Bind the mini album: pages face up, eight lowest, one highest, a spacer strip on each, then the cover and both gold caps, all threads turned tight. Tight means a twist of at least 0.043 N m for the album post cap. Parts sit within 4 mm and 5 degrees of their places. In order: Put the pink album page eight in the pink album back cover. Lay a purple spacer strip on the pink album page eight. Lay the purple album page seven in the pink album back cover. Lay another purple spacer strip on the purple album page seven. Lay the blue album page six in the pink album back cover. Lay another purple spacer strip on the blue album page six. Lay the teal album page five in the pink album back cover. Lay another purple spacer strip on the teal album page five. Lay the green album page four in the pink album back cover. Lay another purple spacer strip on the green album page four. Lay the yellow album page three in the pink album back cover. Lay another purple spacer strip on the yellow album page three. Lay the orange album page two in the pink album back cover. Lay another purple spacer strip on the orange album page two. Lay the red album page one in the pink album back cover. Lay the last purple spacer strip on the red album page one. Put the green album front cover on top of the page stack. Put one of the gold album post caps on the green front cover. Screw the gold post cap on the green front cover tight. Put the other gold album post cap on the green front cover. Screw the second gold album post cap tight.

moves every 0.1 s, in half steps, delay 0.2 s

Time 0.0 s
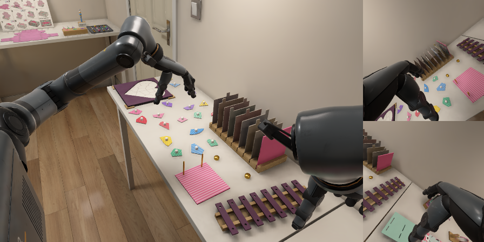C534 R564591316501600500589499547096t517487622i529606624m506607625r482607621e528577223 L497594418500600500411500454096t517513622i529394623m506393625r482393621e401597418

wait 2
Rr501490501
Rr504458495
Rr505437468
Rr504449448
Rr501477454
hold
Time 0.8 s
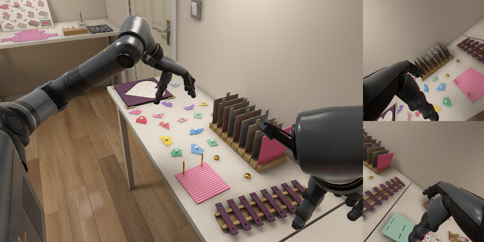C534 R564591316501600500589499546096t517487622i529606624m506607625r486563614e528577223 L497594418500600500411500454096t517513622i529394623m506393625r482393621e401597418

Rr500500492
hold
R500498500t500506502i499494501m500494500
R500496500t500511502i499489501m500488500
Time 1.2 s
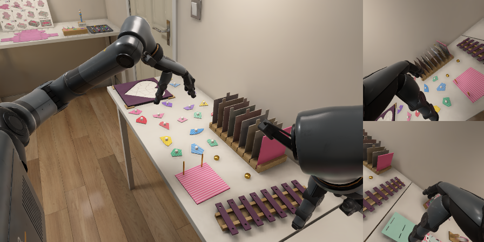C534 R564591316501600500589499546096t517487622i529606624m506607625r487540568e528577223 L497594418500600500411500454096t517513622i529394623m506393625r482393621e401597418

R500494500t500512502i499489501m500488500
Rt500511500i499488500m500488500
Rt500509500i499488500m500488500
Rt500509500i499489500m500488500
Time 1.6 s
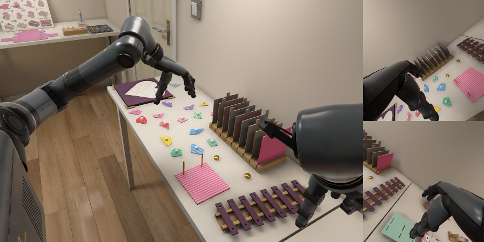C534 R564590316501600500589499546082t517497624i528595625m506596625r487540567e528576223 L497594418500600500411500454096t517513622i529394623m506393625r482393621e401597418

Rt500511500i499489500m500488500
Rt500510500i499488500m500488500
Rt500509500i499488500m500488500 B500500502
Rt500509500i499487500m500488500 B500500507
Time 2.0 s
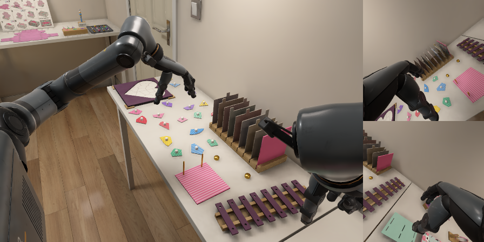C534 R564590316501600500589499547057t517509624i527581625m506582625r487540567e528576223 L497594418500600500411500454096t517513622i529394623m506393625r482393621e401597418

Rt500509500i499488500m500488500 B501500516
Rt500510500i499494500m500495500 B501500524
R498500504t500512500i500496500m500494500 L497500502 B501500532
Rt500505499i500496499m500497499 L497500502 B502500538
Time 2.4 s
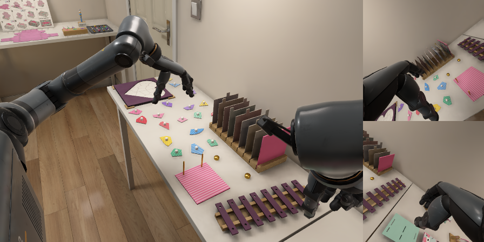C534 R563590319501600500588499548030t517520624i525566625m506567625r487540567e529576225 L495594419500600500412500452096t517513622i529394623m506393625r482393621e398597418

Rt501516495i499489497m500489496r500500498 B502500544
Rt500503500i500499500m500499500r500500501 B502500549
Rt501511497i500496499m500496499r500500499 B503500555
R498500501t499495502i500505501m500504502r500500501 L497500500 B503500561
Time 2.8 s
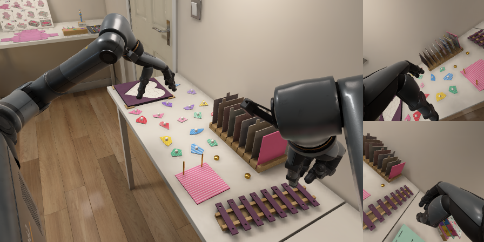C534 R559590336501600500582499558011t517532623i525558624m506560623r487540566e536576239 L480594428500600500418500443096t517513622i529394623m506393625r482393621e384597416

Rt499497501 L498500501 B503500567
Rt499495502 B503500571
R498498501 B504500574
L497500500 B504500577
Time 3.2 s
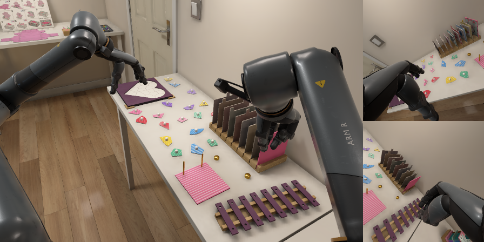C534 R549590362500600500570500572009t517534623i525559624m506560624r487540566e544576263 L455594438500600500430499429096t517513622i529394623m506393625r482393621e363597408

B504500579
B503500581
B504500584
B504500585
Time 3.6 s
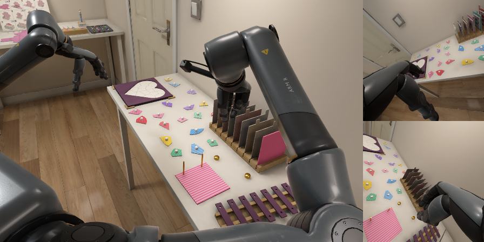C534 R530590393500600500551500586012t517533624i525561624m506561625r487540567e549576294 L420594444500600499448499414096t517513622i529394623m506393625r482393621e338597394

B504500583
B504500581
B504500581
B504500579
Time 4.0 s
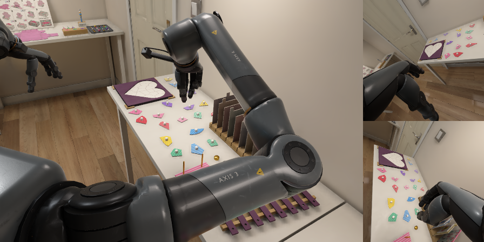C534 R505590416500600500531500595012t517533624i525561624m506561625r487540567e544576329 L387594442500600499469500405096t517513622i529394623m506393625r482393621e316597372

B503500575
B503500572
L502498499 B503500567
B503500562
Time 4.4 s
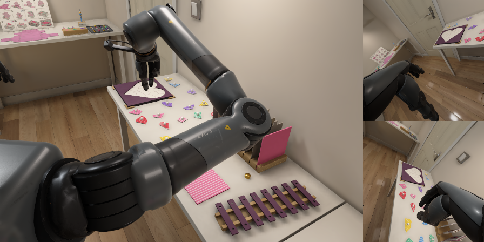C534 R470590437500600500504500600012t517533624i525561624m506561625r487540567e533576359 L348594430500600500495500400096t517513622i529394623m506393625r482393621e300597346

R502500499 B503500556
B503500550
L503500500 B502500545
B502500538
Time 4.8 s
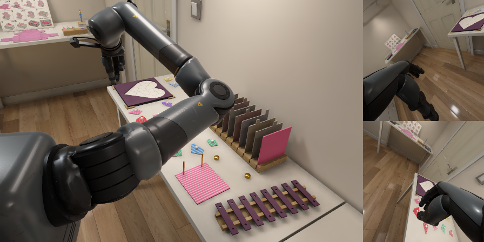C534 R444590444500600501487499599012t517533624i525561624m506561625r487540567e518576381 L326594417500600500512500401096t517513622i529394623m506393625r482393621e292597324

B502500531
R503500500 B501500523
L501500502 B501500516
R504500499 L503498500 B501500508
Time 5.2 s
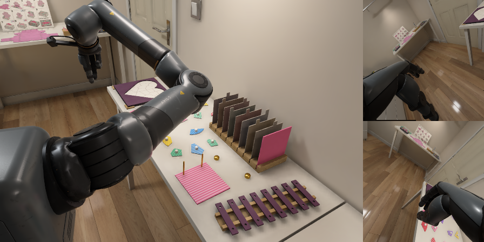C534 R423590447500600501473499596012t517533624i525561624m506561625r487540567e507576393 L310594403500600500526500404096t517513622i529394623m506393625r482393621e290597309

B502500503
L501500502 B507500503
B516500507
B526500513
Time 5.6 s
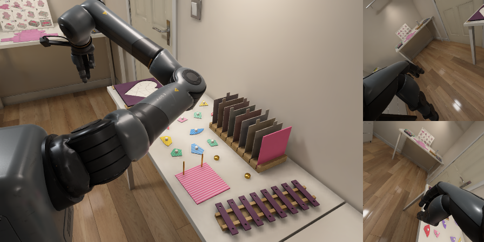C534 R419590448500600501470499595012t517533624i525561624m506561625r487540567e504576396 L307594400500600500529500404096t517513622i529394623m506393625r482393621e289597306

B535501518
B543501522
R497500502 L497502500 B550501524
B555502525
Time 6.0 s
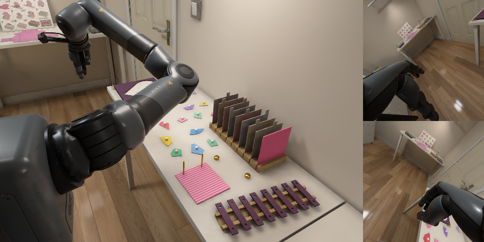C534 R411590458500600501467499594012t517533624i525561624m506561625r487540567e498576409 L301594407500600500532500405096t517513622i529394623m506393625r482393621e286597312

B561502529
B565502529
B567502529
B567502530
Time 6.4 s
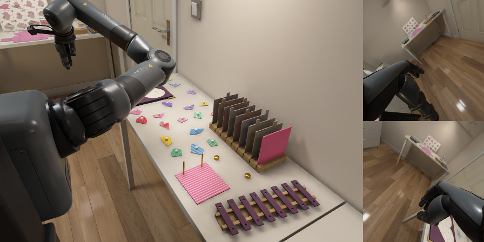C534 R390590479500600501459499591012t517533624i525561624m506561625r487540567e480576438 L284594419500600500540500408096t517513622i529394623m506393625r482393621e277597323

B567502530
B567502530
B564502529
B559502527
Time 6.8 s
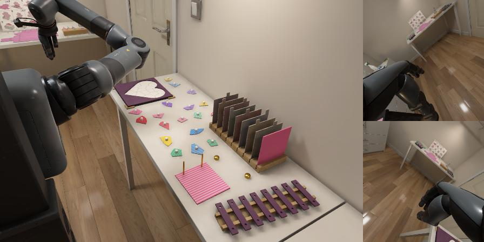C534 R363590504500600501451499587012t517533624i525561624m506561625r487540567e457576471 L263594434500600500548500412096t517513622i529394623m506393625r482393621e265597338

B555502524
B549501521
B541501517
L503498500 B533501515
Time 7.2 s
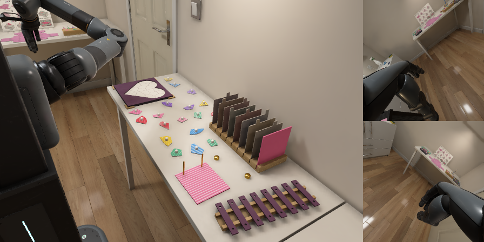C534 R338590522500600500444500583012t517533624i525561624m506561625r487540567e432576499 L244594445501600500555499417096t517513622i529394623m506393625r482393621e253597350

B524501512
B516501506
hold
B501501497
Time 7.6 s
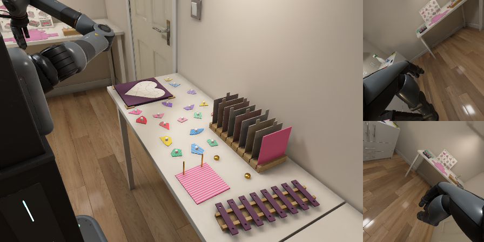C534 R319590534500600500439500580012t517533624i525561624m506561625r487540567e418576514 L230594452501600500560499420096t517513622i529394623m506393625r482393621e246597356

R505498496 B500501492
B501500486
B502500479
R501502504 B503500473
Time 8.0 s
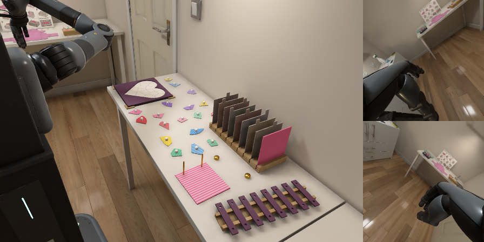C534 R320590535500600501440499580012t517533624i525561624m506561625r487540567e417576515 L230594454500600500559500420096t517513622i529394623m506393625r482393621e245597359

L501500502 B503500467
B503500462
L503498500 B504500457
B505500452
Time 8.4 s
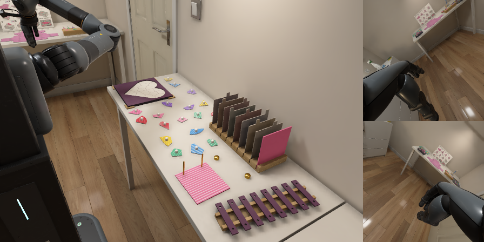C534 R330590540500600501447500584012t517533624i525561624m506561625r487540567e426576511 L234594465500600500553500415096t517513622i529394623m506393625r482393621e242597369

R500500500 B506500446
R503500500 B506500441
L501500502 B506500437
B506500433
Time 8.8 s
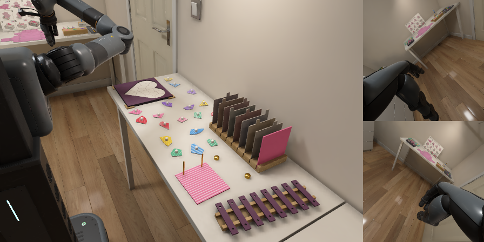C534 R351590546500600501459499591012t517533624i525561624m506561625r487540567e442576504 L245594486500600500540500408096t517513622i529394623m506393625r482393621e238597390

B506500429
B507500425
L503500500 B508500422
B508500419
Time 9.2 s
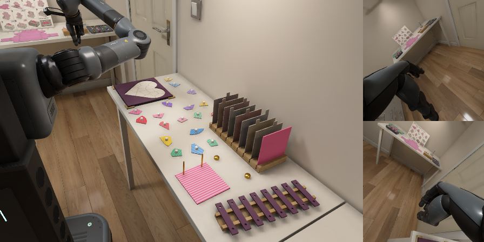C534 R380590548500600501478499598012t517533624i525561624m506561625r487540567e461576489 L265594511500600500521500402096t517513622i529394623m506393625r482393621e239597418

B508500417
B508500416
B508500414
R502500499 B508500413
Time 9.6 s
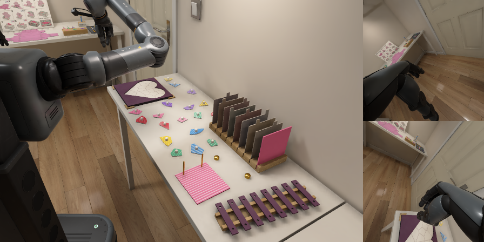C534 R415590544500600500502500600012t517533624i525561624m506561625r487540567e480576467 L294594536500600499497499400096t517513622i529394623m506393625r482393621e247597452

R502500499 B508500412
B509500412
B509500413
B508500414
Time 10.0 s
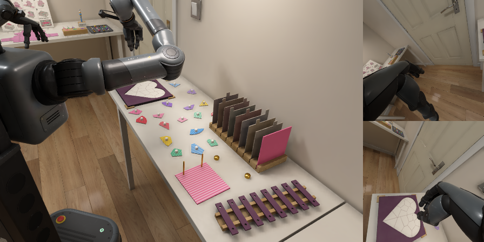C534 R451590531500600500527500596012t517533624i525561624m506561625r487540567e493576440 L331594553500600499472499404096t517513622i529394623m506393625r482393621e264596484

B508500416
B508500419
B508500421
B507500424
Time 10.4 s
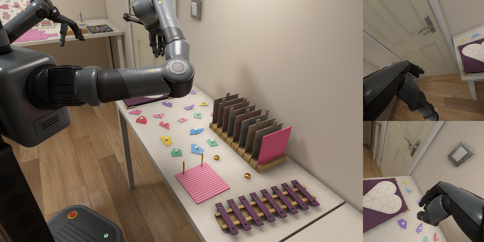C534 R481590509500600500551499586012t517533624i525561624m506561625r487540567e499576410 L371594561500600499449499414096t517513622i529394623m506393625r482393621e289596511

B507500427
B507500430
B507500435
B506500440
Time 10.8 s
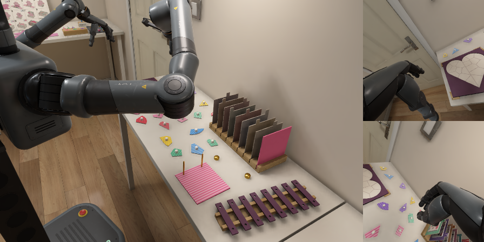C534 R503590483500600500569499572012t517533624i525561624m506561625r487540567e498576383 L408594559500600499430499428096t517513622i529394623m506393625r482393621e316596529

R498500501 L498498501 B506500444
R498498501 L497498500 B505500449
B505500455
R498500501 B504500461
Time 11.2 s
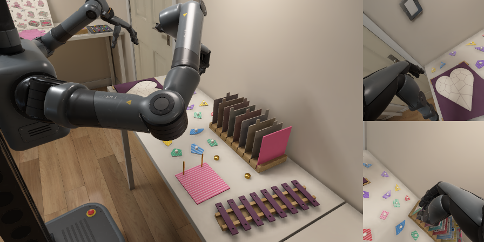C534 R514590462500600500580499560012t517533624i525561624m506561625r487540567e492576361 L433594552500600500419499441096t517513622i529394623m506393625r482393621e341596538

L498500501 B504500467
B503500473
B502500479
R498498501 L498500501 B501500485
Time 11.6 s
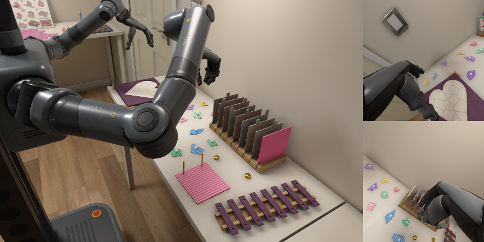C534 R522590442501600500588499548012t517533624i525561624m506561625r487540567e487576348 L454594543500600500412499453096t517513622i529394623m506393625r482393621e358596542

R498498501 L497500502 B501500492
L497500502
R500500503
hold
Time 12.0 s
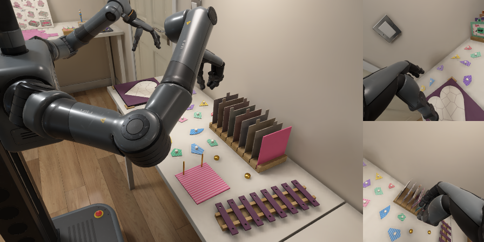C534 R523590435501600500590499543012t517533624i525561624m506561625r487540567e484576343 L461594539500600500410500457096t517513622i529394623m506393625r482393621e365597543

hold
hold
hold
R498500501
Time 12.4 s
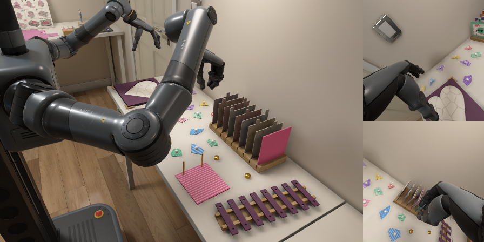C534 R523590435501600500590499543012t517533624i525561624m506561625r487540567e484576343 L461594539500600500410500457096t517513622i529394623m506393625r482393621e364597543

R496500505504502502500
R493498510507502502500e499496498
R489498515511502505500e499490498
R487498519515504507500e499490498
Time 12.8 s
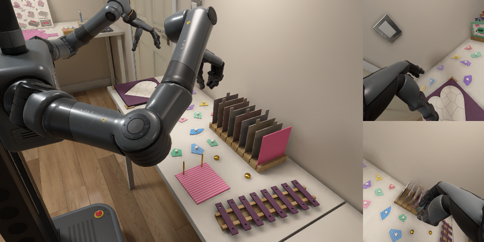C534 R523590436500600502591499543012t517533624i525561624m506561625r487540567e484576343 L461594539500600500410500457096t517513622i529394623m506393625r482393621e364597543

R484498522519506509500e498490497
R480496527520508510500e498488497 L502500499
R475494531524508512500e496486495
R472492536527510517500e496486495
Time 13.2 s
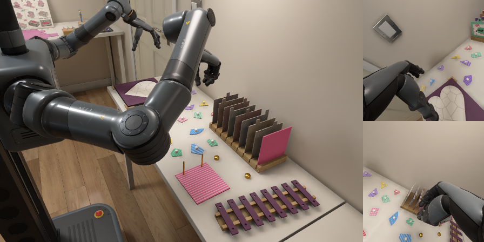C534 R520589440496599512592499540012t517533624i525561624m506561625r487540567e484574343 L461594539500600500410500457096t517513622i529394623m506393625r482393621e364597543

R468490538531514522500e496486495
R464488539534516527500e495488494
R464486539535516531500e494484492
R464482539536518536500e493480490
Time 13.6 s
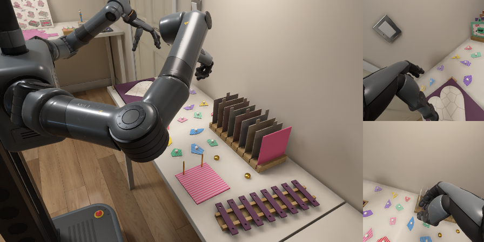C534 R512587450483592536595505531012t517533624i525561624m506561625r487540567e483571342 L461594539500600500410500457096t517513622i529394623m506393625r482393621e364597543

R463478537540522540500e491482487
R463474537541526546500e489480485
R466468535542530554500e489480485
R472462530544532560500e488480487
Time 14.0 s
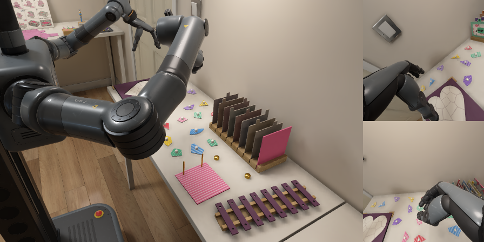C534 R505583459469574560595522522012t517533624i525561624m506561625r487540567e481568339 L461594539500600500410500457096t517513622i529394623m506393625r482393621e364597543

R481460524543534565500e487480485
R491456519543538573500e485480483
R499454513544540577500e484480482
R512452506546542583500e483482480
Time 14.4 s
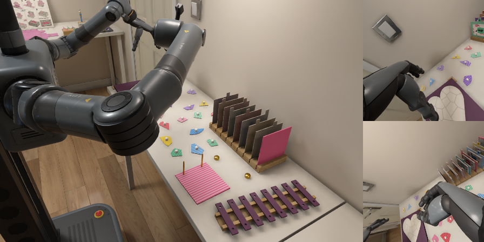C534 R498572467464527589578561513012t517533624i525561624m506561625r487540567e479563336 L461594539500600500410500457096t517513622i529394623m506393625r482393621e365597543

R526454498547544587500e481480481
R541456488550548595500e479482478
R553460478552550598500e480486480
R563464471554550601500e481486481
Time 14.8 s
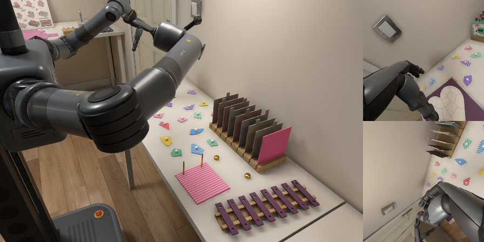C534 R503560468495477597531592523012t517533624i525561624m506561625r487540567e475558333 L461594539500600500410500457096t517513622i529394623m506393625r482393621e364597543

R568470468558548609500e484486485
R569476472561544617500
R558486485555536613500
R546494501550528605500
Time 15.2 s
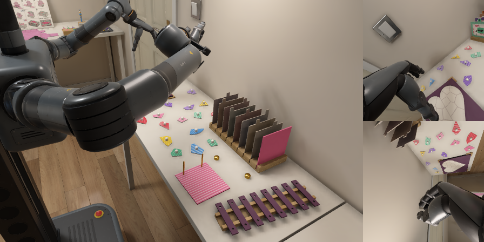C534 R518552462550459577480580556012t517533624i525561624m506561625r487540567e471555329 L461594539500600500410500457096t517513622i529394623m506393625r482393621e364597543

R532498514546524603500
R526506518540522599500 L498500501
R521514519538522596500e514486529
R519520519535524596500e514490527
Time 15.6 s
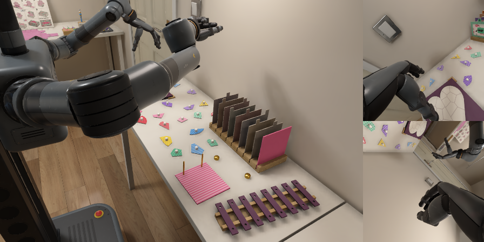C534 R531552460588501548453511587012t517533624i525561624m506561625r487540567e472551332 L461594539500600500410500457096t517513622i529394623m506393625r482393621e365597543

R514528519533524595500e510484527
R507534520530526595500e508480528
R501538519529530593500e506478528
R496540515525534591500
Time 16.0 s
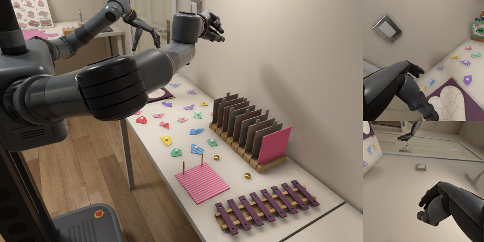C534 R534559464576552539481460590012t517533624i525561624m506561625r487540567e475547338 L461594539500600500410500457096t517513622i529394623m506393625r482393621e364597543

R492542513521534589500
R487544512518536586500e501476529
R483544510515540581500e498472528
R482544506510546582500e497472530
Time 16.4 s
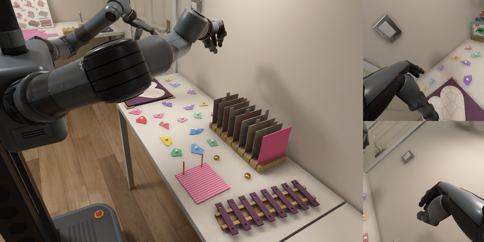C534 R532570468536585539536449578012t517533624i525561624m506561625r487540567e476543345 L461594539500600500410500457096t517513622i529394623m506393625r482393621e364597543

R486544495505558581500e494468532
R495540479495572571500e492466533
R504530465487576554500e491468531
R509520454483574537500e488470531
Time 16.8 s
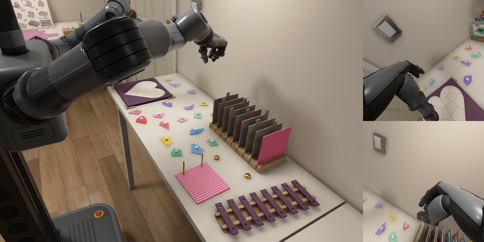C534 R527579469499592540580477555012t517533624i525561624m506561625r487540567e475536351 L461594539500600500410500457096t517513622i529394623m506393625r482393621e364597543

R511508450482572526500e487470529
R509500449482568516500e487472527
R505494446483564510500e488474524
R503490446484562505500e487478522
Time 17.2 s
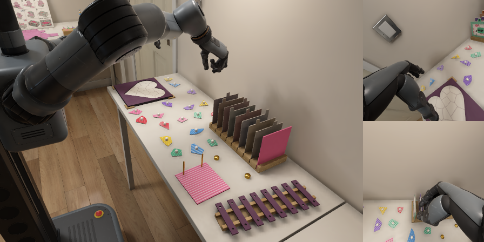C534 R529584458490593534599512496012t517533624i525561624m506561625r487540567e473530357 L461594539500600500410500457096t517513622i529394623m506393625r482393621e364597543

R501486447486558501500e487480522
R499482451486554498500e487480519
R499478454486550495500e487480519
R495478456488544494500
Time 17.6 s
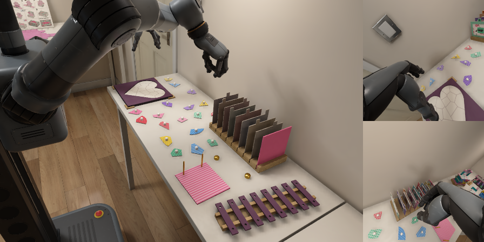C534 R529582447499596528588514455012t517533624i525561624m506561625r487540567e470525362 L461594539500600500410500457096t517513622i529394623m506393625r482393621e364597543

R493476460488540494500
R494478465490534493500
R493480470491530494500
R494482475492524493500
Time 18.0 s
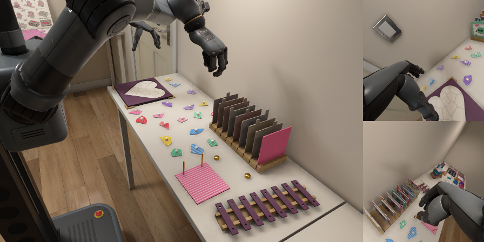C534 R528577436512598517565505424012t517533624i525561624m506561625r487540567e467521365 L461594539500600500410500457096t517513622i529394623m506393625r482393621e364597543

R493484480494520495500
R494488485495514496500
R497492490495510496500
R499496496
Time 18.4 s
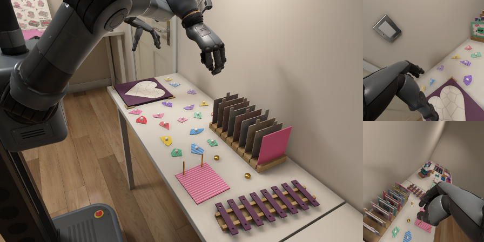C534 R527573431518598509551499414012t517533624i525561624m506561625r487540567e465519367 L461594539500600500410500457096t517513622i529394623m506393625r482393621e364597543

R500498497500502500500
hold
hold
hold
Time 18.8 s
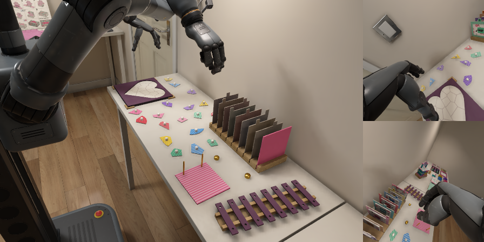C534 R527572430520598507547497412012t517533624i525561624m506561625r487540567e465519367 L461594539500600500410500457096t517513622i529394623m506393625r482393621e364597543

R498504501 L500504500
R500514500e498514501 L500514500e500514500
R500528500e498530501 L500528500e503530500
R500540500e498540501 L500540500e500540500
R501550502e501542502 L502548499e497544500
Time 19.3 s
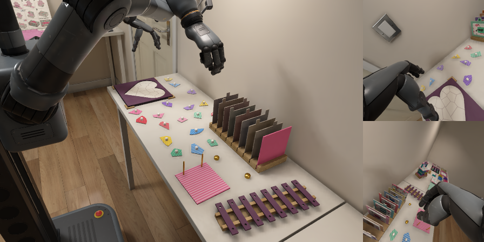C534 R527574430520598507548497412012t517533624i525561624m506561625r487540567e465520367 L461596539500600500410500457096t517513622i529394623m506393625r482393621e364598543

R500552500e503544500 L500552500e496546498
R500544500e502542499 L500546500e499544498
R500538500e500540500 L500538500e500540500
R500538500e500540500 L499536498e500540500
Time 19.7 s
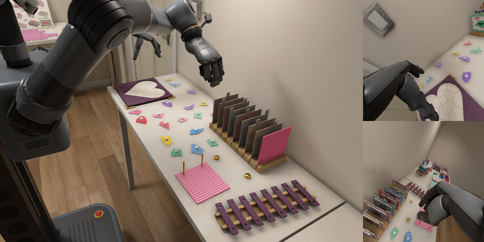C534 R527585430520598507547497412012t517533624i525561624m506561625r487540567e465529368 L461606539500600500410500457096t517513622i529394623m506393625r482393621e364608543

R500538500e500540500 L500536500e500538500
R499540498e500540500 L500540500e500540500
R499538498e499540498 L500540500e500540500
R500538500e500540500 L500540500e500540500
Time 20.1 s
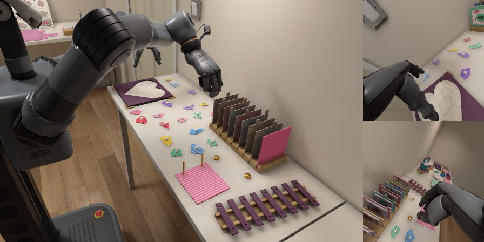C534 R527592430520598507548497412012t517533624i525561624m506561625r487540567e465538368 L461614539500600500410500457096t517513622i529394623m506393625r482393621e364616543

R500538500e500540500 L500538500e500540500
R500532500e498538501 L500530500e504536502
R500518500e496528501 L500518500e506524501
hold
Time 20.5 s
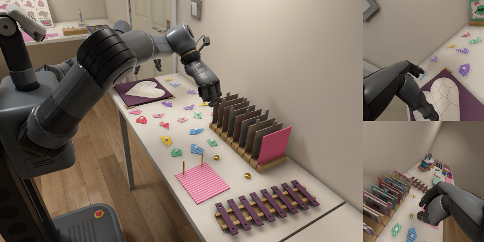C534 R527601430520598507548497412012t517533624i525561624m506561625r487540567e465547368 L461623539500600500410500457096t517513622i529394623m506393625r482393621e364625543

hold
hold
hold
hold
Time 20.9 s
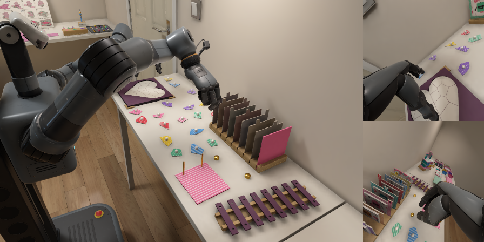C534 R527604430520598507548497412012t517533624i525561624m506561625r487540567e465550368 L461626539500600500410500457096t517513622i529394623m506393625r482393621e365628543

R517502510
R539504519 L499500498
R568508535
R587512548
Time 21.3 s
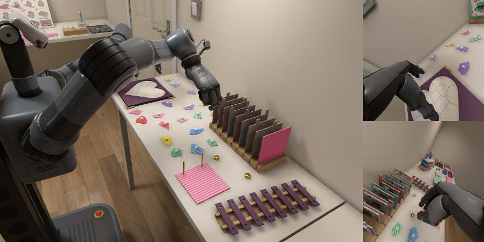C534 R528604430520598507547497412012t517533624i525561624m506561625r487540567e465551369 L461626539500600500410500457096t517513622i529394623m506393625r482393621e364628543

R593516553 L500500503
R589518547e524546584 L501500502
R566520533
R540518520500498497500
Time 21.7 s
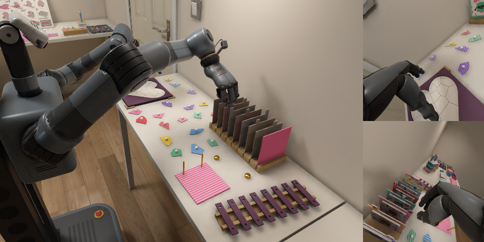C534 R545607440519598507547497412012t517533624i525561624m506561625r487540567e472558384 L461626539500600500410500457096t517513622i529394623m506393625r482393621e364628543

R519510509
hold
L499500498
hold
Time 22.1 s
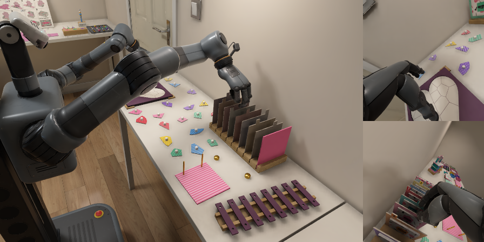C534 R556610445519598507548497412012t517533624i525561624m506561625r487540567e475565394 L461626539500600500410500457096t517513622i529394623m506393625r482393621e364628543

R500502500
R497512500
R494522499502502499500
R494528499
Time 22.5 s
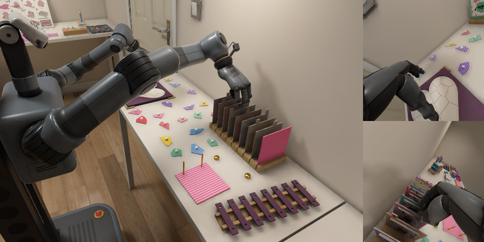C534 R555610445520598507548497412012t517533624i525561624m506561625r487540567e475565394 L461626539500600500410500457096t517513622i529394623m506393625r482393621e364629543

R497528500
R499526498
R500522497
R502512499
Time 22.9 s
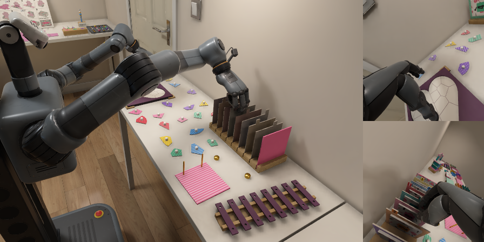C534 R555615445520598507547497412012t517533624i525561624m506561625r487540567e476566392 L461626539500600500410500457096t517513622i529394623m506393625r482393621e364629543

R500504500
hold
hold
Rt500504500i500498500m500497500
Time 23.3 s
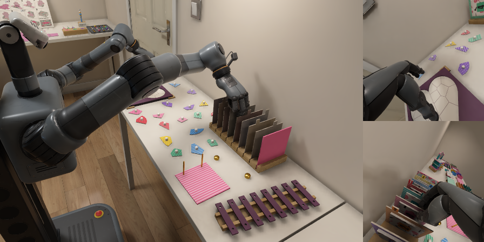C534 R555619444520598507547497412012t517533624i525561624m506561625r487540567e476566392 L461626539500600500410500457096t517513622i529394623m506393625r482393621e364629543

Rt500506500i500496500m500495500
Rt500506500i500496500m500495500
Rt500506500i500495500m500495500
Rt500505500i500495500m500495500
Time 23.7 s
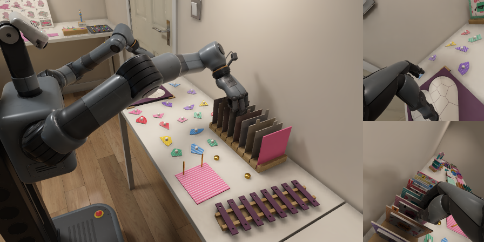C534 R555619445520598507547497412007t517536624i525559625m506558625r487540567e476566392 L461626539500600500410500457096t517513622i529394623m506393625r482393621e364629543

Rt500501500i500495500m500499500
Rt501506498i500498499m500497498
Rt502517493i500494497m500493496r500500498
Rt503526489i499490495m500489494r500500497
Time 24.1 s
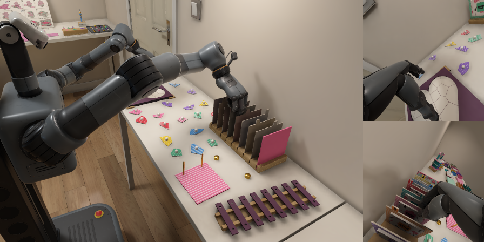C534 R555619445520598507547497412000t516538625i524554625m506555625r487540567e476566392 L461626539500600500410500457096t517513622i529394623m506393625r482393621e364629543

Rt504526488i499488495m500487493
R500496500r500500497
R498476501r500500497
R493454498r500500497
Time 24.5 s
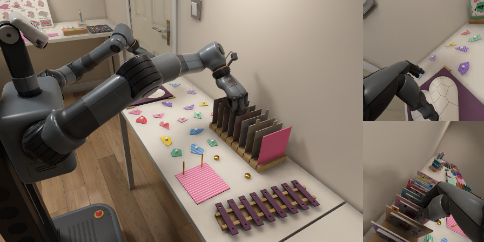C534 R555619444520598507547497412000t516542623i524554624m506554625r487540564e476566392 L461626539500600500410500457096t517513622i529394623m506393625r482393621e364629543

R475430486r500500497e479462481
R455412476e468448464
R439402468r500501497e465446449
R432400461500498500500e462448441
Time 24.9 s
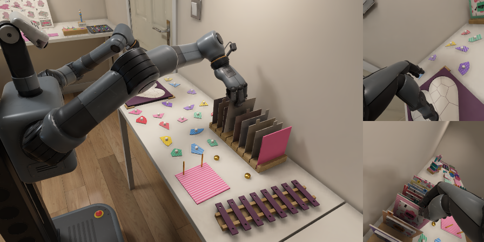C534 R552610443520598507547497412000t516542623i524555625m506554624r487540561e474562390 L461626539500600500410499457096t517513622i529394623m506393625r482393621e364628543

R433400455503500500500e460454438
R438410446509500506500r500501499e465464432
R460444422525500517500e480486401
R483484399542500526500e492514370
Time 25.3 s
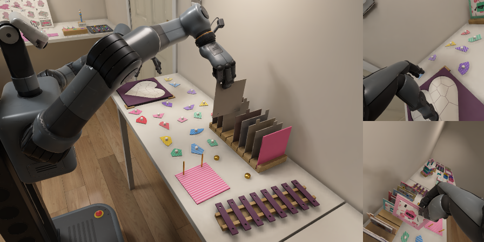C534 R538588435521597509548498412000t516542623i524555625m506554624r487541558e466551378 L461626539500600500410500457096t517513622i529394623m506393625r482393621e364629543

R496530386551498532500e494542353
R499564384554498533500e490566351
R496582389552498531500e483582361
R492588394550498531500e473590378
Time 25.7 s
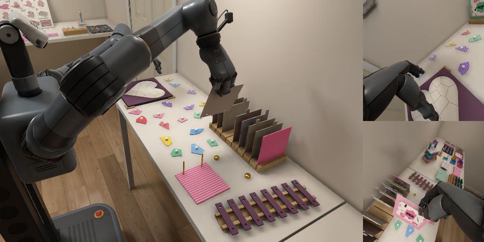C534 R532584416505593536546530417000t516542623i524555625m506554624r487542557e462553351 L461626539500600500410500457096t517513622i529394623m506393625r482393621e364629543

R494592398550498531500e467590398 L497500502
R496594396550498531500
R493592396550500531500
R493592399550500531500
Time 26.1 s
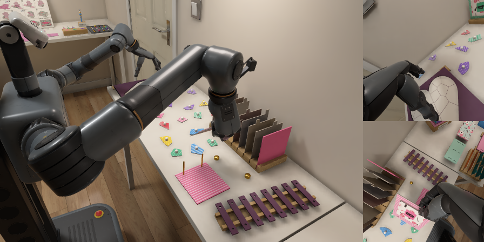C534 R530605391482566573534573441000t516542623i524555625m506554624r487542557e456572323 L460626539500600500410500457096t517513622i529394623m506393625r482393621e364629543

R494584410543498525500
R495574422535498521500t504524489i499487494r500501499 L502500499
R495552446525500517500
R496534468514500509500
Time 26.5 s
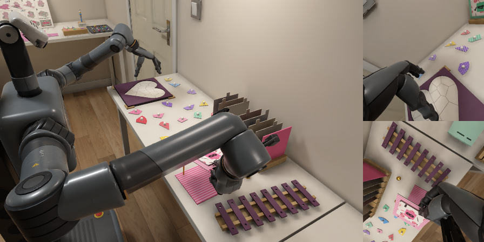C534 R528623371471532590517594472000t516542623i524555625m506554624r487542557e449586312 L460626539500600500410500457096t517513622i529394623m506393625r482393621e364629543

R498516487508500504500
R499504496501500502500
hold
hold
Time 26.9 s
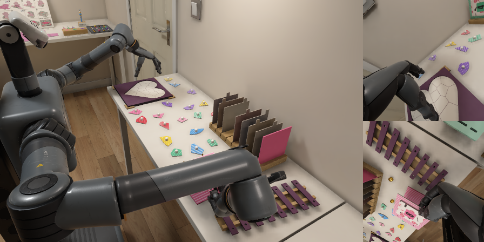C534 R527629365469520593511598483000t516542623i524555624m506554624r486543556e448587312 L461626539500600500410500457096t517513622i529394623m506393625r482393621e364628543

R492506513502498499500
R484512526505498496500
R483514527506500495500
R483512525505500496500
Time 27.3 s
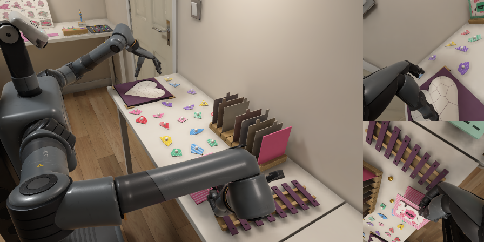C534 R527630366469520593511598483000t516542623i524555624m506554624r486543556e448588312 L461626539500600500410500457096t517513622i529394623m506393625r482393621e364628543

R489508518
R494504509502500499500
R498502504
hold
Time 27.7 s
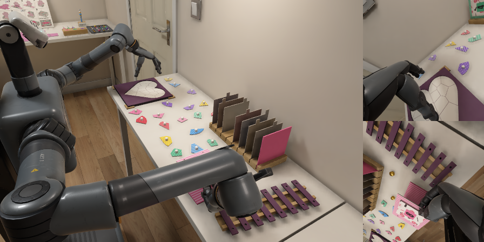C534 R523632371469518593514598486000t516542623i524555624m506554624r486543556e446589310 L461626539500600500410500457096t517513622i529394623m506393625r482393621e364628543

R498506501
R500510500
R500514500497500500500
R498516501496500498500
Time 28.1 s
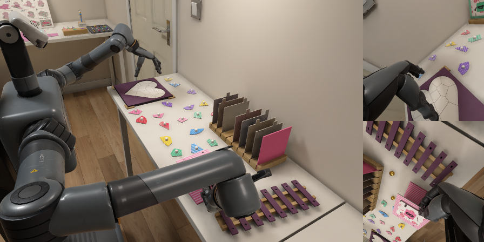C534 R523634372469517593514598486000t516542623i524555624m506554624r486543556e445590310 L461626539500600500410500457096t517513622i529394623m506393625r482393621e364628543

R496518505487500492500
R496520505479500488500
R496518505482500489500
R496514505486500491500
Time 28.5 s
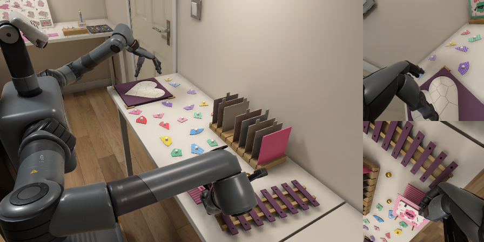C534 R523637372469523592517597481000t516542623i524555624m506554624r486543556e445590309 L461626539500600500410500457096t517513622i529394623m506393625r482393621e364628543

R498508504491500494500
hold
hold
hold
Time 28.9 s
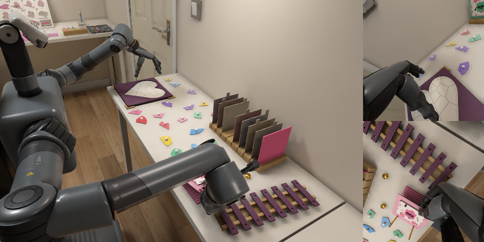C534 R522641373471536589523593470000t516542623i524555624m506554624r486543556e443591309 L461626539500600500410500457096t517513622i529394623m506393625r482393621e364628543

Rt502512495i499493497m500494497
Rt499500500i500499500m500499500
Rt500499500i500501500m500501500
Rt500499500i500502500m500502500
Rt500499500i500502500m500502500
Rt500498500i500503500m500503500
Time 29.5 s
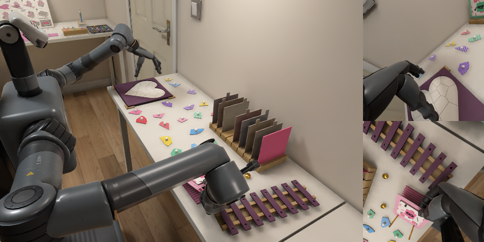C534 R522641373471536589523593470000t516539624i524556625m506555625r486543556e443591309 L461626539500600500410500457096t517513622i529394623m506393625r482393621e364628543

Rt500492500i501507500m500507500r500499504
Rr500497506
Rm500504500r500498507
Ri500501500r500499505
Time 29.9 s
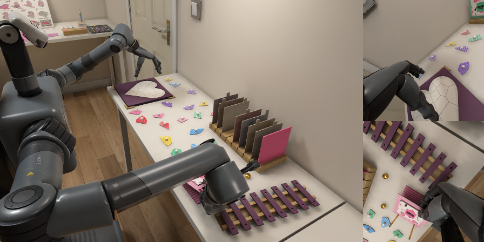C534 R522641373471535589523593471004t516538624i525558625m506558625r486543556e443591309 L461626539500600500410500457096t517513622i529394623m506393625r482393621e364628543

Ri500499500r500500504
Rr500500503
R500498497496500498500
R502496496491500494500
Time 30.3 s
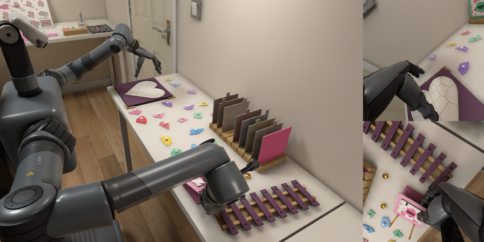C534 R522641373471535589523593471016t516531624i525564624m506563625r487540564e443591309 L461626539500600500410500457096t517513622i529394623m506393625r482393621e364628543

R504494492485500489500t501500500
R507494490474500484500
R507478490469500481500
R504450492467500479500e492508496
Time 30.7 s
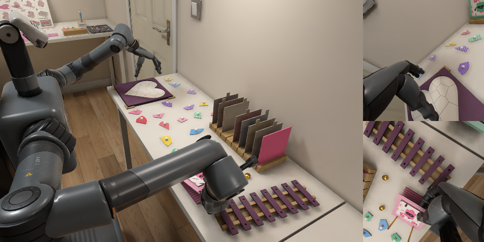C534 R523640372473543586527589464015t516531624i525563625m506563625r487540566e442591308 L461626539500600500410500457096t517513622i529394623m506393625r482393621e364628543

R509436496469498481500
R519436499469492481500
R544456505466480480500
R575482512463464480500 L501500502
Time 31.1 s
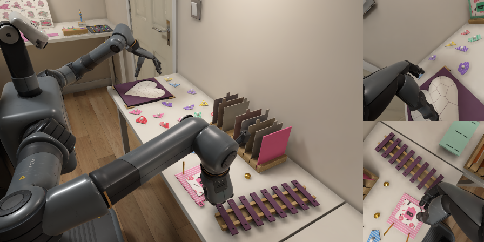C534 R525632369481566573539573444015t517531624i525563624m506563625r487540566e442592308 L461626539500600500410500457096t517513622i529394623m506393625r482393621e364629543

R600502518459452481500
R614512521455444479500
R619512520453440477500e577462582
R617512518452440475500e569474584
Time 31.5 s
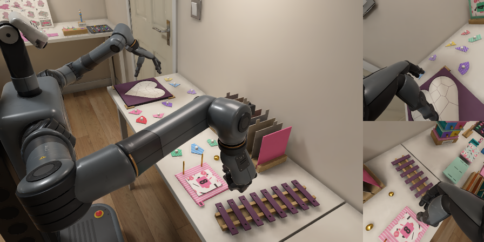C534 R537626370479583551559552439015t517531624i525563624m506563625r487540566e455582317 L461626539500600500410500457096t517513622i529394623m506393625r482393621e364628543

R616512517453440473500e563488580
R616516517454440474500e554502574
R611516516455444476500e547512567
R599516514458448476500e540518558
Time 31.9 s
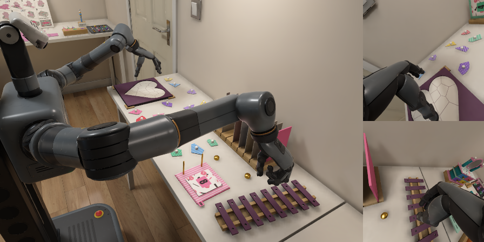C534 R566629373483598502592517464015t517531624i525563624m506563625r487540566e471576336 L461626539500600500410500457096t517513622i529394623m506393625r482393621e364629543

R583520511465456479500e530522545
R566532509473464483500e525526534
R550542503481474487500
R533542501487482492500
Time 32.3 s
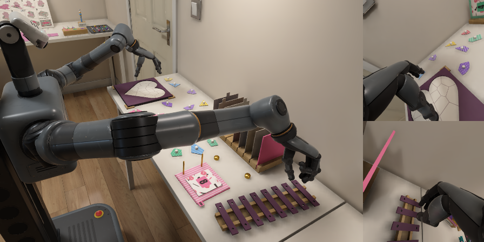C534 R588632375504595468600496500015t517531624i525563624m506563625r487540566e480579349 L461626539500600500410500457096t517513622i529394623m506393625r482393621e364629543

R517530500494490495500
hold
R500508497
hold
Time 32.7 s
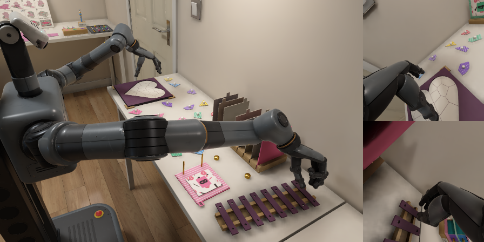C534 R596640376515590459598490516015t517531624i525563624m506563625r487540566e484584353 L461626539500600500410500457096t517513622i529394623m506393625r482393621e364628543

R500506497497500500500
hold
R502504499
hold
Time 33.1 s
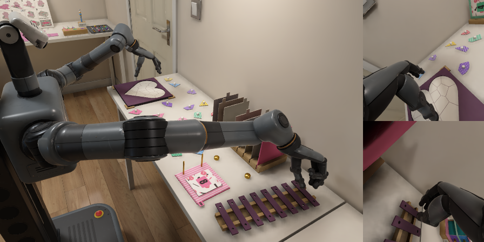C534 R596640376515590460598491516015t517531624i525563624m506563625r487540566e484584353 L461626539500600500410500457096t517513622i529394623m506393625r482393621e364629543

R503510498t500496500i500504500m500504500
R505522496495500496500
R505532494494500495500
R507540492t500498500
R510546490488502494500
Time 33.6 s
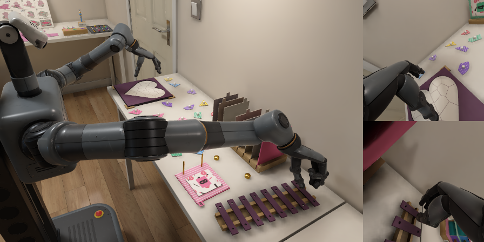C534 R596640376515591460598491516021t517528624i525566624m506566625r487540566e484585354 L460626539500600500410500457096t517513622i529394623m506393625r482393621e364628543

R511548487
R509548486
hold
R506552488
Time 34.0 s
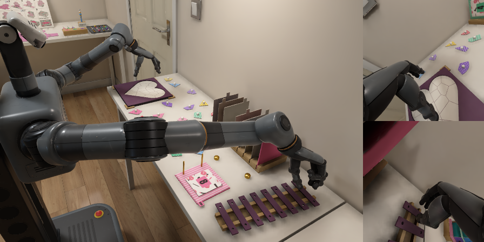C534 R596642377513592463598493517023t517527624i525567625m506567625r487540566e485586355 L460626539500600500410500457096t517513622i529394623m506393625r482393621e364628543

hold
hold
R503552490
R502544493484504492500 L507502500
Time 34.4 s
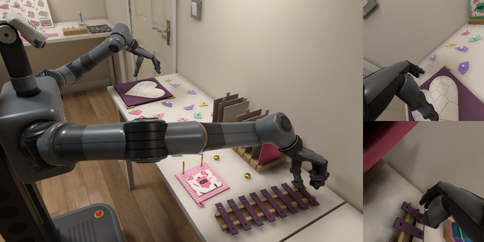C534 R597642376514592464598492517024t517527624i525567625m506567625r487540566e485587354 L460626539500600500410500457096t517513622i529394623m506393625r482393621e364629543

R502530493488504494500
R501512494491504494500
R502492496495504494500e495488496
R505478494500502493500e495486496
R504482492510502497500
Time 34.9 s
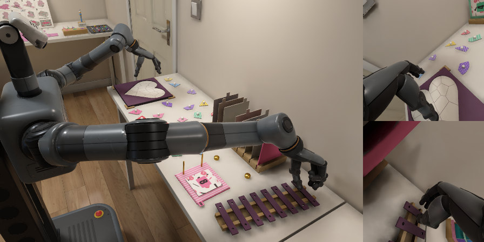C534 R597643377512593465598494518024t517527624i525567625m506567625r487540566e485586354 L460626539500600500410500457096t517513622i529394623m506393625r482393621e364629543

R502492489518502504500
R502500489526502508500
R503506490526502508500
R501504492520502507500
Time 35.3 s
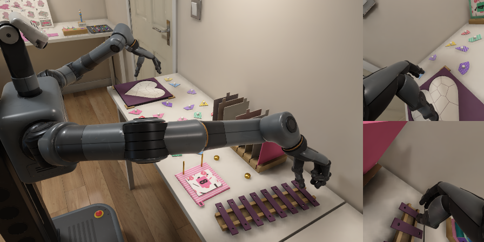C534 R597640376510596473599494516024t517527624i525567625m506567625r487540566e484585353 L460626539500600500410500457096t517513622i529394623m506393625r482393621e364629543

R501500494514502505500
hold
R500500500
hold
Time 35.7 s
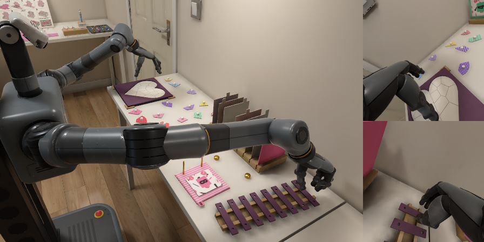C534 R597641374505599489599497514024t517527624i525567625m506567625r487540566e484588352 L461626539500600500410500457096t517513622i529394623m506393625r482393621e364628543

hold
hold
Rm500509500
hold
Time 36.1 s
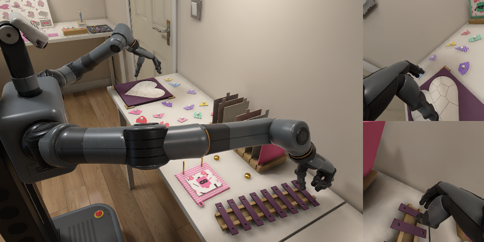C534 R597641374505599489599497514024t517527624i525567625m506567625r487540566e484588352 L461626539500600500410500457096t517513622i529394623m506393625r482393621e364629543

Rm500509500
Rm500510500
Rm500510500
Rm500508500
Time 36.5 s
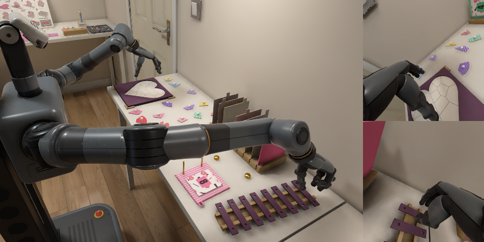C534 R597641374505599489599497514028t517527624i525567625m506576625r487540566e484588352 L461626539500600500410500457096t517513622i529394623m506393625r482393621e364629543

hold
hold
hold
hold
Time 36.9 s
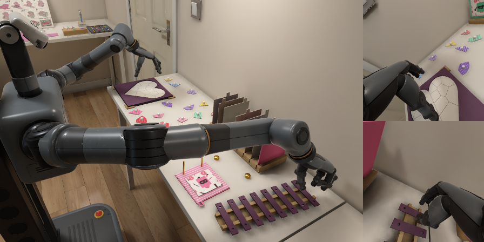C534 R597641374505599489599497514033t517526624i525567625m506585625r487540566e484588352 L461626539500600500410500457096t517513622i529394623m506393625r482393621e364629543

R500512500
R498522501
R498526501498500501500
R500522500
R501518502
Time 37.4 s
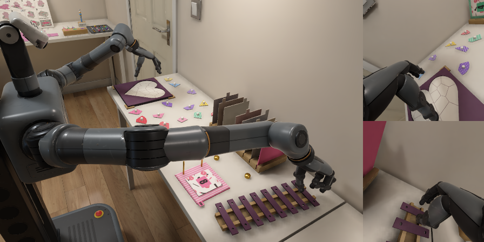C534 R597644375505599489599497514033t517526624i525567625m506586625r487540566e484588351 L461626539500600500410500457096t517513622i529394623m506393625r482393621e364629543

R500516500
R500510500
hold
hold
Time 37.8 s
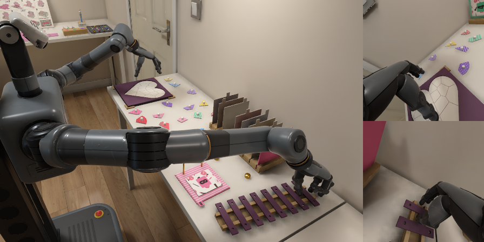C534 R597648375504599488599497514033t517526624i525567625m506586625r487540566e485590352 L461626539500600500410500457096t517513622i529394623m506393625r482393621e364629543

L500500500
Rt500503500i499494500
hold
Ri499494500
Ri499494500
Ri499494500
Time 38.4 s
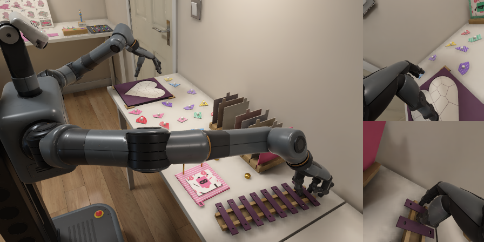C534 R597648375504599488599497514029t517529624i525562625m506586625r487540566e485590352 L461626539500600500410500457096t517513622i529394623m506393625r482393621e364629543

Ri499494500
Rt501502499i499493499
Rt501504499i499491498
Rt501506498i499491497
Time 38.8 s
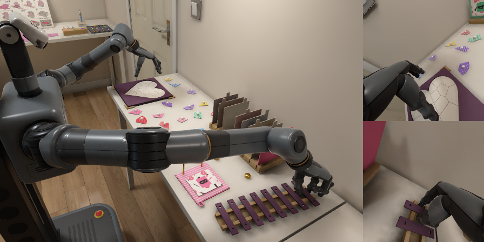C534 R597648375504599488599497514028t517528624i524558626m506586625r487540566e485590352 L461626539500600500410500457096t517513622i529394623m506393625r482393621e364629543

Rt502509498i500496499
Rt502512497i500502500
hold
hold
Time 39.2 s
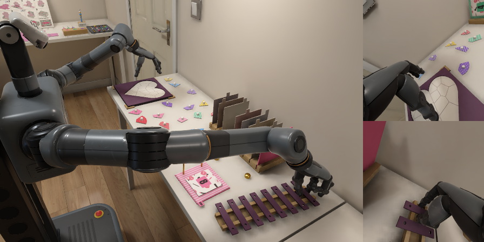C534 R597648375504599488599497514027t517527624i524557626m506586625r487540566e485590352 L461626539500600500410500457096t517513622i529394623m506393625r482393621e364629543

hold
R500482500
R498464501501498502500
R485452503501490502500e485474486
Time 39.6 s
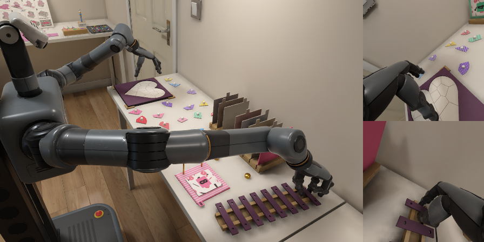C534 R597648375504599488599497514025t517532622i525562627m506586625r487540566e485590352 L461626539500600500410500457096t517513622i529394623m506393625r482393621e364629543

R464454509500478500500
R437466516500462500500
R413482524500450500500
R398490527503442500500
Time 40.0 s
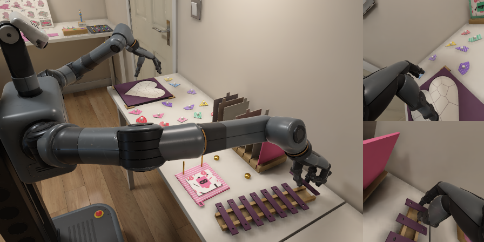C534 R594639376505599489598498522025t517533622i525562627m506586625r487540566e482585348 L461626539500600500410499457096t517513622i529394623m506393625r482393621e364628543

R391490530501436502500
R389488532501434502500
R389488532501434502500
R389490532501432502500 L498500501
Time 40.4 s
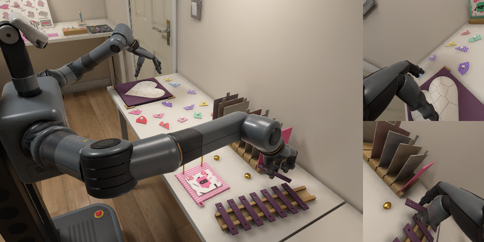C534 R570636383510599492576497565025t517533622i525562627m506586625r487540566e470583330 L461626539500600500410499457096t517513622i529394623m506393625r482393621e364629543

R389492532500432503500
R389492532500434503500
R391490530501436504500
R392490529502436503500 L502500499
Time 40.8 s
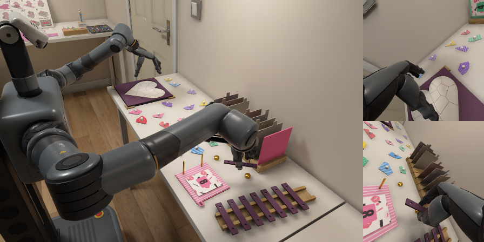C534 R546633390513599498535497594025t517533622i525562627m506586625r487540566e460584320 L460626539500600500410500457096t517513622i529394623m506393625r482393621e364629543

R397492528501438502500
R411498523500446503500
R428504520500456503500
R449510515500468503500
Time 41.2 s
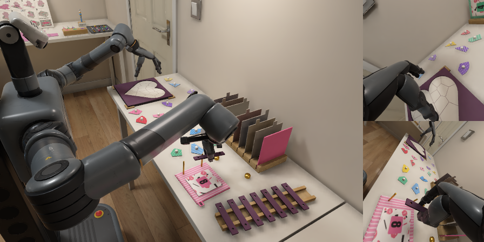C534 R523632397513599504489497599025t517533622i525562627m506586625r487540566e455584316 L461626539500600500410500457096t517513622i529394623m506393625r482393621e364628543

R469512508500480503500
R485508503
R496504501501498502500
hold
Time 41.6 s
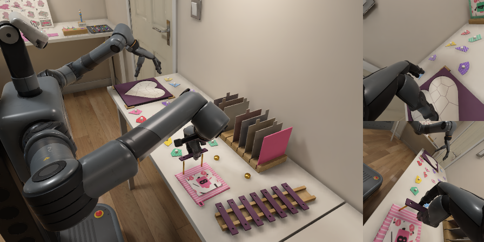C534 R513634400511599506468498595025t517533622i525562627m506586625r487540566e454584316 L461626539500600500410500457096t517513622i529394623m506393625r482393621e364628543

hold
R502502499505500504500
R503504498509502506500
R505506496509502506500
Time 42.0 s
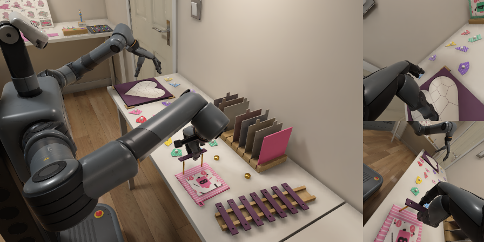C534 R513634400510599507468496595025t517533622i525562627m506586625r487540566e454584316 L461626539500600500410500457096t517513622i529394623m506393625r482393621e364629543

R505504496509502506500
hold
R500500500503500500500
hold
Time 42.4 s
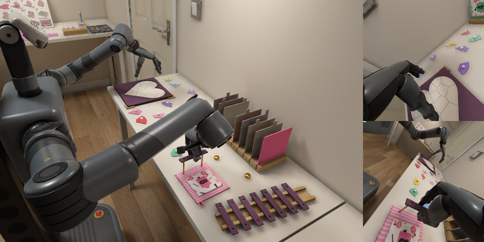C534 R514635399506599514470488595025t517533622i525562627m506586625r487540566e454584316 L461626539500600500410500457096t517513622i529394623m506393625r482393621e364629543

R500500500
hold
R500502500
R498504501498498501500
R497504500
R500502500500500500500
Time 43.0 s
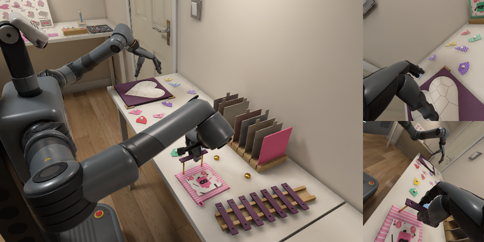C534 R514635399506599515470488594025t517533622i525562627m506586625r487540566e454585316 L461626539500600500410500457096t517513622i529394623m506393625r482393621e364629543

R500506500
R500510500
R500510500
R500510500
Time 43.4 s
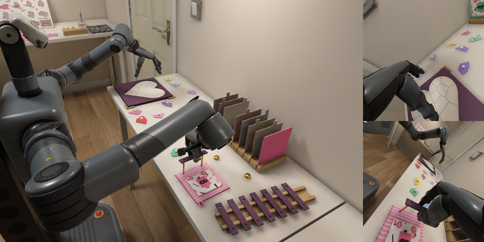C534 R514636399505599514469488594025t517533622i525562627m506586625r487540566e454585316 L461626539500600500410500457096t517513622i529394623m506393625r482393621e364629543

R499512498
R500512500
R500510500
R500510500
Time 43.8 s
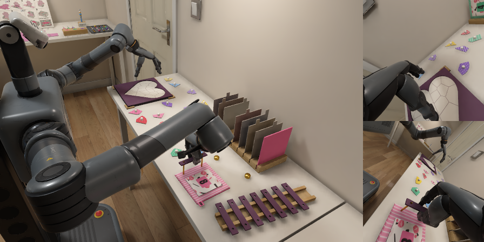C534 R514639399505599514469488594025t517533622i525562627m506586625r487540566e454585316 L461626539500600500410500457096t517513622i529394623m506393625r482393621e364629543

R500510500
R500510500
R500512500
R500512500
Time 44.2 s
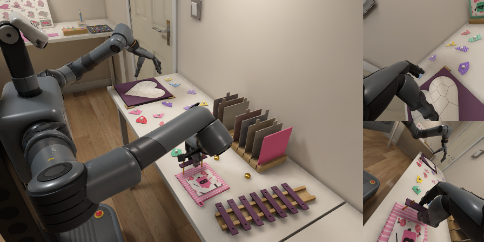C534 R514641399505599514469488594025t517533622i525563627m506586625r487540566e455585316 L461626539500600500410500457096t517513622i529394623m506393625r482393621e364629543

R500510500
R500510500
R500510500
R500510500
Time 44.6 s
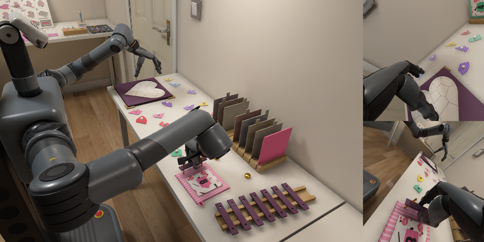C534 R514644399505599514469488594025t517533622i525563627m506586625r487540566e455585316 L461626539500600500410500457096t517513622i529394623m506393625r482393621e364629543

R499512498
R499512498
R500500500t499495502
Rt498491503
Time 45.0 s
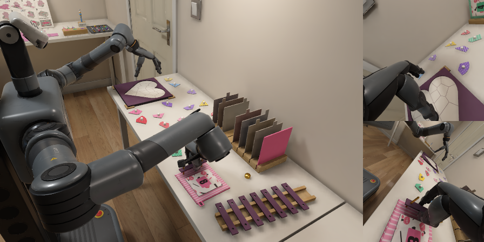C534 R514646399505599514469488594025t517533622i525563627m506586625r487540566e455585316 L461626539500600500410500457096t517513622i529394623m506393625r482393621e364628543

Rt498489503
Rt499493501i500497499
Rt501502499i500498499
Rt501506499i500498499
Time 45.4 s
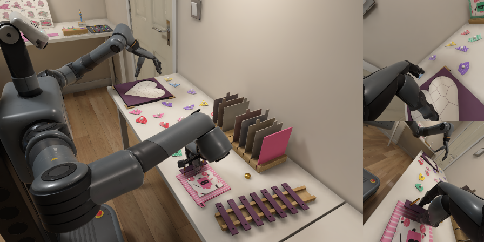C534 R514646399505599514469488594031t516525625i525559626m506586625r487540566e455586316 L461626539500600500410500457096t517513622i529394623m506393625r482393621e364629543

Rt501506499
Rt501505499i500498499
R500498500t501507498i500497499
R499492498t502508497
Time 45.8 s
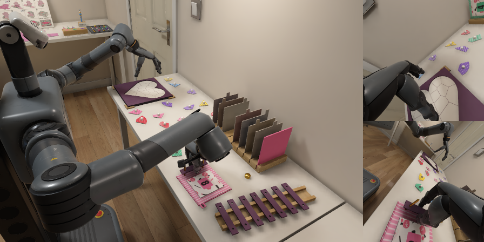C534 R514646399505599514469488594029t516527624i524558625m506586625r487540566e455586316 L461626539500600500410500457096t517513622i529394623m506393625r482393621e364629543

R499484498t502508497i500496499
R498480501t502508497i500495498
R500478500
R500478500t502508498
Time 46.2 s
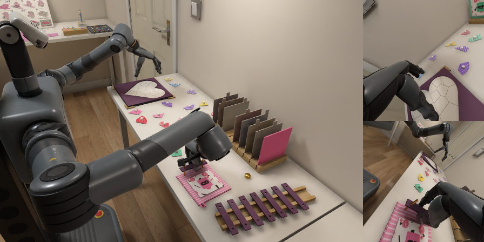C534 R514644399506599514469488594026t517530623i525559625m506586625r487540566e455585316 L461626539500600500410500457096t517513622i529394623m506393625r482393621e364629543

R500476500
R500476500
R500478500
R500480500
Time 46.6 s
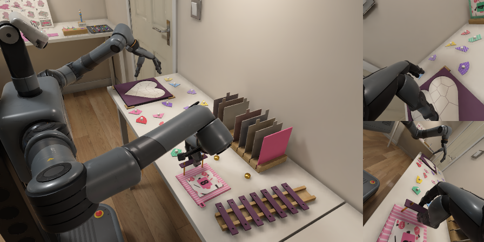C534 R514639399505599514469488594026t517531622i525560625m506586625r487540566e454585316 L461626539500600500410500457096t517513622i529394623m506393625r482393621e364629543

R499484498
R500490500503500500500
R500496500
R500500500500500500500
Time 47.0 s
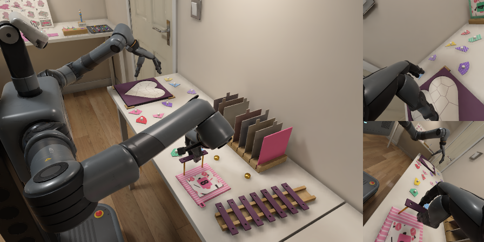C534 R514635399505599514469488594026t517531622i525560625m506586625r487540566e454585316 L461626539500600500410500457096t517513622i529394623m506393625r482393621e364629543

hold
hold
R500502500496500495500
R498504501491500491500
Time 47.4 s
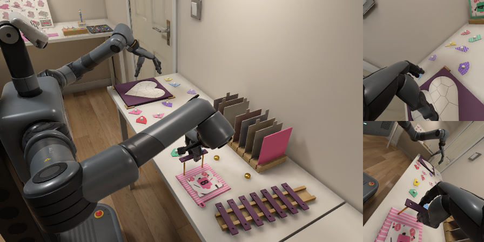C534 R514634399505599515469487594026t517531622i525560625m506586625r487540566e454585315 L461626539500600500410500457096t517513622i529394623m506393625r482393621e364629543

R498504501490500490500
R498504501492500489500
R500502500495500494500
hold
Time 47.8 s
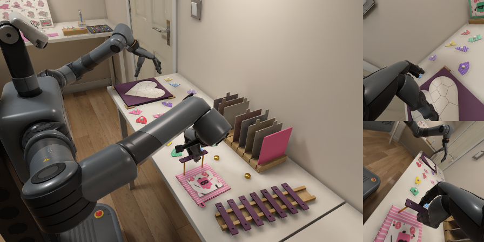C534 R514635399511599510468494595026t517531622i525560625m506586625r487540566e453585315 L461626539500600500410500457096t517513622i529394623m506393625r482393621e364629543

hold
hold
R500502500
R500504500500498500500
hold
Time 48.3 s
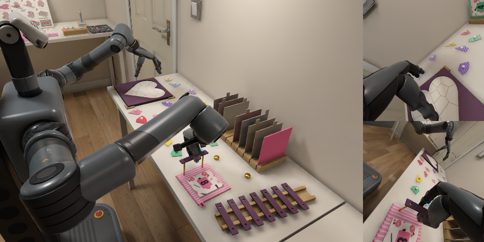C534 R514635399513599508468497595026t517531622i525560625m506586625r487540566e453585315 L461626539500600500410500457096t517513622i529394623m506393625r482393621e364629543

hold
R500504500
R500508500
R500512500
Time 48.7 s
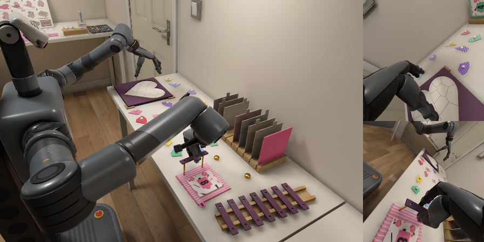C534 R514636399513599508468497595026t517531622i525560625m506586625r487540566e453585315 L461626539500600500410500457096t517513622i529394623m506393625r482393621e364629543

R500512500
R499512498
R499510498
R500510500
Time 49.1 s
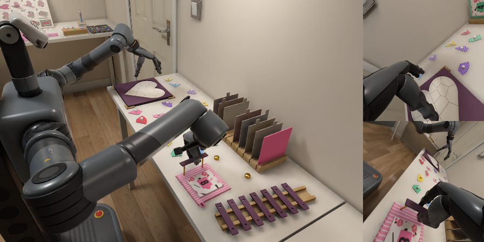C534 R514638399513599508467497595026t517531622i525560625m506586625r487540566e454585315 L461626539500600500410500457096t517513622i529394623m506393625r482393621e364629543

R500512500
R500512500
R500510500
R498510501
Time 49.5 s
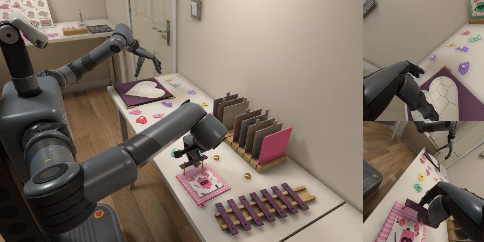C534 R514641399513599508468497595025t517531622i525560625m506586625r487540566e454585315 L461626539500600500410500457096t517513622i529394623m506393625r482393621e364629543

R498512501
R500512500
R500510500
R500510500
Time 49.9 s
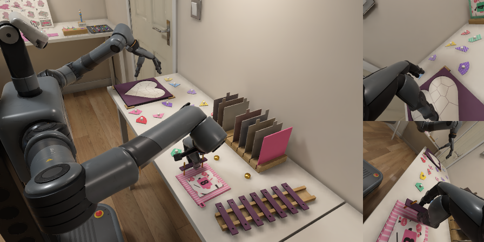C534 R514644399513599508467497595025t517531622i525560625m506586625r487540566e454585315 L461626539500600500410500457096t517513622i529394623m506393625r482393621e364629543

R500510500
R500510500
R500512500
R500510500
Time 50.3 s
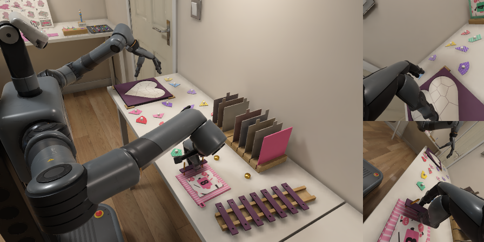C534 R514646399513599508467497594025t517531622i525560625m506586625r487540566e454585315 L461626539500600500410500457096t517513622i529394623m506393625r482393621e364629543

R499510498t500498502
R502498499t500496503
R502496499t500496503
Rt500499501
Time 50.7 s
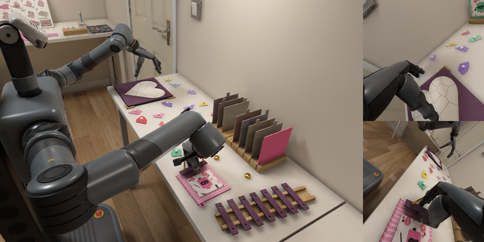C534 R514647399514599508467497594027t516529624i525559625m506586625r487540566e454586315 L461626539500600500410500457096t517513622i529394623m506393625r482393621e364628543

Rt501504499
Rt501505498
hold
R500496500
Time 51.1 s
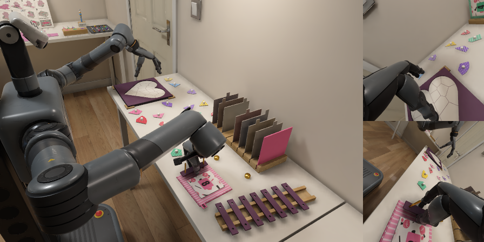C534 R514647399513599508467497595030t516525625i524556624m506586625r487540566e454586315 L461626539500600500410500457096t517513622i529394623m506393625r482393621e364629543

R500486500
R500480500
R500478500503500500500
R500476500
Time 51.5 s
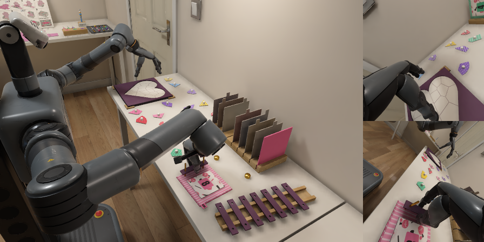C534 R514645399513599508468497595029t517526624i524556624m506586625r487540566e454586315 L461626539500600500410500457096t517513622i529394623m506393625r482393621e364629543

R500476500
R499476498
R499474498
R500476500500502500500
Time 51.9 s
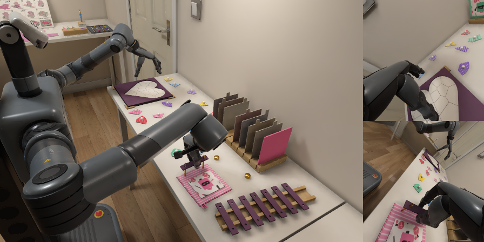C534 R514640399513599509468495594029t517526624i524556624m506586625r487540566e453585315 L461626539500600500410500457096t517513622i529394623m506393625r482393621e364629543

R500480500
R500486500
hold
hold
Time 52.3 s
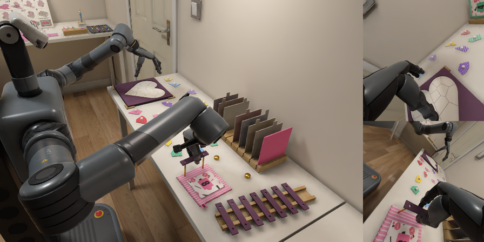C534 R514635399513599509468495595029t516526624i524556624m506586625r487540566e453585315 L461626539500600500410500457096t517513622i529394623m506393625r482393621e364629543

hold
R500502500498498501500
R500504500496498501500
hold
hold
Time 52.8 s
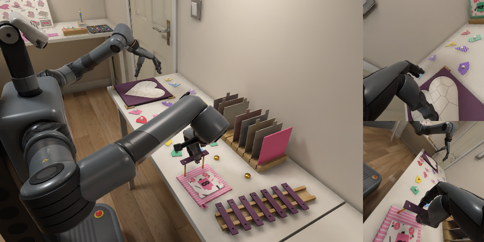C534 R514635399513599508468496595029t516526624i524556624m506586625r487540566e453585315 L461626539500600500410500457096t517513622i529394623m506393625r482393621e364629543

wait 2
R500502500
hold
R499502498
R499504498
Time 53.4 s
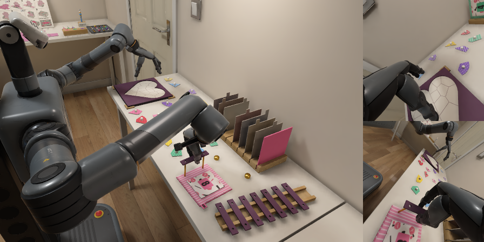C534 R514635399513599507468497595029t516526624i524556624m506586625r487540566e453585315 L461626539500600500410500457096t517513622i529394623m506393625r482393621e364629543

R500506500
R500510500
R500512500
R502510499
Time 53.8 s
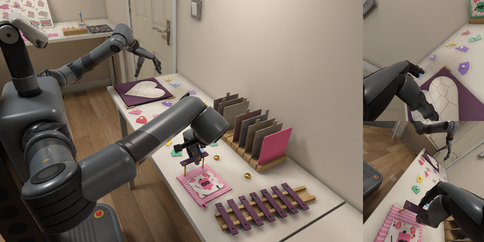C534 R514636399513599507468497595029t516526624i524556624m506586625r487540566e453585315 L461626539500600500410500457096t517513622i529394623m506393625r482393621e364629543

R500510500
R500510500
R500510500
R500512500
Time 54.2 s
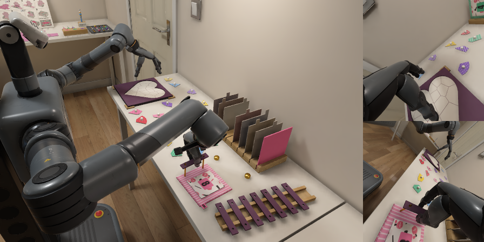C534 R514638399513599507468497595029t516526624i524556624m506586625r487540566e454585315 L461626539500600500410500457096t517513622i529394623m506393625r482393621e364629543

R500512500
R500510500
R500510500
R500512500
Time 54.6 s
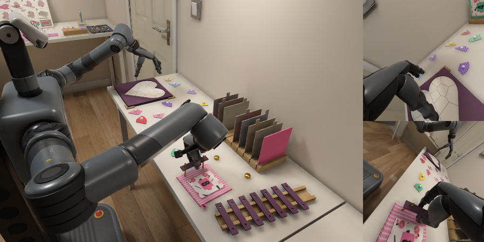C534 R514641399513599507468497595029t516526624i524556624m506586625r487540566e454585315 L461626539500600500410500457096t517513622i529394623m506393625r482393621e364629543

R500512500
R500510500
R500510500
R500510500
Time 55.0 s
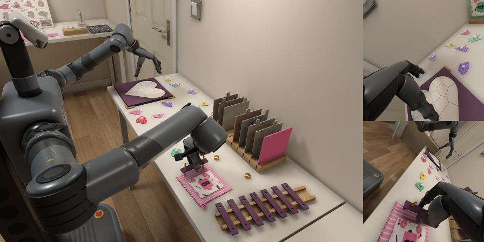C534 R514644399513599507468497595029t516526624i524556624m506586625r487540566e454585315 L461626539500600500410500457096t517513622i529394623m506393625r482393621e364629543

R500510500
R498510501
R498510501
R500506500
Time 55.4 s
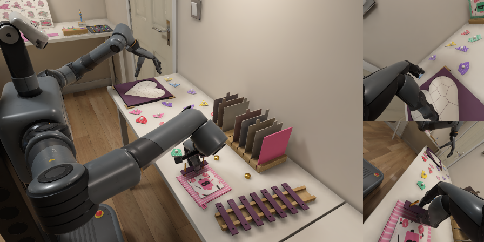C534 R514646399513599507468497595029t516526624i524556624m506586625r487540566e455586316 L461626539500600500410500457096t517513622i529394623m506393625r482393621e364629543

R502504499t501506499
Rt502509498
R500500500t502511497
R500500500t503513496
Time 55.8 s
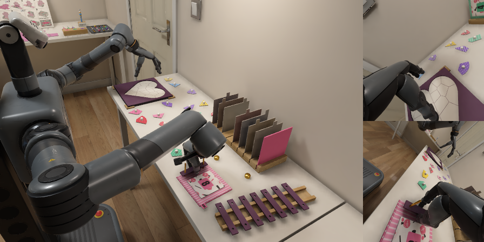C534 R514647399513599507467497594029t516526624i524556624m506586625r487541566e455586316 L461626539500600500410500457096t517513622i529394623m506393625r482393621e364628543

Rt503513496
Rt503512496
hold
hold
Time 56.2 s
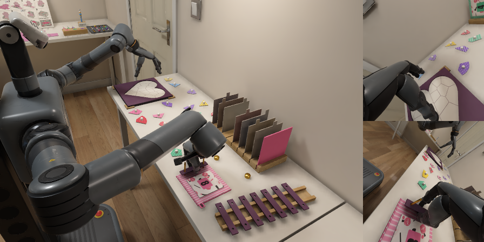C534 R514647399513599507467497594026t517530623i525559625m506586625r487541566e455586316 L461626539500600500410500457096t517513622i529394623m506393625r482393621e364629543

hold
R500492500
R500482497
R500474497t500497502
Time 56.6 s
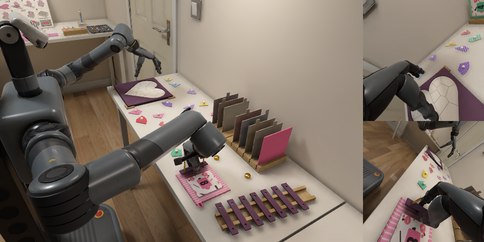C534 R514647399513599507467497594025t517531622i525560625m506586625r487541566e455586316 L461626539500600500410500457096t517513622i529394623m506393625r482393621e364629543

R500474500t499494503
R500476500t499492503
R500474500498500501500
R500474500t500502500
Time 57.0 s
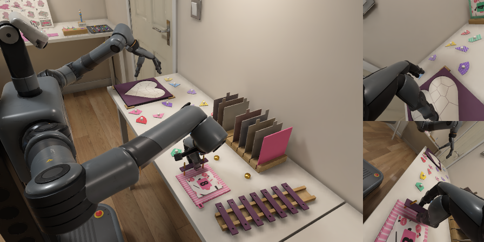C534 R514643399513599507468497595027t517529623i525559625m506586625r487541566e454585315 L461626539500600500410500457096t517513622i529394623m506393625r482393621e364629543

R500474500t502509498
R500476500501500502500
R500482500t502508497
R500490500t501507498
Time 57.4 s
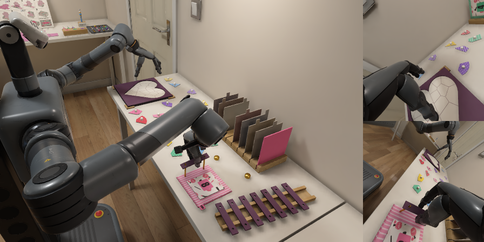C534 R514637399512599507468498595030t517524625i524555624m506586625r487541566e454585315 L461626539500600500410500457096t517513622i529394623m506393625r482393621e364629543

Rt501507498
Rt501508497
Rt502509497
hold
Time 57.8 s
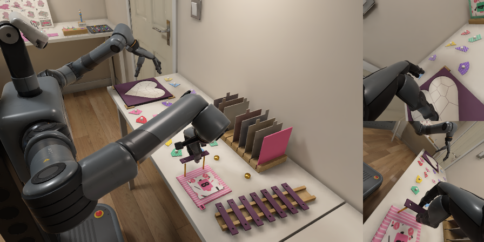C534 R514634399512599507468497595028t517528624i524558625m506586625r487541566e454585315 L461626539500600500410500457096t517513622i529394623m506393625r482393621e364629543

R500504497500500497500
R501508494501500494500
hold
R500500497500498497500
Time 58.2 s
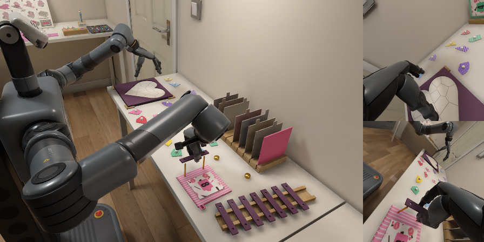C534 R514635399513599507468497595026t517530622i525559625m506586625r487541566e453585315 L461626539500600500410500457096t517513622i529394623m506393625r482393621e364629543

hold
R500500500500500500500
hold
R500502497
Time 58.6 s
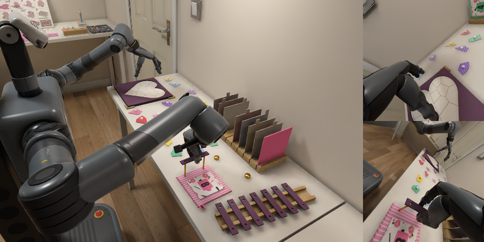C534 R514635398515599508467497594026t517530622i525559625m506586625r487541566e453585315 L461626539500600500410500457096t517513622i529394623m506393625r482393621e364629543

R502504496500498503500
hold
R500502500
R498504501
R498508501
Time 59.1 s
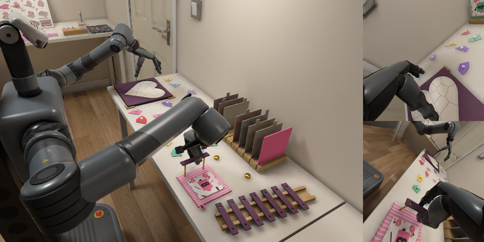C534 R514636397513599508466497594026t517530622i525559625m506586625r487541566e453585315 L461626539500600500410500457096t517513622i529394623m506393625r482393621e364629543

R500510500
R500510500
R500510500
R500510500
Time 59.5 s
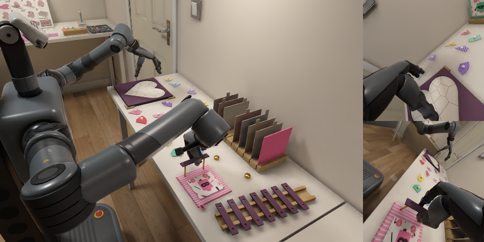C534 R514637398513599508466497594026t517530622i525559625m506586625r487541566e453585315 L461626539500600500410500457096t517513622i529394623m506393625r482393621e364629543

R500510500
R500510500
R500510500
R500510500
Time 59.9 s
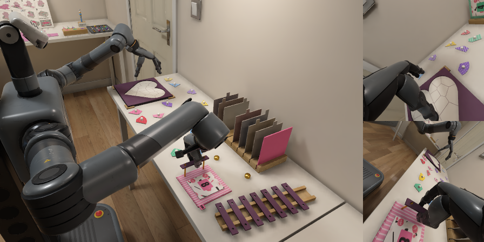C534 R514640398513599508466497594026t517530622i525559625m506586625r487541566e453585315 L461626539500600500410500457096t517513622i529394623m506393625r482393621e364629543

R500510500
R500510500
R500510500
R500510500
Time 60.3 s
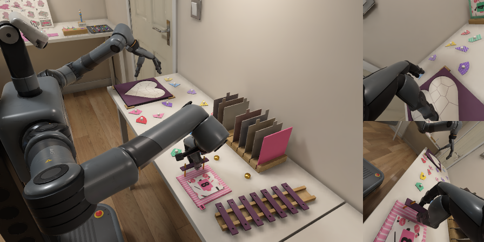C534 R514642398513599508466497594026t517530622i525559625m506586625r487541566e454585315 L461626539500600500410500457096t517513622i529394623m506393625r482393621e364629543

R500510500
R500510500
R500510500
R500508500
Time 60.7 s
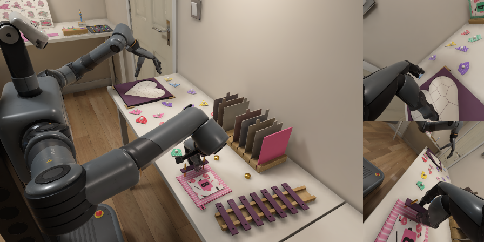C534 R515644398513599508466497594026t517530622i525559625m506586625r487541566e454586315 L461626539500600500410500457096t517513622i529394623m506393625r482393621e364629543

R500508500
R500508500
hold
Rt500499502
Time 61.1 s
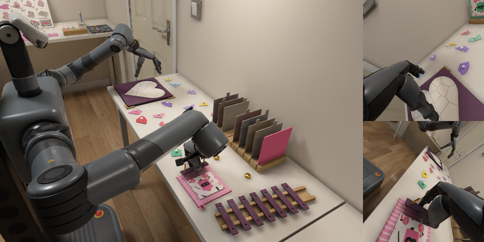C534 R515646398513599508466497594026t517530622i525559625m506586625r487541566e454586315 L461626539500600500410500457096t517513622i529394623m506393625r482393621e364629543

Rt500498502
Rt500498502
Rt501501501
Rt501505500
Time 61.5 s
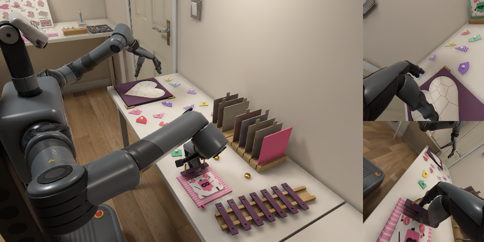C534 R515647398514599508466497594028t517527624i524558625m506586625r487540566e454586315 L461626539500600500410500457096t517513622i529394623m506393625r482393621e364629543

Ri500498499
Rt500502500i500499500
Rt500499500i500500499
Ri500499500m500499500
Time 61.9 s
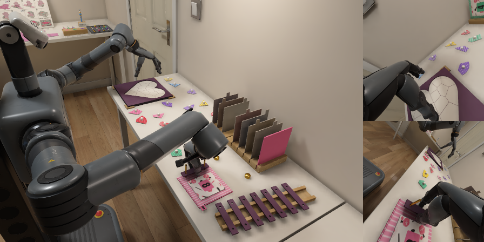C534 R515647398513599508466497594029t517526625i524557624m506586625r487540566e454586315 L461626539500600500410500457096t517513622i529394623m506393625r482393621e364629543

Rm500497500
Rm500496500
R500496500m500495500
R497484500m500495500
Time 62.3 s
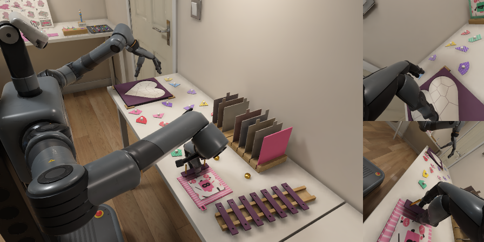C534 R515647398513599508466497594030t517525625i524557625m506585625r487540566e454586315 L461626539500600500410500457096t517513622i529394623m506393625r482393621e364629543

R499468498t500500499m500495500
R500452500m500496500
R500442500t500501499i500499499m500496500
R500450500m500496500
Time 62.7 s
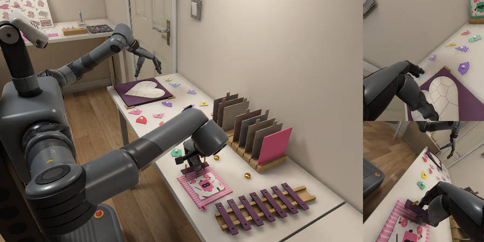C534 R514643398513599508466497594027t517525625i524557625m506579625r487540566e454586315 L461626539500600500410500457096t517513622i529394623m506393625r482393621e364629543

R497466500t500501500m500495500
R499484498t500499500i500503500m500495500
Ri501509501m500495500
Ri501510501m500496500
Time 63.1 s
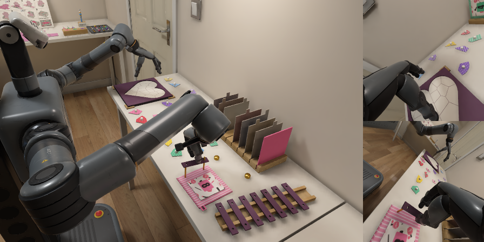C534 R514633398514599508466497594023t517525624i524556624m506574625r487540566e453585315 L461626539500600500410500457096t517513622i529394623m506393625r482393621e364629543

Rt500501500i501508501m500497500
R500500503t500501499
R498500504 B501500499
R497500502 L503500498 B502500496
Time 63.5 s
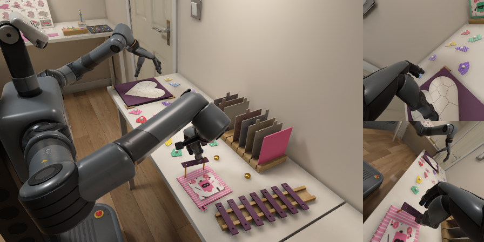C534 R514632397513599508466497594026t517524624i525565625m506569625r487540566e453585315 L461626539500600500410500457096t517513622i529394623m506393625r482393621e364629543

R497500502 L508500494500502500500 B503500493
R494500502500498500500 L511500492 B504500489
R491500504t500501500 L511500492500502500500 B505500487
R490500510500496500500 L510500493500502500500 B507500485
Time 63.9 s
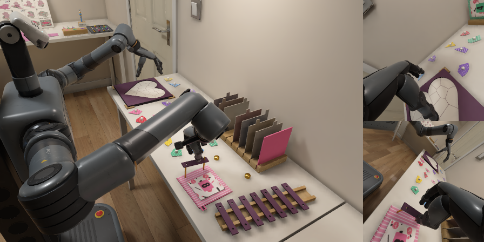C534 R514632397513599508467497594026t517525623i525567625m506568625r487540566e453585315 L463626538500600500409500459096t517513622i529394623m506393625r482393621e367628544

R489500515500496500500 L508500494500502500500 B508500483
R488500521500494500500 L509500496500502500500 B508500482
R487500522500494500500 L508500494500502500500 B509500480
R485500523500494500500 L505498494500502500500 B510500479
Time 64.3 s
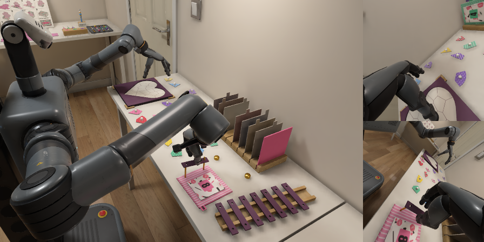C534 R514633394514599507469497595025t517526623i525567625m506568625r487540566e451585312 L473626534500600500407500464096t517513622i529394623m506393625r482393621e377628545

R486500528500492500500 L505500496500502500500 B510500478
R487500529503492500500 L505500496 B510500477
R485500531503492500500 B510500477
R486500532500492500500 L500500497 B510500477
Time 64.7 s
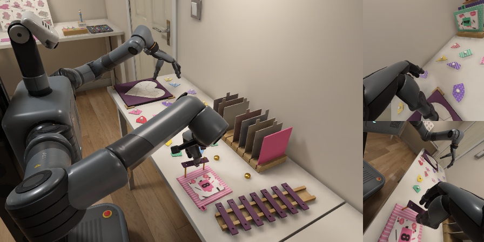C534 R513633393514599507470498595025t517526623i525567625m506568625r487540566e450584311 L486626528499600500404499472096t517513622i529394623m506393625r482393621e391628546

R488498534500492500500 B510500478
R488498534500490500500 L498500501 B510500479
R488500531500490500500e518494511 L498500504 B510500480
R490500530500492500500e517490513 L497500502 B509500481
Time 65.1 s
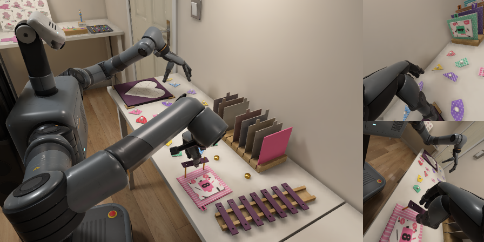C534 R513632392514599508471497596025t517526623i525567625m506568625r487540566e451584309 L498626521500600500402499479096t517513622i529394623m506393625r482393621e405628546

R491500529500494500500 L495500504 B508500483
R491500529500494500500 L494498505500498500500 B507500485
R493500528500494500500 L495498506 B506500487
R495500524500494500500 L495500506500498500500 B504500489
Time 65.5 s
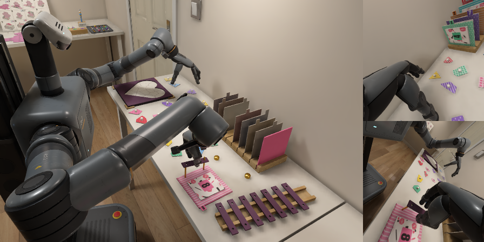C534 R513632393514599507470497595025t517526623i525567625m506568625r487540566e452583309 L507626516499600500401499484096t517513622i529394623m506393625r482393621e416628546

R497500520500494500500 L491500509 B503500492
R497498517 L490498510500498500500 B503500496
R501498514502496499500 L491500511500498500500 B502500498
R503500510 L493500510500498500500
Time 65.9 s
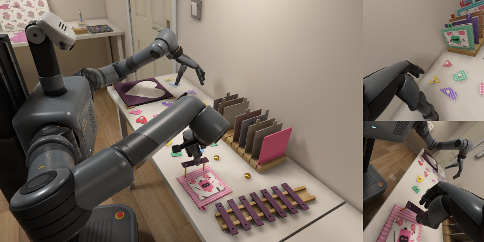C534 R514633394514599507469497595025t517526623i525567625m506568625r487540566e454582309 L511626513499600500401499486096t517513622i529394623m506393625r482393621e420628546

R500500507500498500500 L493500508500498500500
R501500504 L494498505500498500500
R501500502
hold
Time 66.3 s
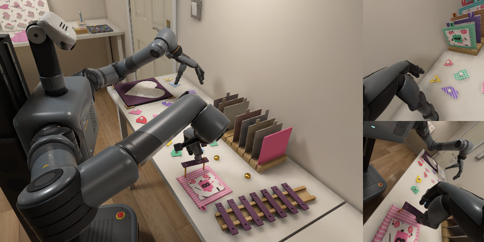C534 R514632396514599508467497594025t517526623i525567625m506568625r487540566e456582310 L511626515499600500401499485096t517513622i529394623m506393625r482393621e420628546

R500500500
hold
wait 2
R500502500 L500496500
Re502490499 L500488500e500488500
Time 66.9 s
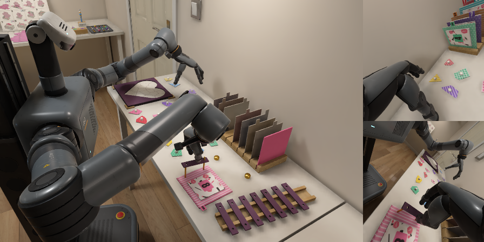C534 R514632397514599508467497594025t517526623i525567625m506568625r487540566e456582310 L510626516499600500401499485096t517513622i529394623m506393625r482393621e419628546

Re502480499 L500478500e500476500
Re502474499 L499472498e498470501
Re502476499 L499472498e500472500
R498500501e502478499 L500472500e500474500
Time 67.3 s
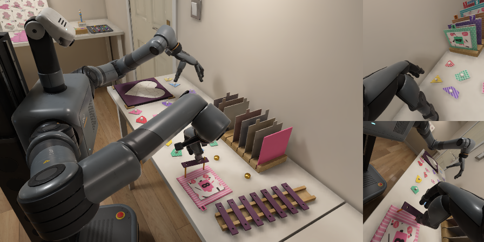C534 R514633397514599508467497594025t517526623i525567625m506568625r487540566e457580310 L510623516499600500401499484096t517513622i529394623m506393625r482393621e419626546

R500498500e502484499 L500480500e500480500
R500498500e502492499 L500490500e500490500
hold
hold
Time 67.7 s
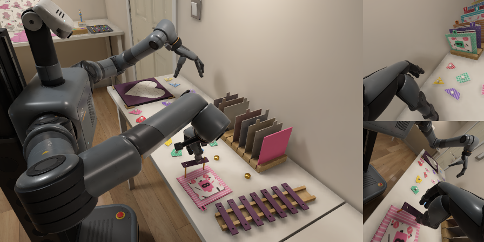C534 R514632397514599508467497594025t517526623i525567625m506568625r487540566e457576310 L510617515499600500401499484096t517513622i529394623m506393625r482393621e419620546

R510494507501508502500i500498500m500498500
R522488516503518500500t500504500i499494500m500494500
R534480530504528502500
R545474541505540504500t500504500
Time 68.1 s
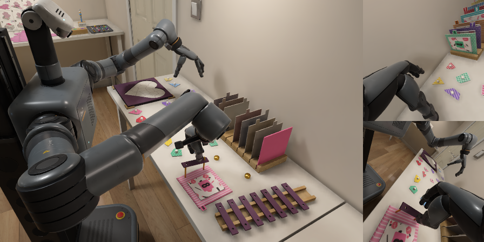C534 R516632398514599508471496596024t517526623i525566625m506567625r487540566e458575310 L510617515499600500401499485096t517513622i529394623m506393625r482393621e419620546

R553466553507556502500t500501500
R558458559510568503500t500507498i500495498m500495498r500500499e518474524
R555454561510572503500t500501500i500499500m500499500r500500501e520468530
R553452563510574503500t500503499i500498499m500498499r500499500
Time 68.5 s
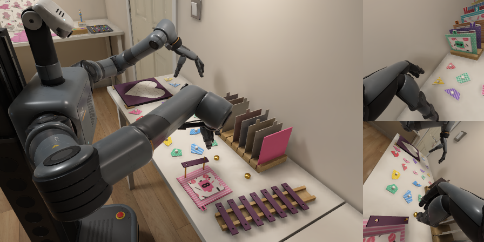C534 R526625408513599507506492599015t517531623i525561625m506562625r487540566e462574313 L510617515499600500401499484096t517513622i529394623m506393625r482393621e419620546

R545454561511572502500t501508498i500496499m500496498r500500498
R535454558511570502500t500499500i500502500m500501500r500500501
R529456556510574503500t499497501r500500501
R521462556510580503500t499495502
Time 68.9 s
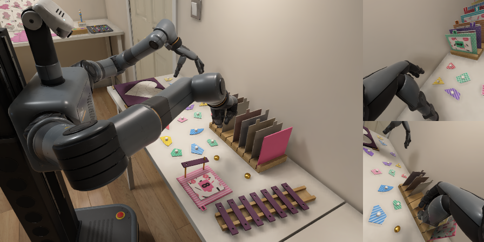C534 R537615421514599507558486580004t518537622i524557623m506557623r487540565e468567321 L510617515499600500401499484096t517513622i529394623m506393625r482393621e419620546

R518468559511584502500e536466580
R518480559511586502500e538464599
R517488557510586503500e537468614
R517490557510586503500e531476626
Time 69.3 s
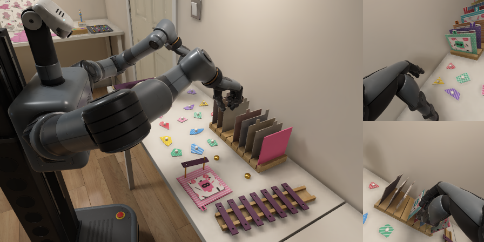C534 R542608434514599507593484532012t517532624i525561624m506560624r487540567e475561335 L510617515499600500401499484096t517513622i529394623m506393625r482393621e419620546

R517492557510586503500e523486637
R515498558508586504500e515500645
R517504557508584504500e506514647
R515510554508576504500
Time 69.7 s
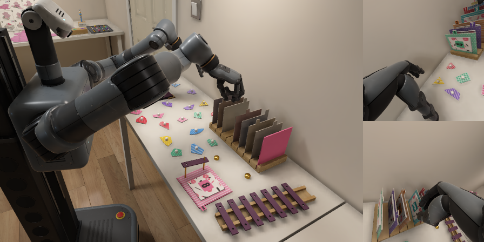C534 R546606445515599506596487476012t517532624i525561624m506560624r487540567e482556362 L510617515499600500401499484096t517513622i529394623m506393625r482393621e419620546

R511512546507566502500
R509512536506554501500
R507510527506542501500
R505506516504528502500
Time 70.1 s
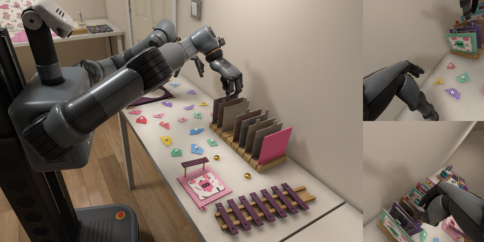C534 R549608456514599504567494426012t517532624i525561624m506560624r487540567e483562392 L510617516499600500401499484096t517513622i529394623m506393625r482393621e419620546

R504502509503516500500
hold
hold
hold
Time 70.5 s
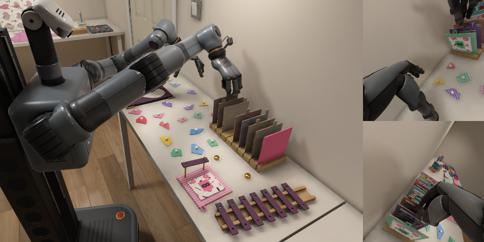C534 R550609461513599504548497412012t517532624i525561624m506560624r487540567e480569406 L510617516499600500401499484096t517513622i529394623m506393625r482393621e419620546

hold
R498514501t500502499
R497526502t500501500i500499500
R498530501
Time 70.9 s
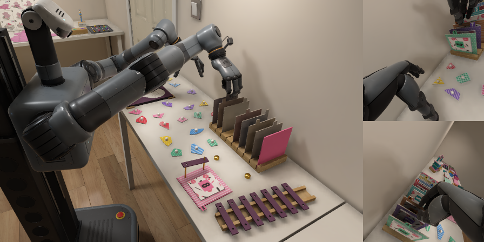C534 R550610461514599504547497412012t517532624i525561624m506560624r487540567e480570406 L510617515499600500401499485096t517513622i529394623m506393625r482393621e419620546

R500530500499500498500
R500528500e502504499
R500524500
R500512500
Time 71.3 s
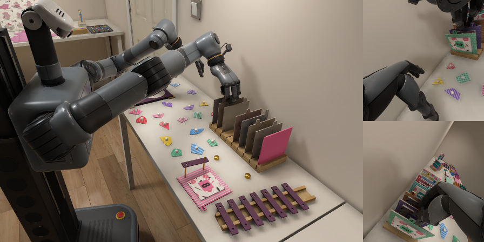C534 R550617461514599503547496412011t517533624i525561624m506560624r487540567e481571405 L510617515499600500401499485096t517513622i529394623m506393625r482393621e419620546

hold
hold
hold
Rt500503500i500498500m500498500
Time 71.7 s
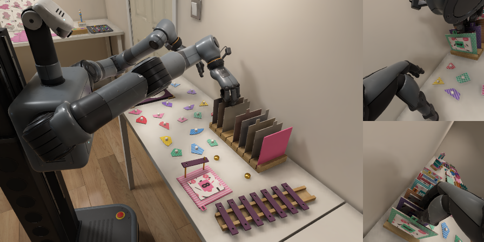C534 R550619461515599503547496412011t517533624i525561624m506560624r487540567e481572405 L510617515499600500401499485096t517513622i529394623m506393625r482393621e419620546

Rt500505500i500496500m500496500
Rt500505500m500496500
Rt500505500i500496500m500496500
Rt500505500i500496500m500496500
Ri500496500m500495500
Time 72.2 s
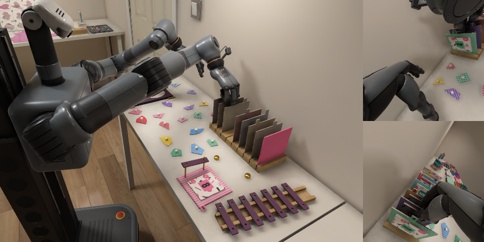C534 R550619461514599503547496412003t517538624i524557624m506557624r487540567e481572405 L510617515499600500401499484096t517513622i529394623m506393625r482393621e419620546

Rt500502499i500499500m500499500
Rt501511495i500496498m500496497r500500498
Rt503521491i499492496m500492495r500500497
Rt504526488i499488495m500489494
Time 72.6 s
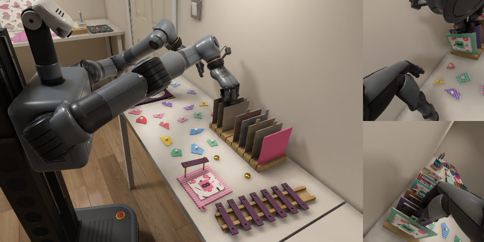C534 R550619461515599503547496412000t516539624i524555625m506555625r487540567e481572405 L510617515499600500401499484096t517513622i529394623m506393625r482393621e419620546

Rm500489494r500500497
Rt504524489r500500497
Rr500500497
Rr500500497
hold
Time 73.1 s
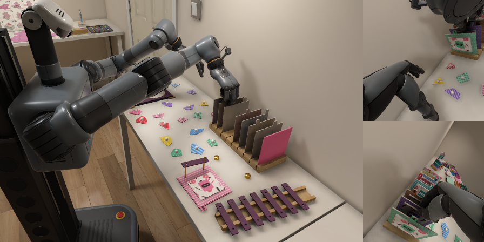C534 R550619461515599503547496412000t516542623i524554624m506554624r487540562e481572405 L510617515499600500401499485096t517513622i529394623m506393625r482393621e419620546

Rr500501497
R500496500
R499478498
R495454496501500502500r500501499
R478430487
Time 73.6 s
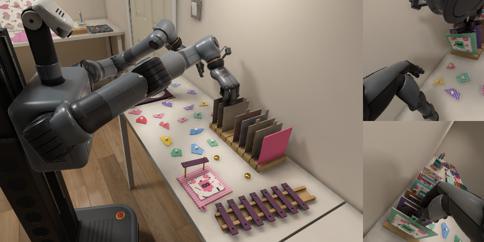C534 R550619461515599503547496412000t516542623i524554624m506554624r487541558e481572405 L510617515499600500401499485096t517513622i529394623m506393625r482393621e419620546

R457412475e482428461
R442404465t504523490r500501499e467408455
R434400461e462412448
R434402457501500502500e467426442
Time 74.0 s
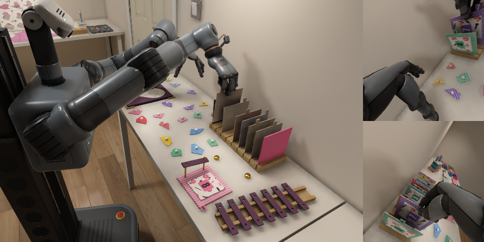C534 R545605459514599504548497412000t516542623i524555624m506554624r487542557e479562400 L510618516499600500401499484096t517513622i529394623m506393625r482393621e419620546

R439408448506500505500e472440431
R466432416522500513500e488458389 L500500500
R493462386539500523500e504482346
R507506371547500530500e506510329
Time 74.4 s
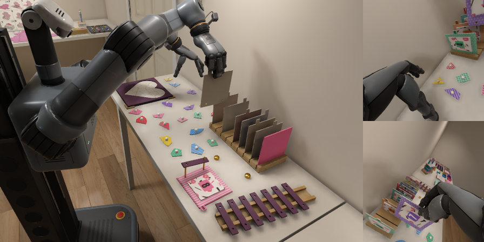C534 R531584449513599507548499412000t516542623i524555624m506554624r486543556e472546387 L510617516499600500401499485096t517513622i529394623m506393625r482393621e419620546

R510540371547498530500e500532331
R508564382544498527500e490550344
R506576389542500526500e477560361
R504580390542500526500e467566378
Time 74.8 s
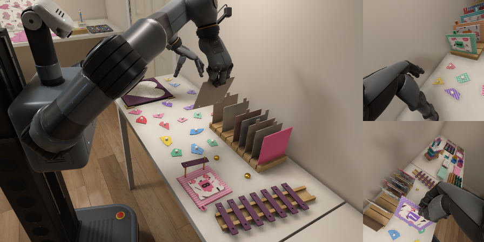C534 R530582427497594534546532417000t516542623i524555624m506554624r486543556e472546351 L510617515499600500401499485096t517513622i529394623m506393625r482393621e419620546

R506580389542500524500e459566394
R506582389542500524500e454562410
R504584390541498525500i499487494
R505584392542498526500
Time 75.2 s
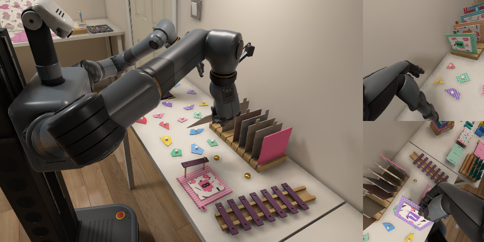C534 R530598404480575563537565434000t516542623i524555624m506554624r486543556e465561323 L510617516499600499401499485096t517513622i529394623m506393625r482393621e419620546

R505582395542500524500
R504580400538500522500
R503570413534498520500
R504552438525498514500
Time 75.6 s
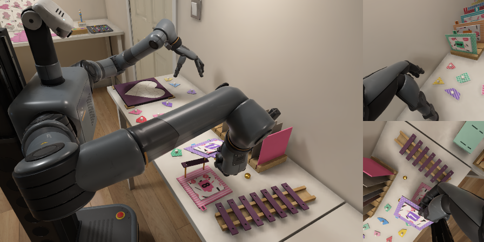C534 R531615380468546583523589460000t516542623i524554624m506554624r486543556e456572310 L510617516499600500401499485096t517513622i529394623m506393625r482393621e419620546

R502536462514500509500
R499516481506500505500
hold
hold
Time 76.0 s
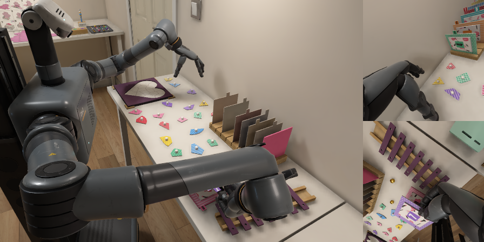C534 R532629363463520591511598483000t516542623i524555624m506554624r486543556e458578309 L510617515499600500401499485096t517513622i529394623m506393625r482393621e419620546

hold
R493506515500500497500
R486510528
R484510532502500496500
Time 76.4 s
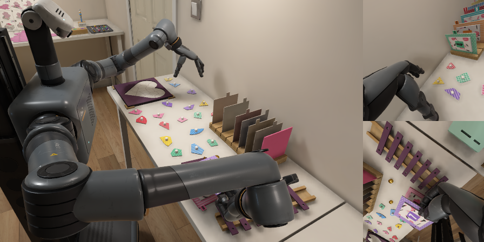C534 R531630362463519591510598484000t516542623i524555624m506554624r486543556e458578309 L510617516499600500401499484096t517513622i529394623m506393625r482393621e419620546

R486510528
R489508518
R493504510
hold
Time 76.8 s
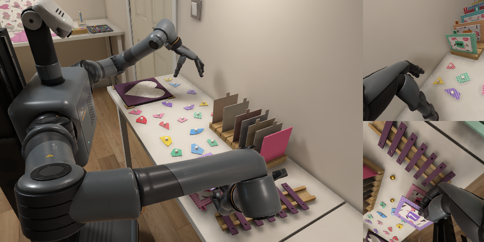C534 R528632368464519591513598485000t516542623i524555624m506554624r486543556e456578308 L510617516499600500401499484096t517513622i529394623m506393625r482393621e419620546

hold
hold
R500500500499500498500
R500500500498502497500
R500498500498502497500
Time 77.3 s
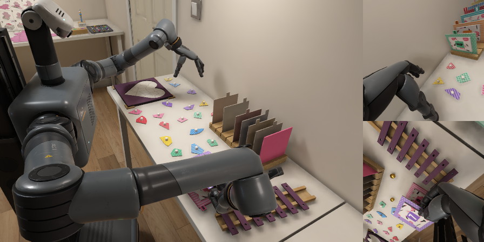C534 R528633370464519591513598485000t516542623i524555624m506554624r486543556e455578308 L510617516499600500401499484096t517513622i529394623m506393625r482393621e419620546

hold
R500506500
R500512500
R500514500499500498500
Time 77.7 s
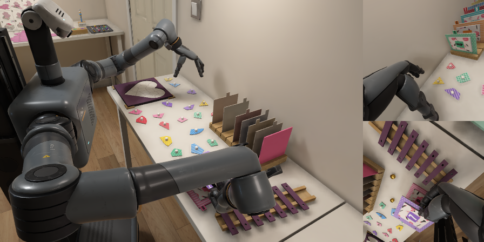C534 R528632370465521591514598483000t516542623i524555624m506554624r486543556e455578307 L510617516499600500401499485096t517513622i529394623m506393625r482393621e419620546

R498514501495500496500e500492503
R495518504487500492500
R496518508479500488500
R495516506479500488500
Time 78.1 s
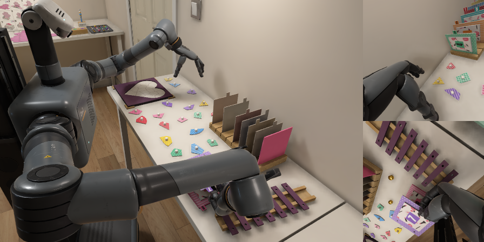C534 R527636370465523591515597482000t517542623i524555624m506554624r486543556e455577308 L510617515499600500401499485096t517513622i529394623m506393625r482393621e419620546

R496512505485500489500
hold
Rt504522490i499484493
hold
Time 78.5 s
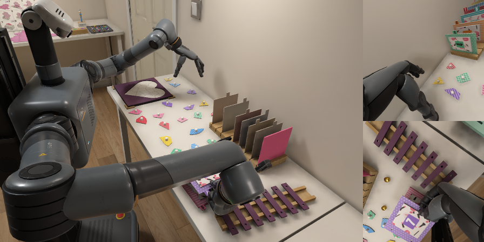C534 R527639371467536587522593470000t517542623i524556625m506555625r486543556e453576307 L510617516499600500401499485096t517513622i529394623m506393625r482393621e419620546

hold
R500492500500502500500
R502480499504502502500
R503472498508500504500
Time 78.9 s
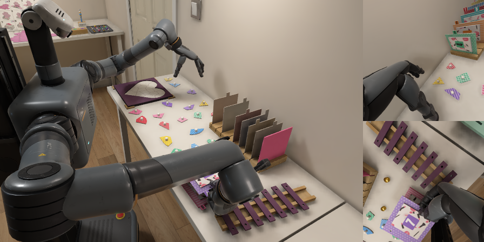C534 R527639371467537587523592469000t517542623i524557625m506556625r486543556e453576307 L510617516499600500401499485096t517513622i529394623m506393625r482393621e419620546

R502468496509500506500
R504468495509500506500
R504468492508500504500
R508476484
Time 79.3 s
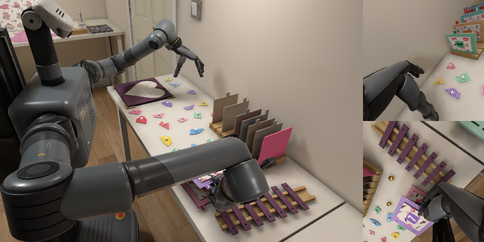C534 R527633370466530589519595475000t517542623i524555624m506554624r486543556e453576307 L510617516499600500401499484096t517513622i529394623m506393625r482393621e419620546

R516486474501500502500
R518494470
R517498473500498500500
R509500486
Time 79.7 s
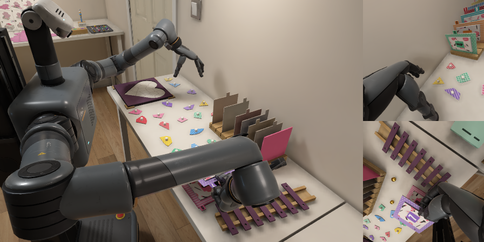C534 R530628366466527590517596477000t517542623i524555624m506554624r486543556e453576307 L510617516499600500401499484096t517513622i529394623m506393625r482393621e419620546

R502500496
hold
hold
R491508511502502499500
R484516522504504499500
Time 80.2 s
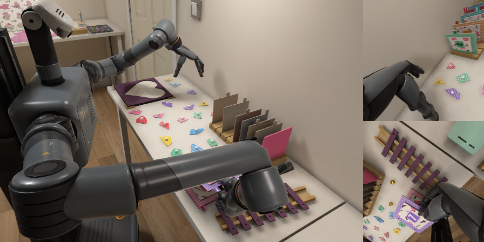C534 R531628363465527590518596478000t517542623i524555624m506554624r486543556e455576308 L510617516499600500401499484096t517513622i529394623m506393625r482393621e419620546

R482518526t504521491m500489494
R483516525504502499500
R487512517
R493506508
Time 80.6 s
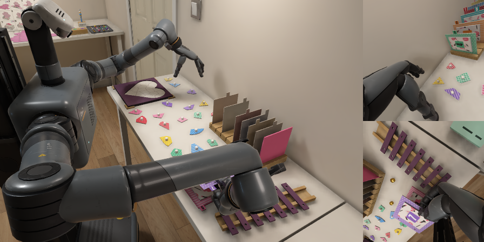C534 R529630366467526591518596479000t517542623i524555624m506554624r486543556e453577307 L510617516499600500401499485096t517513622i529394623m506393625r482393621e419620546

R498502504
hold
hold
hold
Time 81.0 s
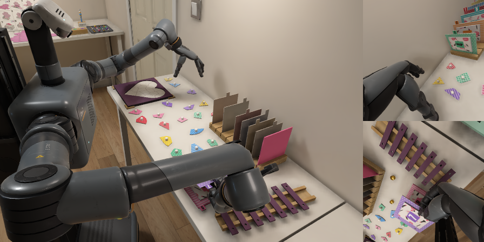C534 R527632369467525591518596480000t517542623i524555624m506554624r486543556e452577306 L510617516499600500401499485096t517513622i529394623m506393625r482393621e419620546

R500500500501500502500
R500500500504500502500
hold
R499500498
R497504500
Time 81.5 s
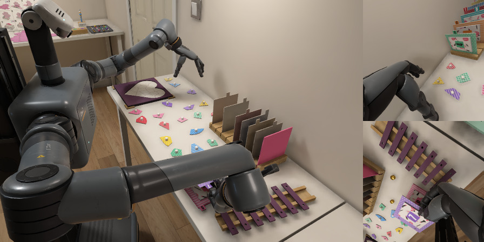C534 R527633370467523592517597482000t517542623i524555624m506554624r486543556e452577306 L510617516499600500401499484096t517513622i529394623m506393625r482393621e419620546

R500510500
R500514500499500498500
R498516501496500498500
R498518504488500494500
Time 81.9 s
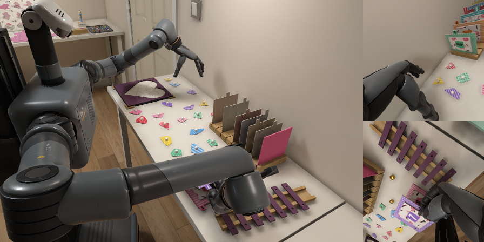C534 R527633370467523592517597482000t517542623i524555624m506554624r486543556e452577306 L510617516499600500401499485096t517513622i529394623m506393625r482393621e419620546

R496520505482500489500
R496518505482500489500
R496514505484500492500
hold
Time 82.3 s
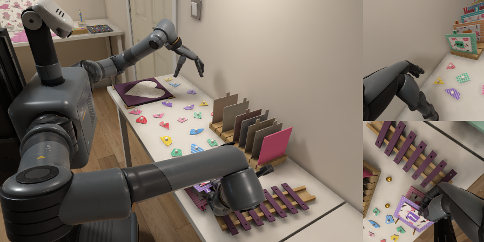C534 R527638370468532589522594474000t517542623i524555624m506554624r486543556e452577306 L510617516499600500401499484096t517513622i529394623m506393625r482393621e419620546

R500502500
hold
R500500500
Rt502516494i499489495m500492496
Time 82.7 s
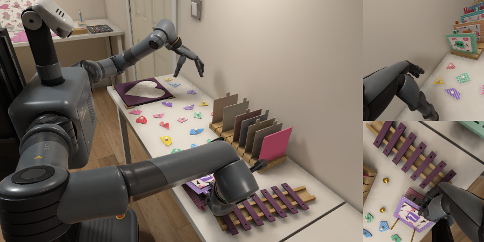C534 R526640371470539587525591468000t517542623i524555624m506554624r486543556e451577306 L510617516499600500401499484096t517513622i529394623m506393625r482393621e419620546

Rt501505499i500496499m500497499
Rt500499500i500501500m500501500
Ri500502500
Rt500499500i500502500m500502500
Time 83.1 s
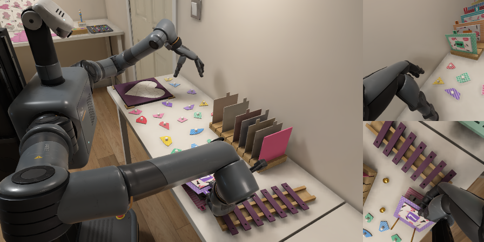C534 R526640371470539587525591468000t517541624i524555624m506555624r486543556e451577306 L510617516499600500401499484096t517513622i529394623m506393625r482393621e419620546

Rt500498500i500502500m500502500
Rt500493500i501505500m500506500r500499502
Rt500492500i501506500m500506500r500499505
Rr500498506
Rr500498506
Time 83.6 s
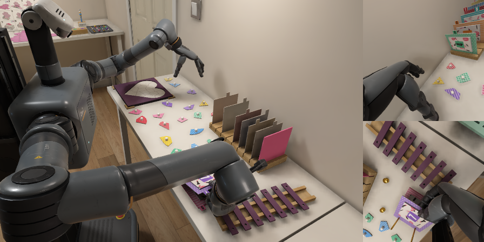C534 R526640371470539587525591468005t517537624i525559625m506558624r486542557e451577306 L510617516499600500401499485096t517513622i529394623m506393625r482393621e419620546

Rr500499505
Rr500500504
R500500500499500498500
R500498497494500495500
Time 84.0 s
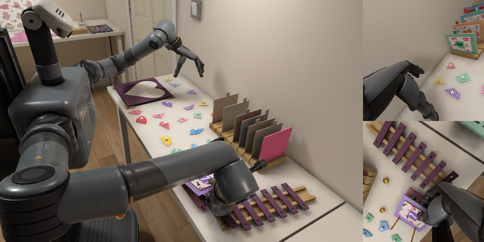C534 R526640371470539587525591468015t517531624i525564625m506563624r487540564e451577306 L510617516499600500401499485096t517513622i529394623m506393625r482393621e419620546

R504496495487500492500
R506492491479500488500
R506488488471500484500
R506466491469500481500i500499500
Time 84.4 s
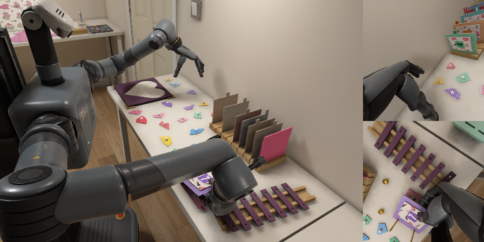C534 R527640370471544585528589463015t517531624i525564625m506563624r487540567e450577306 L510617516499600500401499485096t517513622i529394623m506393625r482393621e419620546

R504442495467500479500
R510434497466496480500
R523444501467488482500
R546474506467474482500e544480527
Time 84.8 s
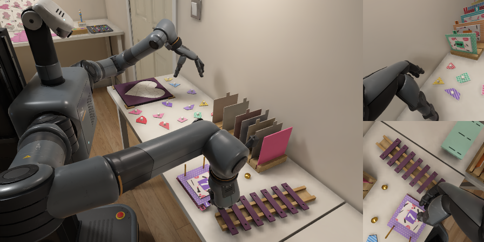C534 R528634367479566572539573444015t517531624i525563625m506563624r487540567e447575305 L510617516499600500401499485096t517513622i529394623m506393625r482393621e419620546

R573504511464458482500
R588518515459448481500
R595526517455444479500
R597526518453440477500
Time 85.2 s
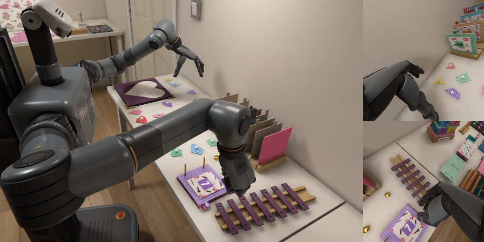C534 R538627367479585547560550437015t517531624i525563625m506563624r487540567e456572310 L510617516499600500401499485096t517513622i529394623m506393625r482393621e419620546

R599528517453438477500e564506557
R598528515452438475500e555508554
R593528516454440474500e548514549
R584528513459446478500
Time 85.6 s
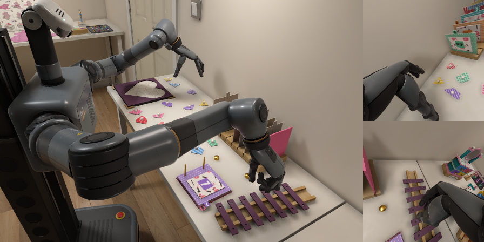C534 R560633370481598505589519459015t517531624i525563625m506563624r487540567e472573323 L510617516499600500401499484096t517513622i529394623m506393625r482393621e419620546

R573526508464452482500
R559524506469460485500
R546520506476468488500
R532514504484478492500
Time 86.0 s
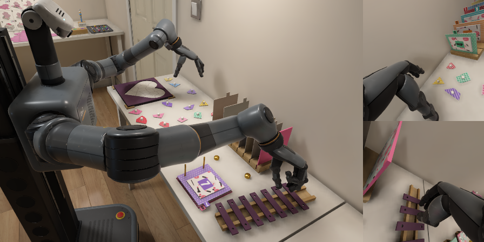C534 R577637371500596472600498492015t517531624i525563625m506563624r487540567e482576332 L510617516499600500401499484096t517513622i529394623m506393625r482393621e419620546

R518510501491486494500
R509504499495492496500
R502502499499498498500
hold
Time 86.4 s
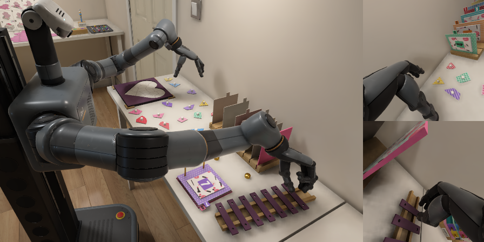C534 R587640372515589458599491514015t517531624i525563625m506563624r487540567e484579335 L510617516499600500401499484096t517513622i529394623m506393625r482393621e419620546

hold
R503512500t500497500i500503500m500503500
R504524502t500495500i500504500m500504500
R504526502
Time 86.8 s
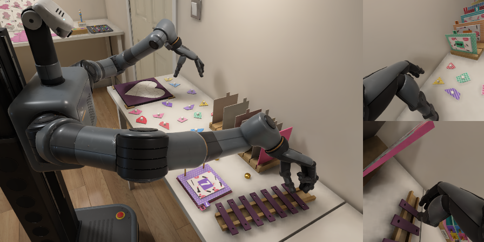C534 R588640372516589457598490515015t517531624i525563625m506563624r487540567e484579335 L510617516499600500401499485096t517513622i529394623m506393625r482393621e419620546

R503522500e505504506
R500520500
R500516500
hold
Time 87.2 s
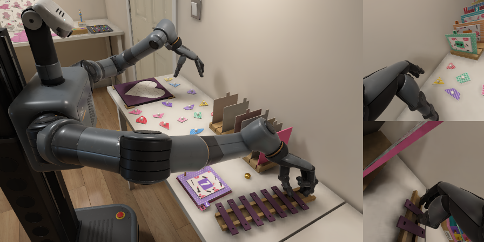C534 R589645372516589457598490515023t516527624i525567625m506567624r487540567e486581336 L510617516499600500401499485096t517513622i529394623m506393625r482393621e419620546

hold
R498500501
hold
Rt501503500i499493500
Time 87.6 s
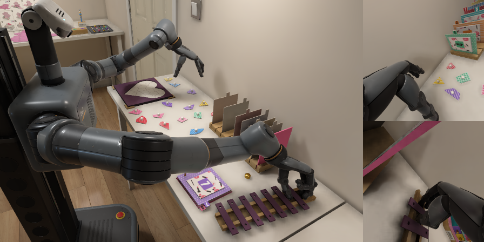C534 R589648372516589457598490515024t516527624i525567625m506567624r487540567e486582337 L510617516499600500401499485096t517513622i529394623m506393625r482393621e419620546

Ri499494500
Ri499494500
Ri499494500
Ri499494500
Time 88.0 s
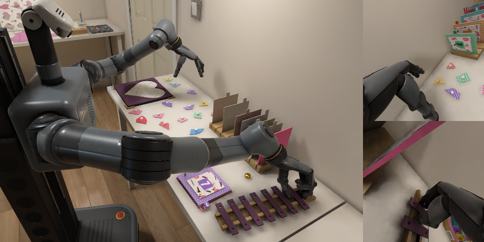C534 R589648372516589457598490515020t517528624i525562625m506567624r487540567e486582337 L510617516499600500401499484096t517513622i529394623m506393625r482393621e419620546

Ri499494499
Rt500502500i499492499
Rt501504499i499491497
Rt501506499i499490497
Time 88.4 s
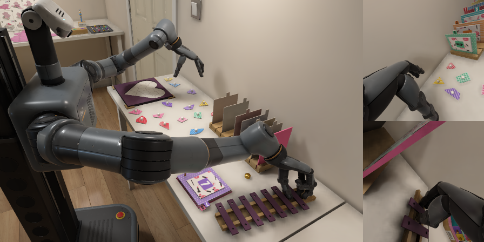C534 R589648372516589457598490515018t517528624i524558625m506567624r487540567e486582337 L510617516499600500401499484096t517513622i529394623m506393625r482393621e419620546

Rt502509498i500495498
Rt502512498i500499499
hold
hold
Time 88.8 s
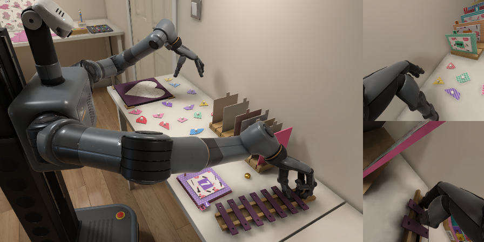C534 R589648372516589457598490515018t516526624i524555625m506567624r487540567e486582337 L510617516499600500401499484096t517513622i529394623m506393625r482393621e419620546

R500482500
R497464500500498500500
R485452503500490500500
R469450508500480500500
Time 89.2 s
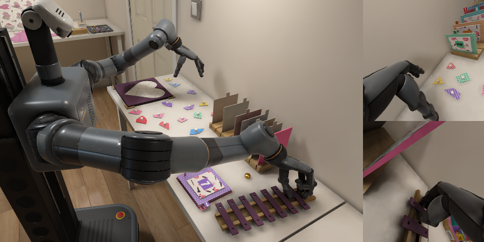C534 R588647372516589457598490515016t517531624i525560626m506567624r487540567e486582337 L510617516499600500401499485096t517513622i529394623m506393625r482393621e419620546

R445464516500464500500
R424482521500450500500e442478434
R411490523500440500500e431484429
R405492525501436502500e428492432
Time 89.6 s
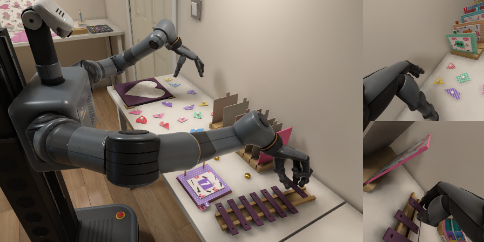C534 R582637374523589460595490531016t517531624i525560626m506567624r487540567e479577329 L510617516499600500401499484096t517513622i529394623m506393625r482393621e419620546

R401492528503436500500e426494440
R402490529503436500500
R403492526500434500500
R405492525498434501500
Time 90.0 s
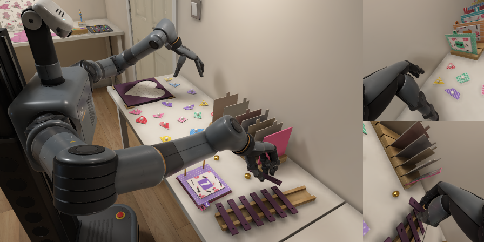C534 R562635380539589475570489570016t517531624i525560626m506567624r487540567e464574314 L510617516499600500401499485096t517513622i529394623m506393625r482393621e419620546

R405492525500436503500
R406494527501436502500
R407494529500436500500
R412494525498438501500
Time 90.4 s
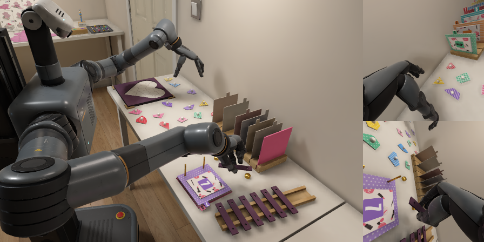C534 R541633387547588495528490595016t517531624i525560626m506567624r487540567e450574306 L510617516499600500401499485096t517513622i529394623m506393625r482393621e419620546

R421498523501446502500
R431506521501456502500
R451512514500468503500
R467512509500480503500
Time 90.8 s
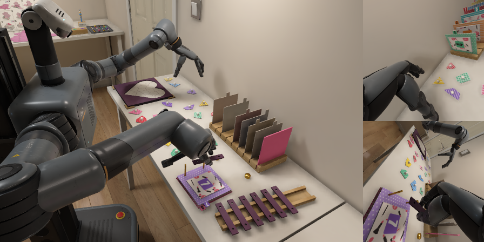C534 R522632393545588516484490598016t517531624i525560626m506567624r487540567e443575304 L510617516499600500401499485096t517513622i529394623m506393625r482393621e419620546

R484510505500490503500
R496504501
hold
hold
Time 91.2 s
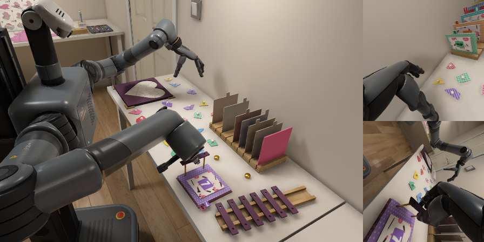C534 R514634396541588523468490594016t517531624i525560626m506567624r487540567e442575303 L510617516499600500401499485096t517513622i529394623m506393625r482393621e419620546

R500502500
R503506500498498501500
R503506500
hold
R500504500
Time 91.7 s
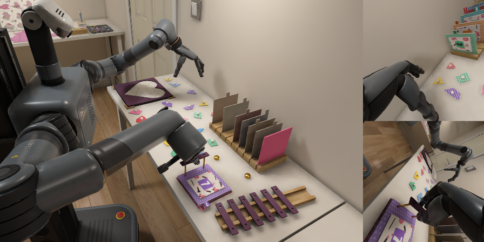C534 R514635396540588523467490594016t517531624i525560626m506567624r487540567e443575304 L510617516499600500401499485096t517513622i529394623m506393625r482393621e419620546

R500508500
R500510500
R500510500
R500510500
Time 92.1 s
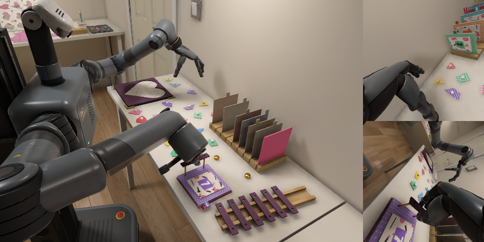C534 R514636396540589523467491594016t517531624i525560626m506567624r487540567e444575304 L510617516499600500401499484096t517513622i529394623m506393625r482393621e419620546

R500510500
R500510500
R498510501
R498510501
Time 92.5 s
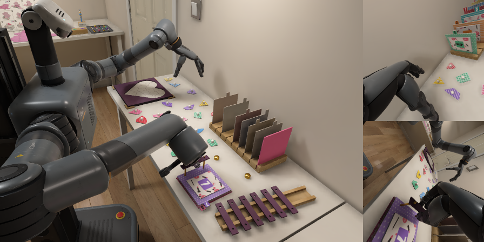C534 R514639396540589523467491594016t517531624i525560626m506567624r487540567e444575304 L510617516499600500401499484096t517513622i529394623m506393625r482393621e419620546

R500510500
R500512500
R500512500
R500510500
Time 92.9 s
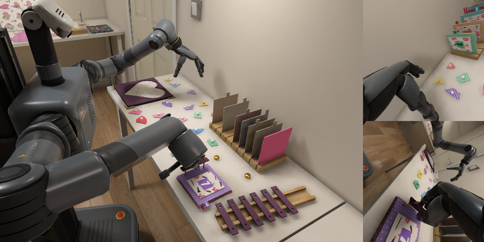C534 R514641396540589523467491594016t517531624i525560626m506567624r487540567e445575304 L510617516499600500401499485096t517513622i529394623m506393625r482393621e419620546

R500510500
R500510500
R500510500
R499510498
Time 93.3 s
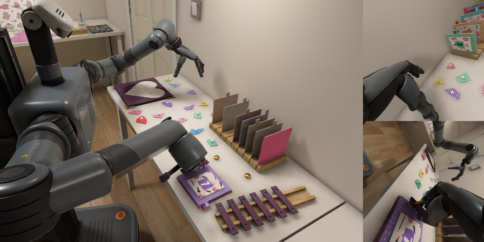C534 R514643396540589523467491594016t517531624i525560626m506567624r487540567e446575305 L510617516499600500401499485096t517513622i529394623m506393625r482393621e419620546

R499510498
R500506500
hold
hold
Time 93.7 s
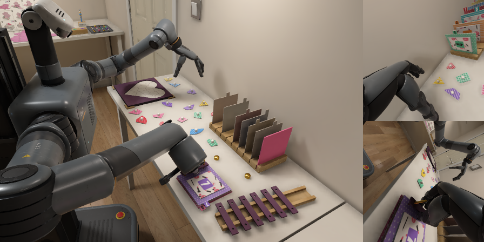C534 R514646396540589523467491594016t517531624i525560626m506567624r487540567e446576305 L510617516499600500401499485096t517513622i529394623m506393625r482393621e419620546

hold
Rt500499500i500497499
Rt499500500i500499500
Rt500499500i500501500m500501500
Rt500499500i500502500m500502500
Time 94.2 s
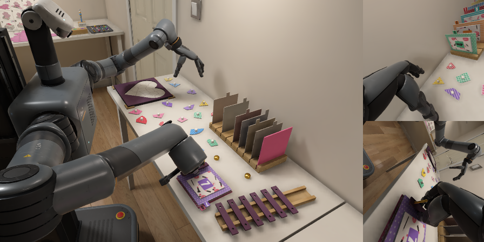C534 R514646396540589523467491594016t517531624i525561626m506567624r487540567e447576305 L510617516499600500401499485096t517513622i529394623m506393625r482393621e419620546

Rt501498500i500503500m500503500
Rt501498500i500503500m500504500
Rt500497500i500505500
Ri501506499m500501500
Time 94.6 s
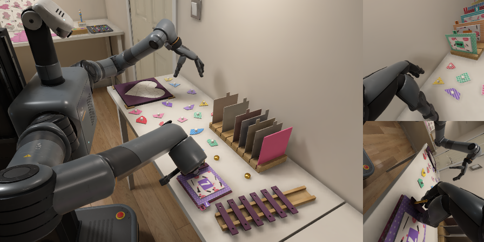C534 R514646396540589523467491594020t517529624i525562626m506568624r487540567e447576305 L510617516499600500401499485096t517513622i529394623m506393625r482393621e419620546

Ri500504499m500498500
Rm500496500
hold
hold
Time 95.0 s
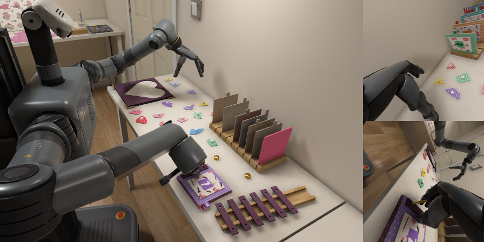C534 R514646396540589523467491594026t517527624i525568625m506571624r487540567e447576305 L510617516499600500401499484096t517513622i529394623m506393625r482393621e419620546

hold
hold
R500488500
R500468500
R503446500500504500500
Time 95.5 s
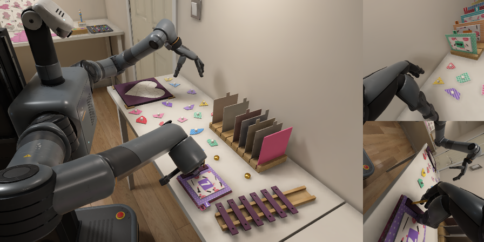C534 R514646396540589523467491594025t517527624i525569625m506567624r487540567e447576305 L510617516499600500401499484096t517513622i529394623m506393625r482393621e419620546

R511430502501508502500i500499500
R526436508505520504500
R548460515510536507500e510488507
R557476517513546508500e515484511
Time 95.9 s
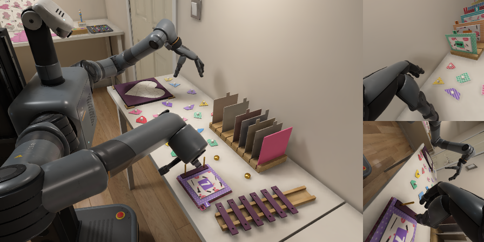C534 R515635396541589522470490595025t517526624i525569625m506567624r487540567e444575304 L510617516499600500401499485096t517513622i529394623m506393625r482393621e419620546

R556480516513550508500e514490509
R550478518513550508500
R545478517515550507500
R540478518514548505500
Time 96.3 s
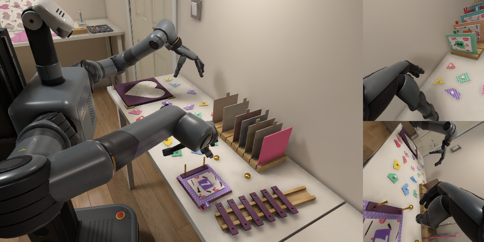C534 R527628399541590517502481598025t517526624i525568625m506567624r487540567e447572306 L510617516499600500401499485096t517513622i529394623m506393625r482393621e419620546

R537480517514548505500
R536480518515550507500
R536478518516558508500
R538472522519568509500
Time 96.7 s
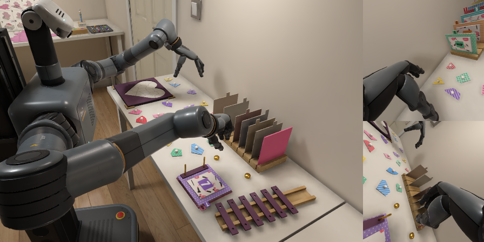C534 R536623403541591510539473588025t517526624i525568625m506567624r487540567e451571308 L510617516499600500401499484096t517513622i529394623m506393625r482393621e419620546

R537468523521574509500
R534466522523580511500
R532466524521580512500
R532466524521580512500e561464580
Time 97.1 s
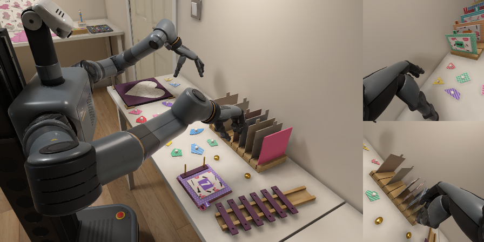C534 R544617407538593503577467555025t517526624i525568625m506567624r487540567e461571314 L510617516499600500401499484096t517513622i529394623m506393625r482393621e419620546

R532468524521582512500e556462590
R531472522521582512500e552470598
R531484522519582513500e549480601
R533492521519580513500e544488604
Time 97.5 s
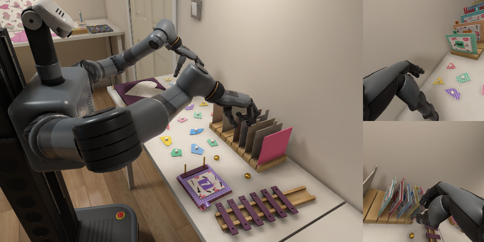C534 R551610412530596499595470494025t517526624i525568625m506567624r487540567e474564330 L510617516499600500401499484096t517513622i529394623m506393625r482393621e419620546

R529502519518574511500e536498597
R525508517515566511500e529508588
R521510515514556509500e522514573
R517508510512544506500e515514558
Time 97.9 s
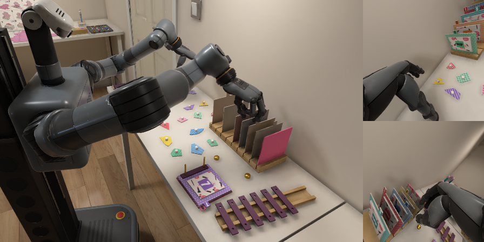C534 R557607416521598500580483443025t517526624i525568625m506567624r487540567e484562352 L510617516499600500401499484096t517513622i529394623m506393625r482393621e419620546

R512506506508530504500
R506504505505520504500
hold
hold
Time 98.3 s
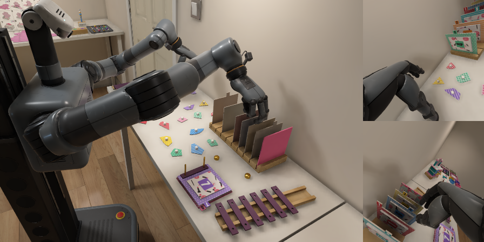C534 R561609419515599503553495415025t517526624i525568625m506567624r487540567e487564365 L510617516499600500401499484096t517513622i529394623m506393625r482393621e419620546

hold
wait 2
R502498499
hold
hold
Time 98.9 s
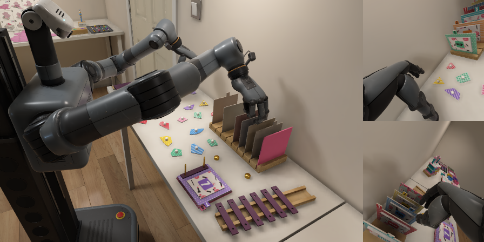C534 R562610419514599504547497412025t517526624i525568625m506567624r487540567e488565367 L510617516499600500401499485096t517513622i529394623m506393625r482393621e419620546

hold
R500512500t500506500i499494500m500495500
R498522501
R498528501t500506500i499494500m500495500
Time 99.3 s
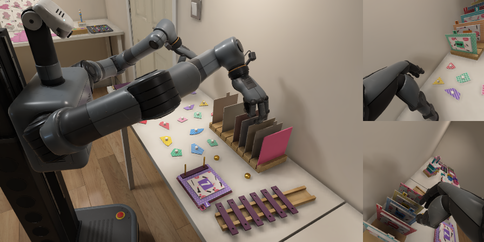C534 R562610419514599504548497412025t517526624i525568625m506567624r487540567e488565367 L510617516499600500401499485096t517513622i529394623m506393625r482393621e419620546

R500528500t500504499i500497499m500498500
R499530498t501512496i499493498m500495498r500500498
R499530498t500501500i500499500m500499500r500500501
R500518500t500498501r500500501
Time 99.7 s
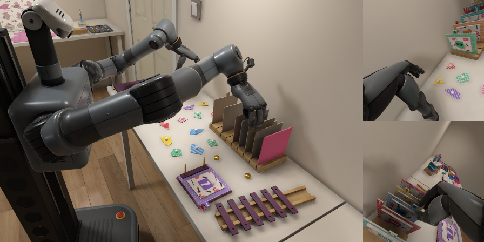C534 R562616419514599504548497412011t517533623i525560625m506562624r487540567e489567366 L510617516499600500401499485096t517513622i529394623m506393625r482393621e419620546

Ri500503501m500501501r500500501
hold
hold
Rt500499500
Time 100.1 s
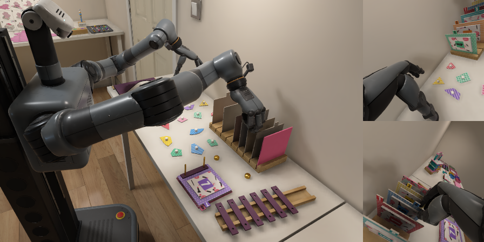C534 R562619419514599504547496412009t517534623i525560625m506561624r487540567e490569366 L510617516499600500401499485096t517513622i529394623m506393625r482393621e419620546

Rt500503500i500496500m500498500
Rt500506500i499494500m500495500
Ri499494500
Rt500505500i499494499m500495500
Rt500505500m500495500
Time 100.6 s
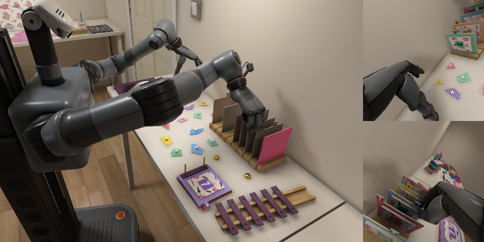C534 R562619419514599504548497412003t517537624i524557625m506557625r487540567e490569366 L510617516499600500401499485096t517513622i529394623m506393625r482393621e419620546

Rt500504498m500499499
Rt502514494i499492497m500495497r500500498
Rt503523489i499488495m500491494r500500497
Rt503525489i499486494m500489494r500500497
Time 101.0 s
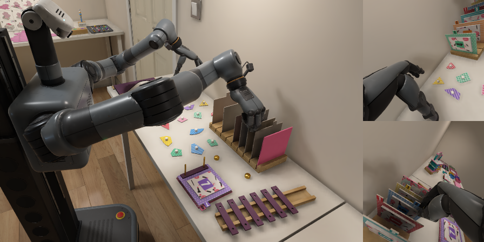C534 R562619419514599504548497412000t517539624i524554625m506555625r487540567e490569366 L510617516499600500401499484096t517513622i529394623m506393625r482393621e419620546

Rr500500497
R500494500r500500497
R499476498r500500497
R493454498502500499500i499486494r500500497e490474500
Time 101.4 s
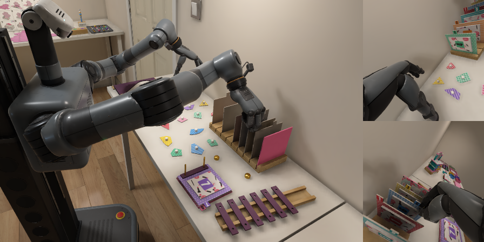C534 R562619419514599504548496412000t516541623i524554625m506554624r487540563e490569366 L510617516499600500401499485096t517513622i529394623m506393625r482393621e419620546

R473428487
R452408475m500490495r500501497
R440400465e455436459
R433400460e437420462
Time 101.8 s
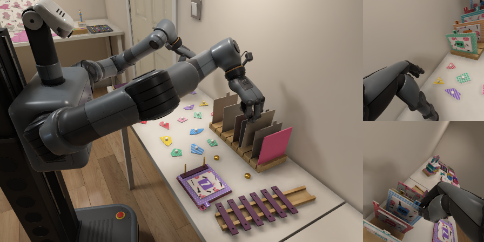C534 R559610418514599504548497412000t516541623i524554625m506554624r487541560e487564364 L510617516499600500401499484096t517513622i529394623m506393625r482393621e419620546

R433408455504502502500t504523490r500501499e445444449
R435426448512502506500
R454486430529500519500
R469546414548498529500
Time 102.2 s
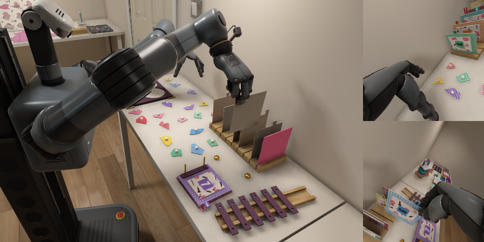C534 R545588410515599506547498412000t516541623i524554625m506554624r487542557e476550353 L510617516499600500401499485096t517513622i529394623m506393625r482393621e419620546

R472580401560498535500
R469588394566498539500
R466590393570498541500
R468592395570498541500
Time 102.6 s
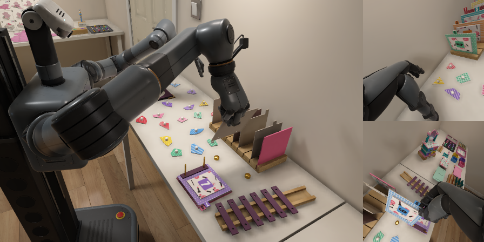C534 R536594394497593538545535418000t517541623i524554625m506554624r487542557e467558328 L510617516499600500401499485096t517513622i529394623m506393625r482393621e419620546

R470590401564498537500
R474588410559498533500
R477584425551498529500
R480574443541498522500
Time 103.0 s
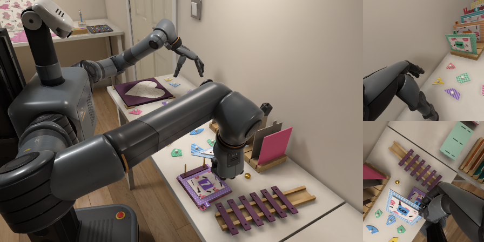C534 R527615370471551581527585455000t517541623i524554625m506554624r487542557e451572308 L510617515499600500401499485096t517513622i529394623m506393625r482393621e419620546

R486554461526500516500
R492534476515500511500
R496516491508498504500
hold
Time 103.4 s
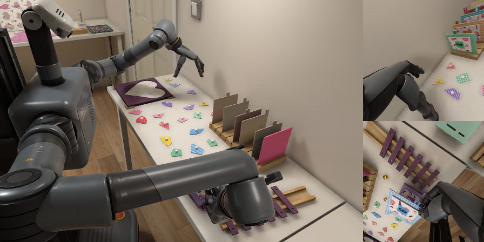C534 R523629359465522591513597481000t517541623i524554625m506554624r487542557e447577304 L510617515499600500401499485096t517513622i529394623m506393625r482393621e419620546

hold
hold
hold
hold
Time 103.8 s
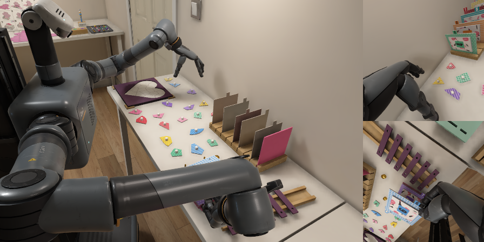C534 R523630358464520591512598483000t517541623i524554625m506554624r487542557e448578304 L510617516499600500401499484096t517513622i529394623m506393625r482393621e419620546

hold
R498500501
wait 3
R494504512501502502500
R487510522
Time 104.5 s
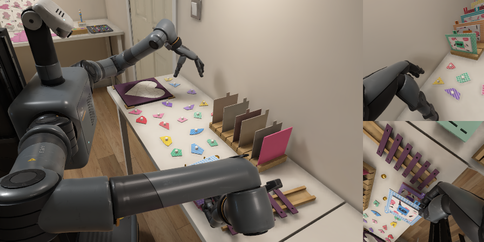C534 R522630358464520591512598483000t517541623i524554625m506554624r487542557e448578304 L510617516499600500401499484096t517513622i529394623m506393625r482393621e419620546

R484510526503502500500
R486508525
R490508517500502500500
R493506510
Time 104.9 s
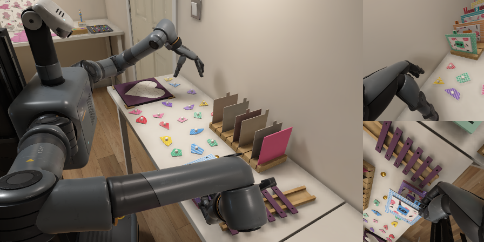C534 R520632362465519592511598484000t517541623i524554625m506554624r487542557e447578304 L510617516499600500401499485096t517513622i529394623m506393625r482393621e419620546

hold
hold
R500504500
R500510500
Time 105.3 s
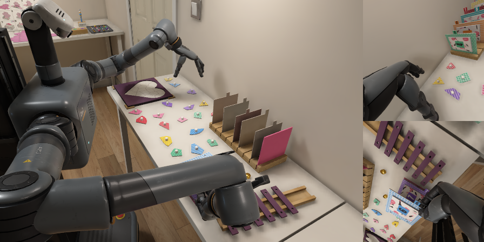C534 R519633365466519592511598484000t517541623i524554625m506554624r487542557e446578304 L510617516499600500401499485096t517513622i529394623m506393625r482393621e419620546

R500512500t505523489i499485493r500501499
R500514500
R498518501495500496500
R498524504490500493500
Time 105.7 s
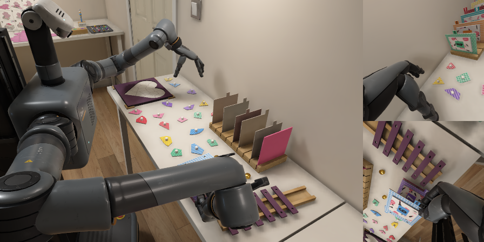C534 R519635365466519592511598484000t517541623i524554625m506554624r486543557e446578304 L510617516499600500401499485096t517513622i529394623m506393625r482393621e419620546

R498522504488502494500
R498518504491502494500
R498512501495500496500
hold
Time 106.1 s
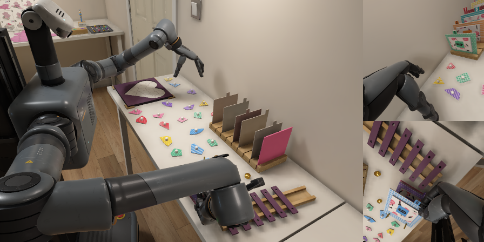C534 R519640365467526591514596478000t517541623i524554625m506554624r486543556e446578303 L510617516499600500401499484096t517513622i529394623m506393625r482393621e419620546

hold
hold
Rt502512496i499492497m500495498
Rt499500500i500499500m500499500
Rt500499500i500501500m500501500
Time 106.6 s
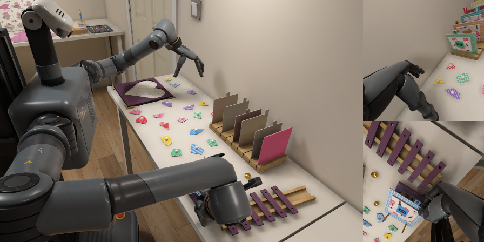C534 R519641365467528590516596476000t517541623i524554625m506554624r486543556e445578303 L510617516499600500401499484096t517513622i529394623m506393625r482393621e419620546

Rt500499500i500501500m500502500
Rt500499499i500502499m500503499
Rt500498500i500503500m500503500
Rt500493500i501508499m500506500r500498504
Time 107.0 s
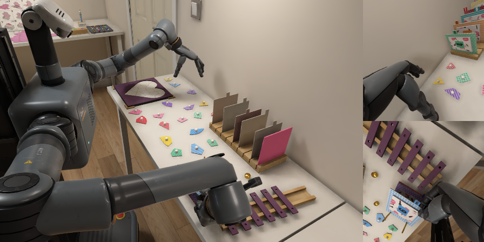C534 R519641366467528590516596476000t517539623i524556625m506555624r486543556e445578303 L510617516499600500401499484096t517513622i529394623m506393625r482393621e419620546

Ri501506500r500497506
Rr500498507
Rr500499506
Rr500500504
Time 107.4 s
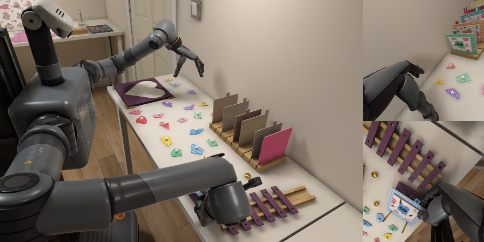C534 R519641365467528590516596476009t517535623i525561624m506560624r487542558e445578303 L510617516499600500401499484096t517513622i529394623m506393625r482393621e419620546

Ri500499500r500500503
R502498499496500498500m500500501
R502498496491500494500
R504494492482500489500t500499501
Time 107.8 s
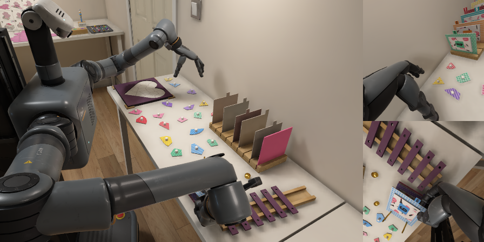C534 R519641365467528590516596476014t517532623i525563625m506562624r487540566e445578303 L510617516499600500401499485096t517513622i529394623m506393625r482393621e419620546

R507490490473500483500
R507474490467500482500
R504448492466500480500
R508434497467498479500
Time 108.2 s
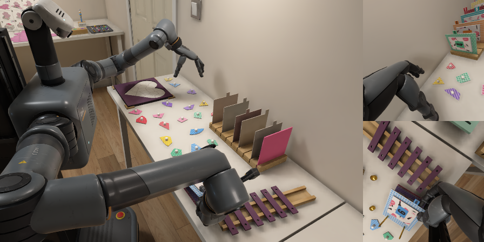C534 R520641364470543585523590463015t517531624i525562625m506562625r487540567e443578303 L510617516499600500401499485096t517513622i529394623m506393625r482393621e419620546

R518440501469490481500
R539464506466476480500e540484518
R564492513462462478500e567480530
R582510517459450475500
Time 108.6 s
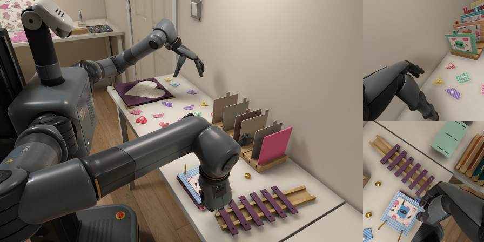C534 R521630362477564573535576445015t517531624i525562625m506562625r487540567e441576303 L510617516499600500401499485096t517513622i529394623m506393625r482393621e419620546

R590520518457442475500
R594522520454440474500
R593524521453438473500
R590526521453438473500e561506547
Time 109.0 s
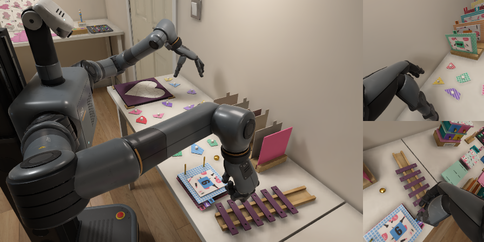C534 R539630364471589536569545443015t517531624i525562625m506562625r487540567e457573311 L510617516499600500401499484096t517513622i529394623m506393625r482393621e419620546

R590526521454438471500e552508544
R586526519457440472500e543512538
R576528516459446475500
R565524512465454479500
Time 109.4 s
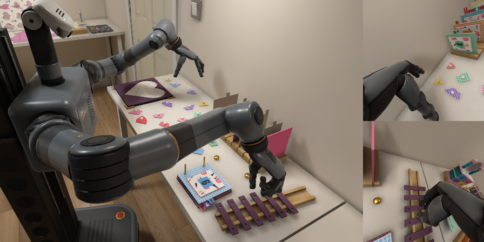C534 R560635367484598490595512472015t517531624i525562625m506562625r487540567e472574322 L510617516499600500401499484096t517513622i529394623m506393625r482393621e419620546

R550520508473464483500
R536518506481472487500
R524514502487480492500
R514506499494490495500
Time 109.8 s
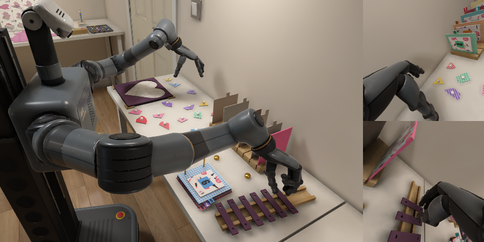C534 R574638368505593464600495503015t517531624i525562625m506562625r487540567e479577327 L510617516499600500401499484096t517513622i529394623m506393625r482393621e419620546

R504504499498496497500
hold
hold
hold
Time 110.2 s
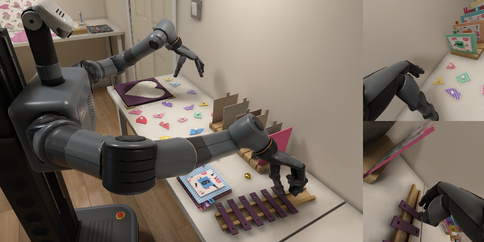C534 R579640369516589457598490516015t517531624i525562625m506562625r487540567e480579328 L510617516499600500401499485096t517513622i529394623m506393625r482393621e419620546

R502512499t500496500i500504500m500505500
R502522499
R502526499i500504500
R502522499
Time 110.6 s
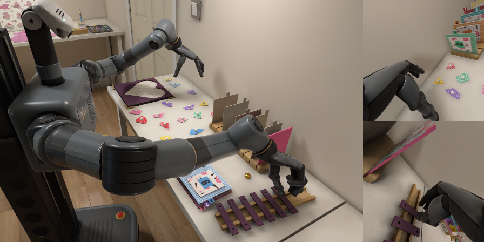C534 R579641369516589457598490516016t517530624i525563625m506563625r487540567e480579328 L510617516499600500401499485096t517513622i529394623m506393625r482393621e419620546

R500520500
R500516500
hold
R500502500
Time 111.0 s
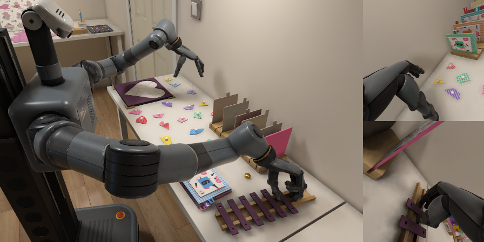C534 R580646369516589457598490516023t517527624i525567625m506567625r487540567e481582328 L510617516499600500401499485096t517513622i529394623m506393625r482393621e419620546

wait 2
Rt501502499i499494500
hold
Ri499494500
Ri499494500
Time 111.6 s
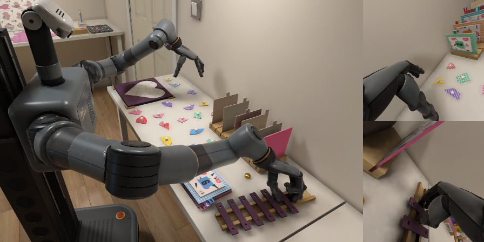C534 R580648369516589457598490516022t517527624i525566625m506567625r487540567e481582329 L510617516499600500401499485096t517513622i529394623m506393625r482393621e419620546

Ri499494500
Rt500501501i499494500
Rt500503501i499492498
Rt501505501i499490497
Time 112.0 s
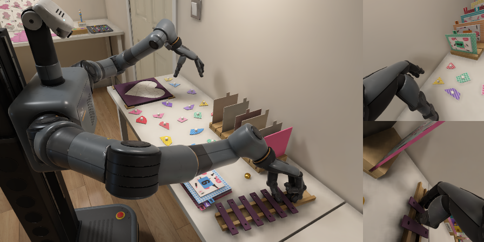C534 R580648369516589457598490516019t517528623i525559625m506567625r487540567e481582329 L510617516499600500401499484096t517513622i529394623m506393625r482393621e419620546

Rt501507500i499492497
Rt502510498i500495497
Rt503512496i500498499
hold
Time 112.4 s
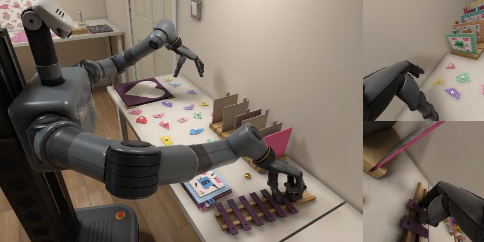C534 R580647369516589457598490516018t517526625i524556625m506567625r487540567e481582329 L510617516499600500401499484096t517513622i529394623m506393625r482393621e419620546

hold
hold
R500482500e496484501
R498464501503498500500
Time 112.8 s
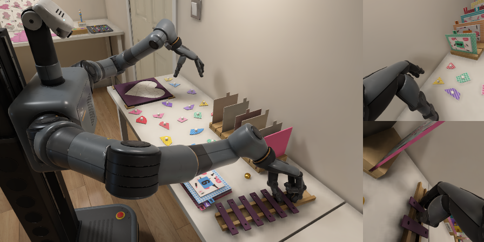C534 R580647369516589457598490516016t517531623i525560626m506567625r487540567e481582329 L510617516499600500401499485096t517513622i529394623m506393625r482393621e419620546

R488450507502490499500
R471452511500480500500
R451466518500464500500
R433482524500450500500
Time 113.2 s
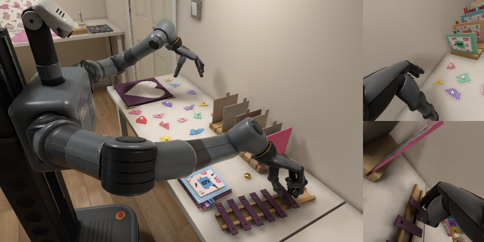C534 R579641369517589458598490519016t518531623i525560626m506567625r487540567e479579327 L510617516499600500401499484096t517513622i529394623m506393625r482393621e419620546

R422490530500442500500
R416490531500438500500
R415490533500436500500
R415490533501434502500
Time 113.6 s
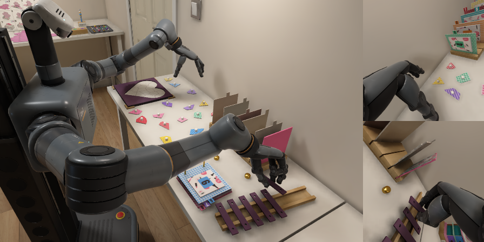C534 R568636374529589464588490546016t518531623i525560626m506567625r487540567e467577316 L510617516499600500401499485096t517513622i529394623m506393625r482393621e419620546

R415490533501434502500
R416492531501434502500
R418492530500436500500
R418492530500434500500
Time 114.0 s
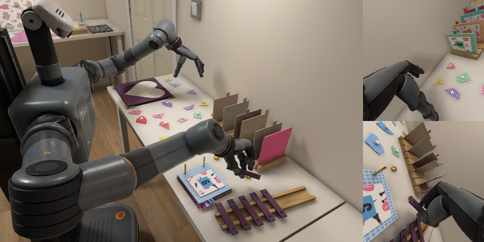C534 R547634383544589485551490586016t518531623i525560626m506567625r487540567e453576307 L510617516499600500401499485096t517513622i529394623m506393625r482393621e419620546

R421492531500436500500
R422494532501438502500
R430498529501446502500
R439506522500456503500
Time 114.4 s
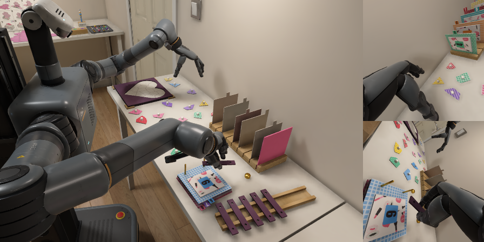C534 R530632390547588507504490599016t518531623i525560626m506567625r487540567e444575304 L510617516499600500401499485096t517513622i529394623m506393625r482393621e419620546

R452512515500470503500
R468512511501480502500
R484508505
hold
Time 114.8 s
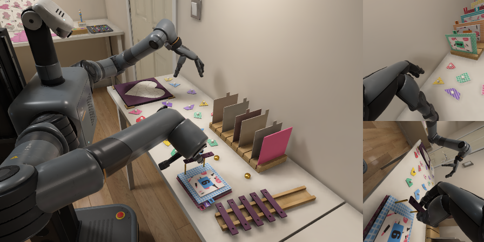C534 R516633396543588522472490595016t518531623i525560626m506567625r487540567e442575303 L510617516499600500401499484096t517513622i529394623m506393625r482393621e419620546

R500502500498500501500
hold
hold
hold
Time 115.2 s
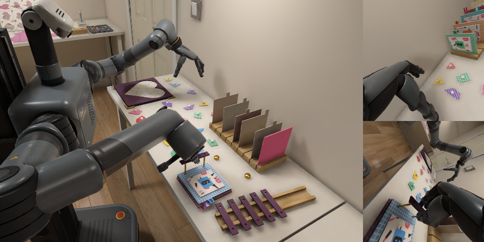C534 R514634397541588523468490594016t518531623i525560626m506567625r487540567e443575304 L510617516499600500401499484096t517513622i529394623m506393625r482393621e419620546

R500502500500496500500
R502504499498494501500
R504504499500492503500
R503504500500494503500
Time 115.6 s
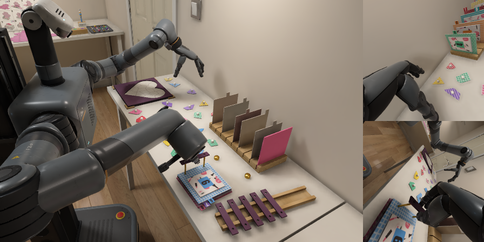C534 R514634397541588524467490594016t518531623i525560626m506567625r487540567e443575304 L510617516499600500401499484096t517513622i529394623m506393625r482393621e419620546

R500504500498496501500
hold
R500504500
R500508500e501494502
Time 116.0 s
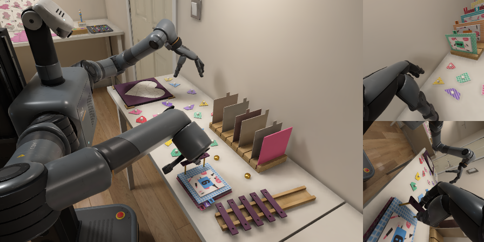C534 R514635397538589524462491592016t518531623i525560626m506567625r487540567e445575305 L510617516499600500401499484096t517513622i529394623m506393625r482393621e419620546

R500510500
R500508500
R500510500
R500510500
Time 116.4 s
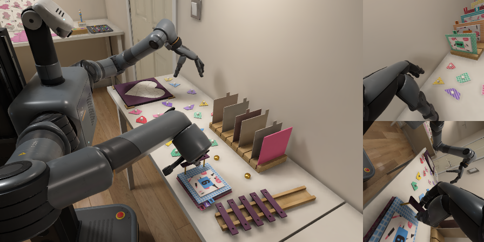C534 R514637397538589524462491592016t518531623i525560626m506567625r487540567e446574305 L510617516499600500401499484096t517513622i529394623m506393625r482393621e419620546

R500510500
R500510500
R500510500
R500510500
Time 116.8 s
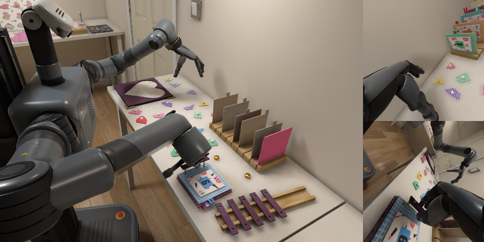C534 R515639397539589524462491592016t518531623i525560626m506567625r487540567e446574305 L510617516499600500401499485096t517513622i529394623m506393625r482393621e419620546

R500510500
R500510500
R500510500
R500510500
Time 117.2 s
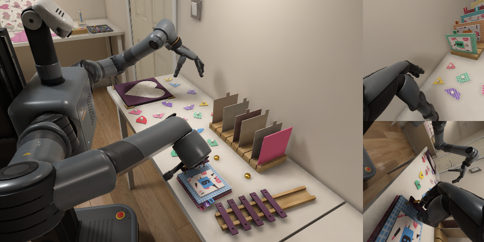C534 R515642397538589524462491592016t518531623i525560626m506567625r487540567e447575305 L510617516499600500401499485096t517513622i529394623m506393625r482393621e419620546

R499508498
R499508498
hold
hold
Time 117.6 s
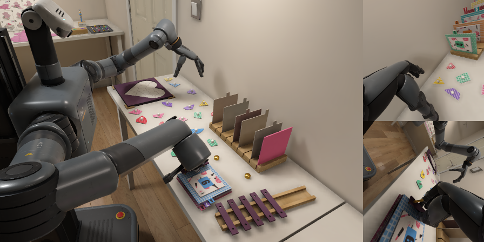C534 R515644396538589524462491592016t518531623i525560626m506567625r487540567e448575305 L510617516499600500401499485096t517513622i529394623m506393625r482393621e419620546

hold
Rt500499500i500497499
Rt501500500i500499500
Rt500499500i500501500m500501500
Rt500499500i500502500m500502500
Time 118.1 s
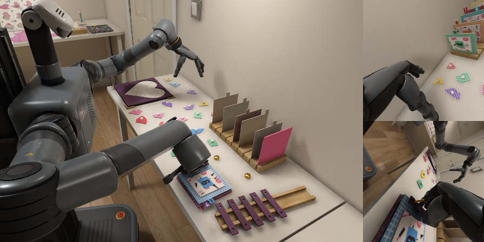C534 R515644396538589524462491592016t518531623i525561626m506567625r487540567e448575305 L510617516499600500401499484096t517513622i529394623m506393625r482393621e419620546

Rt500498500i500503500m500503500
Rt500498500i500503500m500504500
Rt500497500i500504499m500502500
Rt500499500i501506499m500499500
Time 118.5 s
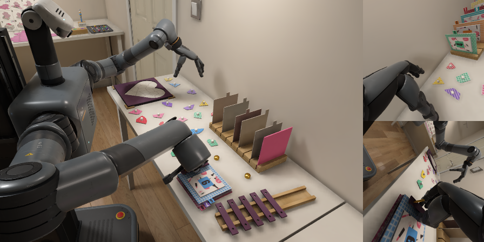C534 R515644396538589524462491592020t518529623i525563626m506569625r487540567e448575305 L510617516499600500401499484096t517513622i529394623m506393625r482393621e419620546

Rt499499500i500504499m500497500
hold
hold
Ri500499499
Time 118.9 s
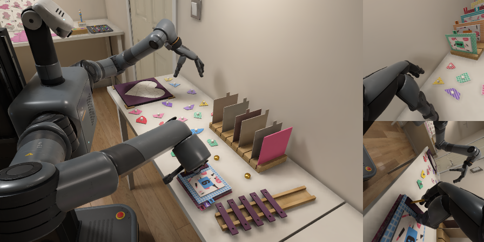C534 R515644396539589524462491592026t518527623i525568625m506570625r487540567e448575305 L510617516499600500401499485096t517513622i529394623m506393625r482393621e419620546

hold
Ri500499500
R500488500
R500466500
R505448504501504502500
R516440508504512502500
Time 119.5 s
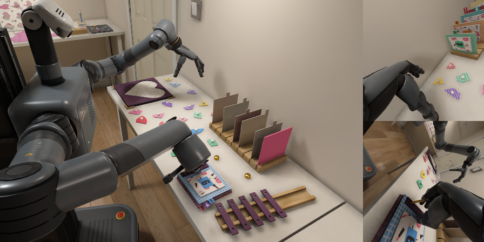C534 R515643396539589524463491592025t517526623i525567625m506568625r487540567e448575305 L510617516499600500401499484096t517513622i529394623m506393625r482393621e419620546

R533444515506526505500
R553458525510542507500
R560472531513548508500e521484515
R553478528513548508500e519482516
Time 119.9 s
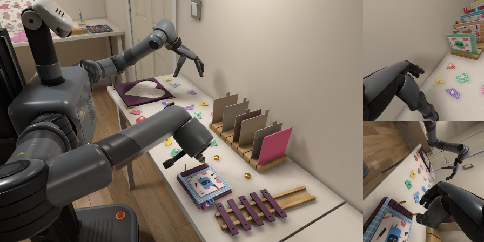C534 R518631398539589523473488595025t517526623i525567625m506568625r487540567e446574305 L510617516499600500401499485096t517513622i529394623m506393625r482393621e419620546

R546478526512548506500e515482514
R541478525512546506500e516482515
R535478524514544505500e516484515
R532480524512542506500e519490516
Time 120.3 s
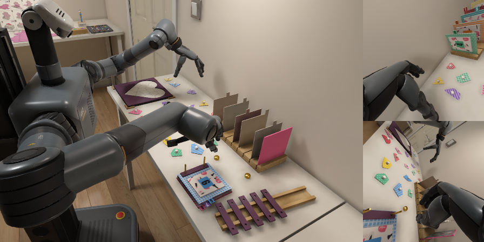C534 R530625404540590516509478597025t517526623i525567625m506568625r487540567e451570309 L510617516499600500401499484096t517513622i529394623m506393625r482393621e419620546

R528480524512540506500e523498515
R531480525512546506500
R531474529516560508500
R530466535520570510500
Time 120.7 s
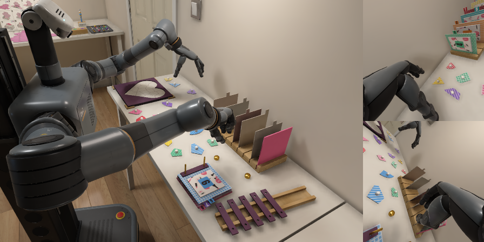C534 R538621409540591511541471587025t517526623i525567625m506568625r487540567e456567312 L510617516499600500401499485096t517513622i529394623m506393625r482393621e419620546

R527462537521576509500
R524462537520580510500e552464571
R522464536521580512500e549456588
R522466536521582512500e548458599
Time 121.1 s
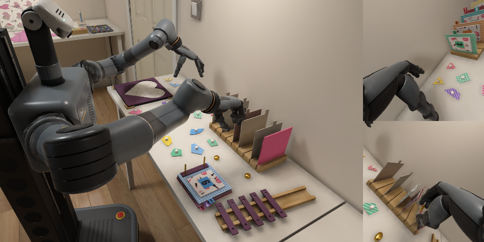C534 R544614416537593504579466551025t517526623i525567625m506568625r487540567e466566321 L510617515499600500401499484096t517513622i529394623m506393625r482393621e419620546

R522478536519582513500e546468607
R523488535519580513500e541478614
R523496535519580513500e535488616
R520500535519580513500e531500616
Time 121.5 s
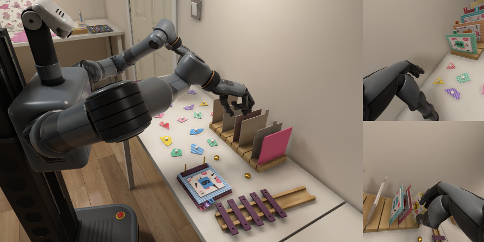C534 R549607424529596500595471490025t517526623i525567625m506568625r487540567e477558341 L510617516499600500401499484096t517513622i529394623m506393625r482393621e419620546

R518508531517574513500e525512608
R517512527515564511500e520520595
R515512524513552508500e512522578
R510510517509540506500
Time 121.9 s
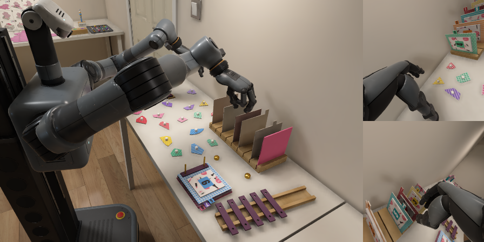C534 R554607431519598501575486435025t517526623i525567625m506568625r487540567e484558366 L510617516499600500401499484096t517513622i529394623m506393625r482393621e419620546

R507506510506528505500
R505502506504516502500
R502500503503508500500
R500500500
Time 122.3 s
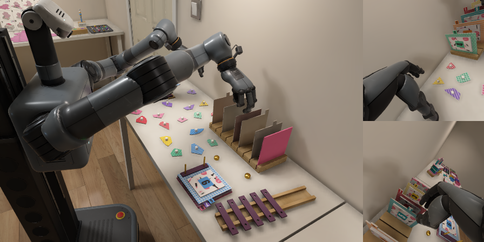C534 R556609435514599503550496414025t517526623i525567625m506568625r487540567e486562379 L510617516499600500401499484096t517513622i529394623m506393625r482393621e419620546

hold
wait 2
Ri500499500m500499500
R500510500t500504500i500495500m500494500
R498520501
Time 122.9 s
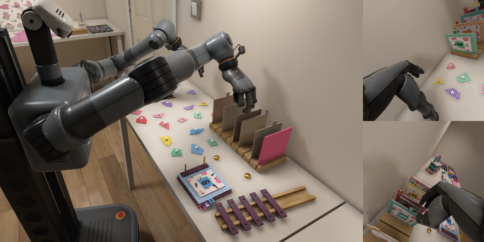C534 R556610436514599504547497412025t517526623i525567625m506568625r487540567e486563381 L510617516499600500401499485096t517513622i529394623m506393625r482393621e419620546

R498526501499498498500t500504500i500495500m500494500
R499530498t500504500
R499530498t501506498i500496499m500496498r500500499
R499528498t500501500i500499500m500499500r500500501
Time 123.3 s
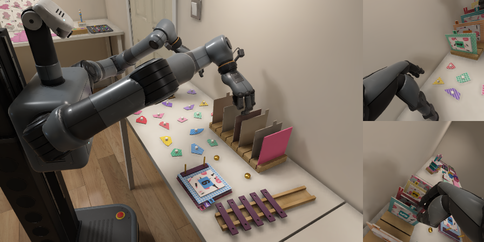C534 R556613436514599504548496412016t517530623i525562625m506562625r487540567e487564380 L510617516499600500401499485096t517513622i529394623m506393625r482393621e419620546

R500518500t500504499i500497499m500498499r500499500
Rt501511497i500494498m500494498r500500498
Rt500499500i500499500m500500499r500500499
Rt499496502i500503501m500503501r500500501
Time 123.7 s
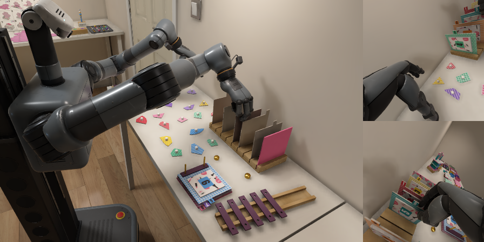C534 R556619436515599503548496412009t517534623i525560624m506560624r487540567e488566380 L510617516499600500401499485096t517513622i529394623m506393625r482393621e419620546

Rt499493503i500505502
Rt500499501i500499500m500499501r500500501
Rt500506500i500495500m500496500
Ri499494500m500495500
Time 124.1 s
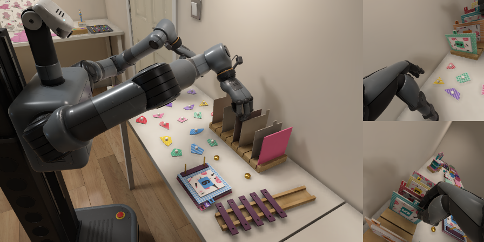C534 R556619436515599504548496412008t517534623i525559624m506559624r487540566e488566380 L510617516499600500401499485096t517513622i529394623m506393625r482393621e419620546

Rt500506500i500495500m500495500
Rt500505500i500495500m500495500
Rt501505498i500497499m500498499
Rt502515494i499493497m500495497r500500498
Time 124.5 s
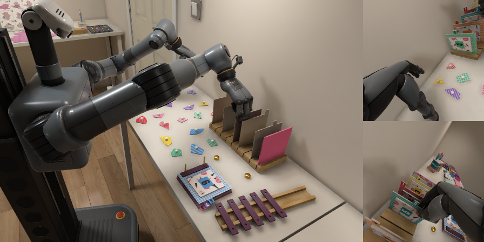C534 R556619436515599504548496412000t517538624i524555625m506555625r487540567e488566380 L510617516499600500401499485096t517513622i529394623m506393625r482393621e419620546

Rt503524489i499489494m500491494r500500497
Rt503525488i499487494m500490494r500500497
R500498500i499486494m500489494r500500497
R500494500t504523489r500500497
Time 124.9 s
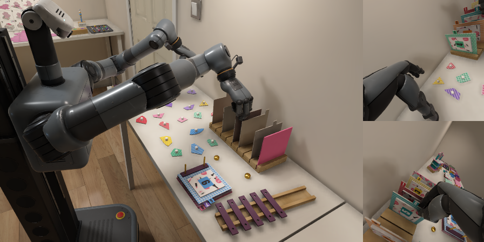C534 R556619436515599504548496412000t517541623i524554625m506554624r487540565e488566380 L510617516499600500401499484096t517513622i529394623m506393625r482393621e419620546

R498478501r500500497
R494456499r500500497e488478501
R476432488e484462485
R457414475r500501497e475448466
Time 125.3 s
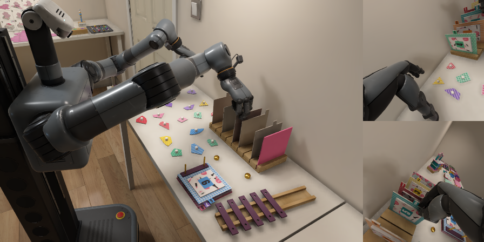C534 R556617436515599503548496412000t516541623i524554625m506554624r487540561e488566380 L510617516499600500401499485096t517513622i529394623m506393625r482393621e419620546

R442404465e459430461
R434402461e442418461
R432402458501502502500t504523490r500501499e449436453
R436410453506502505500e461458440
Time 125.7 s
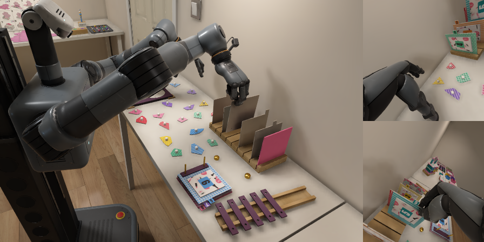C534 R548600431515599504548496412000t516541623i524554625m506554624r487541558e481554374 L510617516499600500401499485096t517513622i529394623m506393625r482393621e419620546

R456450430523500515500
R477496408541498525500
R487538391550498531500
R489564387554500533500
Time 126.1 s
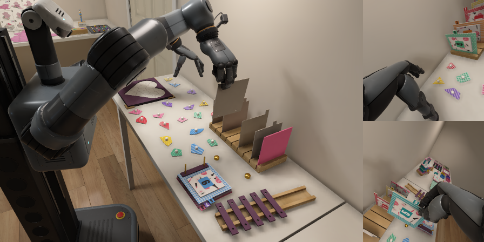C534 R535582421511599512548505412000t517541623i524554625m506554624r487542557e472544359 L510617516499600499401499484096t517513622i529394623m506393625r482393621e419620546

R488578389556500533500e454566365
R488584395555500531500
R486586396552500531500
R488588395552498531500
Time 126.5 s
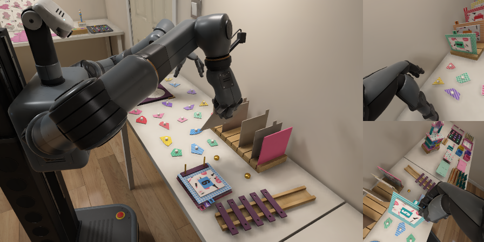C534 R531594398489586550542550424000t517541623i524554625m506554624r487542557e464556327 L510617515499600500401499485096t517513622i529394623m506393625r482393621e419620546

R490588398552498531500
R490588401551500529500
R490582415545500524500
R492570432537498520500
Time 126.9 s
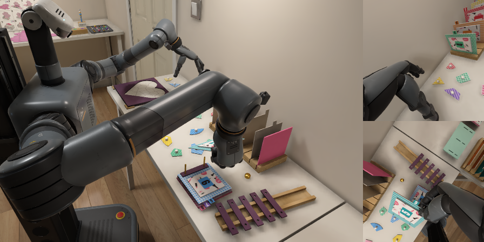C534 R528613376471553580527584453000t517541623i524554625m506554624r487542557e452570309 L510617515499600500401499485096t517513622i529394623m506393625r482393621e419620546

R493552453525498514500
R496534471514500509500
R498516487
hold
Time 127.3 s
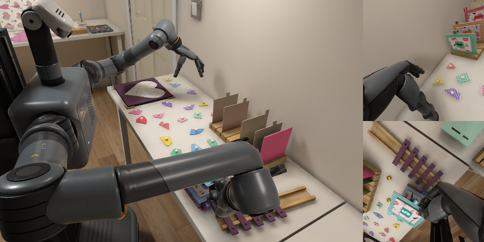C534 R526627361465523591513597480000t517541623i524554625m506554624r487542557e450576306 L510617515499600500401499485096t517513622i529394623m506393625r482393621e419620546

R498498501
hold
R498500501
R492506513502500499500
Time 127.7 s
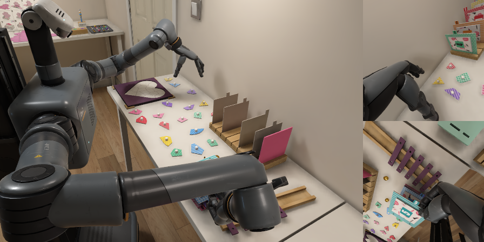C534 R525629359465521591511598482000t517541623i524554625m506554624r487542557e451577306 L510617516499600500401499484096t517513622i529394623m506393625r482393621e419620546

R486512525503502498500
R483514527502502496500
R483512525502502496500
R490508517
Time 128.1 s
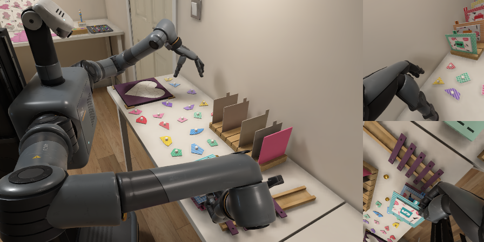C534 R524631362465520592512598483000t517541623i524554625m506554624r487542557e450577305 L510617516499600500401499484096t517513622i529394623m506393625r482393621e419620546

R495504511
hold
R498500501
R499504498
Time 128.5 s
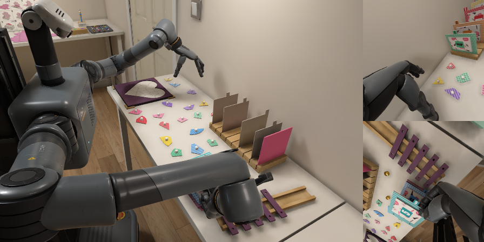C534 R521633366466520592513598484000t517541623i524554625m506554624r487542557e448577305 L510617516499600500401499484096t517513622i529394623m506393625r482393621e419620546

R500510500
R500512500
R500512500
R498516501493500498500
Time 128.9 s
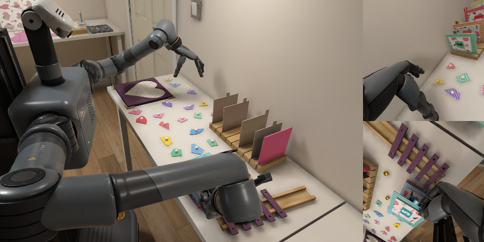C534 R521633366466520592513598484000t517541623i524554625m506554624r487542557e448577305 L510617516499600500401499485096t517513622i529394623m506393625r482393621e419620546

R497520502488500494500
R498516504490500493500
R500512503491500494500
R498508501495500496500
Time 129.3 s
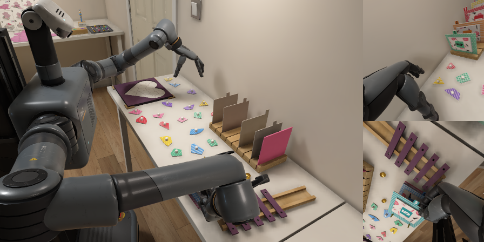C534 R521638367467525591515597479000t517541623i524554625m506554624r487542557e448578305 L510617516499600500401499485096t517513622i529394623m506393625r482393621e419620546

hold
hold
hold
Rt502512496i499492497m500495498
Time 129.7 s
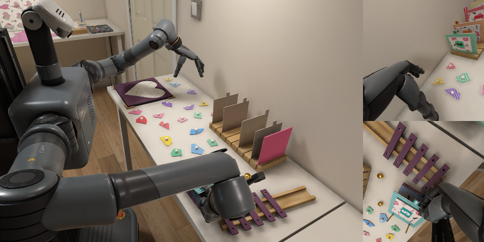C534 R521640367467529590518595476000t517541623i524554625m506554624r487542557e447578304 L510617516499600500401499485096t517513622i529394623m506393625r482393621e419620546

Rt499500500i500499500m500499500
Rt500499500i500501500m500501500
Rt500499500i500502500m500502500
Rt500499499i500502499m500502499
Rt500498500i500503500m500503500
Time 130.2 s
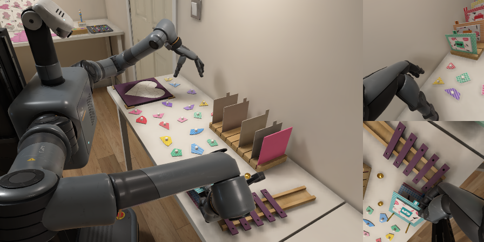C534 R521640367468529590518595476000t516539624i524555625m506554624r487542557e447578304 L510617516499600500401499485096t517513622i529394623m506393625r482393621e419620546

Rt500493500i501507500m500506500r500499504
Rr500499505
Ri500504500r500498506
Ri500501500r500499505
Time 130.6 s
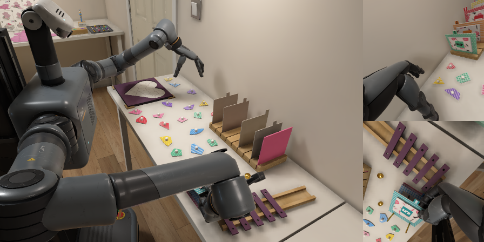C534 R521640367467529590518595476009t516535623i525561625m506560624r487541559e447578304 L510617516499600500401499484096t517513622i529394623m506393625r482393621e419620546

Rr500500504
Rm500501500
R502500499496500498500r500500502
R502498496489500495500r500500501
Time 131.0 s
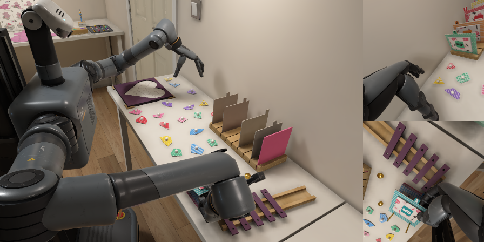C534 R521640367467529590518595476014t516532623i525563625m506562624r487540565e447578304 L510617516499600500401499485096t517513622i529394623m506393625r482393621e419620546

R504494492482500489500
R506490488473500483500
R506474488467502482500
R504448492467502482500
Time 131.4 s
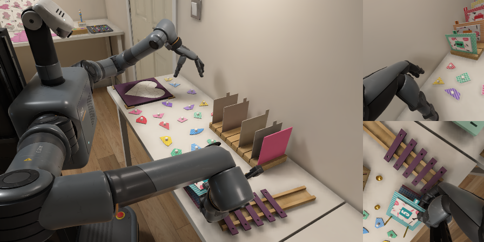C534 R522639366470540586524591466015t516532623i525563625m506563624r487540567e446577304 L510617516499600500401499484096t517513622i529394623m506393625r482393621e419620546

R508436497466496480500
R514440499466490480500
R532462504466478480500e529480516
R552492507465462479500
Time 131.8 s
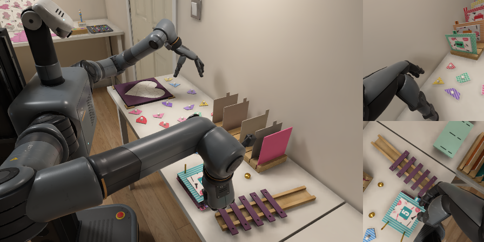C534 R523631363476562574535577446015t516532623i525563625m506563624r487540567e442576303 L510617516499600500401499485096t517513622i529394623m506393625r482393621e419620546

R567512510461450477500
R573524511455444476500
R574526513454440474500
R574528513453438473500
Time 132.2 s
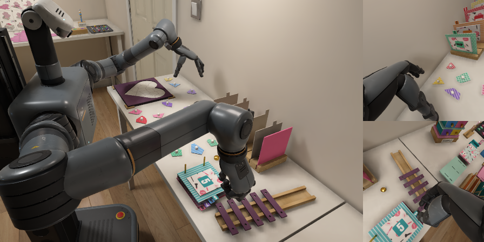C534 R534628364472584547561553441015t516532623i525563625m506563624r487540567e452572308 L510617516499600500401499484096t517513622i529394623m506393625r482393621e419620546

R573528511453438473500e549502536
R573530511453440473500e542502534
R567528510456442473500
R559528509461448477500
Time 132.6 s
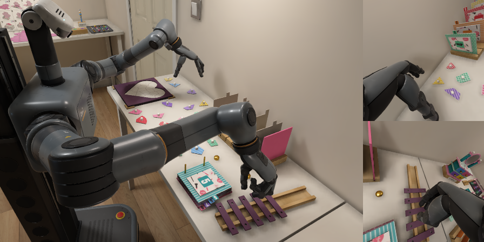C534 R553634364482598495593515467015t516532623i525563625m506563624r487540567e465572317 L510617516499600500401499484096t517513622i529394623m506393625r482393621e419620546

R549526506466456480500
R541522505473462483500
R528518502481472487500
R520512500487482492500
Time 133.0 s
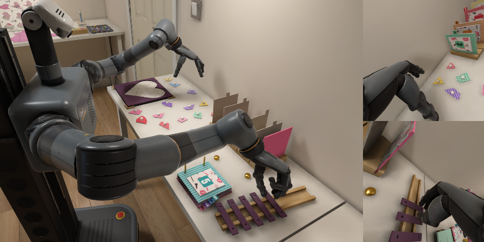C534 R566638365506593463600495502015t516532623i525563625m506563624r487540567e472574322 L510617516499600500401499484096t517513622i529394623m506393625r482393621e419620546

R510508500492490496500
hold
hold
hold
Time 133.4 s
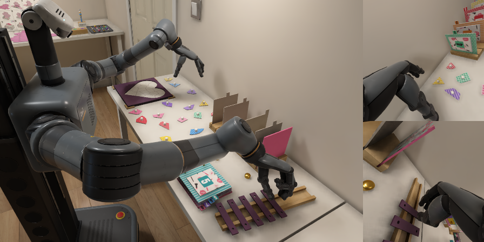C534 R570640365515589456598490515015t516532623i525563625m506563624r487540567e474576323 L510617516499600500401499485096t517513622i529394623m506393625r482393621e419620546

hold
R502512499t500496500i500503500m500503500
R503522500503500500500t500495500i500504500m500504500
R501526502
R500522500
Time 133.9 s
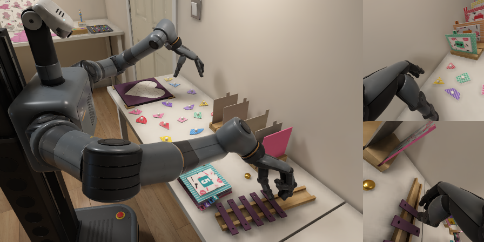C534 R570641365515589457598490515016t516531623i525563625m506564624r487540567e474577322 L510617516499600500401499485096t517513622i529394623m506393625r482393621e419620546

R500518500
R500516500
R500510500
hold
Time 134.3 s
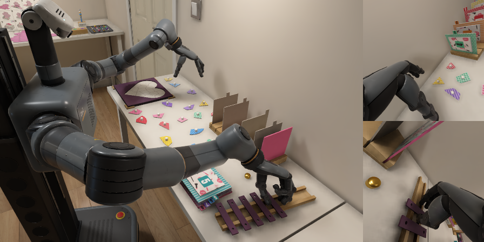C534 R571646365515589457598490515023t516527623i525567625m506567624r487540567e475579323 L510617516499600500401499485096t517513622i529394623m506393625r482393621e419620546

hold
Rt501502501i499494500
Rt501502500
Rt501502500i499494500
Ri499494500
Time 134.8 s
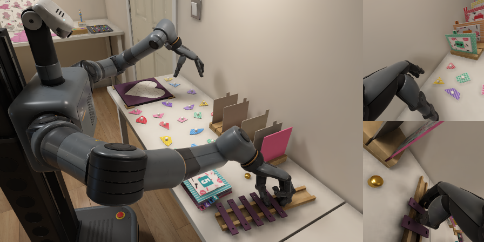C534 R571648365515589457598490515023t516527623i525567625m506567624r487540567e475579323 L510617516499600500401499485096t517513622i529394623m506393625r482393621e419620546

hold
Rt500502500i499493499
Ri499491498
Rt501505500i499489497
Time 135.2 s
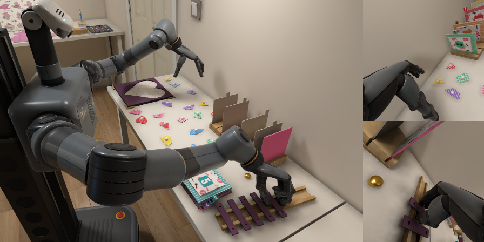C534 R571648366515589457598490515018t517528624i525559625m506567624r487540567e475579323 L510617516499600500401499484096t517513622i529394623m506393625r482393621e419620546

Rt501507499i499490496
Rt502510498i500495497
Rt503513497i500499499
hold
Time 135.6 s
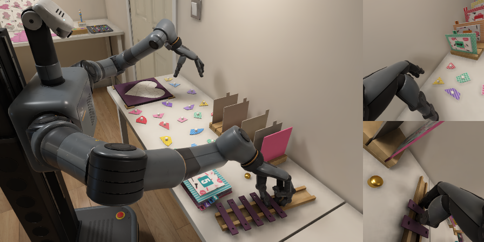C534 R571648366515589457598490515018t516526625i524555625m506567624r487540567e475579323 L510617516499600500401499484096t517513622i529394623m506393625r482393621e419620546

R500496500
R500482500500498500500e497486502
R498466501497496500500
R489452505497490500500
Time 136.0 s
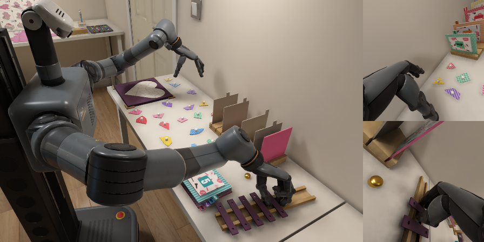C534 R571647365515589457598490515016t517531624i525560626m506567624r487540567e475579323 L510617516499600500401499484096t517513622i529394623m506393625r482393621e419620546

R478452511500482500500
R461466521502466499500
R444482529500452500500
R432490532501442502500
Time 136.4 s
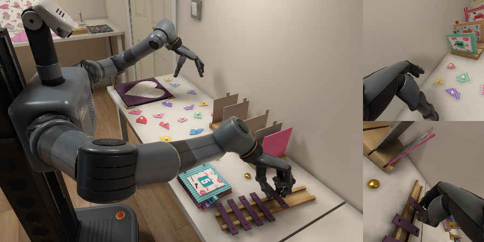C534 R568638367519589458597490523016t517531623i525560626m506567624r487540567e471575320 L510617516499600500401499484096t517513622i529394623m506393625r482393621e419620546

R427492536501436502500
R427492536500436500500
R427492536500434500500
R429492535501434502500
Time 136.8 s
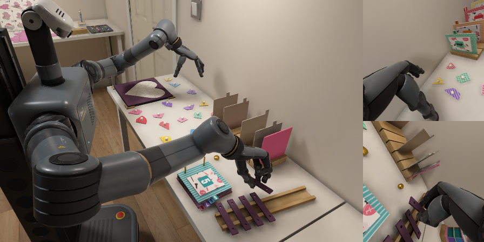C534 R555635374535589469579490561016t517531623i525560626m506567624r487540567e458575310 L510617516499600500401499485096t517513622i529394623m506393625r482393621e419620546

R429492535501434502500
R430492534501436502500
R432492535501436502500
R432494535500436500500
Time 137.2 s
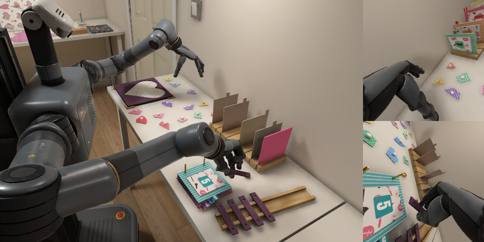C534 R542634382545588486546491589016t517531623i525560626m506567624r487540567e446576304 L510617516499600500401499485096t517513622i529394623m506393625r482393621e419620546

R433494534498438501500
R436498532500446503500
R444504529501456502500
R455510520501468502500
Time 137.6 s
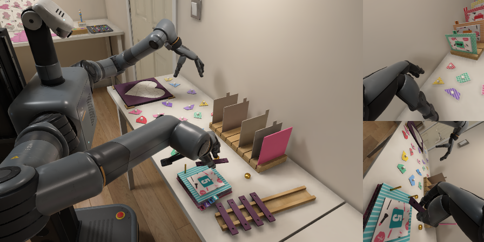C534 R525632391546588511494491599016t517531623i525560626m506567624r487540567e442575303 L510617516499600500401499485096t517513622i529394623m506393625r482393621e419620546

R467510512500480503500
R482506506500490503500
hold
hold
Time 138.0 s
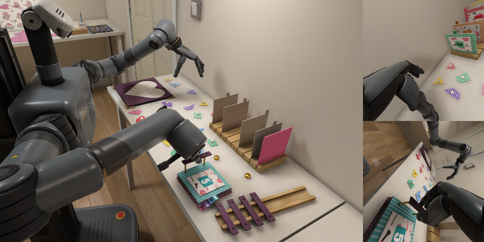C534 R515634396542588522469491595016t517531623i525560626m506567624r487540567e443575304 L510617516499600500401499484096t517513622i529394623m506393625r482393621e419620546

hold
R502502499
R502506499
R502508499498498501500
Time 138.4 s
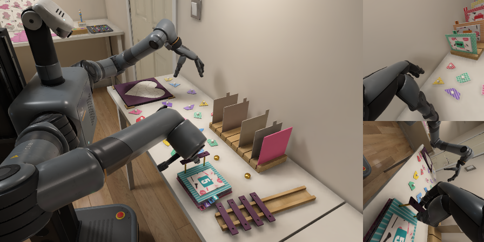C534 R514634396541588523468491594016t517531623i525560626m506567624r487540567e443575304 L510617516499600500401499484096t517513622i529394623m506393625r482393621e419620546

R502506499
R502504499
hold
R500502500
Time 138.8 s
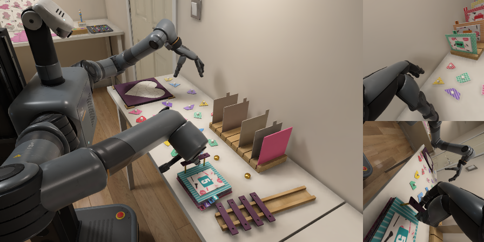C534 R514635396540589522467491594016t517531623i525560626m506567624r487540567e444575304 L510617516499600500401499484096t517513622i529394623m506393625r482393621e419620546

R500506500
R500510500
R500510500
R500510500
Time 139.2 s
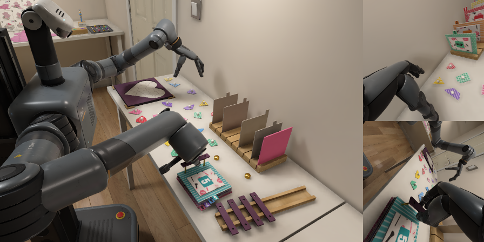C534 R515637396540589522467491594016t517531623i525560626m506567624r487540567e444575304 L510617516499600500401499485096t517513622i529394623m506393625r482393621e419620546

R500510500
R500510500e506496505
R500510500e504492505
R500508500e502494503
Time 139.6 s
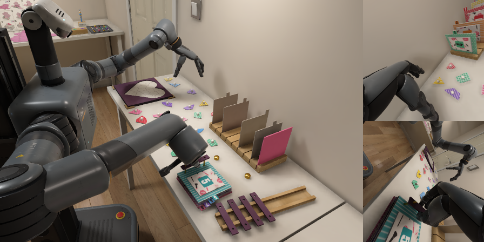C534 R515638396540589522467491594016t517532623i525561626m506567624r487540567e445575304 L510617516499600500401499484096t517513622i529394623m506393625r482393621e419620546

R500510500e503502500
R500510500
R500510500
R500508500
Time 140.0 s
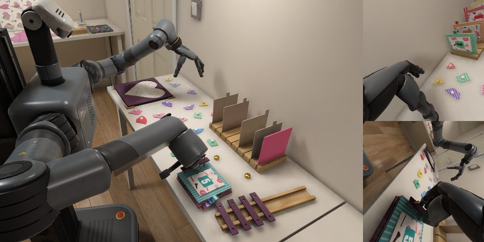C534 R515641396540589522467491594016t517531623i525561626m506567624r487540567e445574305 L510617516499600500401499485096t517513622i529394623m506393625r482393621e419620546

R500508500
R500506500501500502500
hold
hold
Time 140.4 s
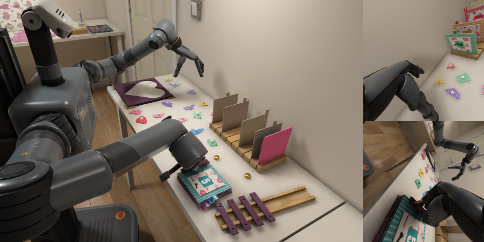C534 R515643396540589522467491594016t517531623i525561626m506567624r487540567e446574305 L510617516499600500401499484096t517513622i529394623m506393625r482393621e419620546

hold
Rt500499500i500497499
Rt500501500i500499500
Rt500499500i500501500m500501500
Rt500499500i500502500m500502500
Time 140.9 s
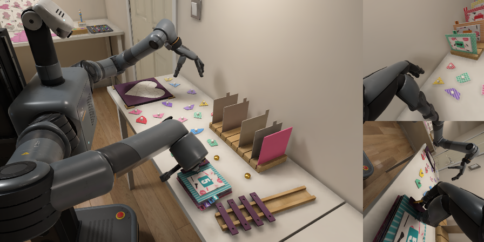C534 R515643396540589523467491594017t517530624i525561626m506567624r487540567e446574305 L510617516499600500401499484096t517513622i529394623m506393625r482393621e419620546

Rt500498500i500502500m500503500
Rt500497500i500503500m500504500
Ri500504500m500502500
Ri501506499m500500501
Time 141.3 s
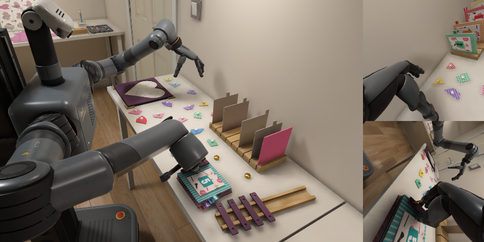C534 R515643396540589523467491594021t517529624i525563626m506569624r487540567e446574305 L510617516499600500401499484096t517513622i529394623m506393625r482393621e419620546

Rm500498500
Rm500496500
Rt500498500
Rm500498500
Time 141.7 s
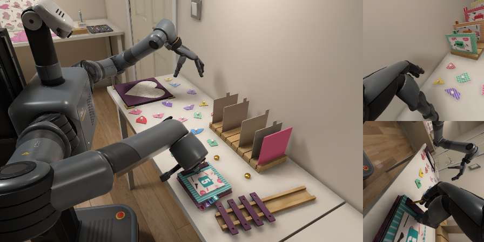C534 R515643396540589523467491594025t517527624i525569625m506570625r487540567e446574305 L510617516499600500401499484096t517513622i529394623m506393625r482393621e419620546

hold
hold
R499488498
R499468498
R506452505500504500500
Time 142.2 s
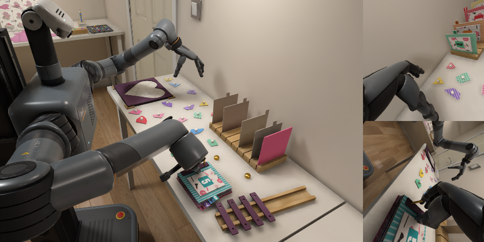C534 R515643396540589523467491594025t517527623i526569625m506567624r487540567e446574305 L510617516499600500401499484096t517513622i529394623m506393625r482393621e419620546

R521444519504514502500i500499500
R538450534506528505500
R554460550510542507500
R553472555513546508500i500499500m500501500e537472527
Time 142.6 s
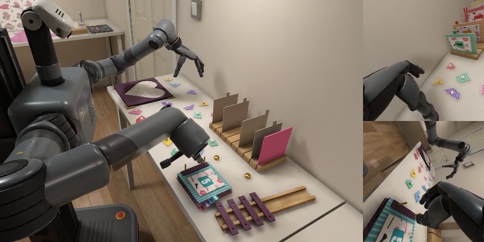C534 R518632399540589521475489596026t517526623i526569625m506567624r487540567e445573305 L510617515499600500401499485096t517513622i529394623m506393625r482393621e419620546

R540478548512542506500e527468527
R530480540511538505500e522474523
R527482537512536503500e521476525
R526482538511536505500
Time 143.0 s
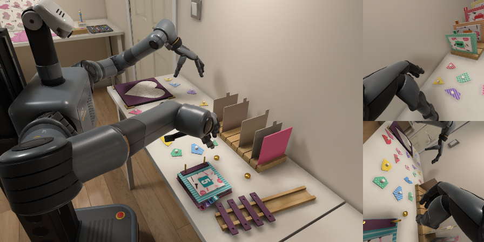C534 R528626409541590515508480598026t517526623i525568625m506568624r487540567e453568311 L510617516499600500401499484096t517513622i529394623m506393625r482393621e419620546

R521482542511540505500
R520480540512542506500
R520478540514544505500
R518472549516554505500
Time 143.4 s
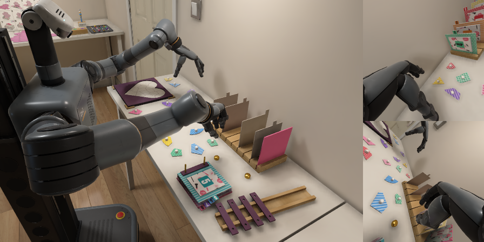C534 R533622418541591510536474589026t517526623i525568625m506568624r487540567e459565316 L510617516499600500401499484096t517513622i529394623m506393625r482393621e419620546

R514464559520570510500e554480564
R513460565521578512500e556462590
R511460566520578510500e552458608
R510464565520578510500e544460621
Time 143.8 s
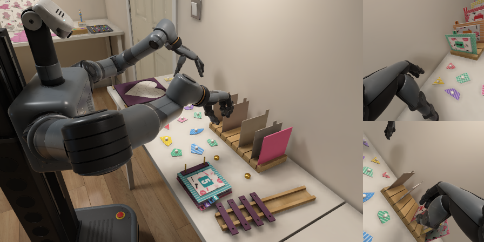C534 R537615429538593504573468560026t517526623i525568625m506568624r487540567e469564325 L510617515499600500401499485096t517513622i529394623m506393625r482393621e419620546

R512470563521580512500e534464631
R512480563521580512500e526476637
R511490566520580510500e520492642
R510496565518580511500e512508642
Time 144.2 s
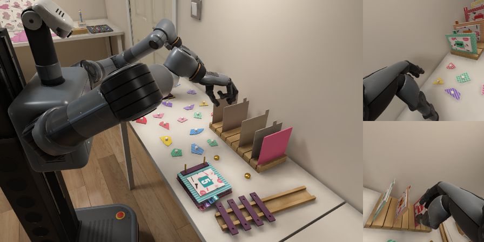C534 R540608443530595499595470502026t517526623i525568625m506568624r487540567e479556351 L510617516499600500401499484096t517513622i529394623m506393625r482393621e419620546

R510498562519578513500e503522639
R510504557518572511500e493532629
R509508553517566510500
R507508544515554507500
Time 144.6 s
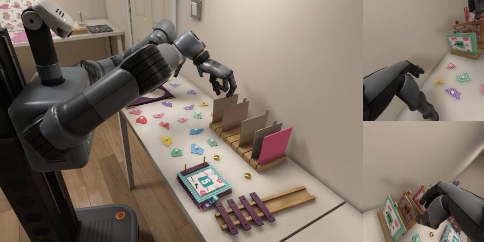C534 R542607457520598499581483444026t517526623i525568625m506568624r487540567e482557381 L510617516499600500401499484096t517513622i529394623m506393625r482393621e419620546

R508508534511544505500
R507506522508532504500
R503504515507520502500
R503500508503510500500
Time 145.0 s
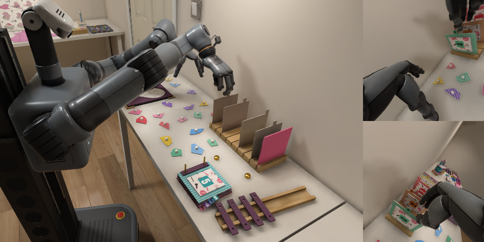C534 R543609466515599502556493417026t517526623i525568625m506568624r487540567e479567405 L510617516499600500401499484096t517513622i529394623m506393625r482393621e419620546

hold
hold
hold
hold
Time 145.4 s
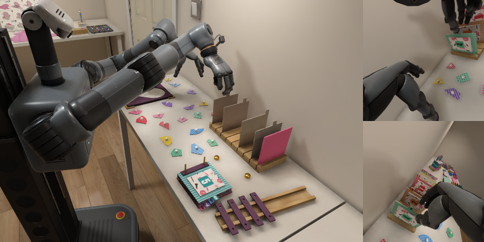C534 R543610468513599503548496412026t517526623i525568625m506568624r487540567e477571411 L510617516499600500401499484096t517513622i529394623m506393625r482393621e419620546

hold
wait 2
R500510497502500499500t500504500i499495500m500496500
R500522497t500505500i499493500m500495500
R502528499m500495500
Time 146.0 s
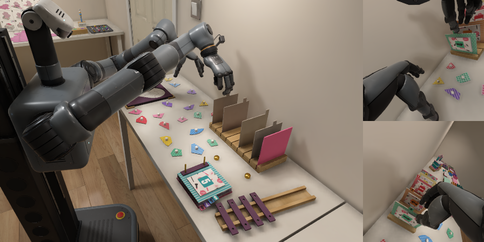C534 R543610468514599503548496412025t517526623i525568625m506568624r487540567e477571411 L510617516499600500401499485096t517513622i529394623m506393625r482393621e419620546

R502530499500502500500t500504500m500496500
R500530500t500503499i500497499m500498499
R500526500t501512496i499493497m500494497r500500498
R499516498t500501500i500499500m500499500r500500501
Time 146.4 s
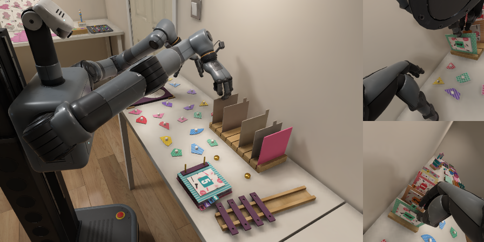C534 R544616468514599504547496412014t517531623i525561625m506562625r487540567e479573409 L510617516499600500401499485096t517513622i529394623m506393625r482393621e419620546

Rt501507498i500497499m500497499r500500499
R500500500t501512496i500494498m500494498r500500497
Rt499496501i500503500m500501501r500500501
Rt499492503i500505501r500500502
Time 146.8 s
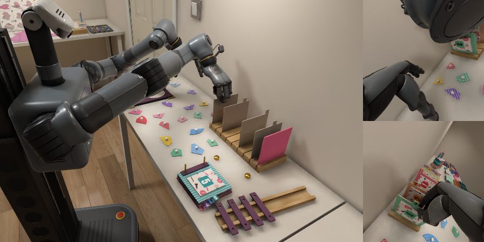C534 R544619468514599504547496412003t518538622i524557624m506558623r487540566e480574409 L510617516499600500401499485096t517513622i529394623m506393625r482393621e419620546

Rt500495502i500502501m500502501r500500502
Rt501510497i500495499m500496498r500500498
Rt502521492i499489497m500490496r500500497
Rt499502501i500498501m500497501r500500501
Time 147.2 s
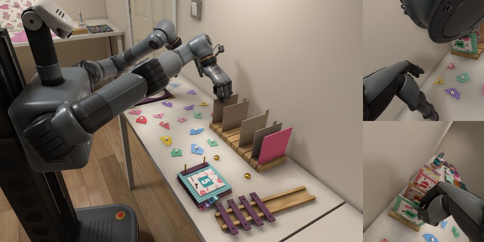C534 R544619468514599504547496412008t517535623i525559624m506559624r487540567e480574409 L510617516499600500401499485096t517513622i529394623m506393625r482393621e419620546

Rt500497501i500501500m500502501r500500502
Rt501507497i500497498m500498498r500500499
Rt503518492i499492496m500493496r500500497
Rt503519491i499491496m500491495
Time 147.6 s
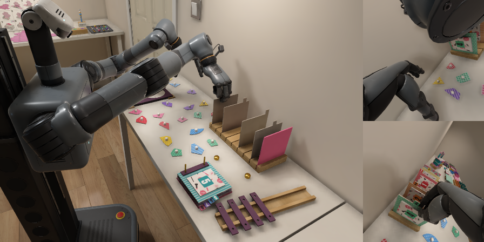C534 R544619468514599504547496412001t517539622i524556624m506557624r487540566e480574409 L510617516499600500401499485096t517513622i529394623m506393625r482393621e419620546

Ri499490496m500492496r500500497
Rt503517493r500500497
hold
Rm500491497r500500497
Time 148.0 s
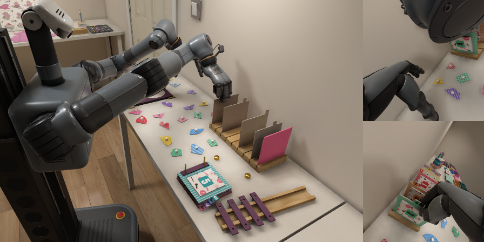C534 R544619468514599504547496412000t517542621i524556623m506556622r487540562e480574409 L510617516499600500401499485096t517513622i529394623m506393625r482393621e419620546

Rt503518492m500491496
hold
R500496500i499489497r500501498
R499478498e494484502
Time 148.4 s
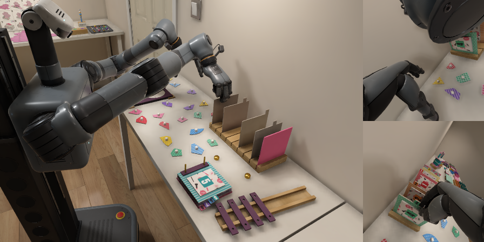C534 R544619468514599504547496412000t517542621i524555623m506555623r487540559e480574409 L510617516499600500401499485096t517513622i529394623m506393625r482393621e419620546

R493454498
R476428488500500497500m500491496r500501499
R455412476e482422461
R440404465e458396459
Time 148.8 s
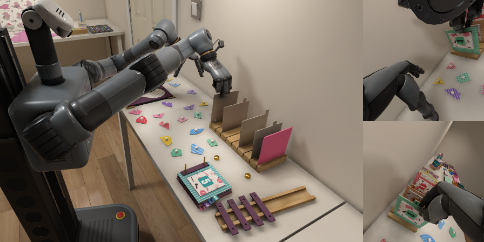C534 R542612467515599504547496412000t517542621i524555624m506555623r487541557e478571409 L510617516499600500401499484096t517513622i529394623m506393625r482393621e419620546

R432400458e453400453
R431404454502500503500e465422442
R440416442508500507500e476436423
R469458411522500513500e499456374
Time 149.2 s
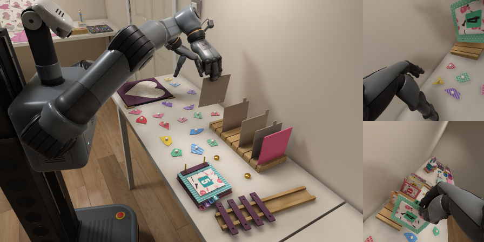C534 R529591460516599504548496412000t517542621i524555624m506555623r487542557e472551399 L510617516499600500401499485096t517513622i529394623m506393625r482393621e419620546

R499506380538500522500e518482328
R512536365546500529500e515512313
R512546365546498529500e503534317
R511556376543498525500e488552335
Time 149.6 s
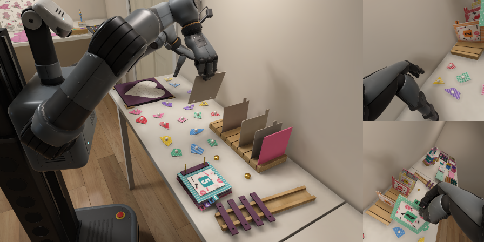C534 R523586439505597525547520414000t517542621i524555624m506555623r487542557e470542372 L510617516500600499401499484096t517513622i529394623m506393625r482393621e419620546

R509564380543500525500e475562350
R510568381542500526500e463568368
R513570379541500525500e453570385
R511570380542500524500e446568406
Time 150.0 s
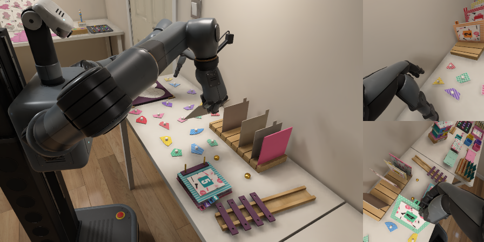C534 R525598413486581556541556428000t517542621i524555624m506555623r487542557e468552335 L510617516499600499401499485096t517513622i529394623m506393625r482393621e419620546

R510570381542498524500e446558426
R510570381542498524500
R511572383542500524500
R511570393538500522500
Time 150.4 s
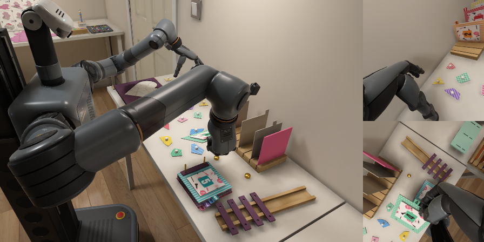C534 R527613387473555579529583452000t517542621i524555624m506555623r487542557e457566313 L510617516499600500401499485096t517513622i529394623m506393625r482393621e419620546

R509564404534498520500
R506548431525498514500
R503532456514498509500
R500516480505500504500
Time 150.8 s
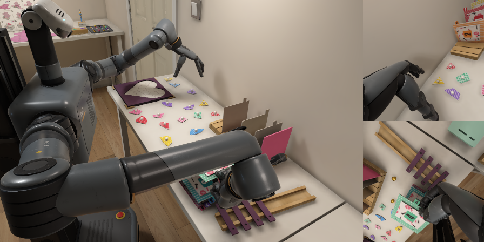C534 R529627365466526591514596478000t517542621i524555624m506555623r487542557e452575307 L510617515499600500401499485096t517513622i529394623m506393625r482393621e419620546

hold
R498500501500500500500
hold
R500500503
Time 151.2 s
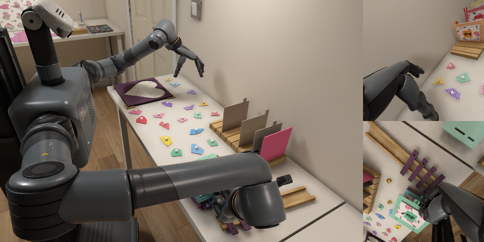C534 R529630361465521591512598482000t517542621i524555624m506555623r487542557e454576307 L510617516499600500401499485096t517513622i529394623m506393625r482393621e419620546

R492502513496502495500
R486506525494504492500
R481506529493504490500
R483506527493504490500
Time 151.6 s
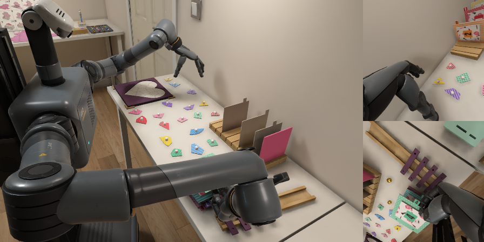C534 R528631363467523591514597481000t517542621i524555624m506555623r487542557e453576307 L510617516499600500401499484096t517513622i529394623m506393625r482393621e419620546

R489506518
R495504511
Ri499489495m500493497r500501500
hold
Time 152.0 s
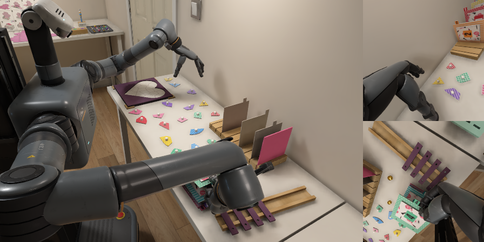C534 R525632368470528591518596477000t517542621i524555624m506555623r487542557e448576305 L510617516499600500401499484096t517513622i529394623m506393625r482393621e419620546

R498504501
R498510501
R499512498
R499512498499500498500
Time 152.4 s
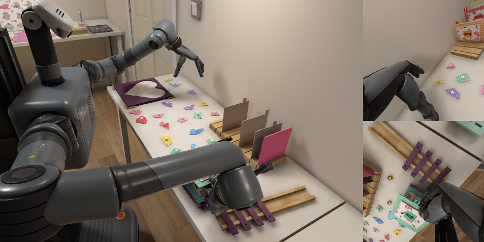C534 R525633369470528591518596477000t517542621i524555624m506555623r486543557e448576305 L510617516499600500401499485096t517513622i529394623m506393625r482393621e419620546

R498512501495500496500
R498512504490502493500
R498510504488502494500
R498508504491500494500
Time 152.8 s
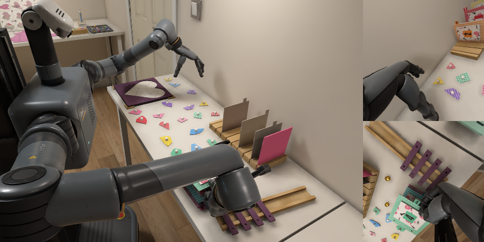C534 R525636369471531590520594474000t517542621i524555624m506555623r486543557e448577305 L510617516499600500401499485096t517513622i529394623m506393625r482393621e419620546

R500504503495500496500
hold
hold
R500500500
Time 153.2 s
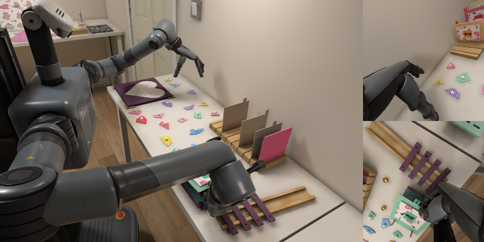C534 R524638369472537589523592468000t517542621i524555624m506555623r486543557e447577305 L510617516499600500401499485096t517513622i529394623m506393625r482393621e419620546

hold
R498502501
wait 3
Rt502510496i500494497m500496498
R500500500t500499500i500499500m500499500
Ri500501500m500501500
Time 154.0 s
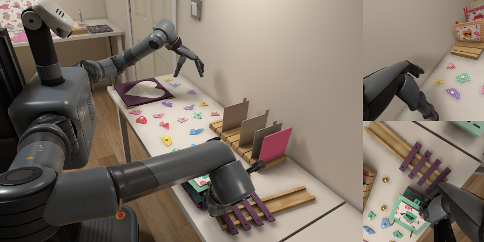C534 R524638369472537589523592468000t517542621i524555624m506555623r486543557e447577305 L510617516499600500401499485096t517513622i529394623m506393625r482393621e419620546

Rt500499500i500501500m500502500
Rt500499500i500502500m500503500
Rt500498500i500502500m500503500
Rt500496500i500504500m500503500
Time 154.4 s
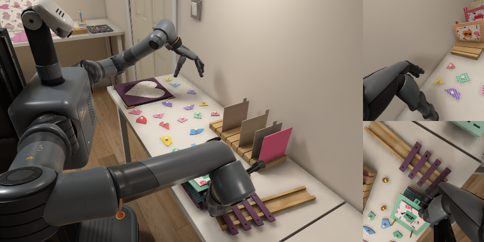C534 R524638369472537589523592468000t517540622i524557624m506556624r486543557e447577305 L510617516499600500401499485096t517513622i529394623m506393625r482393621e419620546

Rt500497500i500502500
hold
hold
hold
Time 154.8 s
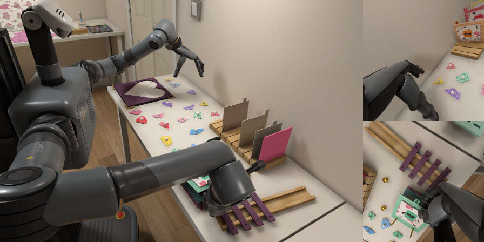C534 R524638369472537589523592468007t517537622i525561624m506560624r486543557e447577305 L510617516499600500401499484096t517513622i529394623m506393625r482393621e419620546

hold
R500500497496500498500
R502498496491500494500
R502494493483500490500
R505492489474500484500
R506476491467500482500
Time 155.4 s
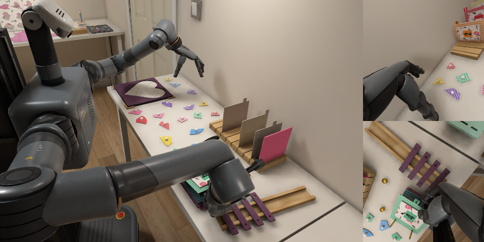C534 R525638369473541587525591465007t517537622i525561625m506560624r486543557e447577304 L510617516499600500401499484096t517513622i529394623m506393625r482393621e419620546

R505450494467500482500
R506438495467496482500t500499501i500501500m500501500r500499502
R510440497467490482500t500497501r500498506
R522462499466480480500t500496501m500502501r500497507
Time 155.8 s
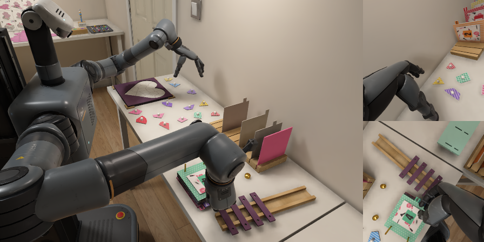C534 R526634366478560577534579449007t517537622i525561625m506560624r486543557e444576304 L510617516499600500401499485096t517513622i529394623m506393625r482393621e419620546

R538494502464464482500t500496501i500501500r500499506e538482522
R550516503460450482500r500500504
R557524503455444479500
R557530503453440477500r500500502
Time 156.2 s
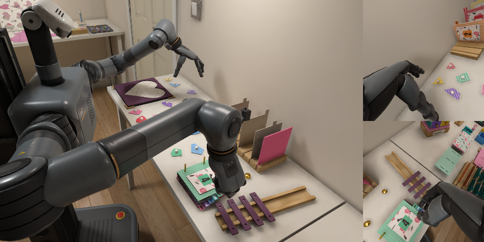C534 R531625365480582553554554436012t517533623i525562625m506562624r487540564e449573307 L510617515499600500401499485096t517513622i529394623m506393625r482393621e419620546

R554530503453438477500
R554530503453438477500t500499500
R554530503453440477500
R548532502456444477500
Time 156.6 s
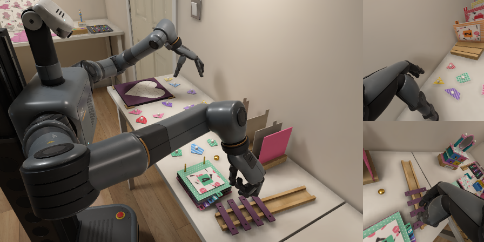C534 R542630364479596516583527450014t517532623i525562625m506562625r487540566e460572313 L510617516499600500401499484096t517513622i529394623m506393625r482393621e419620546

R543532501460448480500e520510510
R536526501465454483500e513506508
R529522499473464487500
R520518500481474491500
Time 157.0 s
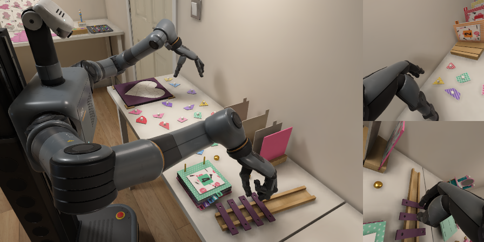C534 R555637363500596472600498492015t517531623i525562625m506562625r487540567e466574316 L510617516499600500401499484096t517513622i529394623m506393625r482393621e419620546

R513512498488482494500
R506506498492490496500
R502502499
hold
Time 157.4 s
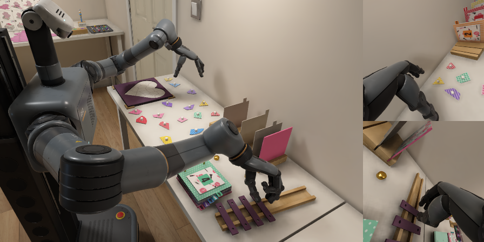C534 R561641362514590458599491514015t517531623i525562625m506562625r487540567e467576317 L510617516499600500401499485096t517513622i529394623m506393625r482393621e419620546

hold
R502510499t500497500i500503500m500504500
R503522500502500499500t500496500i500504500m500505500
R503524500i500504500m500504500
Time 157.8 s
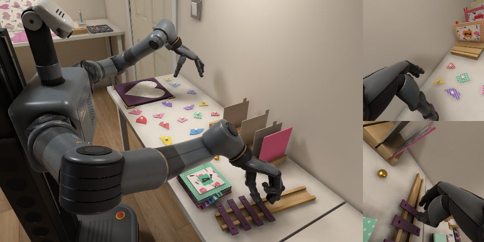C534 R561641362515589457598491516015t517531623i525562625m506562625r487540567e467576317 L510617516499600500401499485096t517513622i529394623m506393625r482393621e419620546

R503520500
R502518499
R500516500
R500510500
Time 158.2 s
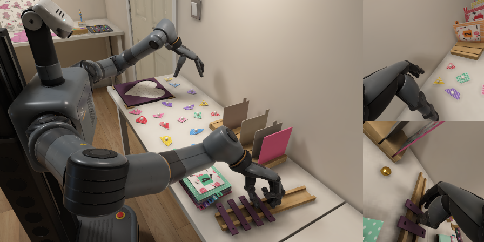C534 R562646362516589457598490515023t517527623i525567625m506567625r487540567e469578317 L510617516499600500401499485096t517513622i529394623m506393625r482393621e419620546

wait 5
R500498500
hold
hold
hold
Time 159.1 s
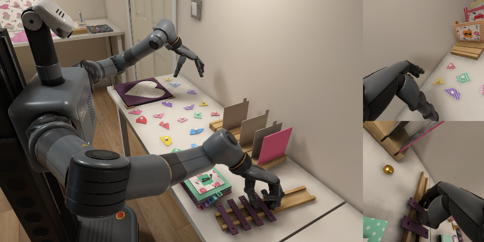C534 R562648362516589457598490515023t517527623i525567625m506567625r487540567e469578317 L510617516499600500401499484096t517513622i529394623m506393625r482393621e419620546

Rt500502500i499494500
hold
Ri499494500
Ri499494500
hold
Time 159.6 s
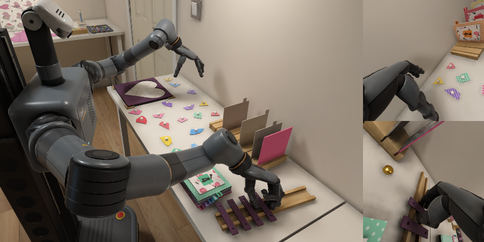C534 R562647362516589457598490515019t517529623i525562625m506567625r487540567e469578317 L510617516499600500401499485096t517513622i529394623m506393625r482393621e419620546

Rt500502501i499494500
Ri499493499
Rt501505500i499492498
Rt502507499i499491497
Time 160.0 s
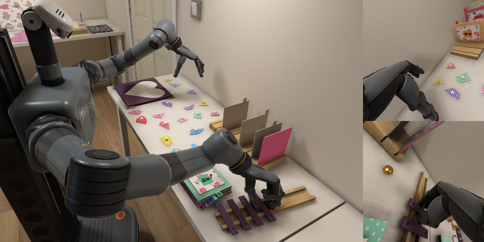C534 R562647362516589457598490515018t517528624i524558626m506567625r487540567e469578317 L510617516499600500401499484096t517513622i529394623m506393625r482393621e419620546

Rt502509497i499494497
Rt503511496i500497498
hold
R500496500
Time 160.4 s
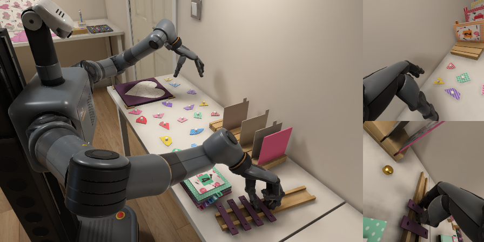C534 R562647362516589457598490515018t516527625i524556625m506567625r487540567e469578317 L510617516499600500401499484096t517513622i529394623m506393625r482393621e419620546

R498482501
R497464502500498500500
R489454508500488500500
R479454515500478500500
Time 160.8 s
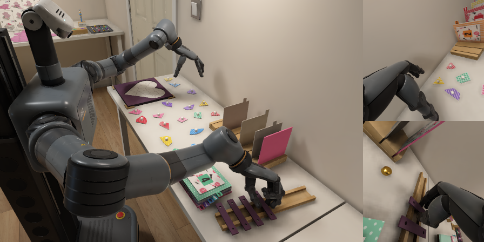C534 R562645362516589457598490516016t518531623i525560626m506567625r487540567e469578317 L510617516499600500401499485096t517513622i529394623m506393625r482393621e419620546

R465468523500464500500
R456484532500450500500
R448490538500442500500e446496467
R444492539500438500500
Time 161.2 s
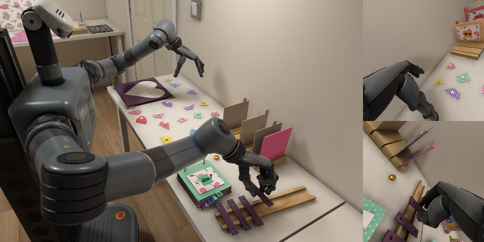C534 R556637367525589461593490537016t518531623i525560626m506567625r487540567e462576313 L510617516499600500401499484096t517513622i529394623m506393625r482393621e419620546

R442492540500436500500
R442492540501434502500
R445490540501434502500
R445492540501436502500
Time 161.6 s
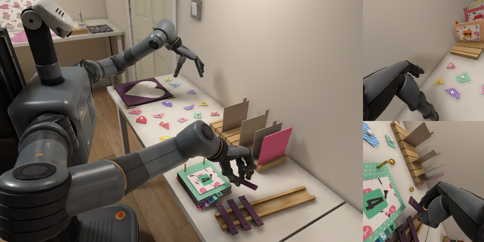C534 R545635376540588476566491575016t518531623i525560626m506567625r487540567e450576306 L510617516499600500401499485096t517513622i529394623m506393625r482393621e419620546

R444494539500436500500
R443494537500436500500
R440492539501436502500
R438492540500440503500
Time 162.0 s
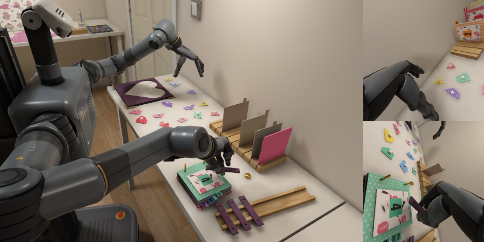C534 R533633385547588497522491597016t518531623i525560626m506567625r487540567e443576303 L510617516499600500401499485096t517513622i529394623m506393625r482393621e419620546

R440498537501446502500
R444504529501456502500
R457510519500470503500
R468512514500482503500
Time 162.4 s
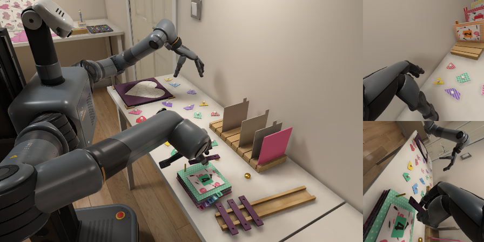C534 R520632394544588517480491598016t518531623i525560626m506567625r487540567e442575303 L510617516499600500401499485096t517513622i529394623m506393625r482393621e419620546

R483506507
R494502502500496500500
hold
hold
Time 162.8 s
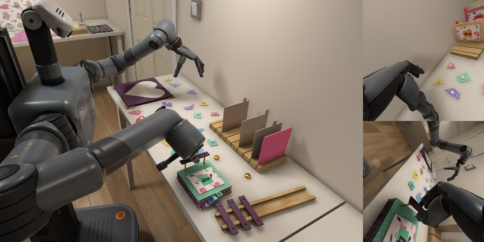C534 R514634397542588522469491595016t518531623i525560626m506567625r487540567e443575304 L510617516499600500401499484096t517513622i529394623m506393625r482393621e419620546

hold
R502502499500498503500
R502504499
R504506499498496501500
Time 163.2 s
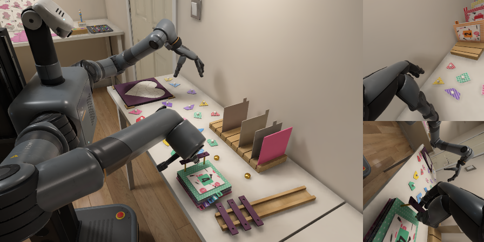C534 R514634397541588523468491594016t518531623i525560626m506567625r487540567e443575304 L510617516499600500401499484096t517513622i529394623m506393625r482393621e419620546

hold
R500502500500498500500
R500502500
R500504500
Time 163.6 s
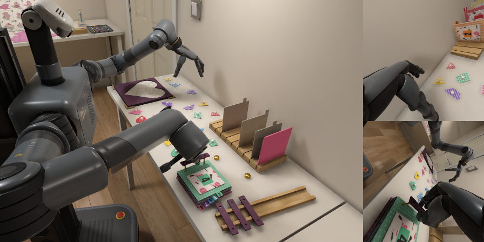C534 R514635397540589523466491594016t518531623i525560626m506567625r487540567e444574304 L510617516499600500401499484096t517513622i529394623m506393625r482393621e419620546

R500508500
R500510500
R500510500
R500508500
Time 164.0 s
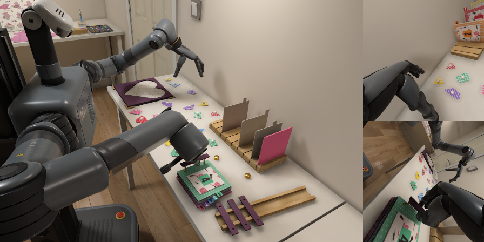C534 R514637397540589523466491593016t518531623i525560626m506567625r487540567e445574304 L510617516499600500401499484096t517513622i529394623m506393625r482393621e419620546

R499508498
R499510498
R500510500
R500508500
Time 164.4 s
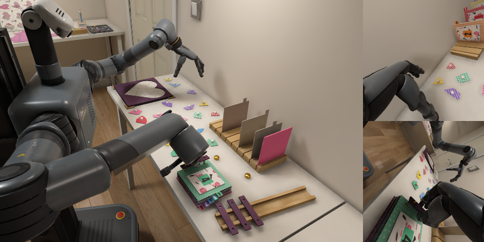C534 R514639397540589523466491593016t518531623i525560626m506567625r487540567e445575304 L510617516499600500401499484096t517513622i529394623m506393625r482393621e419620546

R500508500
R500508500
R500508500
hold
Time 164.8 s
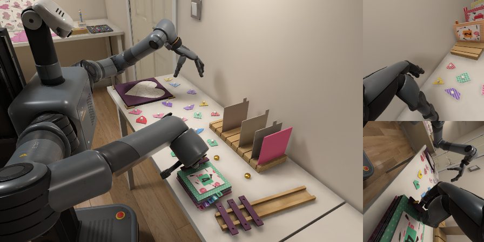C534 R514641397540589523466491593016t518531623i525560626m506567625r487540567e446575305 L510617516499600500401499484096t517513622i529394623m506393625r482393621e419620546

hold
hold
Rt500499501i500496499
Rt500501500i500499500
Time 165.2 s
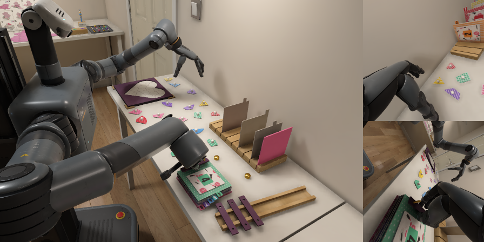C534 R514641397540589523466491593016t518531623i525560626m506567625r487540567e446575305 L510617516499600500401499485096t517513622i529394623m506393625r482393621e419620546

Rt500499500i500501500m500501500
Ri500502500m500502500
Rt500498500i500503500m500503500
hold
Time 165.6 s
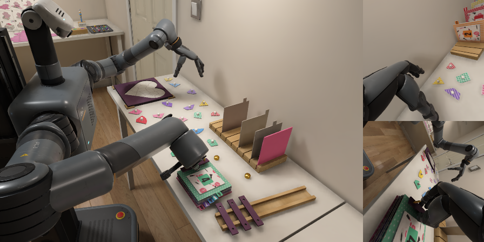C534 R514641397540589523466491593018t517530623i525562626m506567625r487540567e446575305 L510617516499600500401499484096t517513622i529394623m506393625r482393621e419620546

Rt500498500i500502500m500501500
Ri501506499m500498500
Ri500504499
Rt500499500
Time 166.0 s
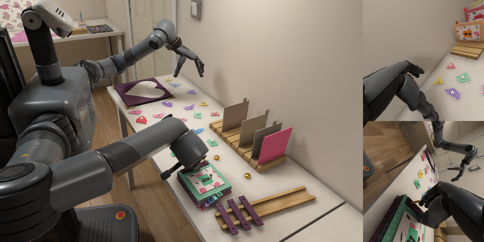C534 R514641397540589523466491593023t517528623i525564626m506570625r487540567e446575305 L510617516499600500401499485096t517513622i529394623m506393625r482393621e419620546

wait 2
Rt500499501
hold
R500488500
R500468500
R508456501501506502500
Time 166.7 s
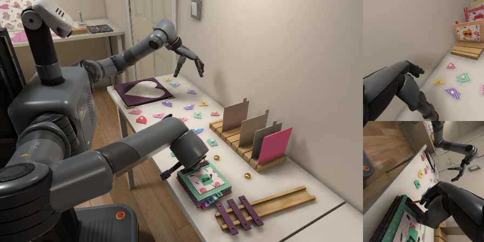C534 R514641397540589523466491593024t517527624i525568625m506568625r487540567e446575305 L510617516499600500401499485096t517513622i529394623m506393625r482393621e419620546

R525452507505518504500
R543456511509534506500e505488506
R558466515513546508500e510484510
R561472515514552509500e513492508
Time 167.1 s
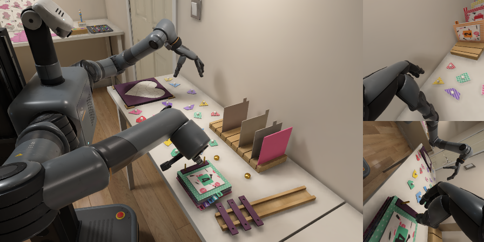C534 R517633397540589522472489595025t517526624i525568625m506568625r487540567e445574305 L510617516499600500401499485096t517513622i529394623m506393625r482393621e419620546

R552476514513552508500e512494506
R545478514512550506500
R542476516515550507500
R539476516515548507500
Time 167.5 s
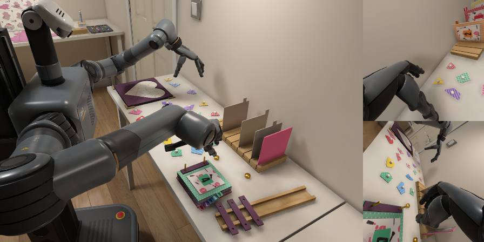C534 R529626400541590516509479597025t517526624i525568625m506568625r487540567e448572307 L510617516499600500401499484096t517513622i529394623m506393625r482393621e419620546

R535478514512548506500
R538476514515552507500
R542470516519564509500
R546466519520574510500
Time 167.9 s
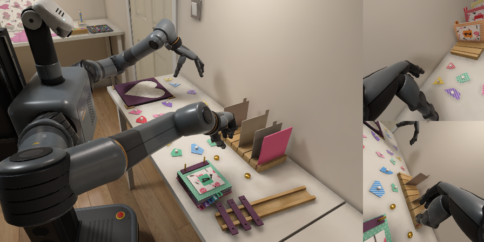C534 R538621403540591509545472585025t517526624i525568625m506568625r487540567e452571309 L510617516499600500401499484096t517513622i529394623m506393625r482393621e419620546

R550464521521578512500
R550462521521578512500
R550464521520580510500e560466578
R549470519518580511500e558464589
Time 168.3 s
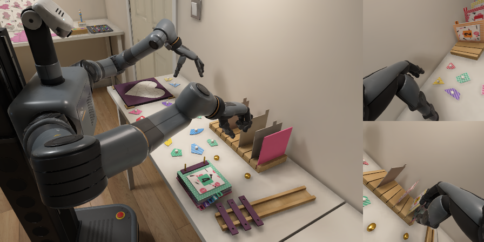C534 R547615406536593503579467552025t517526624i525568625m506568625r487540567e463569316 L510617515499600500401499485096t517513622i529394623m506393625r482393621e419620546

R549482519518580511500e557474595
R549492519519578513500e554484601
R547500517519578513500e550494605
R546504519518576511500e544504607
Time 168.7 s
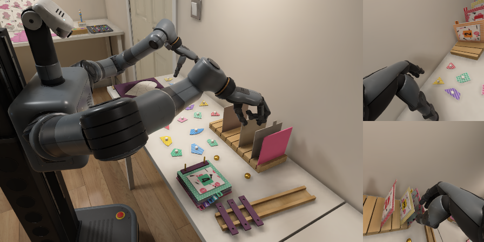C534 R559608410527596499595473485025t517526624i525568625m506568625r487540567e476562335 L510617516499600500401499484096t517513622i529394623m506393625r482393621e419620546

R542510516515570511500e536514603
R537510513514560509500e529520593
R528508512512548506500
R521506509509538506500
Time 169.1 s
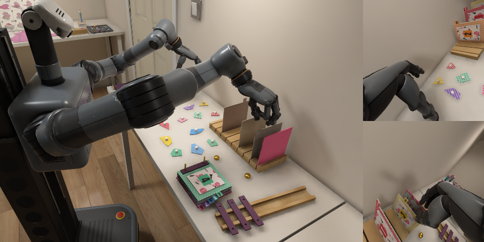C534 R569608414518598501573487433025t517526624i525568625m506568625r487540567e486563358 L510617516499600500401499484096t517513622i529394623m506393625r482393621e419620546

R515504504505526504500
R510502503504514502500
R503502500503506500500
hold
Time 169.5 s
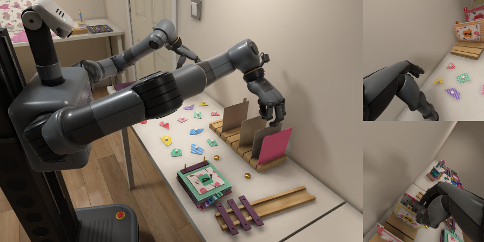C534 R574610416514599503550496413025t517526624i525568625m506568625r487540567e489568372 L510617516499600500401499484096t517513622i529394623m506393625r482393621e419620546

hold
hold
R501508502497500500500t500505500i500495500m500496500
R500518503496500498500t500506500i499494500m500495500
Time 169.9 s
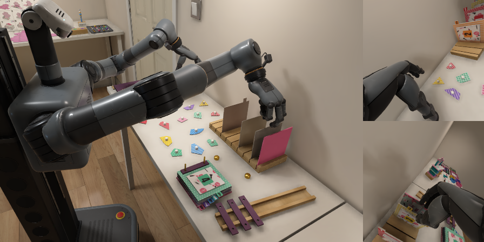C534 R574610416513599504547497412025t517526624i525568625m506568625r487540567e490568373 L510617516499600500401499485096t517513622i529394623m506393625r482393621e419620546

R498526501498500497500t500506500i499494500m500495500
R497528500t500504499i500497499m500498499
R499528498t501513496i499493498m500494498r500500498
R500526500t500501500i500499500m500498500r500499500
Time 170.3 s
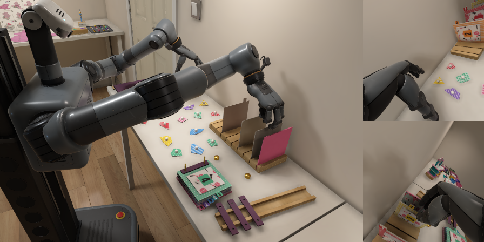C534 R574613417514599503547495412017t517531624i525563625m506564625r487540567e490570373 L510617516499600500401499485096t517513622i529394623m506393625r482393621e419620546

R500516500r500500501
Rr500500501
hold
hold
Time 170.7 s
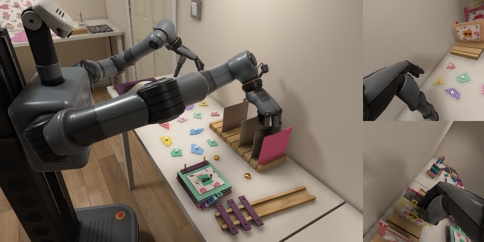C534 R574619417515599502547495412007t517536623i525560624m506560624r487540566e491572372 L510617516499600500401499485096t517513622i529394623m506393625r482393621e419620546

Rt500506500i500495500m500495500
hold
Rt500506500i499494500m500495500
Rt500505500i499494500m500495500
Rt500504498i500498499m500498499
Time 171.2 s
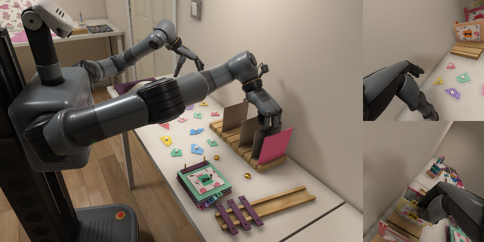C534 R574619417515599502547495412003t517538624i524557625m506557625r487540567e491571372 L510617516499600500401499485096t517513622i529394623m506393625r482393621e419620546

Rt501514494i500494497m500495497r500500498
Rt503524489i499490495m500491494r500500497
Rt503525489i499488495m500489494r500500497
Rr500500497
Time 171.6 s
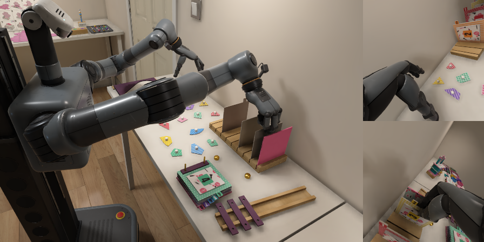C534 R574619417515599502547495412000t517540623i524554625m506555624r487540566e491571372 L510617516499600500401499484096t517513622i529394623m506393625r482393621e419620546

Rr500500497
R498486501r500500497
R497466502i499487494r500500497e493482508
R484440495499500498500e486466495
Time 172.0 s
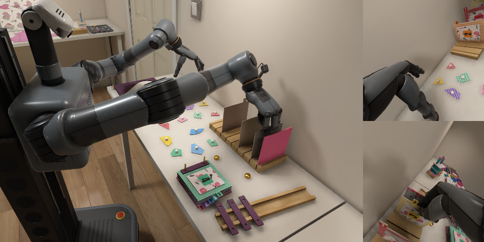C534 R574619417515599502547495412000t516542623i524554624m506554624r487540562e491571372 L510617516499600500401499484096t517513622i529394623m506393625r482393621e419620546

R463418483r500501497e480454470
R445404469e473448450
R434400461e466446443
R432404458502500503500t504523490r500501499e459446444
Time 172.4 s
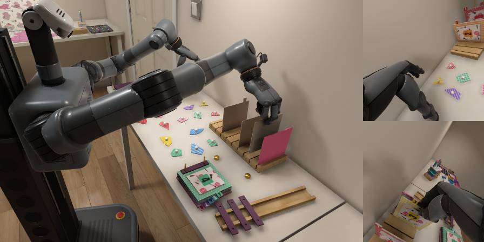C534 R570607415516599502547494412000t516542623i524554624m506554624r487541559e488565369 L510617516499600500401499484096t517513622i529394623m506393625r482393621e419620546

R430410455505500504500e450444442
R438450446518500511500e459474424
R454512434537500523500
R467564418555500534500
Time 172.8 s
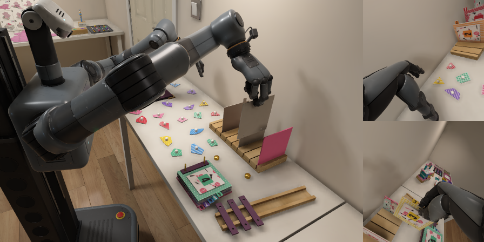C534 R555586407515599504548496412000t517542623i524554624m506554624r487542557e479553356 L510617516499600500401499485096t517513622i529394623m506393625r482393621e419620546

R466588406567500540500
R461594402572500541500
R456596403575500542500e431560389
R457596407572500541500
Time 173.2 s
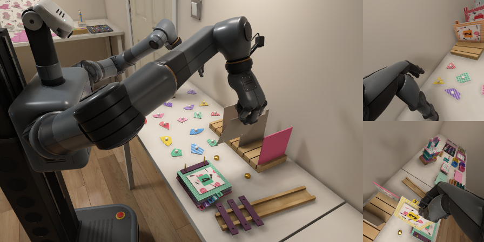C534 R545596391494591541544539419000t517542623i524554624m506554624r487542557e471560331 L510617516499600500401499485096t517513622i529394623m506393625r482393621e419620546

R462594414567500538500
R468588426558500532500
R473578440546500526500
R480562455534500520500
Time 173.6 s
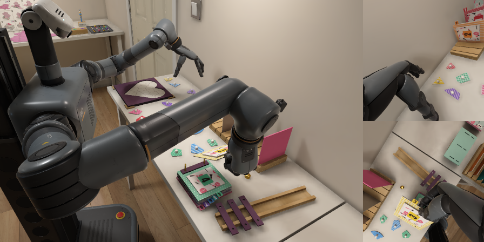C534 R535615373472552581526585454000t517542623i524554624m506554624r487542557e457572311 L510617515499600500401499485096t517513622i529394623m506393625r482393621e419620546

R487542472522500513500
R492524486512500506500
R496510495
hold
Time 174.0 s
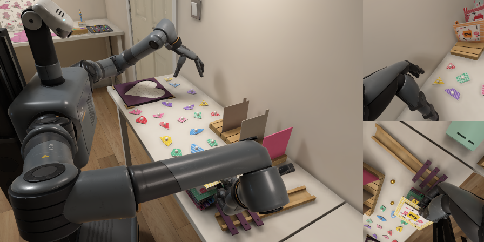C534 R531627364467525591513597478000t517542623i524554624m506554624r487542557e455578307 L510617515499600500401499485096t517513622i529394623m506393625r482393621e419620546

hold
R494506512501498502500
R488512524504498502500
R484516529
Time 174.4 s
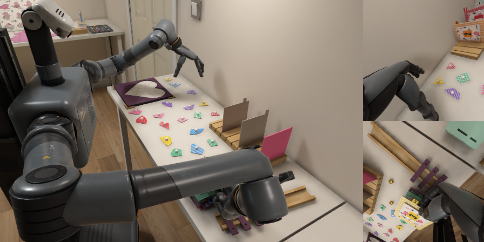C534 R530629363466521592512598482000t517542623i524554624m506554624r487542557e455578307 L510617516499600500401499484096t517513622i529394623m506393625r482393621e419620546

R486514525503500500500
R490508517
R494504509
R496502505
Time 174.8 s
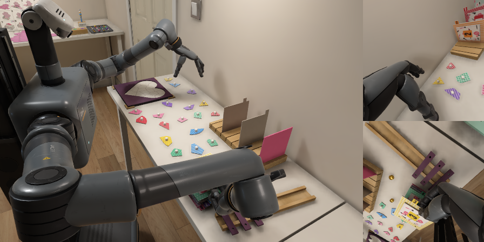C534 R528632368465519592511598484000t517542623i524554624m506554624r487542557e454579307 L510617516499600500401499484096t517513622i529394623m506393625r482393621e419620546

R498502501
R500504500t505523489r500501499
R500510500
R500512500
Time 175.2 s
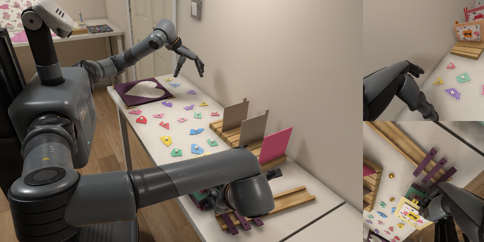C534 R527633370465519592511598484000t517542623i524554624m506554624r487542557e454579307 L510617516499600500401499484096t517513622i529394623m506393625r482393621e419620546

R500510500499500498500
R498508501494500495500
R498506504490500493500
R498504504488500494500
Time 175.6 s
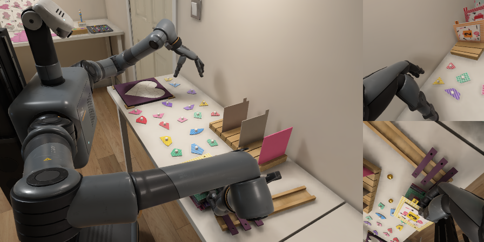C534 R527635370465519592511598484000t517542623i524555624m506554624r486543556e455579307 L510617516499600500401499484096t517513622i529394623m506393625r482393621e419620546

R498502504491500494500
R500502503495500496500t504522490m500489494
hold
R500500500
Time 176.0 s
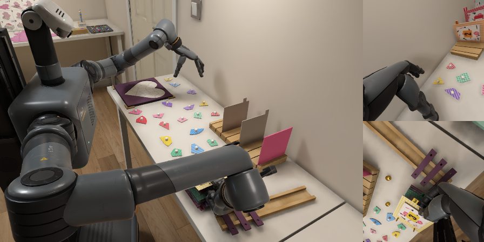C534 R527636370466528590516596476000t517542623i524555624m506554624r486543556e453579306 L510617516499600500401499485096t517513622i529394623m506393625r482393621e419620546

hold
Rt503517493i499489496m500492496
Rt501506498i500496499m500497499
Rt500499500i500501500m500501500
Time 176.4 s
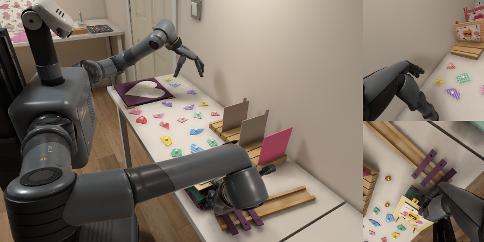C534 R527637370466529590516596476000t517542623i524555624m506554624r486543556e453579306 L510617516499600500401499485096t517513622i529394623m506393625r482393621e419620546

Rt500499500i500501500m500501500
Rt500499500i500502500m500502500
Rt500498500i500502500m500502500
Rt500494500i501506500m500506500r500499502
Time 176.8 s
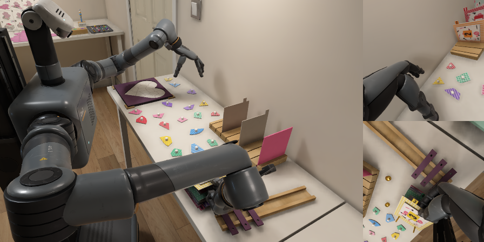C534 R527637370466529590516596476000t517540623i524556625m506555624r486543556e453579306 L510617516499600500401499484096t517513622i529394623m506393625r482393621e419620546

Rt500493500m500506500r500499505
Rt500494500r500499505
Ri500501500r500499505
Rt500498500r500499505
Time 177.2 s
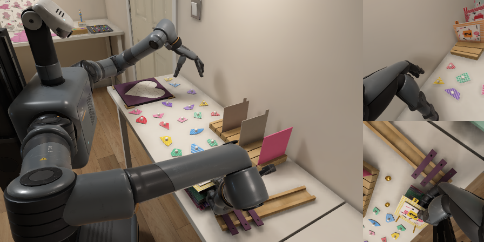C534 R527637370466529590516596476010t517535623i525562625m506561624r487542558e453579306 L510617516499600500401499484096t517513622i529394623m506393625r482393621e419620546

Rr500499505
hold
R500498497493500498500
R502496493485500493500
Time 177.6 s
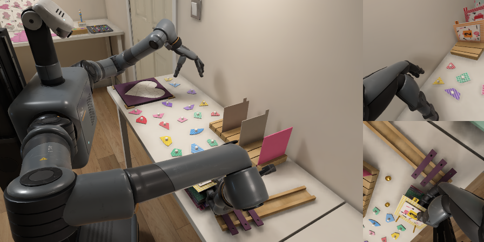C534 R527637370466529590516596476015t517532623i525563625m506563624r487541565e453579306 L510617516499600500401499484096t517513622i529394623m506393625r482393621e419620546

R505492489476500488500
R506486488470500482500
R506462491466500480500
R505438494466500480500
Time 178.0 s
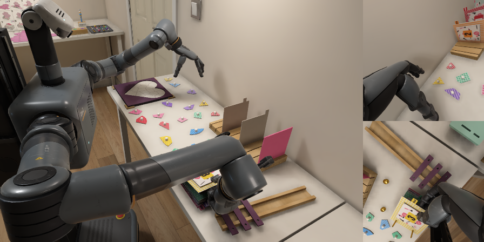C534 R527636368469543585523590463015t517531623i525563625m506563624r487541566e452578306 L510617516499600500401499485096t517513622i529394623m506393625r482393621e419620546

R508436497466494480500
R513450498466484480500e511482512
R523482498465468479500
R532510496463454477500
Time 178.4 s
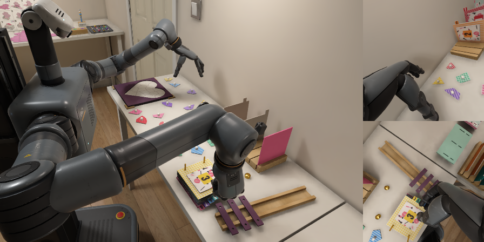C534 R529625366475568569537573442015t517531623i525563625m506563624r487541566e449575306 L510617516499600500401499485096t517513622i529394623m506393625r482393621e419620546

R539524496459444475500
R539528496457440475500
R538530497453438473500
R538530497454440471500
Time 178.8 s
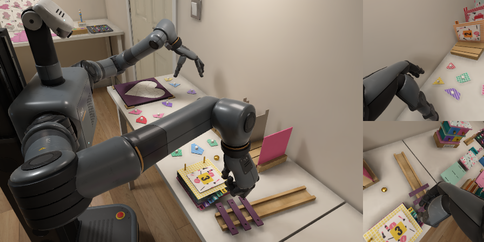C534 R535626364470586541564550442015t517531623i525563625m506563624r487541566e456573310 L510617516499600500401499484096t517513622i529394623m506393625r482393621e419620546

R538532497454438471500
R534534495456438473500e508508501
R529532496459444475500e503508498
R525528497463450477500e499510496
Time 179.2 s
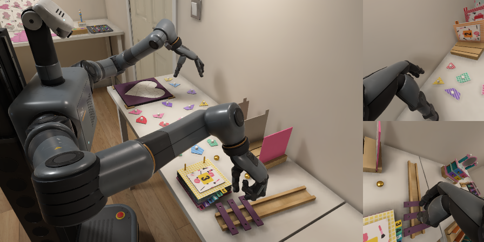C534 R546634361484598489595512472015t517531623i525563625m506563624r487541566e461575312 L510617516499600500401499484096t517513622i529394623m506393625r482393621e419620546

R518526494469458481500
R511518495477468485500
R505512496485478489500
R500510497491486494500
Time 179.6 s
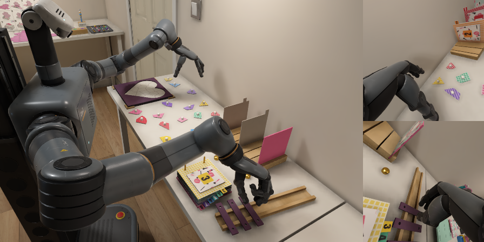C534 R552639359508592461600494506015t517531623i525563625m506563624r487541566e462577311 L510617516499600500401499485096t517513622i529394623m506393625r482393621e419620546

R500504500496494498500
R500500500499498498500
hold
R500500497
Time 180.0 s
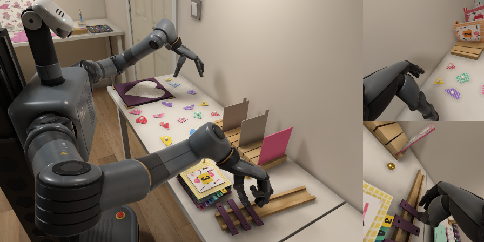C534 R552641359515589457598491516015t517531623i525563625m506563624r487541566e461579310 L510617516499600500401499485096t517513622i529394623m506393625r482393621e419620546

R500502497t500496500i500503499m500503500
R502512499t500495500i500504499m500504500
R503522500502502499500i500504500
R503524500
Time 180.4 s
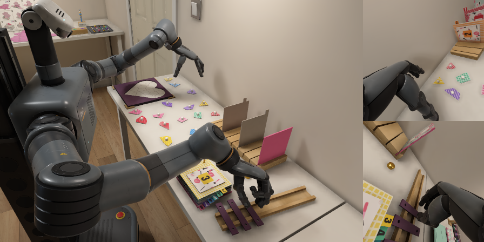C534 R552641359516589457598491516018t517530623i525564624m506564624r487541566e460579310 L510617516499600500401499485096t517513622i529394623m506393625r482393621e419620546

R502522499
R500518500
R498516501
R500510500
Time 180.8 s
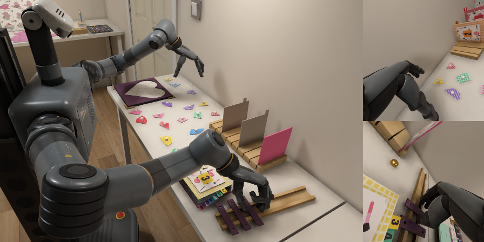C534 R553646359516589457598490515024t517527623i525567625m506567624r487541566e462580311 L510617516499600500401499484096t517513622i529394623m506393625r482393621e419620546

hold
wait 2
Rt500503500i499494500
hold
Ri499494500
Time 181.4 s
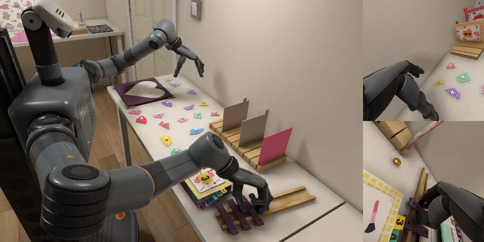C534 R553648359516589457598490515024t517527623i525567625m506567624r487541566e462581311 L510617516499600500401499484096t517513622i529394623m506393625r482393621e419620546

Ri499494500
hold
Ri499494499
Rt501502501i499493499
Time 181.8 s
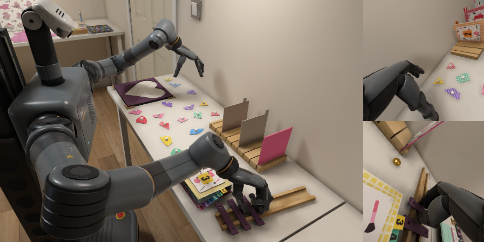C534 R553648359516589457598490515018t517529623i525560625m506567624r487541566e462581311 L510617516499600500401499484096t517513622i529394623m506393625r482393621e419620546

Rt501503501i499493499
Rt501505500i499492498
Rt502507499i499492497
Rt502510498i500495498
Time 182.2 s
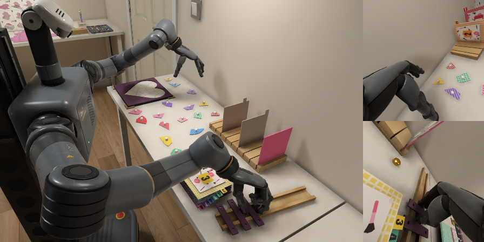C534 R553648359516589457598490515018t516527625i524557626m506567624r487541566e462581311 L510617516499600500401499484096t517513622i529394623m506393625r482393621e419620546

hold
hold
hold
hold
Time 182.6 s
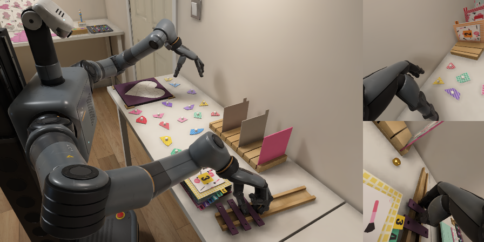C534 R553648359516589457598490515017t517529624i524558626m506567624r487541566e462581311 L510617516499600500401499485096t517513622i529394623m506393625r482393621e419620546

R500502500
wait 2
R500484500
R500464503500498500500
R494452509500490500500
R487450517500480500500
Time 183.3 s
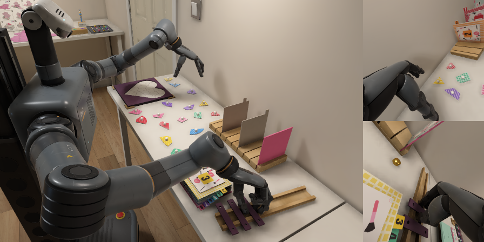C534 R553647359516589457598490515017t517529624i524558626m506567624r487541566e462581311 L510617516499600500401499484096t517513622i529394623m506393625r482393621e419620546

R479466525500466500500
R473482534500452500500
R467490539500442500500
R464492542501436502500
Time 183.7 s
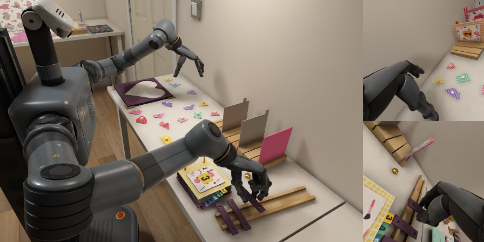C534 R550637363522589460595490530017t517529624i524558626m506567624r487541566e456579308 L510617516499600500401499484096t517513622i529394623m506393625r482393621e419620546

R465490543501436502500
R463490544502436499500
R460490544502436499500
R457490544501434502500
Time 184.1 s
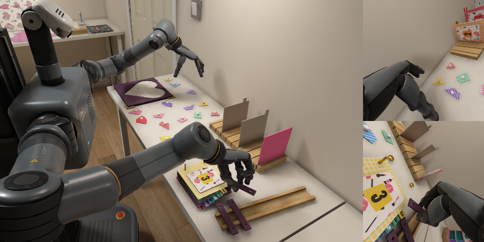C534 R543635372537589474571491570017t517529624i524558626m506567624r487541566e447578304 L510617516499600500401499485096t517513622i529394623m506393625r482393621e419620546

R452490543501434502500
R446492545501436502500
R441492545500438500500
R439492545500440500500
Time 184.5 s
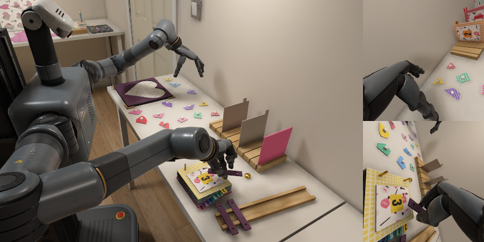C534 R534633382546589495529490595017t517529624i524558626m506567624r487541566e442577303 L510617516499600500401499485096t517513622i529394623m506393625r482393621e419620546

R440498539501446502500
R445506533501456502500
R458510524500470503500
R467512516500480503500
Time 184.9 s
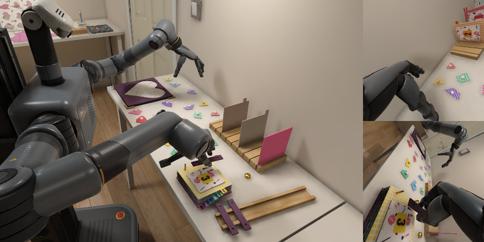C534 R521632393545588515485490598017t517529624i524558626m506567624r487541566e442576303 L510617516499600500401499485096t517513622i529394623m506393625r482393621e419620546

R481508509
R494504502
hold
hold
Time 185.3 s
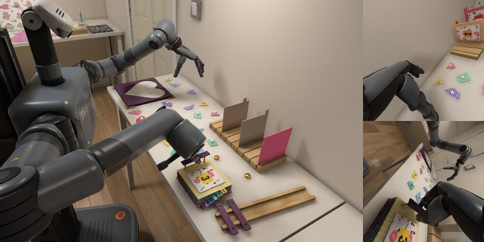C534 R514634397542588522469490595017t517529624i524558626m506567624r487541566e443576303 L510617516499600500401499484096t517513622i529394623m506393625r482393621e419620546

hold
R500502500500502500500
R498504501500504500500
R498506501500506500500
R498506501500506500500
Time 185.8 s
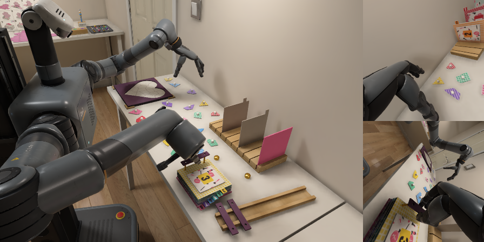C534 R514634397541588522470490595017t517529624i524558626m506567624r487541566e443576303 L510617516499600500401499484096t517513622i529394623m506393625r482393621e419620546

R500502500500504500500
R500500500
R500504500
R500510500
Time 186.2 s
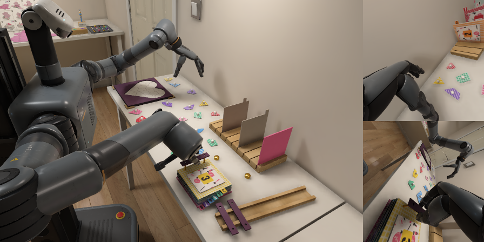C534 R514635397542588520474490596017t517529624i524558626m506567624r487541566e442576303 L510617516499600500401499484096t517513622i529394623m506393625r482393621e419620546

R500512500
R500510500
R500510500
R498510501
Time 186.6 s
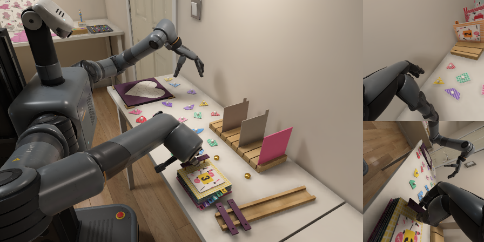C534 R514637397542588520474490596017t517529624i524558626m506567624r487541566e443576303 L510617516499600500401499485096t517513622i529394623m506393625r482393621e419620546

R498508501
R500508500
hold
hold
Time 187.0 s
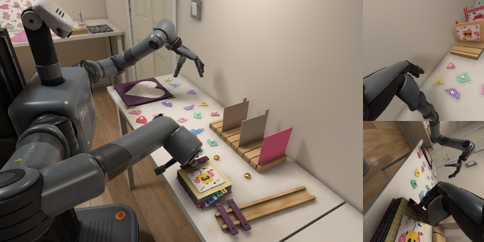C534 R514639397542588520474490596017t517529624i524558626m506567624r487541566e443577303 L510617516499600500401499485096t517513622i529394623m506393625r482393621e419620546

hold
hold
hold
R500498500
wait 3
Rt500500499i500499499
Rt500501500i500499500
Rt500499500i500501500m500501500
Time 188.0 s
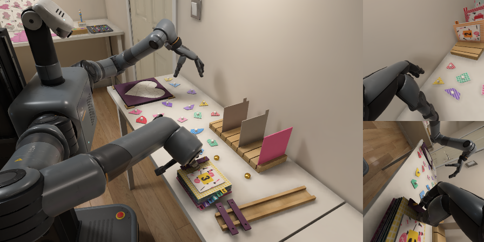C534 R514640397542588520474490596017t517529624i524558626m506567624r487541566e443577303 L510617516499600500401499485096t517513622i529394623m506393625r482393621e419620546

Rt500499500i500501500m500502500
Rt500498500i500502500m500503500
Rt500497500i500503500m500504500
Ri501508499m500504500
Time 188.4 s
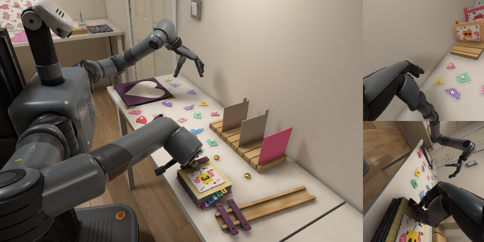C534 R514640397542588520474490596020t516527624i525560626m506568624r487541566e443577303 L510617516499600500401499485096t517513622i529394623m506393625r482393621e419620546

Ri501508499m500502500
Rt501500499i501505499m500499500
Rm500497500
Rt500501499m500496500
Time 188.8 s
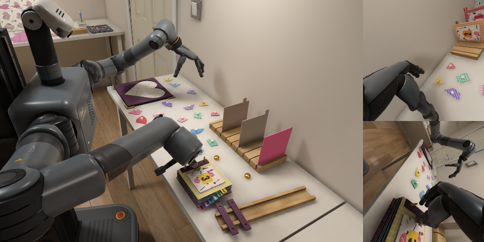C534 R514640397542588520474490596028t516525624i525566625m506572624r487541566e443577303 L510617516499600500401499484096t517513622i529394623m506393625r482393621e419620546

hold
hold
hold
R500486500
R500466500
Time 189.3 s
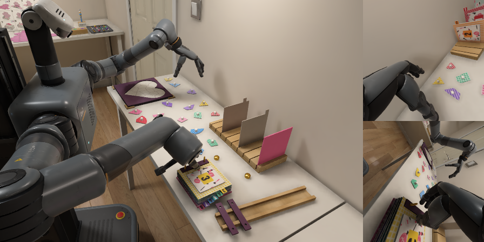C534 R514640397542588520474490596026t517526623i525568625m506568624r487541566e443577303 L510617516499600500401499484096t517513622i529394623m506393625r482393621e419620546

R513456508502510503500
R537462523506526505500
R552470534509538506500
R553476538512546506500
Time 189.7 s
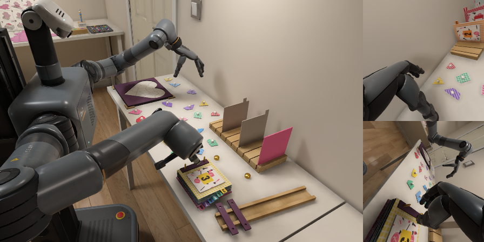C534 R515635397542588520475490596025t517526623i525568625m506568624r487541566e443576303 L510617516499600500401499485096t517513622i529394623m506393625r482393621e419620546

R547478540515548507500
R540478540515548507500
R533478538515548507500
R530480538514546505500
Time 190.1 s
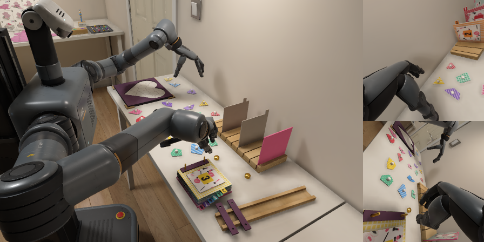C534 R526628405542590513509481598025t517526623i525568625m506568624r487541566e451575306 L510617516499600500401499484096t517513622i529394623m506393625r482393621e419620546

R532478541515552507500e553524521
R534470550519566509500e570530535
R531466556523578511500e583516559
R531464559524584509500
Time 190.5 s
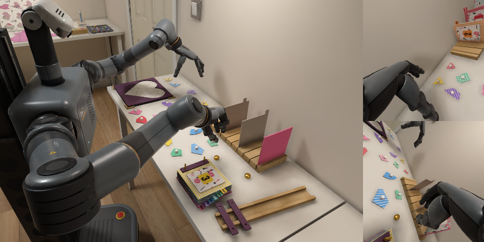C534 R534623414541591507545473585025t516526623i525568625m506568624r487541566e461578311 L510617516499600500401499484096t517513622i529394623m506393625r482393621e419620546

R529464560523584511500
R529464556523582511500
R529464556521582512500e566482628
R530466558521584512500e549466638
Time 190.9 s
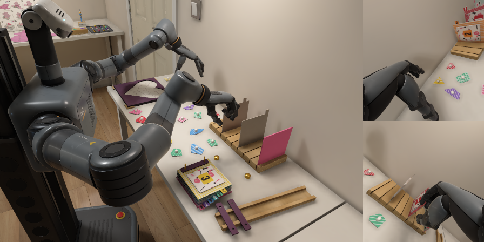C534 R540615426535594500587468538025t516526623i525568625m506568624r487541566e479580327 L510617516499600500401499484096t517513622i529394623m506393625r482393621e419620546

R530468558519584513500e532468642
R529474556519582513500e519482645
R525490554518578511500e503482639
R524506549517574510500e485474632
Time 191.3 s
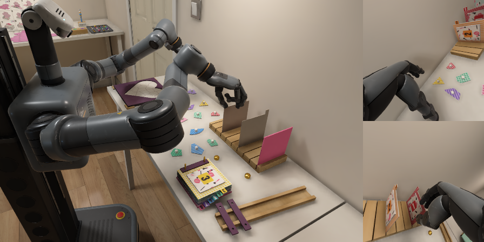C534 R547608438525597498593475474026t516526623i525568625m506568624r487541566e491575356 L510617516499600500401499484096t517513622i529394623m506393625r482393621e419620546

R521512542516566508500e474474621
R518512534515552507500e470484601
R515508524511540505500e476504579
R511506515507526502500
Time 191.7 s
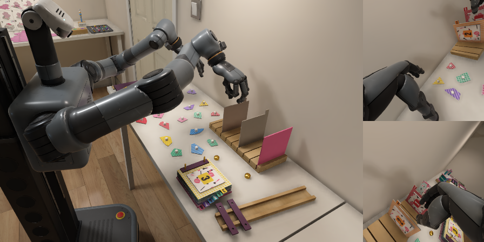C534 R552608449516599500566490425026t516526623i525568625m506568624r487541566e489570385 L510617516499600500401499484096t517513622i529394623m506393625r482393621e419620546

R506504508504514502500
R502502503503506500500
hold
hold
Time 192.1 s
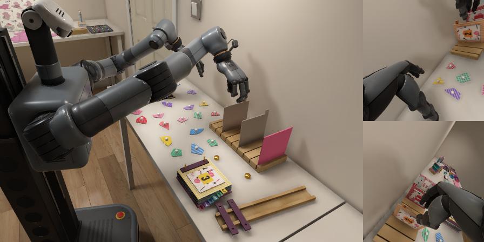C534 R554610453513599503549496413026t516526623i525568625m506568624r487541566e485572398 L510617516499600500401499484096t517513622i529394623m506393625r482393621e419620546

R500510500499500498500i500499500m500499500
R498520501t500504500i500495500m500495500
R497528502499500498500
R497530500498500497500i500495500m500495500
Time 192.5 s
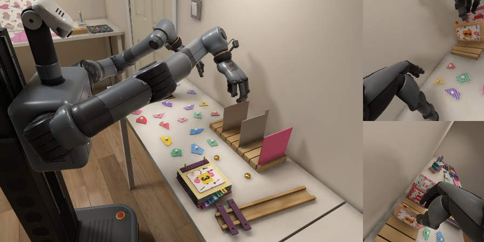C534 R554610454514599504547497412025t516526623i525568625m506568624r487541566e485573399 L510617516499600500401499485096t517513622i529394623m506393625r482393621e419620546

R499528498t500503500i500496500m500497500
R500526500t500503500m500498500
R500516500t500501500
R500506500t501511497i500494498m500494498r500500498
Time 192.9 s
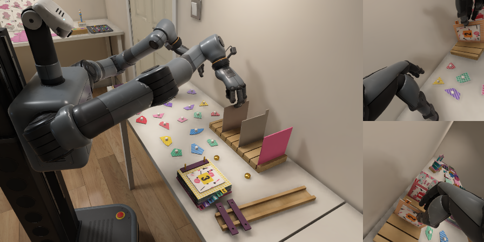C534 R554617454515599502547494412015t517530623i525562625m506562624r487541566e486575398 L510617516499600500401499485096t517513622i529394623m506393625r482393621e419620546

Rt500501500i500499500m500499500r500499500
Rt501509498i500496499m500496499r500500499
Rt500497502i500501501m500500501r500500501
Rt500501502i500497501m500497501r500500501
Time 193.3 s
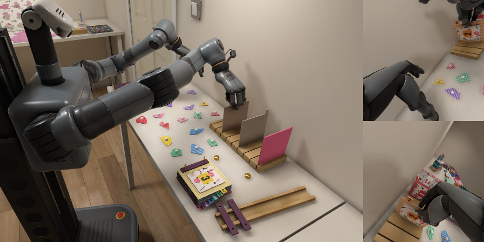C534 R554619454515599502547495412004t517537622i524557624m506558623r487540565e487576397 L510617516499600500401499485096t517513622i529394623m506393625r482393621e419620546

Rt499500502m500497501
Rt500504500i500495500m500495500
Rt500504499i500497499m500499499
Rt501511497i500494498m500496498r500500499
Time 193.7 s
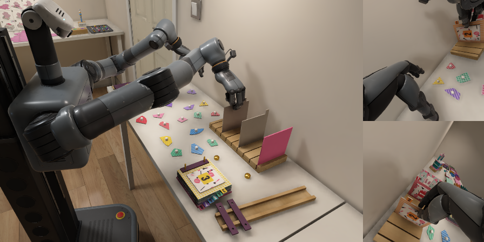C534 R554619454515599502547495412004t517536624i524557625m506557625r487540566e487576397 L510617516499600500401499485096t517513622i529394623m506393625r482393621e419620546

Rt502520492i499491496m500492495r500500497
Rt503526489i499487495m500488494
Ri499487494r500500497
Rr500500497
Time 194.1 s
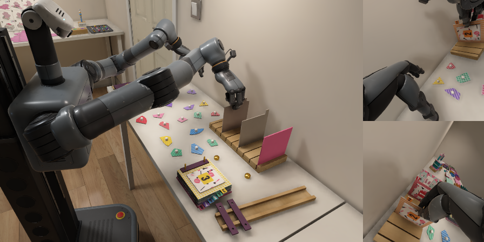C534 R554619454515599502547495412000t517539624i524554625m506554624r487540566e487576397 L510617516499600500401499484096t517513622i529394623m506393625r482393621e419620546

R500494500i499487494r500500497
R498476501t504524489r500500497
R492454499501500502500e488472501
R473430487r500501497e478434484
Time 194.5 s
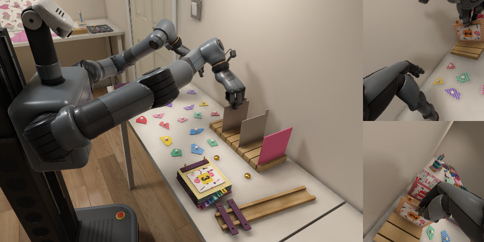C534 R554619454515599502547495412000t516541623i524553624m506554624r487540562e487576397 L510617516499600500401499484096t517513622i529394623m506393625r482393621e419620546

R454410474e465402469
R438400463e454392457
R432400458r500501499e457412447
R433406450502500503500e466432433
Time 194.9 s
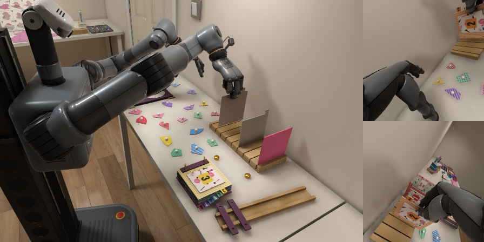C534 R548604452515599503547495412000t516541623i524553624m506553624r487541558e482562394 L510617516499600500401499484096t517513622i529394623m506393625r482393621e419620546

R442426441510500507500e474450417
R465480414526500516500r500501499e493476376
R488536389542500524500e507510336
R502564374550500531500e500536321
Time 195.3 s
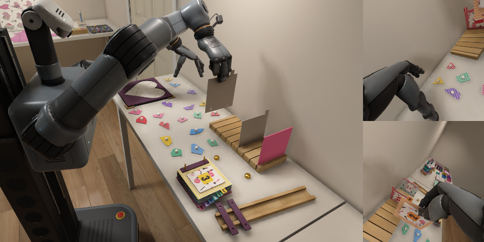C534 R534585441514599507548500412000t516541623i524553624m506553624r487542557e474546379 L510617516499600499401499485096t517513622i529394623m506393625r482393621e419620546

R503570372552500531500e482554327
R501568376552500531500e464564343
R499568377552498531500e450570361
R501570376551500529500e441568382
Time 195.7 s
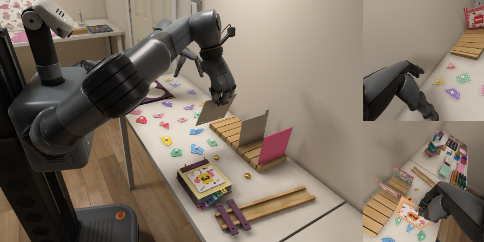C534 R532596417495591541544539419000t516541623i524553624m506553624r486543557e473552342 L510617515499600500401499485096t517513622i529394623m506393625r482393621e419620546

R501572376551500529500e439562406
R500570378551500529500e444554430
R500570381550500528500e457546452
R500570396546498526500e477536472
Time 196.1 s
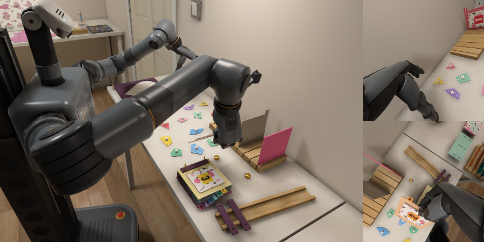C534 R531611390476564573532577444000t516541623i524553624m506553624r486543556e460567316 L510617515499600500401499485096t517513622i529394623m506393625r482393621e419620546

R499566414538498522500
R500552438526500516500
R499536461516500508500
R498516484
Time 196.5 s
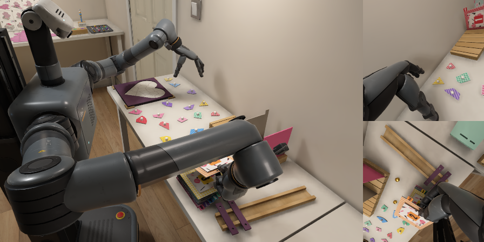C534 R531623370467532589517594472000t516541623i524553624m506553624r486543556e454575308 L510617515499600500401499485096t517513622i529394623m506393625r482393621e419620546

R499504496501500502500
hold
hold
R493506515501500502500
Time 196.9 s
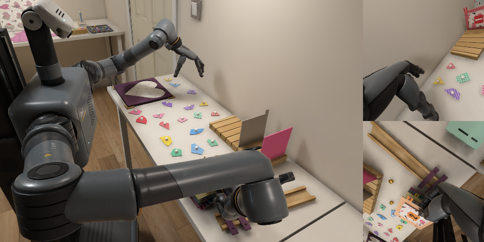C534 R530629363466520592511598482000t516541623i524553624m506553624r486543556e455577308 L510617516499600500401499485096t517513622i529394623m506393625r482393621e419620546

R486514528504500502500
R482516530
R484512526503502500500
R490508517
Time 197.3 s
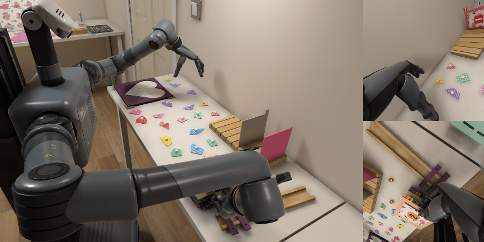C534 R529631366466519592510598484000t516541623i524553624m506553624r486543556e455578308 L510617516499600500401499484096t517513622i529394623m506393625r482393621e419620546

R494504509
R498502504
R500502503
R500506500
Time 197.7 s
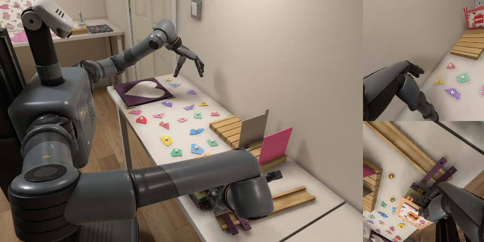C534 R527633370466517593510598485000t516541623i524553624m506553624r486543556e454578307 L510617516499600500401499484096t517513622i529394623m506393625r482393621e419620546

R500510500
R500512500
R500510500
R498504501495500496500t505523489
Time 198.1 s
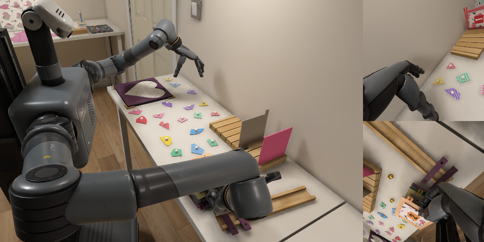C534 R527634370466517593510598485000t516541623i524553624m506553624r486543556e454578307 L510617516499600500401499484096t517513622i529394623m506393625r482393621e419620546

R498500501490500493500
R498496504490500493500
R498496504491500494500
R498498501493500498500
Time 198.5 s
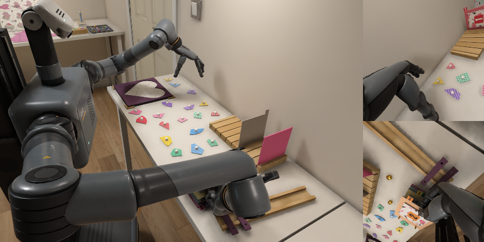C534 R527636370467522592512597481000t517541623i524553624m506553624r486543556e454578307 L510617516499600500401499485096t517513622i529394623m506393625r482393621e419620546

R500500500
hold
hold
Rt503518493i499490496m500492496
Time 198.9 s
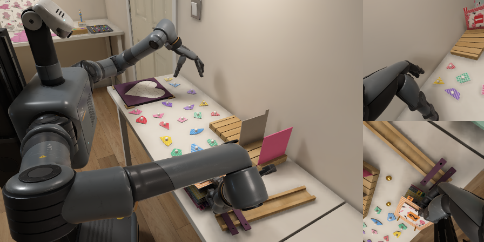C534 R526636371468527591515596476000t517541623i524553624m506553624r486543556e453577307 L510617516499600500401499485096t517513622i529394623m506393625r482393621e419620546

Rt501506498i500496499m500497499
Rt500499500i500501500m500501500
Rt500499500i500501500m500501500
Rt500499500i500502500m500502500
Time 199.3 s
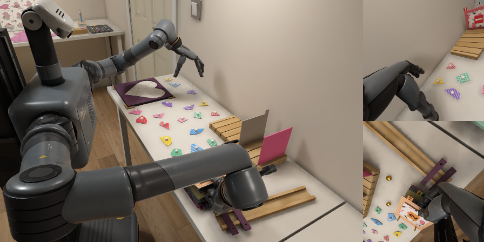C534 R526636371468527591515596477000t517540623i524554625m506553624r486543556e453577307 L510617516499600500401499485096t517513622i529394623m506393625r482393621e419620546

Rt500498500i500502500m500502500
Rt500495500i501506500m500506500r500499502
Rt500494500i501506500m500507500r500499505
Rm500505500r500498506
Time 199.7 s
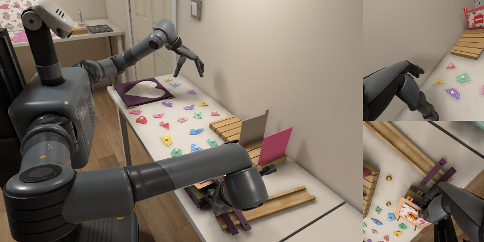C534 R526636371468527591515596477003t517537623i524556625m506556624r486543557e453577307 L510617516499600500401499485096t517513622i529394623m506393625r482393621e419620546

Rt500497500r500498506
Ri500501500r500499505
hold
Rr500500502
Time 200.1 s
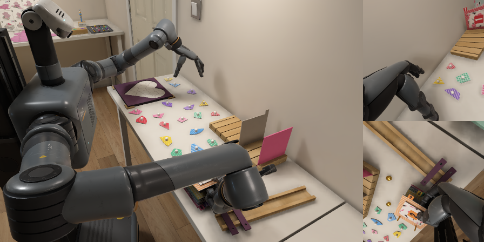C534 R526636371468527591515596477014t517532623i525562625m506562624r487540564e453577307 L510617516499600500401499485096t517513622i529394623m506393625r482393621e419620546

R500498497493500498500
R502496493487500492500r500500501
R505492489478500487500
R506486488470500482500
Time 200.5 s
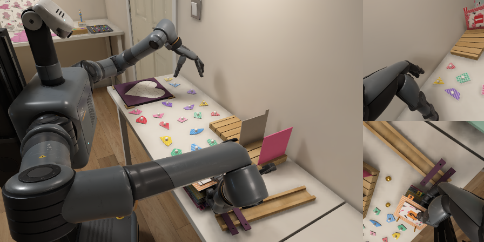C534 R527636370468531590516595473014t517531623i525563625m506562624r487540566e453577307 L510617516499600500401499484096t517513622i529394623m506393625r482393621e419620546

R506460491466500480500
R505436494464500482500
R506436495466492480500
R509454496466482480500
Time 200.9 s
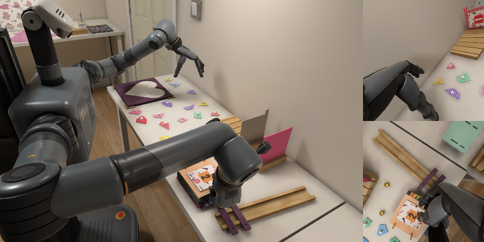C534 R528630367474554580528584453015t517531623i525563625m506562624r487540567e449576306 L510617516499600500401499485096t517513622i529394623m506393625r482393621e419620546

R515484494465468479500e517486513
R521512492461454477500e523488515
R524524492458444474500
R524530492456440473500
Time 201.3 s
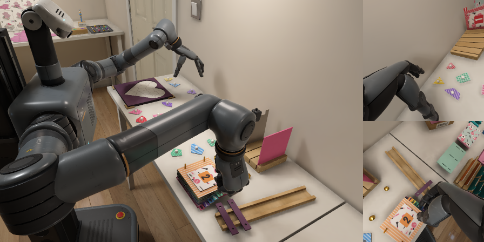C534 R531623365472578557550562439015t517531623i525563625m506562624r487540567e451573307 L510617516499600500401499484096t517513622i529394623m506393625r482393621e419620546

R523532491453440473500
R522532489454438471500
R520532490454438471500
R519534491454440471500
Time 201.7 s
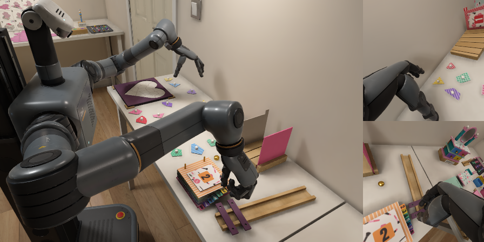C534 R536630361474596512584528454015t517531623i525563625m506562624r487540567e455573310 L510617516499600500401499484096t517513622i529394623m506393625r482393621e419620546

R516532491458444474500
R513530491463450477500
R510524493470458482500
R507518492477468485500
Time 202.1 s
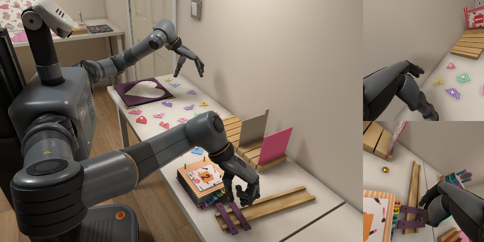C534 R541636358494597476599503487015t517531623i525563625m506562624r487540567e455576308 L510617516499600500401499484096t517513622i529394623m506393625r482393621e419620546

R504512495485478489500
R500508497490486493500
R500504497495494496500
hold
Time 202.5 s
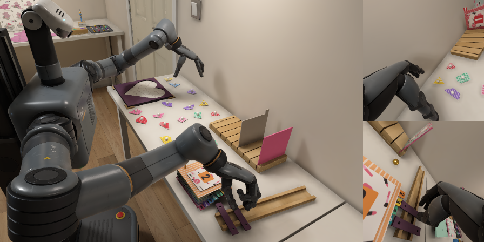C534 R543640356513590459599492513015t517531623i525563625m506562624r487540567e453579306 L510617516499600500401499485096t517513622i529394623m506393625r482393621e419620546

hold
R502510499t500497500i500503500m500503500
R502522499t500495500i500504500m500505500e504496502
R503526500m500504500
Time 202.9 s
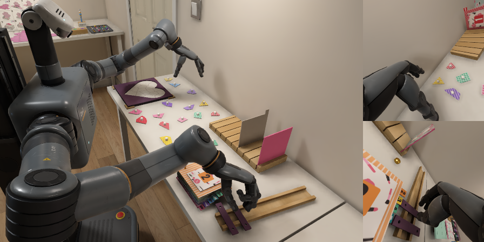C534 R543641356516589457598490516015t517531623i525563625m506562624r487540567e453579306 L510617516499600500401499485096t517513622i529394623m506393625r482393621e419620546

R503520500
R500518500i500501500
R500514500
R500510500
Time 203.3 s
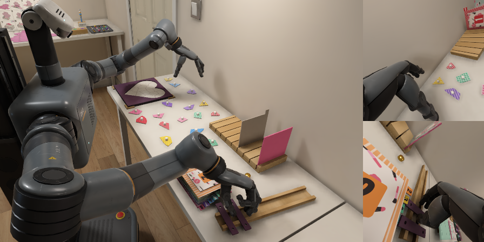C534 R544646356516589457598490516023t516527623i525566625m506567624r487540567e454579307 L510617516499600500401499485096t517513622i529394623m506393625r482393621e419620546

hold
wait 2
Rt501503500i499494500
hold
Ri499494500
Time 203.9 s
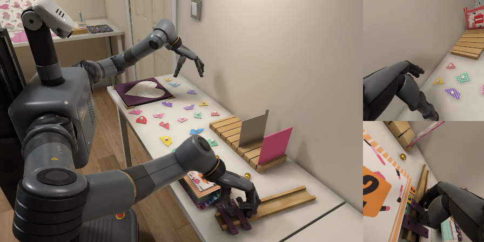C534 R544648356516589457598490516024t516527623i525567625m506567624r487540567e455580307 L510617516499600500401499484096t517513622i529394623m506393625r482393621e419620546

Ri499494500
Ri499494499
Ri499494499
Rt500502500i499493499
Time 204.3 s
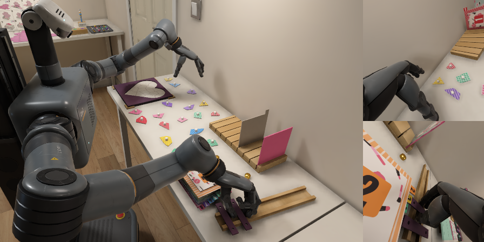C534 R544648356516589457598490516018t517529623i525561625m506567624r487540567e455580307 L510617516499600500401499484096t517513622i529394623m506393625r482393621e419620546

Rt501504500
Rt501506500i499492498
Rt501508499
Rt502510498i500495498
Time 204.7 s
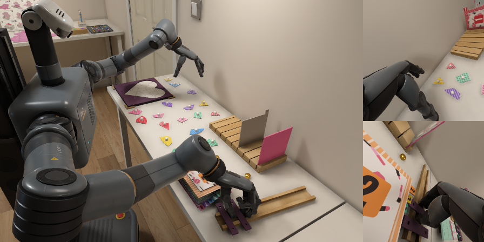C534 R544648356516589457598490516018t517527624i524557626m506567624r487540567e455580307 L510617516499600500401499484096t517513622i529394623m506393625r482393621e419620546

hold
hold
hold
R500482500
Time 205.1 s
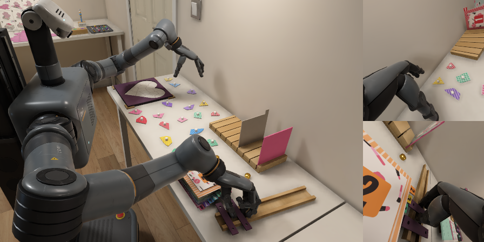C534 R544648356516589457598490516017t517528624i524558626m506567624r487540567e455580307 L510617516499600500401499485096t517513622i529394623m506393625r482393621e419620546

R500464500
R500452507502492499500
R499452516502480499500
R499466526500464500500
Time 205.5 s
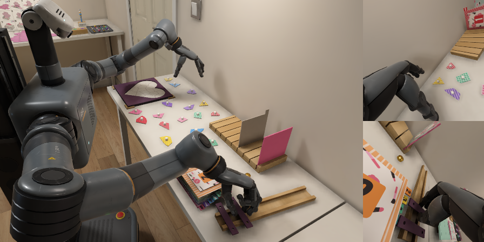C534 R544644356516589457598490516017t517529624i524558626m506567624r487540567e454579307 L510617516499600500401499485096t517513622i529394623m506393625r482393621e419620546

R499484536500450500500
R498492541500442500500
R492492543502438499500
R481490546503436500500
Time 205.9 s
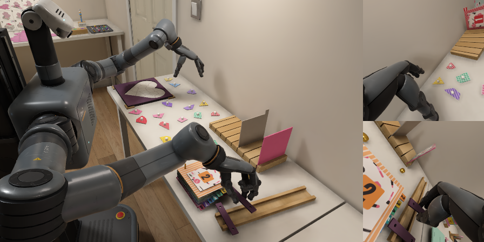C534 R544637362526589463591490541017t517529624i524558626m506567624r487540567e448578304 L510617516499600500401499485096t517513622i529394623m506393625r482393621e419620546

R474490546502434499500
R465490548502434499500
R458490548500436500500
R452490550500436500500
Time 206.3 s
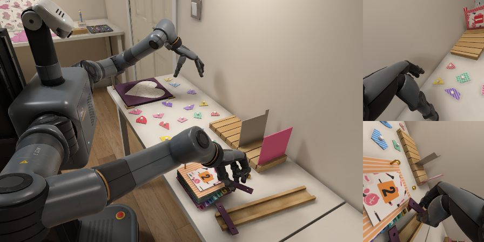C534 R541635372541589480561490578017t517529624i524558626m506567624r487540567e442578303 L510617516499600500401499485096t517513622i529394623m506393625r482393621e419620546

R448492551500436500500
R442492550500436500500
R437494549498438501500
R439498545498446501500
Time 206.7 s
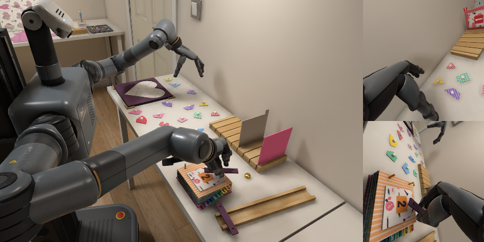C534 R533633382547588499523489597017t517529624i524558626m506567624r487540567e440577302 L510617516499600500401499485096t517513622i529394623m506393625r482393621e419620546

R446506537500456500500
R456510525501470502500
R469512515500482503500
R483510507498490501500
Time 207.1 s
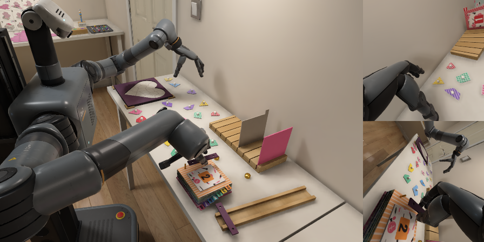C534 R520632394544588518481490598017t517529624i524558626m506567624r487540567e442576303 L510617516499600500401499485096t517513622i529394623m506393625r482393621e419620546

R494504502
hold
hold
R500502500
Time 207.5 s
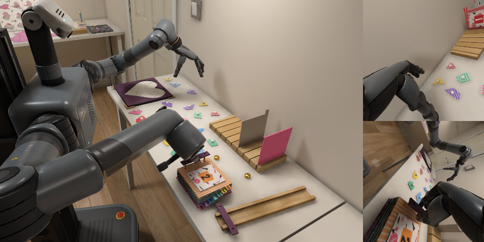C534 R514634397542588523469490595017t517529624i524558626m506567624r487540567e443576303 L510617516499600500401499484096t517513622i529394623m506393625r482393621e419620546

R498504501498502501500
R500506503
R500506503500502503500
hold
hold
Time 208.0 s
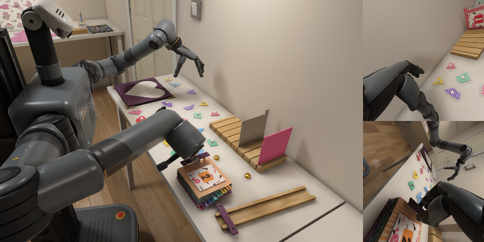C534 R514634397541588522470490595017t517529624i524558626m506567624r487540567e443576304 L510617516499600500401499484096t517513622i529394623m506393625r482393621e419620546

R500502500
R500506500
R500510500
R499510498
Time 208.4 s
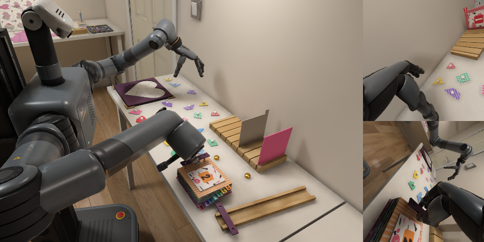C534 R514636397540589522470490595017t517529624i524558626m506567624r487540567e443576304 L510617516499600500401499485096t517513622i529394623m506393625r482393621e419620546

R497508500
R498508501
R500506500
hold
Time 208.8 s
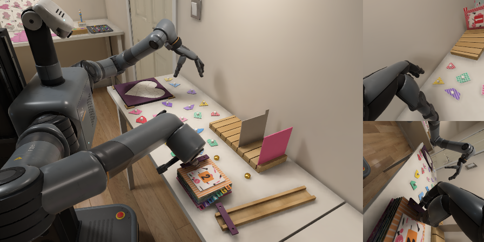C534 R514638397540589522470490595017t517529624i524558626m506567624r487540567e444576304 L510617516499600500401499485096t517513622i529394623m506393625r482393621e419620546

hold
hold
Rt501500500i500499500
Rt501500500i500499500
Rt500499500i500501500m500501500
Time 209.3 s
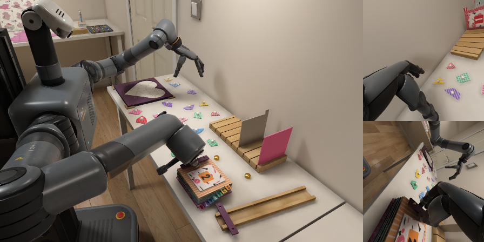C534 R514638397540589522470490595017t517529624i524558626m506567624r487540567e444576304 L510617516499600500401499484096t517513622i529394623m506393625r482393621e419620546

Rt500499500i500501500m500502500
Rt500498500i500502500m500503500
Rt500497500i500503500m500504500
Ri501507499
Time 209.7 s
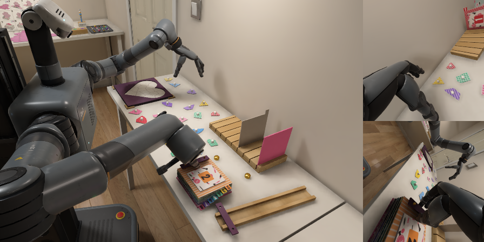C534 R514638397540589522470490595020t517527624i525560626m506568624r487540567e444576304 L510617516499600500401499484096t517513622i529394623m506393625r482393621e419620546

Rt500499499i501508499m500501500
Ri501505499m500498500
Rm500497500
Rt500501500m500497500
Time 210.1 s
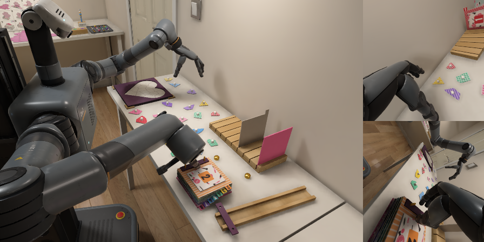C534 R514638397540589522470490595027t517525624i525566625m506571624r487540567e444576304 L510617516499600500401499484096t517513622i529394623m506393625r482393621e419620546

hold
hold
hold
R501488502500502500500
R504466502
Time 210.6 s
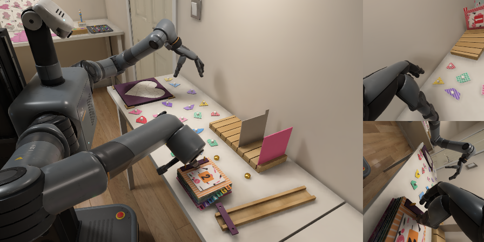C534 R514638397540589522470490595025t517526624i525568625m506568624r487540567e444576304 L510617516499600500401499485096t517513622i529394623m506393625r482393621e419620546

R516458505503512500500
R539466513508528504500e510488507
R554474523510542507500e521486512
R558474525513550508500e520488510
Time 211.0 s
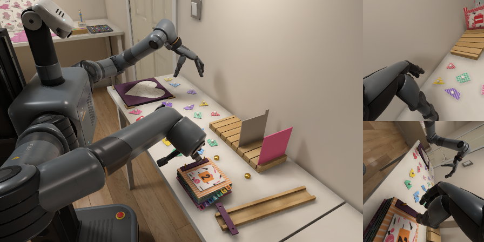C534 R517632398541589520478488597025t517526624i525568625m506568624r487540567e443575304 L510617516499600500401499485096t517513622i529394623m506393625r482393621e419620546

R553474525515552507500
R545474524515550507500
R538476524515550507500
R535478524514548505500
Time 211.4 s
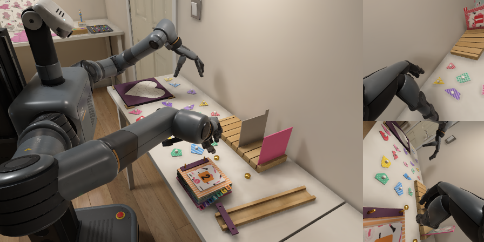C534 R529626403542590513515479596025t517526624i525568625m506568624r487540567e448573306 L510617516499600500401499484096t517513622i529394623m506393625r482393621e419620546

R536476526515552507500
R538470529519562509500
R541466532521572509500
R540464535521578509500
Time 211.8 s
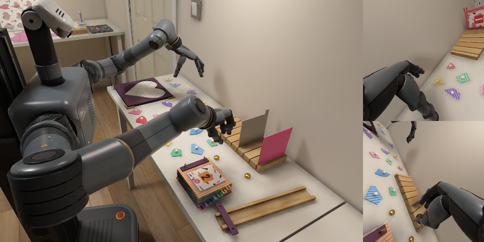C534 R537620408540591507553471580025t517526624i525568625m506568624r487540567e455572310 L510617516499600500401499484096t517513622i529394623m506393625r482393621e419620546

R543460535523582511500
R543460535523582511500
R543462535521582512500e565468599
R542470534521582512500e558470609
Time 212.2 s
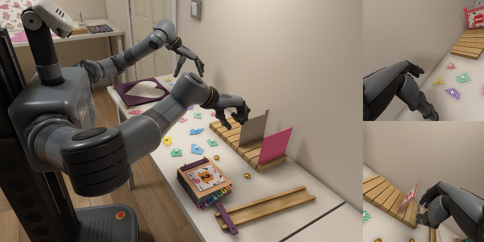C534 R546612415535594501589467531025t517526624i525568625m506568624r487540567e469570321 L510617516499600500401499484096t517513622i529394623m506393625r482393621e419620546

R542478534521582512500e553480617
R542490534519582513500e546492620
R542498534521580512500e538502623
R538508532520574510500e529514618
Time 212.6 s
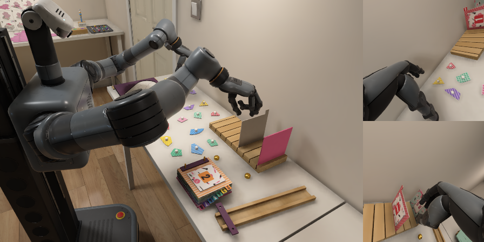C534 R556606423525597499592476468025t517526624i525568625m506568624r487540567e482565343 L510617516499600500401499484096t517513622i529394623m506393625r482393621e419620546

R532514526517566510500e521520606
R525516521513554508500
R521512515509540506500
R514506509508528504500
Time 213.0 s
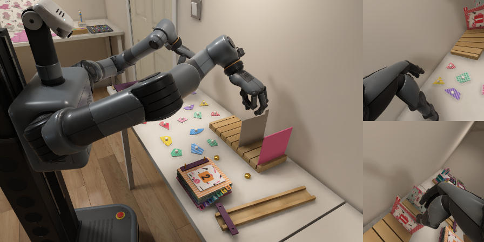C534 R563608429517598501566489426025t517526624i525568625m506568624r487540567e489567369 L510617516499600500401499484096t517513622i529394623m506393625r482393621e419620546

R509504506504516502500
hold
R500500500500502500500
hold
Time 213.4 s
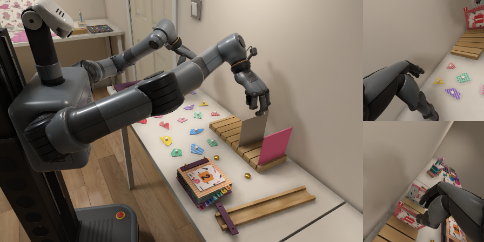C534 R566610431514599503547496412025t517526624i525568625m506568624r487540567e490571381 L510617516499600500401499484096t517513622i529394623m506393625r482393621e419620546

hold
R498510501500498500500t500503500i500495500m500497500
R497520500t500504500m500496500
R499528498t500504500i499494500m500496500
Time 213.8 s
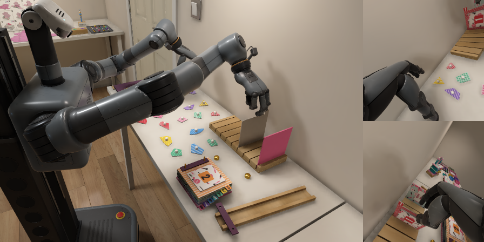C534 R566610431514599503547496412025t517526624i525568625m506568624r487540567e490571381 L510617516499600500401499485096t517513622i529394623m506393625r482393621e419620546

R500530500t500504500m500496500
R500528500t500503499i500497499m500499499
R500526500502498499500t501514496i499493498m500494498r500500498
R500516497t500502500i500498500m500499500r500500499
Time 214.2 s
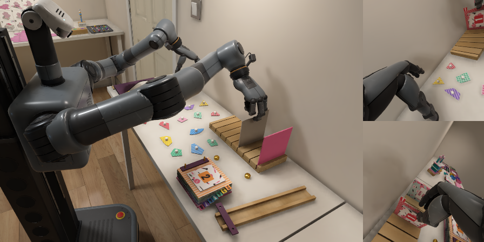C534 R566616431514599503547496412014t517531624i525561625m506563624r487540567e491574380 L510617516499600500401499485096t517513622i529394623m506393625r482393621e419620546

R500506497500500500500t501510497i500494499m500495499r500500498
Rt499494502i500503501m500501501r500500501
Rm500501501
Rt499493502i500502501m500500501
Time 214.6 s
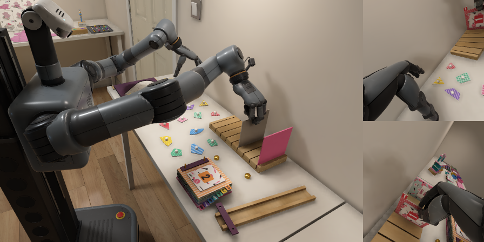C534 R566619431515599504548497412002t518539621i524556624m506559623r487540565e492575378 L510617516499600500401499485096t517513622i529394623m506393625r482393621e419620546

Rm500496501
Ri500499500
Ri500500499m500495500
Ri500501500m500494500
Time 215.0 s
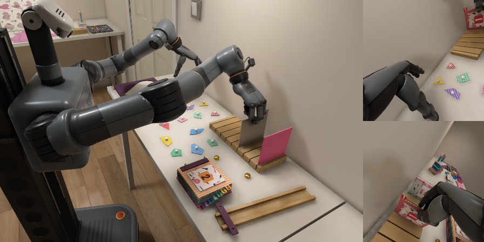C534 R566619431514599504548496412010t517533623i525559625m506559624r487540566e492575379 L510617516499600500401499485096t517513622i529394623m506393625r482393621e419620546

Rt501506499i500497500m500498499
R500498500t502516496i499492498m500495497r500500498
Rt503524491i499487495m500492494r500500497
Rt502522491i499488495m500489494
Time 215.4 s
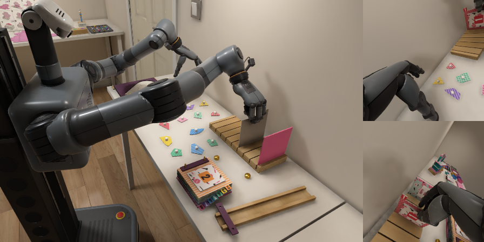C534 R566619431514599504548496412004t517535623i524558625m506553624r487540566e492575379 L510617516499600500401499485096t517513622i529394623m506393625r482393621e419620546

Rm500488493r500500497
Rm500488494r500500497
hold
Rr500500497
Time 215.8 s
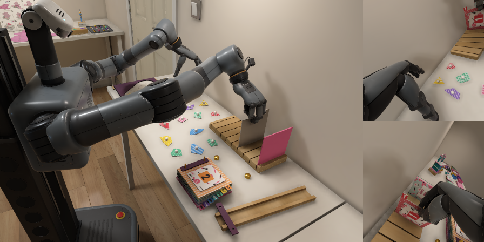C534 R566619431514599504548496412000t517540622i524553623m506553624r487540563e492575379 L510617516499600500401499485096t517513622i529394623m506393625r482393621e419620546

hold
hold
Rr500501498
R500496500
R498480501
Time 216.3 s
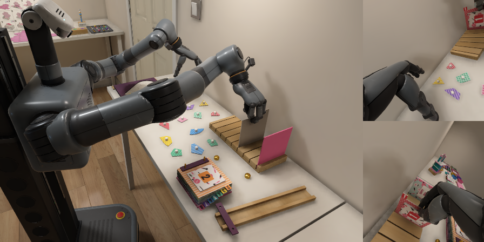C534 R566619431514599504548496412000t517540622i524553623m506553624r487540559e492575379 L510617516499600500401499485096t517513622i529394623m506393625r482393621e419620546

R493458500500502500500r500501499e492478506
R479436491e487462489
R460418480e479444468
R446410470499500498500e463416463
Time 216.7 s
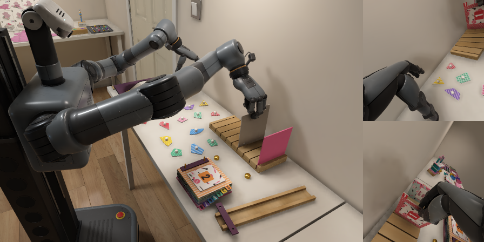C534 R565613431514599504547496412000t517540622i524553623m506552624r487542557e491573379 L510617516499600500401499485096t517513622i529394623m506393625r482393621e419620546

R438406463e446402463
R433404462e453426455
R436414460502500503500
R453460443517500513500
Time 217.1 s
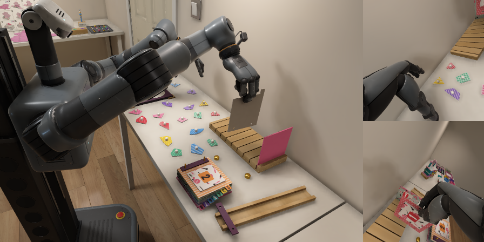C534 R553593425516599503547495412000t517540622i524553623m506552624r487542557e483556372 L510617516499600500401499485096t517513622i529394623m506393625r482393621e419620546

R467510425534500520500
R477548408547500527500
R480568398556500533500e468546358
R479576394560500535500e451556362
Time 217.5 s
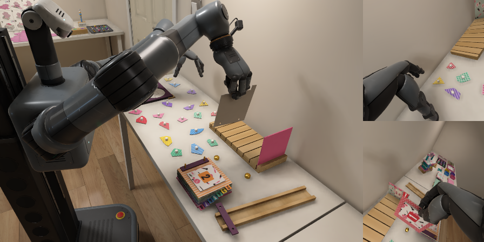C534 R542588412506597521547516413000t517540622i524553623m506552624r487542557e477552353 L510617516499600499401499484096t517513622i529394623m506393625r482393621e419620546

R478578395560500535500e443562378
R479578397559498533500e438560399
R482580397559498533500e439554420
R481580403558500532500e447546442
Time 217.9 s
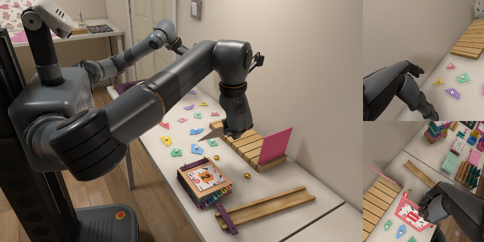C534 R537604390483577562537563432000t517540622i524554623m506552624r487542557e467564323 L510617515499600500401499485096t517513622i529394623m506393625r482393621e419620546

R481578410553500528500
R484572427542498524500
R487564442534498520500
R492548462523498515500
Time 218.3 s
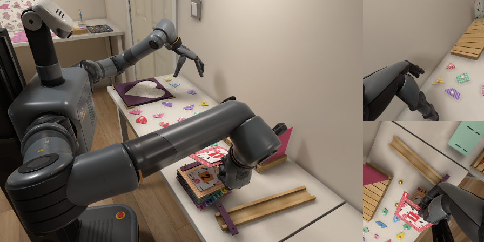C534 R532620370470539587520592466000t517540622i524554623m506552624r487542557e455574309 L510617515499600500401499485096t517513622i529394623m506393625r482393621e419620546

R495532476514500509500
R497514490
R498504497
hold
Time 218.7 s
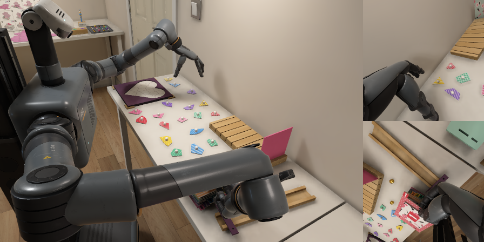C534 R531629363466522592512598481000t517540622i524554623m506552624r487542557e455578307 L510617516499600500401499485096t517513622i529394623m506393625r482393621e419620546

hold
R494506512502498496500
R486512525507498492500
R484514529509500491500
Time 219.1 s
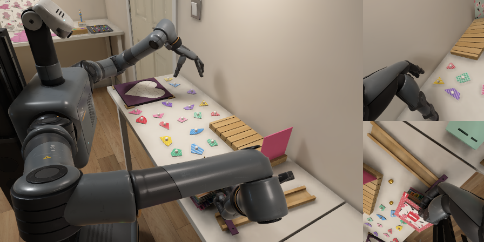C534 R530629363466521592512598482000t517540622i524554623m506552624r487542557e455578307 L510617516499600500401499484096t517513622i529394623m506393625r482393621e419620546

R486514525506500491500
R489510518
R493506510502500499500
R498502504
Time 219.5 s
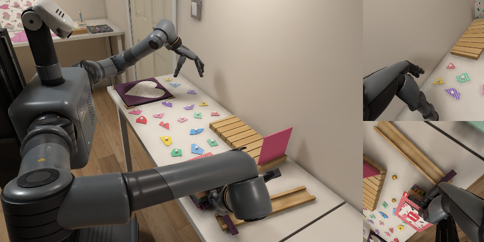C534 R527632369467519592518597486000t517540622i524554623m506552624r487542557e452579306 L510617516499600500401499484096t517513622i529394623m506393625r482393621e419620546

hold
R500504500
R500510500
R500512500
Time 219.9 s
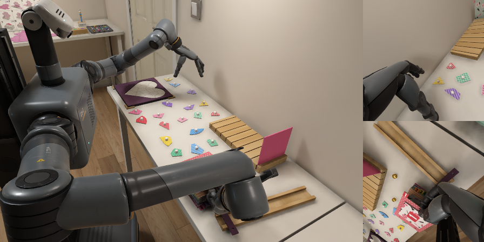C534 R527633370467519592519597487000t517540622i524554623m506552624r487542557e452579306 L510617516499600500401499484096t517513622i529394623m506393625r482393621e419620546

R500508500499500498500
R498502501494500495500
R498494504488500494500
R498490504488500494500
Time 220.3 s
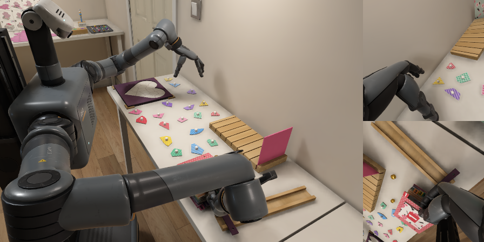C534 R527635370467520592519597486000t517540622i524554623m506552623r487542557e452579306 L510617516499600500401499484096t517513622i529394623m506393625r482393621e419620546

R500492503491500494500
R498496501495500496500
hold
hold
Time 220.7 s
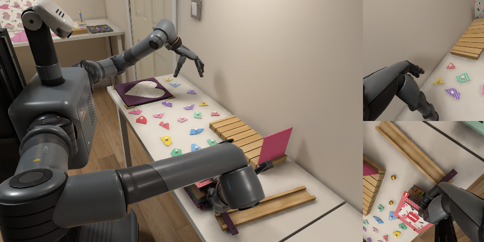C534 R526634370468529590524595479000t517540622i524554623m506552623r487542557e450578305 L510617516499600500401499485096t517513622i529394623m506393625r482393621e419620546

Rt502515494i499492497m500492496
Rt501505498i500497499m500497499
Rt500499500i500501500m500501500
Rt500499500i500501500m500501500
Rt500499500i500502500m500502500
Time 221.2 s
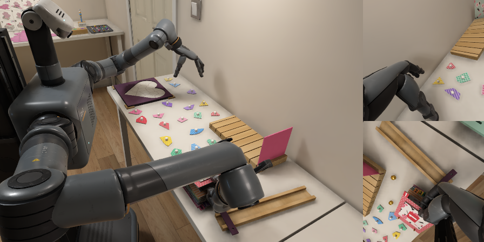C534 R526634370468529590524595478000t517540622i524554624m506552624r487542557e450578305 L510617516499600500401499485096t517513622i529394623m506393625r482393621e419620546

Rt500498500i500502500m500502500
Rt500495500i500505500m500507500r500499501
Rt499494500i501505500m500507500r500499505
Rt500496501r500499505
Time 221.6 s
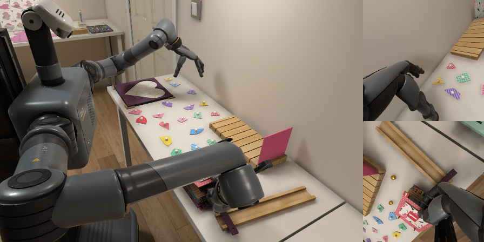C534 R526634371468529590524595478002t517537622i524556624m506554624r487542557e450578305 L510617516499600500401499484096t517513622i529394623m506393625r482393621e419620546

Rt500498501i500502501m500503501r500499506
Rt500499501r500499505
Ri500501500m500501500
Rr500500502
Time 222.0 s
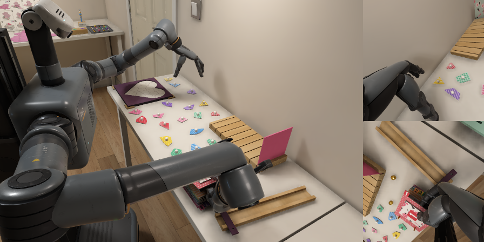C534 R526634370468529590524595478013t517532623i525562624m506561624r487541562e450578305 L510617516499600500401499484096t517513622i529394623m506393625r482393621e419620546

R500498497493500498500r500500501
R504496495485500493500
R506492491478500487500
R506486488470500482500
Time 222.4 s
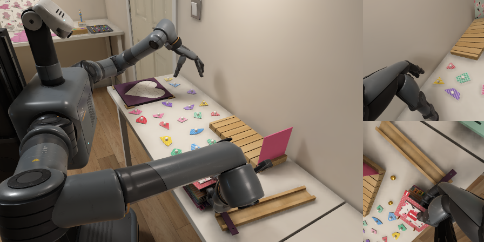C534 R526634370468531590524594476015t517531624i525563624m506562624r487540566e450578305 L510617516499600500401499485096t517513622i529394623m506393625r482393621e419620546

R505464489467500482500
R505440494467500482500
R504436495466494480500
R505448494466486480500
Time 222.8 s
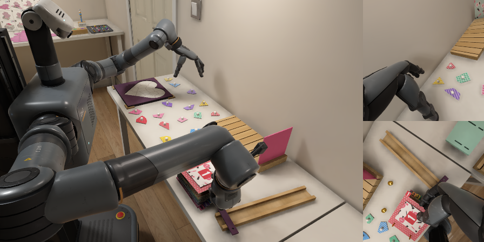C534 R528631368473552581535584458015t517531624i525563624m506562624r487540566e447577305 L510617516499600500401499484096t517513622i529394623m506393625r482393621e419620546

R509482491465472479500
R510512490462458478500
R511528487456450477500e515496507
R509532486454444474500e508496504
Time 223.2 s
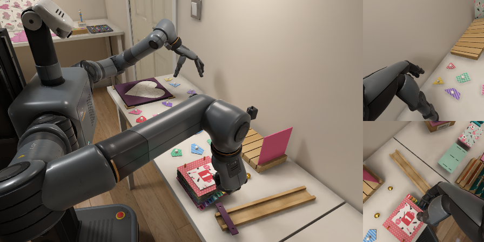C534 R529621365475576561552563443015t517531624i525563624m506562624r487540566e448575305 L510617516499600500401499484096t517513622i529394623m506393625r482393621e419620546

R508532487453442473500
R507534485453442473500
R505536484451442474500
R504536485453444473500
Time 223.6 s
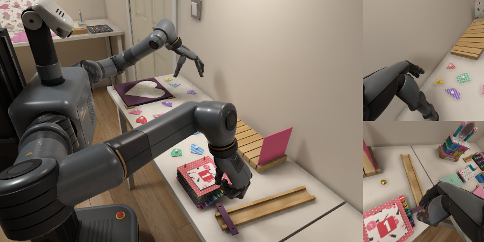C534 R532628361475595519583531454015t517531624i525563624m506562624r487540566e450575306 L510617516499600500401499484096t517513622i529394623m506393625r482393621e419620546

R503532488457448475500
R503528488462454478500
R502524489470462482500
R500520490475470486500
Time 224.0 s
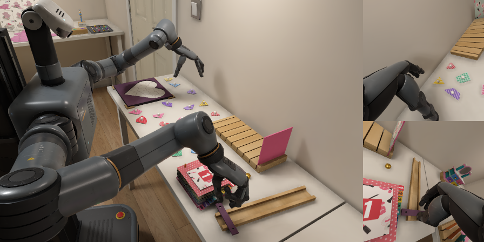C534 R533636356495597476599502488015t517531624i525563624m506562624r487540566e448578304 L510617516499600500401499485096t517513622i529394623m506393625r482393621e419620546

R500514493483480490500
R499510496491488494500
R500504497495494496500
R500500500499498498500
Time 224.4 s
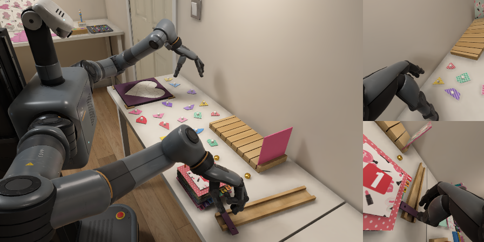C534 R534640353513590458599492512015t517531624i525563624m506562624r487540566e445580303 L510617516499600500401499485096t517513622i529394623m506393625r482393621e419620546

hold
hold
R500510497t500497500i500503500m500503500
R502522496t500495500i500504500m500504500
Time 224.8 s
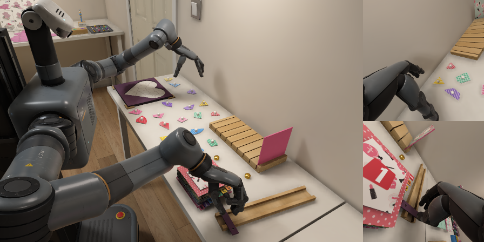C534 R534641353515589457598491516015t517531624i525563624m506562624r487540566e444580303 L510617516499600500401499485096t517513622i529394623m506393625r482393621e419620546

R500526497t500496500m500504500
R502522499
R500518500
R500516500
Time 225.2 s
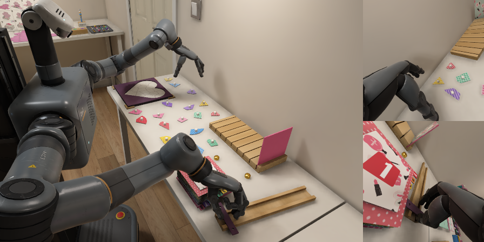C534 R535645352515589457598490515022t517527624i525566624m506566624r487540566e445581303 L510617516499600500401499485096t517513622i529394623m506393625r482393621e419620546

hold
R500502500
hold
hold
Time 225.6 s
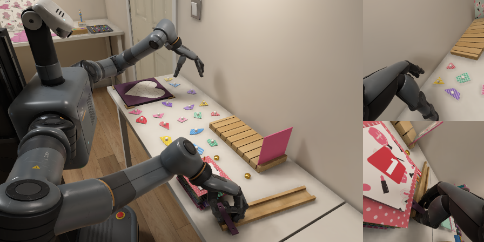C534 R535648352515589457598491515023t517527624i525567624m506567624r487540566e446581303 L510617516499600500401499484096t517513622i529394623m506393625r482393621e419620546

Rt500502500i499494500
hold
Ri499494500
Ri499494500
hold
Rt501502500i499494500
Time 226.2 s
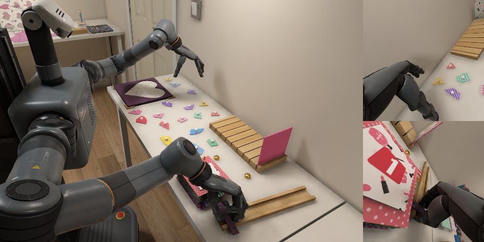C534 R535648352515589457598490515019t517528624i525561624m506567624r487540566e446581303 L510617516499600500401499484096t517513622i529394623m506393625r482393621e419620546

Rt501503499i499494499
Rt501505499i499493499
Rt501507498i499492497
Rt502508498i499491497
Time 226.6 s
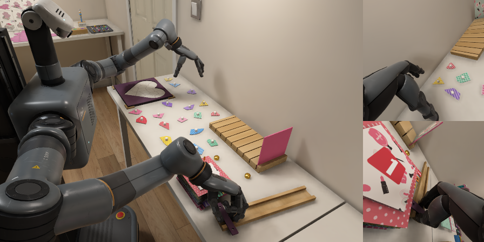C534 R535648352515589457598490515018t517527624i524557625m506567624r487540566e446581303 L510617516499600500401499484096t517513622i529394623m506393625r482393621e419620546

Rt502510498i499493497
hold
R500498500
R500482500
R501464502
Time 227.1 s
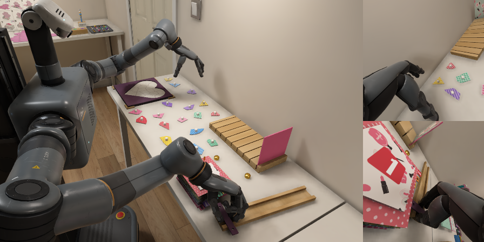C534 R535648352515589457598490515017t517528624i524557625m506567624r487540566e446581303 L510617516499600500401499484096t517513622i529394623m506393625r482393621e419620546

R508454507502492499500
R516452515500478497500
R519464526499464498500
R514480537500452500500
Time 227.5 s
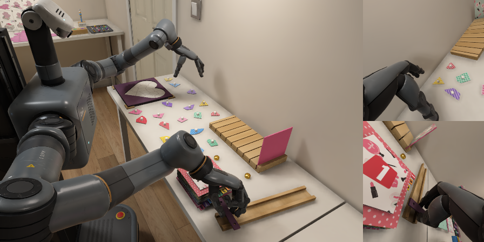C534 R535643353516589457598490516017t517529624i524558625m506567624r487540566e444580302 L510617516499600500401499485096t517513622i529394623m506393625r482393621e419620546

R504486546500442500500
R492488550500436500500
R482490553500434500500
R475490553503436500500
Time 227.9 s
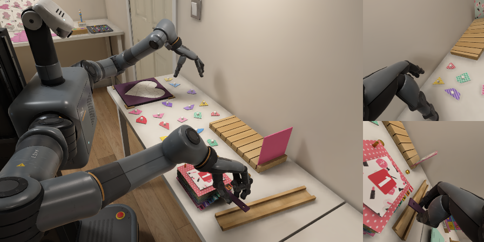C534 R539636360529589464589490545017t517529624i524558625m506567624r487540566e441579302 L510617516499600500401499485096t517513622i529394623m506393625r482393621e419620546

R467492554503436500500
R459492555500436500500
R451494555500436500500
R449494555500436500500
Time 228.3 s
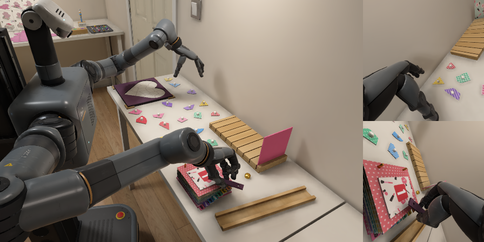C534 R534633373543589484552490585017t517529624i524558625m506567624r487540566e436578301 L510617516499600500401499485096t517513622i529394623m506393625r482393621e419620546

R447494556500436500500
R447496553498438501500
R454502546500446503500
R464508539500456503500
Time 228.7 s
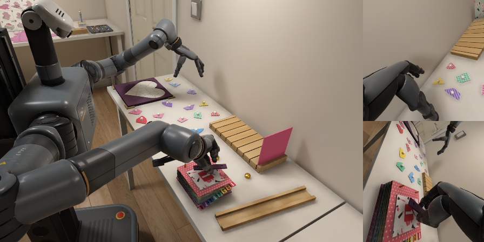C534 R523632387547588506506490599017t517529624i524558625m506567624r487540566e436577301 L510617516499600500401499485096t517513622i529394623m506393625r482393621e419620546

R474512526498470501500
R483512515500482500500
R490508507501490502500
R497504502
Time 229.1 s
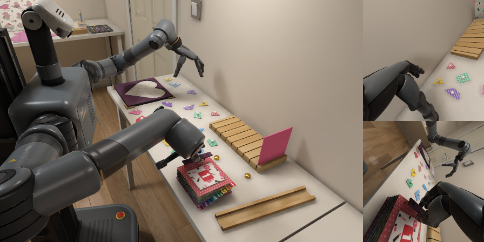C534 R515633396542588520473491596017t517529624i524558625m506567624r487540566e442576303 L510617516499600500401499484096t517513622i529394623m506393625r482393621e419620546

hold
hold
hold
hold
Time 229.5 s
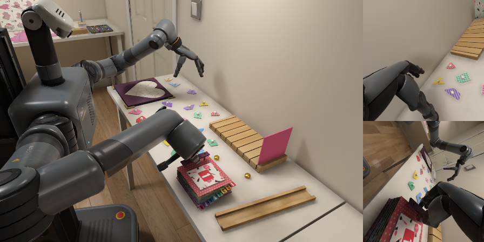C534 R514634397541588523469490595017t517529624i524558625m506567624r487540566e443576303 L510617516499600500401499484096t517513622i529394623m506393625r482393621e419620546

R500502500500502500500
R500506503
R500506503499502498500
R498504501
hold
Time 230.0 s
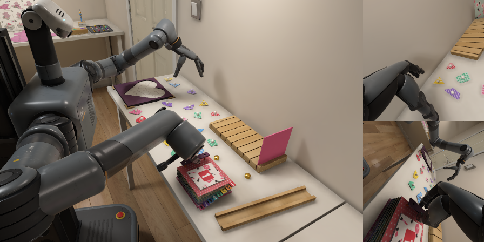C534 R514635397541588522470490595017t517529624i524558625m506567624r487540566e443576303 L510617516499600500401499484096t517513622i529394623m506393625r482393621e419620546

R500506500
R502508499
R502508499
R500504500
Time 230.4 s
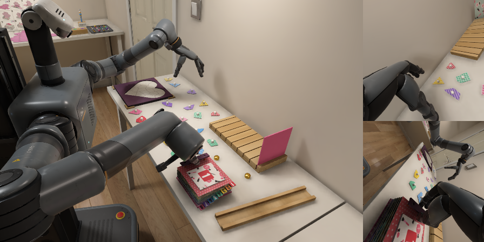C534 R514636397542588521470491595017t517529624i524558625m506567624r487540566e443577303 L510617516499600500401499485096t517513622i529394623m506393625r482393621e419620546

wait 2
R500500500
hold
Rt501500500i500499500
Rt500499500i500499500
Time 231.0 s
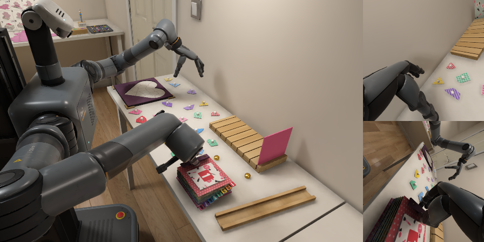C534 R514637397542588521470491595017t517529624i524558625m506567624r487540566e444577303 L510617516499600500401499485096t517513622i529394623m506393625r482393621e419620546

Ri500501500m500501500
Rt500499500i500501500m500502500
Rt500498500i500502500m500503500
Rt500497500i500503500m500504500
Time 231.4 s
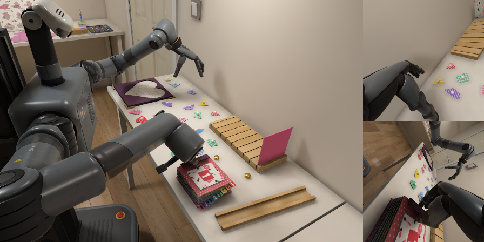C534 R514637397542588521470491595020t517527624i525559626m506567624r487540566e444577303 L510617516499600500401499485096t517513622i529394623m506393625r482393621e419620546

Rm500502500
Rt500500499i501507499m500499500
Rt500501500m500497500
Ri501505499m500497500
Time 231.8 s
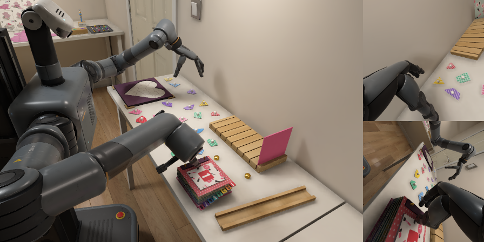C534 R514637397542588521470491595025t516525624i525562626m506571624r487540566e444577303 L510617516499600500401499484096t517513622i529394623m506393625r482393621e419620546

hold
hold
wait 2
R502490499501502502500
R506470501501504502500
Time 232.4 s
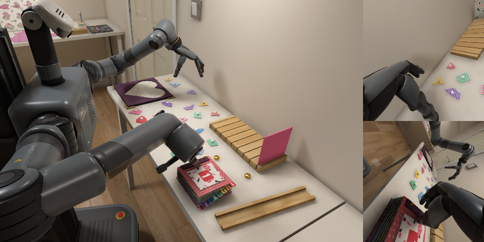C534 R514637397542588521470491595025t517526624i525568624m506568624r487540566e444577303 L510617516499600500401499485096t517513622i529394623m506393625r482393621e419620546

R520464503504514502500
R539472506508530504500
R555478507510544507500
R560478508514552509500
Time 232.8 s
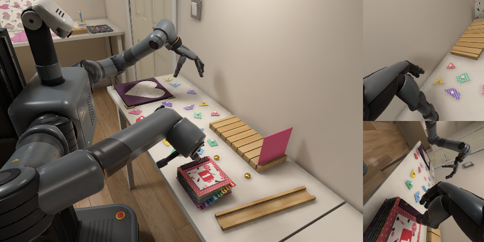C534 R516632397542588521475489596025t517526624i525568624m506568624r487540566e443576303 L510617516499600500401499485096t517513622i529394623m506393625r482393621e419620546

R557474510516558508500
R551472512516558508500
R545474511518556507500
R545474511518558507500
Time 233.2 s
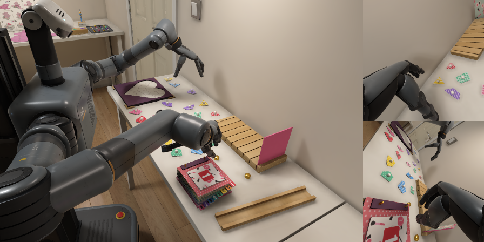C534 R529627399542590513514479597025t517526624i525568624m506568624r487540566e447577304 L510617516499600500401499484096t517513622i529394623m506393625r482393621e419620546

R549472513519566509500
R555466514520574510500
R558464512520578510500
R559464513521580509500
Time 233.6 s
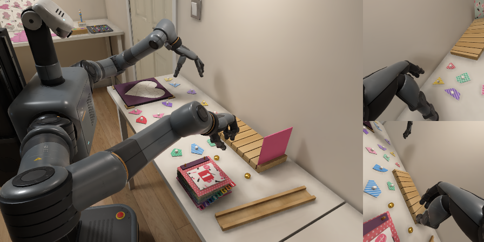C534 R539621401540591506556470577025t517526624i525568624m506568624r487540566e453578307 L510617515499600500401499485096t517513622i529394623m506393625r482393621e419620546

R562464514521584509500
R561464512521584512500
R559470513521582512500e575490586
R559474513521582512500e569486598
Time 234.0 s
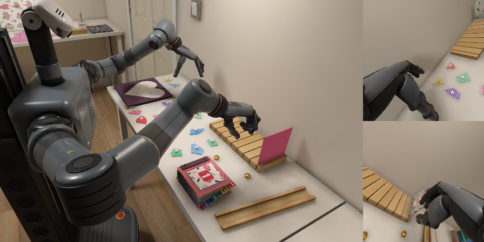C534 R550614403535594500589467533025t517526624i525568624m506568624r487540566e470579317 L510617516499600500401499484096t517513622i529394623m506393625r482393621e419620546

R560486511519582513500e562490606
R558496512519582513500e552490611
R554506510517576510500e542492611
R549510509516568508500
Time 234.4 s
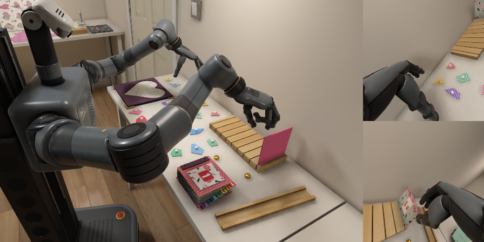C534 R565608406523597499590479462025t517526624i525568624m506568624r487540566e485577337 L510617516499600500401499484096t517513622i529394623m506393625r482393621e419620546

R538510507513554508500
R528510504510542507500
R520506503508530504500
R512502503504518502500
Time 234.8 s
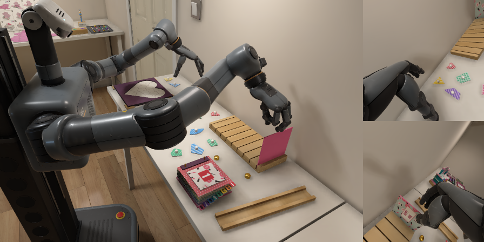C534 R575609408515599502560492421025t517526624i525568624m506568624r487540566e492578359 L510617516499600500401499484096t517513622i529394623m506393625r482393621e419620546

R506500501
hold
hold
hold
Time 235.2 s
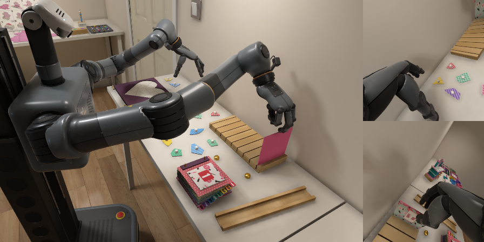C534 R578610409513599504547497412025t517526624i525568624m506568624r487540566e493579368 L510617516499600500401499484096t517513622i529394623m506393625r482393621e419620546

R500502500t500501500
R500510497503500500500t500506500i500496500m500496500
R501520494
R501526492504500502500t500505500i500496500m500495500
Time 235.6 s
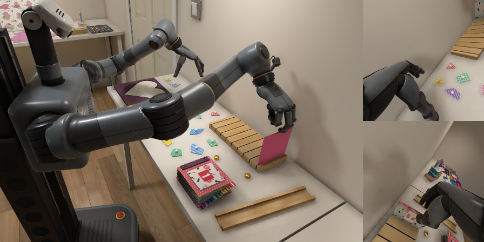C534 R578610409513599504548497412025t517526624i525568624m506568624r487540566e493579368 L510617516499600500401499485096t517513622i529394623m506393625r482393621e419620546

R501528494506500501500t500503500i500496500m500496500
R500528497t501507498i500497499m500497499
R500526500t500501500i500499500m500499500
R500516500t500505498i500498499m500498499
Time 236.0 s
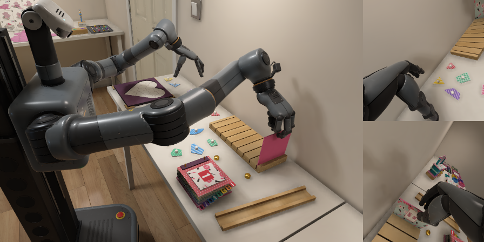C534 R579616408513599507547500412014t517532624i525563625m506562624r487540566e494582365 L510617516499600500401499485096t517513622i529394623m506393625r482393621e419620546

Rt501512496i499494499m500494498r500500498
Rt500499500i500501500m500501500r500500501
Rt501504499i500499500m500498500r500500499
Rt500496502i500502501m500501501r500500501
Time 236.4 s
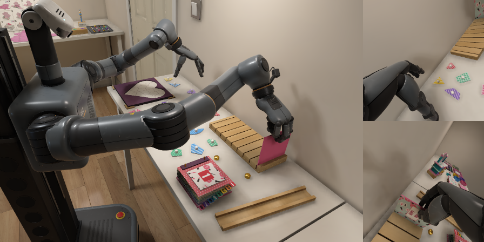C534 R579620408513599507547500412007t517537622i525561624m506560624r487540566e494583364 L510617516499600500401499485096t517513622i529394623m506393625r482393621e419620546

Rt501507498i500495499m500495499r500501498
Rt502516493i499490497m500491496r500500497
Rt502520491i499489496m500489495r500500497
Rr500500497
Ri499491497r500500497
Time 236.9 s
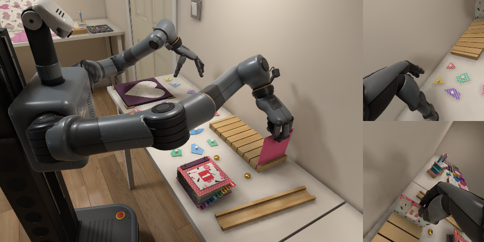C534 R579619408513599507548500412000t518542621i524557623m506557623r487541564e494583364 L510617516499600500401499485096t517513622i529394623m506393625r482393621e419620546

hold
Rr500500497
Rt503518492i499491496
hold
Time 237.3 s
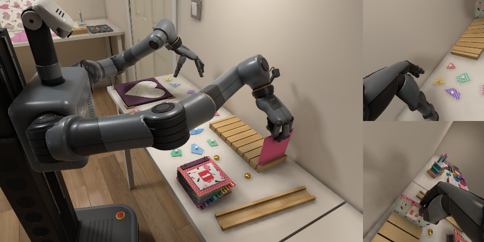C534 R579619408513599507548500412000t517542621i524557623m506556623r487540561e494583364 L510617516499600500401499485096t517513622i529394623m506393625r482393621e419620546

R500496500m500490495r500501498
R498478501
R494458499e494476502
R477444485505500504500r500501499e491468477
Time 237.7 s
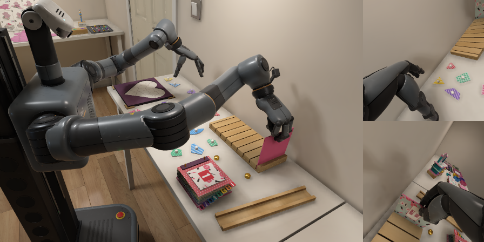C534 R579619407513599507548500412000t517542621i524556623m506556623r487541558e494583364 L510617516499600500401499484096t517513622i529394623m506393625r482393621e419620546

R458442466513500508500e486472443
R444466444530500518500e477488405
R434496427548500529500e469508379
R425512411563500536500e449518359
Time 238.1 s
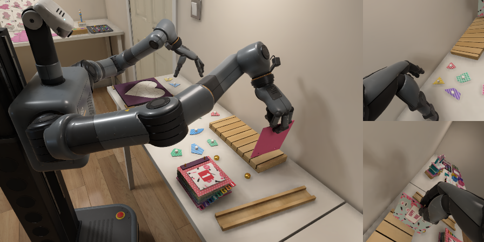C534 R574608405510599512548505412000t518543621i524557623m506556623r487542557e492578358 L510617516499600500401499484096t517513622i529394623m506393625r482393621e419620546

R416520403568500539500e430524358
R412532403568500539500e417528370
R413546408568498539500e407526387
R419556416564498537500
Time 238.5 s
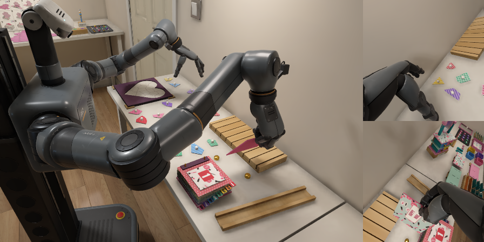C534 R557610388488585552541552425000t518543621i524557623m506556623r487542557e481581329 L510617516499600500401499485096t517513622i529394623m506393625r482393621e419620546

R427560424559500533500
R438562436550500528500
R453556450538498522500
R468544466526498516500
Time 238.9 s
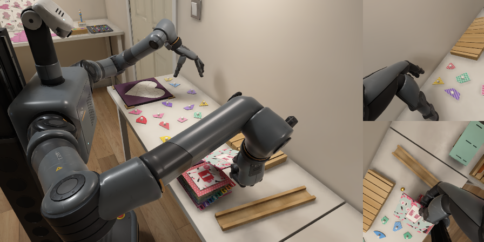C534 R540618373472551582525586456000t518543621i524557623m506556623r487542557e461586309 L510617515499600500401499485096t517513622i529394623m506393625r482393621e419620546

R480530480515500511500
R490516490506500505500
R495504496
hold
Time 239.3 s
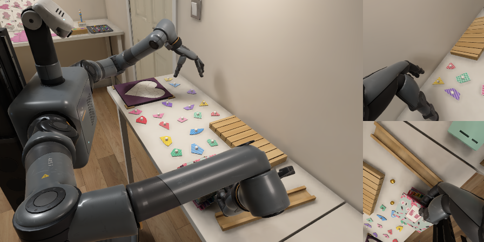C534 R531629364466522591512597481000t518543621i524557623m506556623r487542557e455587305 L510617516499600500401499485096t517513622i529394623m506393625r482393621e419620546

R500500500500500500500
R500500503t502517493i499489496m500491496r500501500
R492506513502500496500
R485510523503500490500
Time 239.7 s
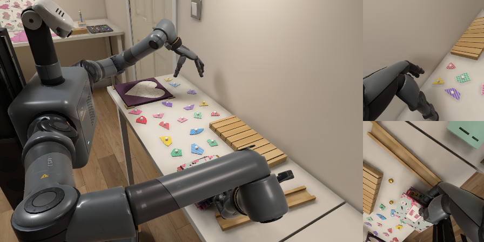C534 R530629363465521591511598481000t518543621i524557623m506556623r487542557e454587305 L510617516499600500401499484096t517513622i529394623m506393625r482393621e419620546

R483510527505500489500
R484510526503500490500
R490508520
R495504511500502497500
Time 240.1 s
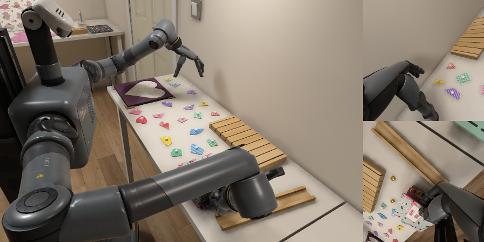C534 R528631368467521592517597484000t518543621i524557624m506556623r486543557e451586303 L510617516499600500401499484096t517513622i529394623m506393625r482393621e419620546

R498500504
R498500501
R500504500
R500510500
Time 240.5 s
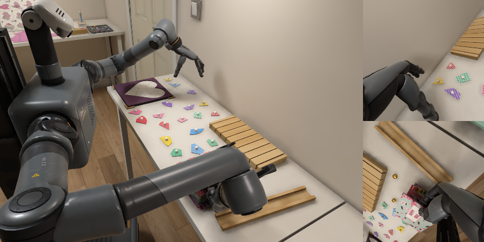C534 R526632371468522592520597484000t518543622i524557624m506556623r486543557e450586303 L510617516499600500401499484096t517513622i529394623m506393625r482393621e419620546

R500512500
R500510500
R498500501495500496500
R497490502488500494500
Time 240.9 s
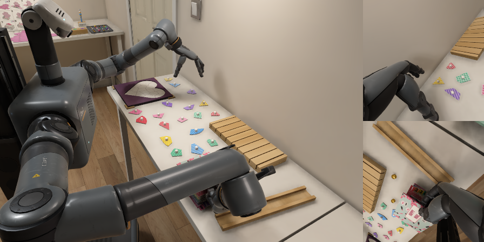C534 R526634371468522592519597484000t518543622i524557624m506556623r486543557e450586303 L510617516499600500401499485096t517513622i529394623m506393625r482393621e419620546

R497486502488500494500
R498486501491500494500
R500492503495500496500
R500496500
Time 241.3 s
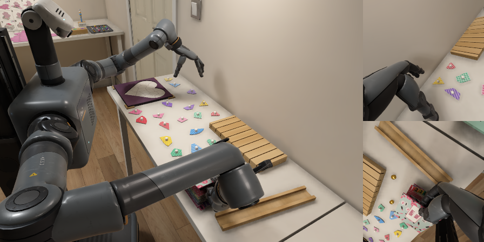C534 R526633371469529591523595478000t518542622i524557624m506555623r486543557e449585303 L510617516499600500401499484096t517513622i529394623m506393625r482393621e419620546

hold
hold
R500500500t501513495i499492497m500493497
Rt500505498i500497499m500498499
Rt500499500i500501500m500501500
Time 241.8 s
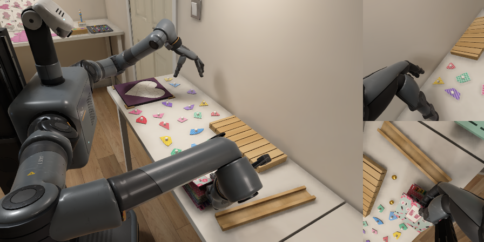C534 R526632371469531590524594476000t518542622i524557624m506555623r486543557e448584303 L510617516499600500401499484096t517513622i529394623m506393625r482393621e419620546

Rt500499500i500501500m500501500
Rt500498500i500502500m500502500
Rt500498500i500502500m500502500
Rt500497500i500503500m500503500
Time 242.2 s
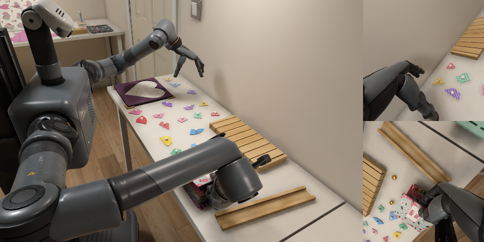C534 R526632371469531590524594476000t518541622i525558624m506557624r486543557e449584303 L510617516499600500401499484096t517513622i529394623m506393625r482393621e419620546

Rt500498500i500502500
hold
hold
hold
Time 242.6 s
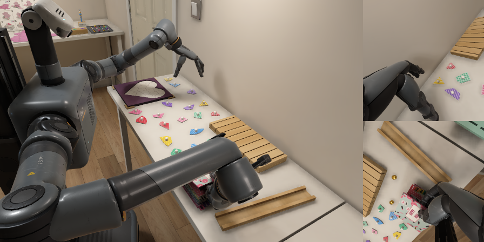C534 R526632371469531590524594476006t517538622i525562624m506560624r486543557e449584303 L510617516499600500401499485096t517513622i529394623m506393625r482393621e419620546

hold
R500500500497500500500
R500498497493500498500
R504496495488500494500
R504494492481500487500
R505488489474500484500
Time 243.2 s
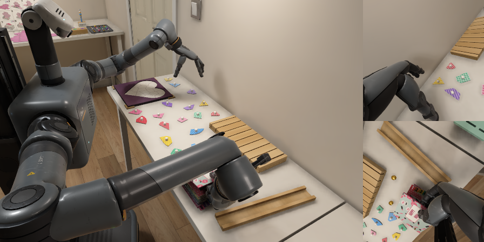C534 R526632371469533589525593473007t517538622i525562624m506560624r486543557e448584303 L510617516499600500401499485096t517513622i529394623m506393625r482393621e419620546

R506468491470500482500
R505450494467500482500
R502434496467500482500i500498500
R499426498467500485500t500497501i500499500r500499504
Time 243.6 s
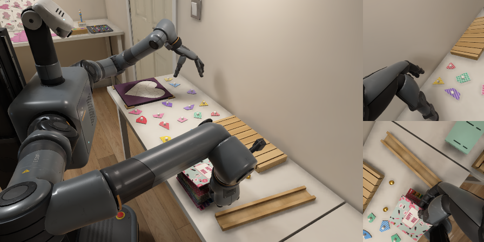C534 R527629369474552581534584457007t517538622i525562624m506561624r486543557e447582303 L510617516499600500401499484096t517513622i529394623m506393625r482393621e419620546

R498436501466500488500t500495501m500501500r500498506
R500454503469500488500t500495501i500501500r500498507
R501468504477500492500t499496501m500502501r500499506
R500482503485500496500i500501501r500499504
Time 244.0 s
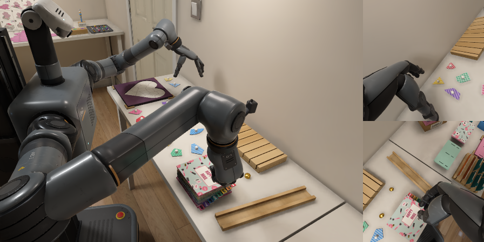C534 R528617367481572567542568440008t517536622i525561624m506561624r487542559e448580304 L510617516499600500401499484096t517513622i529394623m506393625r482393621e419620546

R498492501
Rt500499500i500501500
R500500500500500500500r500500501
hold
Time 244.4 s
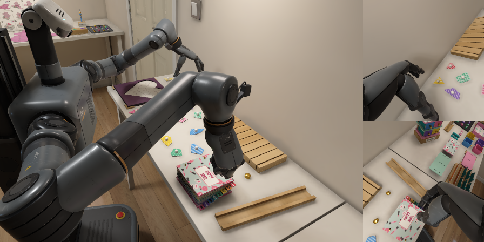C534 R528611368485582555545555430014t517532623i525562625m506562625r487540566e452580305 L510617516499600500401499484096t517513622i529394623m506393625r482393621e419620546

hold
Rt500495501i501506502m500497497
Rt500482503i502520504m500486486
Rt500467501i503532501m500480467
Rt500464498i503534497m500486459
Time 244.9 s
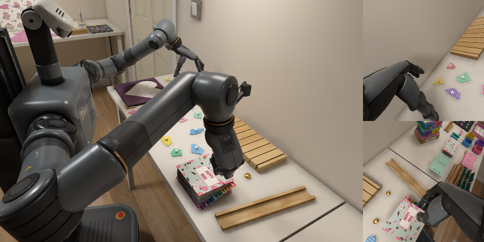C534 R528611368485582555545555430016t517530624i525564625m506562624r487540567e452580305 L510617516499600500401499484096t517513622i529394623m506393625r482393621e419620546

Rt500473496i502523496
Rm500500486
Rm500500495
Rm500501496
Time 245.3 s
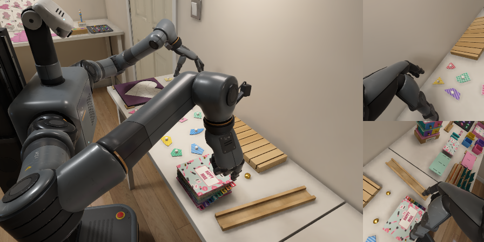C534 R528611368485582555545555430066t517491623i529604624m506543580r487540567e452580305 L510617516499600500401499485096t517513622i529394623m506393625r482393621e419620546

hold
hold
Rm500500499 B492500506
B478500519
B463499534
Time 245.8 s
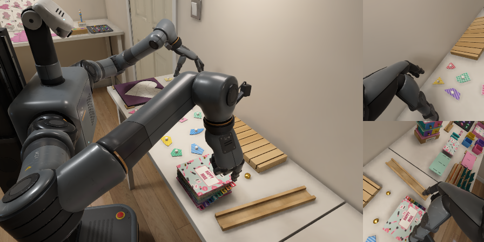C534 R528611368485582555545555430070t516488622i529604624m506544575r487540567e452580305 L510617516499600500401499485096t517513622i529394623m506393625r482393621e419620546

R490492503 L487492502 B453498545
B447497549
R498498501 B448498546
B456498536
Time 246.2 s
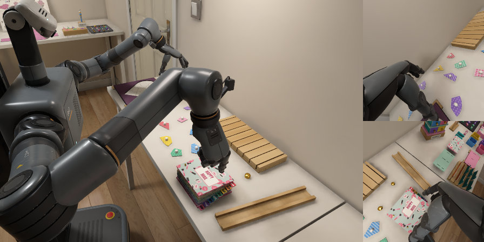C534 R518611377481582553551555434070t516488622i529604624m506544575r487540567e448580308 L487617523499600500403499476096t517513622i529394623m506393625r482393621e394620545

B469499525
R506504498 L507504500 B484499513
L508506501
hold
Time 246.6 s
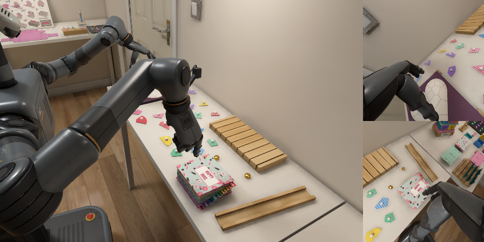C534 R502610388475583551559554440070t516488622i529604624m506544575r487540567e442580312 L454617529500600500407500464096t517513622i529394623m506393625r482393621e359620540

L504500499
hold
hold
hold
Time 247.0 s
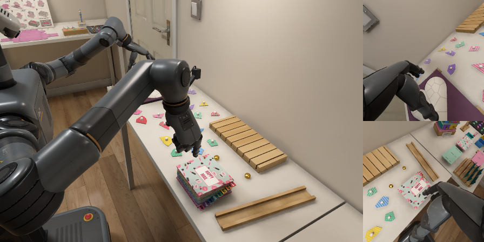C534 R503611388474582550559555441070t516488622i529604624m506544575r487540567e441580311 L455618529499600499407499464096t517513622i529394623m506393625r482393621e359620540

hold
B500500500
hold
hold
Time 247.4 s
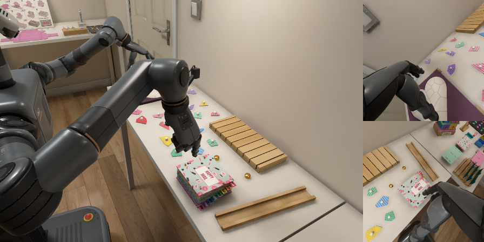C534 R502611388474582550559555441070t516488622i529604624m506544575r487540567e441580311 L454617529499600500407499464096t517513622i529394623m506393625r482393621e359620540

hold
hold
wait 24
R514506502496496498500t500506501i500499500
R528514504492492496500t500512502i499493501
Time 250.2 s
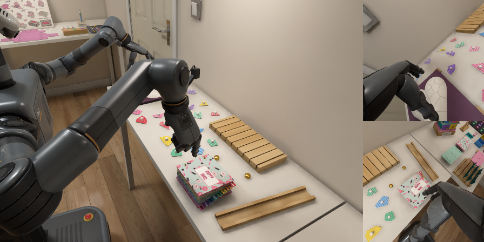C534 R502611388474582550559555441070t516488622i529604624m506544575r487540567e441580311 L454617529499600500407499464096t517513622i529394623m506393625r482393621e359620540

R536520506491490494500t500515500i499489501
R541522505490490493500t500513495i499491500
R541522505489490491500t501512489i500495498
R539522506489488491500t501512485i500494493
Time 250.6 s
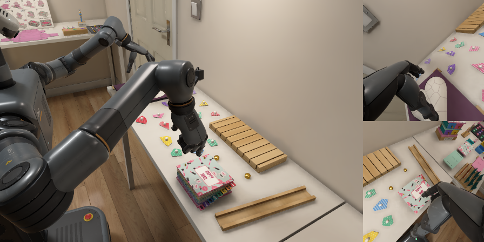C534 R507613389474585545563550441054t517499624i528595627m506544575r487540567e445582314 L454617529499600500407499464096t517513622i529394623m506393625r482393621e359620540

R539522506490488493500t500511489i499491488
R541520505490490493500t500511494i500489485
R541522505489490491500t499509498i499490489
R541522505490490490500t500505500i499490495
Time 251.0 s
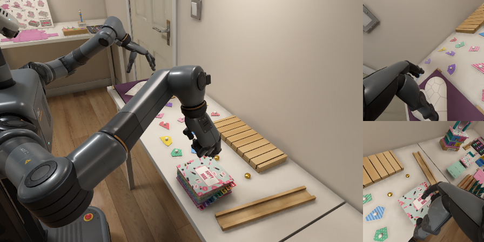C534 R516618389475590535571541443032t518515609i527584620m506544575r487540567e451586319 L454617529500600500407499464096t517513622i529394623m506393625r482393621e359620540

R539522506491488491500t500499500i500501500
R539520506491488491500t501504499i500498499m500500499r500500499
R541520505490490490500t500498500i500497500m500500501r500500499
R541522505490490490500t500502500i500494500m500500501r500500501
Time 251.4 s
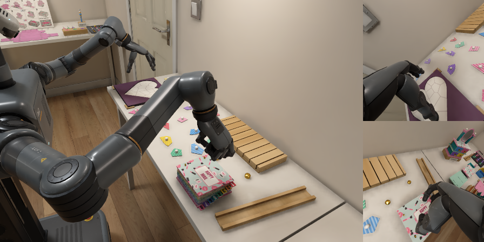C534 R526623390478594526578533447019t517522608i526573609m506544575r487540567e456589323 L454617529500600500407499464096t517513622i529394623m506393625r482393621e359620540

R539522506490490490500t500499500i500498500m500500501r500500501
R539522506492488489500t501508498i500493497m500500497r500500498
R539520506492488489500t500499500i500498499m500500499r500500499
R539522506492490489500t500504499i499494498m500500498r500500498
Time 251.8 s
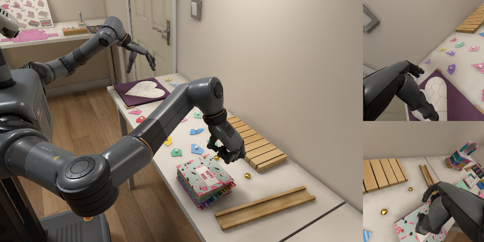C534 R535628391483597517584523451017t517523608i526570609m506544575r487540567e460592328 L454617529499600500407499464096t517513622i529394623m506393625r482393621e359620540

R541522505492490489500t499497501i500502502m500500501r500500501e510504517
R540522503492488489500
R539520506492488489500
R539522506492490489500i500502500
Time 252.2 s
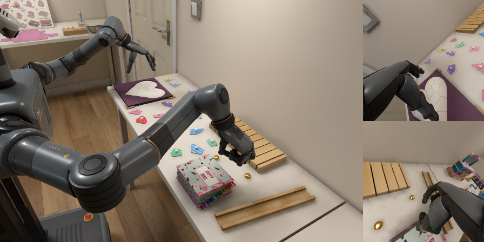C534 R544633392490599509589513457011t518526607i526565608m506544574r487540565e463594332 L454617529499600500407499464096t517513622i529394623m506393625r482393621e359620540

R539522506493488488500
R538524504495488489500
R530530503496492491500
R518536501498496494500
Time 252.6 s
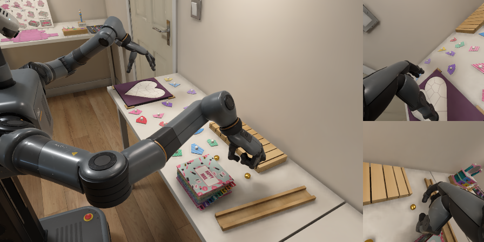C534 R553638393497600502594503465016t517524608i526569609m506544575r487540566e465597336 L454617529499600500407499464096t517513622i529394623m506393625r482393621e358620540

R508540501
R502534499499500498500
R500520500
hold
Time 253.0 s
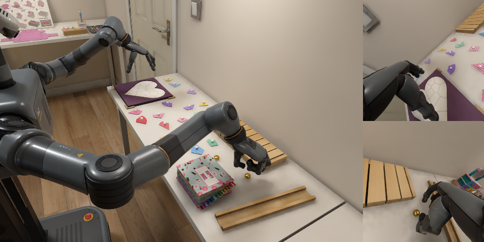C534 R558645393501600500595499469016t517524608i526569609m506544575r487540566e466601338 L454617529499600500407499464096t517513622i529394623m506393625r482393621e358620540

hold
hold
R499500498
R499506498
R499510498
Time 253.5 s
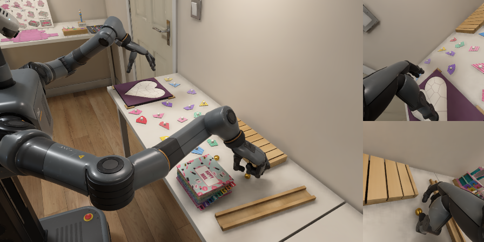C534 R558648393502600499595498469016t517524608i526569609m506544575r487540566e466602338 L454617529499600500407499464096t517513622i529394623m506393625r482393621e359620540

R499510498
R499510498
R499510498
R499510498500498500500
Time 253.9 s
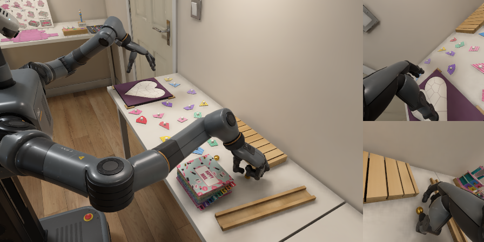C534 R558650393502600499595498469016t517524608i526569609m506544575r487540566e466602338 L454617529499600500407499464096t517513622i529394623m506393625r482393621e359620540

R499510498
R500510497
R502508499
R500508500
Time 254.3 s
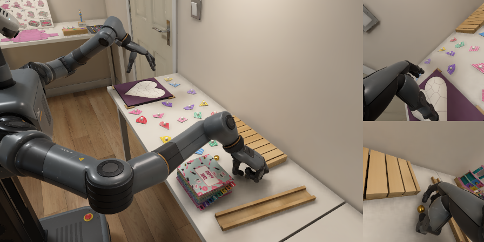C534 R558652392502600499595498470016t517524608i526569609m506544575r487540566e466603338 L454617529499600500407499464096t517513622i529394623m506393625r482393621e359620540

R498510501
R500510500
R500500500
hold
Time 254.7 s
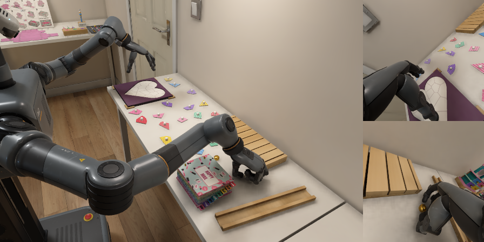C534 R558654392502600499595498470016t517524607i526569609m506544575r487540566e466604338 L454617529499600500407499464096t517513622i529394623m506393625r482393621e359620540

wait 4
Rt501501500i500499500
Rt500505500i499495500
hold
Ri500495500
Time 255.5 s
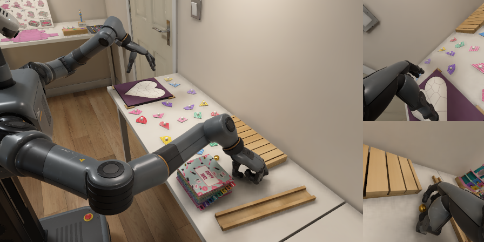C534 R558654392502600499595498470015t517524607i526568609m506544575r487540566e466604338 L454617529499600500407499464096t517513622i529394623m506393625r482393621e359620540

Ri499495500
Rt500501500i499495500
Rt500502500i499495500
Rt500499499i500499499
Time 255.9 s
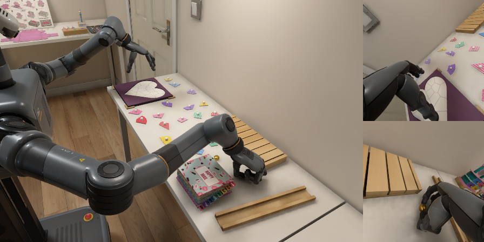C534 R558654392502600499595498470008t517529607i525562609m506544575r487540566e466604338 L454617529499600500407499464096t517513622i529394623m506393625r482393621e359620540

Rt501502499i500498498m500500498r500500498
Rt501503499i500497498m500500497r500500497
Rt501505499i500496499m500500497
Ri500496499m500500497r500500497
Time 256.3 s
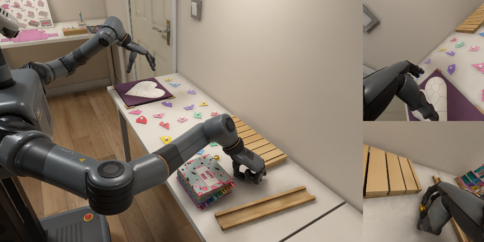C534 R558654392502600499595498470007t517528607i525560608m506544574r487540565e466604338 L454617529499600500407499464096t517513622i529394623m506393625r482393621e359620540

Rm500500497r500500497
Rm500500497
Rt500502499i500498499m500500497r500500497
Rr500501498
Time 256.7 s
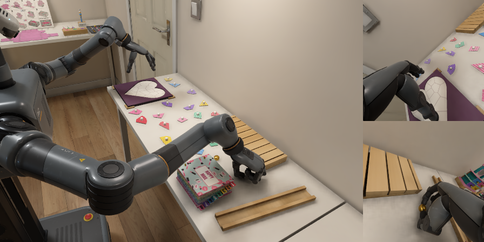C534 R558654392502600499595498470006t517529607i525560609m506544570r487540562e466604338 L454617529499600500407499464096t517513622i529394623m506393625r482393621e359620540

R500498500t500502500r500501500
Ri500497499m500500501
hold
R500490500
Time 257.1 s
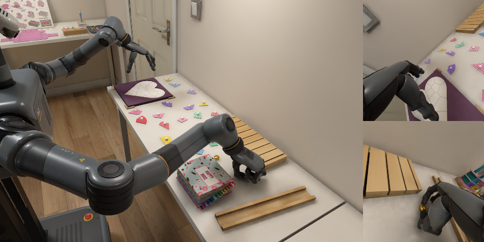C534 R558654392502600499595498470006t517529607i525560609m506544567r487541560e466604338 L454617529499600500407499464096t517513622i529394623m506393625r482393621e359620540

R500480500
R497468500500496500500
R494460502500488500500
R490464503500474500500
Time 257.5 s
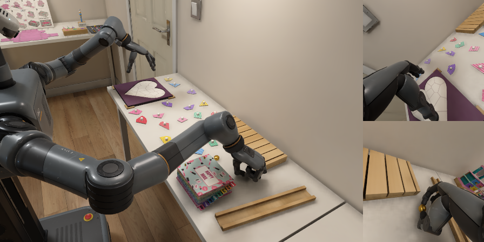C534 R558652392502600499595498470006t517529608i525560609m506544568r487541560e466603338 L454617529499600500407499464096t517513622i529394623m506393625r482393621e359620540

R482476503500460500500
R476482505500444500500
R473480507500430500500
R469476508500418503500e474476462
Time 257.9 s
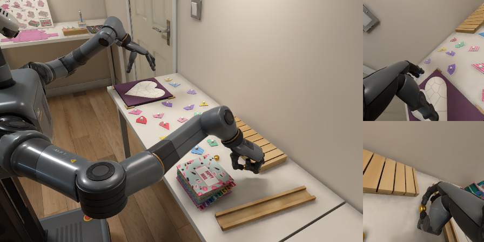C534 R555644393502600499600498494006t517529608i525560609m506544568r487541560e463600333 L454617529499600500407499464096t517513622i529394623m506393625r482393621e358620540

R463476510500410503500t501503499e479474471
R461478511500406500500i500497498m500500499
R459486512500402500500t502504498i500496498r500500499
R459490512498402501500t502505498m500500498r500501498
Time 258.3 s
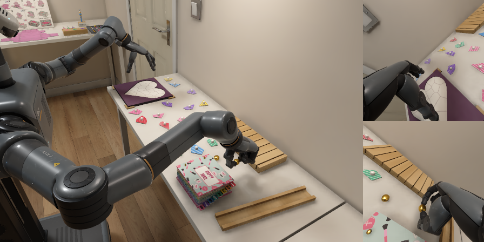C534 R548640395502600499584499555006t517529608i525560609m506544568r487541560e458596324 L454617529499600500407499464096t517513622i529394623m506393625r482393621e358619540

R459492515500402503500t501505498m500500497
R458492514500400503500r500501498
R456492515500400503500m500501498r500501498
R455492513498402504500
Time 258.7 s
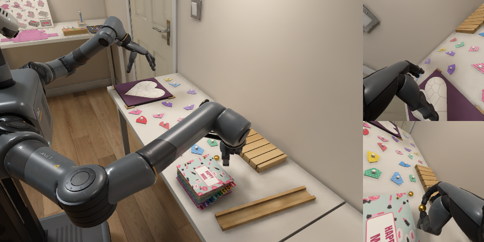C534 R539637398503600499524500597006t517530607i525559609m506544566r487542559e459597326 L454617529500600500407499464096t517513622i529394623m506393625r482393621e359620540

R455492513497404502500e533500565
R458494511497412502500
R464498509497424502500
R470504507498438504500
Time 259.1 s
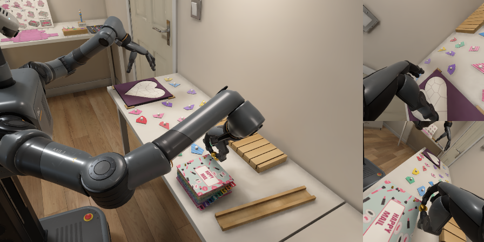C534 R531636400503600500461501592006t517530607i525559609m506545564r486543557e466599337 L454617529499600500407499464096t517513622i529394623m506393625r482393621e358619540

R476506505500450503500
R484506505498464501500
R490504503498476501500t501503499i500497499
R493502500498488501500t501502500i500498500m500500501r500499501
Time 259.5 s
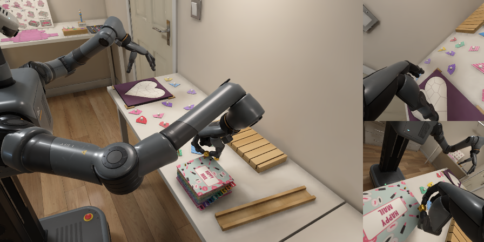C534 R524636402502600501420502560006t517530607i525559609m506545564r486543557e469600346 L454617529499600500407499464096t517513622i529394623m506393625r482393621e358619540

Ri500498499m500499502r500499502
Rm500499503r500499503
Rm500499503
hold
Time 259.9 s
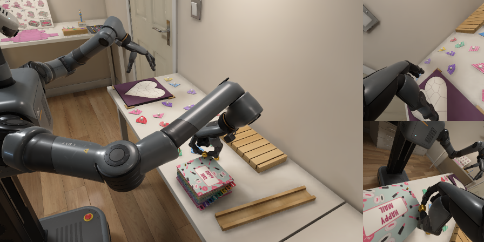C534 R522637402502600500416502554006t517529608i525560609m506544566r487542558e470600349 L454617529499600500407499464096t517513622i529394623m506393625r482393621e358619540

R500502503
R500504503
R500506503
R500506503
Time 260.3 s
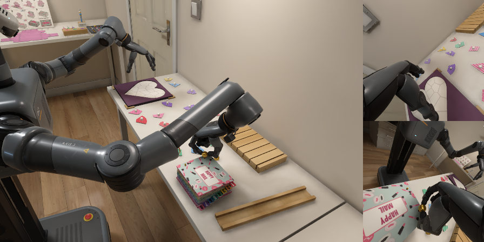C534 R522637403502600500416502554006t517529608i525560609m506544568r487542560e470600349 L454617529499600500407499464096t517513622i529394623m506393625r482393621e358619540

hold
R500502500m500500501r500499501
R500502500
R500504500
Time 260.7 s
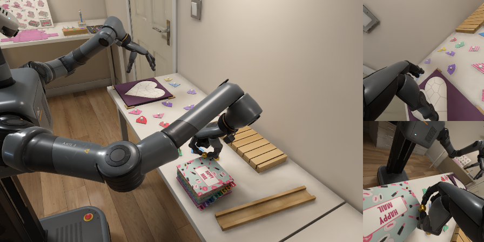C534 R522638403502600500416502554006t517529608i525560609m506544568r487542560e470601349 L454617529499600500407499464096t517513622i529394623m506393625r482393621e358619540

R499506498
R499508498
R500506500
R500506500
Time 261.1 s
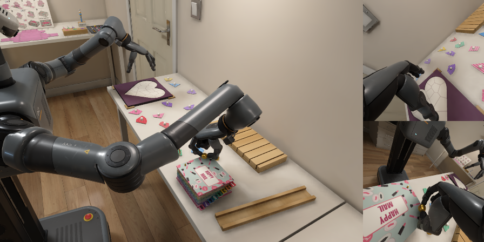C534 R522639403502600500416502554006t517529608i525560609m506544569r487541561e470601349 L454617529499600500407499464096t517513622i529394623m506393625r482393621e358619540

hold
hold
R500500500
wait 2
Rt501503499i500498500m500500499
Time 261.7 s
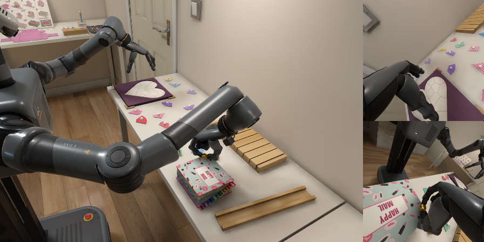C534 R522640403502600500416502554006t517529608i525559608m506544569r487541561e470602349 L454617529499600500407499464096t517513622i529394623m506393625r482393621e358619540

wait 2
R502500499500524500500
R502500499500550500500
R502500496500574500500
R502500496499594498500
R502500496500606497500r500501499e451480399
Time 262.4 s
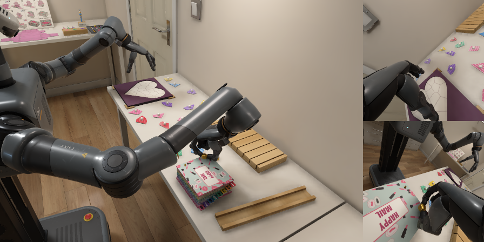C534 R523640403502600499427502568005t517530607i525559609m506544568r487541561e468602344 L454617529499600499407499464096t517513622i529394623m506393625r482393621e358619540

R502500496502610499500t501503499i500497499m500501499
R499500496503606500500t501504498m500501498r500501498
R498502497502598499500i500496498m500500497r500501498
R499502498502592499500m500500497r500501498
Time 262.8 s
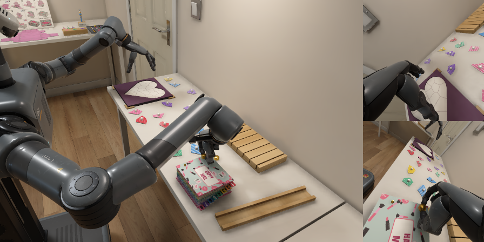C534 R524640402501600497495503600005t517530607i525559609m506544568r487542560e458599325 L454617529499600499407499464096t517513622i529394623m506393625r482393621e358619540

R497500500502590499500t501505499r500500498
R497500500502588499500i500496499r500500498
R497500500500590497500
R499500498499596498500
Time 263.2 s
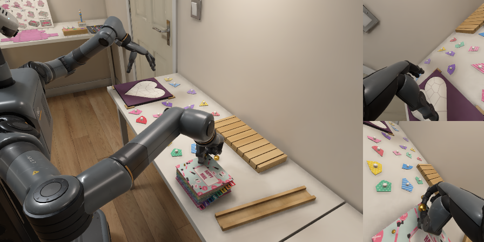C534 R523640401499600498562502578005t516530607i525558608m506544564r486543558e450593315 L454617529499600500407499464096t517513622i529394623m506393625r482393621e358619540

R497500500500602500500
R497502500499606498500e542520544
R497500500499608498500
R498500501497594500500
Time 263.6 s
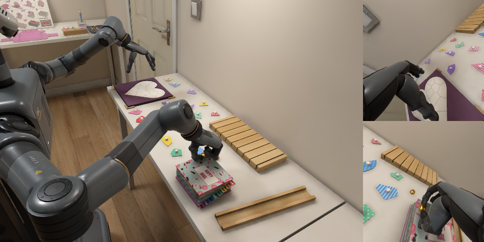C534 R523640400498600500598502518005t516530607i525558609m506544564r486543556e452595317 L454617529500600500407499464096t517513622i529394623m506393625r482393621e358619540

R498500501497574500500
R500500500497542500500
R500500500
hold
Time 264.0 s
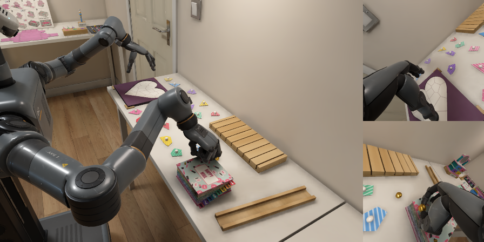C534 R522640400499600501587502451005t516530607i525558609m506544564r486543556e461600329 L454617529499600500407499464096t517513622i529394623m506393625r482393621e358619540

Rt502504499i500498499r500500501
Rt502502499
R500500500499500498500t500501500i500499500
Rt499500500i500501500r500500499
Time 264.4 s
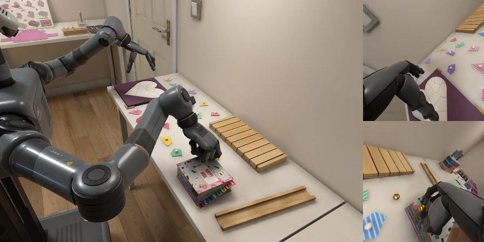C534 R522640400499600501584501445004t516530607i525558609m506544564r486543556e462600331 L454617529499600500407499464096t517513622i529394623m506393625r482393621e358619540

R500500500500500497500t499499500r500500499
R500500500500496497500t500498500i500502500
R502496499500478500500t500497500i500502500e489484481
R502492499500454500500t501494500i501507500m500500502r500499502
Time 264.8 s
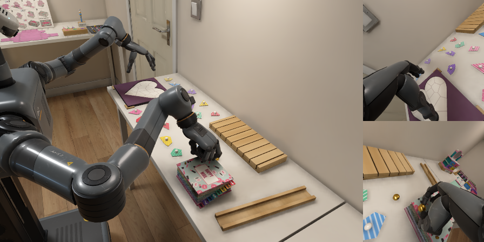C534 R522640400500600500584500445006t516529608i525559609m506544564r486543556e462600331 L454617529499600500407499464096t517513622i529394623m506393625r482393621e358619540

R502490499500428500500i501509500m500499505r500499505
R503492500501408502500t501497500m500500506r500498506
R503494500501398502500i500503500m500500506r500498506
R504498502503396500500m500500506r500499505
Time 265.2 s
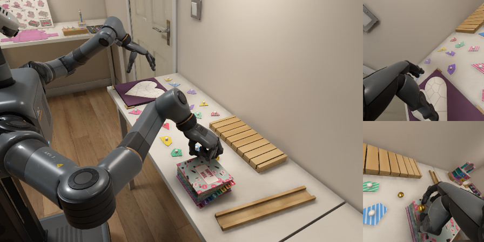C534 R522639400500600500597500476015t516524608i526566609m506544566r487542558e458597324 L454617529499600499407499464096t517513622i529394623m506393625r482393621e358619540

R502498503503402500500r500500504
R502498503502408499500
R504498502502412499500
R504500502503414500500e516502515
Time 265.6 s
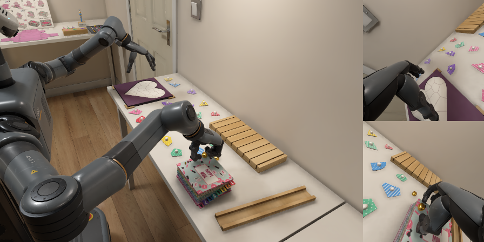C534 R523638401499600499587501550017t517523608i526569609m506544574r487540565e449593315 L454617529500600500407499464096t517513622i529394623m506393625r482393621e358619540

R501500504501412502500
R501498504500410500500
R498500504500402500500
R498500504500396500500
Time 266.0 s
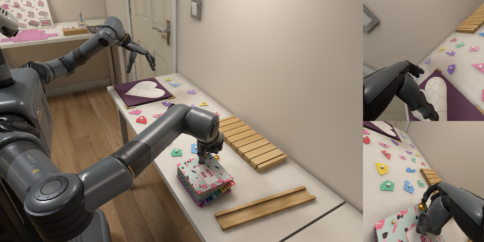C534 R524638401500600500537500593017t517523608i526569609m506544574r487540566e452594317 L454617529500600500407499464096t517513622i529394623m506393625r482393621e358619540

R498500504500392500500
R496500505498394501500
R495500504498410501500e540500592 Le500500500
R496500501498430501500
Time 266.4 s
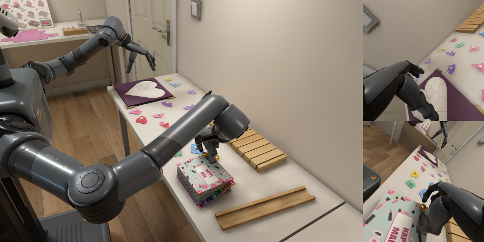C534 R523638402501600501461500592017t517523608i526569609m506544574r487540566e463601333 L454617529499600500407499464096t517513622i529394623m506393625r482393621e358619540

R499498498497460500500
hold
hold
R499500498500500500500
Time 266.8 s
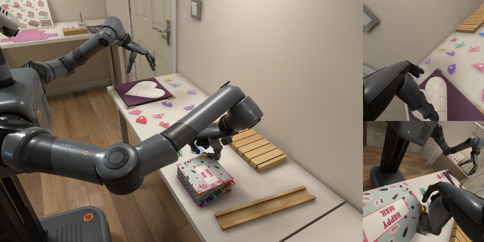C534 R523638403500600501420500560017t517523608i526569609m506544574r487540566e470601348 L454617529499600500407499464096t517513622i529394623m506393625r482393621e358619540

hold
hold
R500496503
R500492507
R499498508
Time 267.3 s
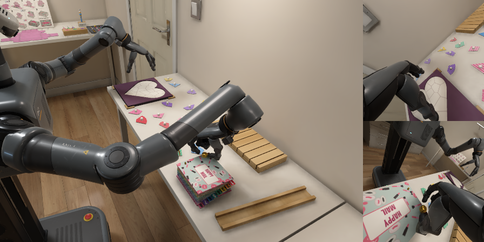C534 R523638403500600500420500560017t517523608i526569609m506544574r487540566e470601348 L454617529499600500407499464096t517513622i529394623m506393625r482393621e358619540

R499506506
R500506503
hold
hold
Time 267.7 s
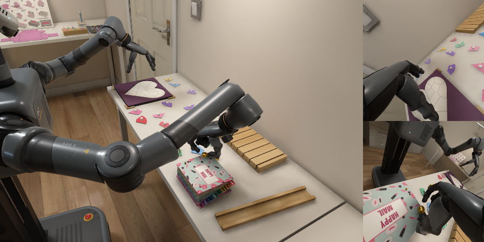C534 R522638404500600500420500560017t517523608i526569609m506544574r487540566e470601349 L454617529499600500407499464096t517513622i529394623m506393625r482393621e358619540

R500504500t501503500i500497500
R500510500t501505500i500495500
R502510499i500495500
R502508499t500503500i499495500
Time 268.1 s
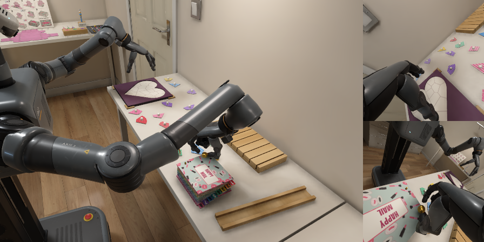C534 R522639404500600500420500560015t517524608i526567609m506544574r487540566e470601349 L454617529499600500407499464096t517513622i529394623m506393625r482393621e358619540

Rt500502500i500495500
Rt500502500i500495500
Rt500502500i500495500
R500500500500504500500t500500499i500498499
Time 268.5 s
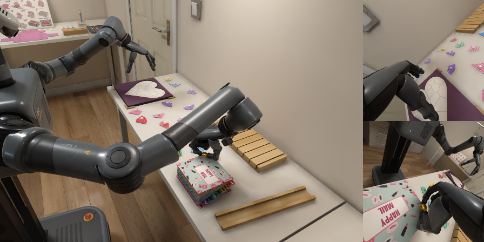C534 R523640404500600500420500560007t517528608i525561609m506544574r487540566e470602349 L454617529499600500407499464096t517513622i529394623m506393625r482393621e358619540

R500500500500524500500t501503498i500495497m500500498r500500498
R500500497500548500500t501508497i500492495m500500497r500500497
R502500496500572500500t501509496i499492495m500500497e472496424
R502498493500594500500t501510497i499491496m500500497r500500497
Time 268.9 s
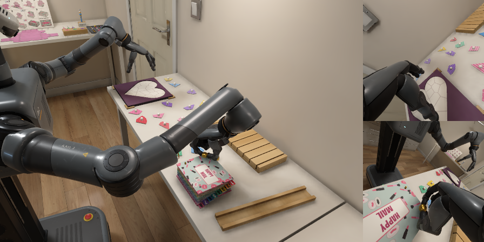C534 R523640404500600500428500569006t518529607i525559609m506544573r487540565e469602347 L454617529499600499407499464096t517513622i529394623m506393625r482393621e358619540

R501498492500604500500m500500497r500500497
R500498493502608499500m500500497e440466408
R501498494502604499500m500500497r500500497
R498498494502596499500
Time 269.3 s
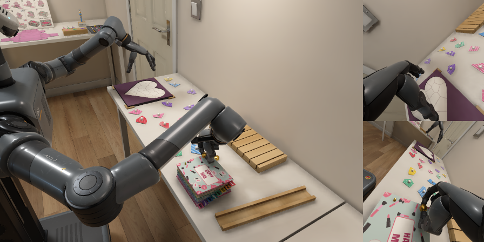C534 R524640403500600499491501600004t516530607i525558609m506544569r487540562e461601328 L454617529499600499407499464096t517513622i529394623m506393625r482393621e358619540

R498500494500592500500t503509496i499491495m500500497r500501497
R498500494500590500500
R496498495500590497500
R496500495500592497500m500501498r500501499
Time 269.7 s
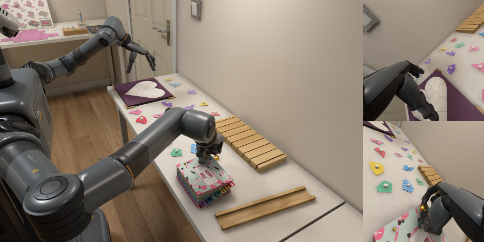C534 R524640401499600499560501580004t516530607i525558609m506544566r487541558e450593316 L454617529499600500407499464096t517513622i529394623m506393625r482393621e358619540

R498500497499598498500
R498500497500604500500
R498498497500608500500
R498498497497608500500e554522564
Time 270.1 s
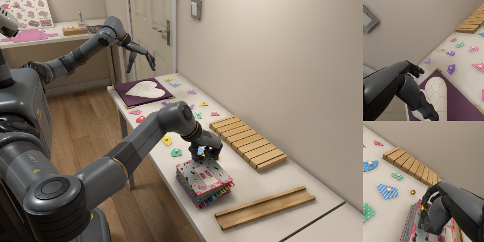C534 R523640401500600500595500530004t516530607i525558609m506545564r487542557e450593316 L454617529499600500407499464096t517513622i529394623m506393625r482393621e358619540

R496498498497592500500
R496498498497572500500
R497498500497540500500
R500498500498514501500
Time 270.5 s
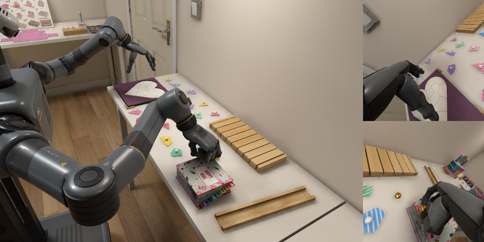C534 R522640400500600501589500455004t516530607i525558608m506545564r487542557e460598327 L454617529499600500407499464096t517513622i529394623m506393625r482393621e358619540

Rt504510496r500501499
hold
Rt503507497i499493497
Rt501503499i500498499r500499500
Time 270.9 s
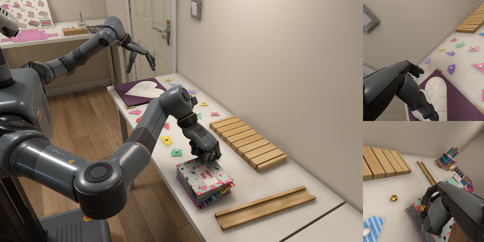C534 R522640400500600500580500439004t516530607i525558608m506545564r486542557e463600332 L454617529499600500407499464096t517513622i529394623m506393625r482393621e358619540

Rt499500500i500501500r500499501
Rt499499500
Rt500498499i500501499
Rt500497499i500502499
Rt501494500i501507499m500500502r500500501
Rt501493500i501510500m500499505r500499505
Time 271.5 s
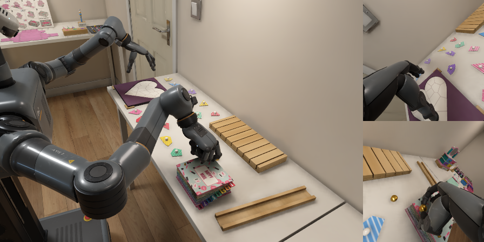C534 R522640400500600500580500440007t515529608i525560609m506545564r487542557e463600332 L454617529499600500407499464096t517513622i529394623m506393625r482393621e358619540

Rt502496501i501507501m500500506r500498506
Rt501500501m500500506r500498506
Rt501502500m500500506r500499505
hold
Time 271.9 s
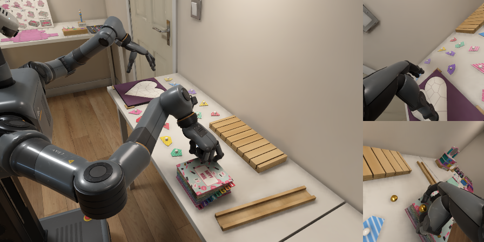C534 R522640400500600500580500440018t516522607i526569609m506544568r487541561e463600332 L454617529499600500407499464096t517513622i529394623m506393625r482393621e358619540

R500498500500496500500
R500496500500476500500m500500501
R500492500500452500500
R502490499500426500500m500500501
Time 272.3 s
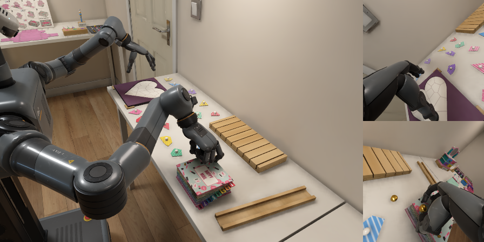C534 R522640400500600500580500440017t517523607i526569609m506544574r487540566e463600332 L454617529499600500407499464096t517513622i529394623m506393625r482393621e358619540

R503492500501406502500e451468437
R502496503503394500500
R502498503503392500500
R502498503503398500500
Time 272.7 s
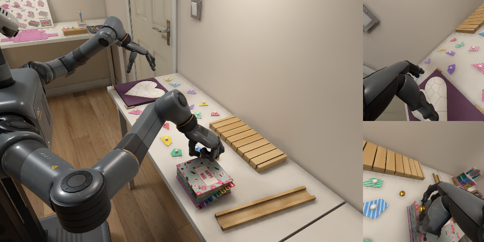C534 R523639400499600499599500489016t517524607i526569609m506544575r487540566e456595321 L454617529499600500407499464096t517513622i529394623m506393625r482393621e358619540

R504498505503406500500
R504498505503412500500
R502500503503414500500
R501500504502412499500
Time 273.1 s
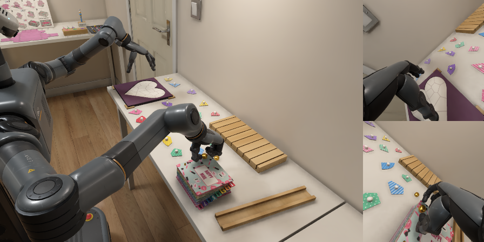C534 R523638401500600499579501562016t517524607i526569609m506544575r487540566e449592314 L454617529500600500407499464096t517513622i529394623m506393625r482393621e358619540

R501500504500408500500
R500500507500402500500
R498500507500394500500e557528575
R496500505500390500500
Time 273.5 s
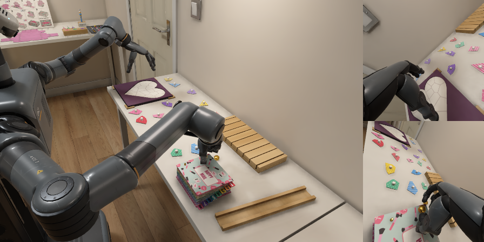C534 R523638402500600500523500597016t517524607i526569609m506544575r487540566e454595319 L454617529500600500407499464096t517513622i529394623m506393625r482393621e358619540

R496498505498392501500
R496498505498406501500
R497500502498426501500
R497500500497458500500e514492542
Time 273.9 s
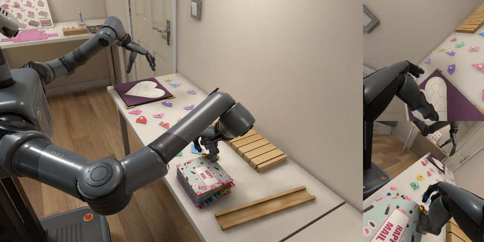C534 R523638403500600501445500584016t517524607i526569609m506544575r487540566e466601338 L454617529499600500407499464096t517513622i529394623m506393625r482393621e358619540

hold
hold
hold
hold
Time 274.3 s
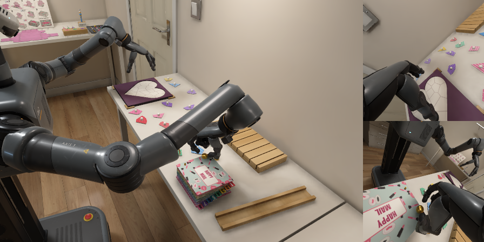C534 R522638404500600501420500560016t517524607i526569609m506544575r487540566e470600348 L454617529499600500407499464096t517513622i529394623m506393625r482393621e358619540

hold
R500504497t500505501i500495500
R501508494
R502510496t500504500i500495500
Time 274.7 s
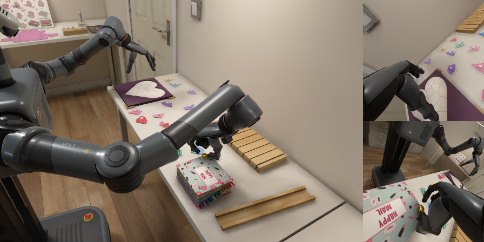C534 R522638404500600500420500560016t517524607i526569609m506544575r487540566e470600348 L454617529499600500407499464096t517513622i529394623m506393625r482393621e358619540

R502508499i500495500
Rt500501500i500495500
R498500501t500502500i500495500
Rt500503500i500500499
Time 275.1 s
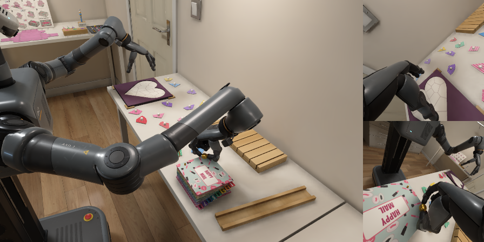C534 R523640403500600500420500560009t518529608i525563609m506544575r487540566e470601348 L454617529499600500407499464096t517513622i529394623m506393625r482393621e358619540

R500500500500504500500t500500499i500498499
R502500499500522500500t501504498i500495497m500500498r500501499
R502500499500546500500t501507497i499491496m500500497r500500497
R502500496500574500500t501509496i499491495
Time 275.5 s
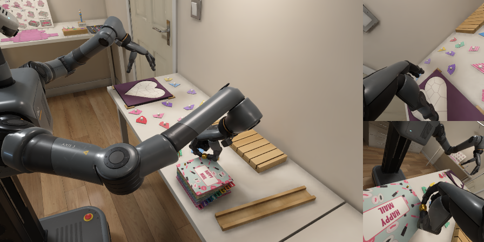C534 R523640403500600500421500561006t517530608i525561609m506544575r487540566e469601347 L454617529499600500407499464096t517513622i529394623m506393625r482393621e358619540

R502498496500594500500t501510496i499491496m500500497r500500497e459488406
R502498493500606500500i499491496m500500497r500500497
R501498494502608499500m500500497r500500497
R499498496500602497500m500500497r500500497
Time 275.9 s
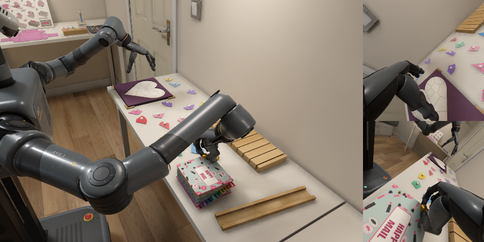C534 R523640403500600499462501592004t516531607i525558608m506544572r487540563e463601333 L454617529499600499407499464096t517513622i529394623m506393625r482393621e358619540

R498498494500596497500
R499498496502590499500t503509496m500500497r500501497
R498498497502590499500
R498498497500588500500m500500497
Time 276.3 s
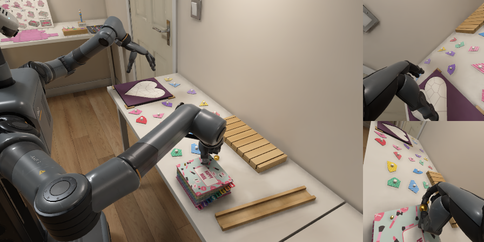C534 R524640401500600499538501593004t516531607i525558609m506544568r487540559e452594317 L454617529499600499407499464096t517513622i529394623m506393625r482393621e358619540

R496498498499590498500m500500497r500501499e501496502
R498500497499598498500
R496498498499604498500
R496498498499608498500
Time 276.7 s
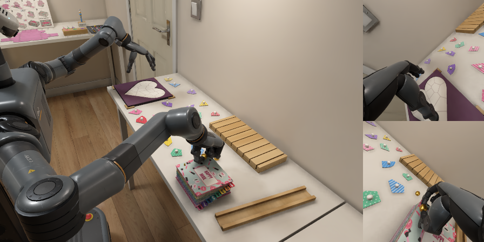C534 R523640400499600500588501548004t516531607i525558609m506544565r487541557e449592314 L454617529499600500407499464096t517513622i529394623m506393625r482393621e358619540

R498498497497608500500e554520564
R499498498497594500500
R497498500497572500500
R497498500497540500500
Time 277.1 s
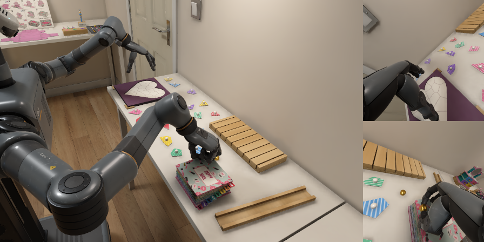C534 R522640400500600501595501470004t516531607i525558608m506544563r487542557e458596324 L454617529499600500407499464096t517513622i529394623m506393625r482393621e358619540

R497498500498514501500
hold
hold
R500498500
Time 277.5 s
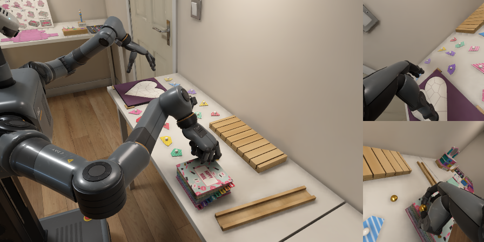C534 R522640400500600500580500440004t516531607i525558609m506544563r487542557e463599332 L454617529499600500407499464096t517513622i529394623m506393625r482393621e358619540

Rt503507497i499493497m500501500r500501500
Rt501502499i500498499m500501500r500501500
Rt500499500i500501500m500499500r500499500
Rt500499500i500501500m500499500r500499500
R500498500500496500500t500498500i500502500
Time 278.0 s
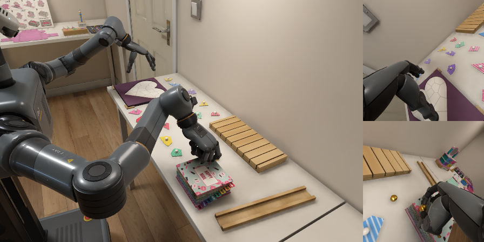C534 R522640400500600500580500440005t516530607i525558609m506545563r486543557e463599332 L454617529499600500407499464096t517513622i529394623m506393625r482393621e358619540

R502496499500476500500t500498499i500502499
R502492499500452500500t500495499i501507499m500500502r500500502
R503490500500426500500t501492501i501508500m500500506r500499505
R501492502501406502500t501495501m500501507r500498506
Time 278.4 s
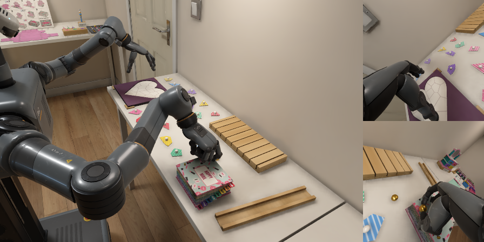C534 R522640400500600500582500443008t516528608i525561609m506544563r487542557e462598330 L454617529499600500407499464096t517513622i529394623m506393625r482393621e358619540

R502494503501396502500t501500500m500500506r500499506e447468437
R502498503503392500500m500500505r500500505
R502500503503398500500m500499504
R504500502503408500500m500500503r500500502
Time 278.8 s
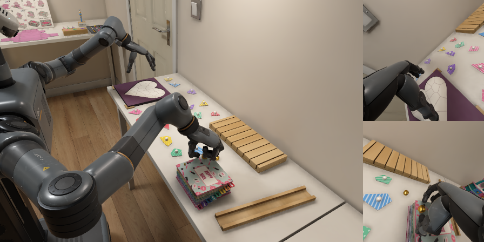C534 R523638400499600499600501500019t517521608i526568609m506544570r487540562e453593318 L454617529499600499407499464096t517513622i529394623m506393625r482393621e358619540

R505500504503412500500
R504500505503412500500
R501500504501412502500
R499500506500410500500
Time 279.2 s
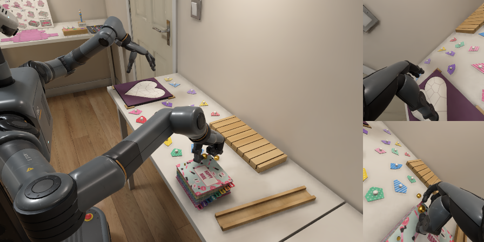C534 R523638401500600499567501574016t517523607i526569609m506544574r487540566e449591315 L454617529499600500407499464096t517513622i529394623m506393625r482393621e358619540

R499500506500402500500
R499500506500394500500
R498498507501390502500e560524592
R496500505498392501500
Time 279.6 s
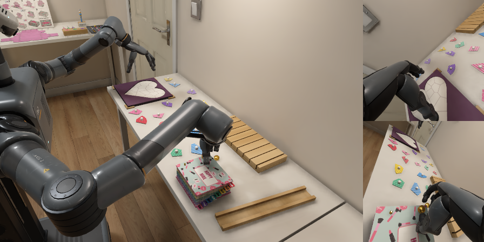C534 R523638402500600499504501600016t517524607i526569609m506544575r487540566e457597323 L454617529500600500407499464096t517513622i529394623m506393625r482393621e358619540

R495500504498406501500
R497500502498426501500
R497500500497458500500
hold
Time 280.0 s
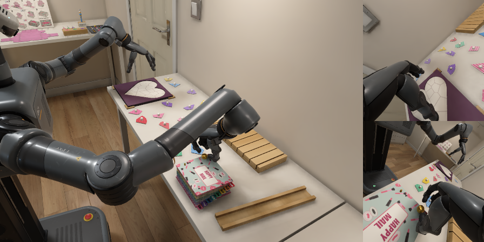C534 R523638403500600500438500578016t517524607i526569609m506544575r487540566e468601343 L454617529499600500407499464096t517513622i529394623m506393625r482393621e358619540

R500498497
hold
R500500500500500500500t500502500i500497500
R499506498t500505500i499495500
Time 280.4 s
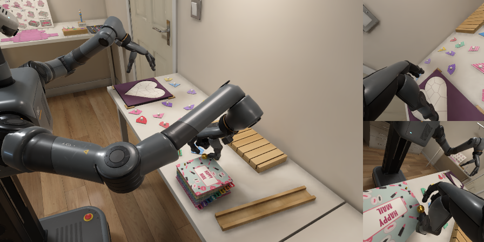C534 R522638403500600500420500560016t517524607i526569609m506544575r487540566e470601348 L454617529499600500407499464096t517513622i529394623m506393625r482393621e358619540

R499508496
R500508497i499495500
R500508500t500502500i499495500
R500506500i499495500
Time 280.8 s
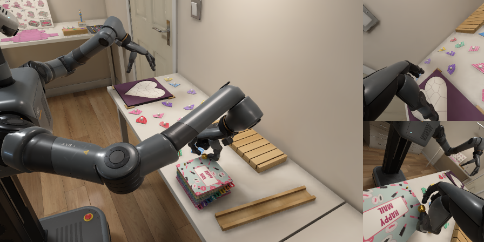C534 R522639403500600500420500560012t517526607i526565609m506544575r487540566e470601348 L454617529499600500407499464096t517513622i529394623m506393625r482393621e358619540

Rt500502500i500498500
Rt500500499i500498499
R502500499500504500500t501504498i500495497m500500498r500500498
R502500499500524500500t501508497i499492495m500500497r500500497e493492473
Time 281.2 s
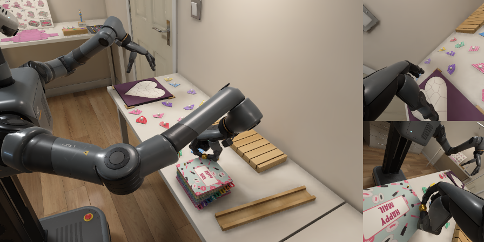C534 R522640403500600500420500560007t517529607i525560609m506544575r487540566e469602348 L454617529499600500407499464096t517513622i529394623m506393625r482393621e358619540

R500500497500548500500m500500497
R502498496500574500500t501506498i499494497m500500497r500500497
R502498496500594500500t502507497i499493497m500500497r500500497
R502498496499606498500m500500497
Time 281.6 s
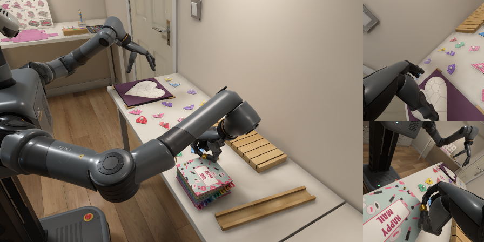C534 R523640403500600499432500574005t516530607i525559608m506544572r487540564e468601342 L454617529499600499407499464096t517513622i529394623m506393625r482393621e358620540

R501498494500608497500t502509497i499491496m500500497r500500497e443468413
R499498496502604499500m500500497
R499498496502596499500
R498500497502592499500i499491496m500500497r500501498
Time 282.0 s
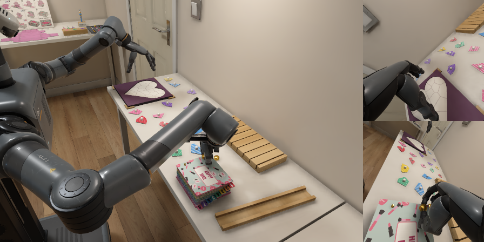C534 R524640401500600498512502599004t516531607i525559608m506544568r487540560e457597323 L454617529499600500407499464096t517513622i529394623m506393625r482393621e358619540

R498498497500590497500
R498498497500588497500
R497500500500590497500m500501498r500501499
R496500498499598498500
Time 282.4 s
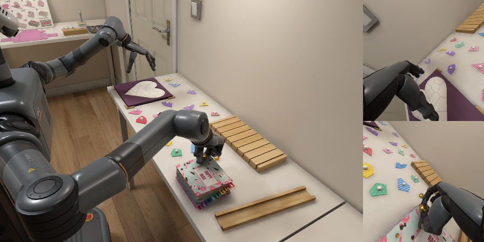C534 R523640400499600499572501569004t516531607i525558608m506544565r487541558e449591315 L454617529499600500407499464096t517513622i529394623m506393625r482393621e358619540

R496498498499606498500e535514534
R497498500499610498500
R497498500499608498500
R498498501499594498500
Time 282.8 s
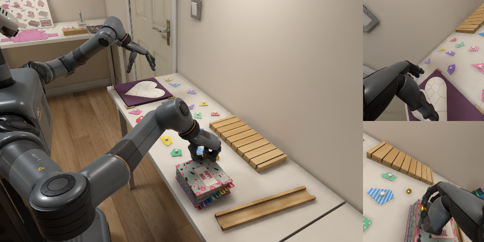C534 R523640400499600500600501501005t516530607i525558608m506545563r487542557e452593317 L454617529499600500407499464096t517513622i529394623m506393625r482393621e358619540

R498498501497572500500
R498498501497542500500
Rt504510496r500501499
Rt504508497i500493497
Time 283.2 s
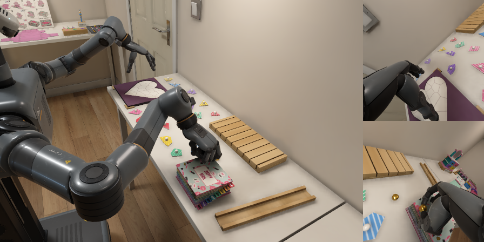C534 R522640400500600500581500442005t516530607i525558608m506545563r487542557e462598330 L454617529499600500407499464096t517513622i529394623m506393625r482393621e358619540

Rt503505498i499496499
R500498500t502503499i500498499
Rt500501499i500499499
Rt499500500i500500499
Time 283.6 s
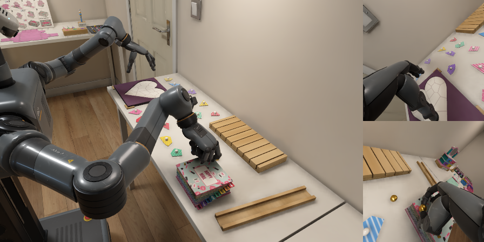C534 R522640400500600500580500440005t517530607i525558609m506545563r486543556e463599332 L454617529499600500407499464096t517513622i529394623m506393625r482393621e358619540

Rt499499500i500500499
Rt500498500i500501500
Rt500497499i500502500
Rt501494499i501507500m500500502r500499502
Rt501493500i501509500m500499506r500498506
Rt501497500m500500506r500497507
Rm500500506r500498506
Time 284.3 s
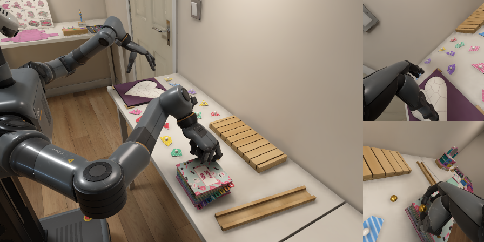C534 R522640400500600500580500440010t516527607i525561609m506545563r486543556e463599332 L454617529499600500407499464096t517513622i529394623m506393625r482393621e358619540

Rt500502500m500500506r500500505
Rr500500503
R500498500500496500500m500499503
R500496500500476500500r500500501e489488481
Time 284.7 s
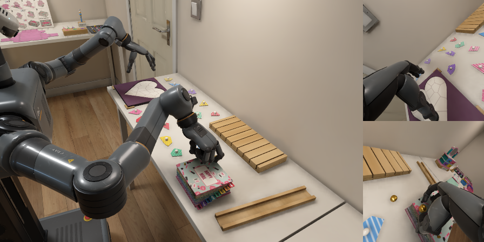C534 R522640400500600500580500440018t517522607i526569609m506545570r487540564e463599332 L454617529499600500407499464096t517513622i529394623m506393625r482393621e358619540

R502492499500452500500m500500501
R502492499501426502500
R503492500501406502500
R502494503501394502500e447468442
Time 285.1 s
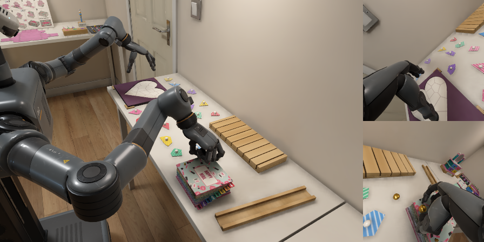C534 R522640400500600500587500450017t517524607i526570609m506544574r487540566e460597328 L454617529499600499407499464096t517513622i529394623m506393625r482393621e358619540

R502498503503392500500
R502498503503400500500
R504498502503406500500
R504498505503412500500
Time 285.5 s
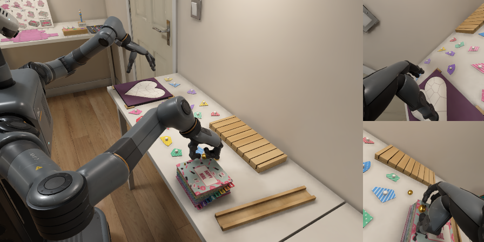C534 R523639400499600499598501520017t517524607i526570609m506544575r487540567e450592316 L454617529500600500407499464096t517513622i529394623m506393625r482393621e359620540

R504498505503412500500
R501498504503412500500
R501500504501410502500
R501500504500402500500
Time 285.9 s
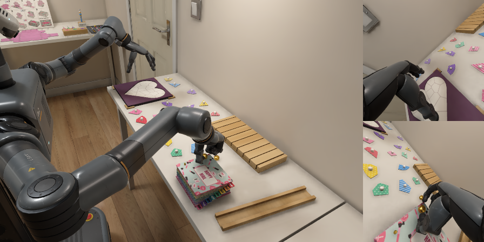C534 R523638401500600499561501579017t517524607i526570609m506544575r487540567e450591316 L454617529500600500407499464096t517513622i529394623m506393625r482393621e358620540

R499500506500394500500
R496500505500390500500e561520590
R496500505500392500500
R495498504498406501500
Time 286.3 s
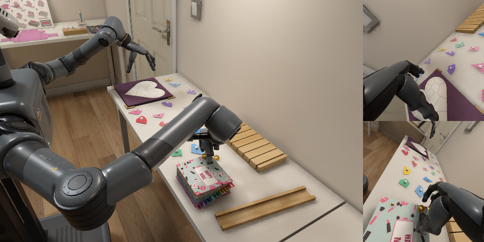C534 R524638402500600500484500599017t517524607i526570609m506544575r487540567e460598327 L454617529500600500407499464096t517513622i529394623m506393625r482393621e358620540

R497500502498426501500
R498500501497458500500
R499500498
R499500496497498500500
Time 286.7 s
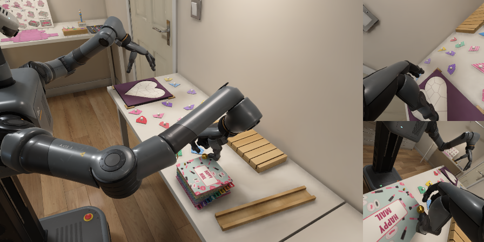C534 R523638403500600501424499565017t517524607i526570609m506544575r487540567e469600346 L454617529499600500407499464096t517513622i529394623m506393625r482393621e358619540

hold
Rt500502500i500498500
R500504500t500505500i499496500
R500508497i499496500
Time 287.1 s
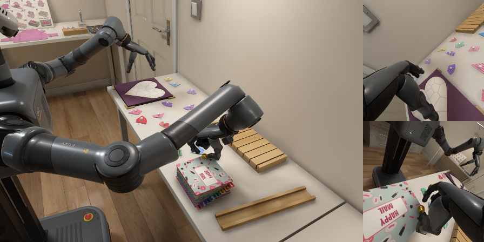C534 R522638403500600500420500560016t517524607i526570609m506544575r487540567e470600348 L454617529499600500407499464096t517513622i529394623m506393625r482393621e358619540

R499510496i499495500
R500508497i499495500
R500504500t500501500
Rt500502500i499495500
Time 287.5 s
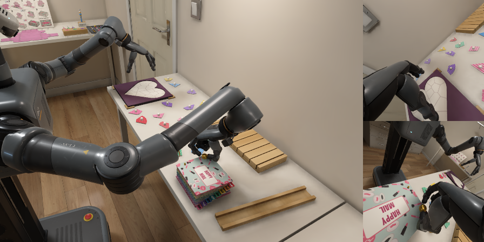C534 R523640402500600499420500560010t517528607i526565609m506544575r487540567e469601348 L454617529499600500407499464096t517513622i529394623m506393625r482393621e358619540

Rt500503500i500501500
R500500500500504500500t500500499i500499499
R502500499500524500500t501503498i500496497m500500498r500500498
R502500499500548500500t501507497i499491496m500500497r500500497e485496452
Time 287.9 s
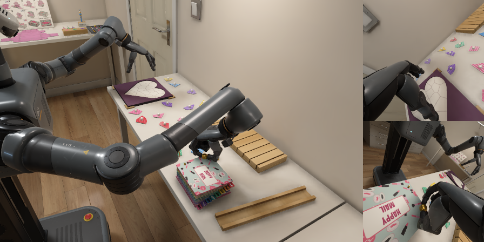C534 R523640402500600499420500560007t517530608i525562609m506544575r487540567e469601348 L454617529499600500407499464096t517513622i529394623m506393625r482393621e358619540

R502498499502574499500t501508497m500500497
R502498496502594499500t501509497i499492497m500500497r500500497
R502498496500604500500t502509497i499492497m500500497r500500497e446476406
R502498496499608498500m500500497r500500497
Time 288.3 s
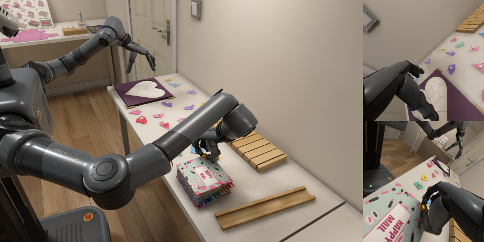C534 R523640402500600499453501588005t516531607i525559608m506544572r487540564e466601338 L454617529499600499407499464096t517513622i529394623m506393625r482393621e358619540

R501498494500604497500t503509497m500500497r500500497
R499500496502598499500m500500497r500500497
R498500497502590499500
R498500497502588499500m500500497r500501498
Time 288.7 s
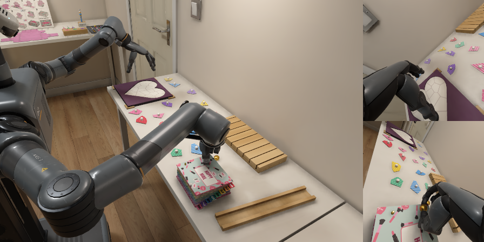C534 R524640401500600499530501595004t516531607i525559608m506544568r487540560e454595320 L454617529499600499407499464096t517513622i529394623m506393625r482393621e358619540

R498500497499588498500
R496500498499590498500
R496500498499598498500i499491495m500501498r500501499
R498500497499604498500
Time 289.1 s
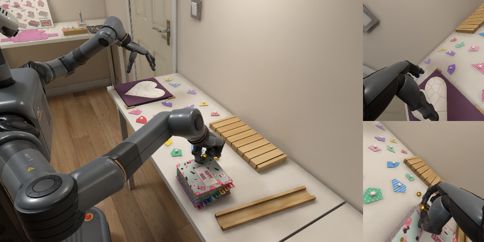C534 R523640400499600499583501556004t516531607i525559609m506544565r487541558e448591314 L454617529499600500407499464096t517513622i529394623m506393625r482393621e358619540

R499498498499610498500e549518553
R497498500499608498500
R497498500496594498500
R497498500496572498500
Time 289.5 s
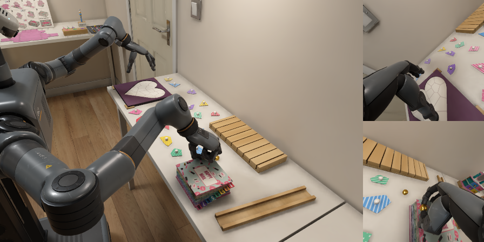C534 R522640400499600501598501480005t516531607i525559608m506545563r487542557e455594321 L454617529499600500407499464096t517513622i529394623m506393625r482393621e358619540

R497496500497542500500
hold
R500498500
hold
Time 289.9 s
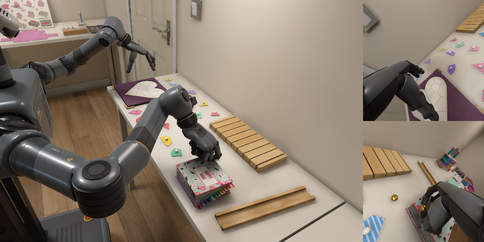C534 R522640400500600500580500440005t516531607i525559608m506545563r487542557e463598331 L454617529499600500407499464096t517513622i529394623m506393625r482393621e358619540

Rt502507497i499494497r500501500
Rt501502499i500498499r500501500
Rt500499500i500501500r500499500
Rt500499500i500501500r500499500
Rt500498500i500501500
Rt500498500i500502500
Rt500494501i500506500m500499502r500500502
Rt501494500i501508500m500499506r500499505
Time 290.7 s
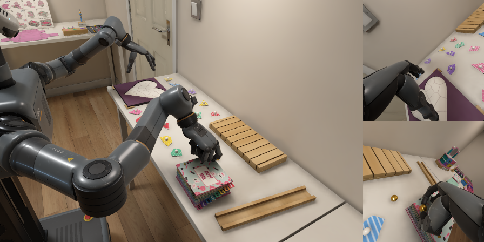C534 R522640400500600500580500440008t516529608i525561609m506545563r487542557e463598332 L454617529499600500407499464096t517513622i529394623m506393625r482393621e358620540

Rt501497500r500499505
Ri500503500m500500506r500499506
Rm500500506r500499505
Rm500500505
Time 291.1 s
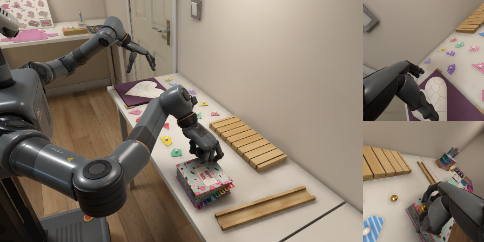C534 R522640400500600500580500440017t517523608i526569609m506544569r487541562e463598332 L454617529499600500407499464096t517513622i529394623m506393625r482393621e358620540

R500498500500496500500r500500502
R502496499500476500500m500500502
R502492499500452500500m500500501
R503492500500426500500
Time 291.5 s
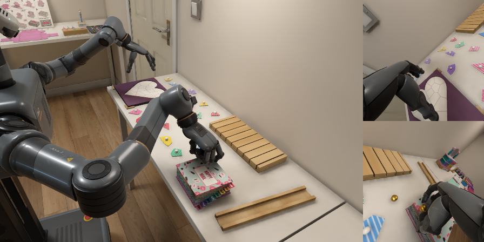C534 R522640400500600500582500443016t517524608i526569609m506544574r487540566e463598332 L454617529499600500407499464096t517513622i529394623m506393625r482393621e358620540

R504492502501406502500e451468437
R501494502501396502500
R502496503503392500500
R502500503503398500500
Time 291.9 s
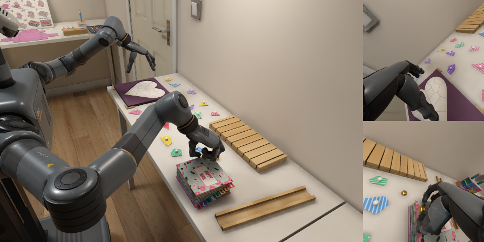C534 R523638400499600499600501500016t517524608i526569609m506544575r487540566e456594321 L454617529499600500407499464096t517513622i529394623m506393625r482393621e358619540

R504500502503406500500
R504498505503412500500
R504498505503414500500
R501498504503412500500
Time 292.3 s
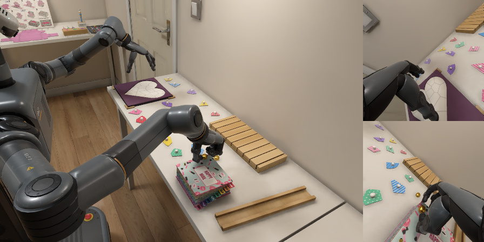C534 R523638401500600499573501568016t517524608i526569609m506544575r487540566e448590315 L454617529499600500407499464096t517513622i529394623m506393625r482393621e358619540

R501500504501410502500
R499500506500402500500
R499500506500394500500
R496500505500390500500e560522592 Le500498500
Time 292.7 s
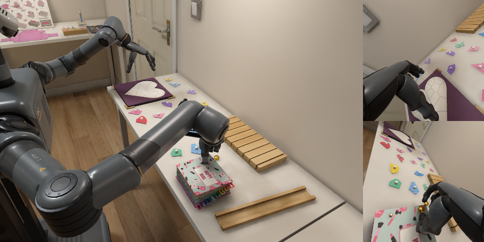C534 R524638402500600499514501599016t517524608i526569609m506544575r487540566e454594319 L454617529500600500407499464096t517513622i529394623m506393625r482393621e358619540

R496500505500392503500
R495498504498404501500
R497500502498426501500
R497500500497458500500
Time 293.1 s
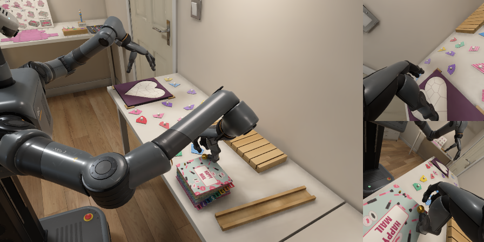C534 R523638403500600501445500584016t517524608i526569609m506544575r487540566e466599338 L454617529499600500407499464096t517513622i529394623m506393625r482393621e358619540

hold
hold
hold
R500504497t501503500i500497500
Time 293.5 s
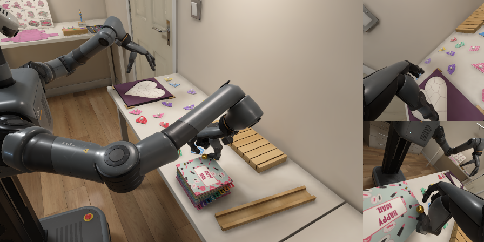C534 R522638403500600500420500560016t517524608i526569609m506544575r487540566e470600348 L454617529499600500407499464096t517513622i529394623m506393625r482393621e358619540

R501508494t500505500i499495500
R501510494
R500508497i500495500
Ri499495500
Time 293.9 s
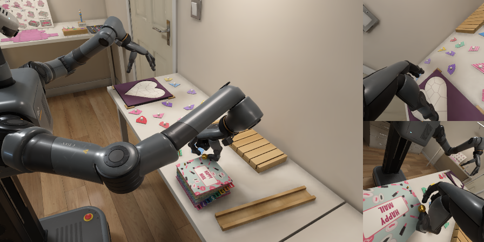C534 R523639402500600500420500560011t517527608i526566609m506544575r487540566e469600348 L454617529499600500407499464096t517513622i529394623m506393625r482393621e358619540

Rt500501500i499495500
Rt500502500i500499500
R500500500500504500500t500503500i500501500
R502500499500524500500t501502498i500496498m500500499
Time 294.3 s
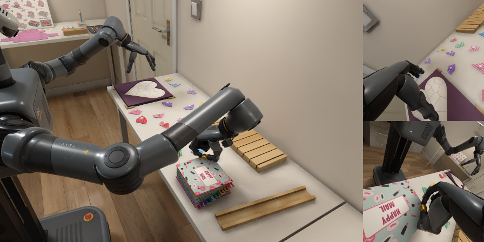C534 R523640402500600500420500560007t517529608i525561609m506544575r487540566e469601348 L454617529499600500407499464096t517513622i529394623m506393625r482393621e358619540

R502500499500548500500t501505497i499492496m500500497r500500497e485494452
R502500499500574500500t501503498i500493497
R502500496500594500500i500496498m500500497r500500497
R502498496500604497500t501504498i500496498m500500497r500500497
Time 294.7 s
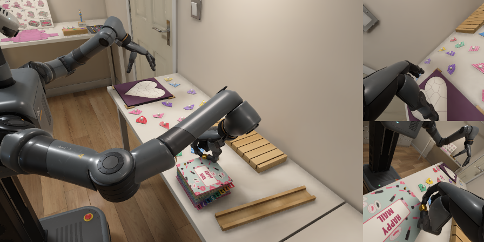C534 R523640402500600499438501578005t517530607i525560608m506544573r487540565e468600342 L454617529499600499407499464096t517513622i529394623m506393625r482393621e358619540

R502498496500608497500t501505498i500495498m500500497r500500497e441466412
R500500497502604499500t501506498i499494497m500500497r500500497
R499500496502598499500t501507497i499493496m500500497r500500497
R498498497502590499500t502508497i500492496m500500497
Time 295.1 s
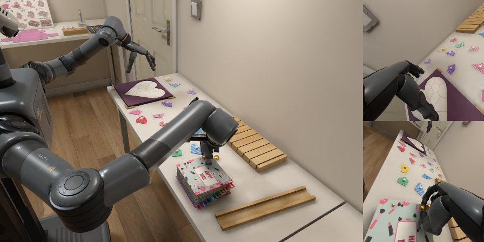C534 R524640401500600498512502599005t517530607i525559608m506544569r487540561e457596323 L454617529499600500407499464096t517513622i529394623m506393625r482393621e358619540

R498498497502588499500m500500497r500501498
R498498497500588497500t502510497i499491496m500500497
R496500498499590498500r500501499
R497500500499596498500
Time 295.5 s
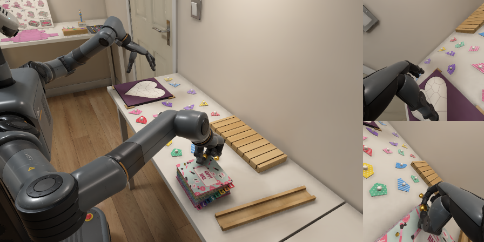C534 R523640400499600499573501569005t516530607i525559608m506544566r487541558e449591315 L454617529499600500407499464096t517513622i529394623m506393625r482393621e358619540

R497498500499604498500i499490496m500501499r500501499e536514536
R497498500499608498500
R497498500499608498500
R496500501497594500500
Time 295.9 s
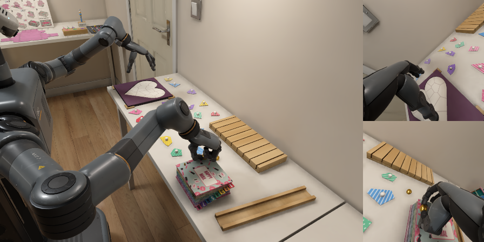C534 R523640400500600500600500501004t516531607i525559609m506545564r487542557e452592318 L454617529499600500407499464096t517513622i529394623m506393625r482393621e358619540

R496498501497574500500
R498498501497542500500
R498498501e508494514
R497500500498502501500t503508497i499492496e501490502
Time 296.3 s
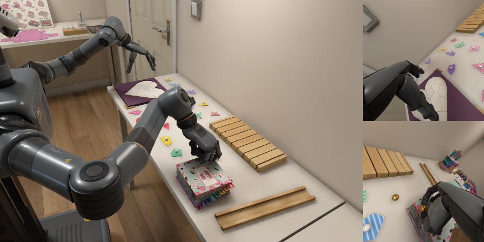C534 R522640400501600500581500442005t516531607i525559609m506545563r486542557e462598330 L454617529499600500407499464096t517513622i529394623m506393625r482393621e358619540

Rt503505498i499495497r500501499e501500502
R500500500t503504498i500496497
hold
Rt502503499i500496499
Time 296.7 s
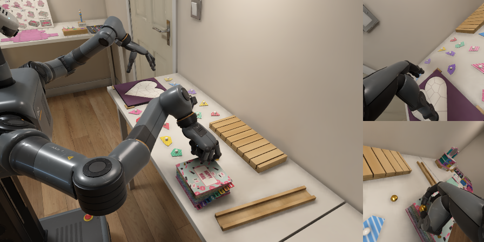C534 R522640400500600499580499440005t516530607i525559609m506545563r486543557e463597332 L454617529499600500407499464096t517513622i529394623m506393625r482393621e358619540

Rt500501500i500499500
Rt499500500i500500501
Rt499499500i500501500
R500500500501496502500t500498500i500502500
R502496499501476502500t500497499i500502499
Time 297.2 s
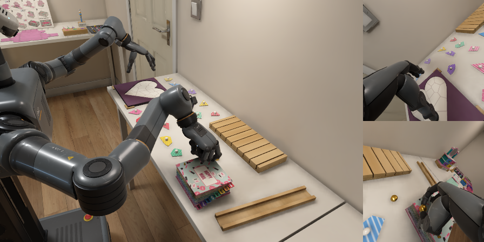C534 R522640400500600499580499440007t516529608i525560610m506545563r486543556e463597332 L454617529499600500407499464096t517513622i529394623m506393625r482393621e358619540

R502492499500452500500t501494499i501507499m500500502r500499502
R502490499502426499500t501494500i501508499m500499505r500499505
R503492500503404500500t501497501m500500506r500499506
R504494502501394502500t500500501i500503500m500500506r500499505e447468442
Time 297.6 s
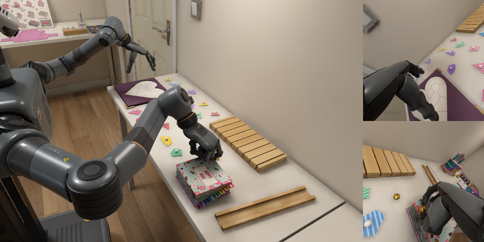C534 R522639400500600499590500456012t516526607i525563609m506545564r486543556e461596328 L454617529499600499407499464096t517513622i529394623m506393625r482393621e358619540

R504498502501392502500t500501500m500500506r500499505
R502498503503400500500m500499505r500499504
R502498503504408499500r500499503
R502498503503412500500r500499502
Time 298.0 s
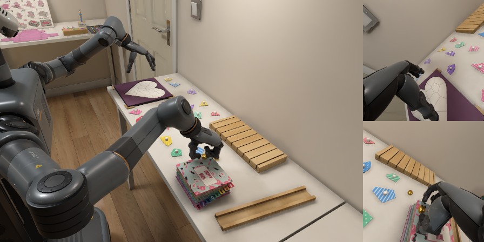C534 R523638400499600499598501521018t517523608i526569609m506545570r487542562e450591316 L454617529500600500407499464096t517513622i529394623m506393625r482393621e358619540

R502500503503412500500
R502500503503414500500
R501500504501412502500
R499500506500402500500
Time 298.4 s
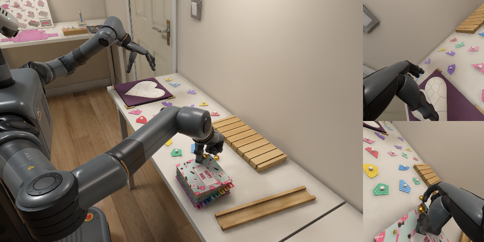C534 R523638401500600499554501584017t517523608i526569609m506544574r487540566e450590316 L454617529500600500407499464096t517513622i529394623m506393625r482393621e358619540

R499500506500394500500
R498500504500390500500e562524591
R496500505500392500500
R495498504498406501500
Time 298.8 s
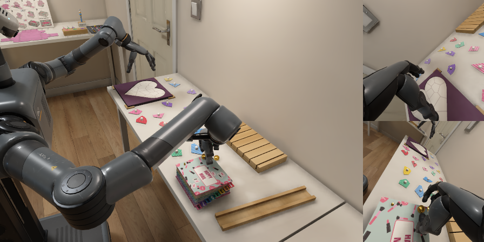C534 R523638402500600500484500599017t517523608i526569609m506544574r487540567e460597327 L454617529500600500407499464096t517513622i529394623m506393625r482393621e358619540

R496500501498426501500
R497500500497458500500
hold
hold
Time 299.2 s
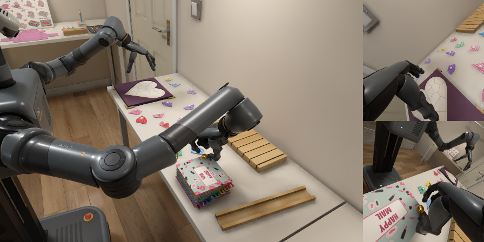C534 R523638403500600501428499569017t517523608i526569609m506544574r487540567e469600346 L454617529499600500407499464096t517513622i529394623m506393625r482393621e358619540

hold
R502504499t500503500i500498500
R500508497t500505500i499495500
R500510497
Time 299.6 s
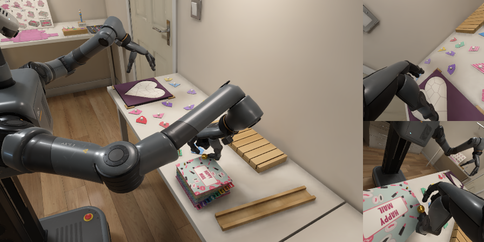C534 R522638403500600500420500560017t517523608i526569609m506544574r487540567e470600348 L454617529499600500407499464096t517513622i529394623m506393625r482393621e358619540

R499508498i499495500
Rt500502500i499495500
hold
Rt500502500i499495500
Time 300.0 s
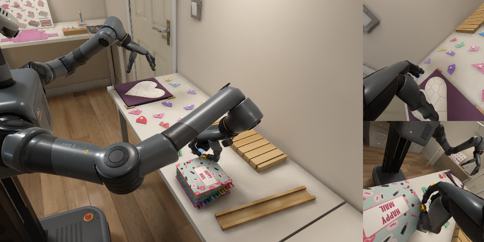C534 R522640403500600500420500560010t517528608i526564609m506544574r487540567e469601347 L454617529499600500407499464096t517513622i529394623m506393625r482393621e358619540

R502500499500504500500t500503500i500501500
R502500499500522500500t501500499i500498499e493494478
R502500499500548500500t501504498i500495497m500500498r500500498
R503500498500574500500t501506497i499491496m500500497r500500497
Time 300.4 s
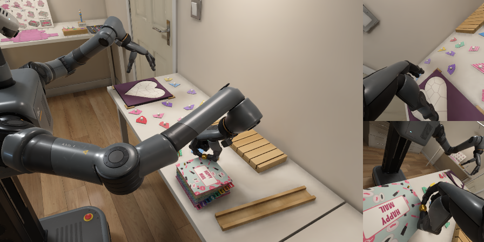C534 R522640403500600500421500561006t517529608i525561609m506544574r487540567e469601347 L454617529499600500407499464096t517513622i529394623m506393625r482393621e358619540

R505500496500594500500t501508497i499492496m500500497
R502500496500604500500i499492496m500500497r500500497e446474406
R501498494500608497500t501509497i499491496m500500497r500500497
R499498496500604497500t502509497m500500497r500500497
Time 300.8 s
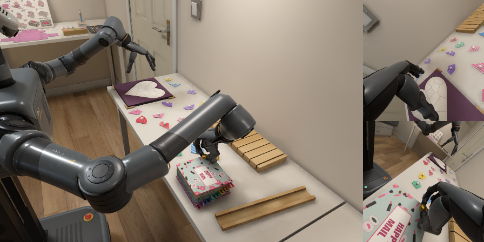C534 R523640402500600499462501593005t517530607i525559608m506544572r487540564e463600333 L454617529499600499407499464096t517513622i529394623m506393625r482393621e358619540

R499498498502596499500m500500497r500500497
R499498498502590499500
R499500498502588499500m500500497r500501497
R498500497500588497500
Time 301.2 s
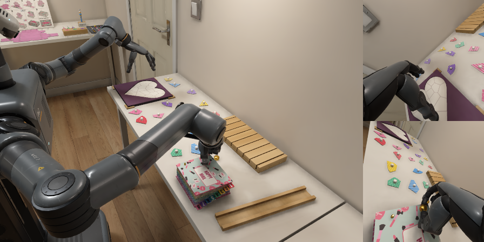C534 R524640401500600499530501595004t516531607i525559608m506544569r487540561e452592318 L454617529499600500407499464096t517513622i529394623m506393625r482393621e359620540

R496498498499590498500
R496500498499596498500i499491495m500501498r500501499
R497500500499604498500
R497498500499608498500e548518549
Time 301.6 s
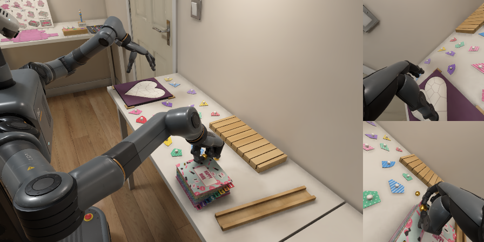C534 R523640400499600499588501548004t516531607i525559609m506544565r487541558e449590315 L454617529499600500407499464096t517513622i529394623m506393625r482393621e359620540

R497498500499608498500
R498498501496594498500
R497498502497574500500
R498498501497542500500
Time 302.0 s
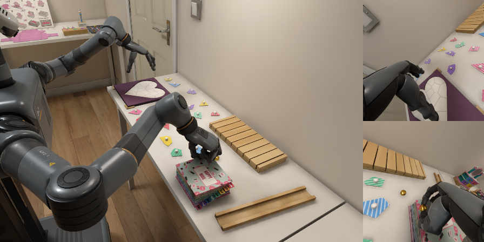C534 R522640400499600501598501480005t516531607i525559608m506545564r487542557e458595324 L454617529499600500407499464096t517513622i529394623m506393625r482393621e358619540

hold
Rt503507497i500492496r500501499
Rt503504499i500495498m500500499
Rt502502499i500497499
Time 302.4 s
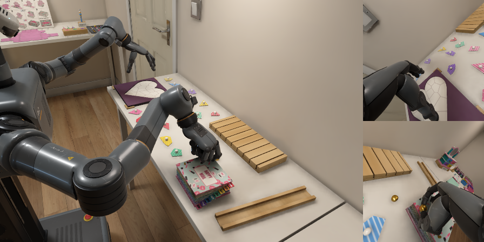C534 R522640400500600500580500440005t516531607i525559608m506545564r487542557e463597332 L454617529499600500407499464096t517513622i529394623m506393625r482393621e358619540

Rt500501500i500499500m500501500
Rt499500500i500500499m500500501r500499501
Rt499499500i500501500
Rt500499499i500502499
Rt500498500i500502500
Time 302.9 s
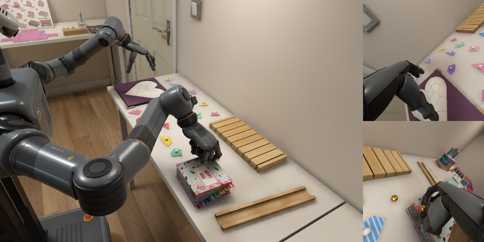C534 R522640400500600500580500440007t516529608i525560609m506545564r486542557e463597332 L454617529499600500407499464096t517513622i529394623m506393625r482393621e358619540

Rt500494501i501507500m500500502r500500501
Rt501493500i501507500m500499505r500499505
Rt501496500m500500506r500499505
Rt501500500m500500506r500499506
Ri500501500m500500505r500499505
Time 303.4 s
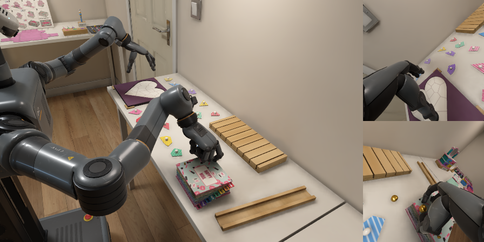C534 R522640400500600500580500440017t517522608i526567609m506544567r487541560e463597332 L454617529499600500407499464096t517513622i529394623m506393625r482393621e358619540

Rt500501500m500499504
R500498500500496500500r500500502
R500496500500476500500m500500502
R502492499501452502500r500500501e475482459
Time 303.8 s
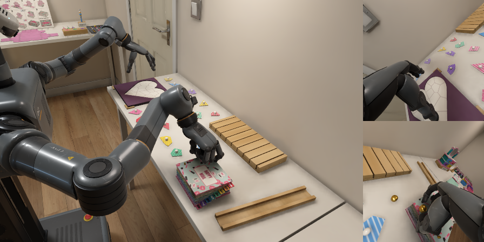C534 R522640400500600499580500440017t517523608i526569609m506544574r487540566e463597332 L454617529499600500407499464096t517513622i529394623m506393625r482393621e358619540

R502490499501426502500e460472442
R503492500503406500500
R504496502503396500500
R502498503503392500500
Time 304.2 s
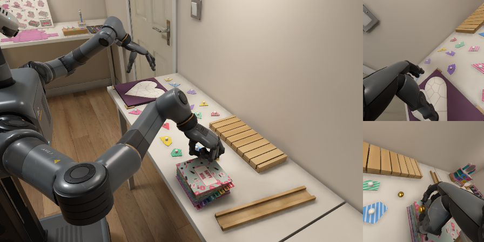C534 R522639400499600499598501480017t517523608i526569609m506544575r487540567e458594325 L454617529499600499407499464096t517513622i529394623m506393625r482393621e358619540

R502498503502396499500
R504498502502406499500
R504498502503412500500
R502498503503414500500
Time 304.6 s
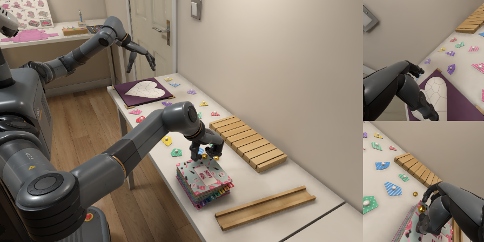C534 R523638401500600499584501555017t517523608i526569609m506544575r487540567e449590315 L454617529500600500407499464096t517513622i529394623m506393625r482393621e358619540

R501500504503412500500
R501500504501410502500
R499500506500402500500e550526555
R499500506500394500500
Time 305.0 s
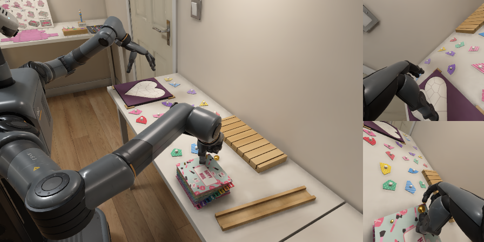C534 R524638401500600500540500592017t517523608i526569609m506544575r487540567e451592317 L454617529500600500407499464096t517513622i529394623m506393625r482393621e358619540

R498500504500390500500
R496500505498392501500
R495500504498404501500e546504597
R497500502498426501500
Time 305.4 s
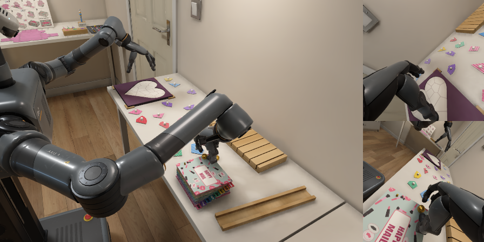C534 R523638402501600501454500589017t517523608i526569609m506544575r487540567e463598332 L454617529499600500407499464096t517513622i529394623m506393625r482393621e358619540

R497498500498458501500
hold
hold
hold
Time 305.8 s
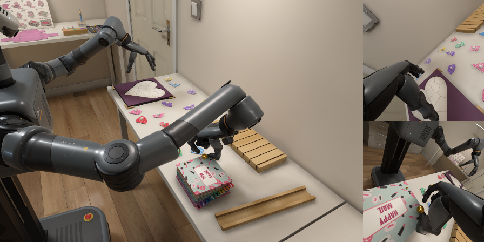C534 R523638403499600501420499560017t517523608i526569609m506544575r487540567e470599348 L454617529499600500407499464096t517513622i529394623m506393625r482393621e358619540

hold
hold
R500504500t500505500i499495500
R502508499499500498500
R502510499
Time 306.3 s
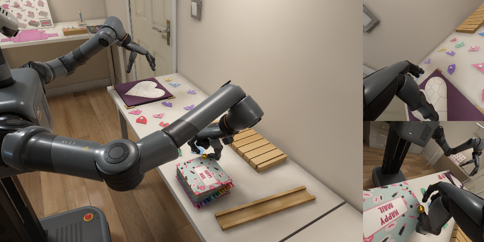C534 R523638403499600500420500560017t517523608i526569609m506544575r487540567e470599348 L454617529499600500407499464096t517513622i529394623m506393625r482393621e358619540

R500508500t500502500i499495500
hold
Rt500502500i499495500
R500500500t500503500i500501500
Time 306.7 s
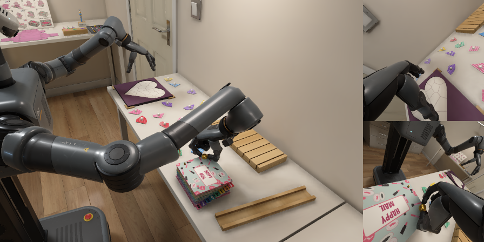C534 R523640403500600499420500560008t517528608i525562609m506544575r487540567e470600348 L454617529499600500407499464096t517513622i529394623m506393625r482393621e358619540

R500500500500504500500t500499500i500499500
R502502499500524500500t501502498i500496498m500500499r500500499
R502500499500548500500t501505497i499492496m500500497r500500497
R502500496500574500500t501505498i500494497
R502500496502594499500t501505498i500494497m500500497r500500497e459484406
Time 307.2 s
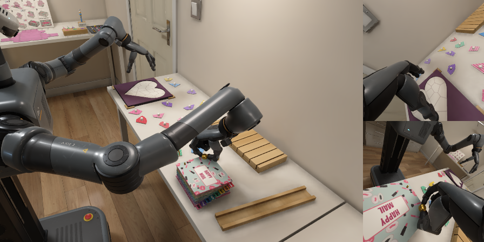C534 R523640403500600499422500563007t517529608i525562609m506544575r487540567e469600346 L454617529499600500407499464096t517513622i529394623m506393625r482393621e358619540

R501498494500606497500t501506498m500500497r500500497
R501498494500610500500t502507497i500493497m500500497r500500497
R499498496502604499500t502508497i499492496m500500497r500500497
R499498496502596499500m500500497r500500497
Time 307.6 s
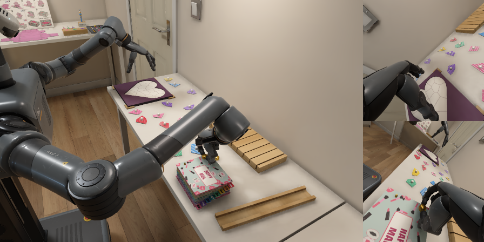C534 R524640402500600499471501596005t517530607i525559608m506544571r487540563e460597328 L454617529499600499407499464096t517513622i529394623m506393625r482393621e358619540

R498498497502590499500t502509497i499490496m500500497
R497498500500588497500m500500497r500501498
R497498500500588497500
R496500498500590500500m500501497r500501498
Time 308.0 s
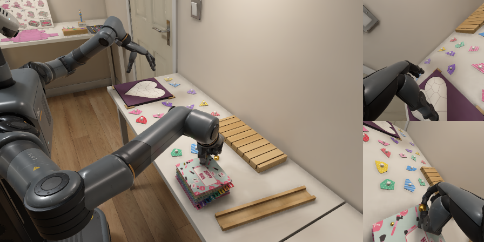C534 R524640401499600499553501585004t516531607i525559608m506544567r487540559e450591316 L454617529499600500407499464096t517513622i529394623m506393625r482393621e358619540

R496500498499596498500e517502517
R497500500499604498500
R497498500499608498500t504510496r500502499
R497498500498606497500
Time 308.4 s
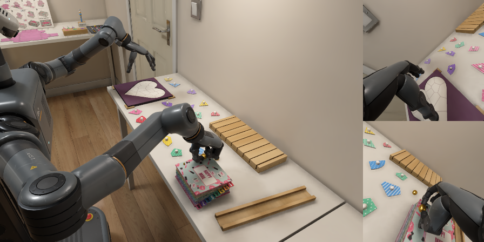C534 R523640400499600500595501531004t515531607i525558609m506545564r487541557e450590316 L454617529499600500407499464096t517513622i529394623m506393625r482393621e358619540

R498498501496594498500
R498498501497574500500
R498498501497542500500
hold
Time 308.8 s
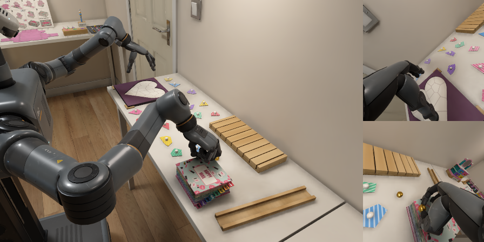C534 R522640400500600500590500455004t516531607i525558609m506545563r486543556e460595328 L454617529499600500407499464096t517513622i529394623m506393625r482393621e358619540

Rt503508497i499492496
Rt503505498i499495497
Rt502503499i500497498
Rt501501500i500499500
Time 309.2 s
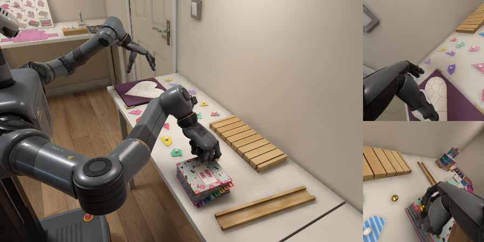C534 R522640400500600500580500440004t516531607i525558609m506545563r486543556e463597332 L454617529499600500407499464096t517513622i529394623m506393625r482393621e358619540

Rt499500500i500499500
Rt500499500i500501500
Rt500498499i500501499
Rt500498499i500502499
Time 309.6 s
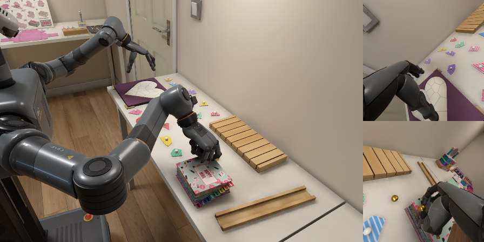C534 R522640400500600499580500440006t516530608i525559610m506545563r486543556e463597332 L454617529499600500407499464096t517513622i529394623m506393625r482393621e358619540

Rt501495500i501507500m500500502r500499502
Rt501493501i501509500m500499506r500498506
Rt501496500m500500506r500497506
Rt501500500m500500506r500498506
Rm500500505r500499505
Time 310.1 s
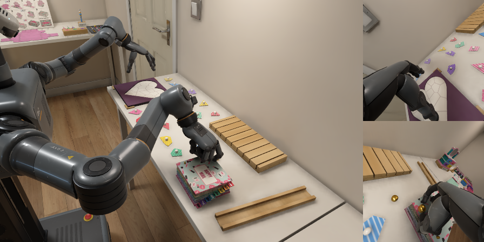C534 R522640400500600499580500440017t516523608i526567609m506544567r487541560e463597332 L454617529499600500407499464096t517513622i529394623m506393625r482393621e358619540

Rm500499505r500500504
R499500498500498500500
R500496500500480500500
R502492499500458500500
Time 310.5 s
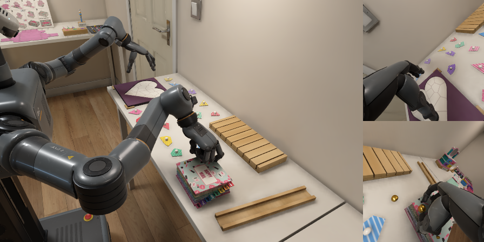C534 R522640400500600499580500440016t517524607i526569609m506544574r487540566e463597332 L454617529499600500407499464096t517513622i529394623m506393625r482393621e358619540

R502492499501434502500e466478450
R503490500503418500500e456470443
R503494500503406500500
R502498503503400500500
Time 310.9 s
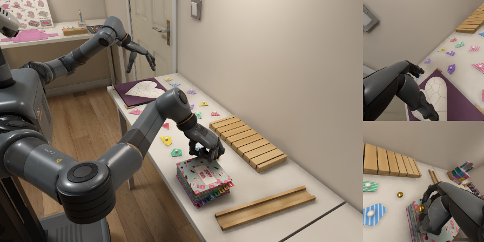C534 R523639400500600499597500475016t517524607i526569609m506544574r487540566e459594326 L454617529499600499407499464096t517513622i529394623m506393625r482393621e358619540

R502498503503404500500
R504498502503412500500
R502500503503416500500
R502498503502420499500
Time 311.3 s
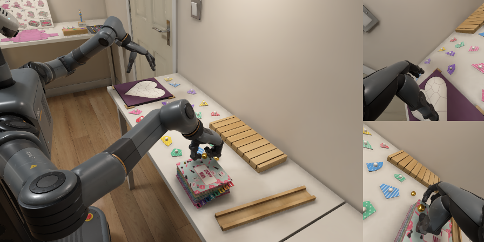C534 R523638401500600499589501545016t517524607i526569609m506544574r487540566e450590316 L454617529499600500407499464096t517513622i529394623m506393625r482393621e358619540

R502500503500422500500
R502500503501422502500
R501498504501428502500
R498500504500438500500e530512530
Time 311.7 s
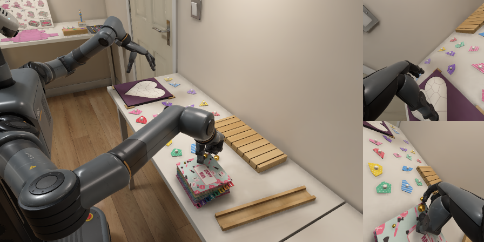C534 R524638401500600499548501588016t517524607i526569609m506544574r487540566e450590316 L454617529500600500407499464096t517513622i529394623m506393625r482393621e358619540

R498500501500464500500
R500498500500488500500
R499500498500498500500
R500500500
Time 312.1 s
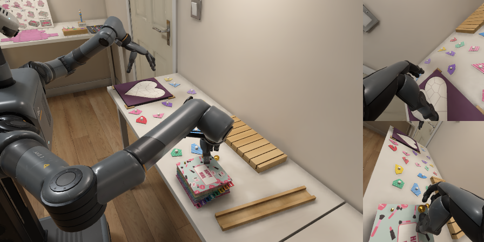C534 R524638402500600500513500599016t517524607i526569609m506544574r487540566e455593321 L454617529499600500407499464096t517513622i529394623m506393625r482393621e358619540

hold
R500502503
R499504506
R501508504
R501508502
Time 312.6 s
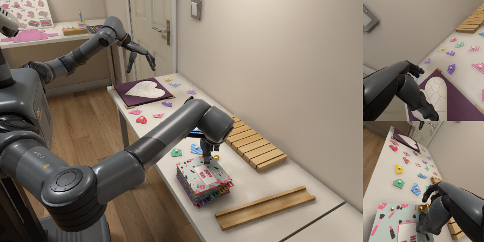C534 R524638402500600500512500599016t517524607i526569609m506544574r487540566e455593321 L454617529499600500407499464096t517513622i529394623m506393625r482393621e358619540

R500508500
R499508498
R499506498
R500506500
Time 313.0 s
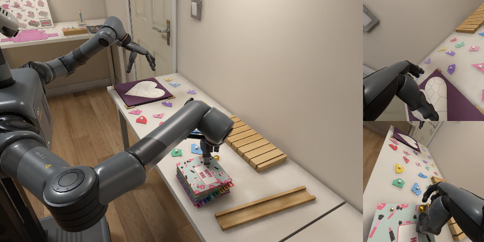C534 R524640403500600500512500599016t517524607i526569609m506544574r487540566e456594322 L454617529499600500407499464096t517513622i529394623m506393625r482393621e358619540

R500508500
R500500500
Rt500499501
hold
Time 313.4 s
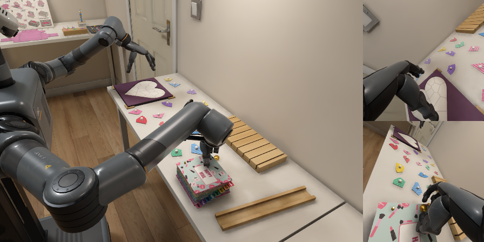C534 R524641403500600500512500599016t517524607i526569609m506544574r487540566e456594322 L454617529500600500407499464096t517513622i529394623m506393625r482393621e358619540

Rt500499501
hold
Rt500499501
R500500500t500502500i500497500
Rt500504500i500495500
R500498500t500504500
Rt500503500i500495500
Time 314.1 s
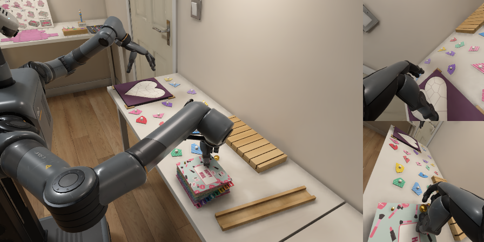C534 R524641403500600500512500599016t517524608i526569609m506544574r487540566e456594322 L454617529499600500407499464096t517513622i529394623m506393625r482393621e358619540

Rt500502500i500495500
Rt500502500i500495500
Rt500497500i500495500
Rt500497500i500495500
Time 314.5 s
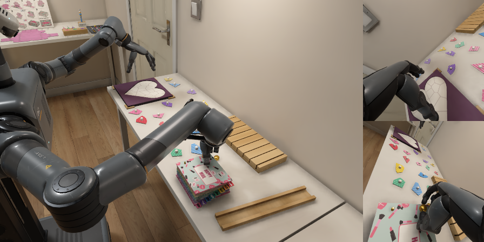C534 R524640403500600500512500599008t517528608i525562609m506544574r487540566e456594322 L454617529499600500407499464096t517513622i529394623m506393625r482393621e358619540

R500500500500506500500t500502499i500497498
R500500497500522500500t501509497i500494495m500500497r500500498
R499500496500540500500t501510497i500494496r500500497
R498498497502552499500m500500497
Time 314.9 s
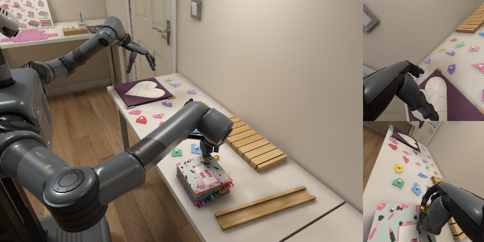C534 R524640403500600500514500599008t517526608i525558609m506544574r487540566e456594321 L454617529499600500407499464096t517513622i529394623m506393625r482393621e358619540

R499498498502556499500t502509497i500492496m500500497r500500497
R499498498500556500500t502510496i499490495m500500497r500500497
R499498498500558500500t502510496i499489494m500500497
R499498498500558500500t503511496m500500497r500500497
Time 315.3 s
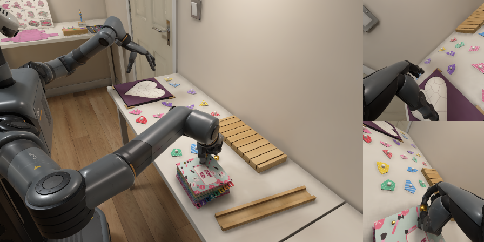C534 R524641402500600500548500588005t516530607i525558608m506544571r487540563e451591317 L454617529499600500407499464096t517513622i529394623m506393625r482393621e358619540

R497498500500558500500m500500497
R499498498500558500500m500500497r500501497
R499500498500558500500
R497500500499556498500m500501498
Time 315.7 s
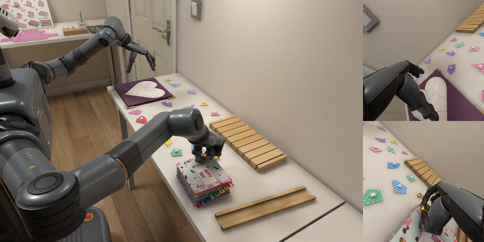C534 R524641402500600500577500563004t515530607i525558608m506544567r487540560e449590315 L454617529499600500407499464096t517513622i529394623m506393625r482393621e358619540

R497498500499550498500r500501499e515504514
R497498500500530500500
hold
Rt506510495m500500499r500501499
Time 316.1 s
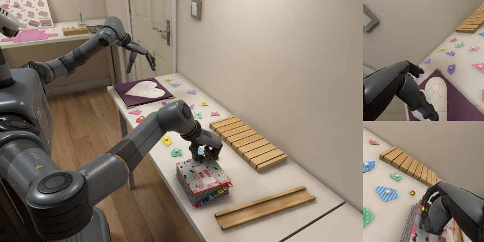C534 R523641401500600500597500526004t514531607i525557608m506544564r487541558e451591317 L454617529499600500407499464096t517513622i529394623m506393625r482393621e358619540

hold
Rt504507497i499493496
Rt501502499i500498499m500500501
Rt500499500i500501500m500500501r500499501
Rt500498500i500501500
Rt500498500i500501500
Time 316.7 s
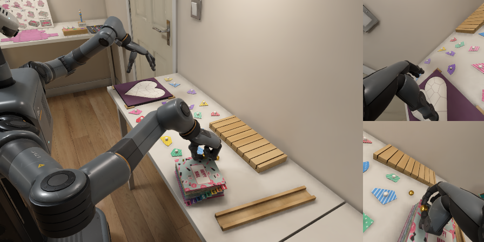C534 R523641401500600500598500517004t514531607i525558608m506545563r486543556e452591318 L454617529499600500407499464096t517513622i529394623m506393625r482393621e358619540

Rt500497500i500502500
Rt501494500i501508499m500500502r500500502
Rt502494500i501510499m500499505r500499505
Rt503498500i501507500m500500506r500499505
Ri500502501m500500506r500499506
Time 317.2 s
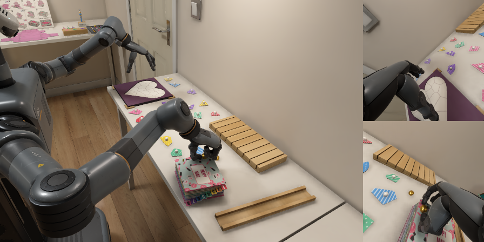C534 R523640401500600500598500517013t514525607i526564608m506545565r487542558e452591318 L454617529499600500407499464096t517513622i529394623m506393625r482393621e358619540

Rm500500506r500499505
hold
R500496500
R500480500
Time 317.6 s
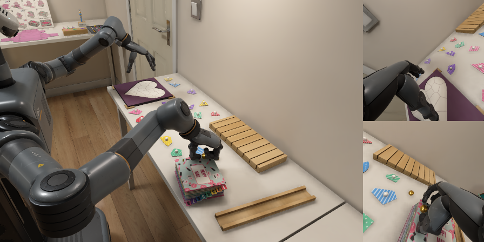C534 R523640401500600500598500517016t517524607i526569609m506544573r487540565e452591318 L454617529499600500407499464096t517513622i529394623m506393625r482393621e358619540

R501466502500494500500
R508470507500482500500
R512484513500468500500
R517498520500454500500
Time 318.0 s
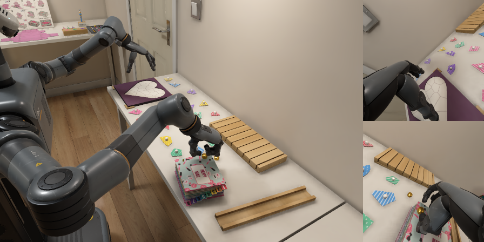C534 R523636402500600500598500521016t517524607i526569609m506544574r487540566e452590318 L454617529499600500407499464096t517513622i529394623m506393625r482393621e358619540

R522502523499444498500
R526504528499432498500
R529506533500424500500
R528506532500426500500
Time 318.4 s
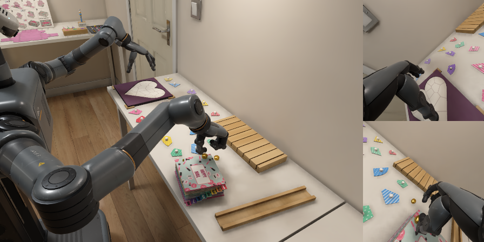C534 R528635406500600499583500556016t517524607i526569609m506544574r487540566e453591319 L454617529500600500407499464096t517513622i529394623m506393625r482393621e358619540

R526504528500430497500e532512544
R521504525500440497500
R516506518499454498500
R509512513500468500500
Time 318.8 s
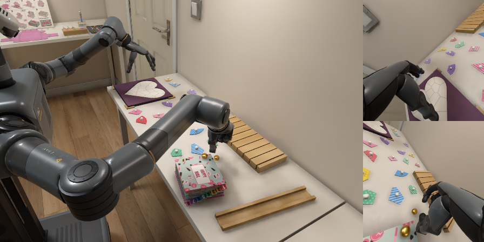C534 R534636413501600499542500591016t517524607i526569609m506544574r487540566e460594327 L454617529499600500407499464096t517513622i529394623m506393625r482393621e358619540

R507520510500478500500
R505534504500488500500
R502542499
R499540498
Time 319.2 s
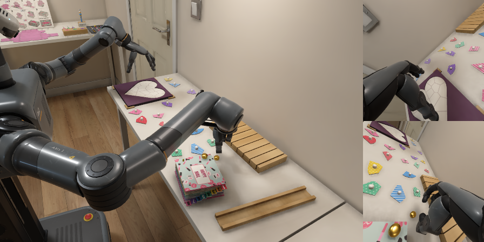C534 R536640416502600500521500598016t517524607i526569609m506544574r487540566e465597335 L454617529500600500407499464096t517513622i529394623m506393625r482393621e358619540

R499534498
R500518500
hold
hold
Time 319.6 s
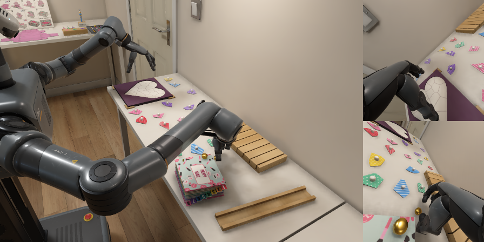C534 R536648416501600500520500598016t517524607i526569609m506544574r487540566e465601335 L454617529499600500407499464096t517513622i529394623m506393625r482393621e358619540

hold
R500502500
R501508502
R503510500
R503510500499498498500
R502510499
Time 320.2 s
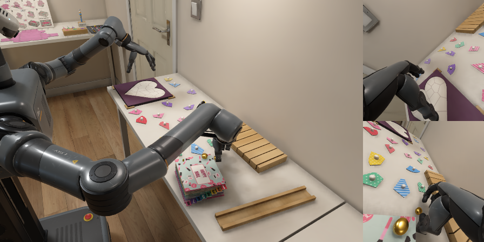C534 R536649416502600500520500598016t517524607i526569609m506544574r487540566e465602335 L454617529499600500407499464096t517513622i529394623m506393625r482393621e358619540

R502510499
R503510500
R501510502
R500510500
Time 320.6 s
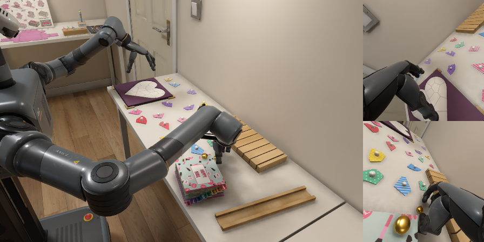C534 R537651416502600499519501598016t517524607i526569609m506544574r487540566e465603336 L454617529499600500407499464096t517513622i529394623m506393625r482393621e358619540

R500508500
R500508500
R500510500
R500510500
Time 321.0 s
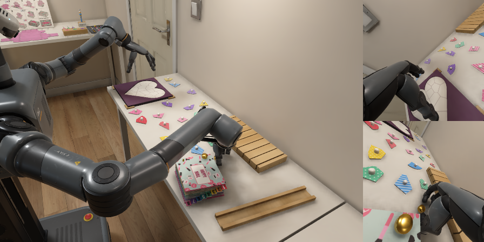C534 R537653416502600499519500598016t517524607i526569609m506544574r487540566e465604336 L454617529499600500407499464096t517513622i529394623m506393625r482393621e358619540

R499498498
R499498498i500501501
hold
hold
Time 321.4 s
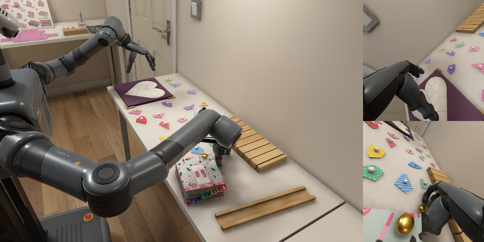C534 R537654416502600499519500598016t517524607i526568608m506544574r487540566e465604336 L454617529500600500407499464096t517513622i529394623m506393625r482393621e358619540

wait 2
Rt501503501i500496500
Rt500504501i499495500
Rt500504500
Rt500503500i500495500
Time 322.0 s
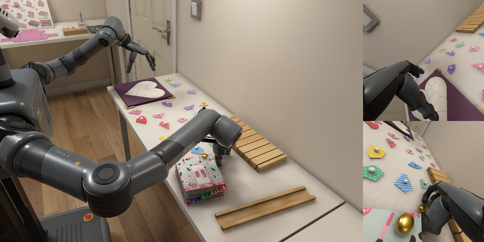C534 R537654416502600499519500598015t517524607i526568609m506544574r487540566e465604336 L454617529499600500407499464096t517513622i529394623m506393625r482393621e358619540

Ri499495500
Rt500502500i499495500
Rt500498500i500499500
Rt501501499i500499499
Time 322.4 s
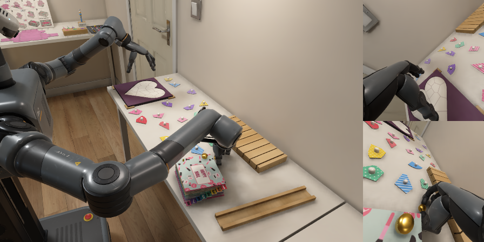C534 R537654416502600499519500598007t517529608i525561609m506544574r487540566e465604336 L454617529499600500407499464096t517513622i529394623m506393625r482393621e358619540

Rt501503498i500497498m500500497r500500497
hold
Rt500505498i499495498m500500497r500500497
Rt500503500i500497499m500500497r500500497
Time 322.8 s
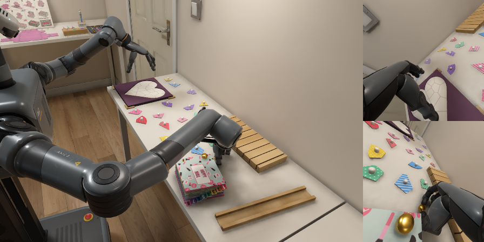C534 R537654416502600499519500598006t518529607i525560609m506544573r487540565e465604336 L454617529499600500407499464096t517513622i529394623m506393625r482393621e358619540

Rt500501500m500500497r500500497
Rm500500497r500501498
Ri500498499
hold
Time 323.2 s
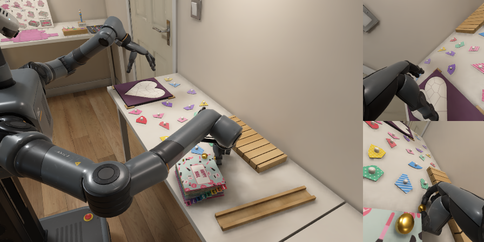C534 R537654416502600499519500598006t517529607i525559609m506544569r487540561e465604336 L454617529499600500407499464096t517513622i529394623m506393625r482393621e358619540

hold
hold
R500496500
R500486500
R500470500
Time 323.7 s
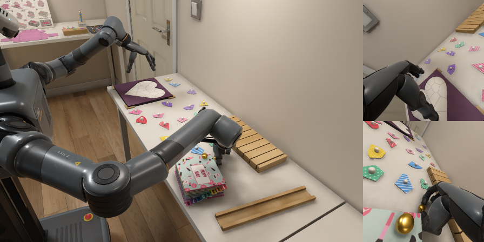C534 R537654416502600499519500598006t517529607i525559609m506544568r487541561e465604336 L454617529499600500407499464096t517513622i529394623m506393625r482393621e358619540

R498454501
R496446498500498500500
R490454493500488500500
R480466490500474500500
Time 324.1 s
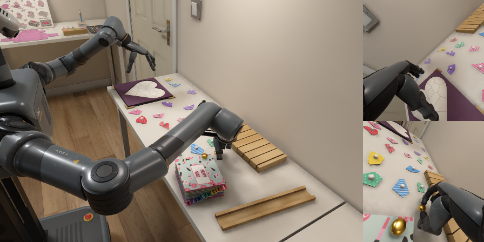C534 R537647416502600499519500598006t517529607i525559609m506544568r487541561e465602336 L454617529499600500407499464096t517513622i529394623m506393625r482393621e358619540

R468476484500460503500
R459480478498448501500
R448480473498434501500t501502499i500497499e501492504
R440480469498424501500t501503499e505492506
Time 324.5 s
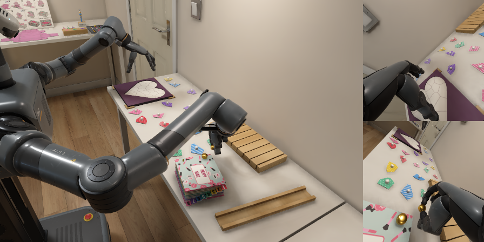C534 R531639413502600499496501600006t517529607i525559609m506544568r487541561e465600336 L454617529499600500407499464096t517513622i529394623m506393625r482393621e358619540

R435482466498418501500m500500499r500501499e502496506
R433490462498416504500t501504499i500496498m500500498r500501498e506498508
R439492468498424504500m500500497r500501498
R447498472497434502500r500501498
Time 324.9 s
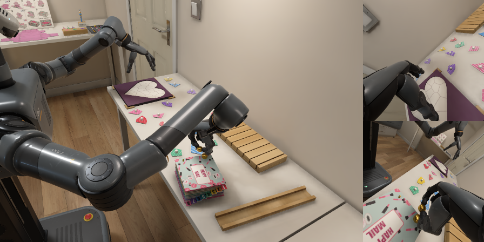C534 R518636406503600500442502581006t517530607i525559609m506544567r487541560e465599336 L454617529499600500407499464096t517513622i529394623m506393625r482393621e358619540

R458508476497446502500t501505498i499495498m500501498r500501498
R467512482498460501500
R477512489498472501500
R487508492498484501500t501503499i500497499
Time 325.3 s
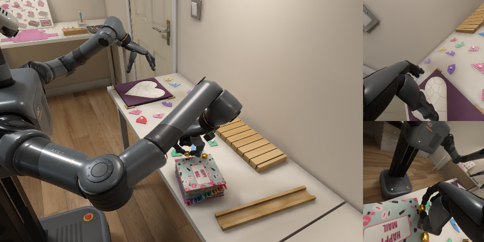C534 R507636400502600500412502547005t517530607i525559609m506545564r486543557e465599336 L454617529499600500407499464096t517513622i529394623m506393625r482393621e358619540

Ri500498499m500499502r500499502
Rt501502500m500499503r500499503
Rm500499503r500499503
Ri500497499m500500502
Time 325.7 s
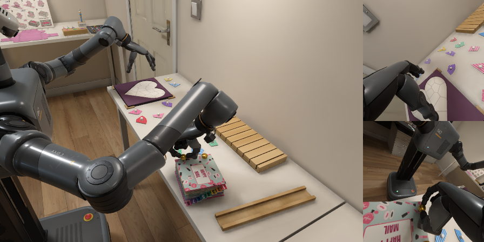C534 R505637399502600499407502537006t517530607i525559609m506545564r486543557e465600335 L454617529499600500407499464096t517513622i529394623m506393625r482393621e358619540

hold
R500504500
R500506503
R500506503
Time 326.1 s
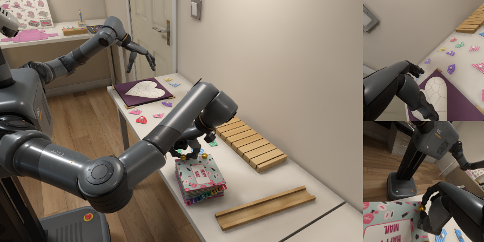C534 R505637399502600499407502537006t517529608i525559609m506544567r487542560e465600335 L454617529499600500407499464096t517513622i529394623m506393625r482393621e358619540

R500504503
hold
R500502500
R500504500
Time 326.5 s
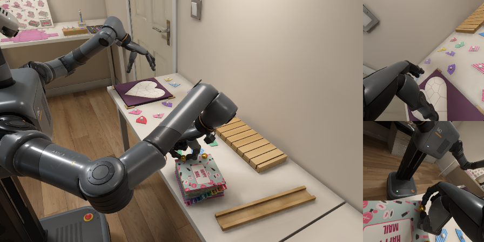C534 R505639400502600499407502537006t517529608i525559609m506544568r487542560e465601336 L454617529499600500407499464096t517513622i529394623m506393625r482393621e358619540

R500506500
R500506500
R500506500
R500506500
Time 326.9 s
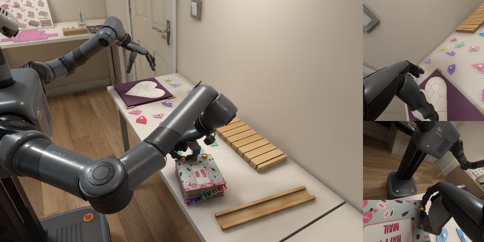C534 R505640400502600499407502537006t517529608i525559609m506544568r487542560e465601336 L454617529499600500407499464096t517513622i529394623m506393625r482393621e358619540

R500500500
hold
hold
hold
hold
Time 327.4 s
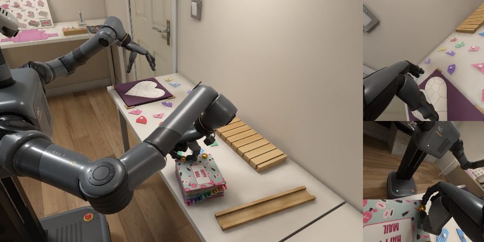C534 R505640400502600499407502537006t517529608i525559609m506544568r487542560e465601336 L454617529499600500407499464096t517513622i529394623m506393625r482393621e358619540

hold
R502500499500524500500
R503500498500552500500
R503500498500576500500
R503500498500596500500
R502500496500608500500t502504499e439466420
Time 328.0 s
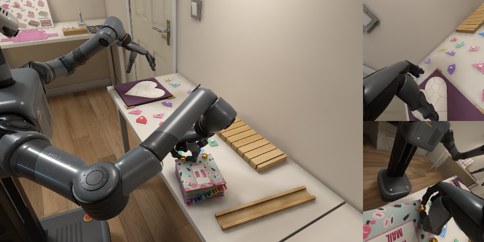C534 R505640400502600498420502560006t517529608i525559609m506544568r487542560e463601332 L454617529499600499407499464096t517513622i529394623m506393625r482393621e358619540

R501500494500612500500t502504498i500497498
R499500496500610500500t502505498i500496498m500500499r500500499
R499500496502602499500m500500498r500500498
R499500498502594499500m500500497
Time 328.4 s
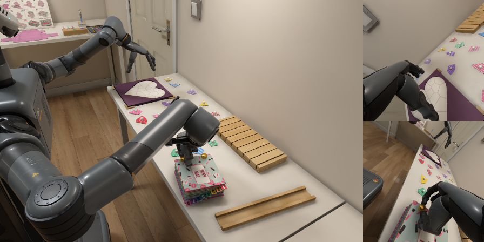C534 R506640399500600497489503599005t517530608i525558609m506544568r487542560e451595316 L454617529499600500407499464096t517513622i529394623m506393625r482393621e358619540

R499500498500588500500r500501498
R496500498500586500500m500501498r500501498
R496500498500584497500
R496500498499588498500
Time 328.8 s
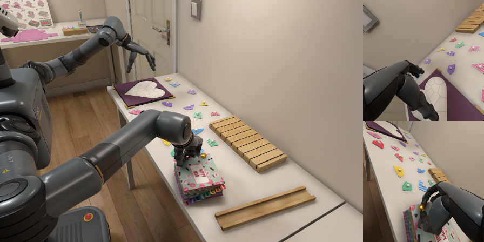C534 R506640398497600498556503583005t517530608i525558609m506544565r487542558e440587308 L454617529499600500407499464096t517513622i529394623m506393625r482393621e358619540

R496500498499594498500
R497500500499604498500e543528525
R497500500499608498500
R497498500499596498500
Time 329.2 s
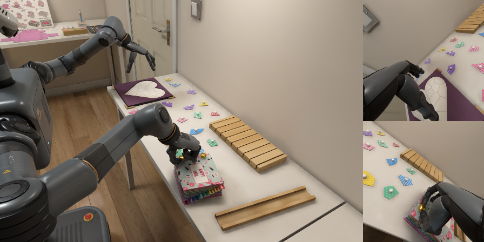C534 R505640397497600500596503528005t517530607i525558609m506545564r486543557e439587308 L454617529499600500407499464096t517513622i529394623m506393625r482393621e358619540

R497498500497574500500
R500498500497542500500
R500498500497516500500
hold
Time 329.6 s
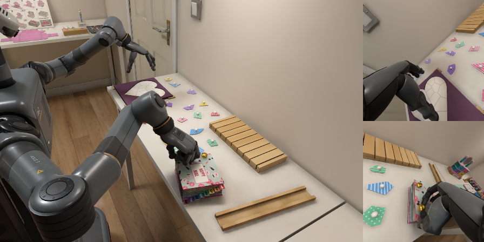C534 R505640397498600502594503465005t517530607i525558609m506545564r486543557e451595317 L454617529499600500407499464096t517513622i529394623m506393625r482393621e358619540

Rt501503499i500498499m500499501r500500501
Rt500502499i500499499
R500500500499500498500t500501500i500499500m500500501
R500500500499500496500t500499500i500501500m500501499r500500499
Rr500500499
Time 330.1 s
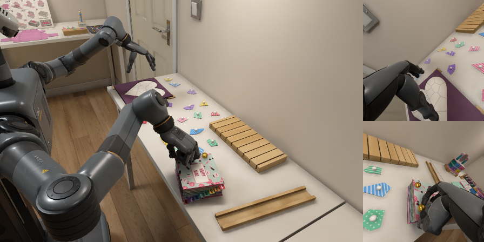C534 R505640397498600501592502462005t517530608i525559609m506544565r486543557e453596319 L454617529499600500407499464096t517513622i529394623m506393625r482393621e358619540

R500500500499496498500t500498500i500502500
R500496500500478500500t500497500i500502500
R501492502500454500500t501494500i501507500m500499502r500499502
R503490500500430500500i501508500m500499505r500499505
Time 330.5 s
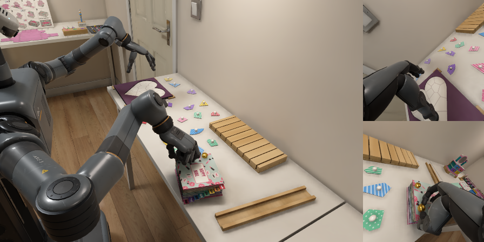C534 R505640397500600500594500465008t517528608i525560609m506545564r486543557e453596318 L454617529499600500407499464096t517513622i529394623m506393625r482393621e358619540

R503492500501412502500t500498500m500500506r500499505
R503494500501404502500m500500506r500499506
R502496503503404500500m500500505r500499505
R502498503504410499500m500499505r500499504
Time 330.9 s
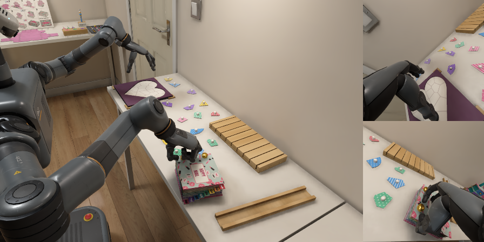C534 R505638397499600499599501512017t518523608i526568609m506544568r487541561e443590310 L454617529499600500407499464096t517513622i529394623m506393625r482393621e358619540

R502500503503418500500
R504500502502422499500r500500501
R502498503502422499500e518502511
R500500503501418502500
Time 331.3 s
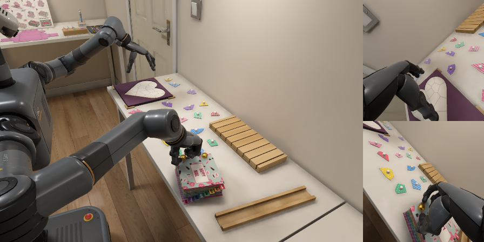C534 R506638398499600499569501572016t517523608i526569609m506544574r487540566e437585307 L454617529500600500407499464096t517513622i529394623m506393625r482393621e358619540

R499498506501416502500
R499500506500408500500
R498500504500398500500
R497500502501394502500
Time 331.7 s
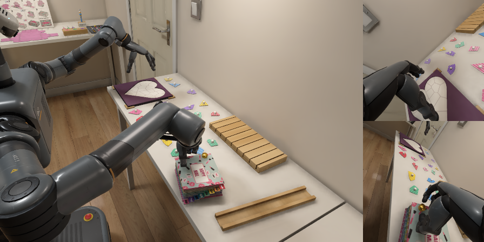C534 R506638399500600500507500600016t517523608i526569609m506544575r487540566e443588311 L454617529500600500407499464096t517513622i529394623m506393625r482393621e358619540

R497500502500392500500
R497500502500394500500e560526582
R496502501498398501500
R496500501497412500500
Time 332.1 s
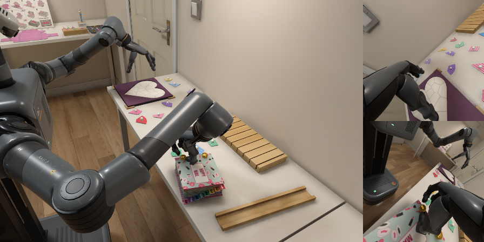C534 R506638400500600501433499574016t517523608i526569609m506544575r487540566e458598324 L454617529499600500407499464096t517513622i529394623m506393625r482393621e358619540

R497500500497432500500e524490549 Le498500501
R499500498497462500500
R499500498499486498500
hold
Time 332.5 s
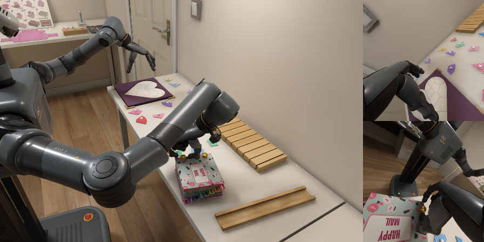C534 R505638400499600501403499523016t517523608i526569609m506544575r487540566e466599338 L454617529499600500407499464096t517513622i529394623m506393625r482393621e358619540

hold
hold
hold
R498504504t500505500i499495500e501492502
R498508507e502488503
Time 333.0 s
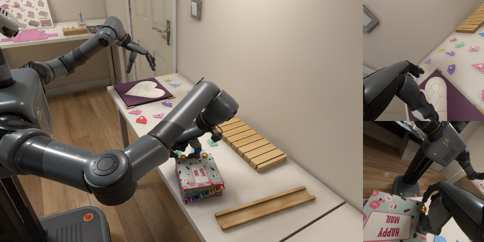C534 R505638400500600501402500521016t517523608i526569609m506544575r487540566e466599339 L454617529499600500407499464096t517513622i529394623m506393625r482393621e358619540

R498508507i499495500e502488503
R500506503t500502500i499495500e501492502
R500504500t500499500i499495500
Rt500497500i499495500
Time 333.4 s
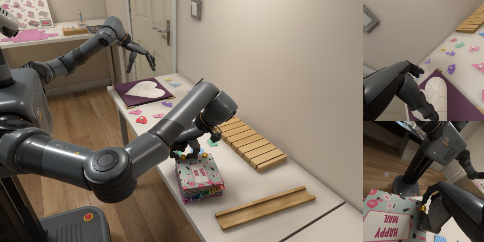C534 R504639401500600500402500521010t517528608i525564609m506544575r487540566e467597339 L454617529499600500407499464096t517513622i529394623m506393625r482393621e358619540

Rt500499499i500499499
R500500500500504500500t501504499i500497498m500500499r500500499
R502500499498522501500t501506498i500496497m500500497r500500497
R502500499498546501500t501504499
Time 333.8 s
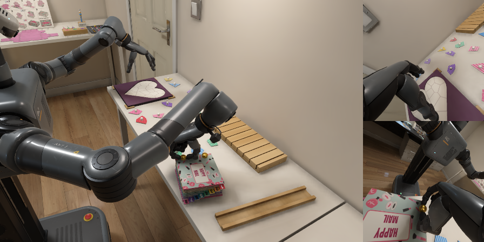C534 R504640401500600500402500521009t517526608i525560609m506544575r487540566e467597339 L454617529500600500407499464096t517513622i529394623m506393625r482393621e358619540

R503500498500568500500t501504499i500495498m500500497r500500497
R503500498500586497500m500500497r500500497
R504500495499600498500t501505499i500494498m500500497
R502500493500604500500t501506498i500493497m500500497r500500497
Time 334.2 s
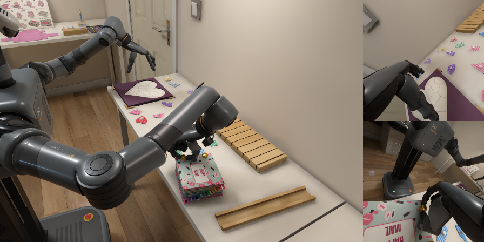C534 R505640401500600500414500551006t517529607i525559608m506544572r487540563e464596333 L454617529499600499407499464096t517513622i529394623m506393625r482393621e358619540

R502500493502604499500t501507497i499492496m500500497
R502500493502604499500t501508497m500500497r500501497
R501500494500598500500t502509496i499491495m500500497
R500500493500590500500t502508497m500500497r500501498
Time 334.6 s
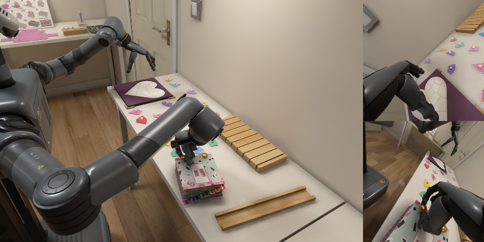C534 R506640400500600499474501597005t517529607i525559609m506544568r487540560e451591317 L454617529499600499407499464096t517513622i529394623m506393625r482393621e358619540

R501500494502582499500m500501498r500501498
R499500496500578497500r500501499
R498500497499578498500
R498500497500576500500
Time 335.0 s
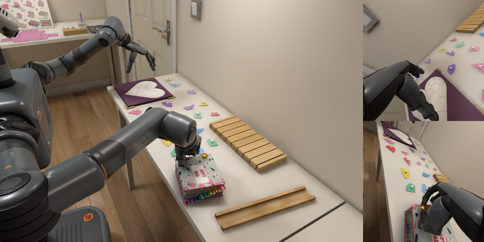C534 R506640398499600499542501591005t516530607i525558608m506544564r487542557e440584309 L454617529499600499407499464096t517513622i529394623m506393625r482393621e358619540

R498500497500580500500
R496500495499586498500e520508510
R496500495499594498500
R498498497499604498500
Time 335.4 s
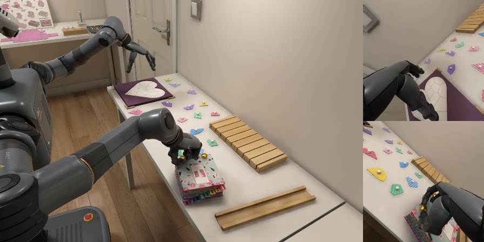C534 R506640398499600500586501552005t516530607i525558608m506545564r486542557e437584308 L454617529499600500407499464096t517513622i529394623m506393625r482393621e358619540

R498498497499606498500
R498498497497602500500e572524564
R496498498498588501500
R497498500497568500500
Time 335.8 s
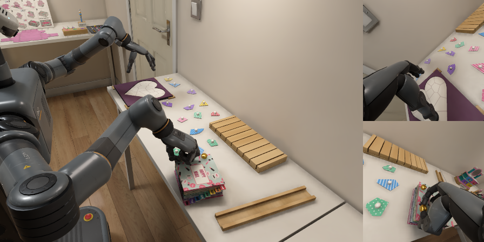C534 R505640397500600501598500479005t516530607i525558608m506545564r486542557e449590315 L454617529499600500407499464096t517513622i529394623m506393625r482393621e358619540

R497498500497538500500
R499498498498512501500
R499498498
hold
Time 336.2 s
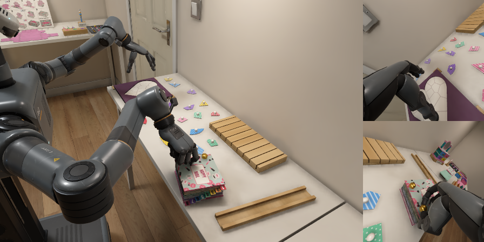C534 R505640397501600500575500434005t516530607i525558608m506545564r486542557e458593325 L454617529499600500407499464096t517513622i529394623m506393625r482393621e358619540

hold
Rt502506497i499494497
Rt501502499i500498499
Rt500499500i500501500
Rt500498500i500501500
Rt500498500i500501500
Rt500497500i500502500
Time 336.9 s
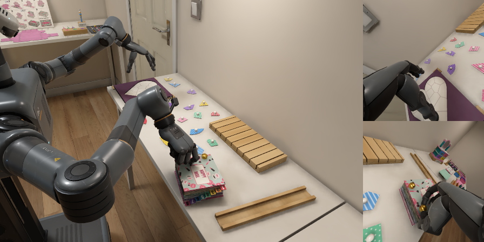C534 R504640396500600500575500434007t516529607i525560609m506545564r486542557e459593326 L454617529499600500407499464096t517513622i529394623m506393625r482393621e358619540

Rt501495500i501507499m500500502r500499502
Rt501494500i501509500m500499505r500499505
Rt501498500i501506500m500500506r500498506
R500500500m500500506r500499506
Rm500500506r500499505
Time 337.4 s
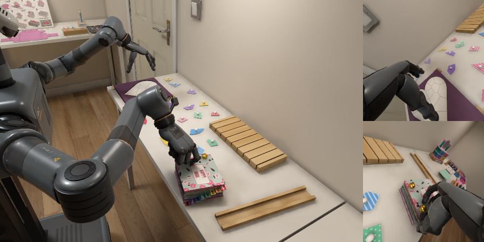C534 R504640396500600500575500434016t517523607i526566608m506544566r487541559e459593326 L454617529499600500407499464096t517513622i529394623m506393625r482393621e358619540

hold
R500500500500496500500r500500502
R500496500500476500500m500500501
R502492499500454500500m500500501
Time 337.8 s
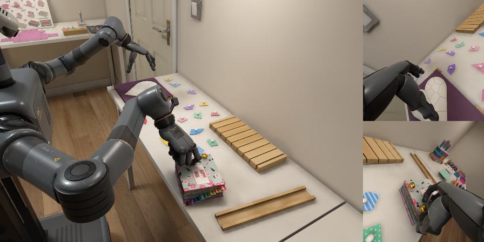C534 R504640396500600500575500434017t517523607i526569609m506544573r487540565e459593326 L454617529499600500407499464096t517513622i529394623m506393625r482393621e358619540

R503490500501430502500
R503492500501410502500e434464437
R503494500503398500500
R502496503503394500500
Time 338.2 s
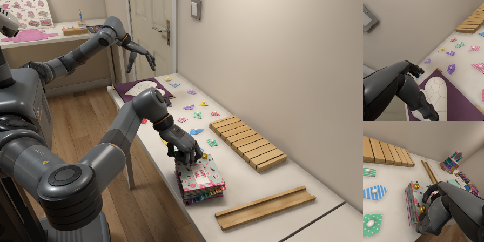C534 R505639397499600500593500462016t517523607i526569609m506544575r487540566e453590319 L454617529499600499407499464096t517513622i529394623m506393625r482393621e358619540

R502500503503398500500
R504500502503408500500
R504500502503416500500
R502500503503422500500
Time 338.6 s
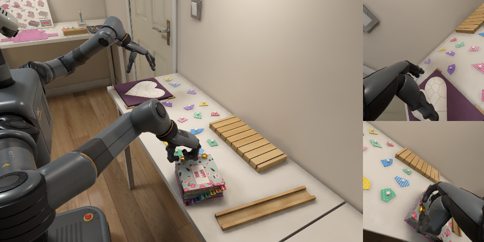C534 R505638397499600499592501539016t517523607i526569609m506544575r487540566e438583308 L454617529500600500407499464096t517513622i529394623m506393625r482393621e358619540

R502498503503422500500
R501498504502422499500
R501500504500420500500
R498500504500414500500e547518530
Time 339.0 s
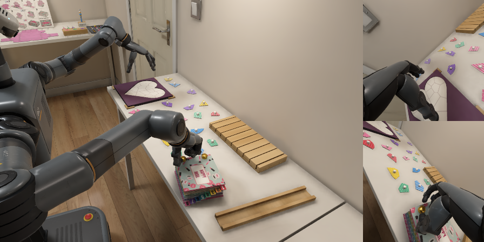C534 R506638398499600500553501585016t517523607i526569609m506544575r487540566e438582308 L454617529500600500407499464096t517513622i529394623m506393625r482393621e358619540

R498500504501404502500
R496500505501394502500
R496500505501390502500
R498500504500392500500
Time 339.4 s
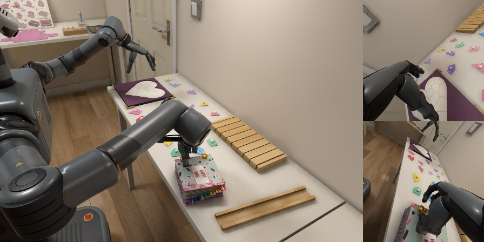C534 R506638398500600500500500600016t517523607i526569609m506544575r487540566e447587314 L454617529500600500407499464096t517513622i529394623m506393625r482393621e358619540

R495502504498392501500e557526582
R496500501497396500500
R496500501497410500500
R496502498497428500500e520496547
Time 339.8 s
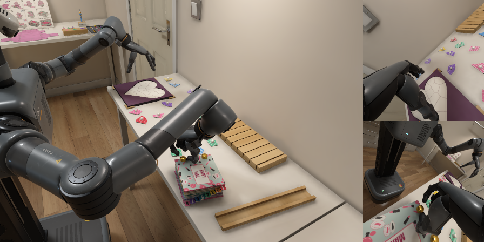C534 R505638400500600501427499568016t517523607i526569609m506544575r487540566e462594330 L454617529499600500407499464096t517513622i529394623m506393625r482393621e358619540

R499500498497460500500
hold
hold
hold
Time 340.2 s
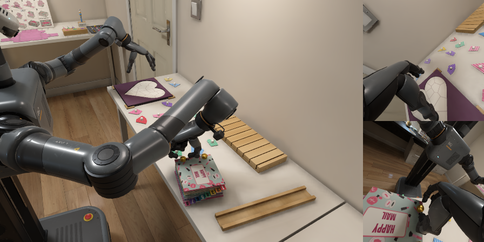C534 R504638400499600500401499512016t517523607i526569609m506544575r487540566e467595341 L454617529499600500407499464096t517513622i529394623m506393625r482393621e358619540

R499506496t500503500i500498500
R497510492t500505500i499495500e498490494
R496510495e494486492
R499506498i499495500e499492498
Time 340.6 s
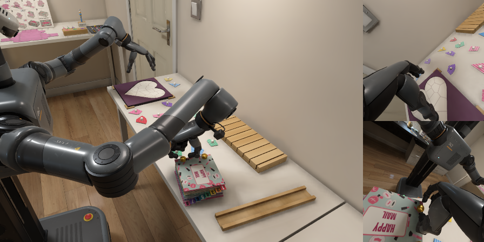C534 R504638400500600500401500511016t517523607i526569609m506544575r487540566e467595341 L454617529499600500407499464096t517513622i529394623m506393625r482393621e358619540

R500504500t500501500i499495500e501496502
Rt500497500
Ri499495500
R500500500502502499500t500501499i500499499
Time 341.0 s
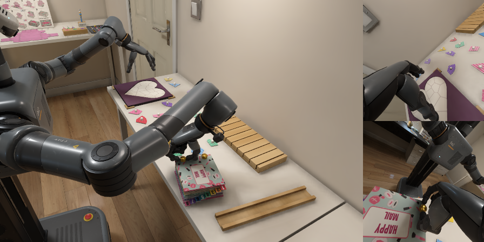C534 R504640399500600500401500511009t517528607i525563609m506544575r487540566e467593340 L454617529499600500407499464096t517513622i529394623m506393625r482393621e358619540

R502500499502522499500t501506498i500496497m500500498r500500498
R503500500500546500500t501510497i499494496m500500497r500500497
R503500500500570500500t501506499i500495498
R504498499500588500500t501506499i499494498m500500497r500500497
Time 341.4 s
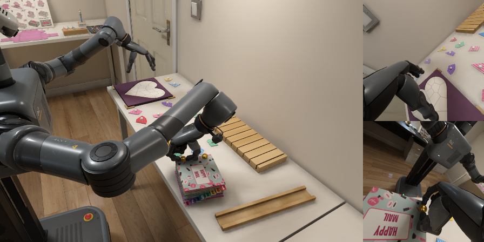C534 R504640399500600500402500518008t517528607i525559608m506544575r487540566e466593339 L454617529499600499407499464096t517513622i529394623m506393625r482393621e358619540

R503498498500598500500t502506499m500500497r500500497
R503500498500604500500t502508497i500492496m500500497
R503500498500606500500t502509497i499492496m500500497r500500497
R502498496502606499500m500500497
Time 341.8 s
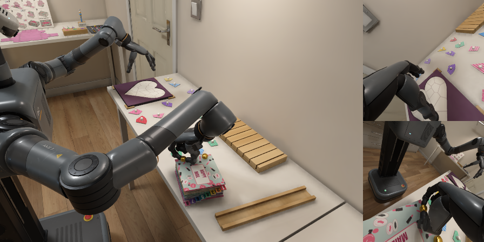C534 R505640399500600499431500572005t516530607i525558608m506544570r487540562e459591327 L454617529499600499407499464096t517513622i529394623m506393625r482393621e358619540

R501498494500600497500t502510497i499490496m500500497r500501497
R501500494499592498500t503510496m500500497
R500500497500584500500
R499500498502578499500m500501498r500501499
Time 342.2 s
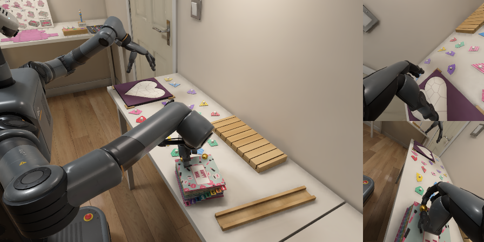C534 R506640398500600499503501600004t516530607i525558608m506544567r487541559e445585313 L454617529499600499407499464096t517513622i529394623m506393625r482393621e358619540

R499498498500574497500
R499500498499576498500
R497500500500580500500
R497500500500582500500
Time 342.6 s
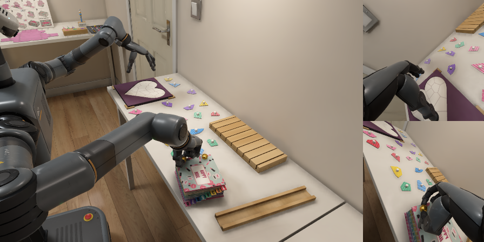C534 R506640397500600500560500580005t516530607i525558609m506545564r487542557e437581308 L454617529499600500407499464096t517513622i529394623m506393625r482393621e358619540

R496500498499590498500e530510518
R498500497497598500500
R497498500497604500500
R497498500497602500500
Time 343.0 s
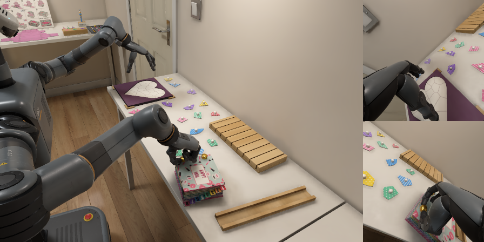C534 R506640397499600501596500529005t516530607i525558609m506545564r487542557e439583309 L454617529499600500407499464096t517513622i529394623m506393625r482393621e358619540

R498498501497588500500e564514560
R498498501497570500500
R497498500496538501500
R499498498496512501500
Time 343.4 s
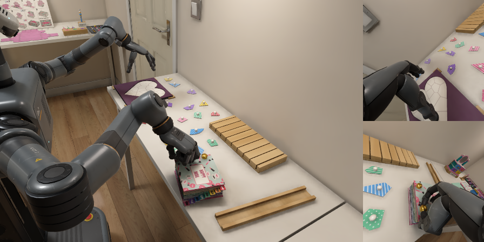C534 R505640397500600502590501457005t516530607i525558609m506545564r487542557e453588320 L454617529499600500407499464096t517513622i529394623m506393625r482393621e358619540

hold
R500498500500500500500
hold
Rt503508497i499493496r500501499
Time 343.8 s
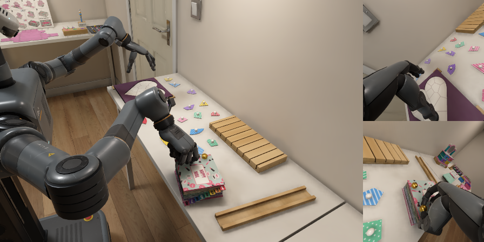C534 R505640397500600500582500442005t516530607i525558609m506545564r487542557e457588324 L454617529499600500407499464096t517513622i529394623m506393625r482393621e358619540

Rt501503499i500497499r500501500
Rt500499500i500501500r500499500
Rt500499500i500501500r500499501
R499500498t500498500i500502500
Rt500498499i500502499
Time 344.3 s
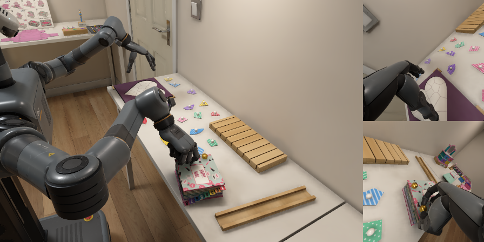C534 R505640397500600500582500442006t515529608i525559609m506545564r486543557e457588324 L454617529499600500407499464096t517513622i529394623m506393625r482393621e358619540

Rt501494499i501507499m500500502r500500501
Rt501493501i501509500m500499505r500499505
Rt502496500m500498507r500498506
Rt501500500m500499507r500499506
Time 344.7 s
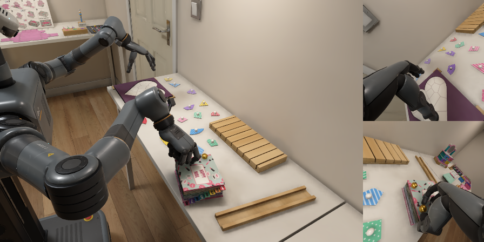C534 R505640397500600500582500442011t515526607i525562609m506545564r487542558e457588324 L454617529499600500407499464096t517513622i529394623m506393625r482393621e358619540

Ri500501500m500500505r500500504
Rm500501504r500500503
R500500500500496500500t500501500m500500502
R500496500500478500500
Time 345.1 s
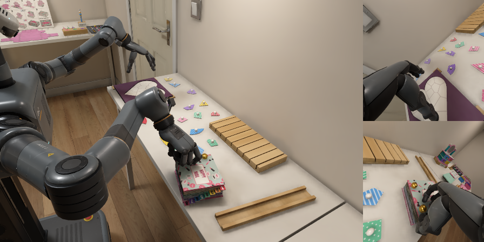C534 R505640397500600500582500442017t517523607i526569609m506544573r487540565e457588324 L454617529499600500407499464096t517513622i529394623m506393625r482393621e358619540

R503492500500456500500
R503490500501430502500
R503492500501410502500
R503494500502402499500
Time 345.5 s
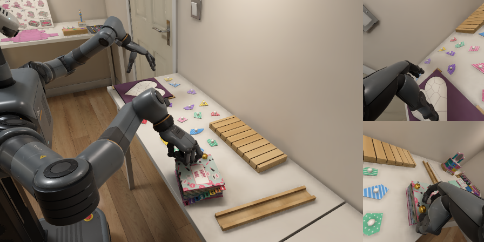C534 R505639397500600500590500457017t517523607i526569609m506544575r487540566e454587320 L454617529499600499407499464096t517513622i529394623m506393625r482393621e358619540

R501498502503398500500
R502498503503404500500
R502498503503414500500
R502500503503420500500
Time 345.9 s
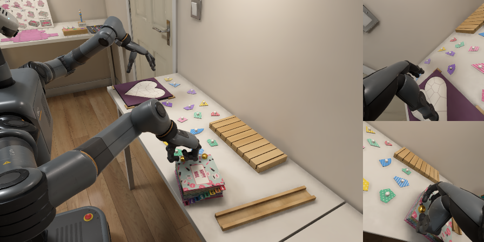C534 R506638397499600499593501536017t517523607i526569609m506544575r487540566e440583309 L454617529500600500407499464096t517513622i529394623m506393625r482393621e358619540

R502498503503422500500
R502498503502424499500e515496511
R501500504500424500500
R501500504500420500500
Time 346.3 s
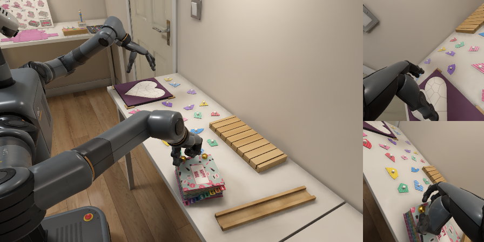C534 R506638398500600500556500583017t517523607i526569609m506544575r487540566e437581308 L454617529500600500407499464096t517513622i529394623m506393625r482393621e358619540

R498500504501416502500
R498500504501406502500
R498500504500396500500e567528558
R496500505500392500500
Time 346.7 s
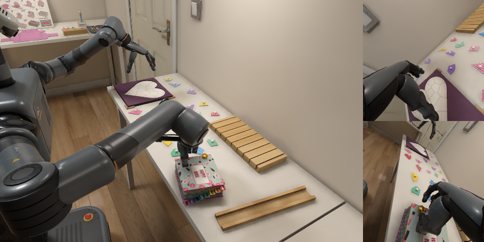C534 R506638399500600500506500600017t517523607i526569609m506544575r487540566e445583313 L454617529500600500407499464096t517513622i529394623m506393625r482393621e358619540

R495500504498392501500
R496502501498394501500e558524579
R494502499498398501500
R496500501497412500500
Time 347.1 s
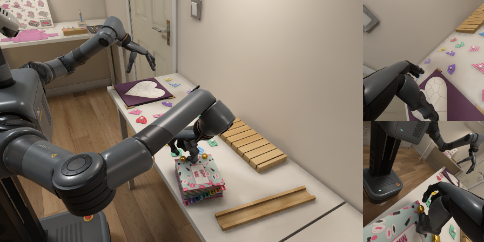C534 R505638400500600501425500566017t517523607i526569609m506544575r487540566e459590327 L454617529499600500407499464096t517513622i529394623m506393625r482393621e358619540

R497500500497432500500
R499500498497462500500e508498524
hold
hold
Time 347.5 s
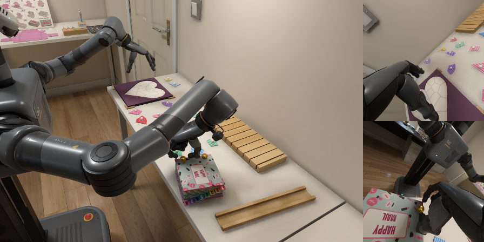C534 R504638400500600501401500516017t517523607i526569609m506544575r487540566e466593340 L454617529499600500407499464096t517513622i529394623m506393625r482393621e358619540

R500500500500500500500
R500500500
Rt500502500i500497500
R499504498t500505500i499495500
R496508498
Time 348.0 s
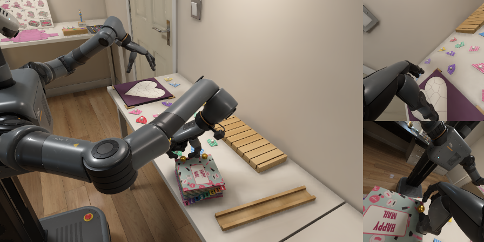C534 R505638400500600500401500511017t517523607i526569609m506544575r487540566e467592341 L454617529499600500407499464096t517513622i529394623m506393625r482393621e358619540

R497510500i499495500
R500508500t500502500i499495500
Rt500498500i499495500
R499502498t500496500i499495500
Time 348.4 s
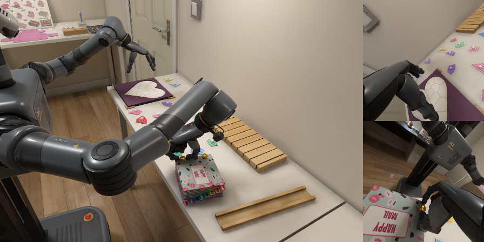C534 R504640400500600500401500511009t517528608i525563609m506544575r487540566e467593341 L454617529499600500407499464096t517513622i529394623m506393625r482393621e358619540

Rt501500500i500498499
R500500500500504500500t501505498i500496497m500500498r500500498
R503500500500522500500t501509497i500494495m500500497r500500497
R503500500500546500500t501506498i500495497m500500497
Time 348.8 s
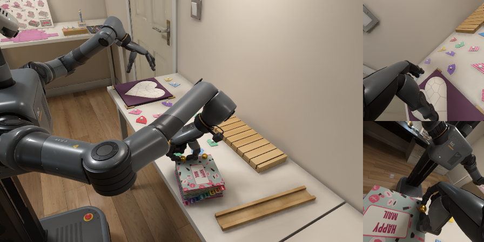C534 R504640400500600500401500511009t517526608i525559609m506544575r487540566e467593340 L454617529500600500407499464096t517513622i529394623m506393625r482393621e358619540

R503498498500570500500t501506499i500494498m500500497r500500497
R503498498500588500500m500500497r500500497e464480437
R503500498500600500500t501507498i499493497m500500497
R503500498500604500500t501508497i499492496m500500497r500500497
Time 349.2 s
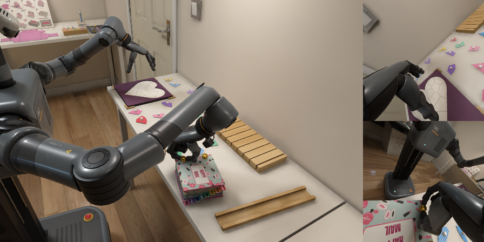C534 R505640400500600500414500550006t517529607i525559608m506544571r487540562e464593335 L454617529499600499407499464096t517513622i529394623m506393625r482393621e358619540

R504500495499606498500t502509496i499491495m500500497
R504500495499606498500m500500497r500501497
R502500496502600499500m500500497
R499498496502590499500
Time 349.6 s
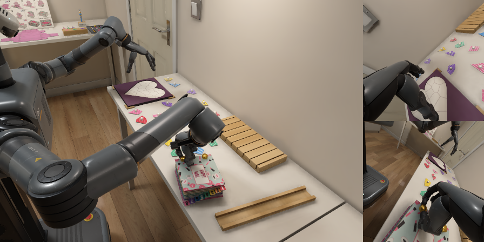C534 R506640399500600499475501597005t516530607i525558608m506544567r487540559e453587319 L454617529499600499407499464096t517513622i529394623m506393625r482393621e358619540

R499498496502584499500m500501498r500501499
R499498498500580497500
R499498498499576498500
R499498498499576498500
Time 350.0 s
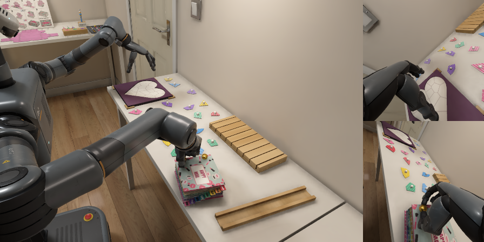C534 R506640398499600500542500591005t516530607i525558608m506544564r487542557e440582310 L454617529499600499407499464096t517513622i529394623m506393625r482393621e358619540

R498498497499578498500
R496498498500580500500
R497498500500590500500e530508518
R497498500499600498500
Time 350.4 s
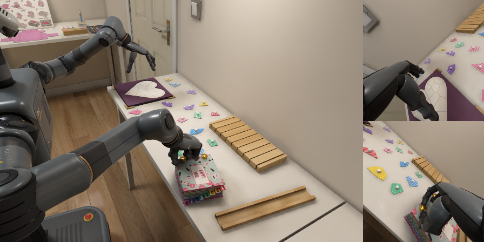C534 R506640397499600499585501552005t516530607i525558608m506545563r487542557e437581308 L454617529499600500407499464096t517513622i529394623m506393625r482393621e358619540

R497498500499604498500
R497498500499600498500
R497498500497586500500e563516558
R497498500497568500500
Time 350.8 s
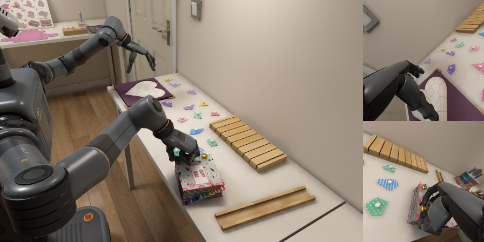C534 R505640397500600501599500489005t516530607i525558608m506545563r487542557e446585314 L454617529499600500407499464096t517513622i529394623m506393625r482393621e358619540

R498498501497538500500
R498498501498514501500
R499498498
hold
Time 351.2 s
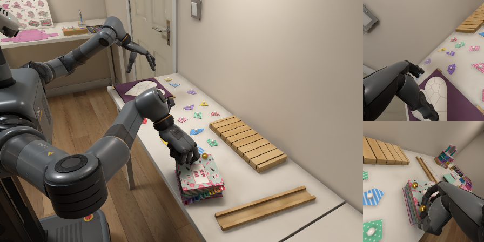C534 R505640397501600500582499442005t516530607i525558608m506545563r487542557e456588324 L454617529499600500407499464096t517513622i529394623m506393625r482393621e358619540

Rt503507497i500494497r500501500
Rt501502499i500498499
Rt500499500i500501500r500499500
Ri500501500r500499500
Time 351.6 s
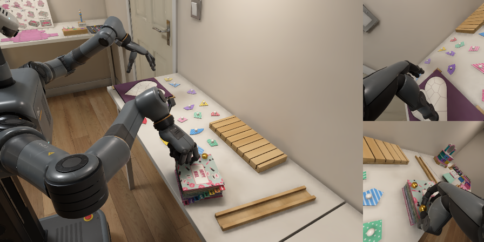C534 R505640397500600500581500442005t516530607i525558608m506545563r487542557e457588324 L454617529499600500407499464096t517513622i529394623m506393625r482393621e358619540

R500498500500496500500t499498500i500501500
R500496500501476502500t500497499i500502499
R502492499501454502500t500494499i501507499m500500502r500500502
R502492499500430500500t501494500i501509500m500499506r500499505
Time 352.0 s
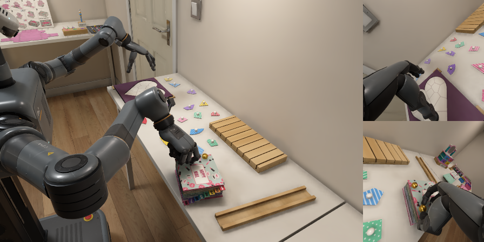C534 R505640397500600500584500445009t516528608i525561609m506545563r487542557e456588324 L454617529499600500407499464096t517513622i529394623m506393625r482393621e358619540

R501492502500412500500t501498501i501507501m500498507r500499505
R502494503501402502500i500503501m500499507r500499506
R504498502503398500500m500500505r500500505
R502500503503404500500m500501504r500500504
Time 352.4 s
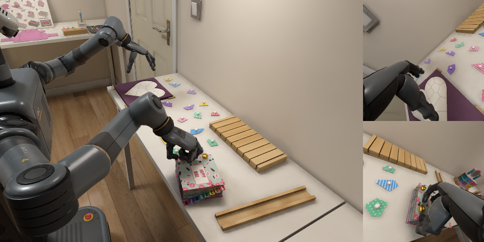C534 R505638397499600499600501499017t517522608i526569609m506543570r487541562e447585314 L454617529499600499407499464096t517513622i529394623m506393625r482393621e358619540

R502498503503412500500
R504498502503420500500
R502500503503424500500
R501500504503424500500
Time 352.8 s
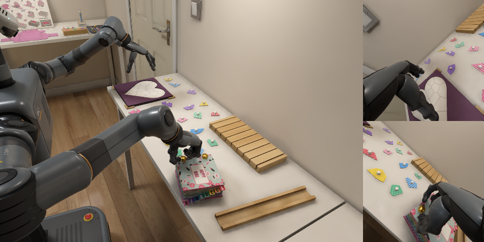C534 R506638398500600499577501564017t517523608i526569609m506544574r487540566e437581308 L454617529499600500407499464096t517513622i529394623m506393625r482393621e358619540

R501498504501424502500e525498517
R500500503500420500500
R498500504500414500500
R498502504501406502500
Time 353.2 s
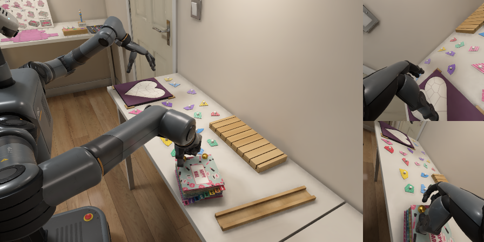C534 R506638398500600500529500596017t517523608i526569609m506544574r487540566e440581310 L454617529500600500407499464096t517513622i529394623m506393625r482393621e358619540

R498500504501398502500
R497500502500394500500
R495500504500392500500
R494502502498394501500e558524579
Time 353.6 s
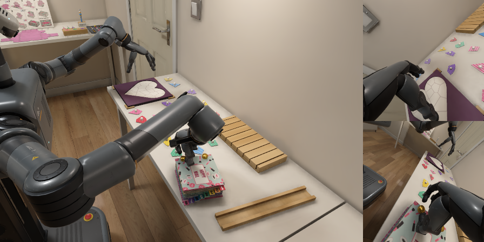C534 R506638399500600500467500595017t517523608i526569609m506544574r487540566e452586319 L454617529500600500407499464096t517513622i529394623m506393625r482393621e358619540

R494502499498398501500
R497500500497412500500
R497500500497432500500
R497500500497460500500
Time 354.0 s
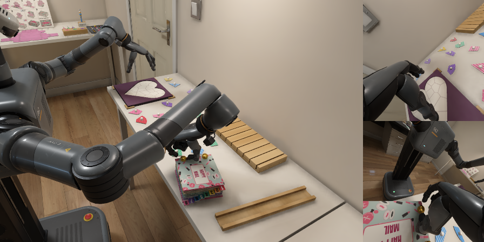C534 R505638400500600501409499542017t517523608i526569609m506544574r487540566e464591335 L454617529499600500407499464096t517513622i529394623m506393625r482393621e358619540

hold
hold
hold
hold
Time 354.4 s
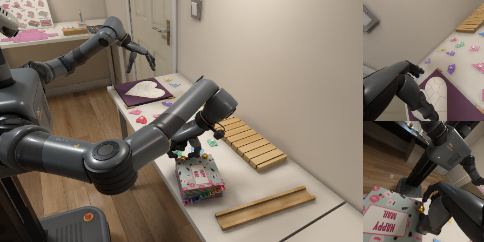C534 R504638400500600500401500511017t517523608i526569609m506544574r487540566e467593341 L454617529499600500407499464096t517513622i529394623m506393625r482393621e358619540

R499504498t500505500i499495500
R499508498
R502510499i499495500e500498500
R500508500i499495500e501496502
R500504500t500501500i499495500
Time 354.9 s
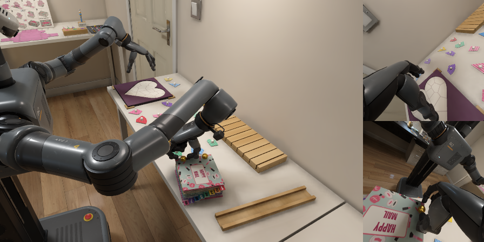C534 R504639400500600500401500511012t517526608i526566609m506544574r487540566e467593341 L454617529499600500407499464096t517513622i529394623m506393625r482393621e358619540

Ri500495500
Rt500497500i499495500
R500500500500504500500t501502498i500497498
R502500499500522500500t501507497i500494496m500500497r500500497
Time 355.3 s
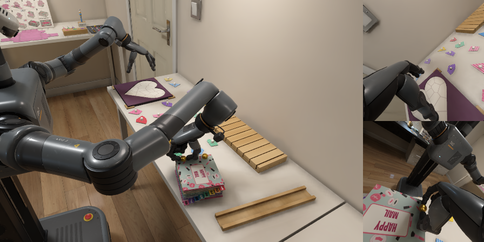C534 R504640400500600500401500511008t517528608i525561609m506544574r487540566e467593341 L454617529499600500407499464096t517513622i529394623m506393625r482393621e358619540

R502500499500544500500t501511496i499493495
R502500499500570500500m500500497r500500497
R502498499500588500500t502510497i500491496m500500497r500500497e464480437
R503498498502600499500m500500497r500500497
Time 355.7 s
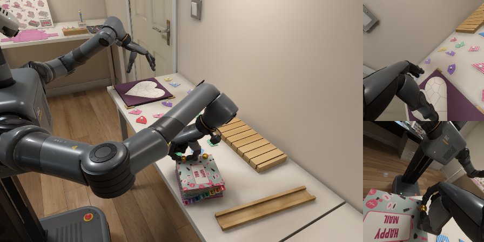C534 R505640400500600499404500528005t517529607i525558608m506544572r487541564e466593338 L454617529499600499407499464096t517513622i529394623m506393625r482393621e358619540

R503498498500604497500m500500497r500500497
R504498495500606500500m500500497r500500497
R504498495500606500500
R502498496502600499500i499491495m500500497r500501497
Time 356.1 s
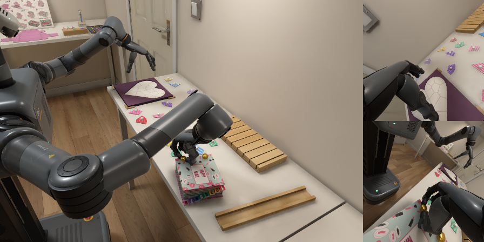C534 R506640399500600499447501585004t516530607i525558609m506544569r487541561e456589323 L454617529499600499407499464096t517513622i529394623m506393625r482393621e358619540

R500498497500592497500
R499498496499584498500
R499498498502580499500m500501498r500501499
R499498498502576499500
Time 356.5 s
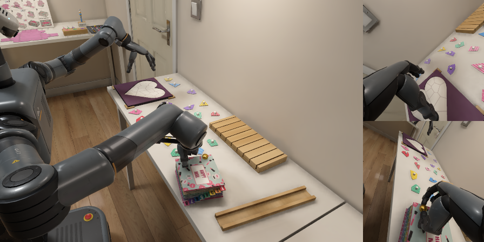C534 R506640398500600499520501598004t516530607i525558609m506544565r487541557e443583311 L454617529499600500407499464096t517513622i529394623m506393625r482393621e358619540

R498500497500576500500
R498498497499578498500
R496498498499582498500
R497500500499590498500e530508518
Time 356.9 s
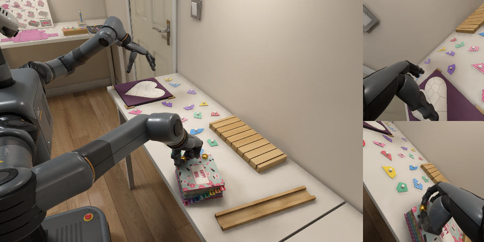C534 R506640397499600500571501570005t516530607i525558609m506545564r486542556e437581308 L454617529499600500407499464096t517513622i529394623m506393625r482393621e358619540

R497498500499598498500
R497498500499602498500
R496498498500602500500
R497498500497588500500
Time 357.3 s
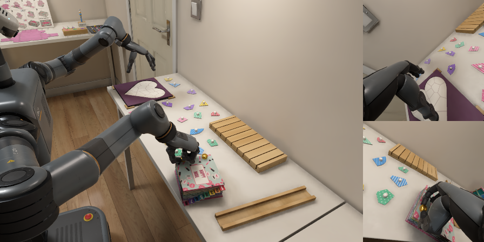C534 R506640397500600500600500510005t516530607i525558609m506545563r486542556e443583311 L454617529499600500407499464096t517513622i529394623m506393625r482393621e358619540

R497498500497568500500
R497498500497540500500
hold
hold
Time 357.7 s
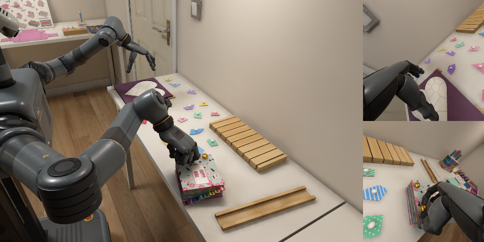C534 R505640397500600501585500447005t516530607i525558609m506545563r486542556e455588322 L454617529499600500407499464096t517513622i529394623m506393625r482393621e358619540

R500498500
hold
Rt502505499i500495498
Rt500501500i500499500
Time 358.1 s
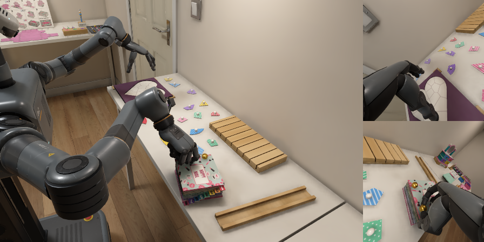C534 R505640397500600500582500442005t516530607i525558609m506545563r486542556e457588324 L454617529499600500407499464096t517513622i529394623m506393625r482393621e358619540

R499498498501500502500t500499500i500501500
Rt500498499i500502499
R500498500500488500500t500498499i500502499e492490493
R502494499500468500500t500497499i500502499
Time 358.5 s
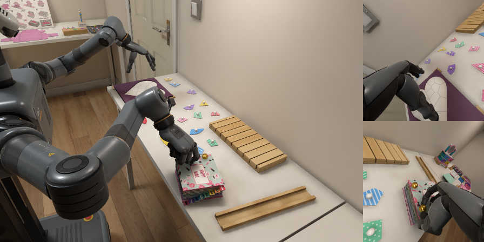C534 R505640397500600500582500442007t516529608i525559610m506545563r486542556e457588324 L454617529499600500407499464096t517513622i529394623m506393625r482393621e358619540

R502492499500442500500t501493501i501509500m500499504r500499504
R502492499501420502500t501495500i501508500m500500506r500498506
R503492500503406500500t501498500m500500506r500498507
R502496503503398500500t501501500m500500506r500499506
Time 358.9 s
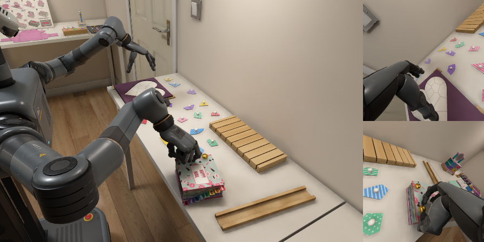C534 R505639397500600499593500464013t516525607i525563608m506545564r487542557e452586319 L454617529499600499407499464096t517513622i529394623m506393625r482393621e358619540

R502498503503398500500m500499505r500500504
R502498503503408500500m500499504
R502500503503418500500r500500501
R502500503503422500500r500500501
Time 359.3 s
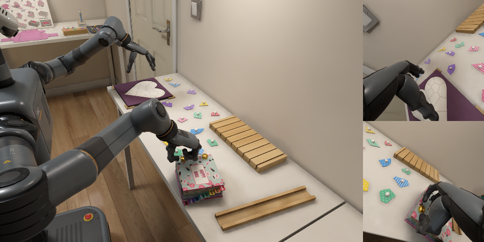C534 R506638397499600499593501536017t517523607i526569609m506544572r487540565e439582309 L454617529499600499407499464096t517513622i529394623m506393625r482393621e358619540

R502498503502424499500m500500501
R502498503502424499500
R500500503501422502500e534504522
R498500504501418502500
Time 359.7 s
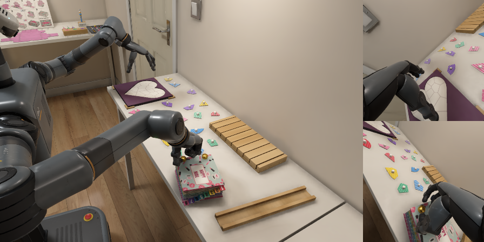C534 R506638398499600499562501579017t517523608i526569609m506543574r487540566e437581308 L454617529500600500407499464096t517513622i529394623m506393625r482393621e358619540

R499498506502410499500
R498502504500402500500
R495502504500394500500
R495500504500392503500e565528572
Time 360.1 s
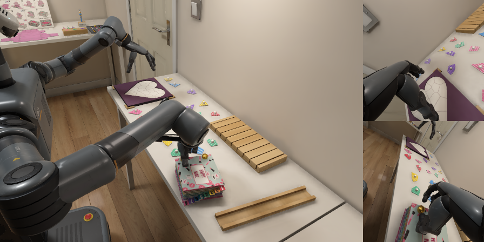C534 R506638399500600500496500600017t517523608i526569609m506543575r487540567e446583314 L454617529500600500407499464096t517513622i529394623m506393625r482393621e358619540

R497500502498394501500
R496500501498394501500
R494500499498402501500e539514570
R496502498497420500500
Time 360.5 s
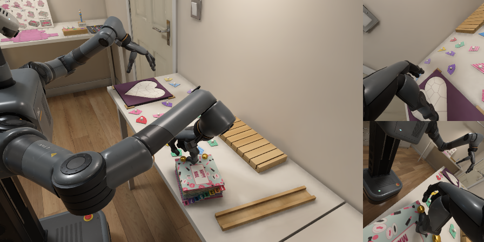C534 R505638400500600501426500567017t517523608i526569609m506543575r487540567e460590329 L454617529499600500407499464096t517513622i529394623m506393625r482393621e358619540

R497500500499446498500
R499500498499476498500
hold
hold
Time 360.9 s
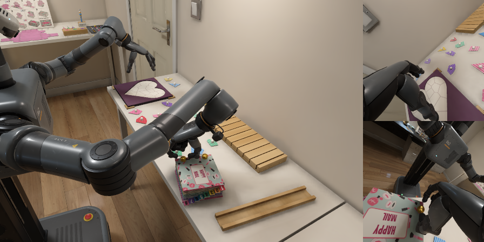C534 R504638400499600501401499513017t517523608i526569609m506544575r487540567e467592340 L454617529499600500407499464096t517513622i529394623m506393625r482393621e358619540

hold
R500504500t500505500i499496500
R498508501
R498510501i499496500
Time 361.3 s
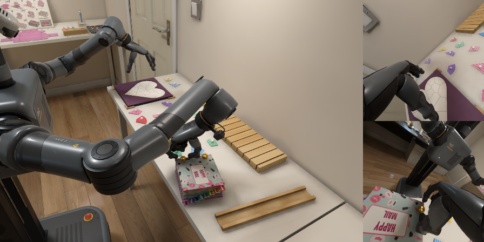C534 R504638400500600500401500511017t517523608i526569609m506543575r487540567e467592341 L454617529499600500407499464096t517513622i529394623m506393625r482393621e358619540

R500508500t500502500i499495500
hold
Rt500502500i500495500
Rt500497500i500495500
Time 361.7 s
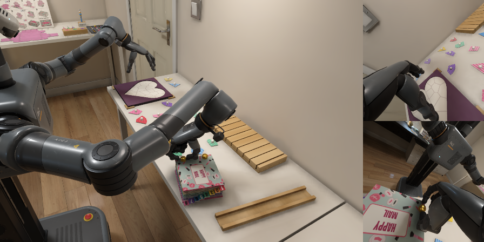C534 R504640400500600500401500511009t517528608i526564609m506544575r487540567e467593341 L454617529499600500407499464096t517513622i529394623m506393625r482393621e358619540

R500500500498504501500t500498500i500500501
R502500499498522501500t501503498i500498498m500500499r500500499
R503502500500544500500t501507497i500495496m500500497r500500497
R503502498500570497500t501507497i500494496e476486451
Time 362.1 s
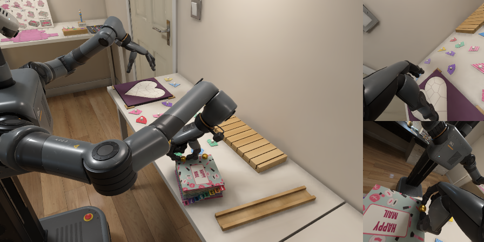C534 R504640400500600500401500512008t517527608i525560609m506544575r487540567e467593341 L454617529500600500407499464096t517513622i529394623m506393625r482393621e358619540

R503500498499590498500t500502500i500497499m500500497r500500497
R503498498500600500500m500500497r500500497
R503498498502604499500t501503499i500496498m500500497r500500497
R502500496502606499500t502505498i500495498m500500497r500500497e433464425
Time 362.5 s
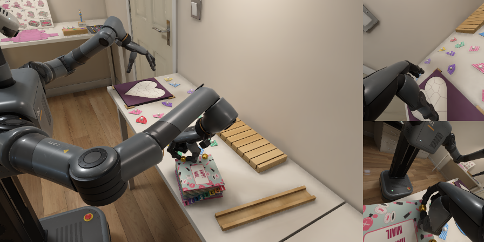C534 R505640400500600499419501558006t517530606i525560608m506544572r487540564e462591331 L454617529499600499407499464096t517513622i529394623m506393625r482393621e358619540

R502500496500606500500t502506498m500500497r500500497
R502500496500600500500i500493497m500500497
R499500496502592499500t501507497i499492496m500500497r500501498
R499500496500584497500m500500497r500501498
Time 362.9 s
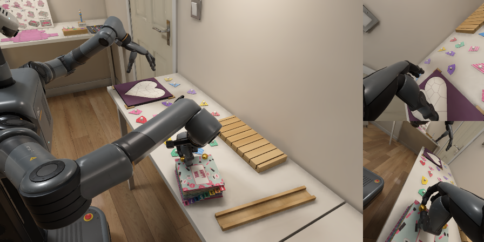C534 R506640399500600499485501599005t517530607i525560608m506544568r487540560e449585316 L454617529499600499407499464096t517513622i529394623m506393625r482393621e358619540

R498500497499578498500t502510497i499490496m500501498
R499500498500574500500m500501498r500501499
R499500498502576499500
R496500498499578498500
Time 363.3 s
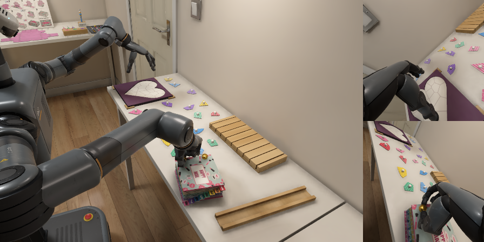C534 R506640398499600499548501587005t516530607i525559608m506544564r487541557e439581309 L454617529499600499407499464096t517513622i529394623m506393625r482393621e358619540

R496502498499582498500
R497502500499588498500
R496502498497598500500e551516532
R497502500497604500500
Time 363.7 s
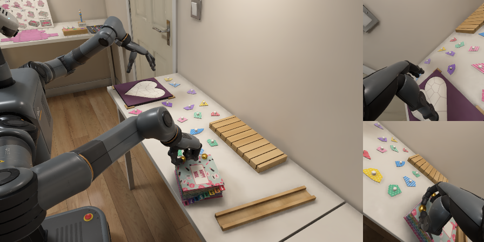C534 R506640397499600500589501545005t516530607i525559609m506545563r487542557e437581308 L454617529499600500407499464096t517513622i529394623m506393625r482393621e358619540

R497500500497602500500
R497500500497586500500
R497500500496568498500
R500500500497540500500
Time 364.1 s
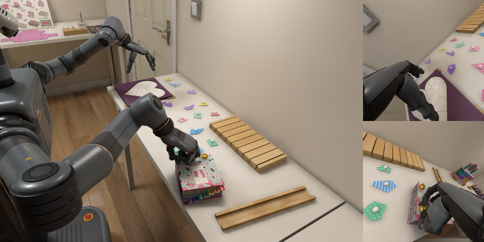C534 R505640397499600501596501471005t516530608i525559609m506545563r487542557e450586317 L454617529500600500407499464096t517513622i529394623m506393625r482393621e358619540

R500500500
hold
Rt503507497i499494496r500501499
Rt503504498i500496498
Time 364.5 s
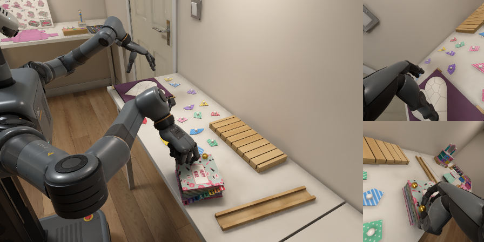C534 R505640397500600501582500442005t516530608i525559609m506545563r487542557e457588324 L454617529499600500407499464096t517513622i529394623m506393625r482393621e358619540

Rt501501499i500499499r500499500
Rt499500500i500501500r500499501
Rt499499500i500501500
R502500499500496500500t499498500i500501500
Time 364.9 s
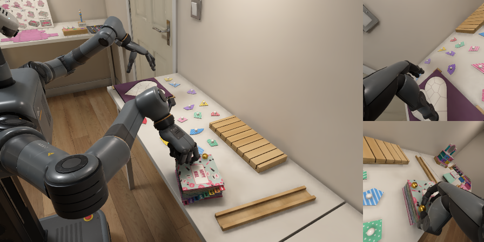C534 R505640397500600500582500442006t517530607i525559609m506545563r486543556e457588324 L454617529499600500407499464096t517513622i529394623m506393625r482393621e358619540

R502496499500478500500t500497500i500502500
R502494499500456500500t501494500i501507500m500500502r500500501e470484470
R503492500500430500500t501493501i501508500m500499506r500499505
R502490503501412502500t501497500m500498507r500499505
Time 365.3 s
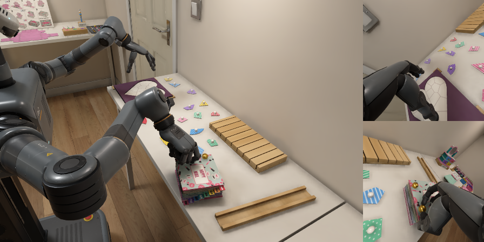C534 R505640397500600500586500448009t516527608i525561609m506545563r487542557e455588322 L454617529499600499407499464096t517513622i529394623m506393625r482393621e358619540

R501494502501402502500t501500500m500499507r500499506
R503496500503398500500m500500506r500499505
R502498503503404500500m500501504
R502498503503412500500t500501500r500500502
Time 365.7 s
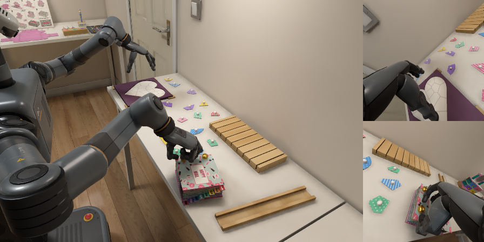C534 R506638397499600499600501508017t517522608i526569609m506543571r487541562e443583312 L454617529499600499407499464096t517513622i529394623m506393625r482393621e358619540

R504500502503420500500r500500501
R504500502503424500500
R502500503503424500500
R501500504500424500500e529502519
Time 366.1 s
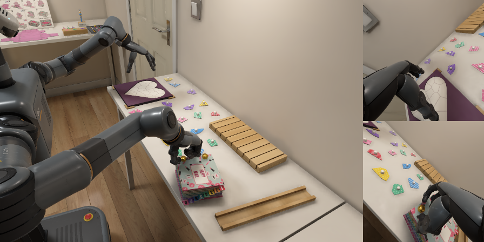C534 R506638398500600499572501569017t517523608i526569609m506544574r487540566e437581308 L454617529500600500407499464096t517513622i529394623m506393625r482393621e358619540

R500498503500420500500
R498498504501414502500
R496500505501406502500
R498502504501398502500
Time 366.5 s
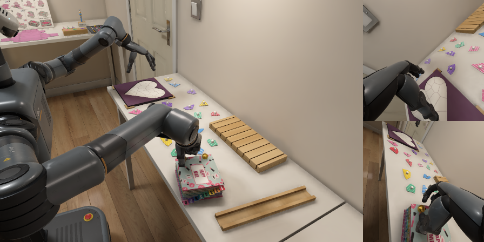C534 R506638398500600499530501596017t517523608i526569609m506544574r487540566e442581311 L454617529500600500407499464096t517513622i529394623m506393625r482393621e358619540

R497502502501394502500e571528570
R495502504498394501500
R494500502497392500500
R496500501498398501500e546518576
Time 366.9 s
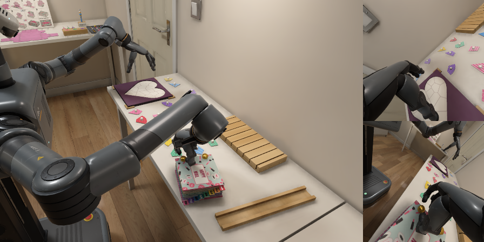C534 R506638399500600501449499586017t517523608i526569609m506544574r487540566e455587323 L454617529499600500407499464096t517513622i529394623m506393625r482393621e358619540

R497500500498412501500
R497500500497432500500
R498500497497462500500
R499500498
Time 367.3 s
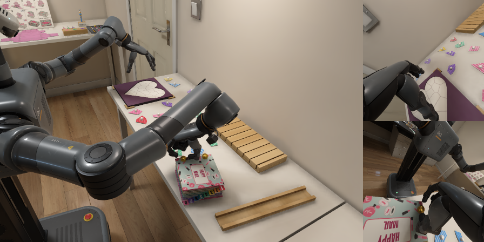C534 R505638400500600501406499535017t517523608i526569609m506544574r487540566e466592338 L454617529499600500407499464096t517513622i529394623m506393625r482393621e358619540

R499500498500498500500
hold
R500502500
hold
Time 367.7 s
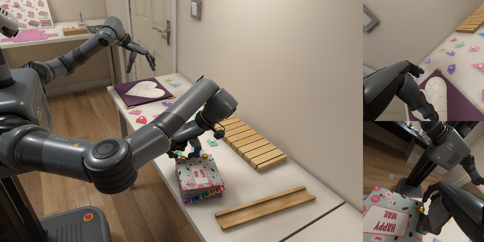C534 R504638400500600500401500511016t517523608i526569609m506544574r487540566e467592341 L454617529499600500407499464096t517513622i529394623m506393625r482393621e358619540

R500500500
R500502500t500505500i499495500
R500506503
R500510503i499495500
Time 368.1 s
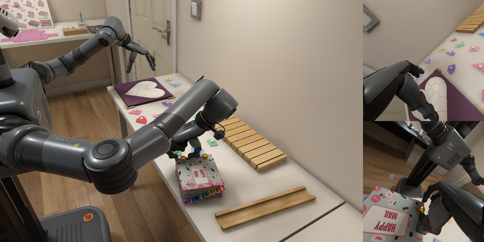C534 R505638400500600500401500511016t517523608i526569609m506544574r487540566e467592341 L454617529499600500407499464096t517513622i529394623m506393625r482393621e358619540

R500510500499500498500i499495500
Rt500501500i499495500
R499502498t500502500i499494500
Rt500499500i500499500
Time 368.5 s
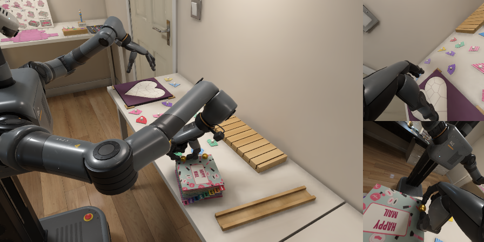C534 R505640400500600499401500511008t517528608i525562609m506544574r487540566e467593341 L454617529499600500407499464096t517513622i529394623m506393625r482393621e358619540

Rt501502498i500497497
R503500500500512500500t501506497i499494496m500500497r500500497
R503500500500534500500t501509496i499491495e491492481
R502498499500558500500m500500497r500500497
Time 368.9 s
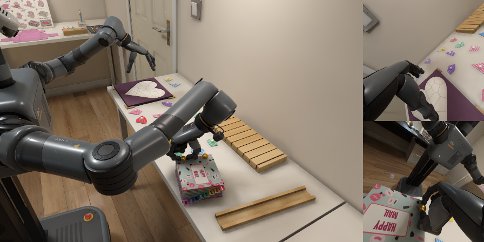C534 R504640400500600499401500512007t517529607i525560609m506544574r487540566e467593341 L454617529499600500407499464096t517513622i529394623m506393625r482393621e358619540

R503498498500580500500t501509497i499491496m500500497r500500497
R503498498500594500500t502509497m500500497r500500497e460482432
R503498498502602499500i499490495m500500497r500500497
R502500496500608497500m500500497r500500497
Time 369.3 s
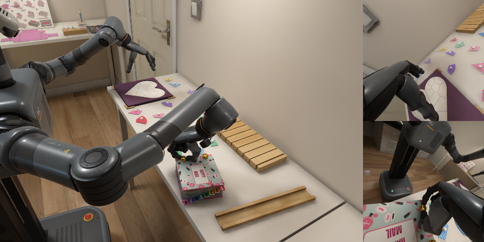C534 R505640400500600499418501558005t516530607i525559609m506544570r487540562e463592334 L454617529499600499407499464096t517513622i529394623m506393625r482393621e358619540

R504500495499608498500
R502500493500602500500t503509497m500500497r500501498
R501500494502596499500
R499500496502588499500
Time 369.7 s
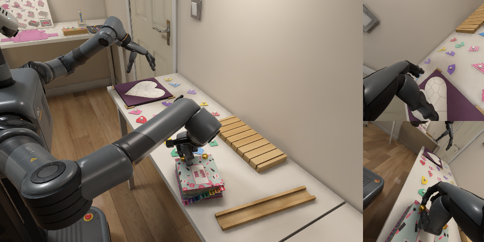C534 R506640399500600498485502599005t516530607i525559609m506544567r487540559e451586318 L454617529499600499407499464096t517513622i529394623m506393625r482393621e358619540

R498500497502580499500m500501498r500501499
R498500497500576497500
R498500497499576498500
R496500498500576500500
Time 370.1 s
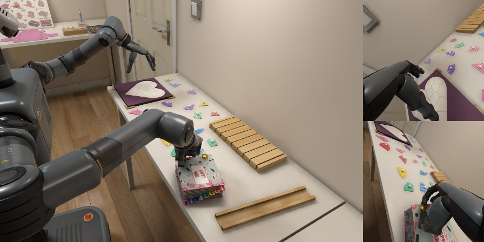C534 R507640398500600499548501588005t516530607i525559609m506545564r487542557e439582310 L454617529499600499407499464096t517513622i529394623m506393625r482393621e358619540

R496500498500578500500
R496500498499586498500e518502511
R496500498499596498500
R497500500499602498500
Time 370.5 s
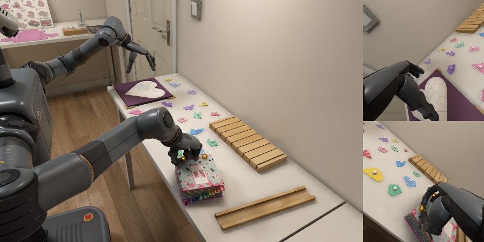C534 R506640397499600500589501545005t516530607i525559609m506545563r487542557e437581308 L454617529499600500407499464096t517513622i529394623m506393625r482393621e358619540

R497500500499604498500
R497500500496596498500
R497498500496580498500
R500498500497554500500
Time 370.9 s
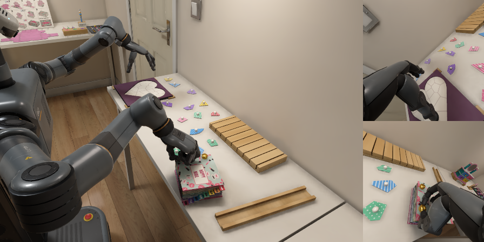C534 R505640397500600501596501471005t516530607i525558609m506545563r487542557e448585316 L454617529500600500407499464096t517513622i529394623m506393625r482393621e358619540

R500498500
R500498500500506500500
hold
hold
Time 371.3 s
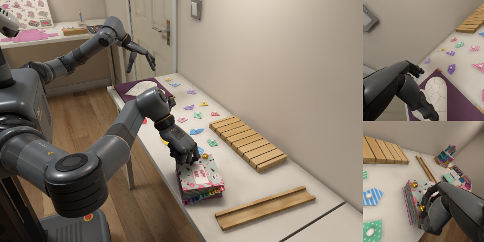C534 R505640397500600500582500442005t516530607i525559609m506545563r487542557e456587324 L454617529499600500407499464096t517513622i529394623m506393625r482393621e358619540

Rt502505498i500495497
Rt500499500i500499500
R499500498i500501500
Rt500498500i500502500
Rt500498500i500502500
Rt500497500i500503500
Rt501492501i501509499m500499504r500499504
Rt501495500i501508499m500500506r500499505
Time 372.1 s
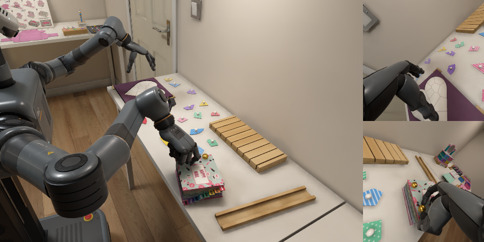C534 R505640397500600500581500442009t516528607i525561610m506545563r487542557e456587324 L454617529499600500407499464096t517513622i529394623m506393625r482393621e358619540

Rt501498500m500500506r500498506
Ri500501500m500500506r500499505
Rm500499505r500500504
Rm500499504
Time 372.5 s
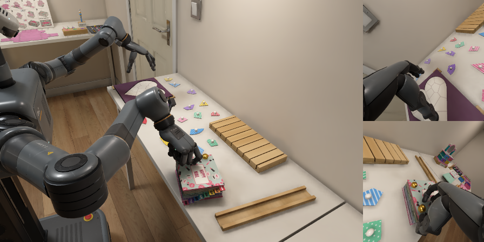C534 R505640397500600500581500442018t517522607i526569609m506545570r487540563e456587324 L454617529499600500407499464096t517513622i529394623m506393625r482393621e358619540

R500498500500488500500r500500502
R501494502500466500500r500500501
R503492500500440500500
R503492500500418500500
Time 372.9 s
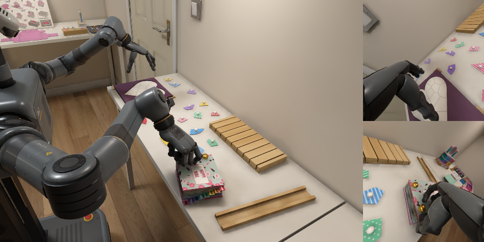C534 R505640397500600500586500448017t517523607i526569609m506543574r487540566e456587323 L454617529499600499407499464096t517513622i529394623m506393625r482393621e358619540

R503492500501404502500
R503494500503396500500
R502498503503398500500m500500501
R502498503503406500500
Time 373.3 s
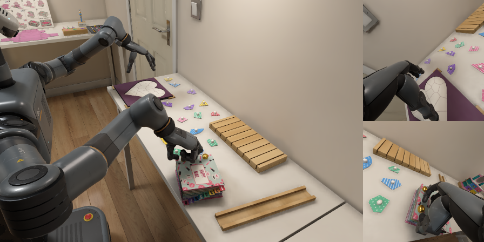C534 R506638397499600499600501510017t517523607i526569609m506543574r487540567e445584313 L454617529499600500407499464096t517513622i529394623m506393625r482393621e358619540

R502500503503416500500
R502500503503422500500
R502498503503424500500e511494509
R502498503500422500500
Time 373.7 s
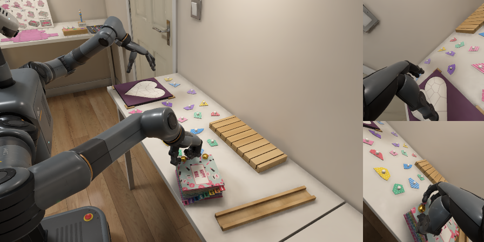C534 R506638398500600499571501571017t517523607i526569609m506543575r487540567e436581308 L454617529499600500407499464096t517513622i529394623m506393625r482393621e358619540

R501498504500420500500
R498500504501414502500
R498502504501408502500
R496502505500398500500
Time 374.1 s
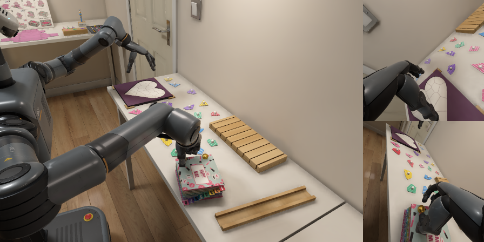C534 R506638398500600499518501598017t517523607i526569609m506543575r487540567e441581311 L454617529500600500407499464096t517513622i529394623m506393625r482393621e358619540

R495500504500392500500e567526565
R495500504500392503500
R497500502498402501500
R496500501498418501500
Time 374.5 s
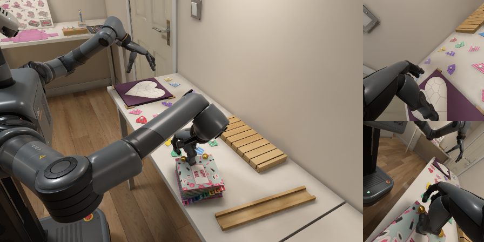C534 R506638399501600500452500588017t517523607i526569609m506543575r487540567e454587322 L454617529499600500407499464096t517513622i529394623m506393625r482393621e358619540

R497500500498444501500e525504544
R499502498497474500500
R499500498
hold
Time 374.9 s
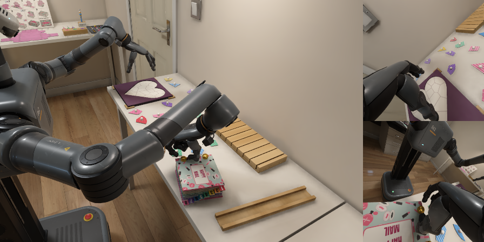C534 R505638400500600501410499543017t517523607i526569609m506543575r487540567e464591334 L454617529499600500407499464096t517513622i529394623m506393625r482393621e358619540

hold
R502502499
R500506497
R500508497
R499508498
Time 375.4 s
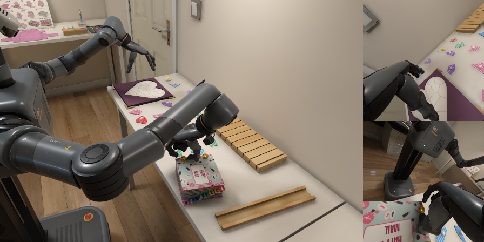C534 R505638400500600500410500543017t517523607i526569609m506543575r487540567e464590335 L454617529499600500407499464096t517513622i529394623m506393625r482393621e358619540

R500508500
R500508500
R500508500
R500508500
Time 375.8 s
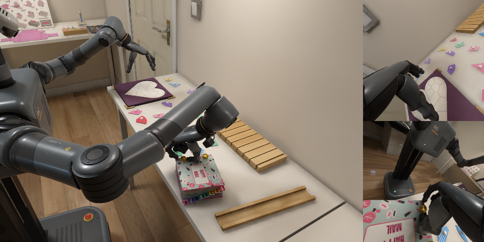C534 R505640399500600500410500543017t517523607i526569609m506543575r487540567e464591335 L454617529499600500407499464096t517513622i529394623m506393625r482393621e358619540

R500500500
Rt500501501
hold
hold
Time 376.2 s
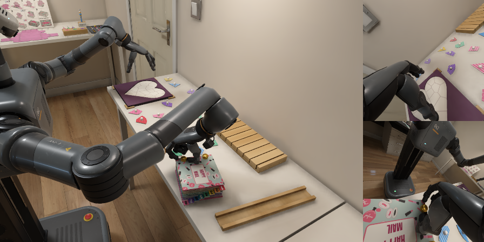C534 R505641399500600500410500543017t517523607i526569609m506543575r487540567e464591335 L454617529500600500407499464096t517513622i529394623m506393625r482393621e358619540

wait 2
R500500500t500502500i500498500
Rt500505500i499495500
hold
R500498500i499495500
Ri499495500
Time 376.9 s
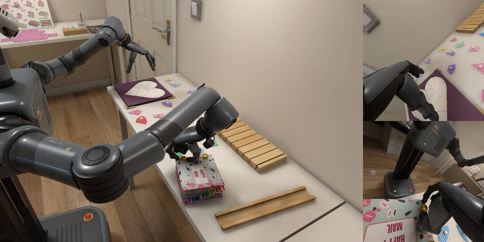C534 R505641399500600499410500543012t517527608i526566609m506543575r487540567e464591335 L454617529499600500407499464096t517513622i529394623m506393625r482393621e358619540

Rt500501500i499495500
Rt500502500i500495500
R500500500501504502500t500499500i500499500
R502502499500520500500t501504498i500496497m500500498r500500499
R502502499500540500500t501509496i499492495m500500497r500500497
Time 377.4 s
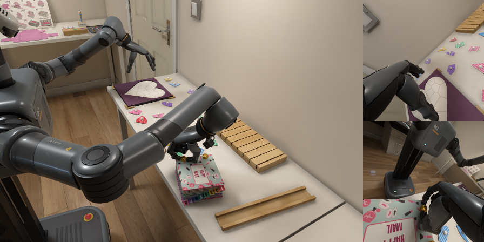C534 R505640399500600500410500543007t517529608i525560609m506543575r487540567e464591335 L454617529499600500407499464096t517513622i529394623m506393625r482393621e358619540

R502500499500552500500t501511495i499489494m500500497
R502500499500556500500t501506498i499494497m500500497r500500497
R502498499502556499500t502502499i500497499m500500497r500500497
R502498499502556499500t503504499i500496498m500500497r500500497e464478457
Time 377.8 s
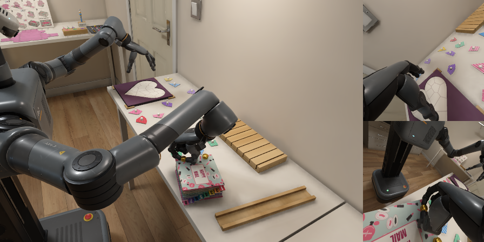C534 R505641399500600499424500565004t516531607i525559608m506543573r487540564e461591329 L454617529499600500407499464096t517513622i529394623m506393625r482393621e358619540

R502500496500556500500t502505498i499495497m500500497r500500497
R502500496500558500500t502507497i500493496m500500497r500500497
R500500497500558500500t502508497i499492496m500500497
R500500497500556500500t502509496i499491495m500500497r500501498
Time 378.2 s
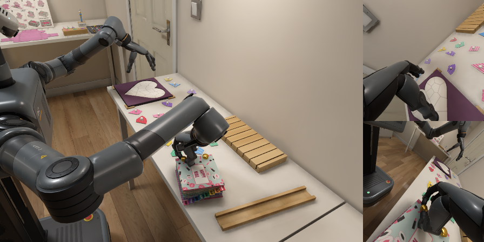C534 R506641399500600500458500591005t517530607i525559608m506544569r487540561e454587321 L454617529499600500407499464096t517513622i529394623m506393625r482393621e358619540

R500498497500556500500t503509496m500500497
R500498497500552500500t504512496i499489495m500501498r500501499
R500498500502530499500r500501499
hold
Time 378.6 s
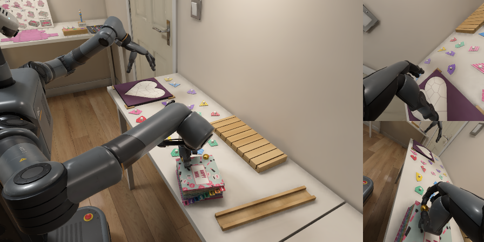C534 R506641399499600500495500600004t515531606i525558608m506544566r487541558e446584314 L454617529499600500407499464096t517513622i529394623m506393625r482393621e358619540

R500500500500502500500
hold
hold
R499500498499508498500
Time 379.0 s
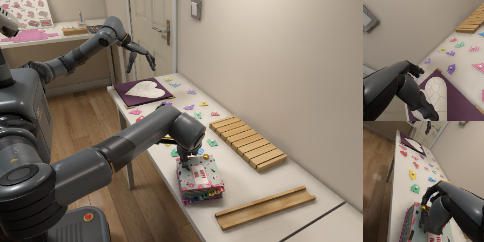C534 R506641399500600501514499599003t515531607i525558608m506545564r487542557e443583312 L454617529499600500407499464096t517513622i529394623m506393625r482393621e358619540

R499500498499518498500
R499500498500526500500
R499500498500526500500
R500500500500516500500
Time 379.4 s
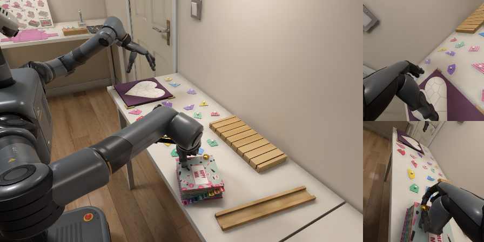C534 R506641398500600500519500598003t515532607i525558608m506545564r487542557e442582311 L454617529499600500407499464096t517513622i529394623m506393625r482393621e358619540

R500500500
hold
hold
R500500500500510500500
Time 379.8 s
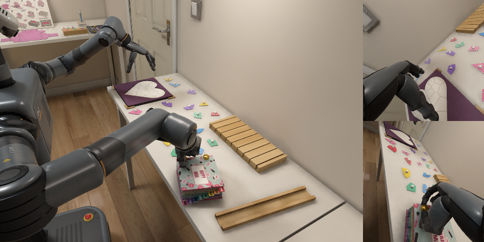C534 R506641398500600500533500594003t514532607i525558608m506545564r487542557e440581310 L454617529499600500407499464096t517513622i529394623m506393625r482393621e358619540

R500500497500520500500
R499500498500526500500
R499500498500526500500t507511496i499489494m500501499r500501499
R500500500500516500500
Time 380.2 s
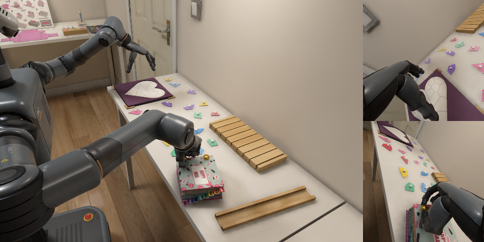C534 R506641398500600500542500591003t514532607i525558608m506545564r487542557e439581310 L454617529499600500407499464096t517513622i529394623m506393625r482393621e358619540

hold
R500500500
hold
hold
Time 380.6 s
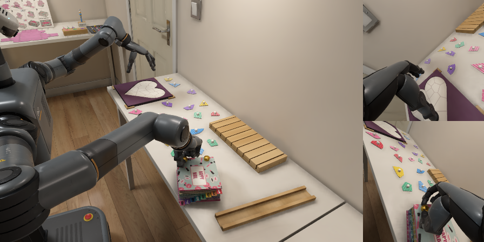C534 R506641398500600500550500586004t514532607i525558608m506545563r486543556e438581309 L454617529499600500407499464096t517513622i529394623m506393625r482393621e358619540

Rt504507497i499492496
Rt503506498i499494497
Rt501502499i500498499
Rt499500500i500501500
Rt499499500i500501500
R502500499t499498500i500501500
Rt500497500i500502500
Rt500494501i501507499m500499502r500499502
Rt500488500i501514499m500499506r500499505
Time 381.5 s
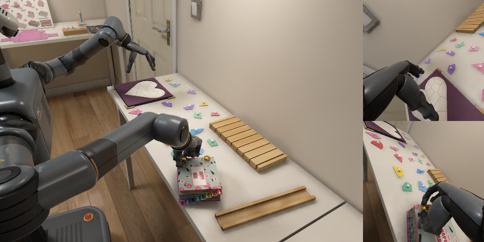C534 R506641398500600500550500586006t516530607i525560609m506546563r486543556e438581309 L454617529500600500407499464096t517513622i529394623m506393625r482393621e358619540

Rt501484502i502517500m500498507r500499505
Rt501485502i501512501m500499507r500499505
Rt501488502m500500506r500499505
Rt501492501i500501500r500499505
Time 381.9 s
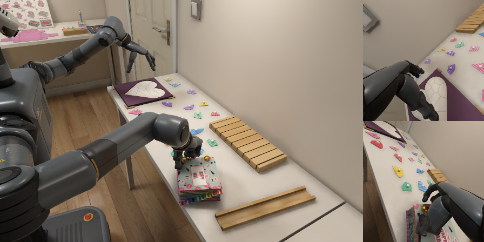C534 R506641398500600500550500586023t517519608i526573608m506544568r487542560e438581309 L454617529499600500407499464096t517513622i529394623m506393625r482393621e358619540

hold
Rm500500501
R499502498t500499500
R499486498t500501500
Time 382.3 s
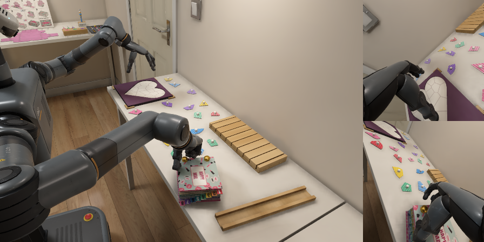C534 R506640398500600500550500586036t518509610i527578609m506544574r487541566e438581309 L454617529500600500407499464096t517513622i529394623m506393625r482393621e358619540

R498468497500502500500t500502500
R496456491500510500500t499505499
R494452482502520499500t499505498
R494452468502532499500
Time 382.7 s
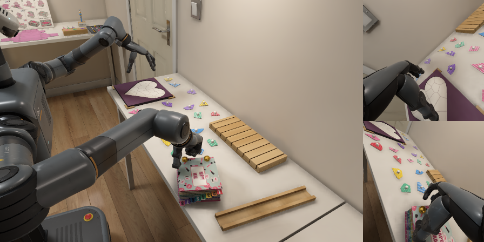C534 R506637398500600500551500586036t518509610i527578609m506544574r487541566e437580309 L454617529499600500407499464096t517513622i529394623m506393625r482393621e358619540

R492452459500544500500t500502499
R492448452500550500500
R489444448500552500500
R491450454500548500500
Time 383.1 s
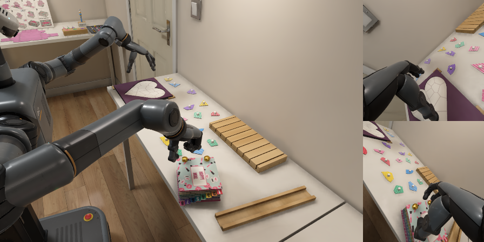C534 R505628392500600501566499575030t517514608i527578609m506544574r487541566e429576305 L454617529499600500407499464096t517513622i529394623m506393625r482393621e358619540

R493462463500540500500
R497474475500526500500
R498484484500516500500
R498492494
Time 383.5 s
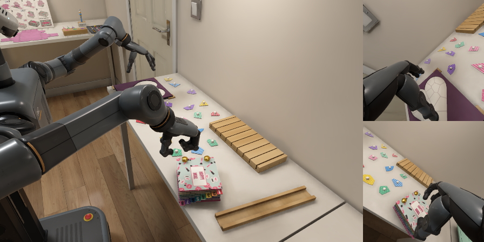C534 R503616381501600501591498542030t517514608i527578609m506544574r487541566e419573303 L454617529499600500407499464096t517513622i529394623m506393625r482393621e358619540

R499498498
R500500500
hold
hold
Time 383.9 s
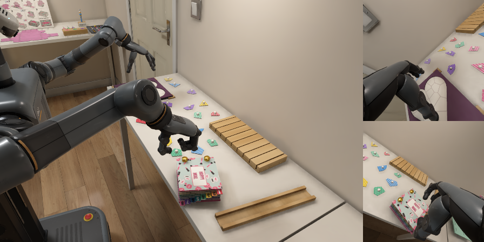C534 R502613379501600501593498536030t517514608i527578609m506544574r487541566e417573302 L454617529499600500407499464096t517513622i529394623m506393625r482393621e358619540

hold
hold
hold
hold
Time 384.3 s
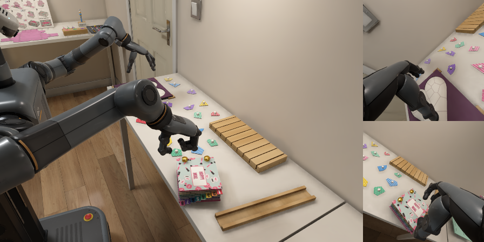C534 R502613379501600501593498536030t517514608i527578609m506544574r487541566e418573302 L454617529499600500407499464096t517513622i529394623m506393625r482393621e358619540

hold
hold
hold
hold
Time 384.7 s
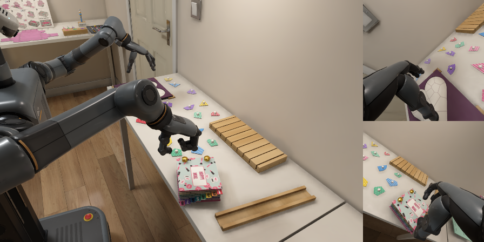C534 R502613379501600501593498536030t517514608i527578609m506544574r487541566e418573302 L454617529499600500407499464096t517513622i529394623m506393625r482393621e358619540

done
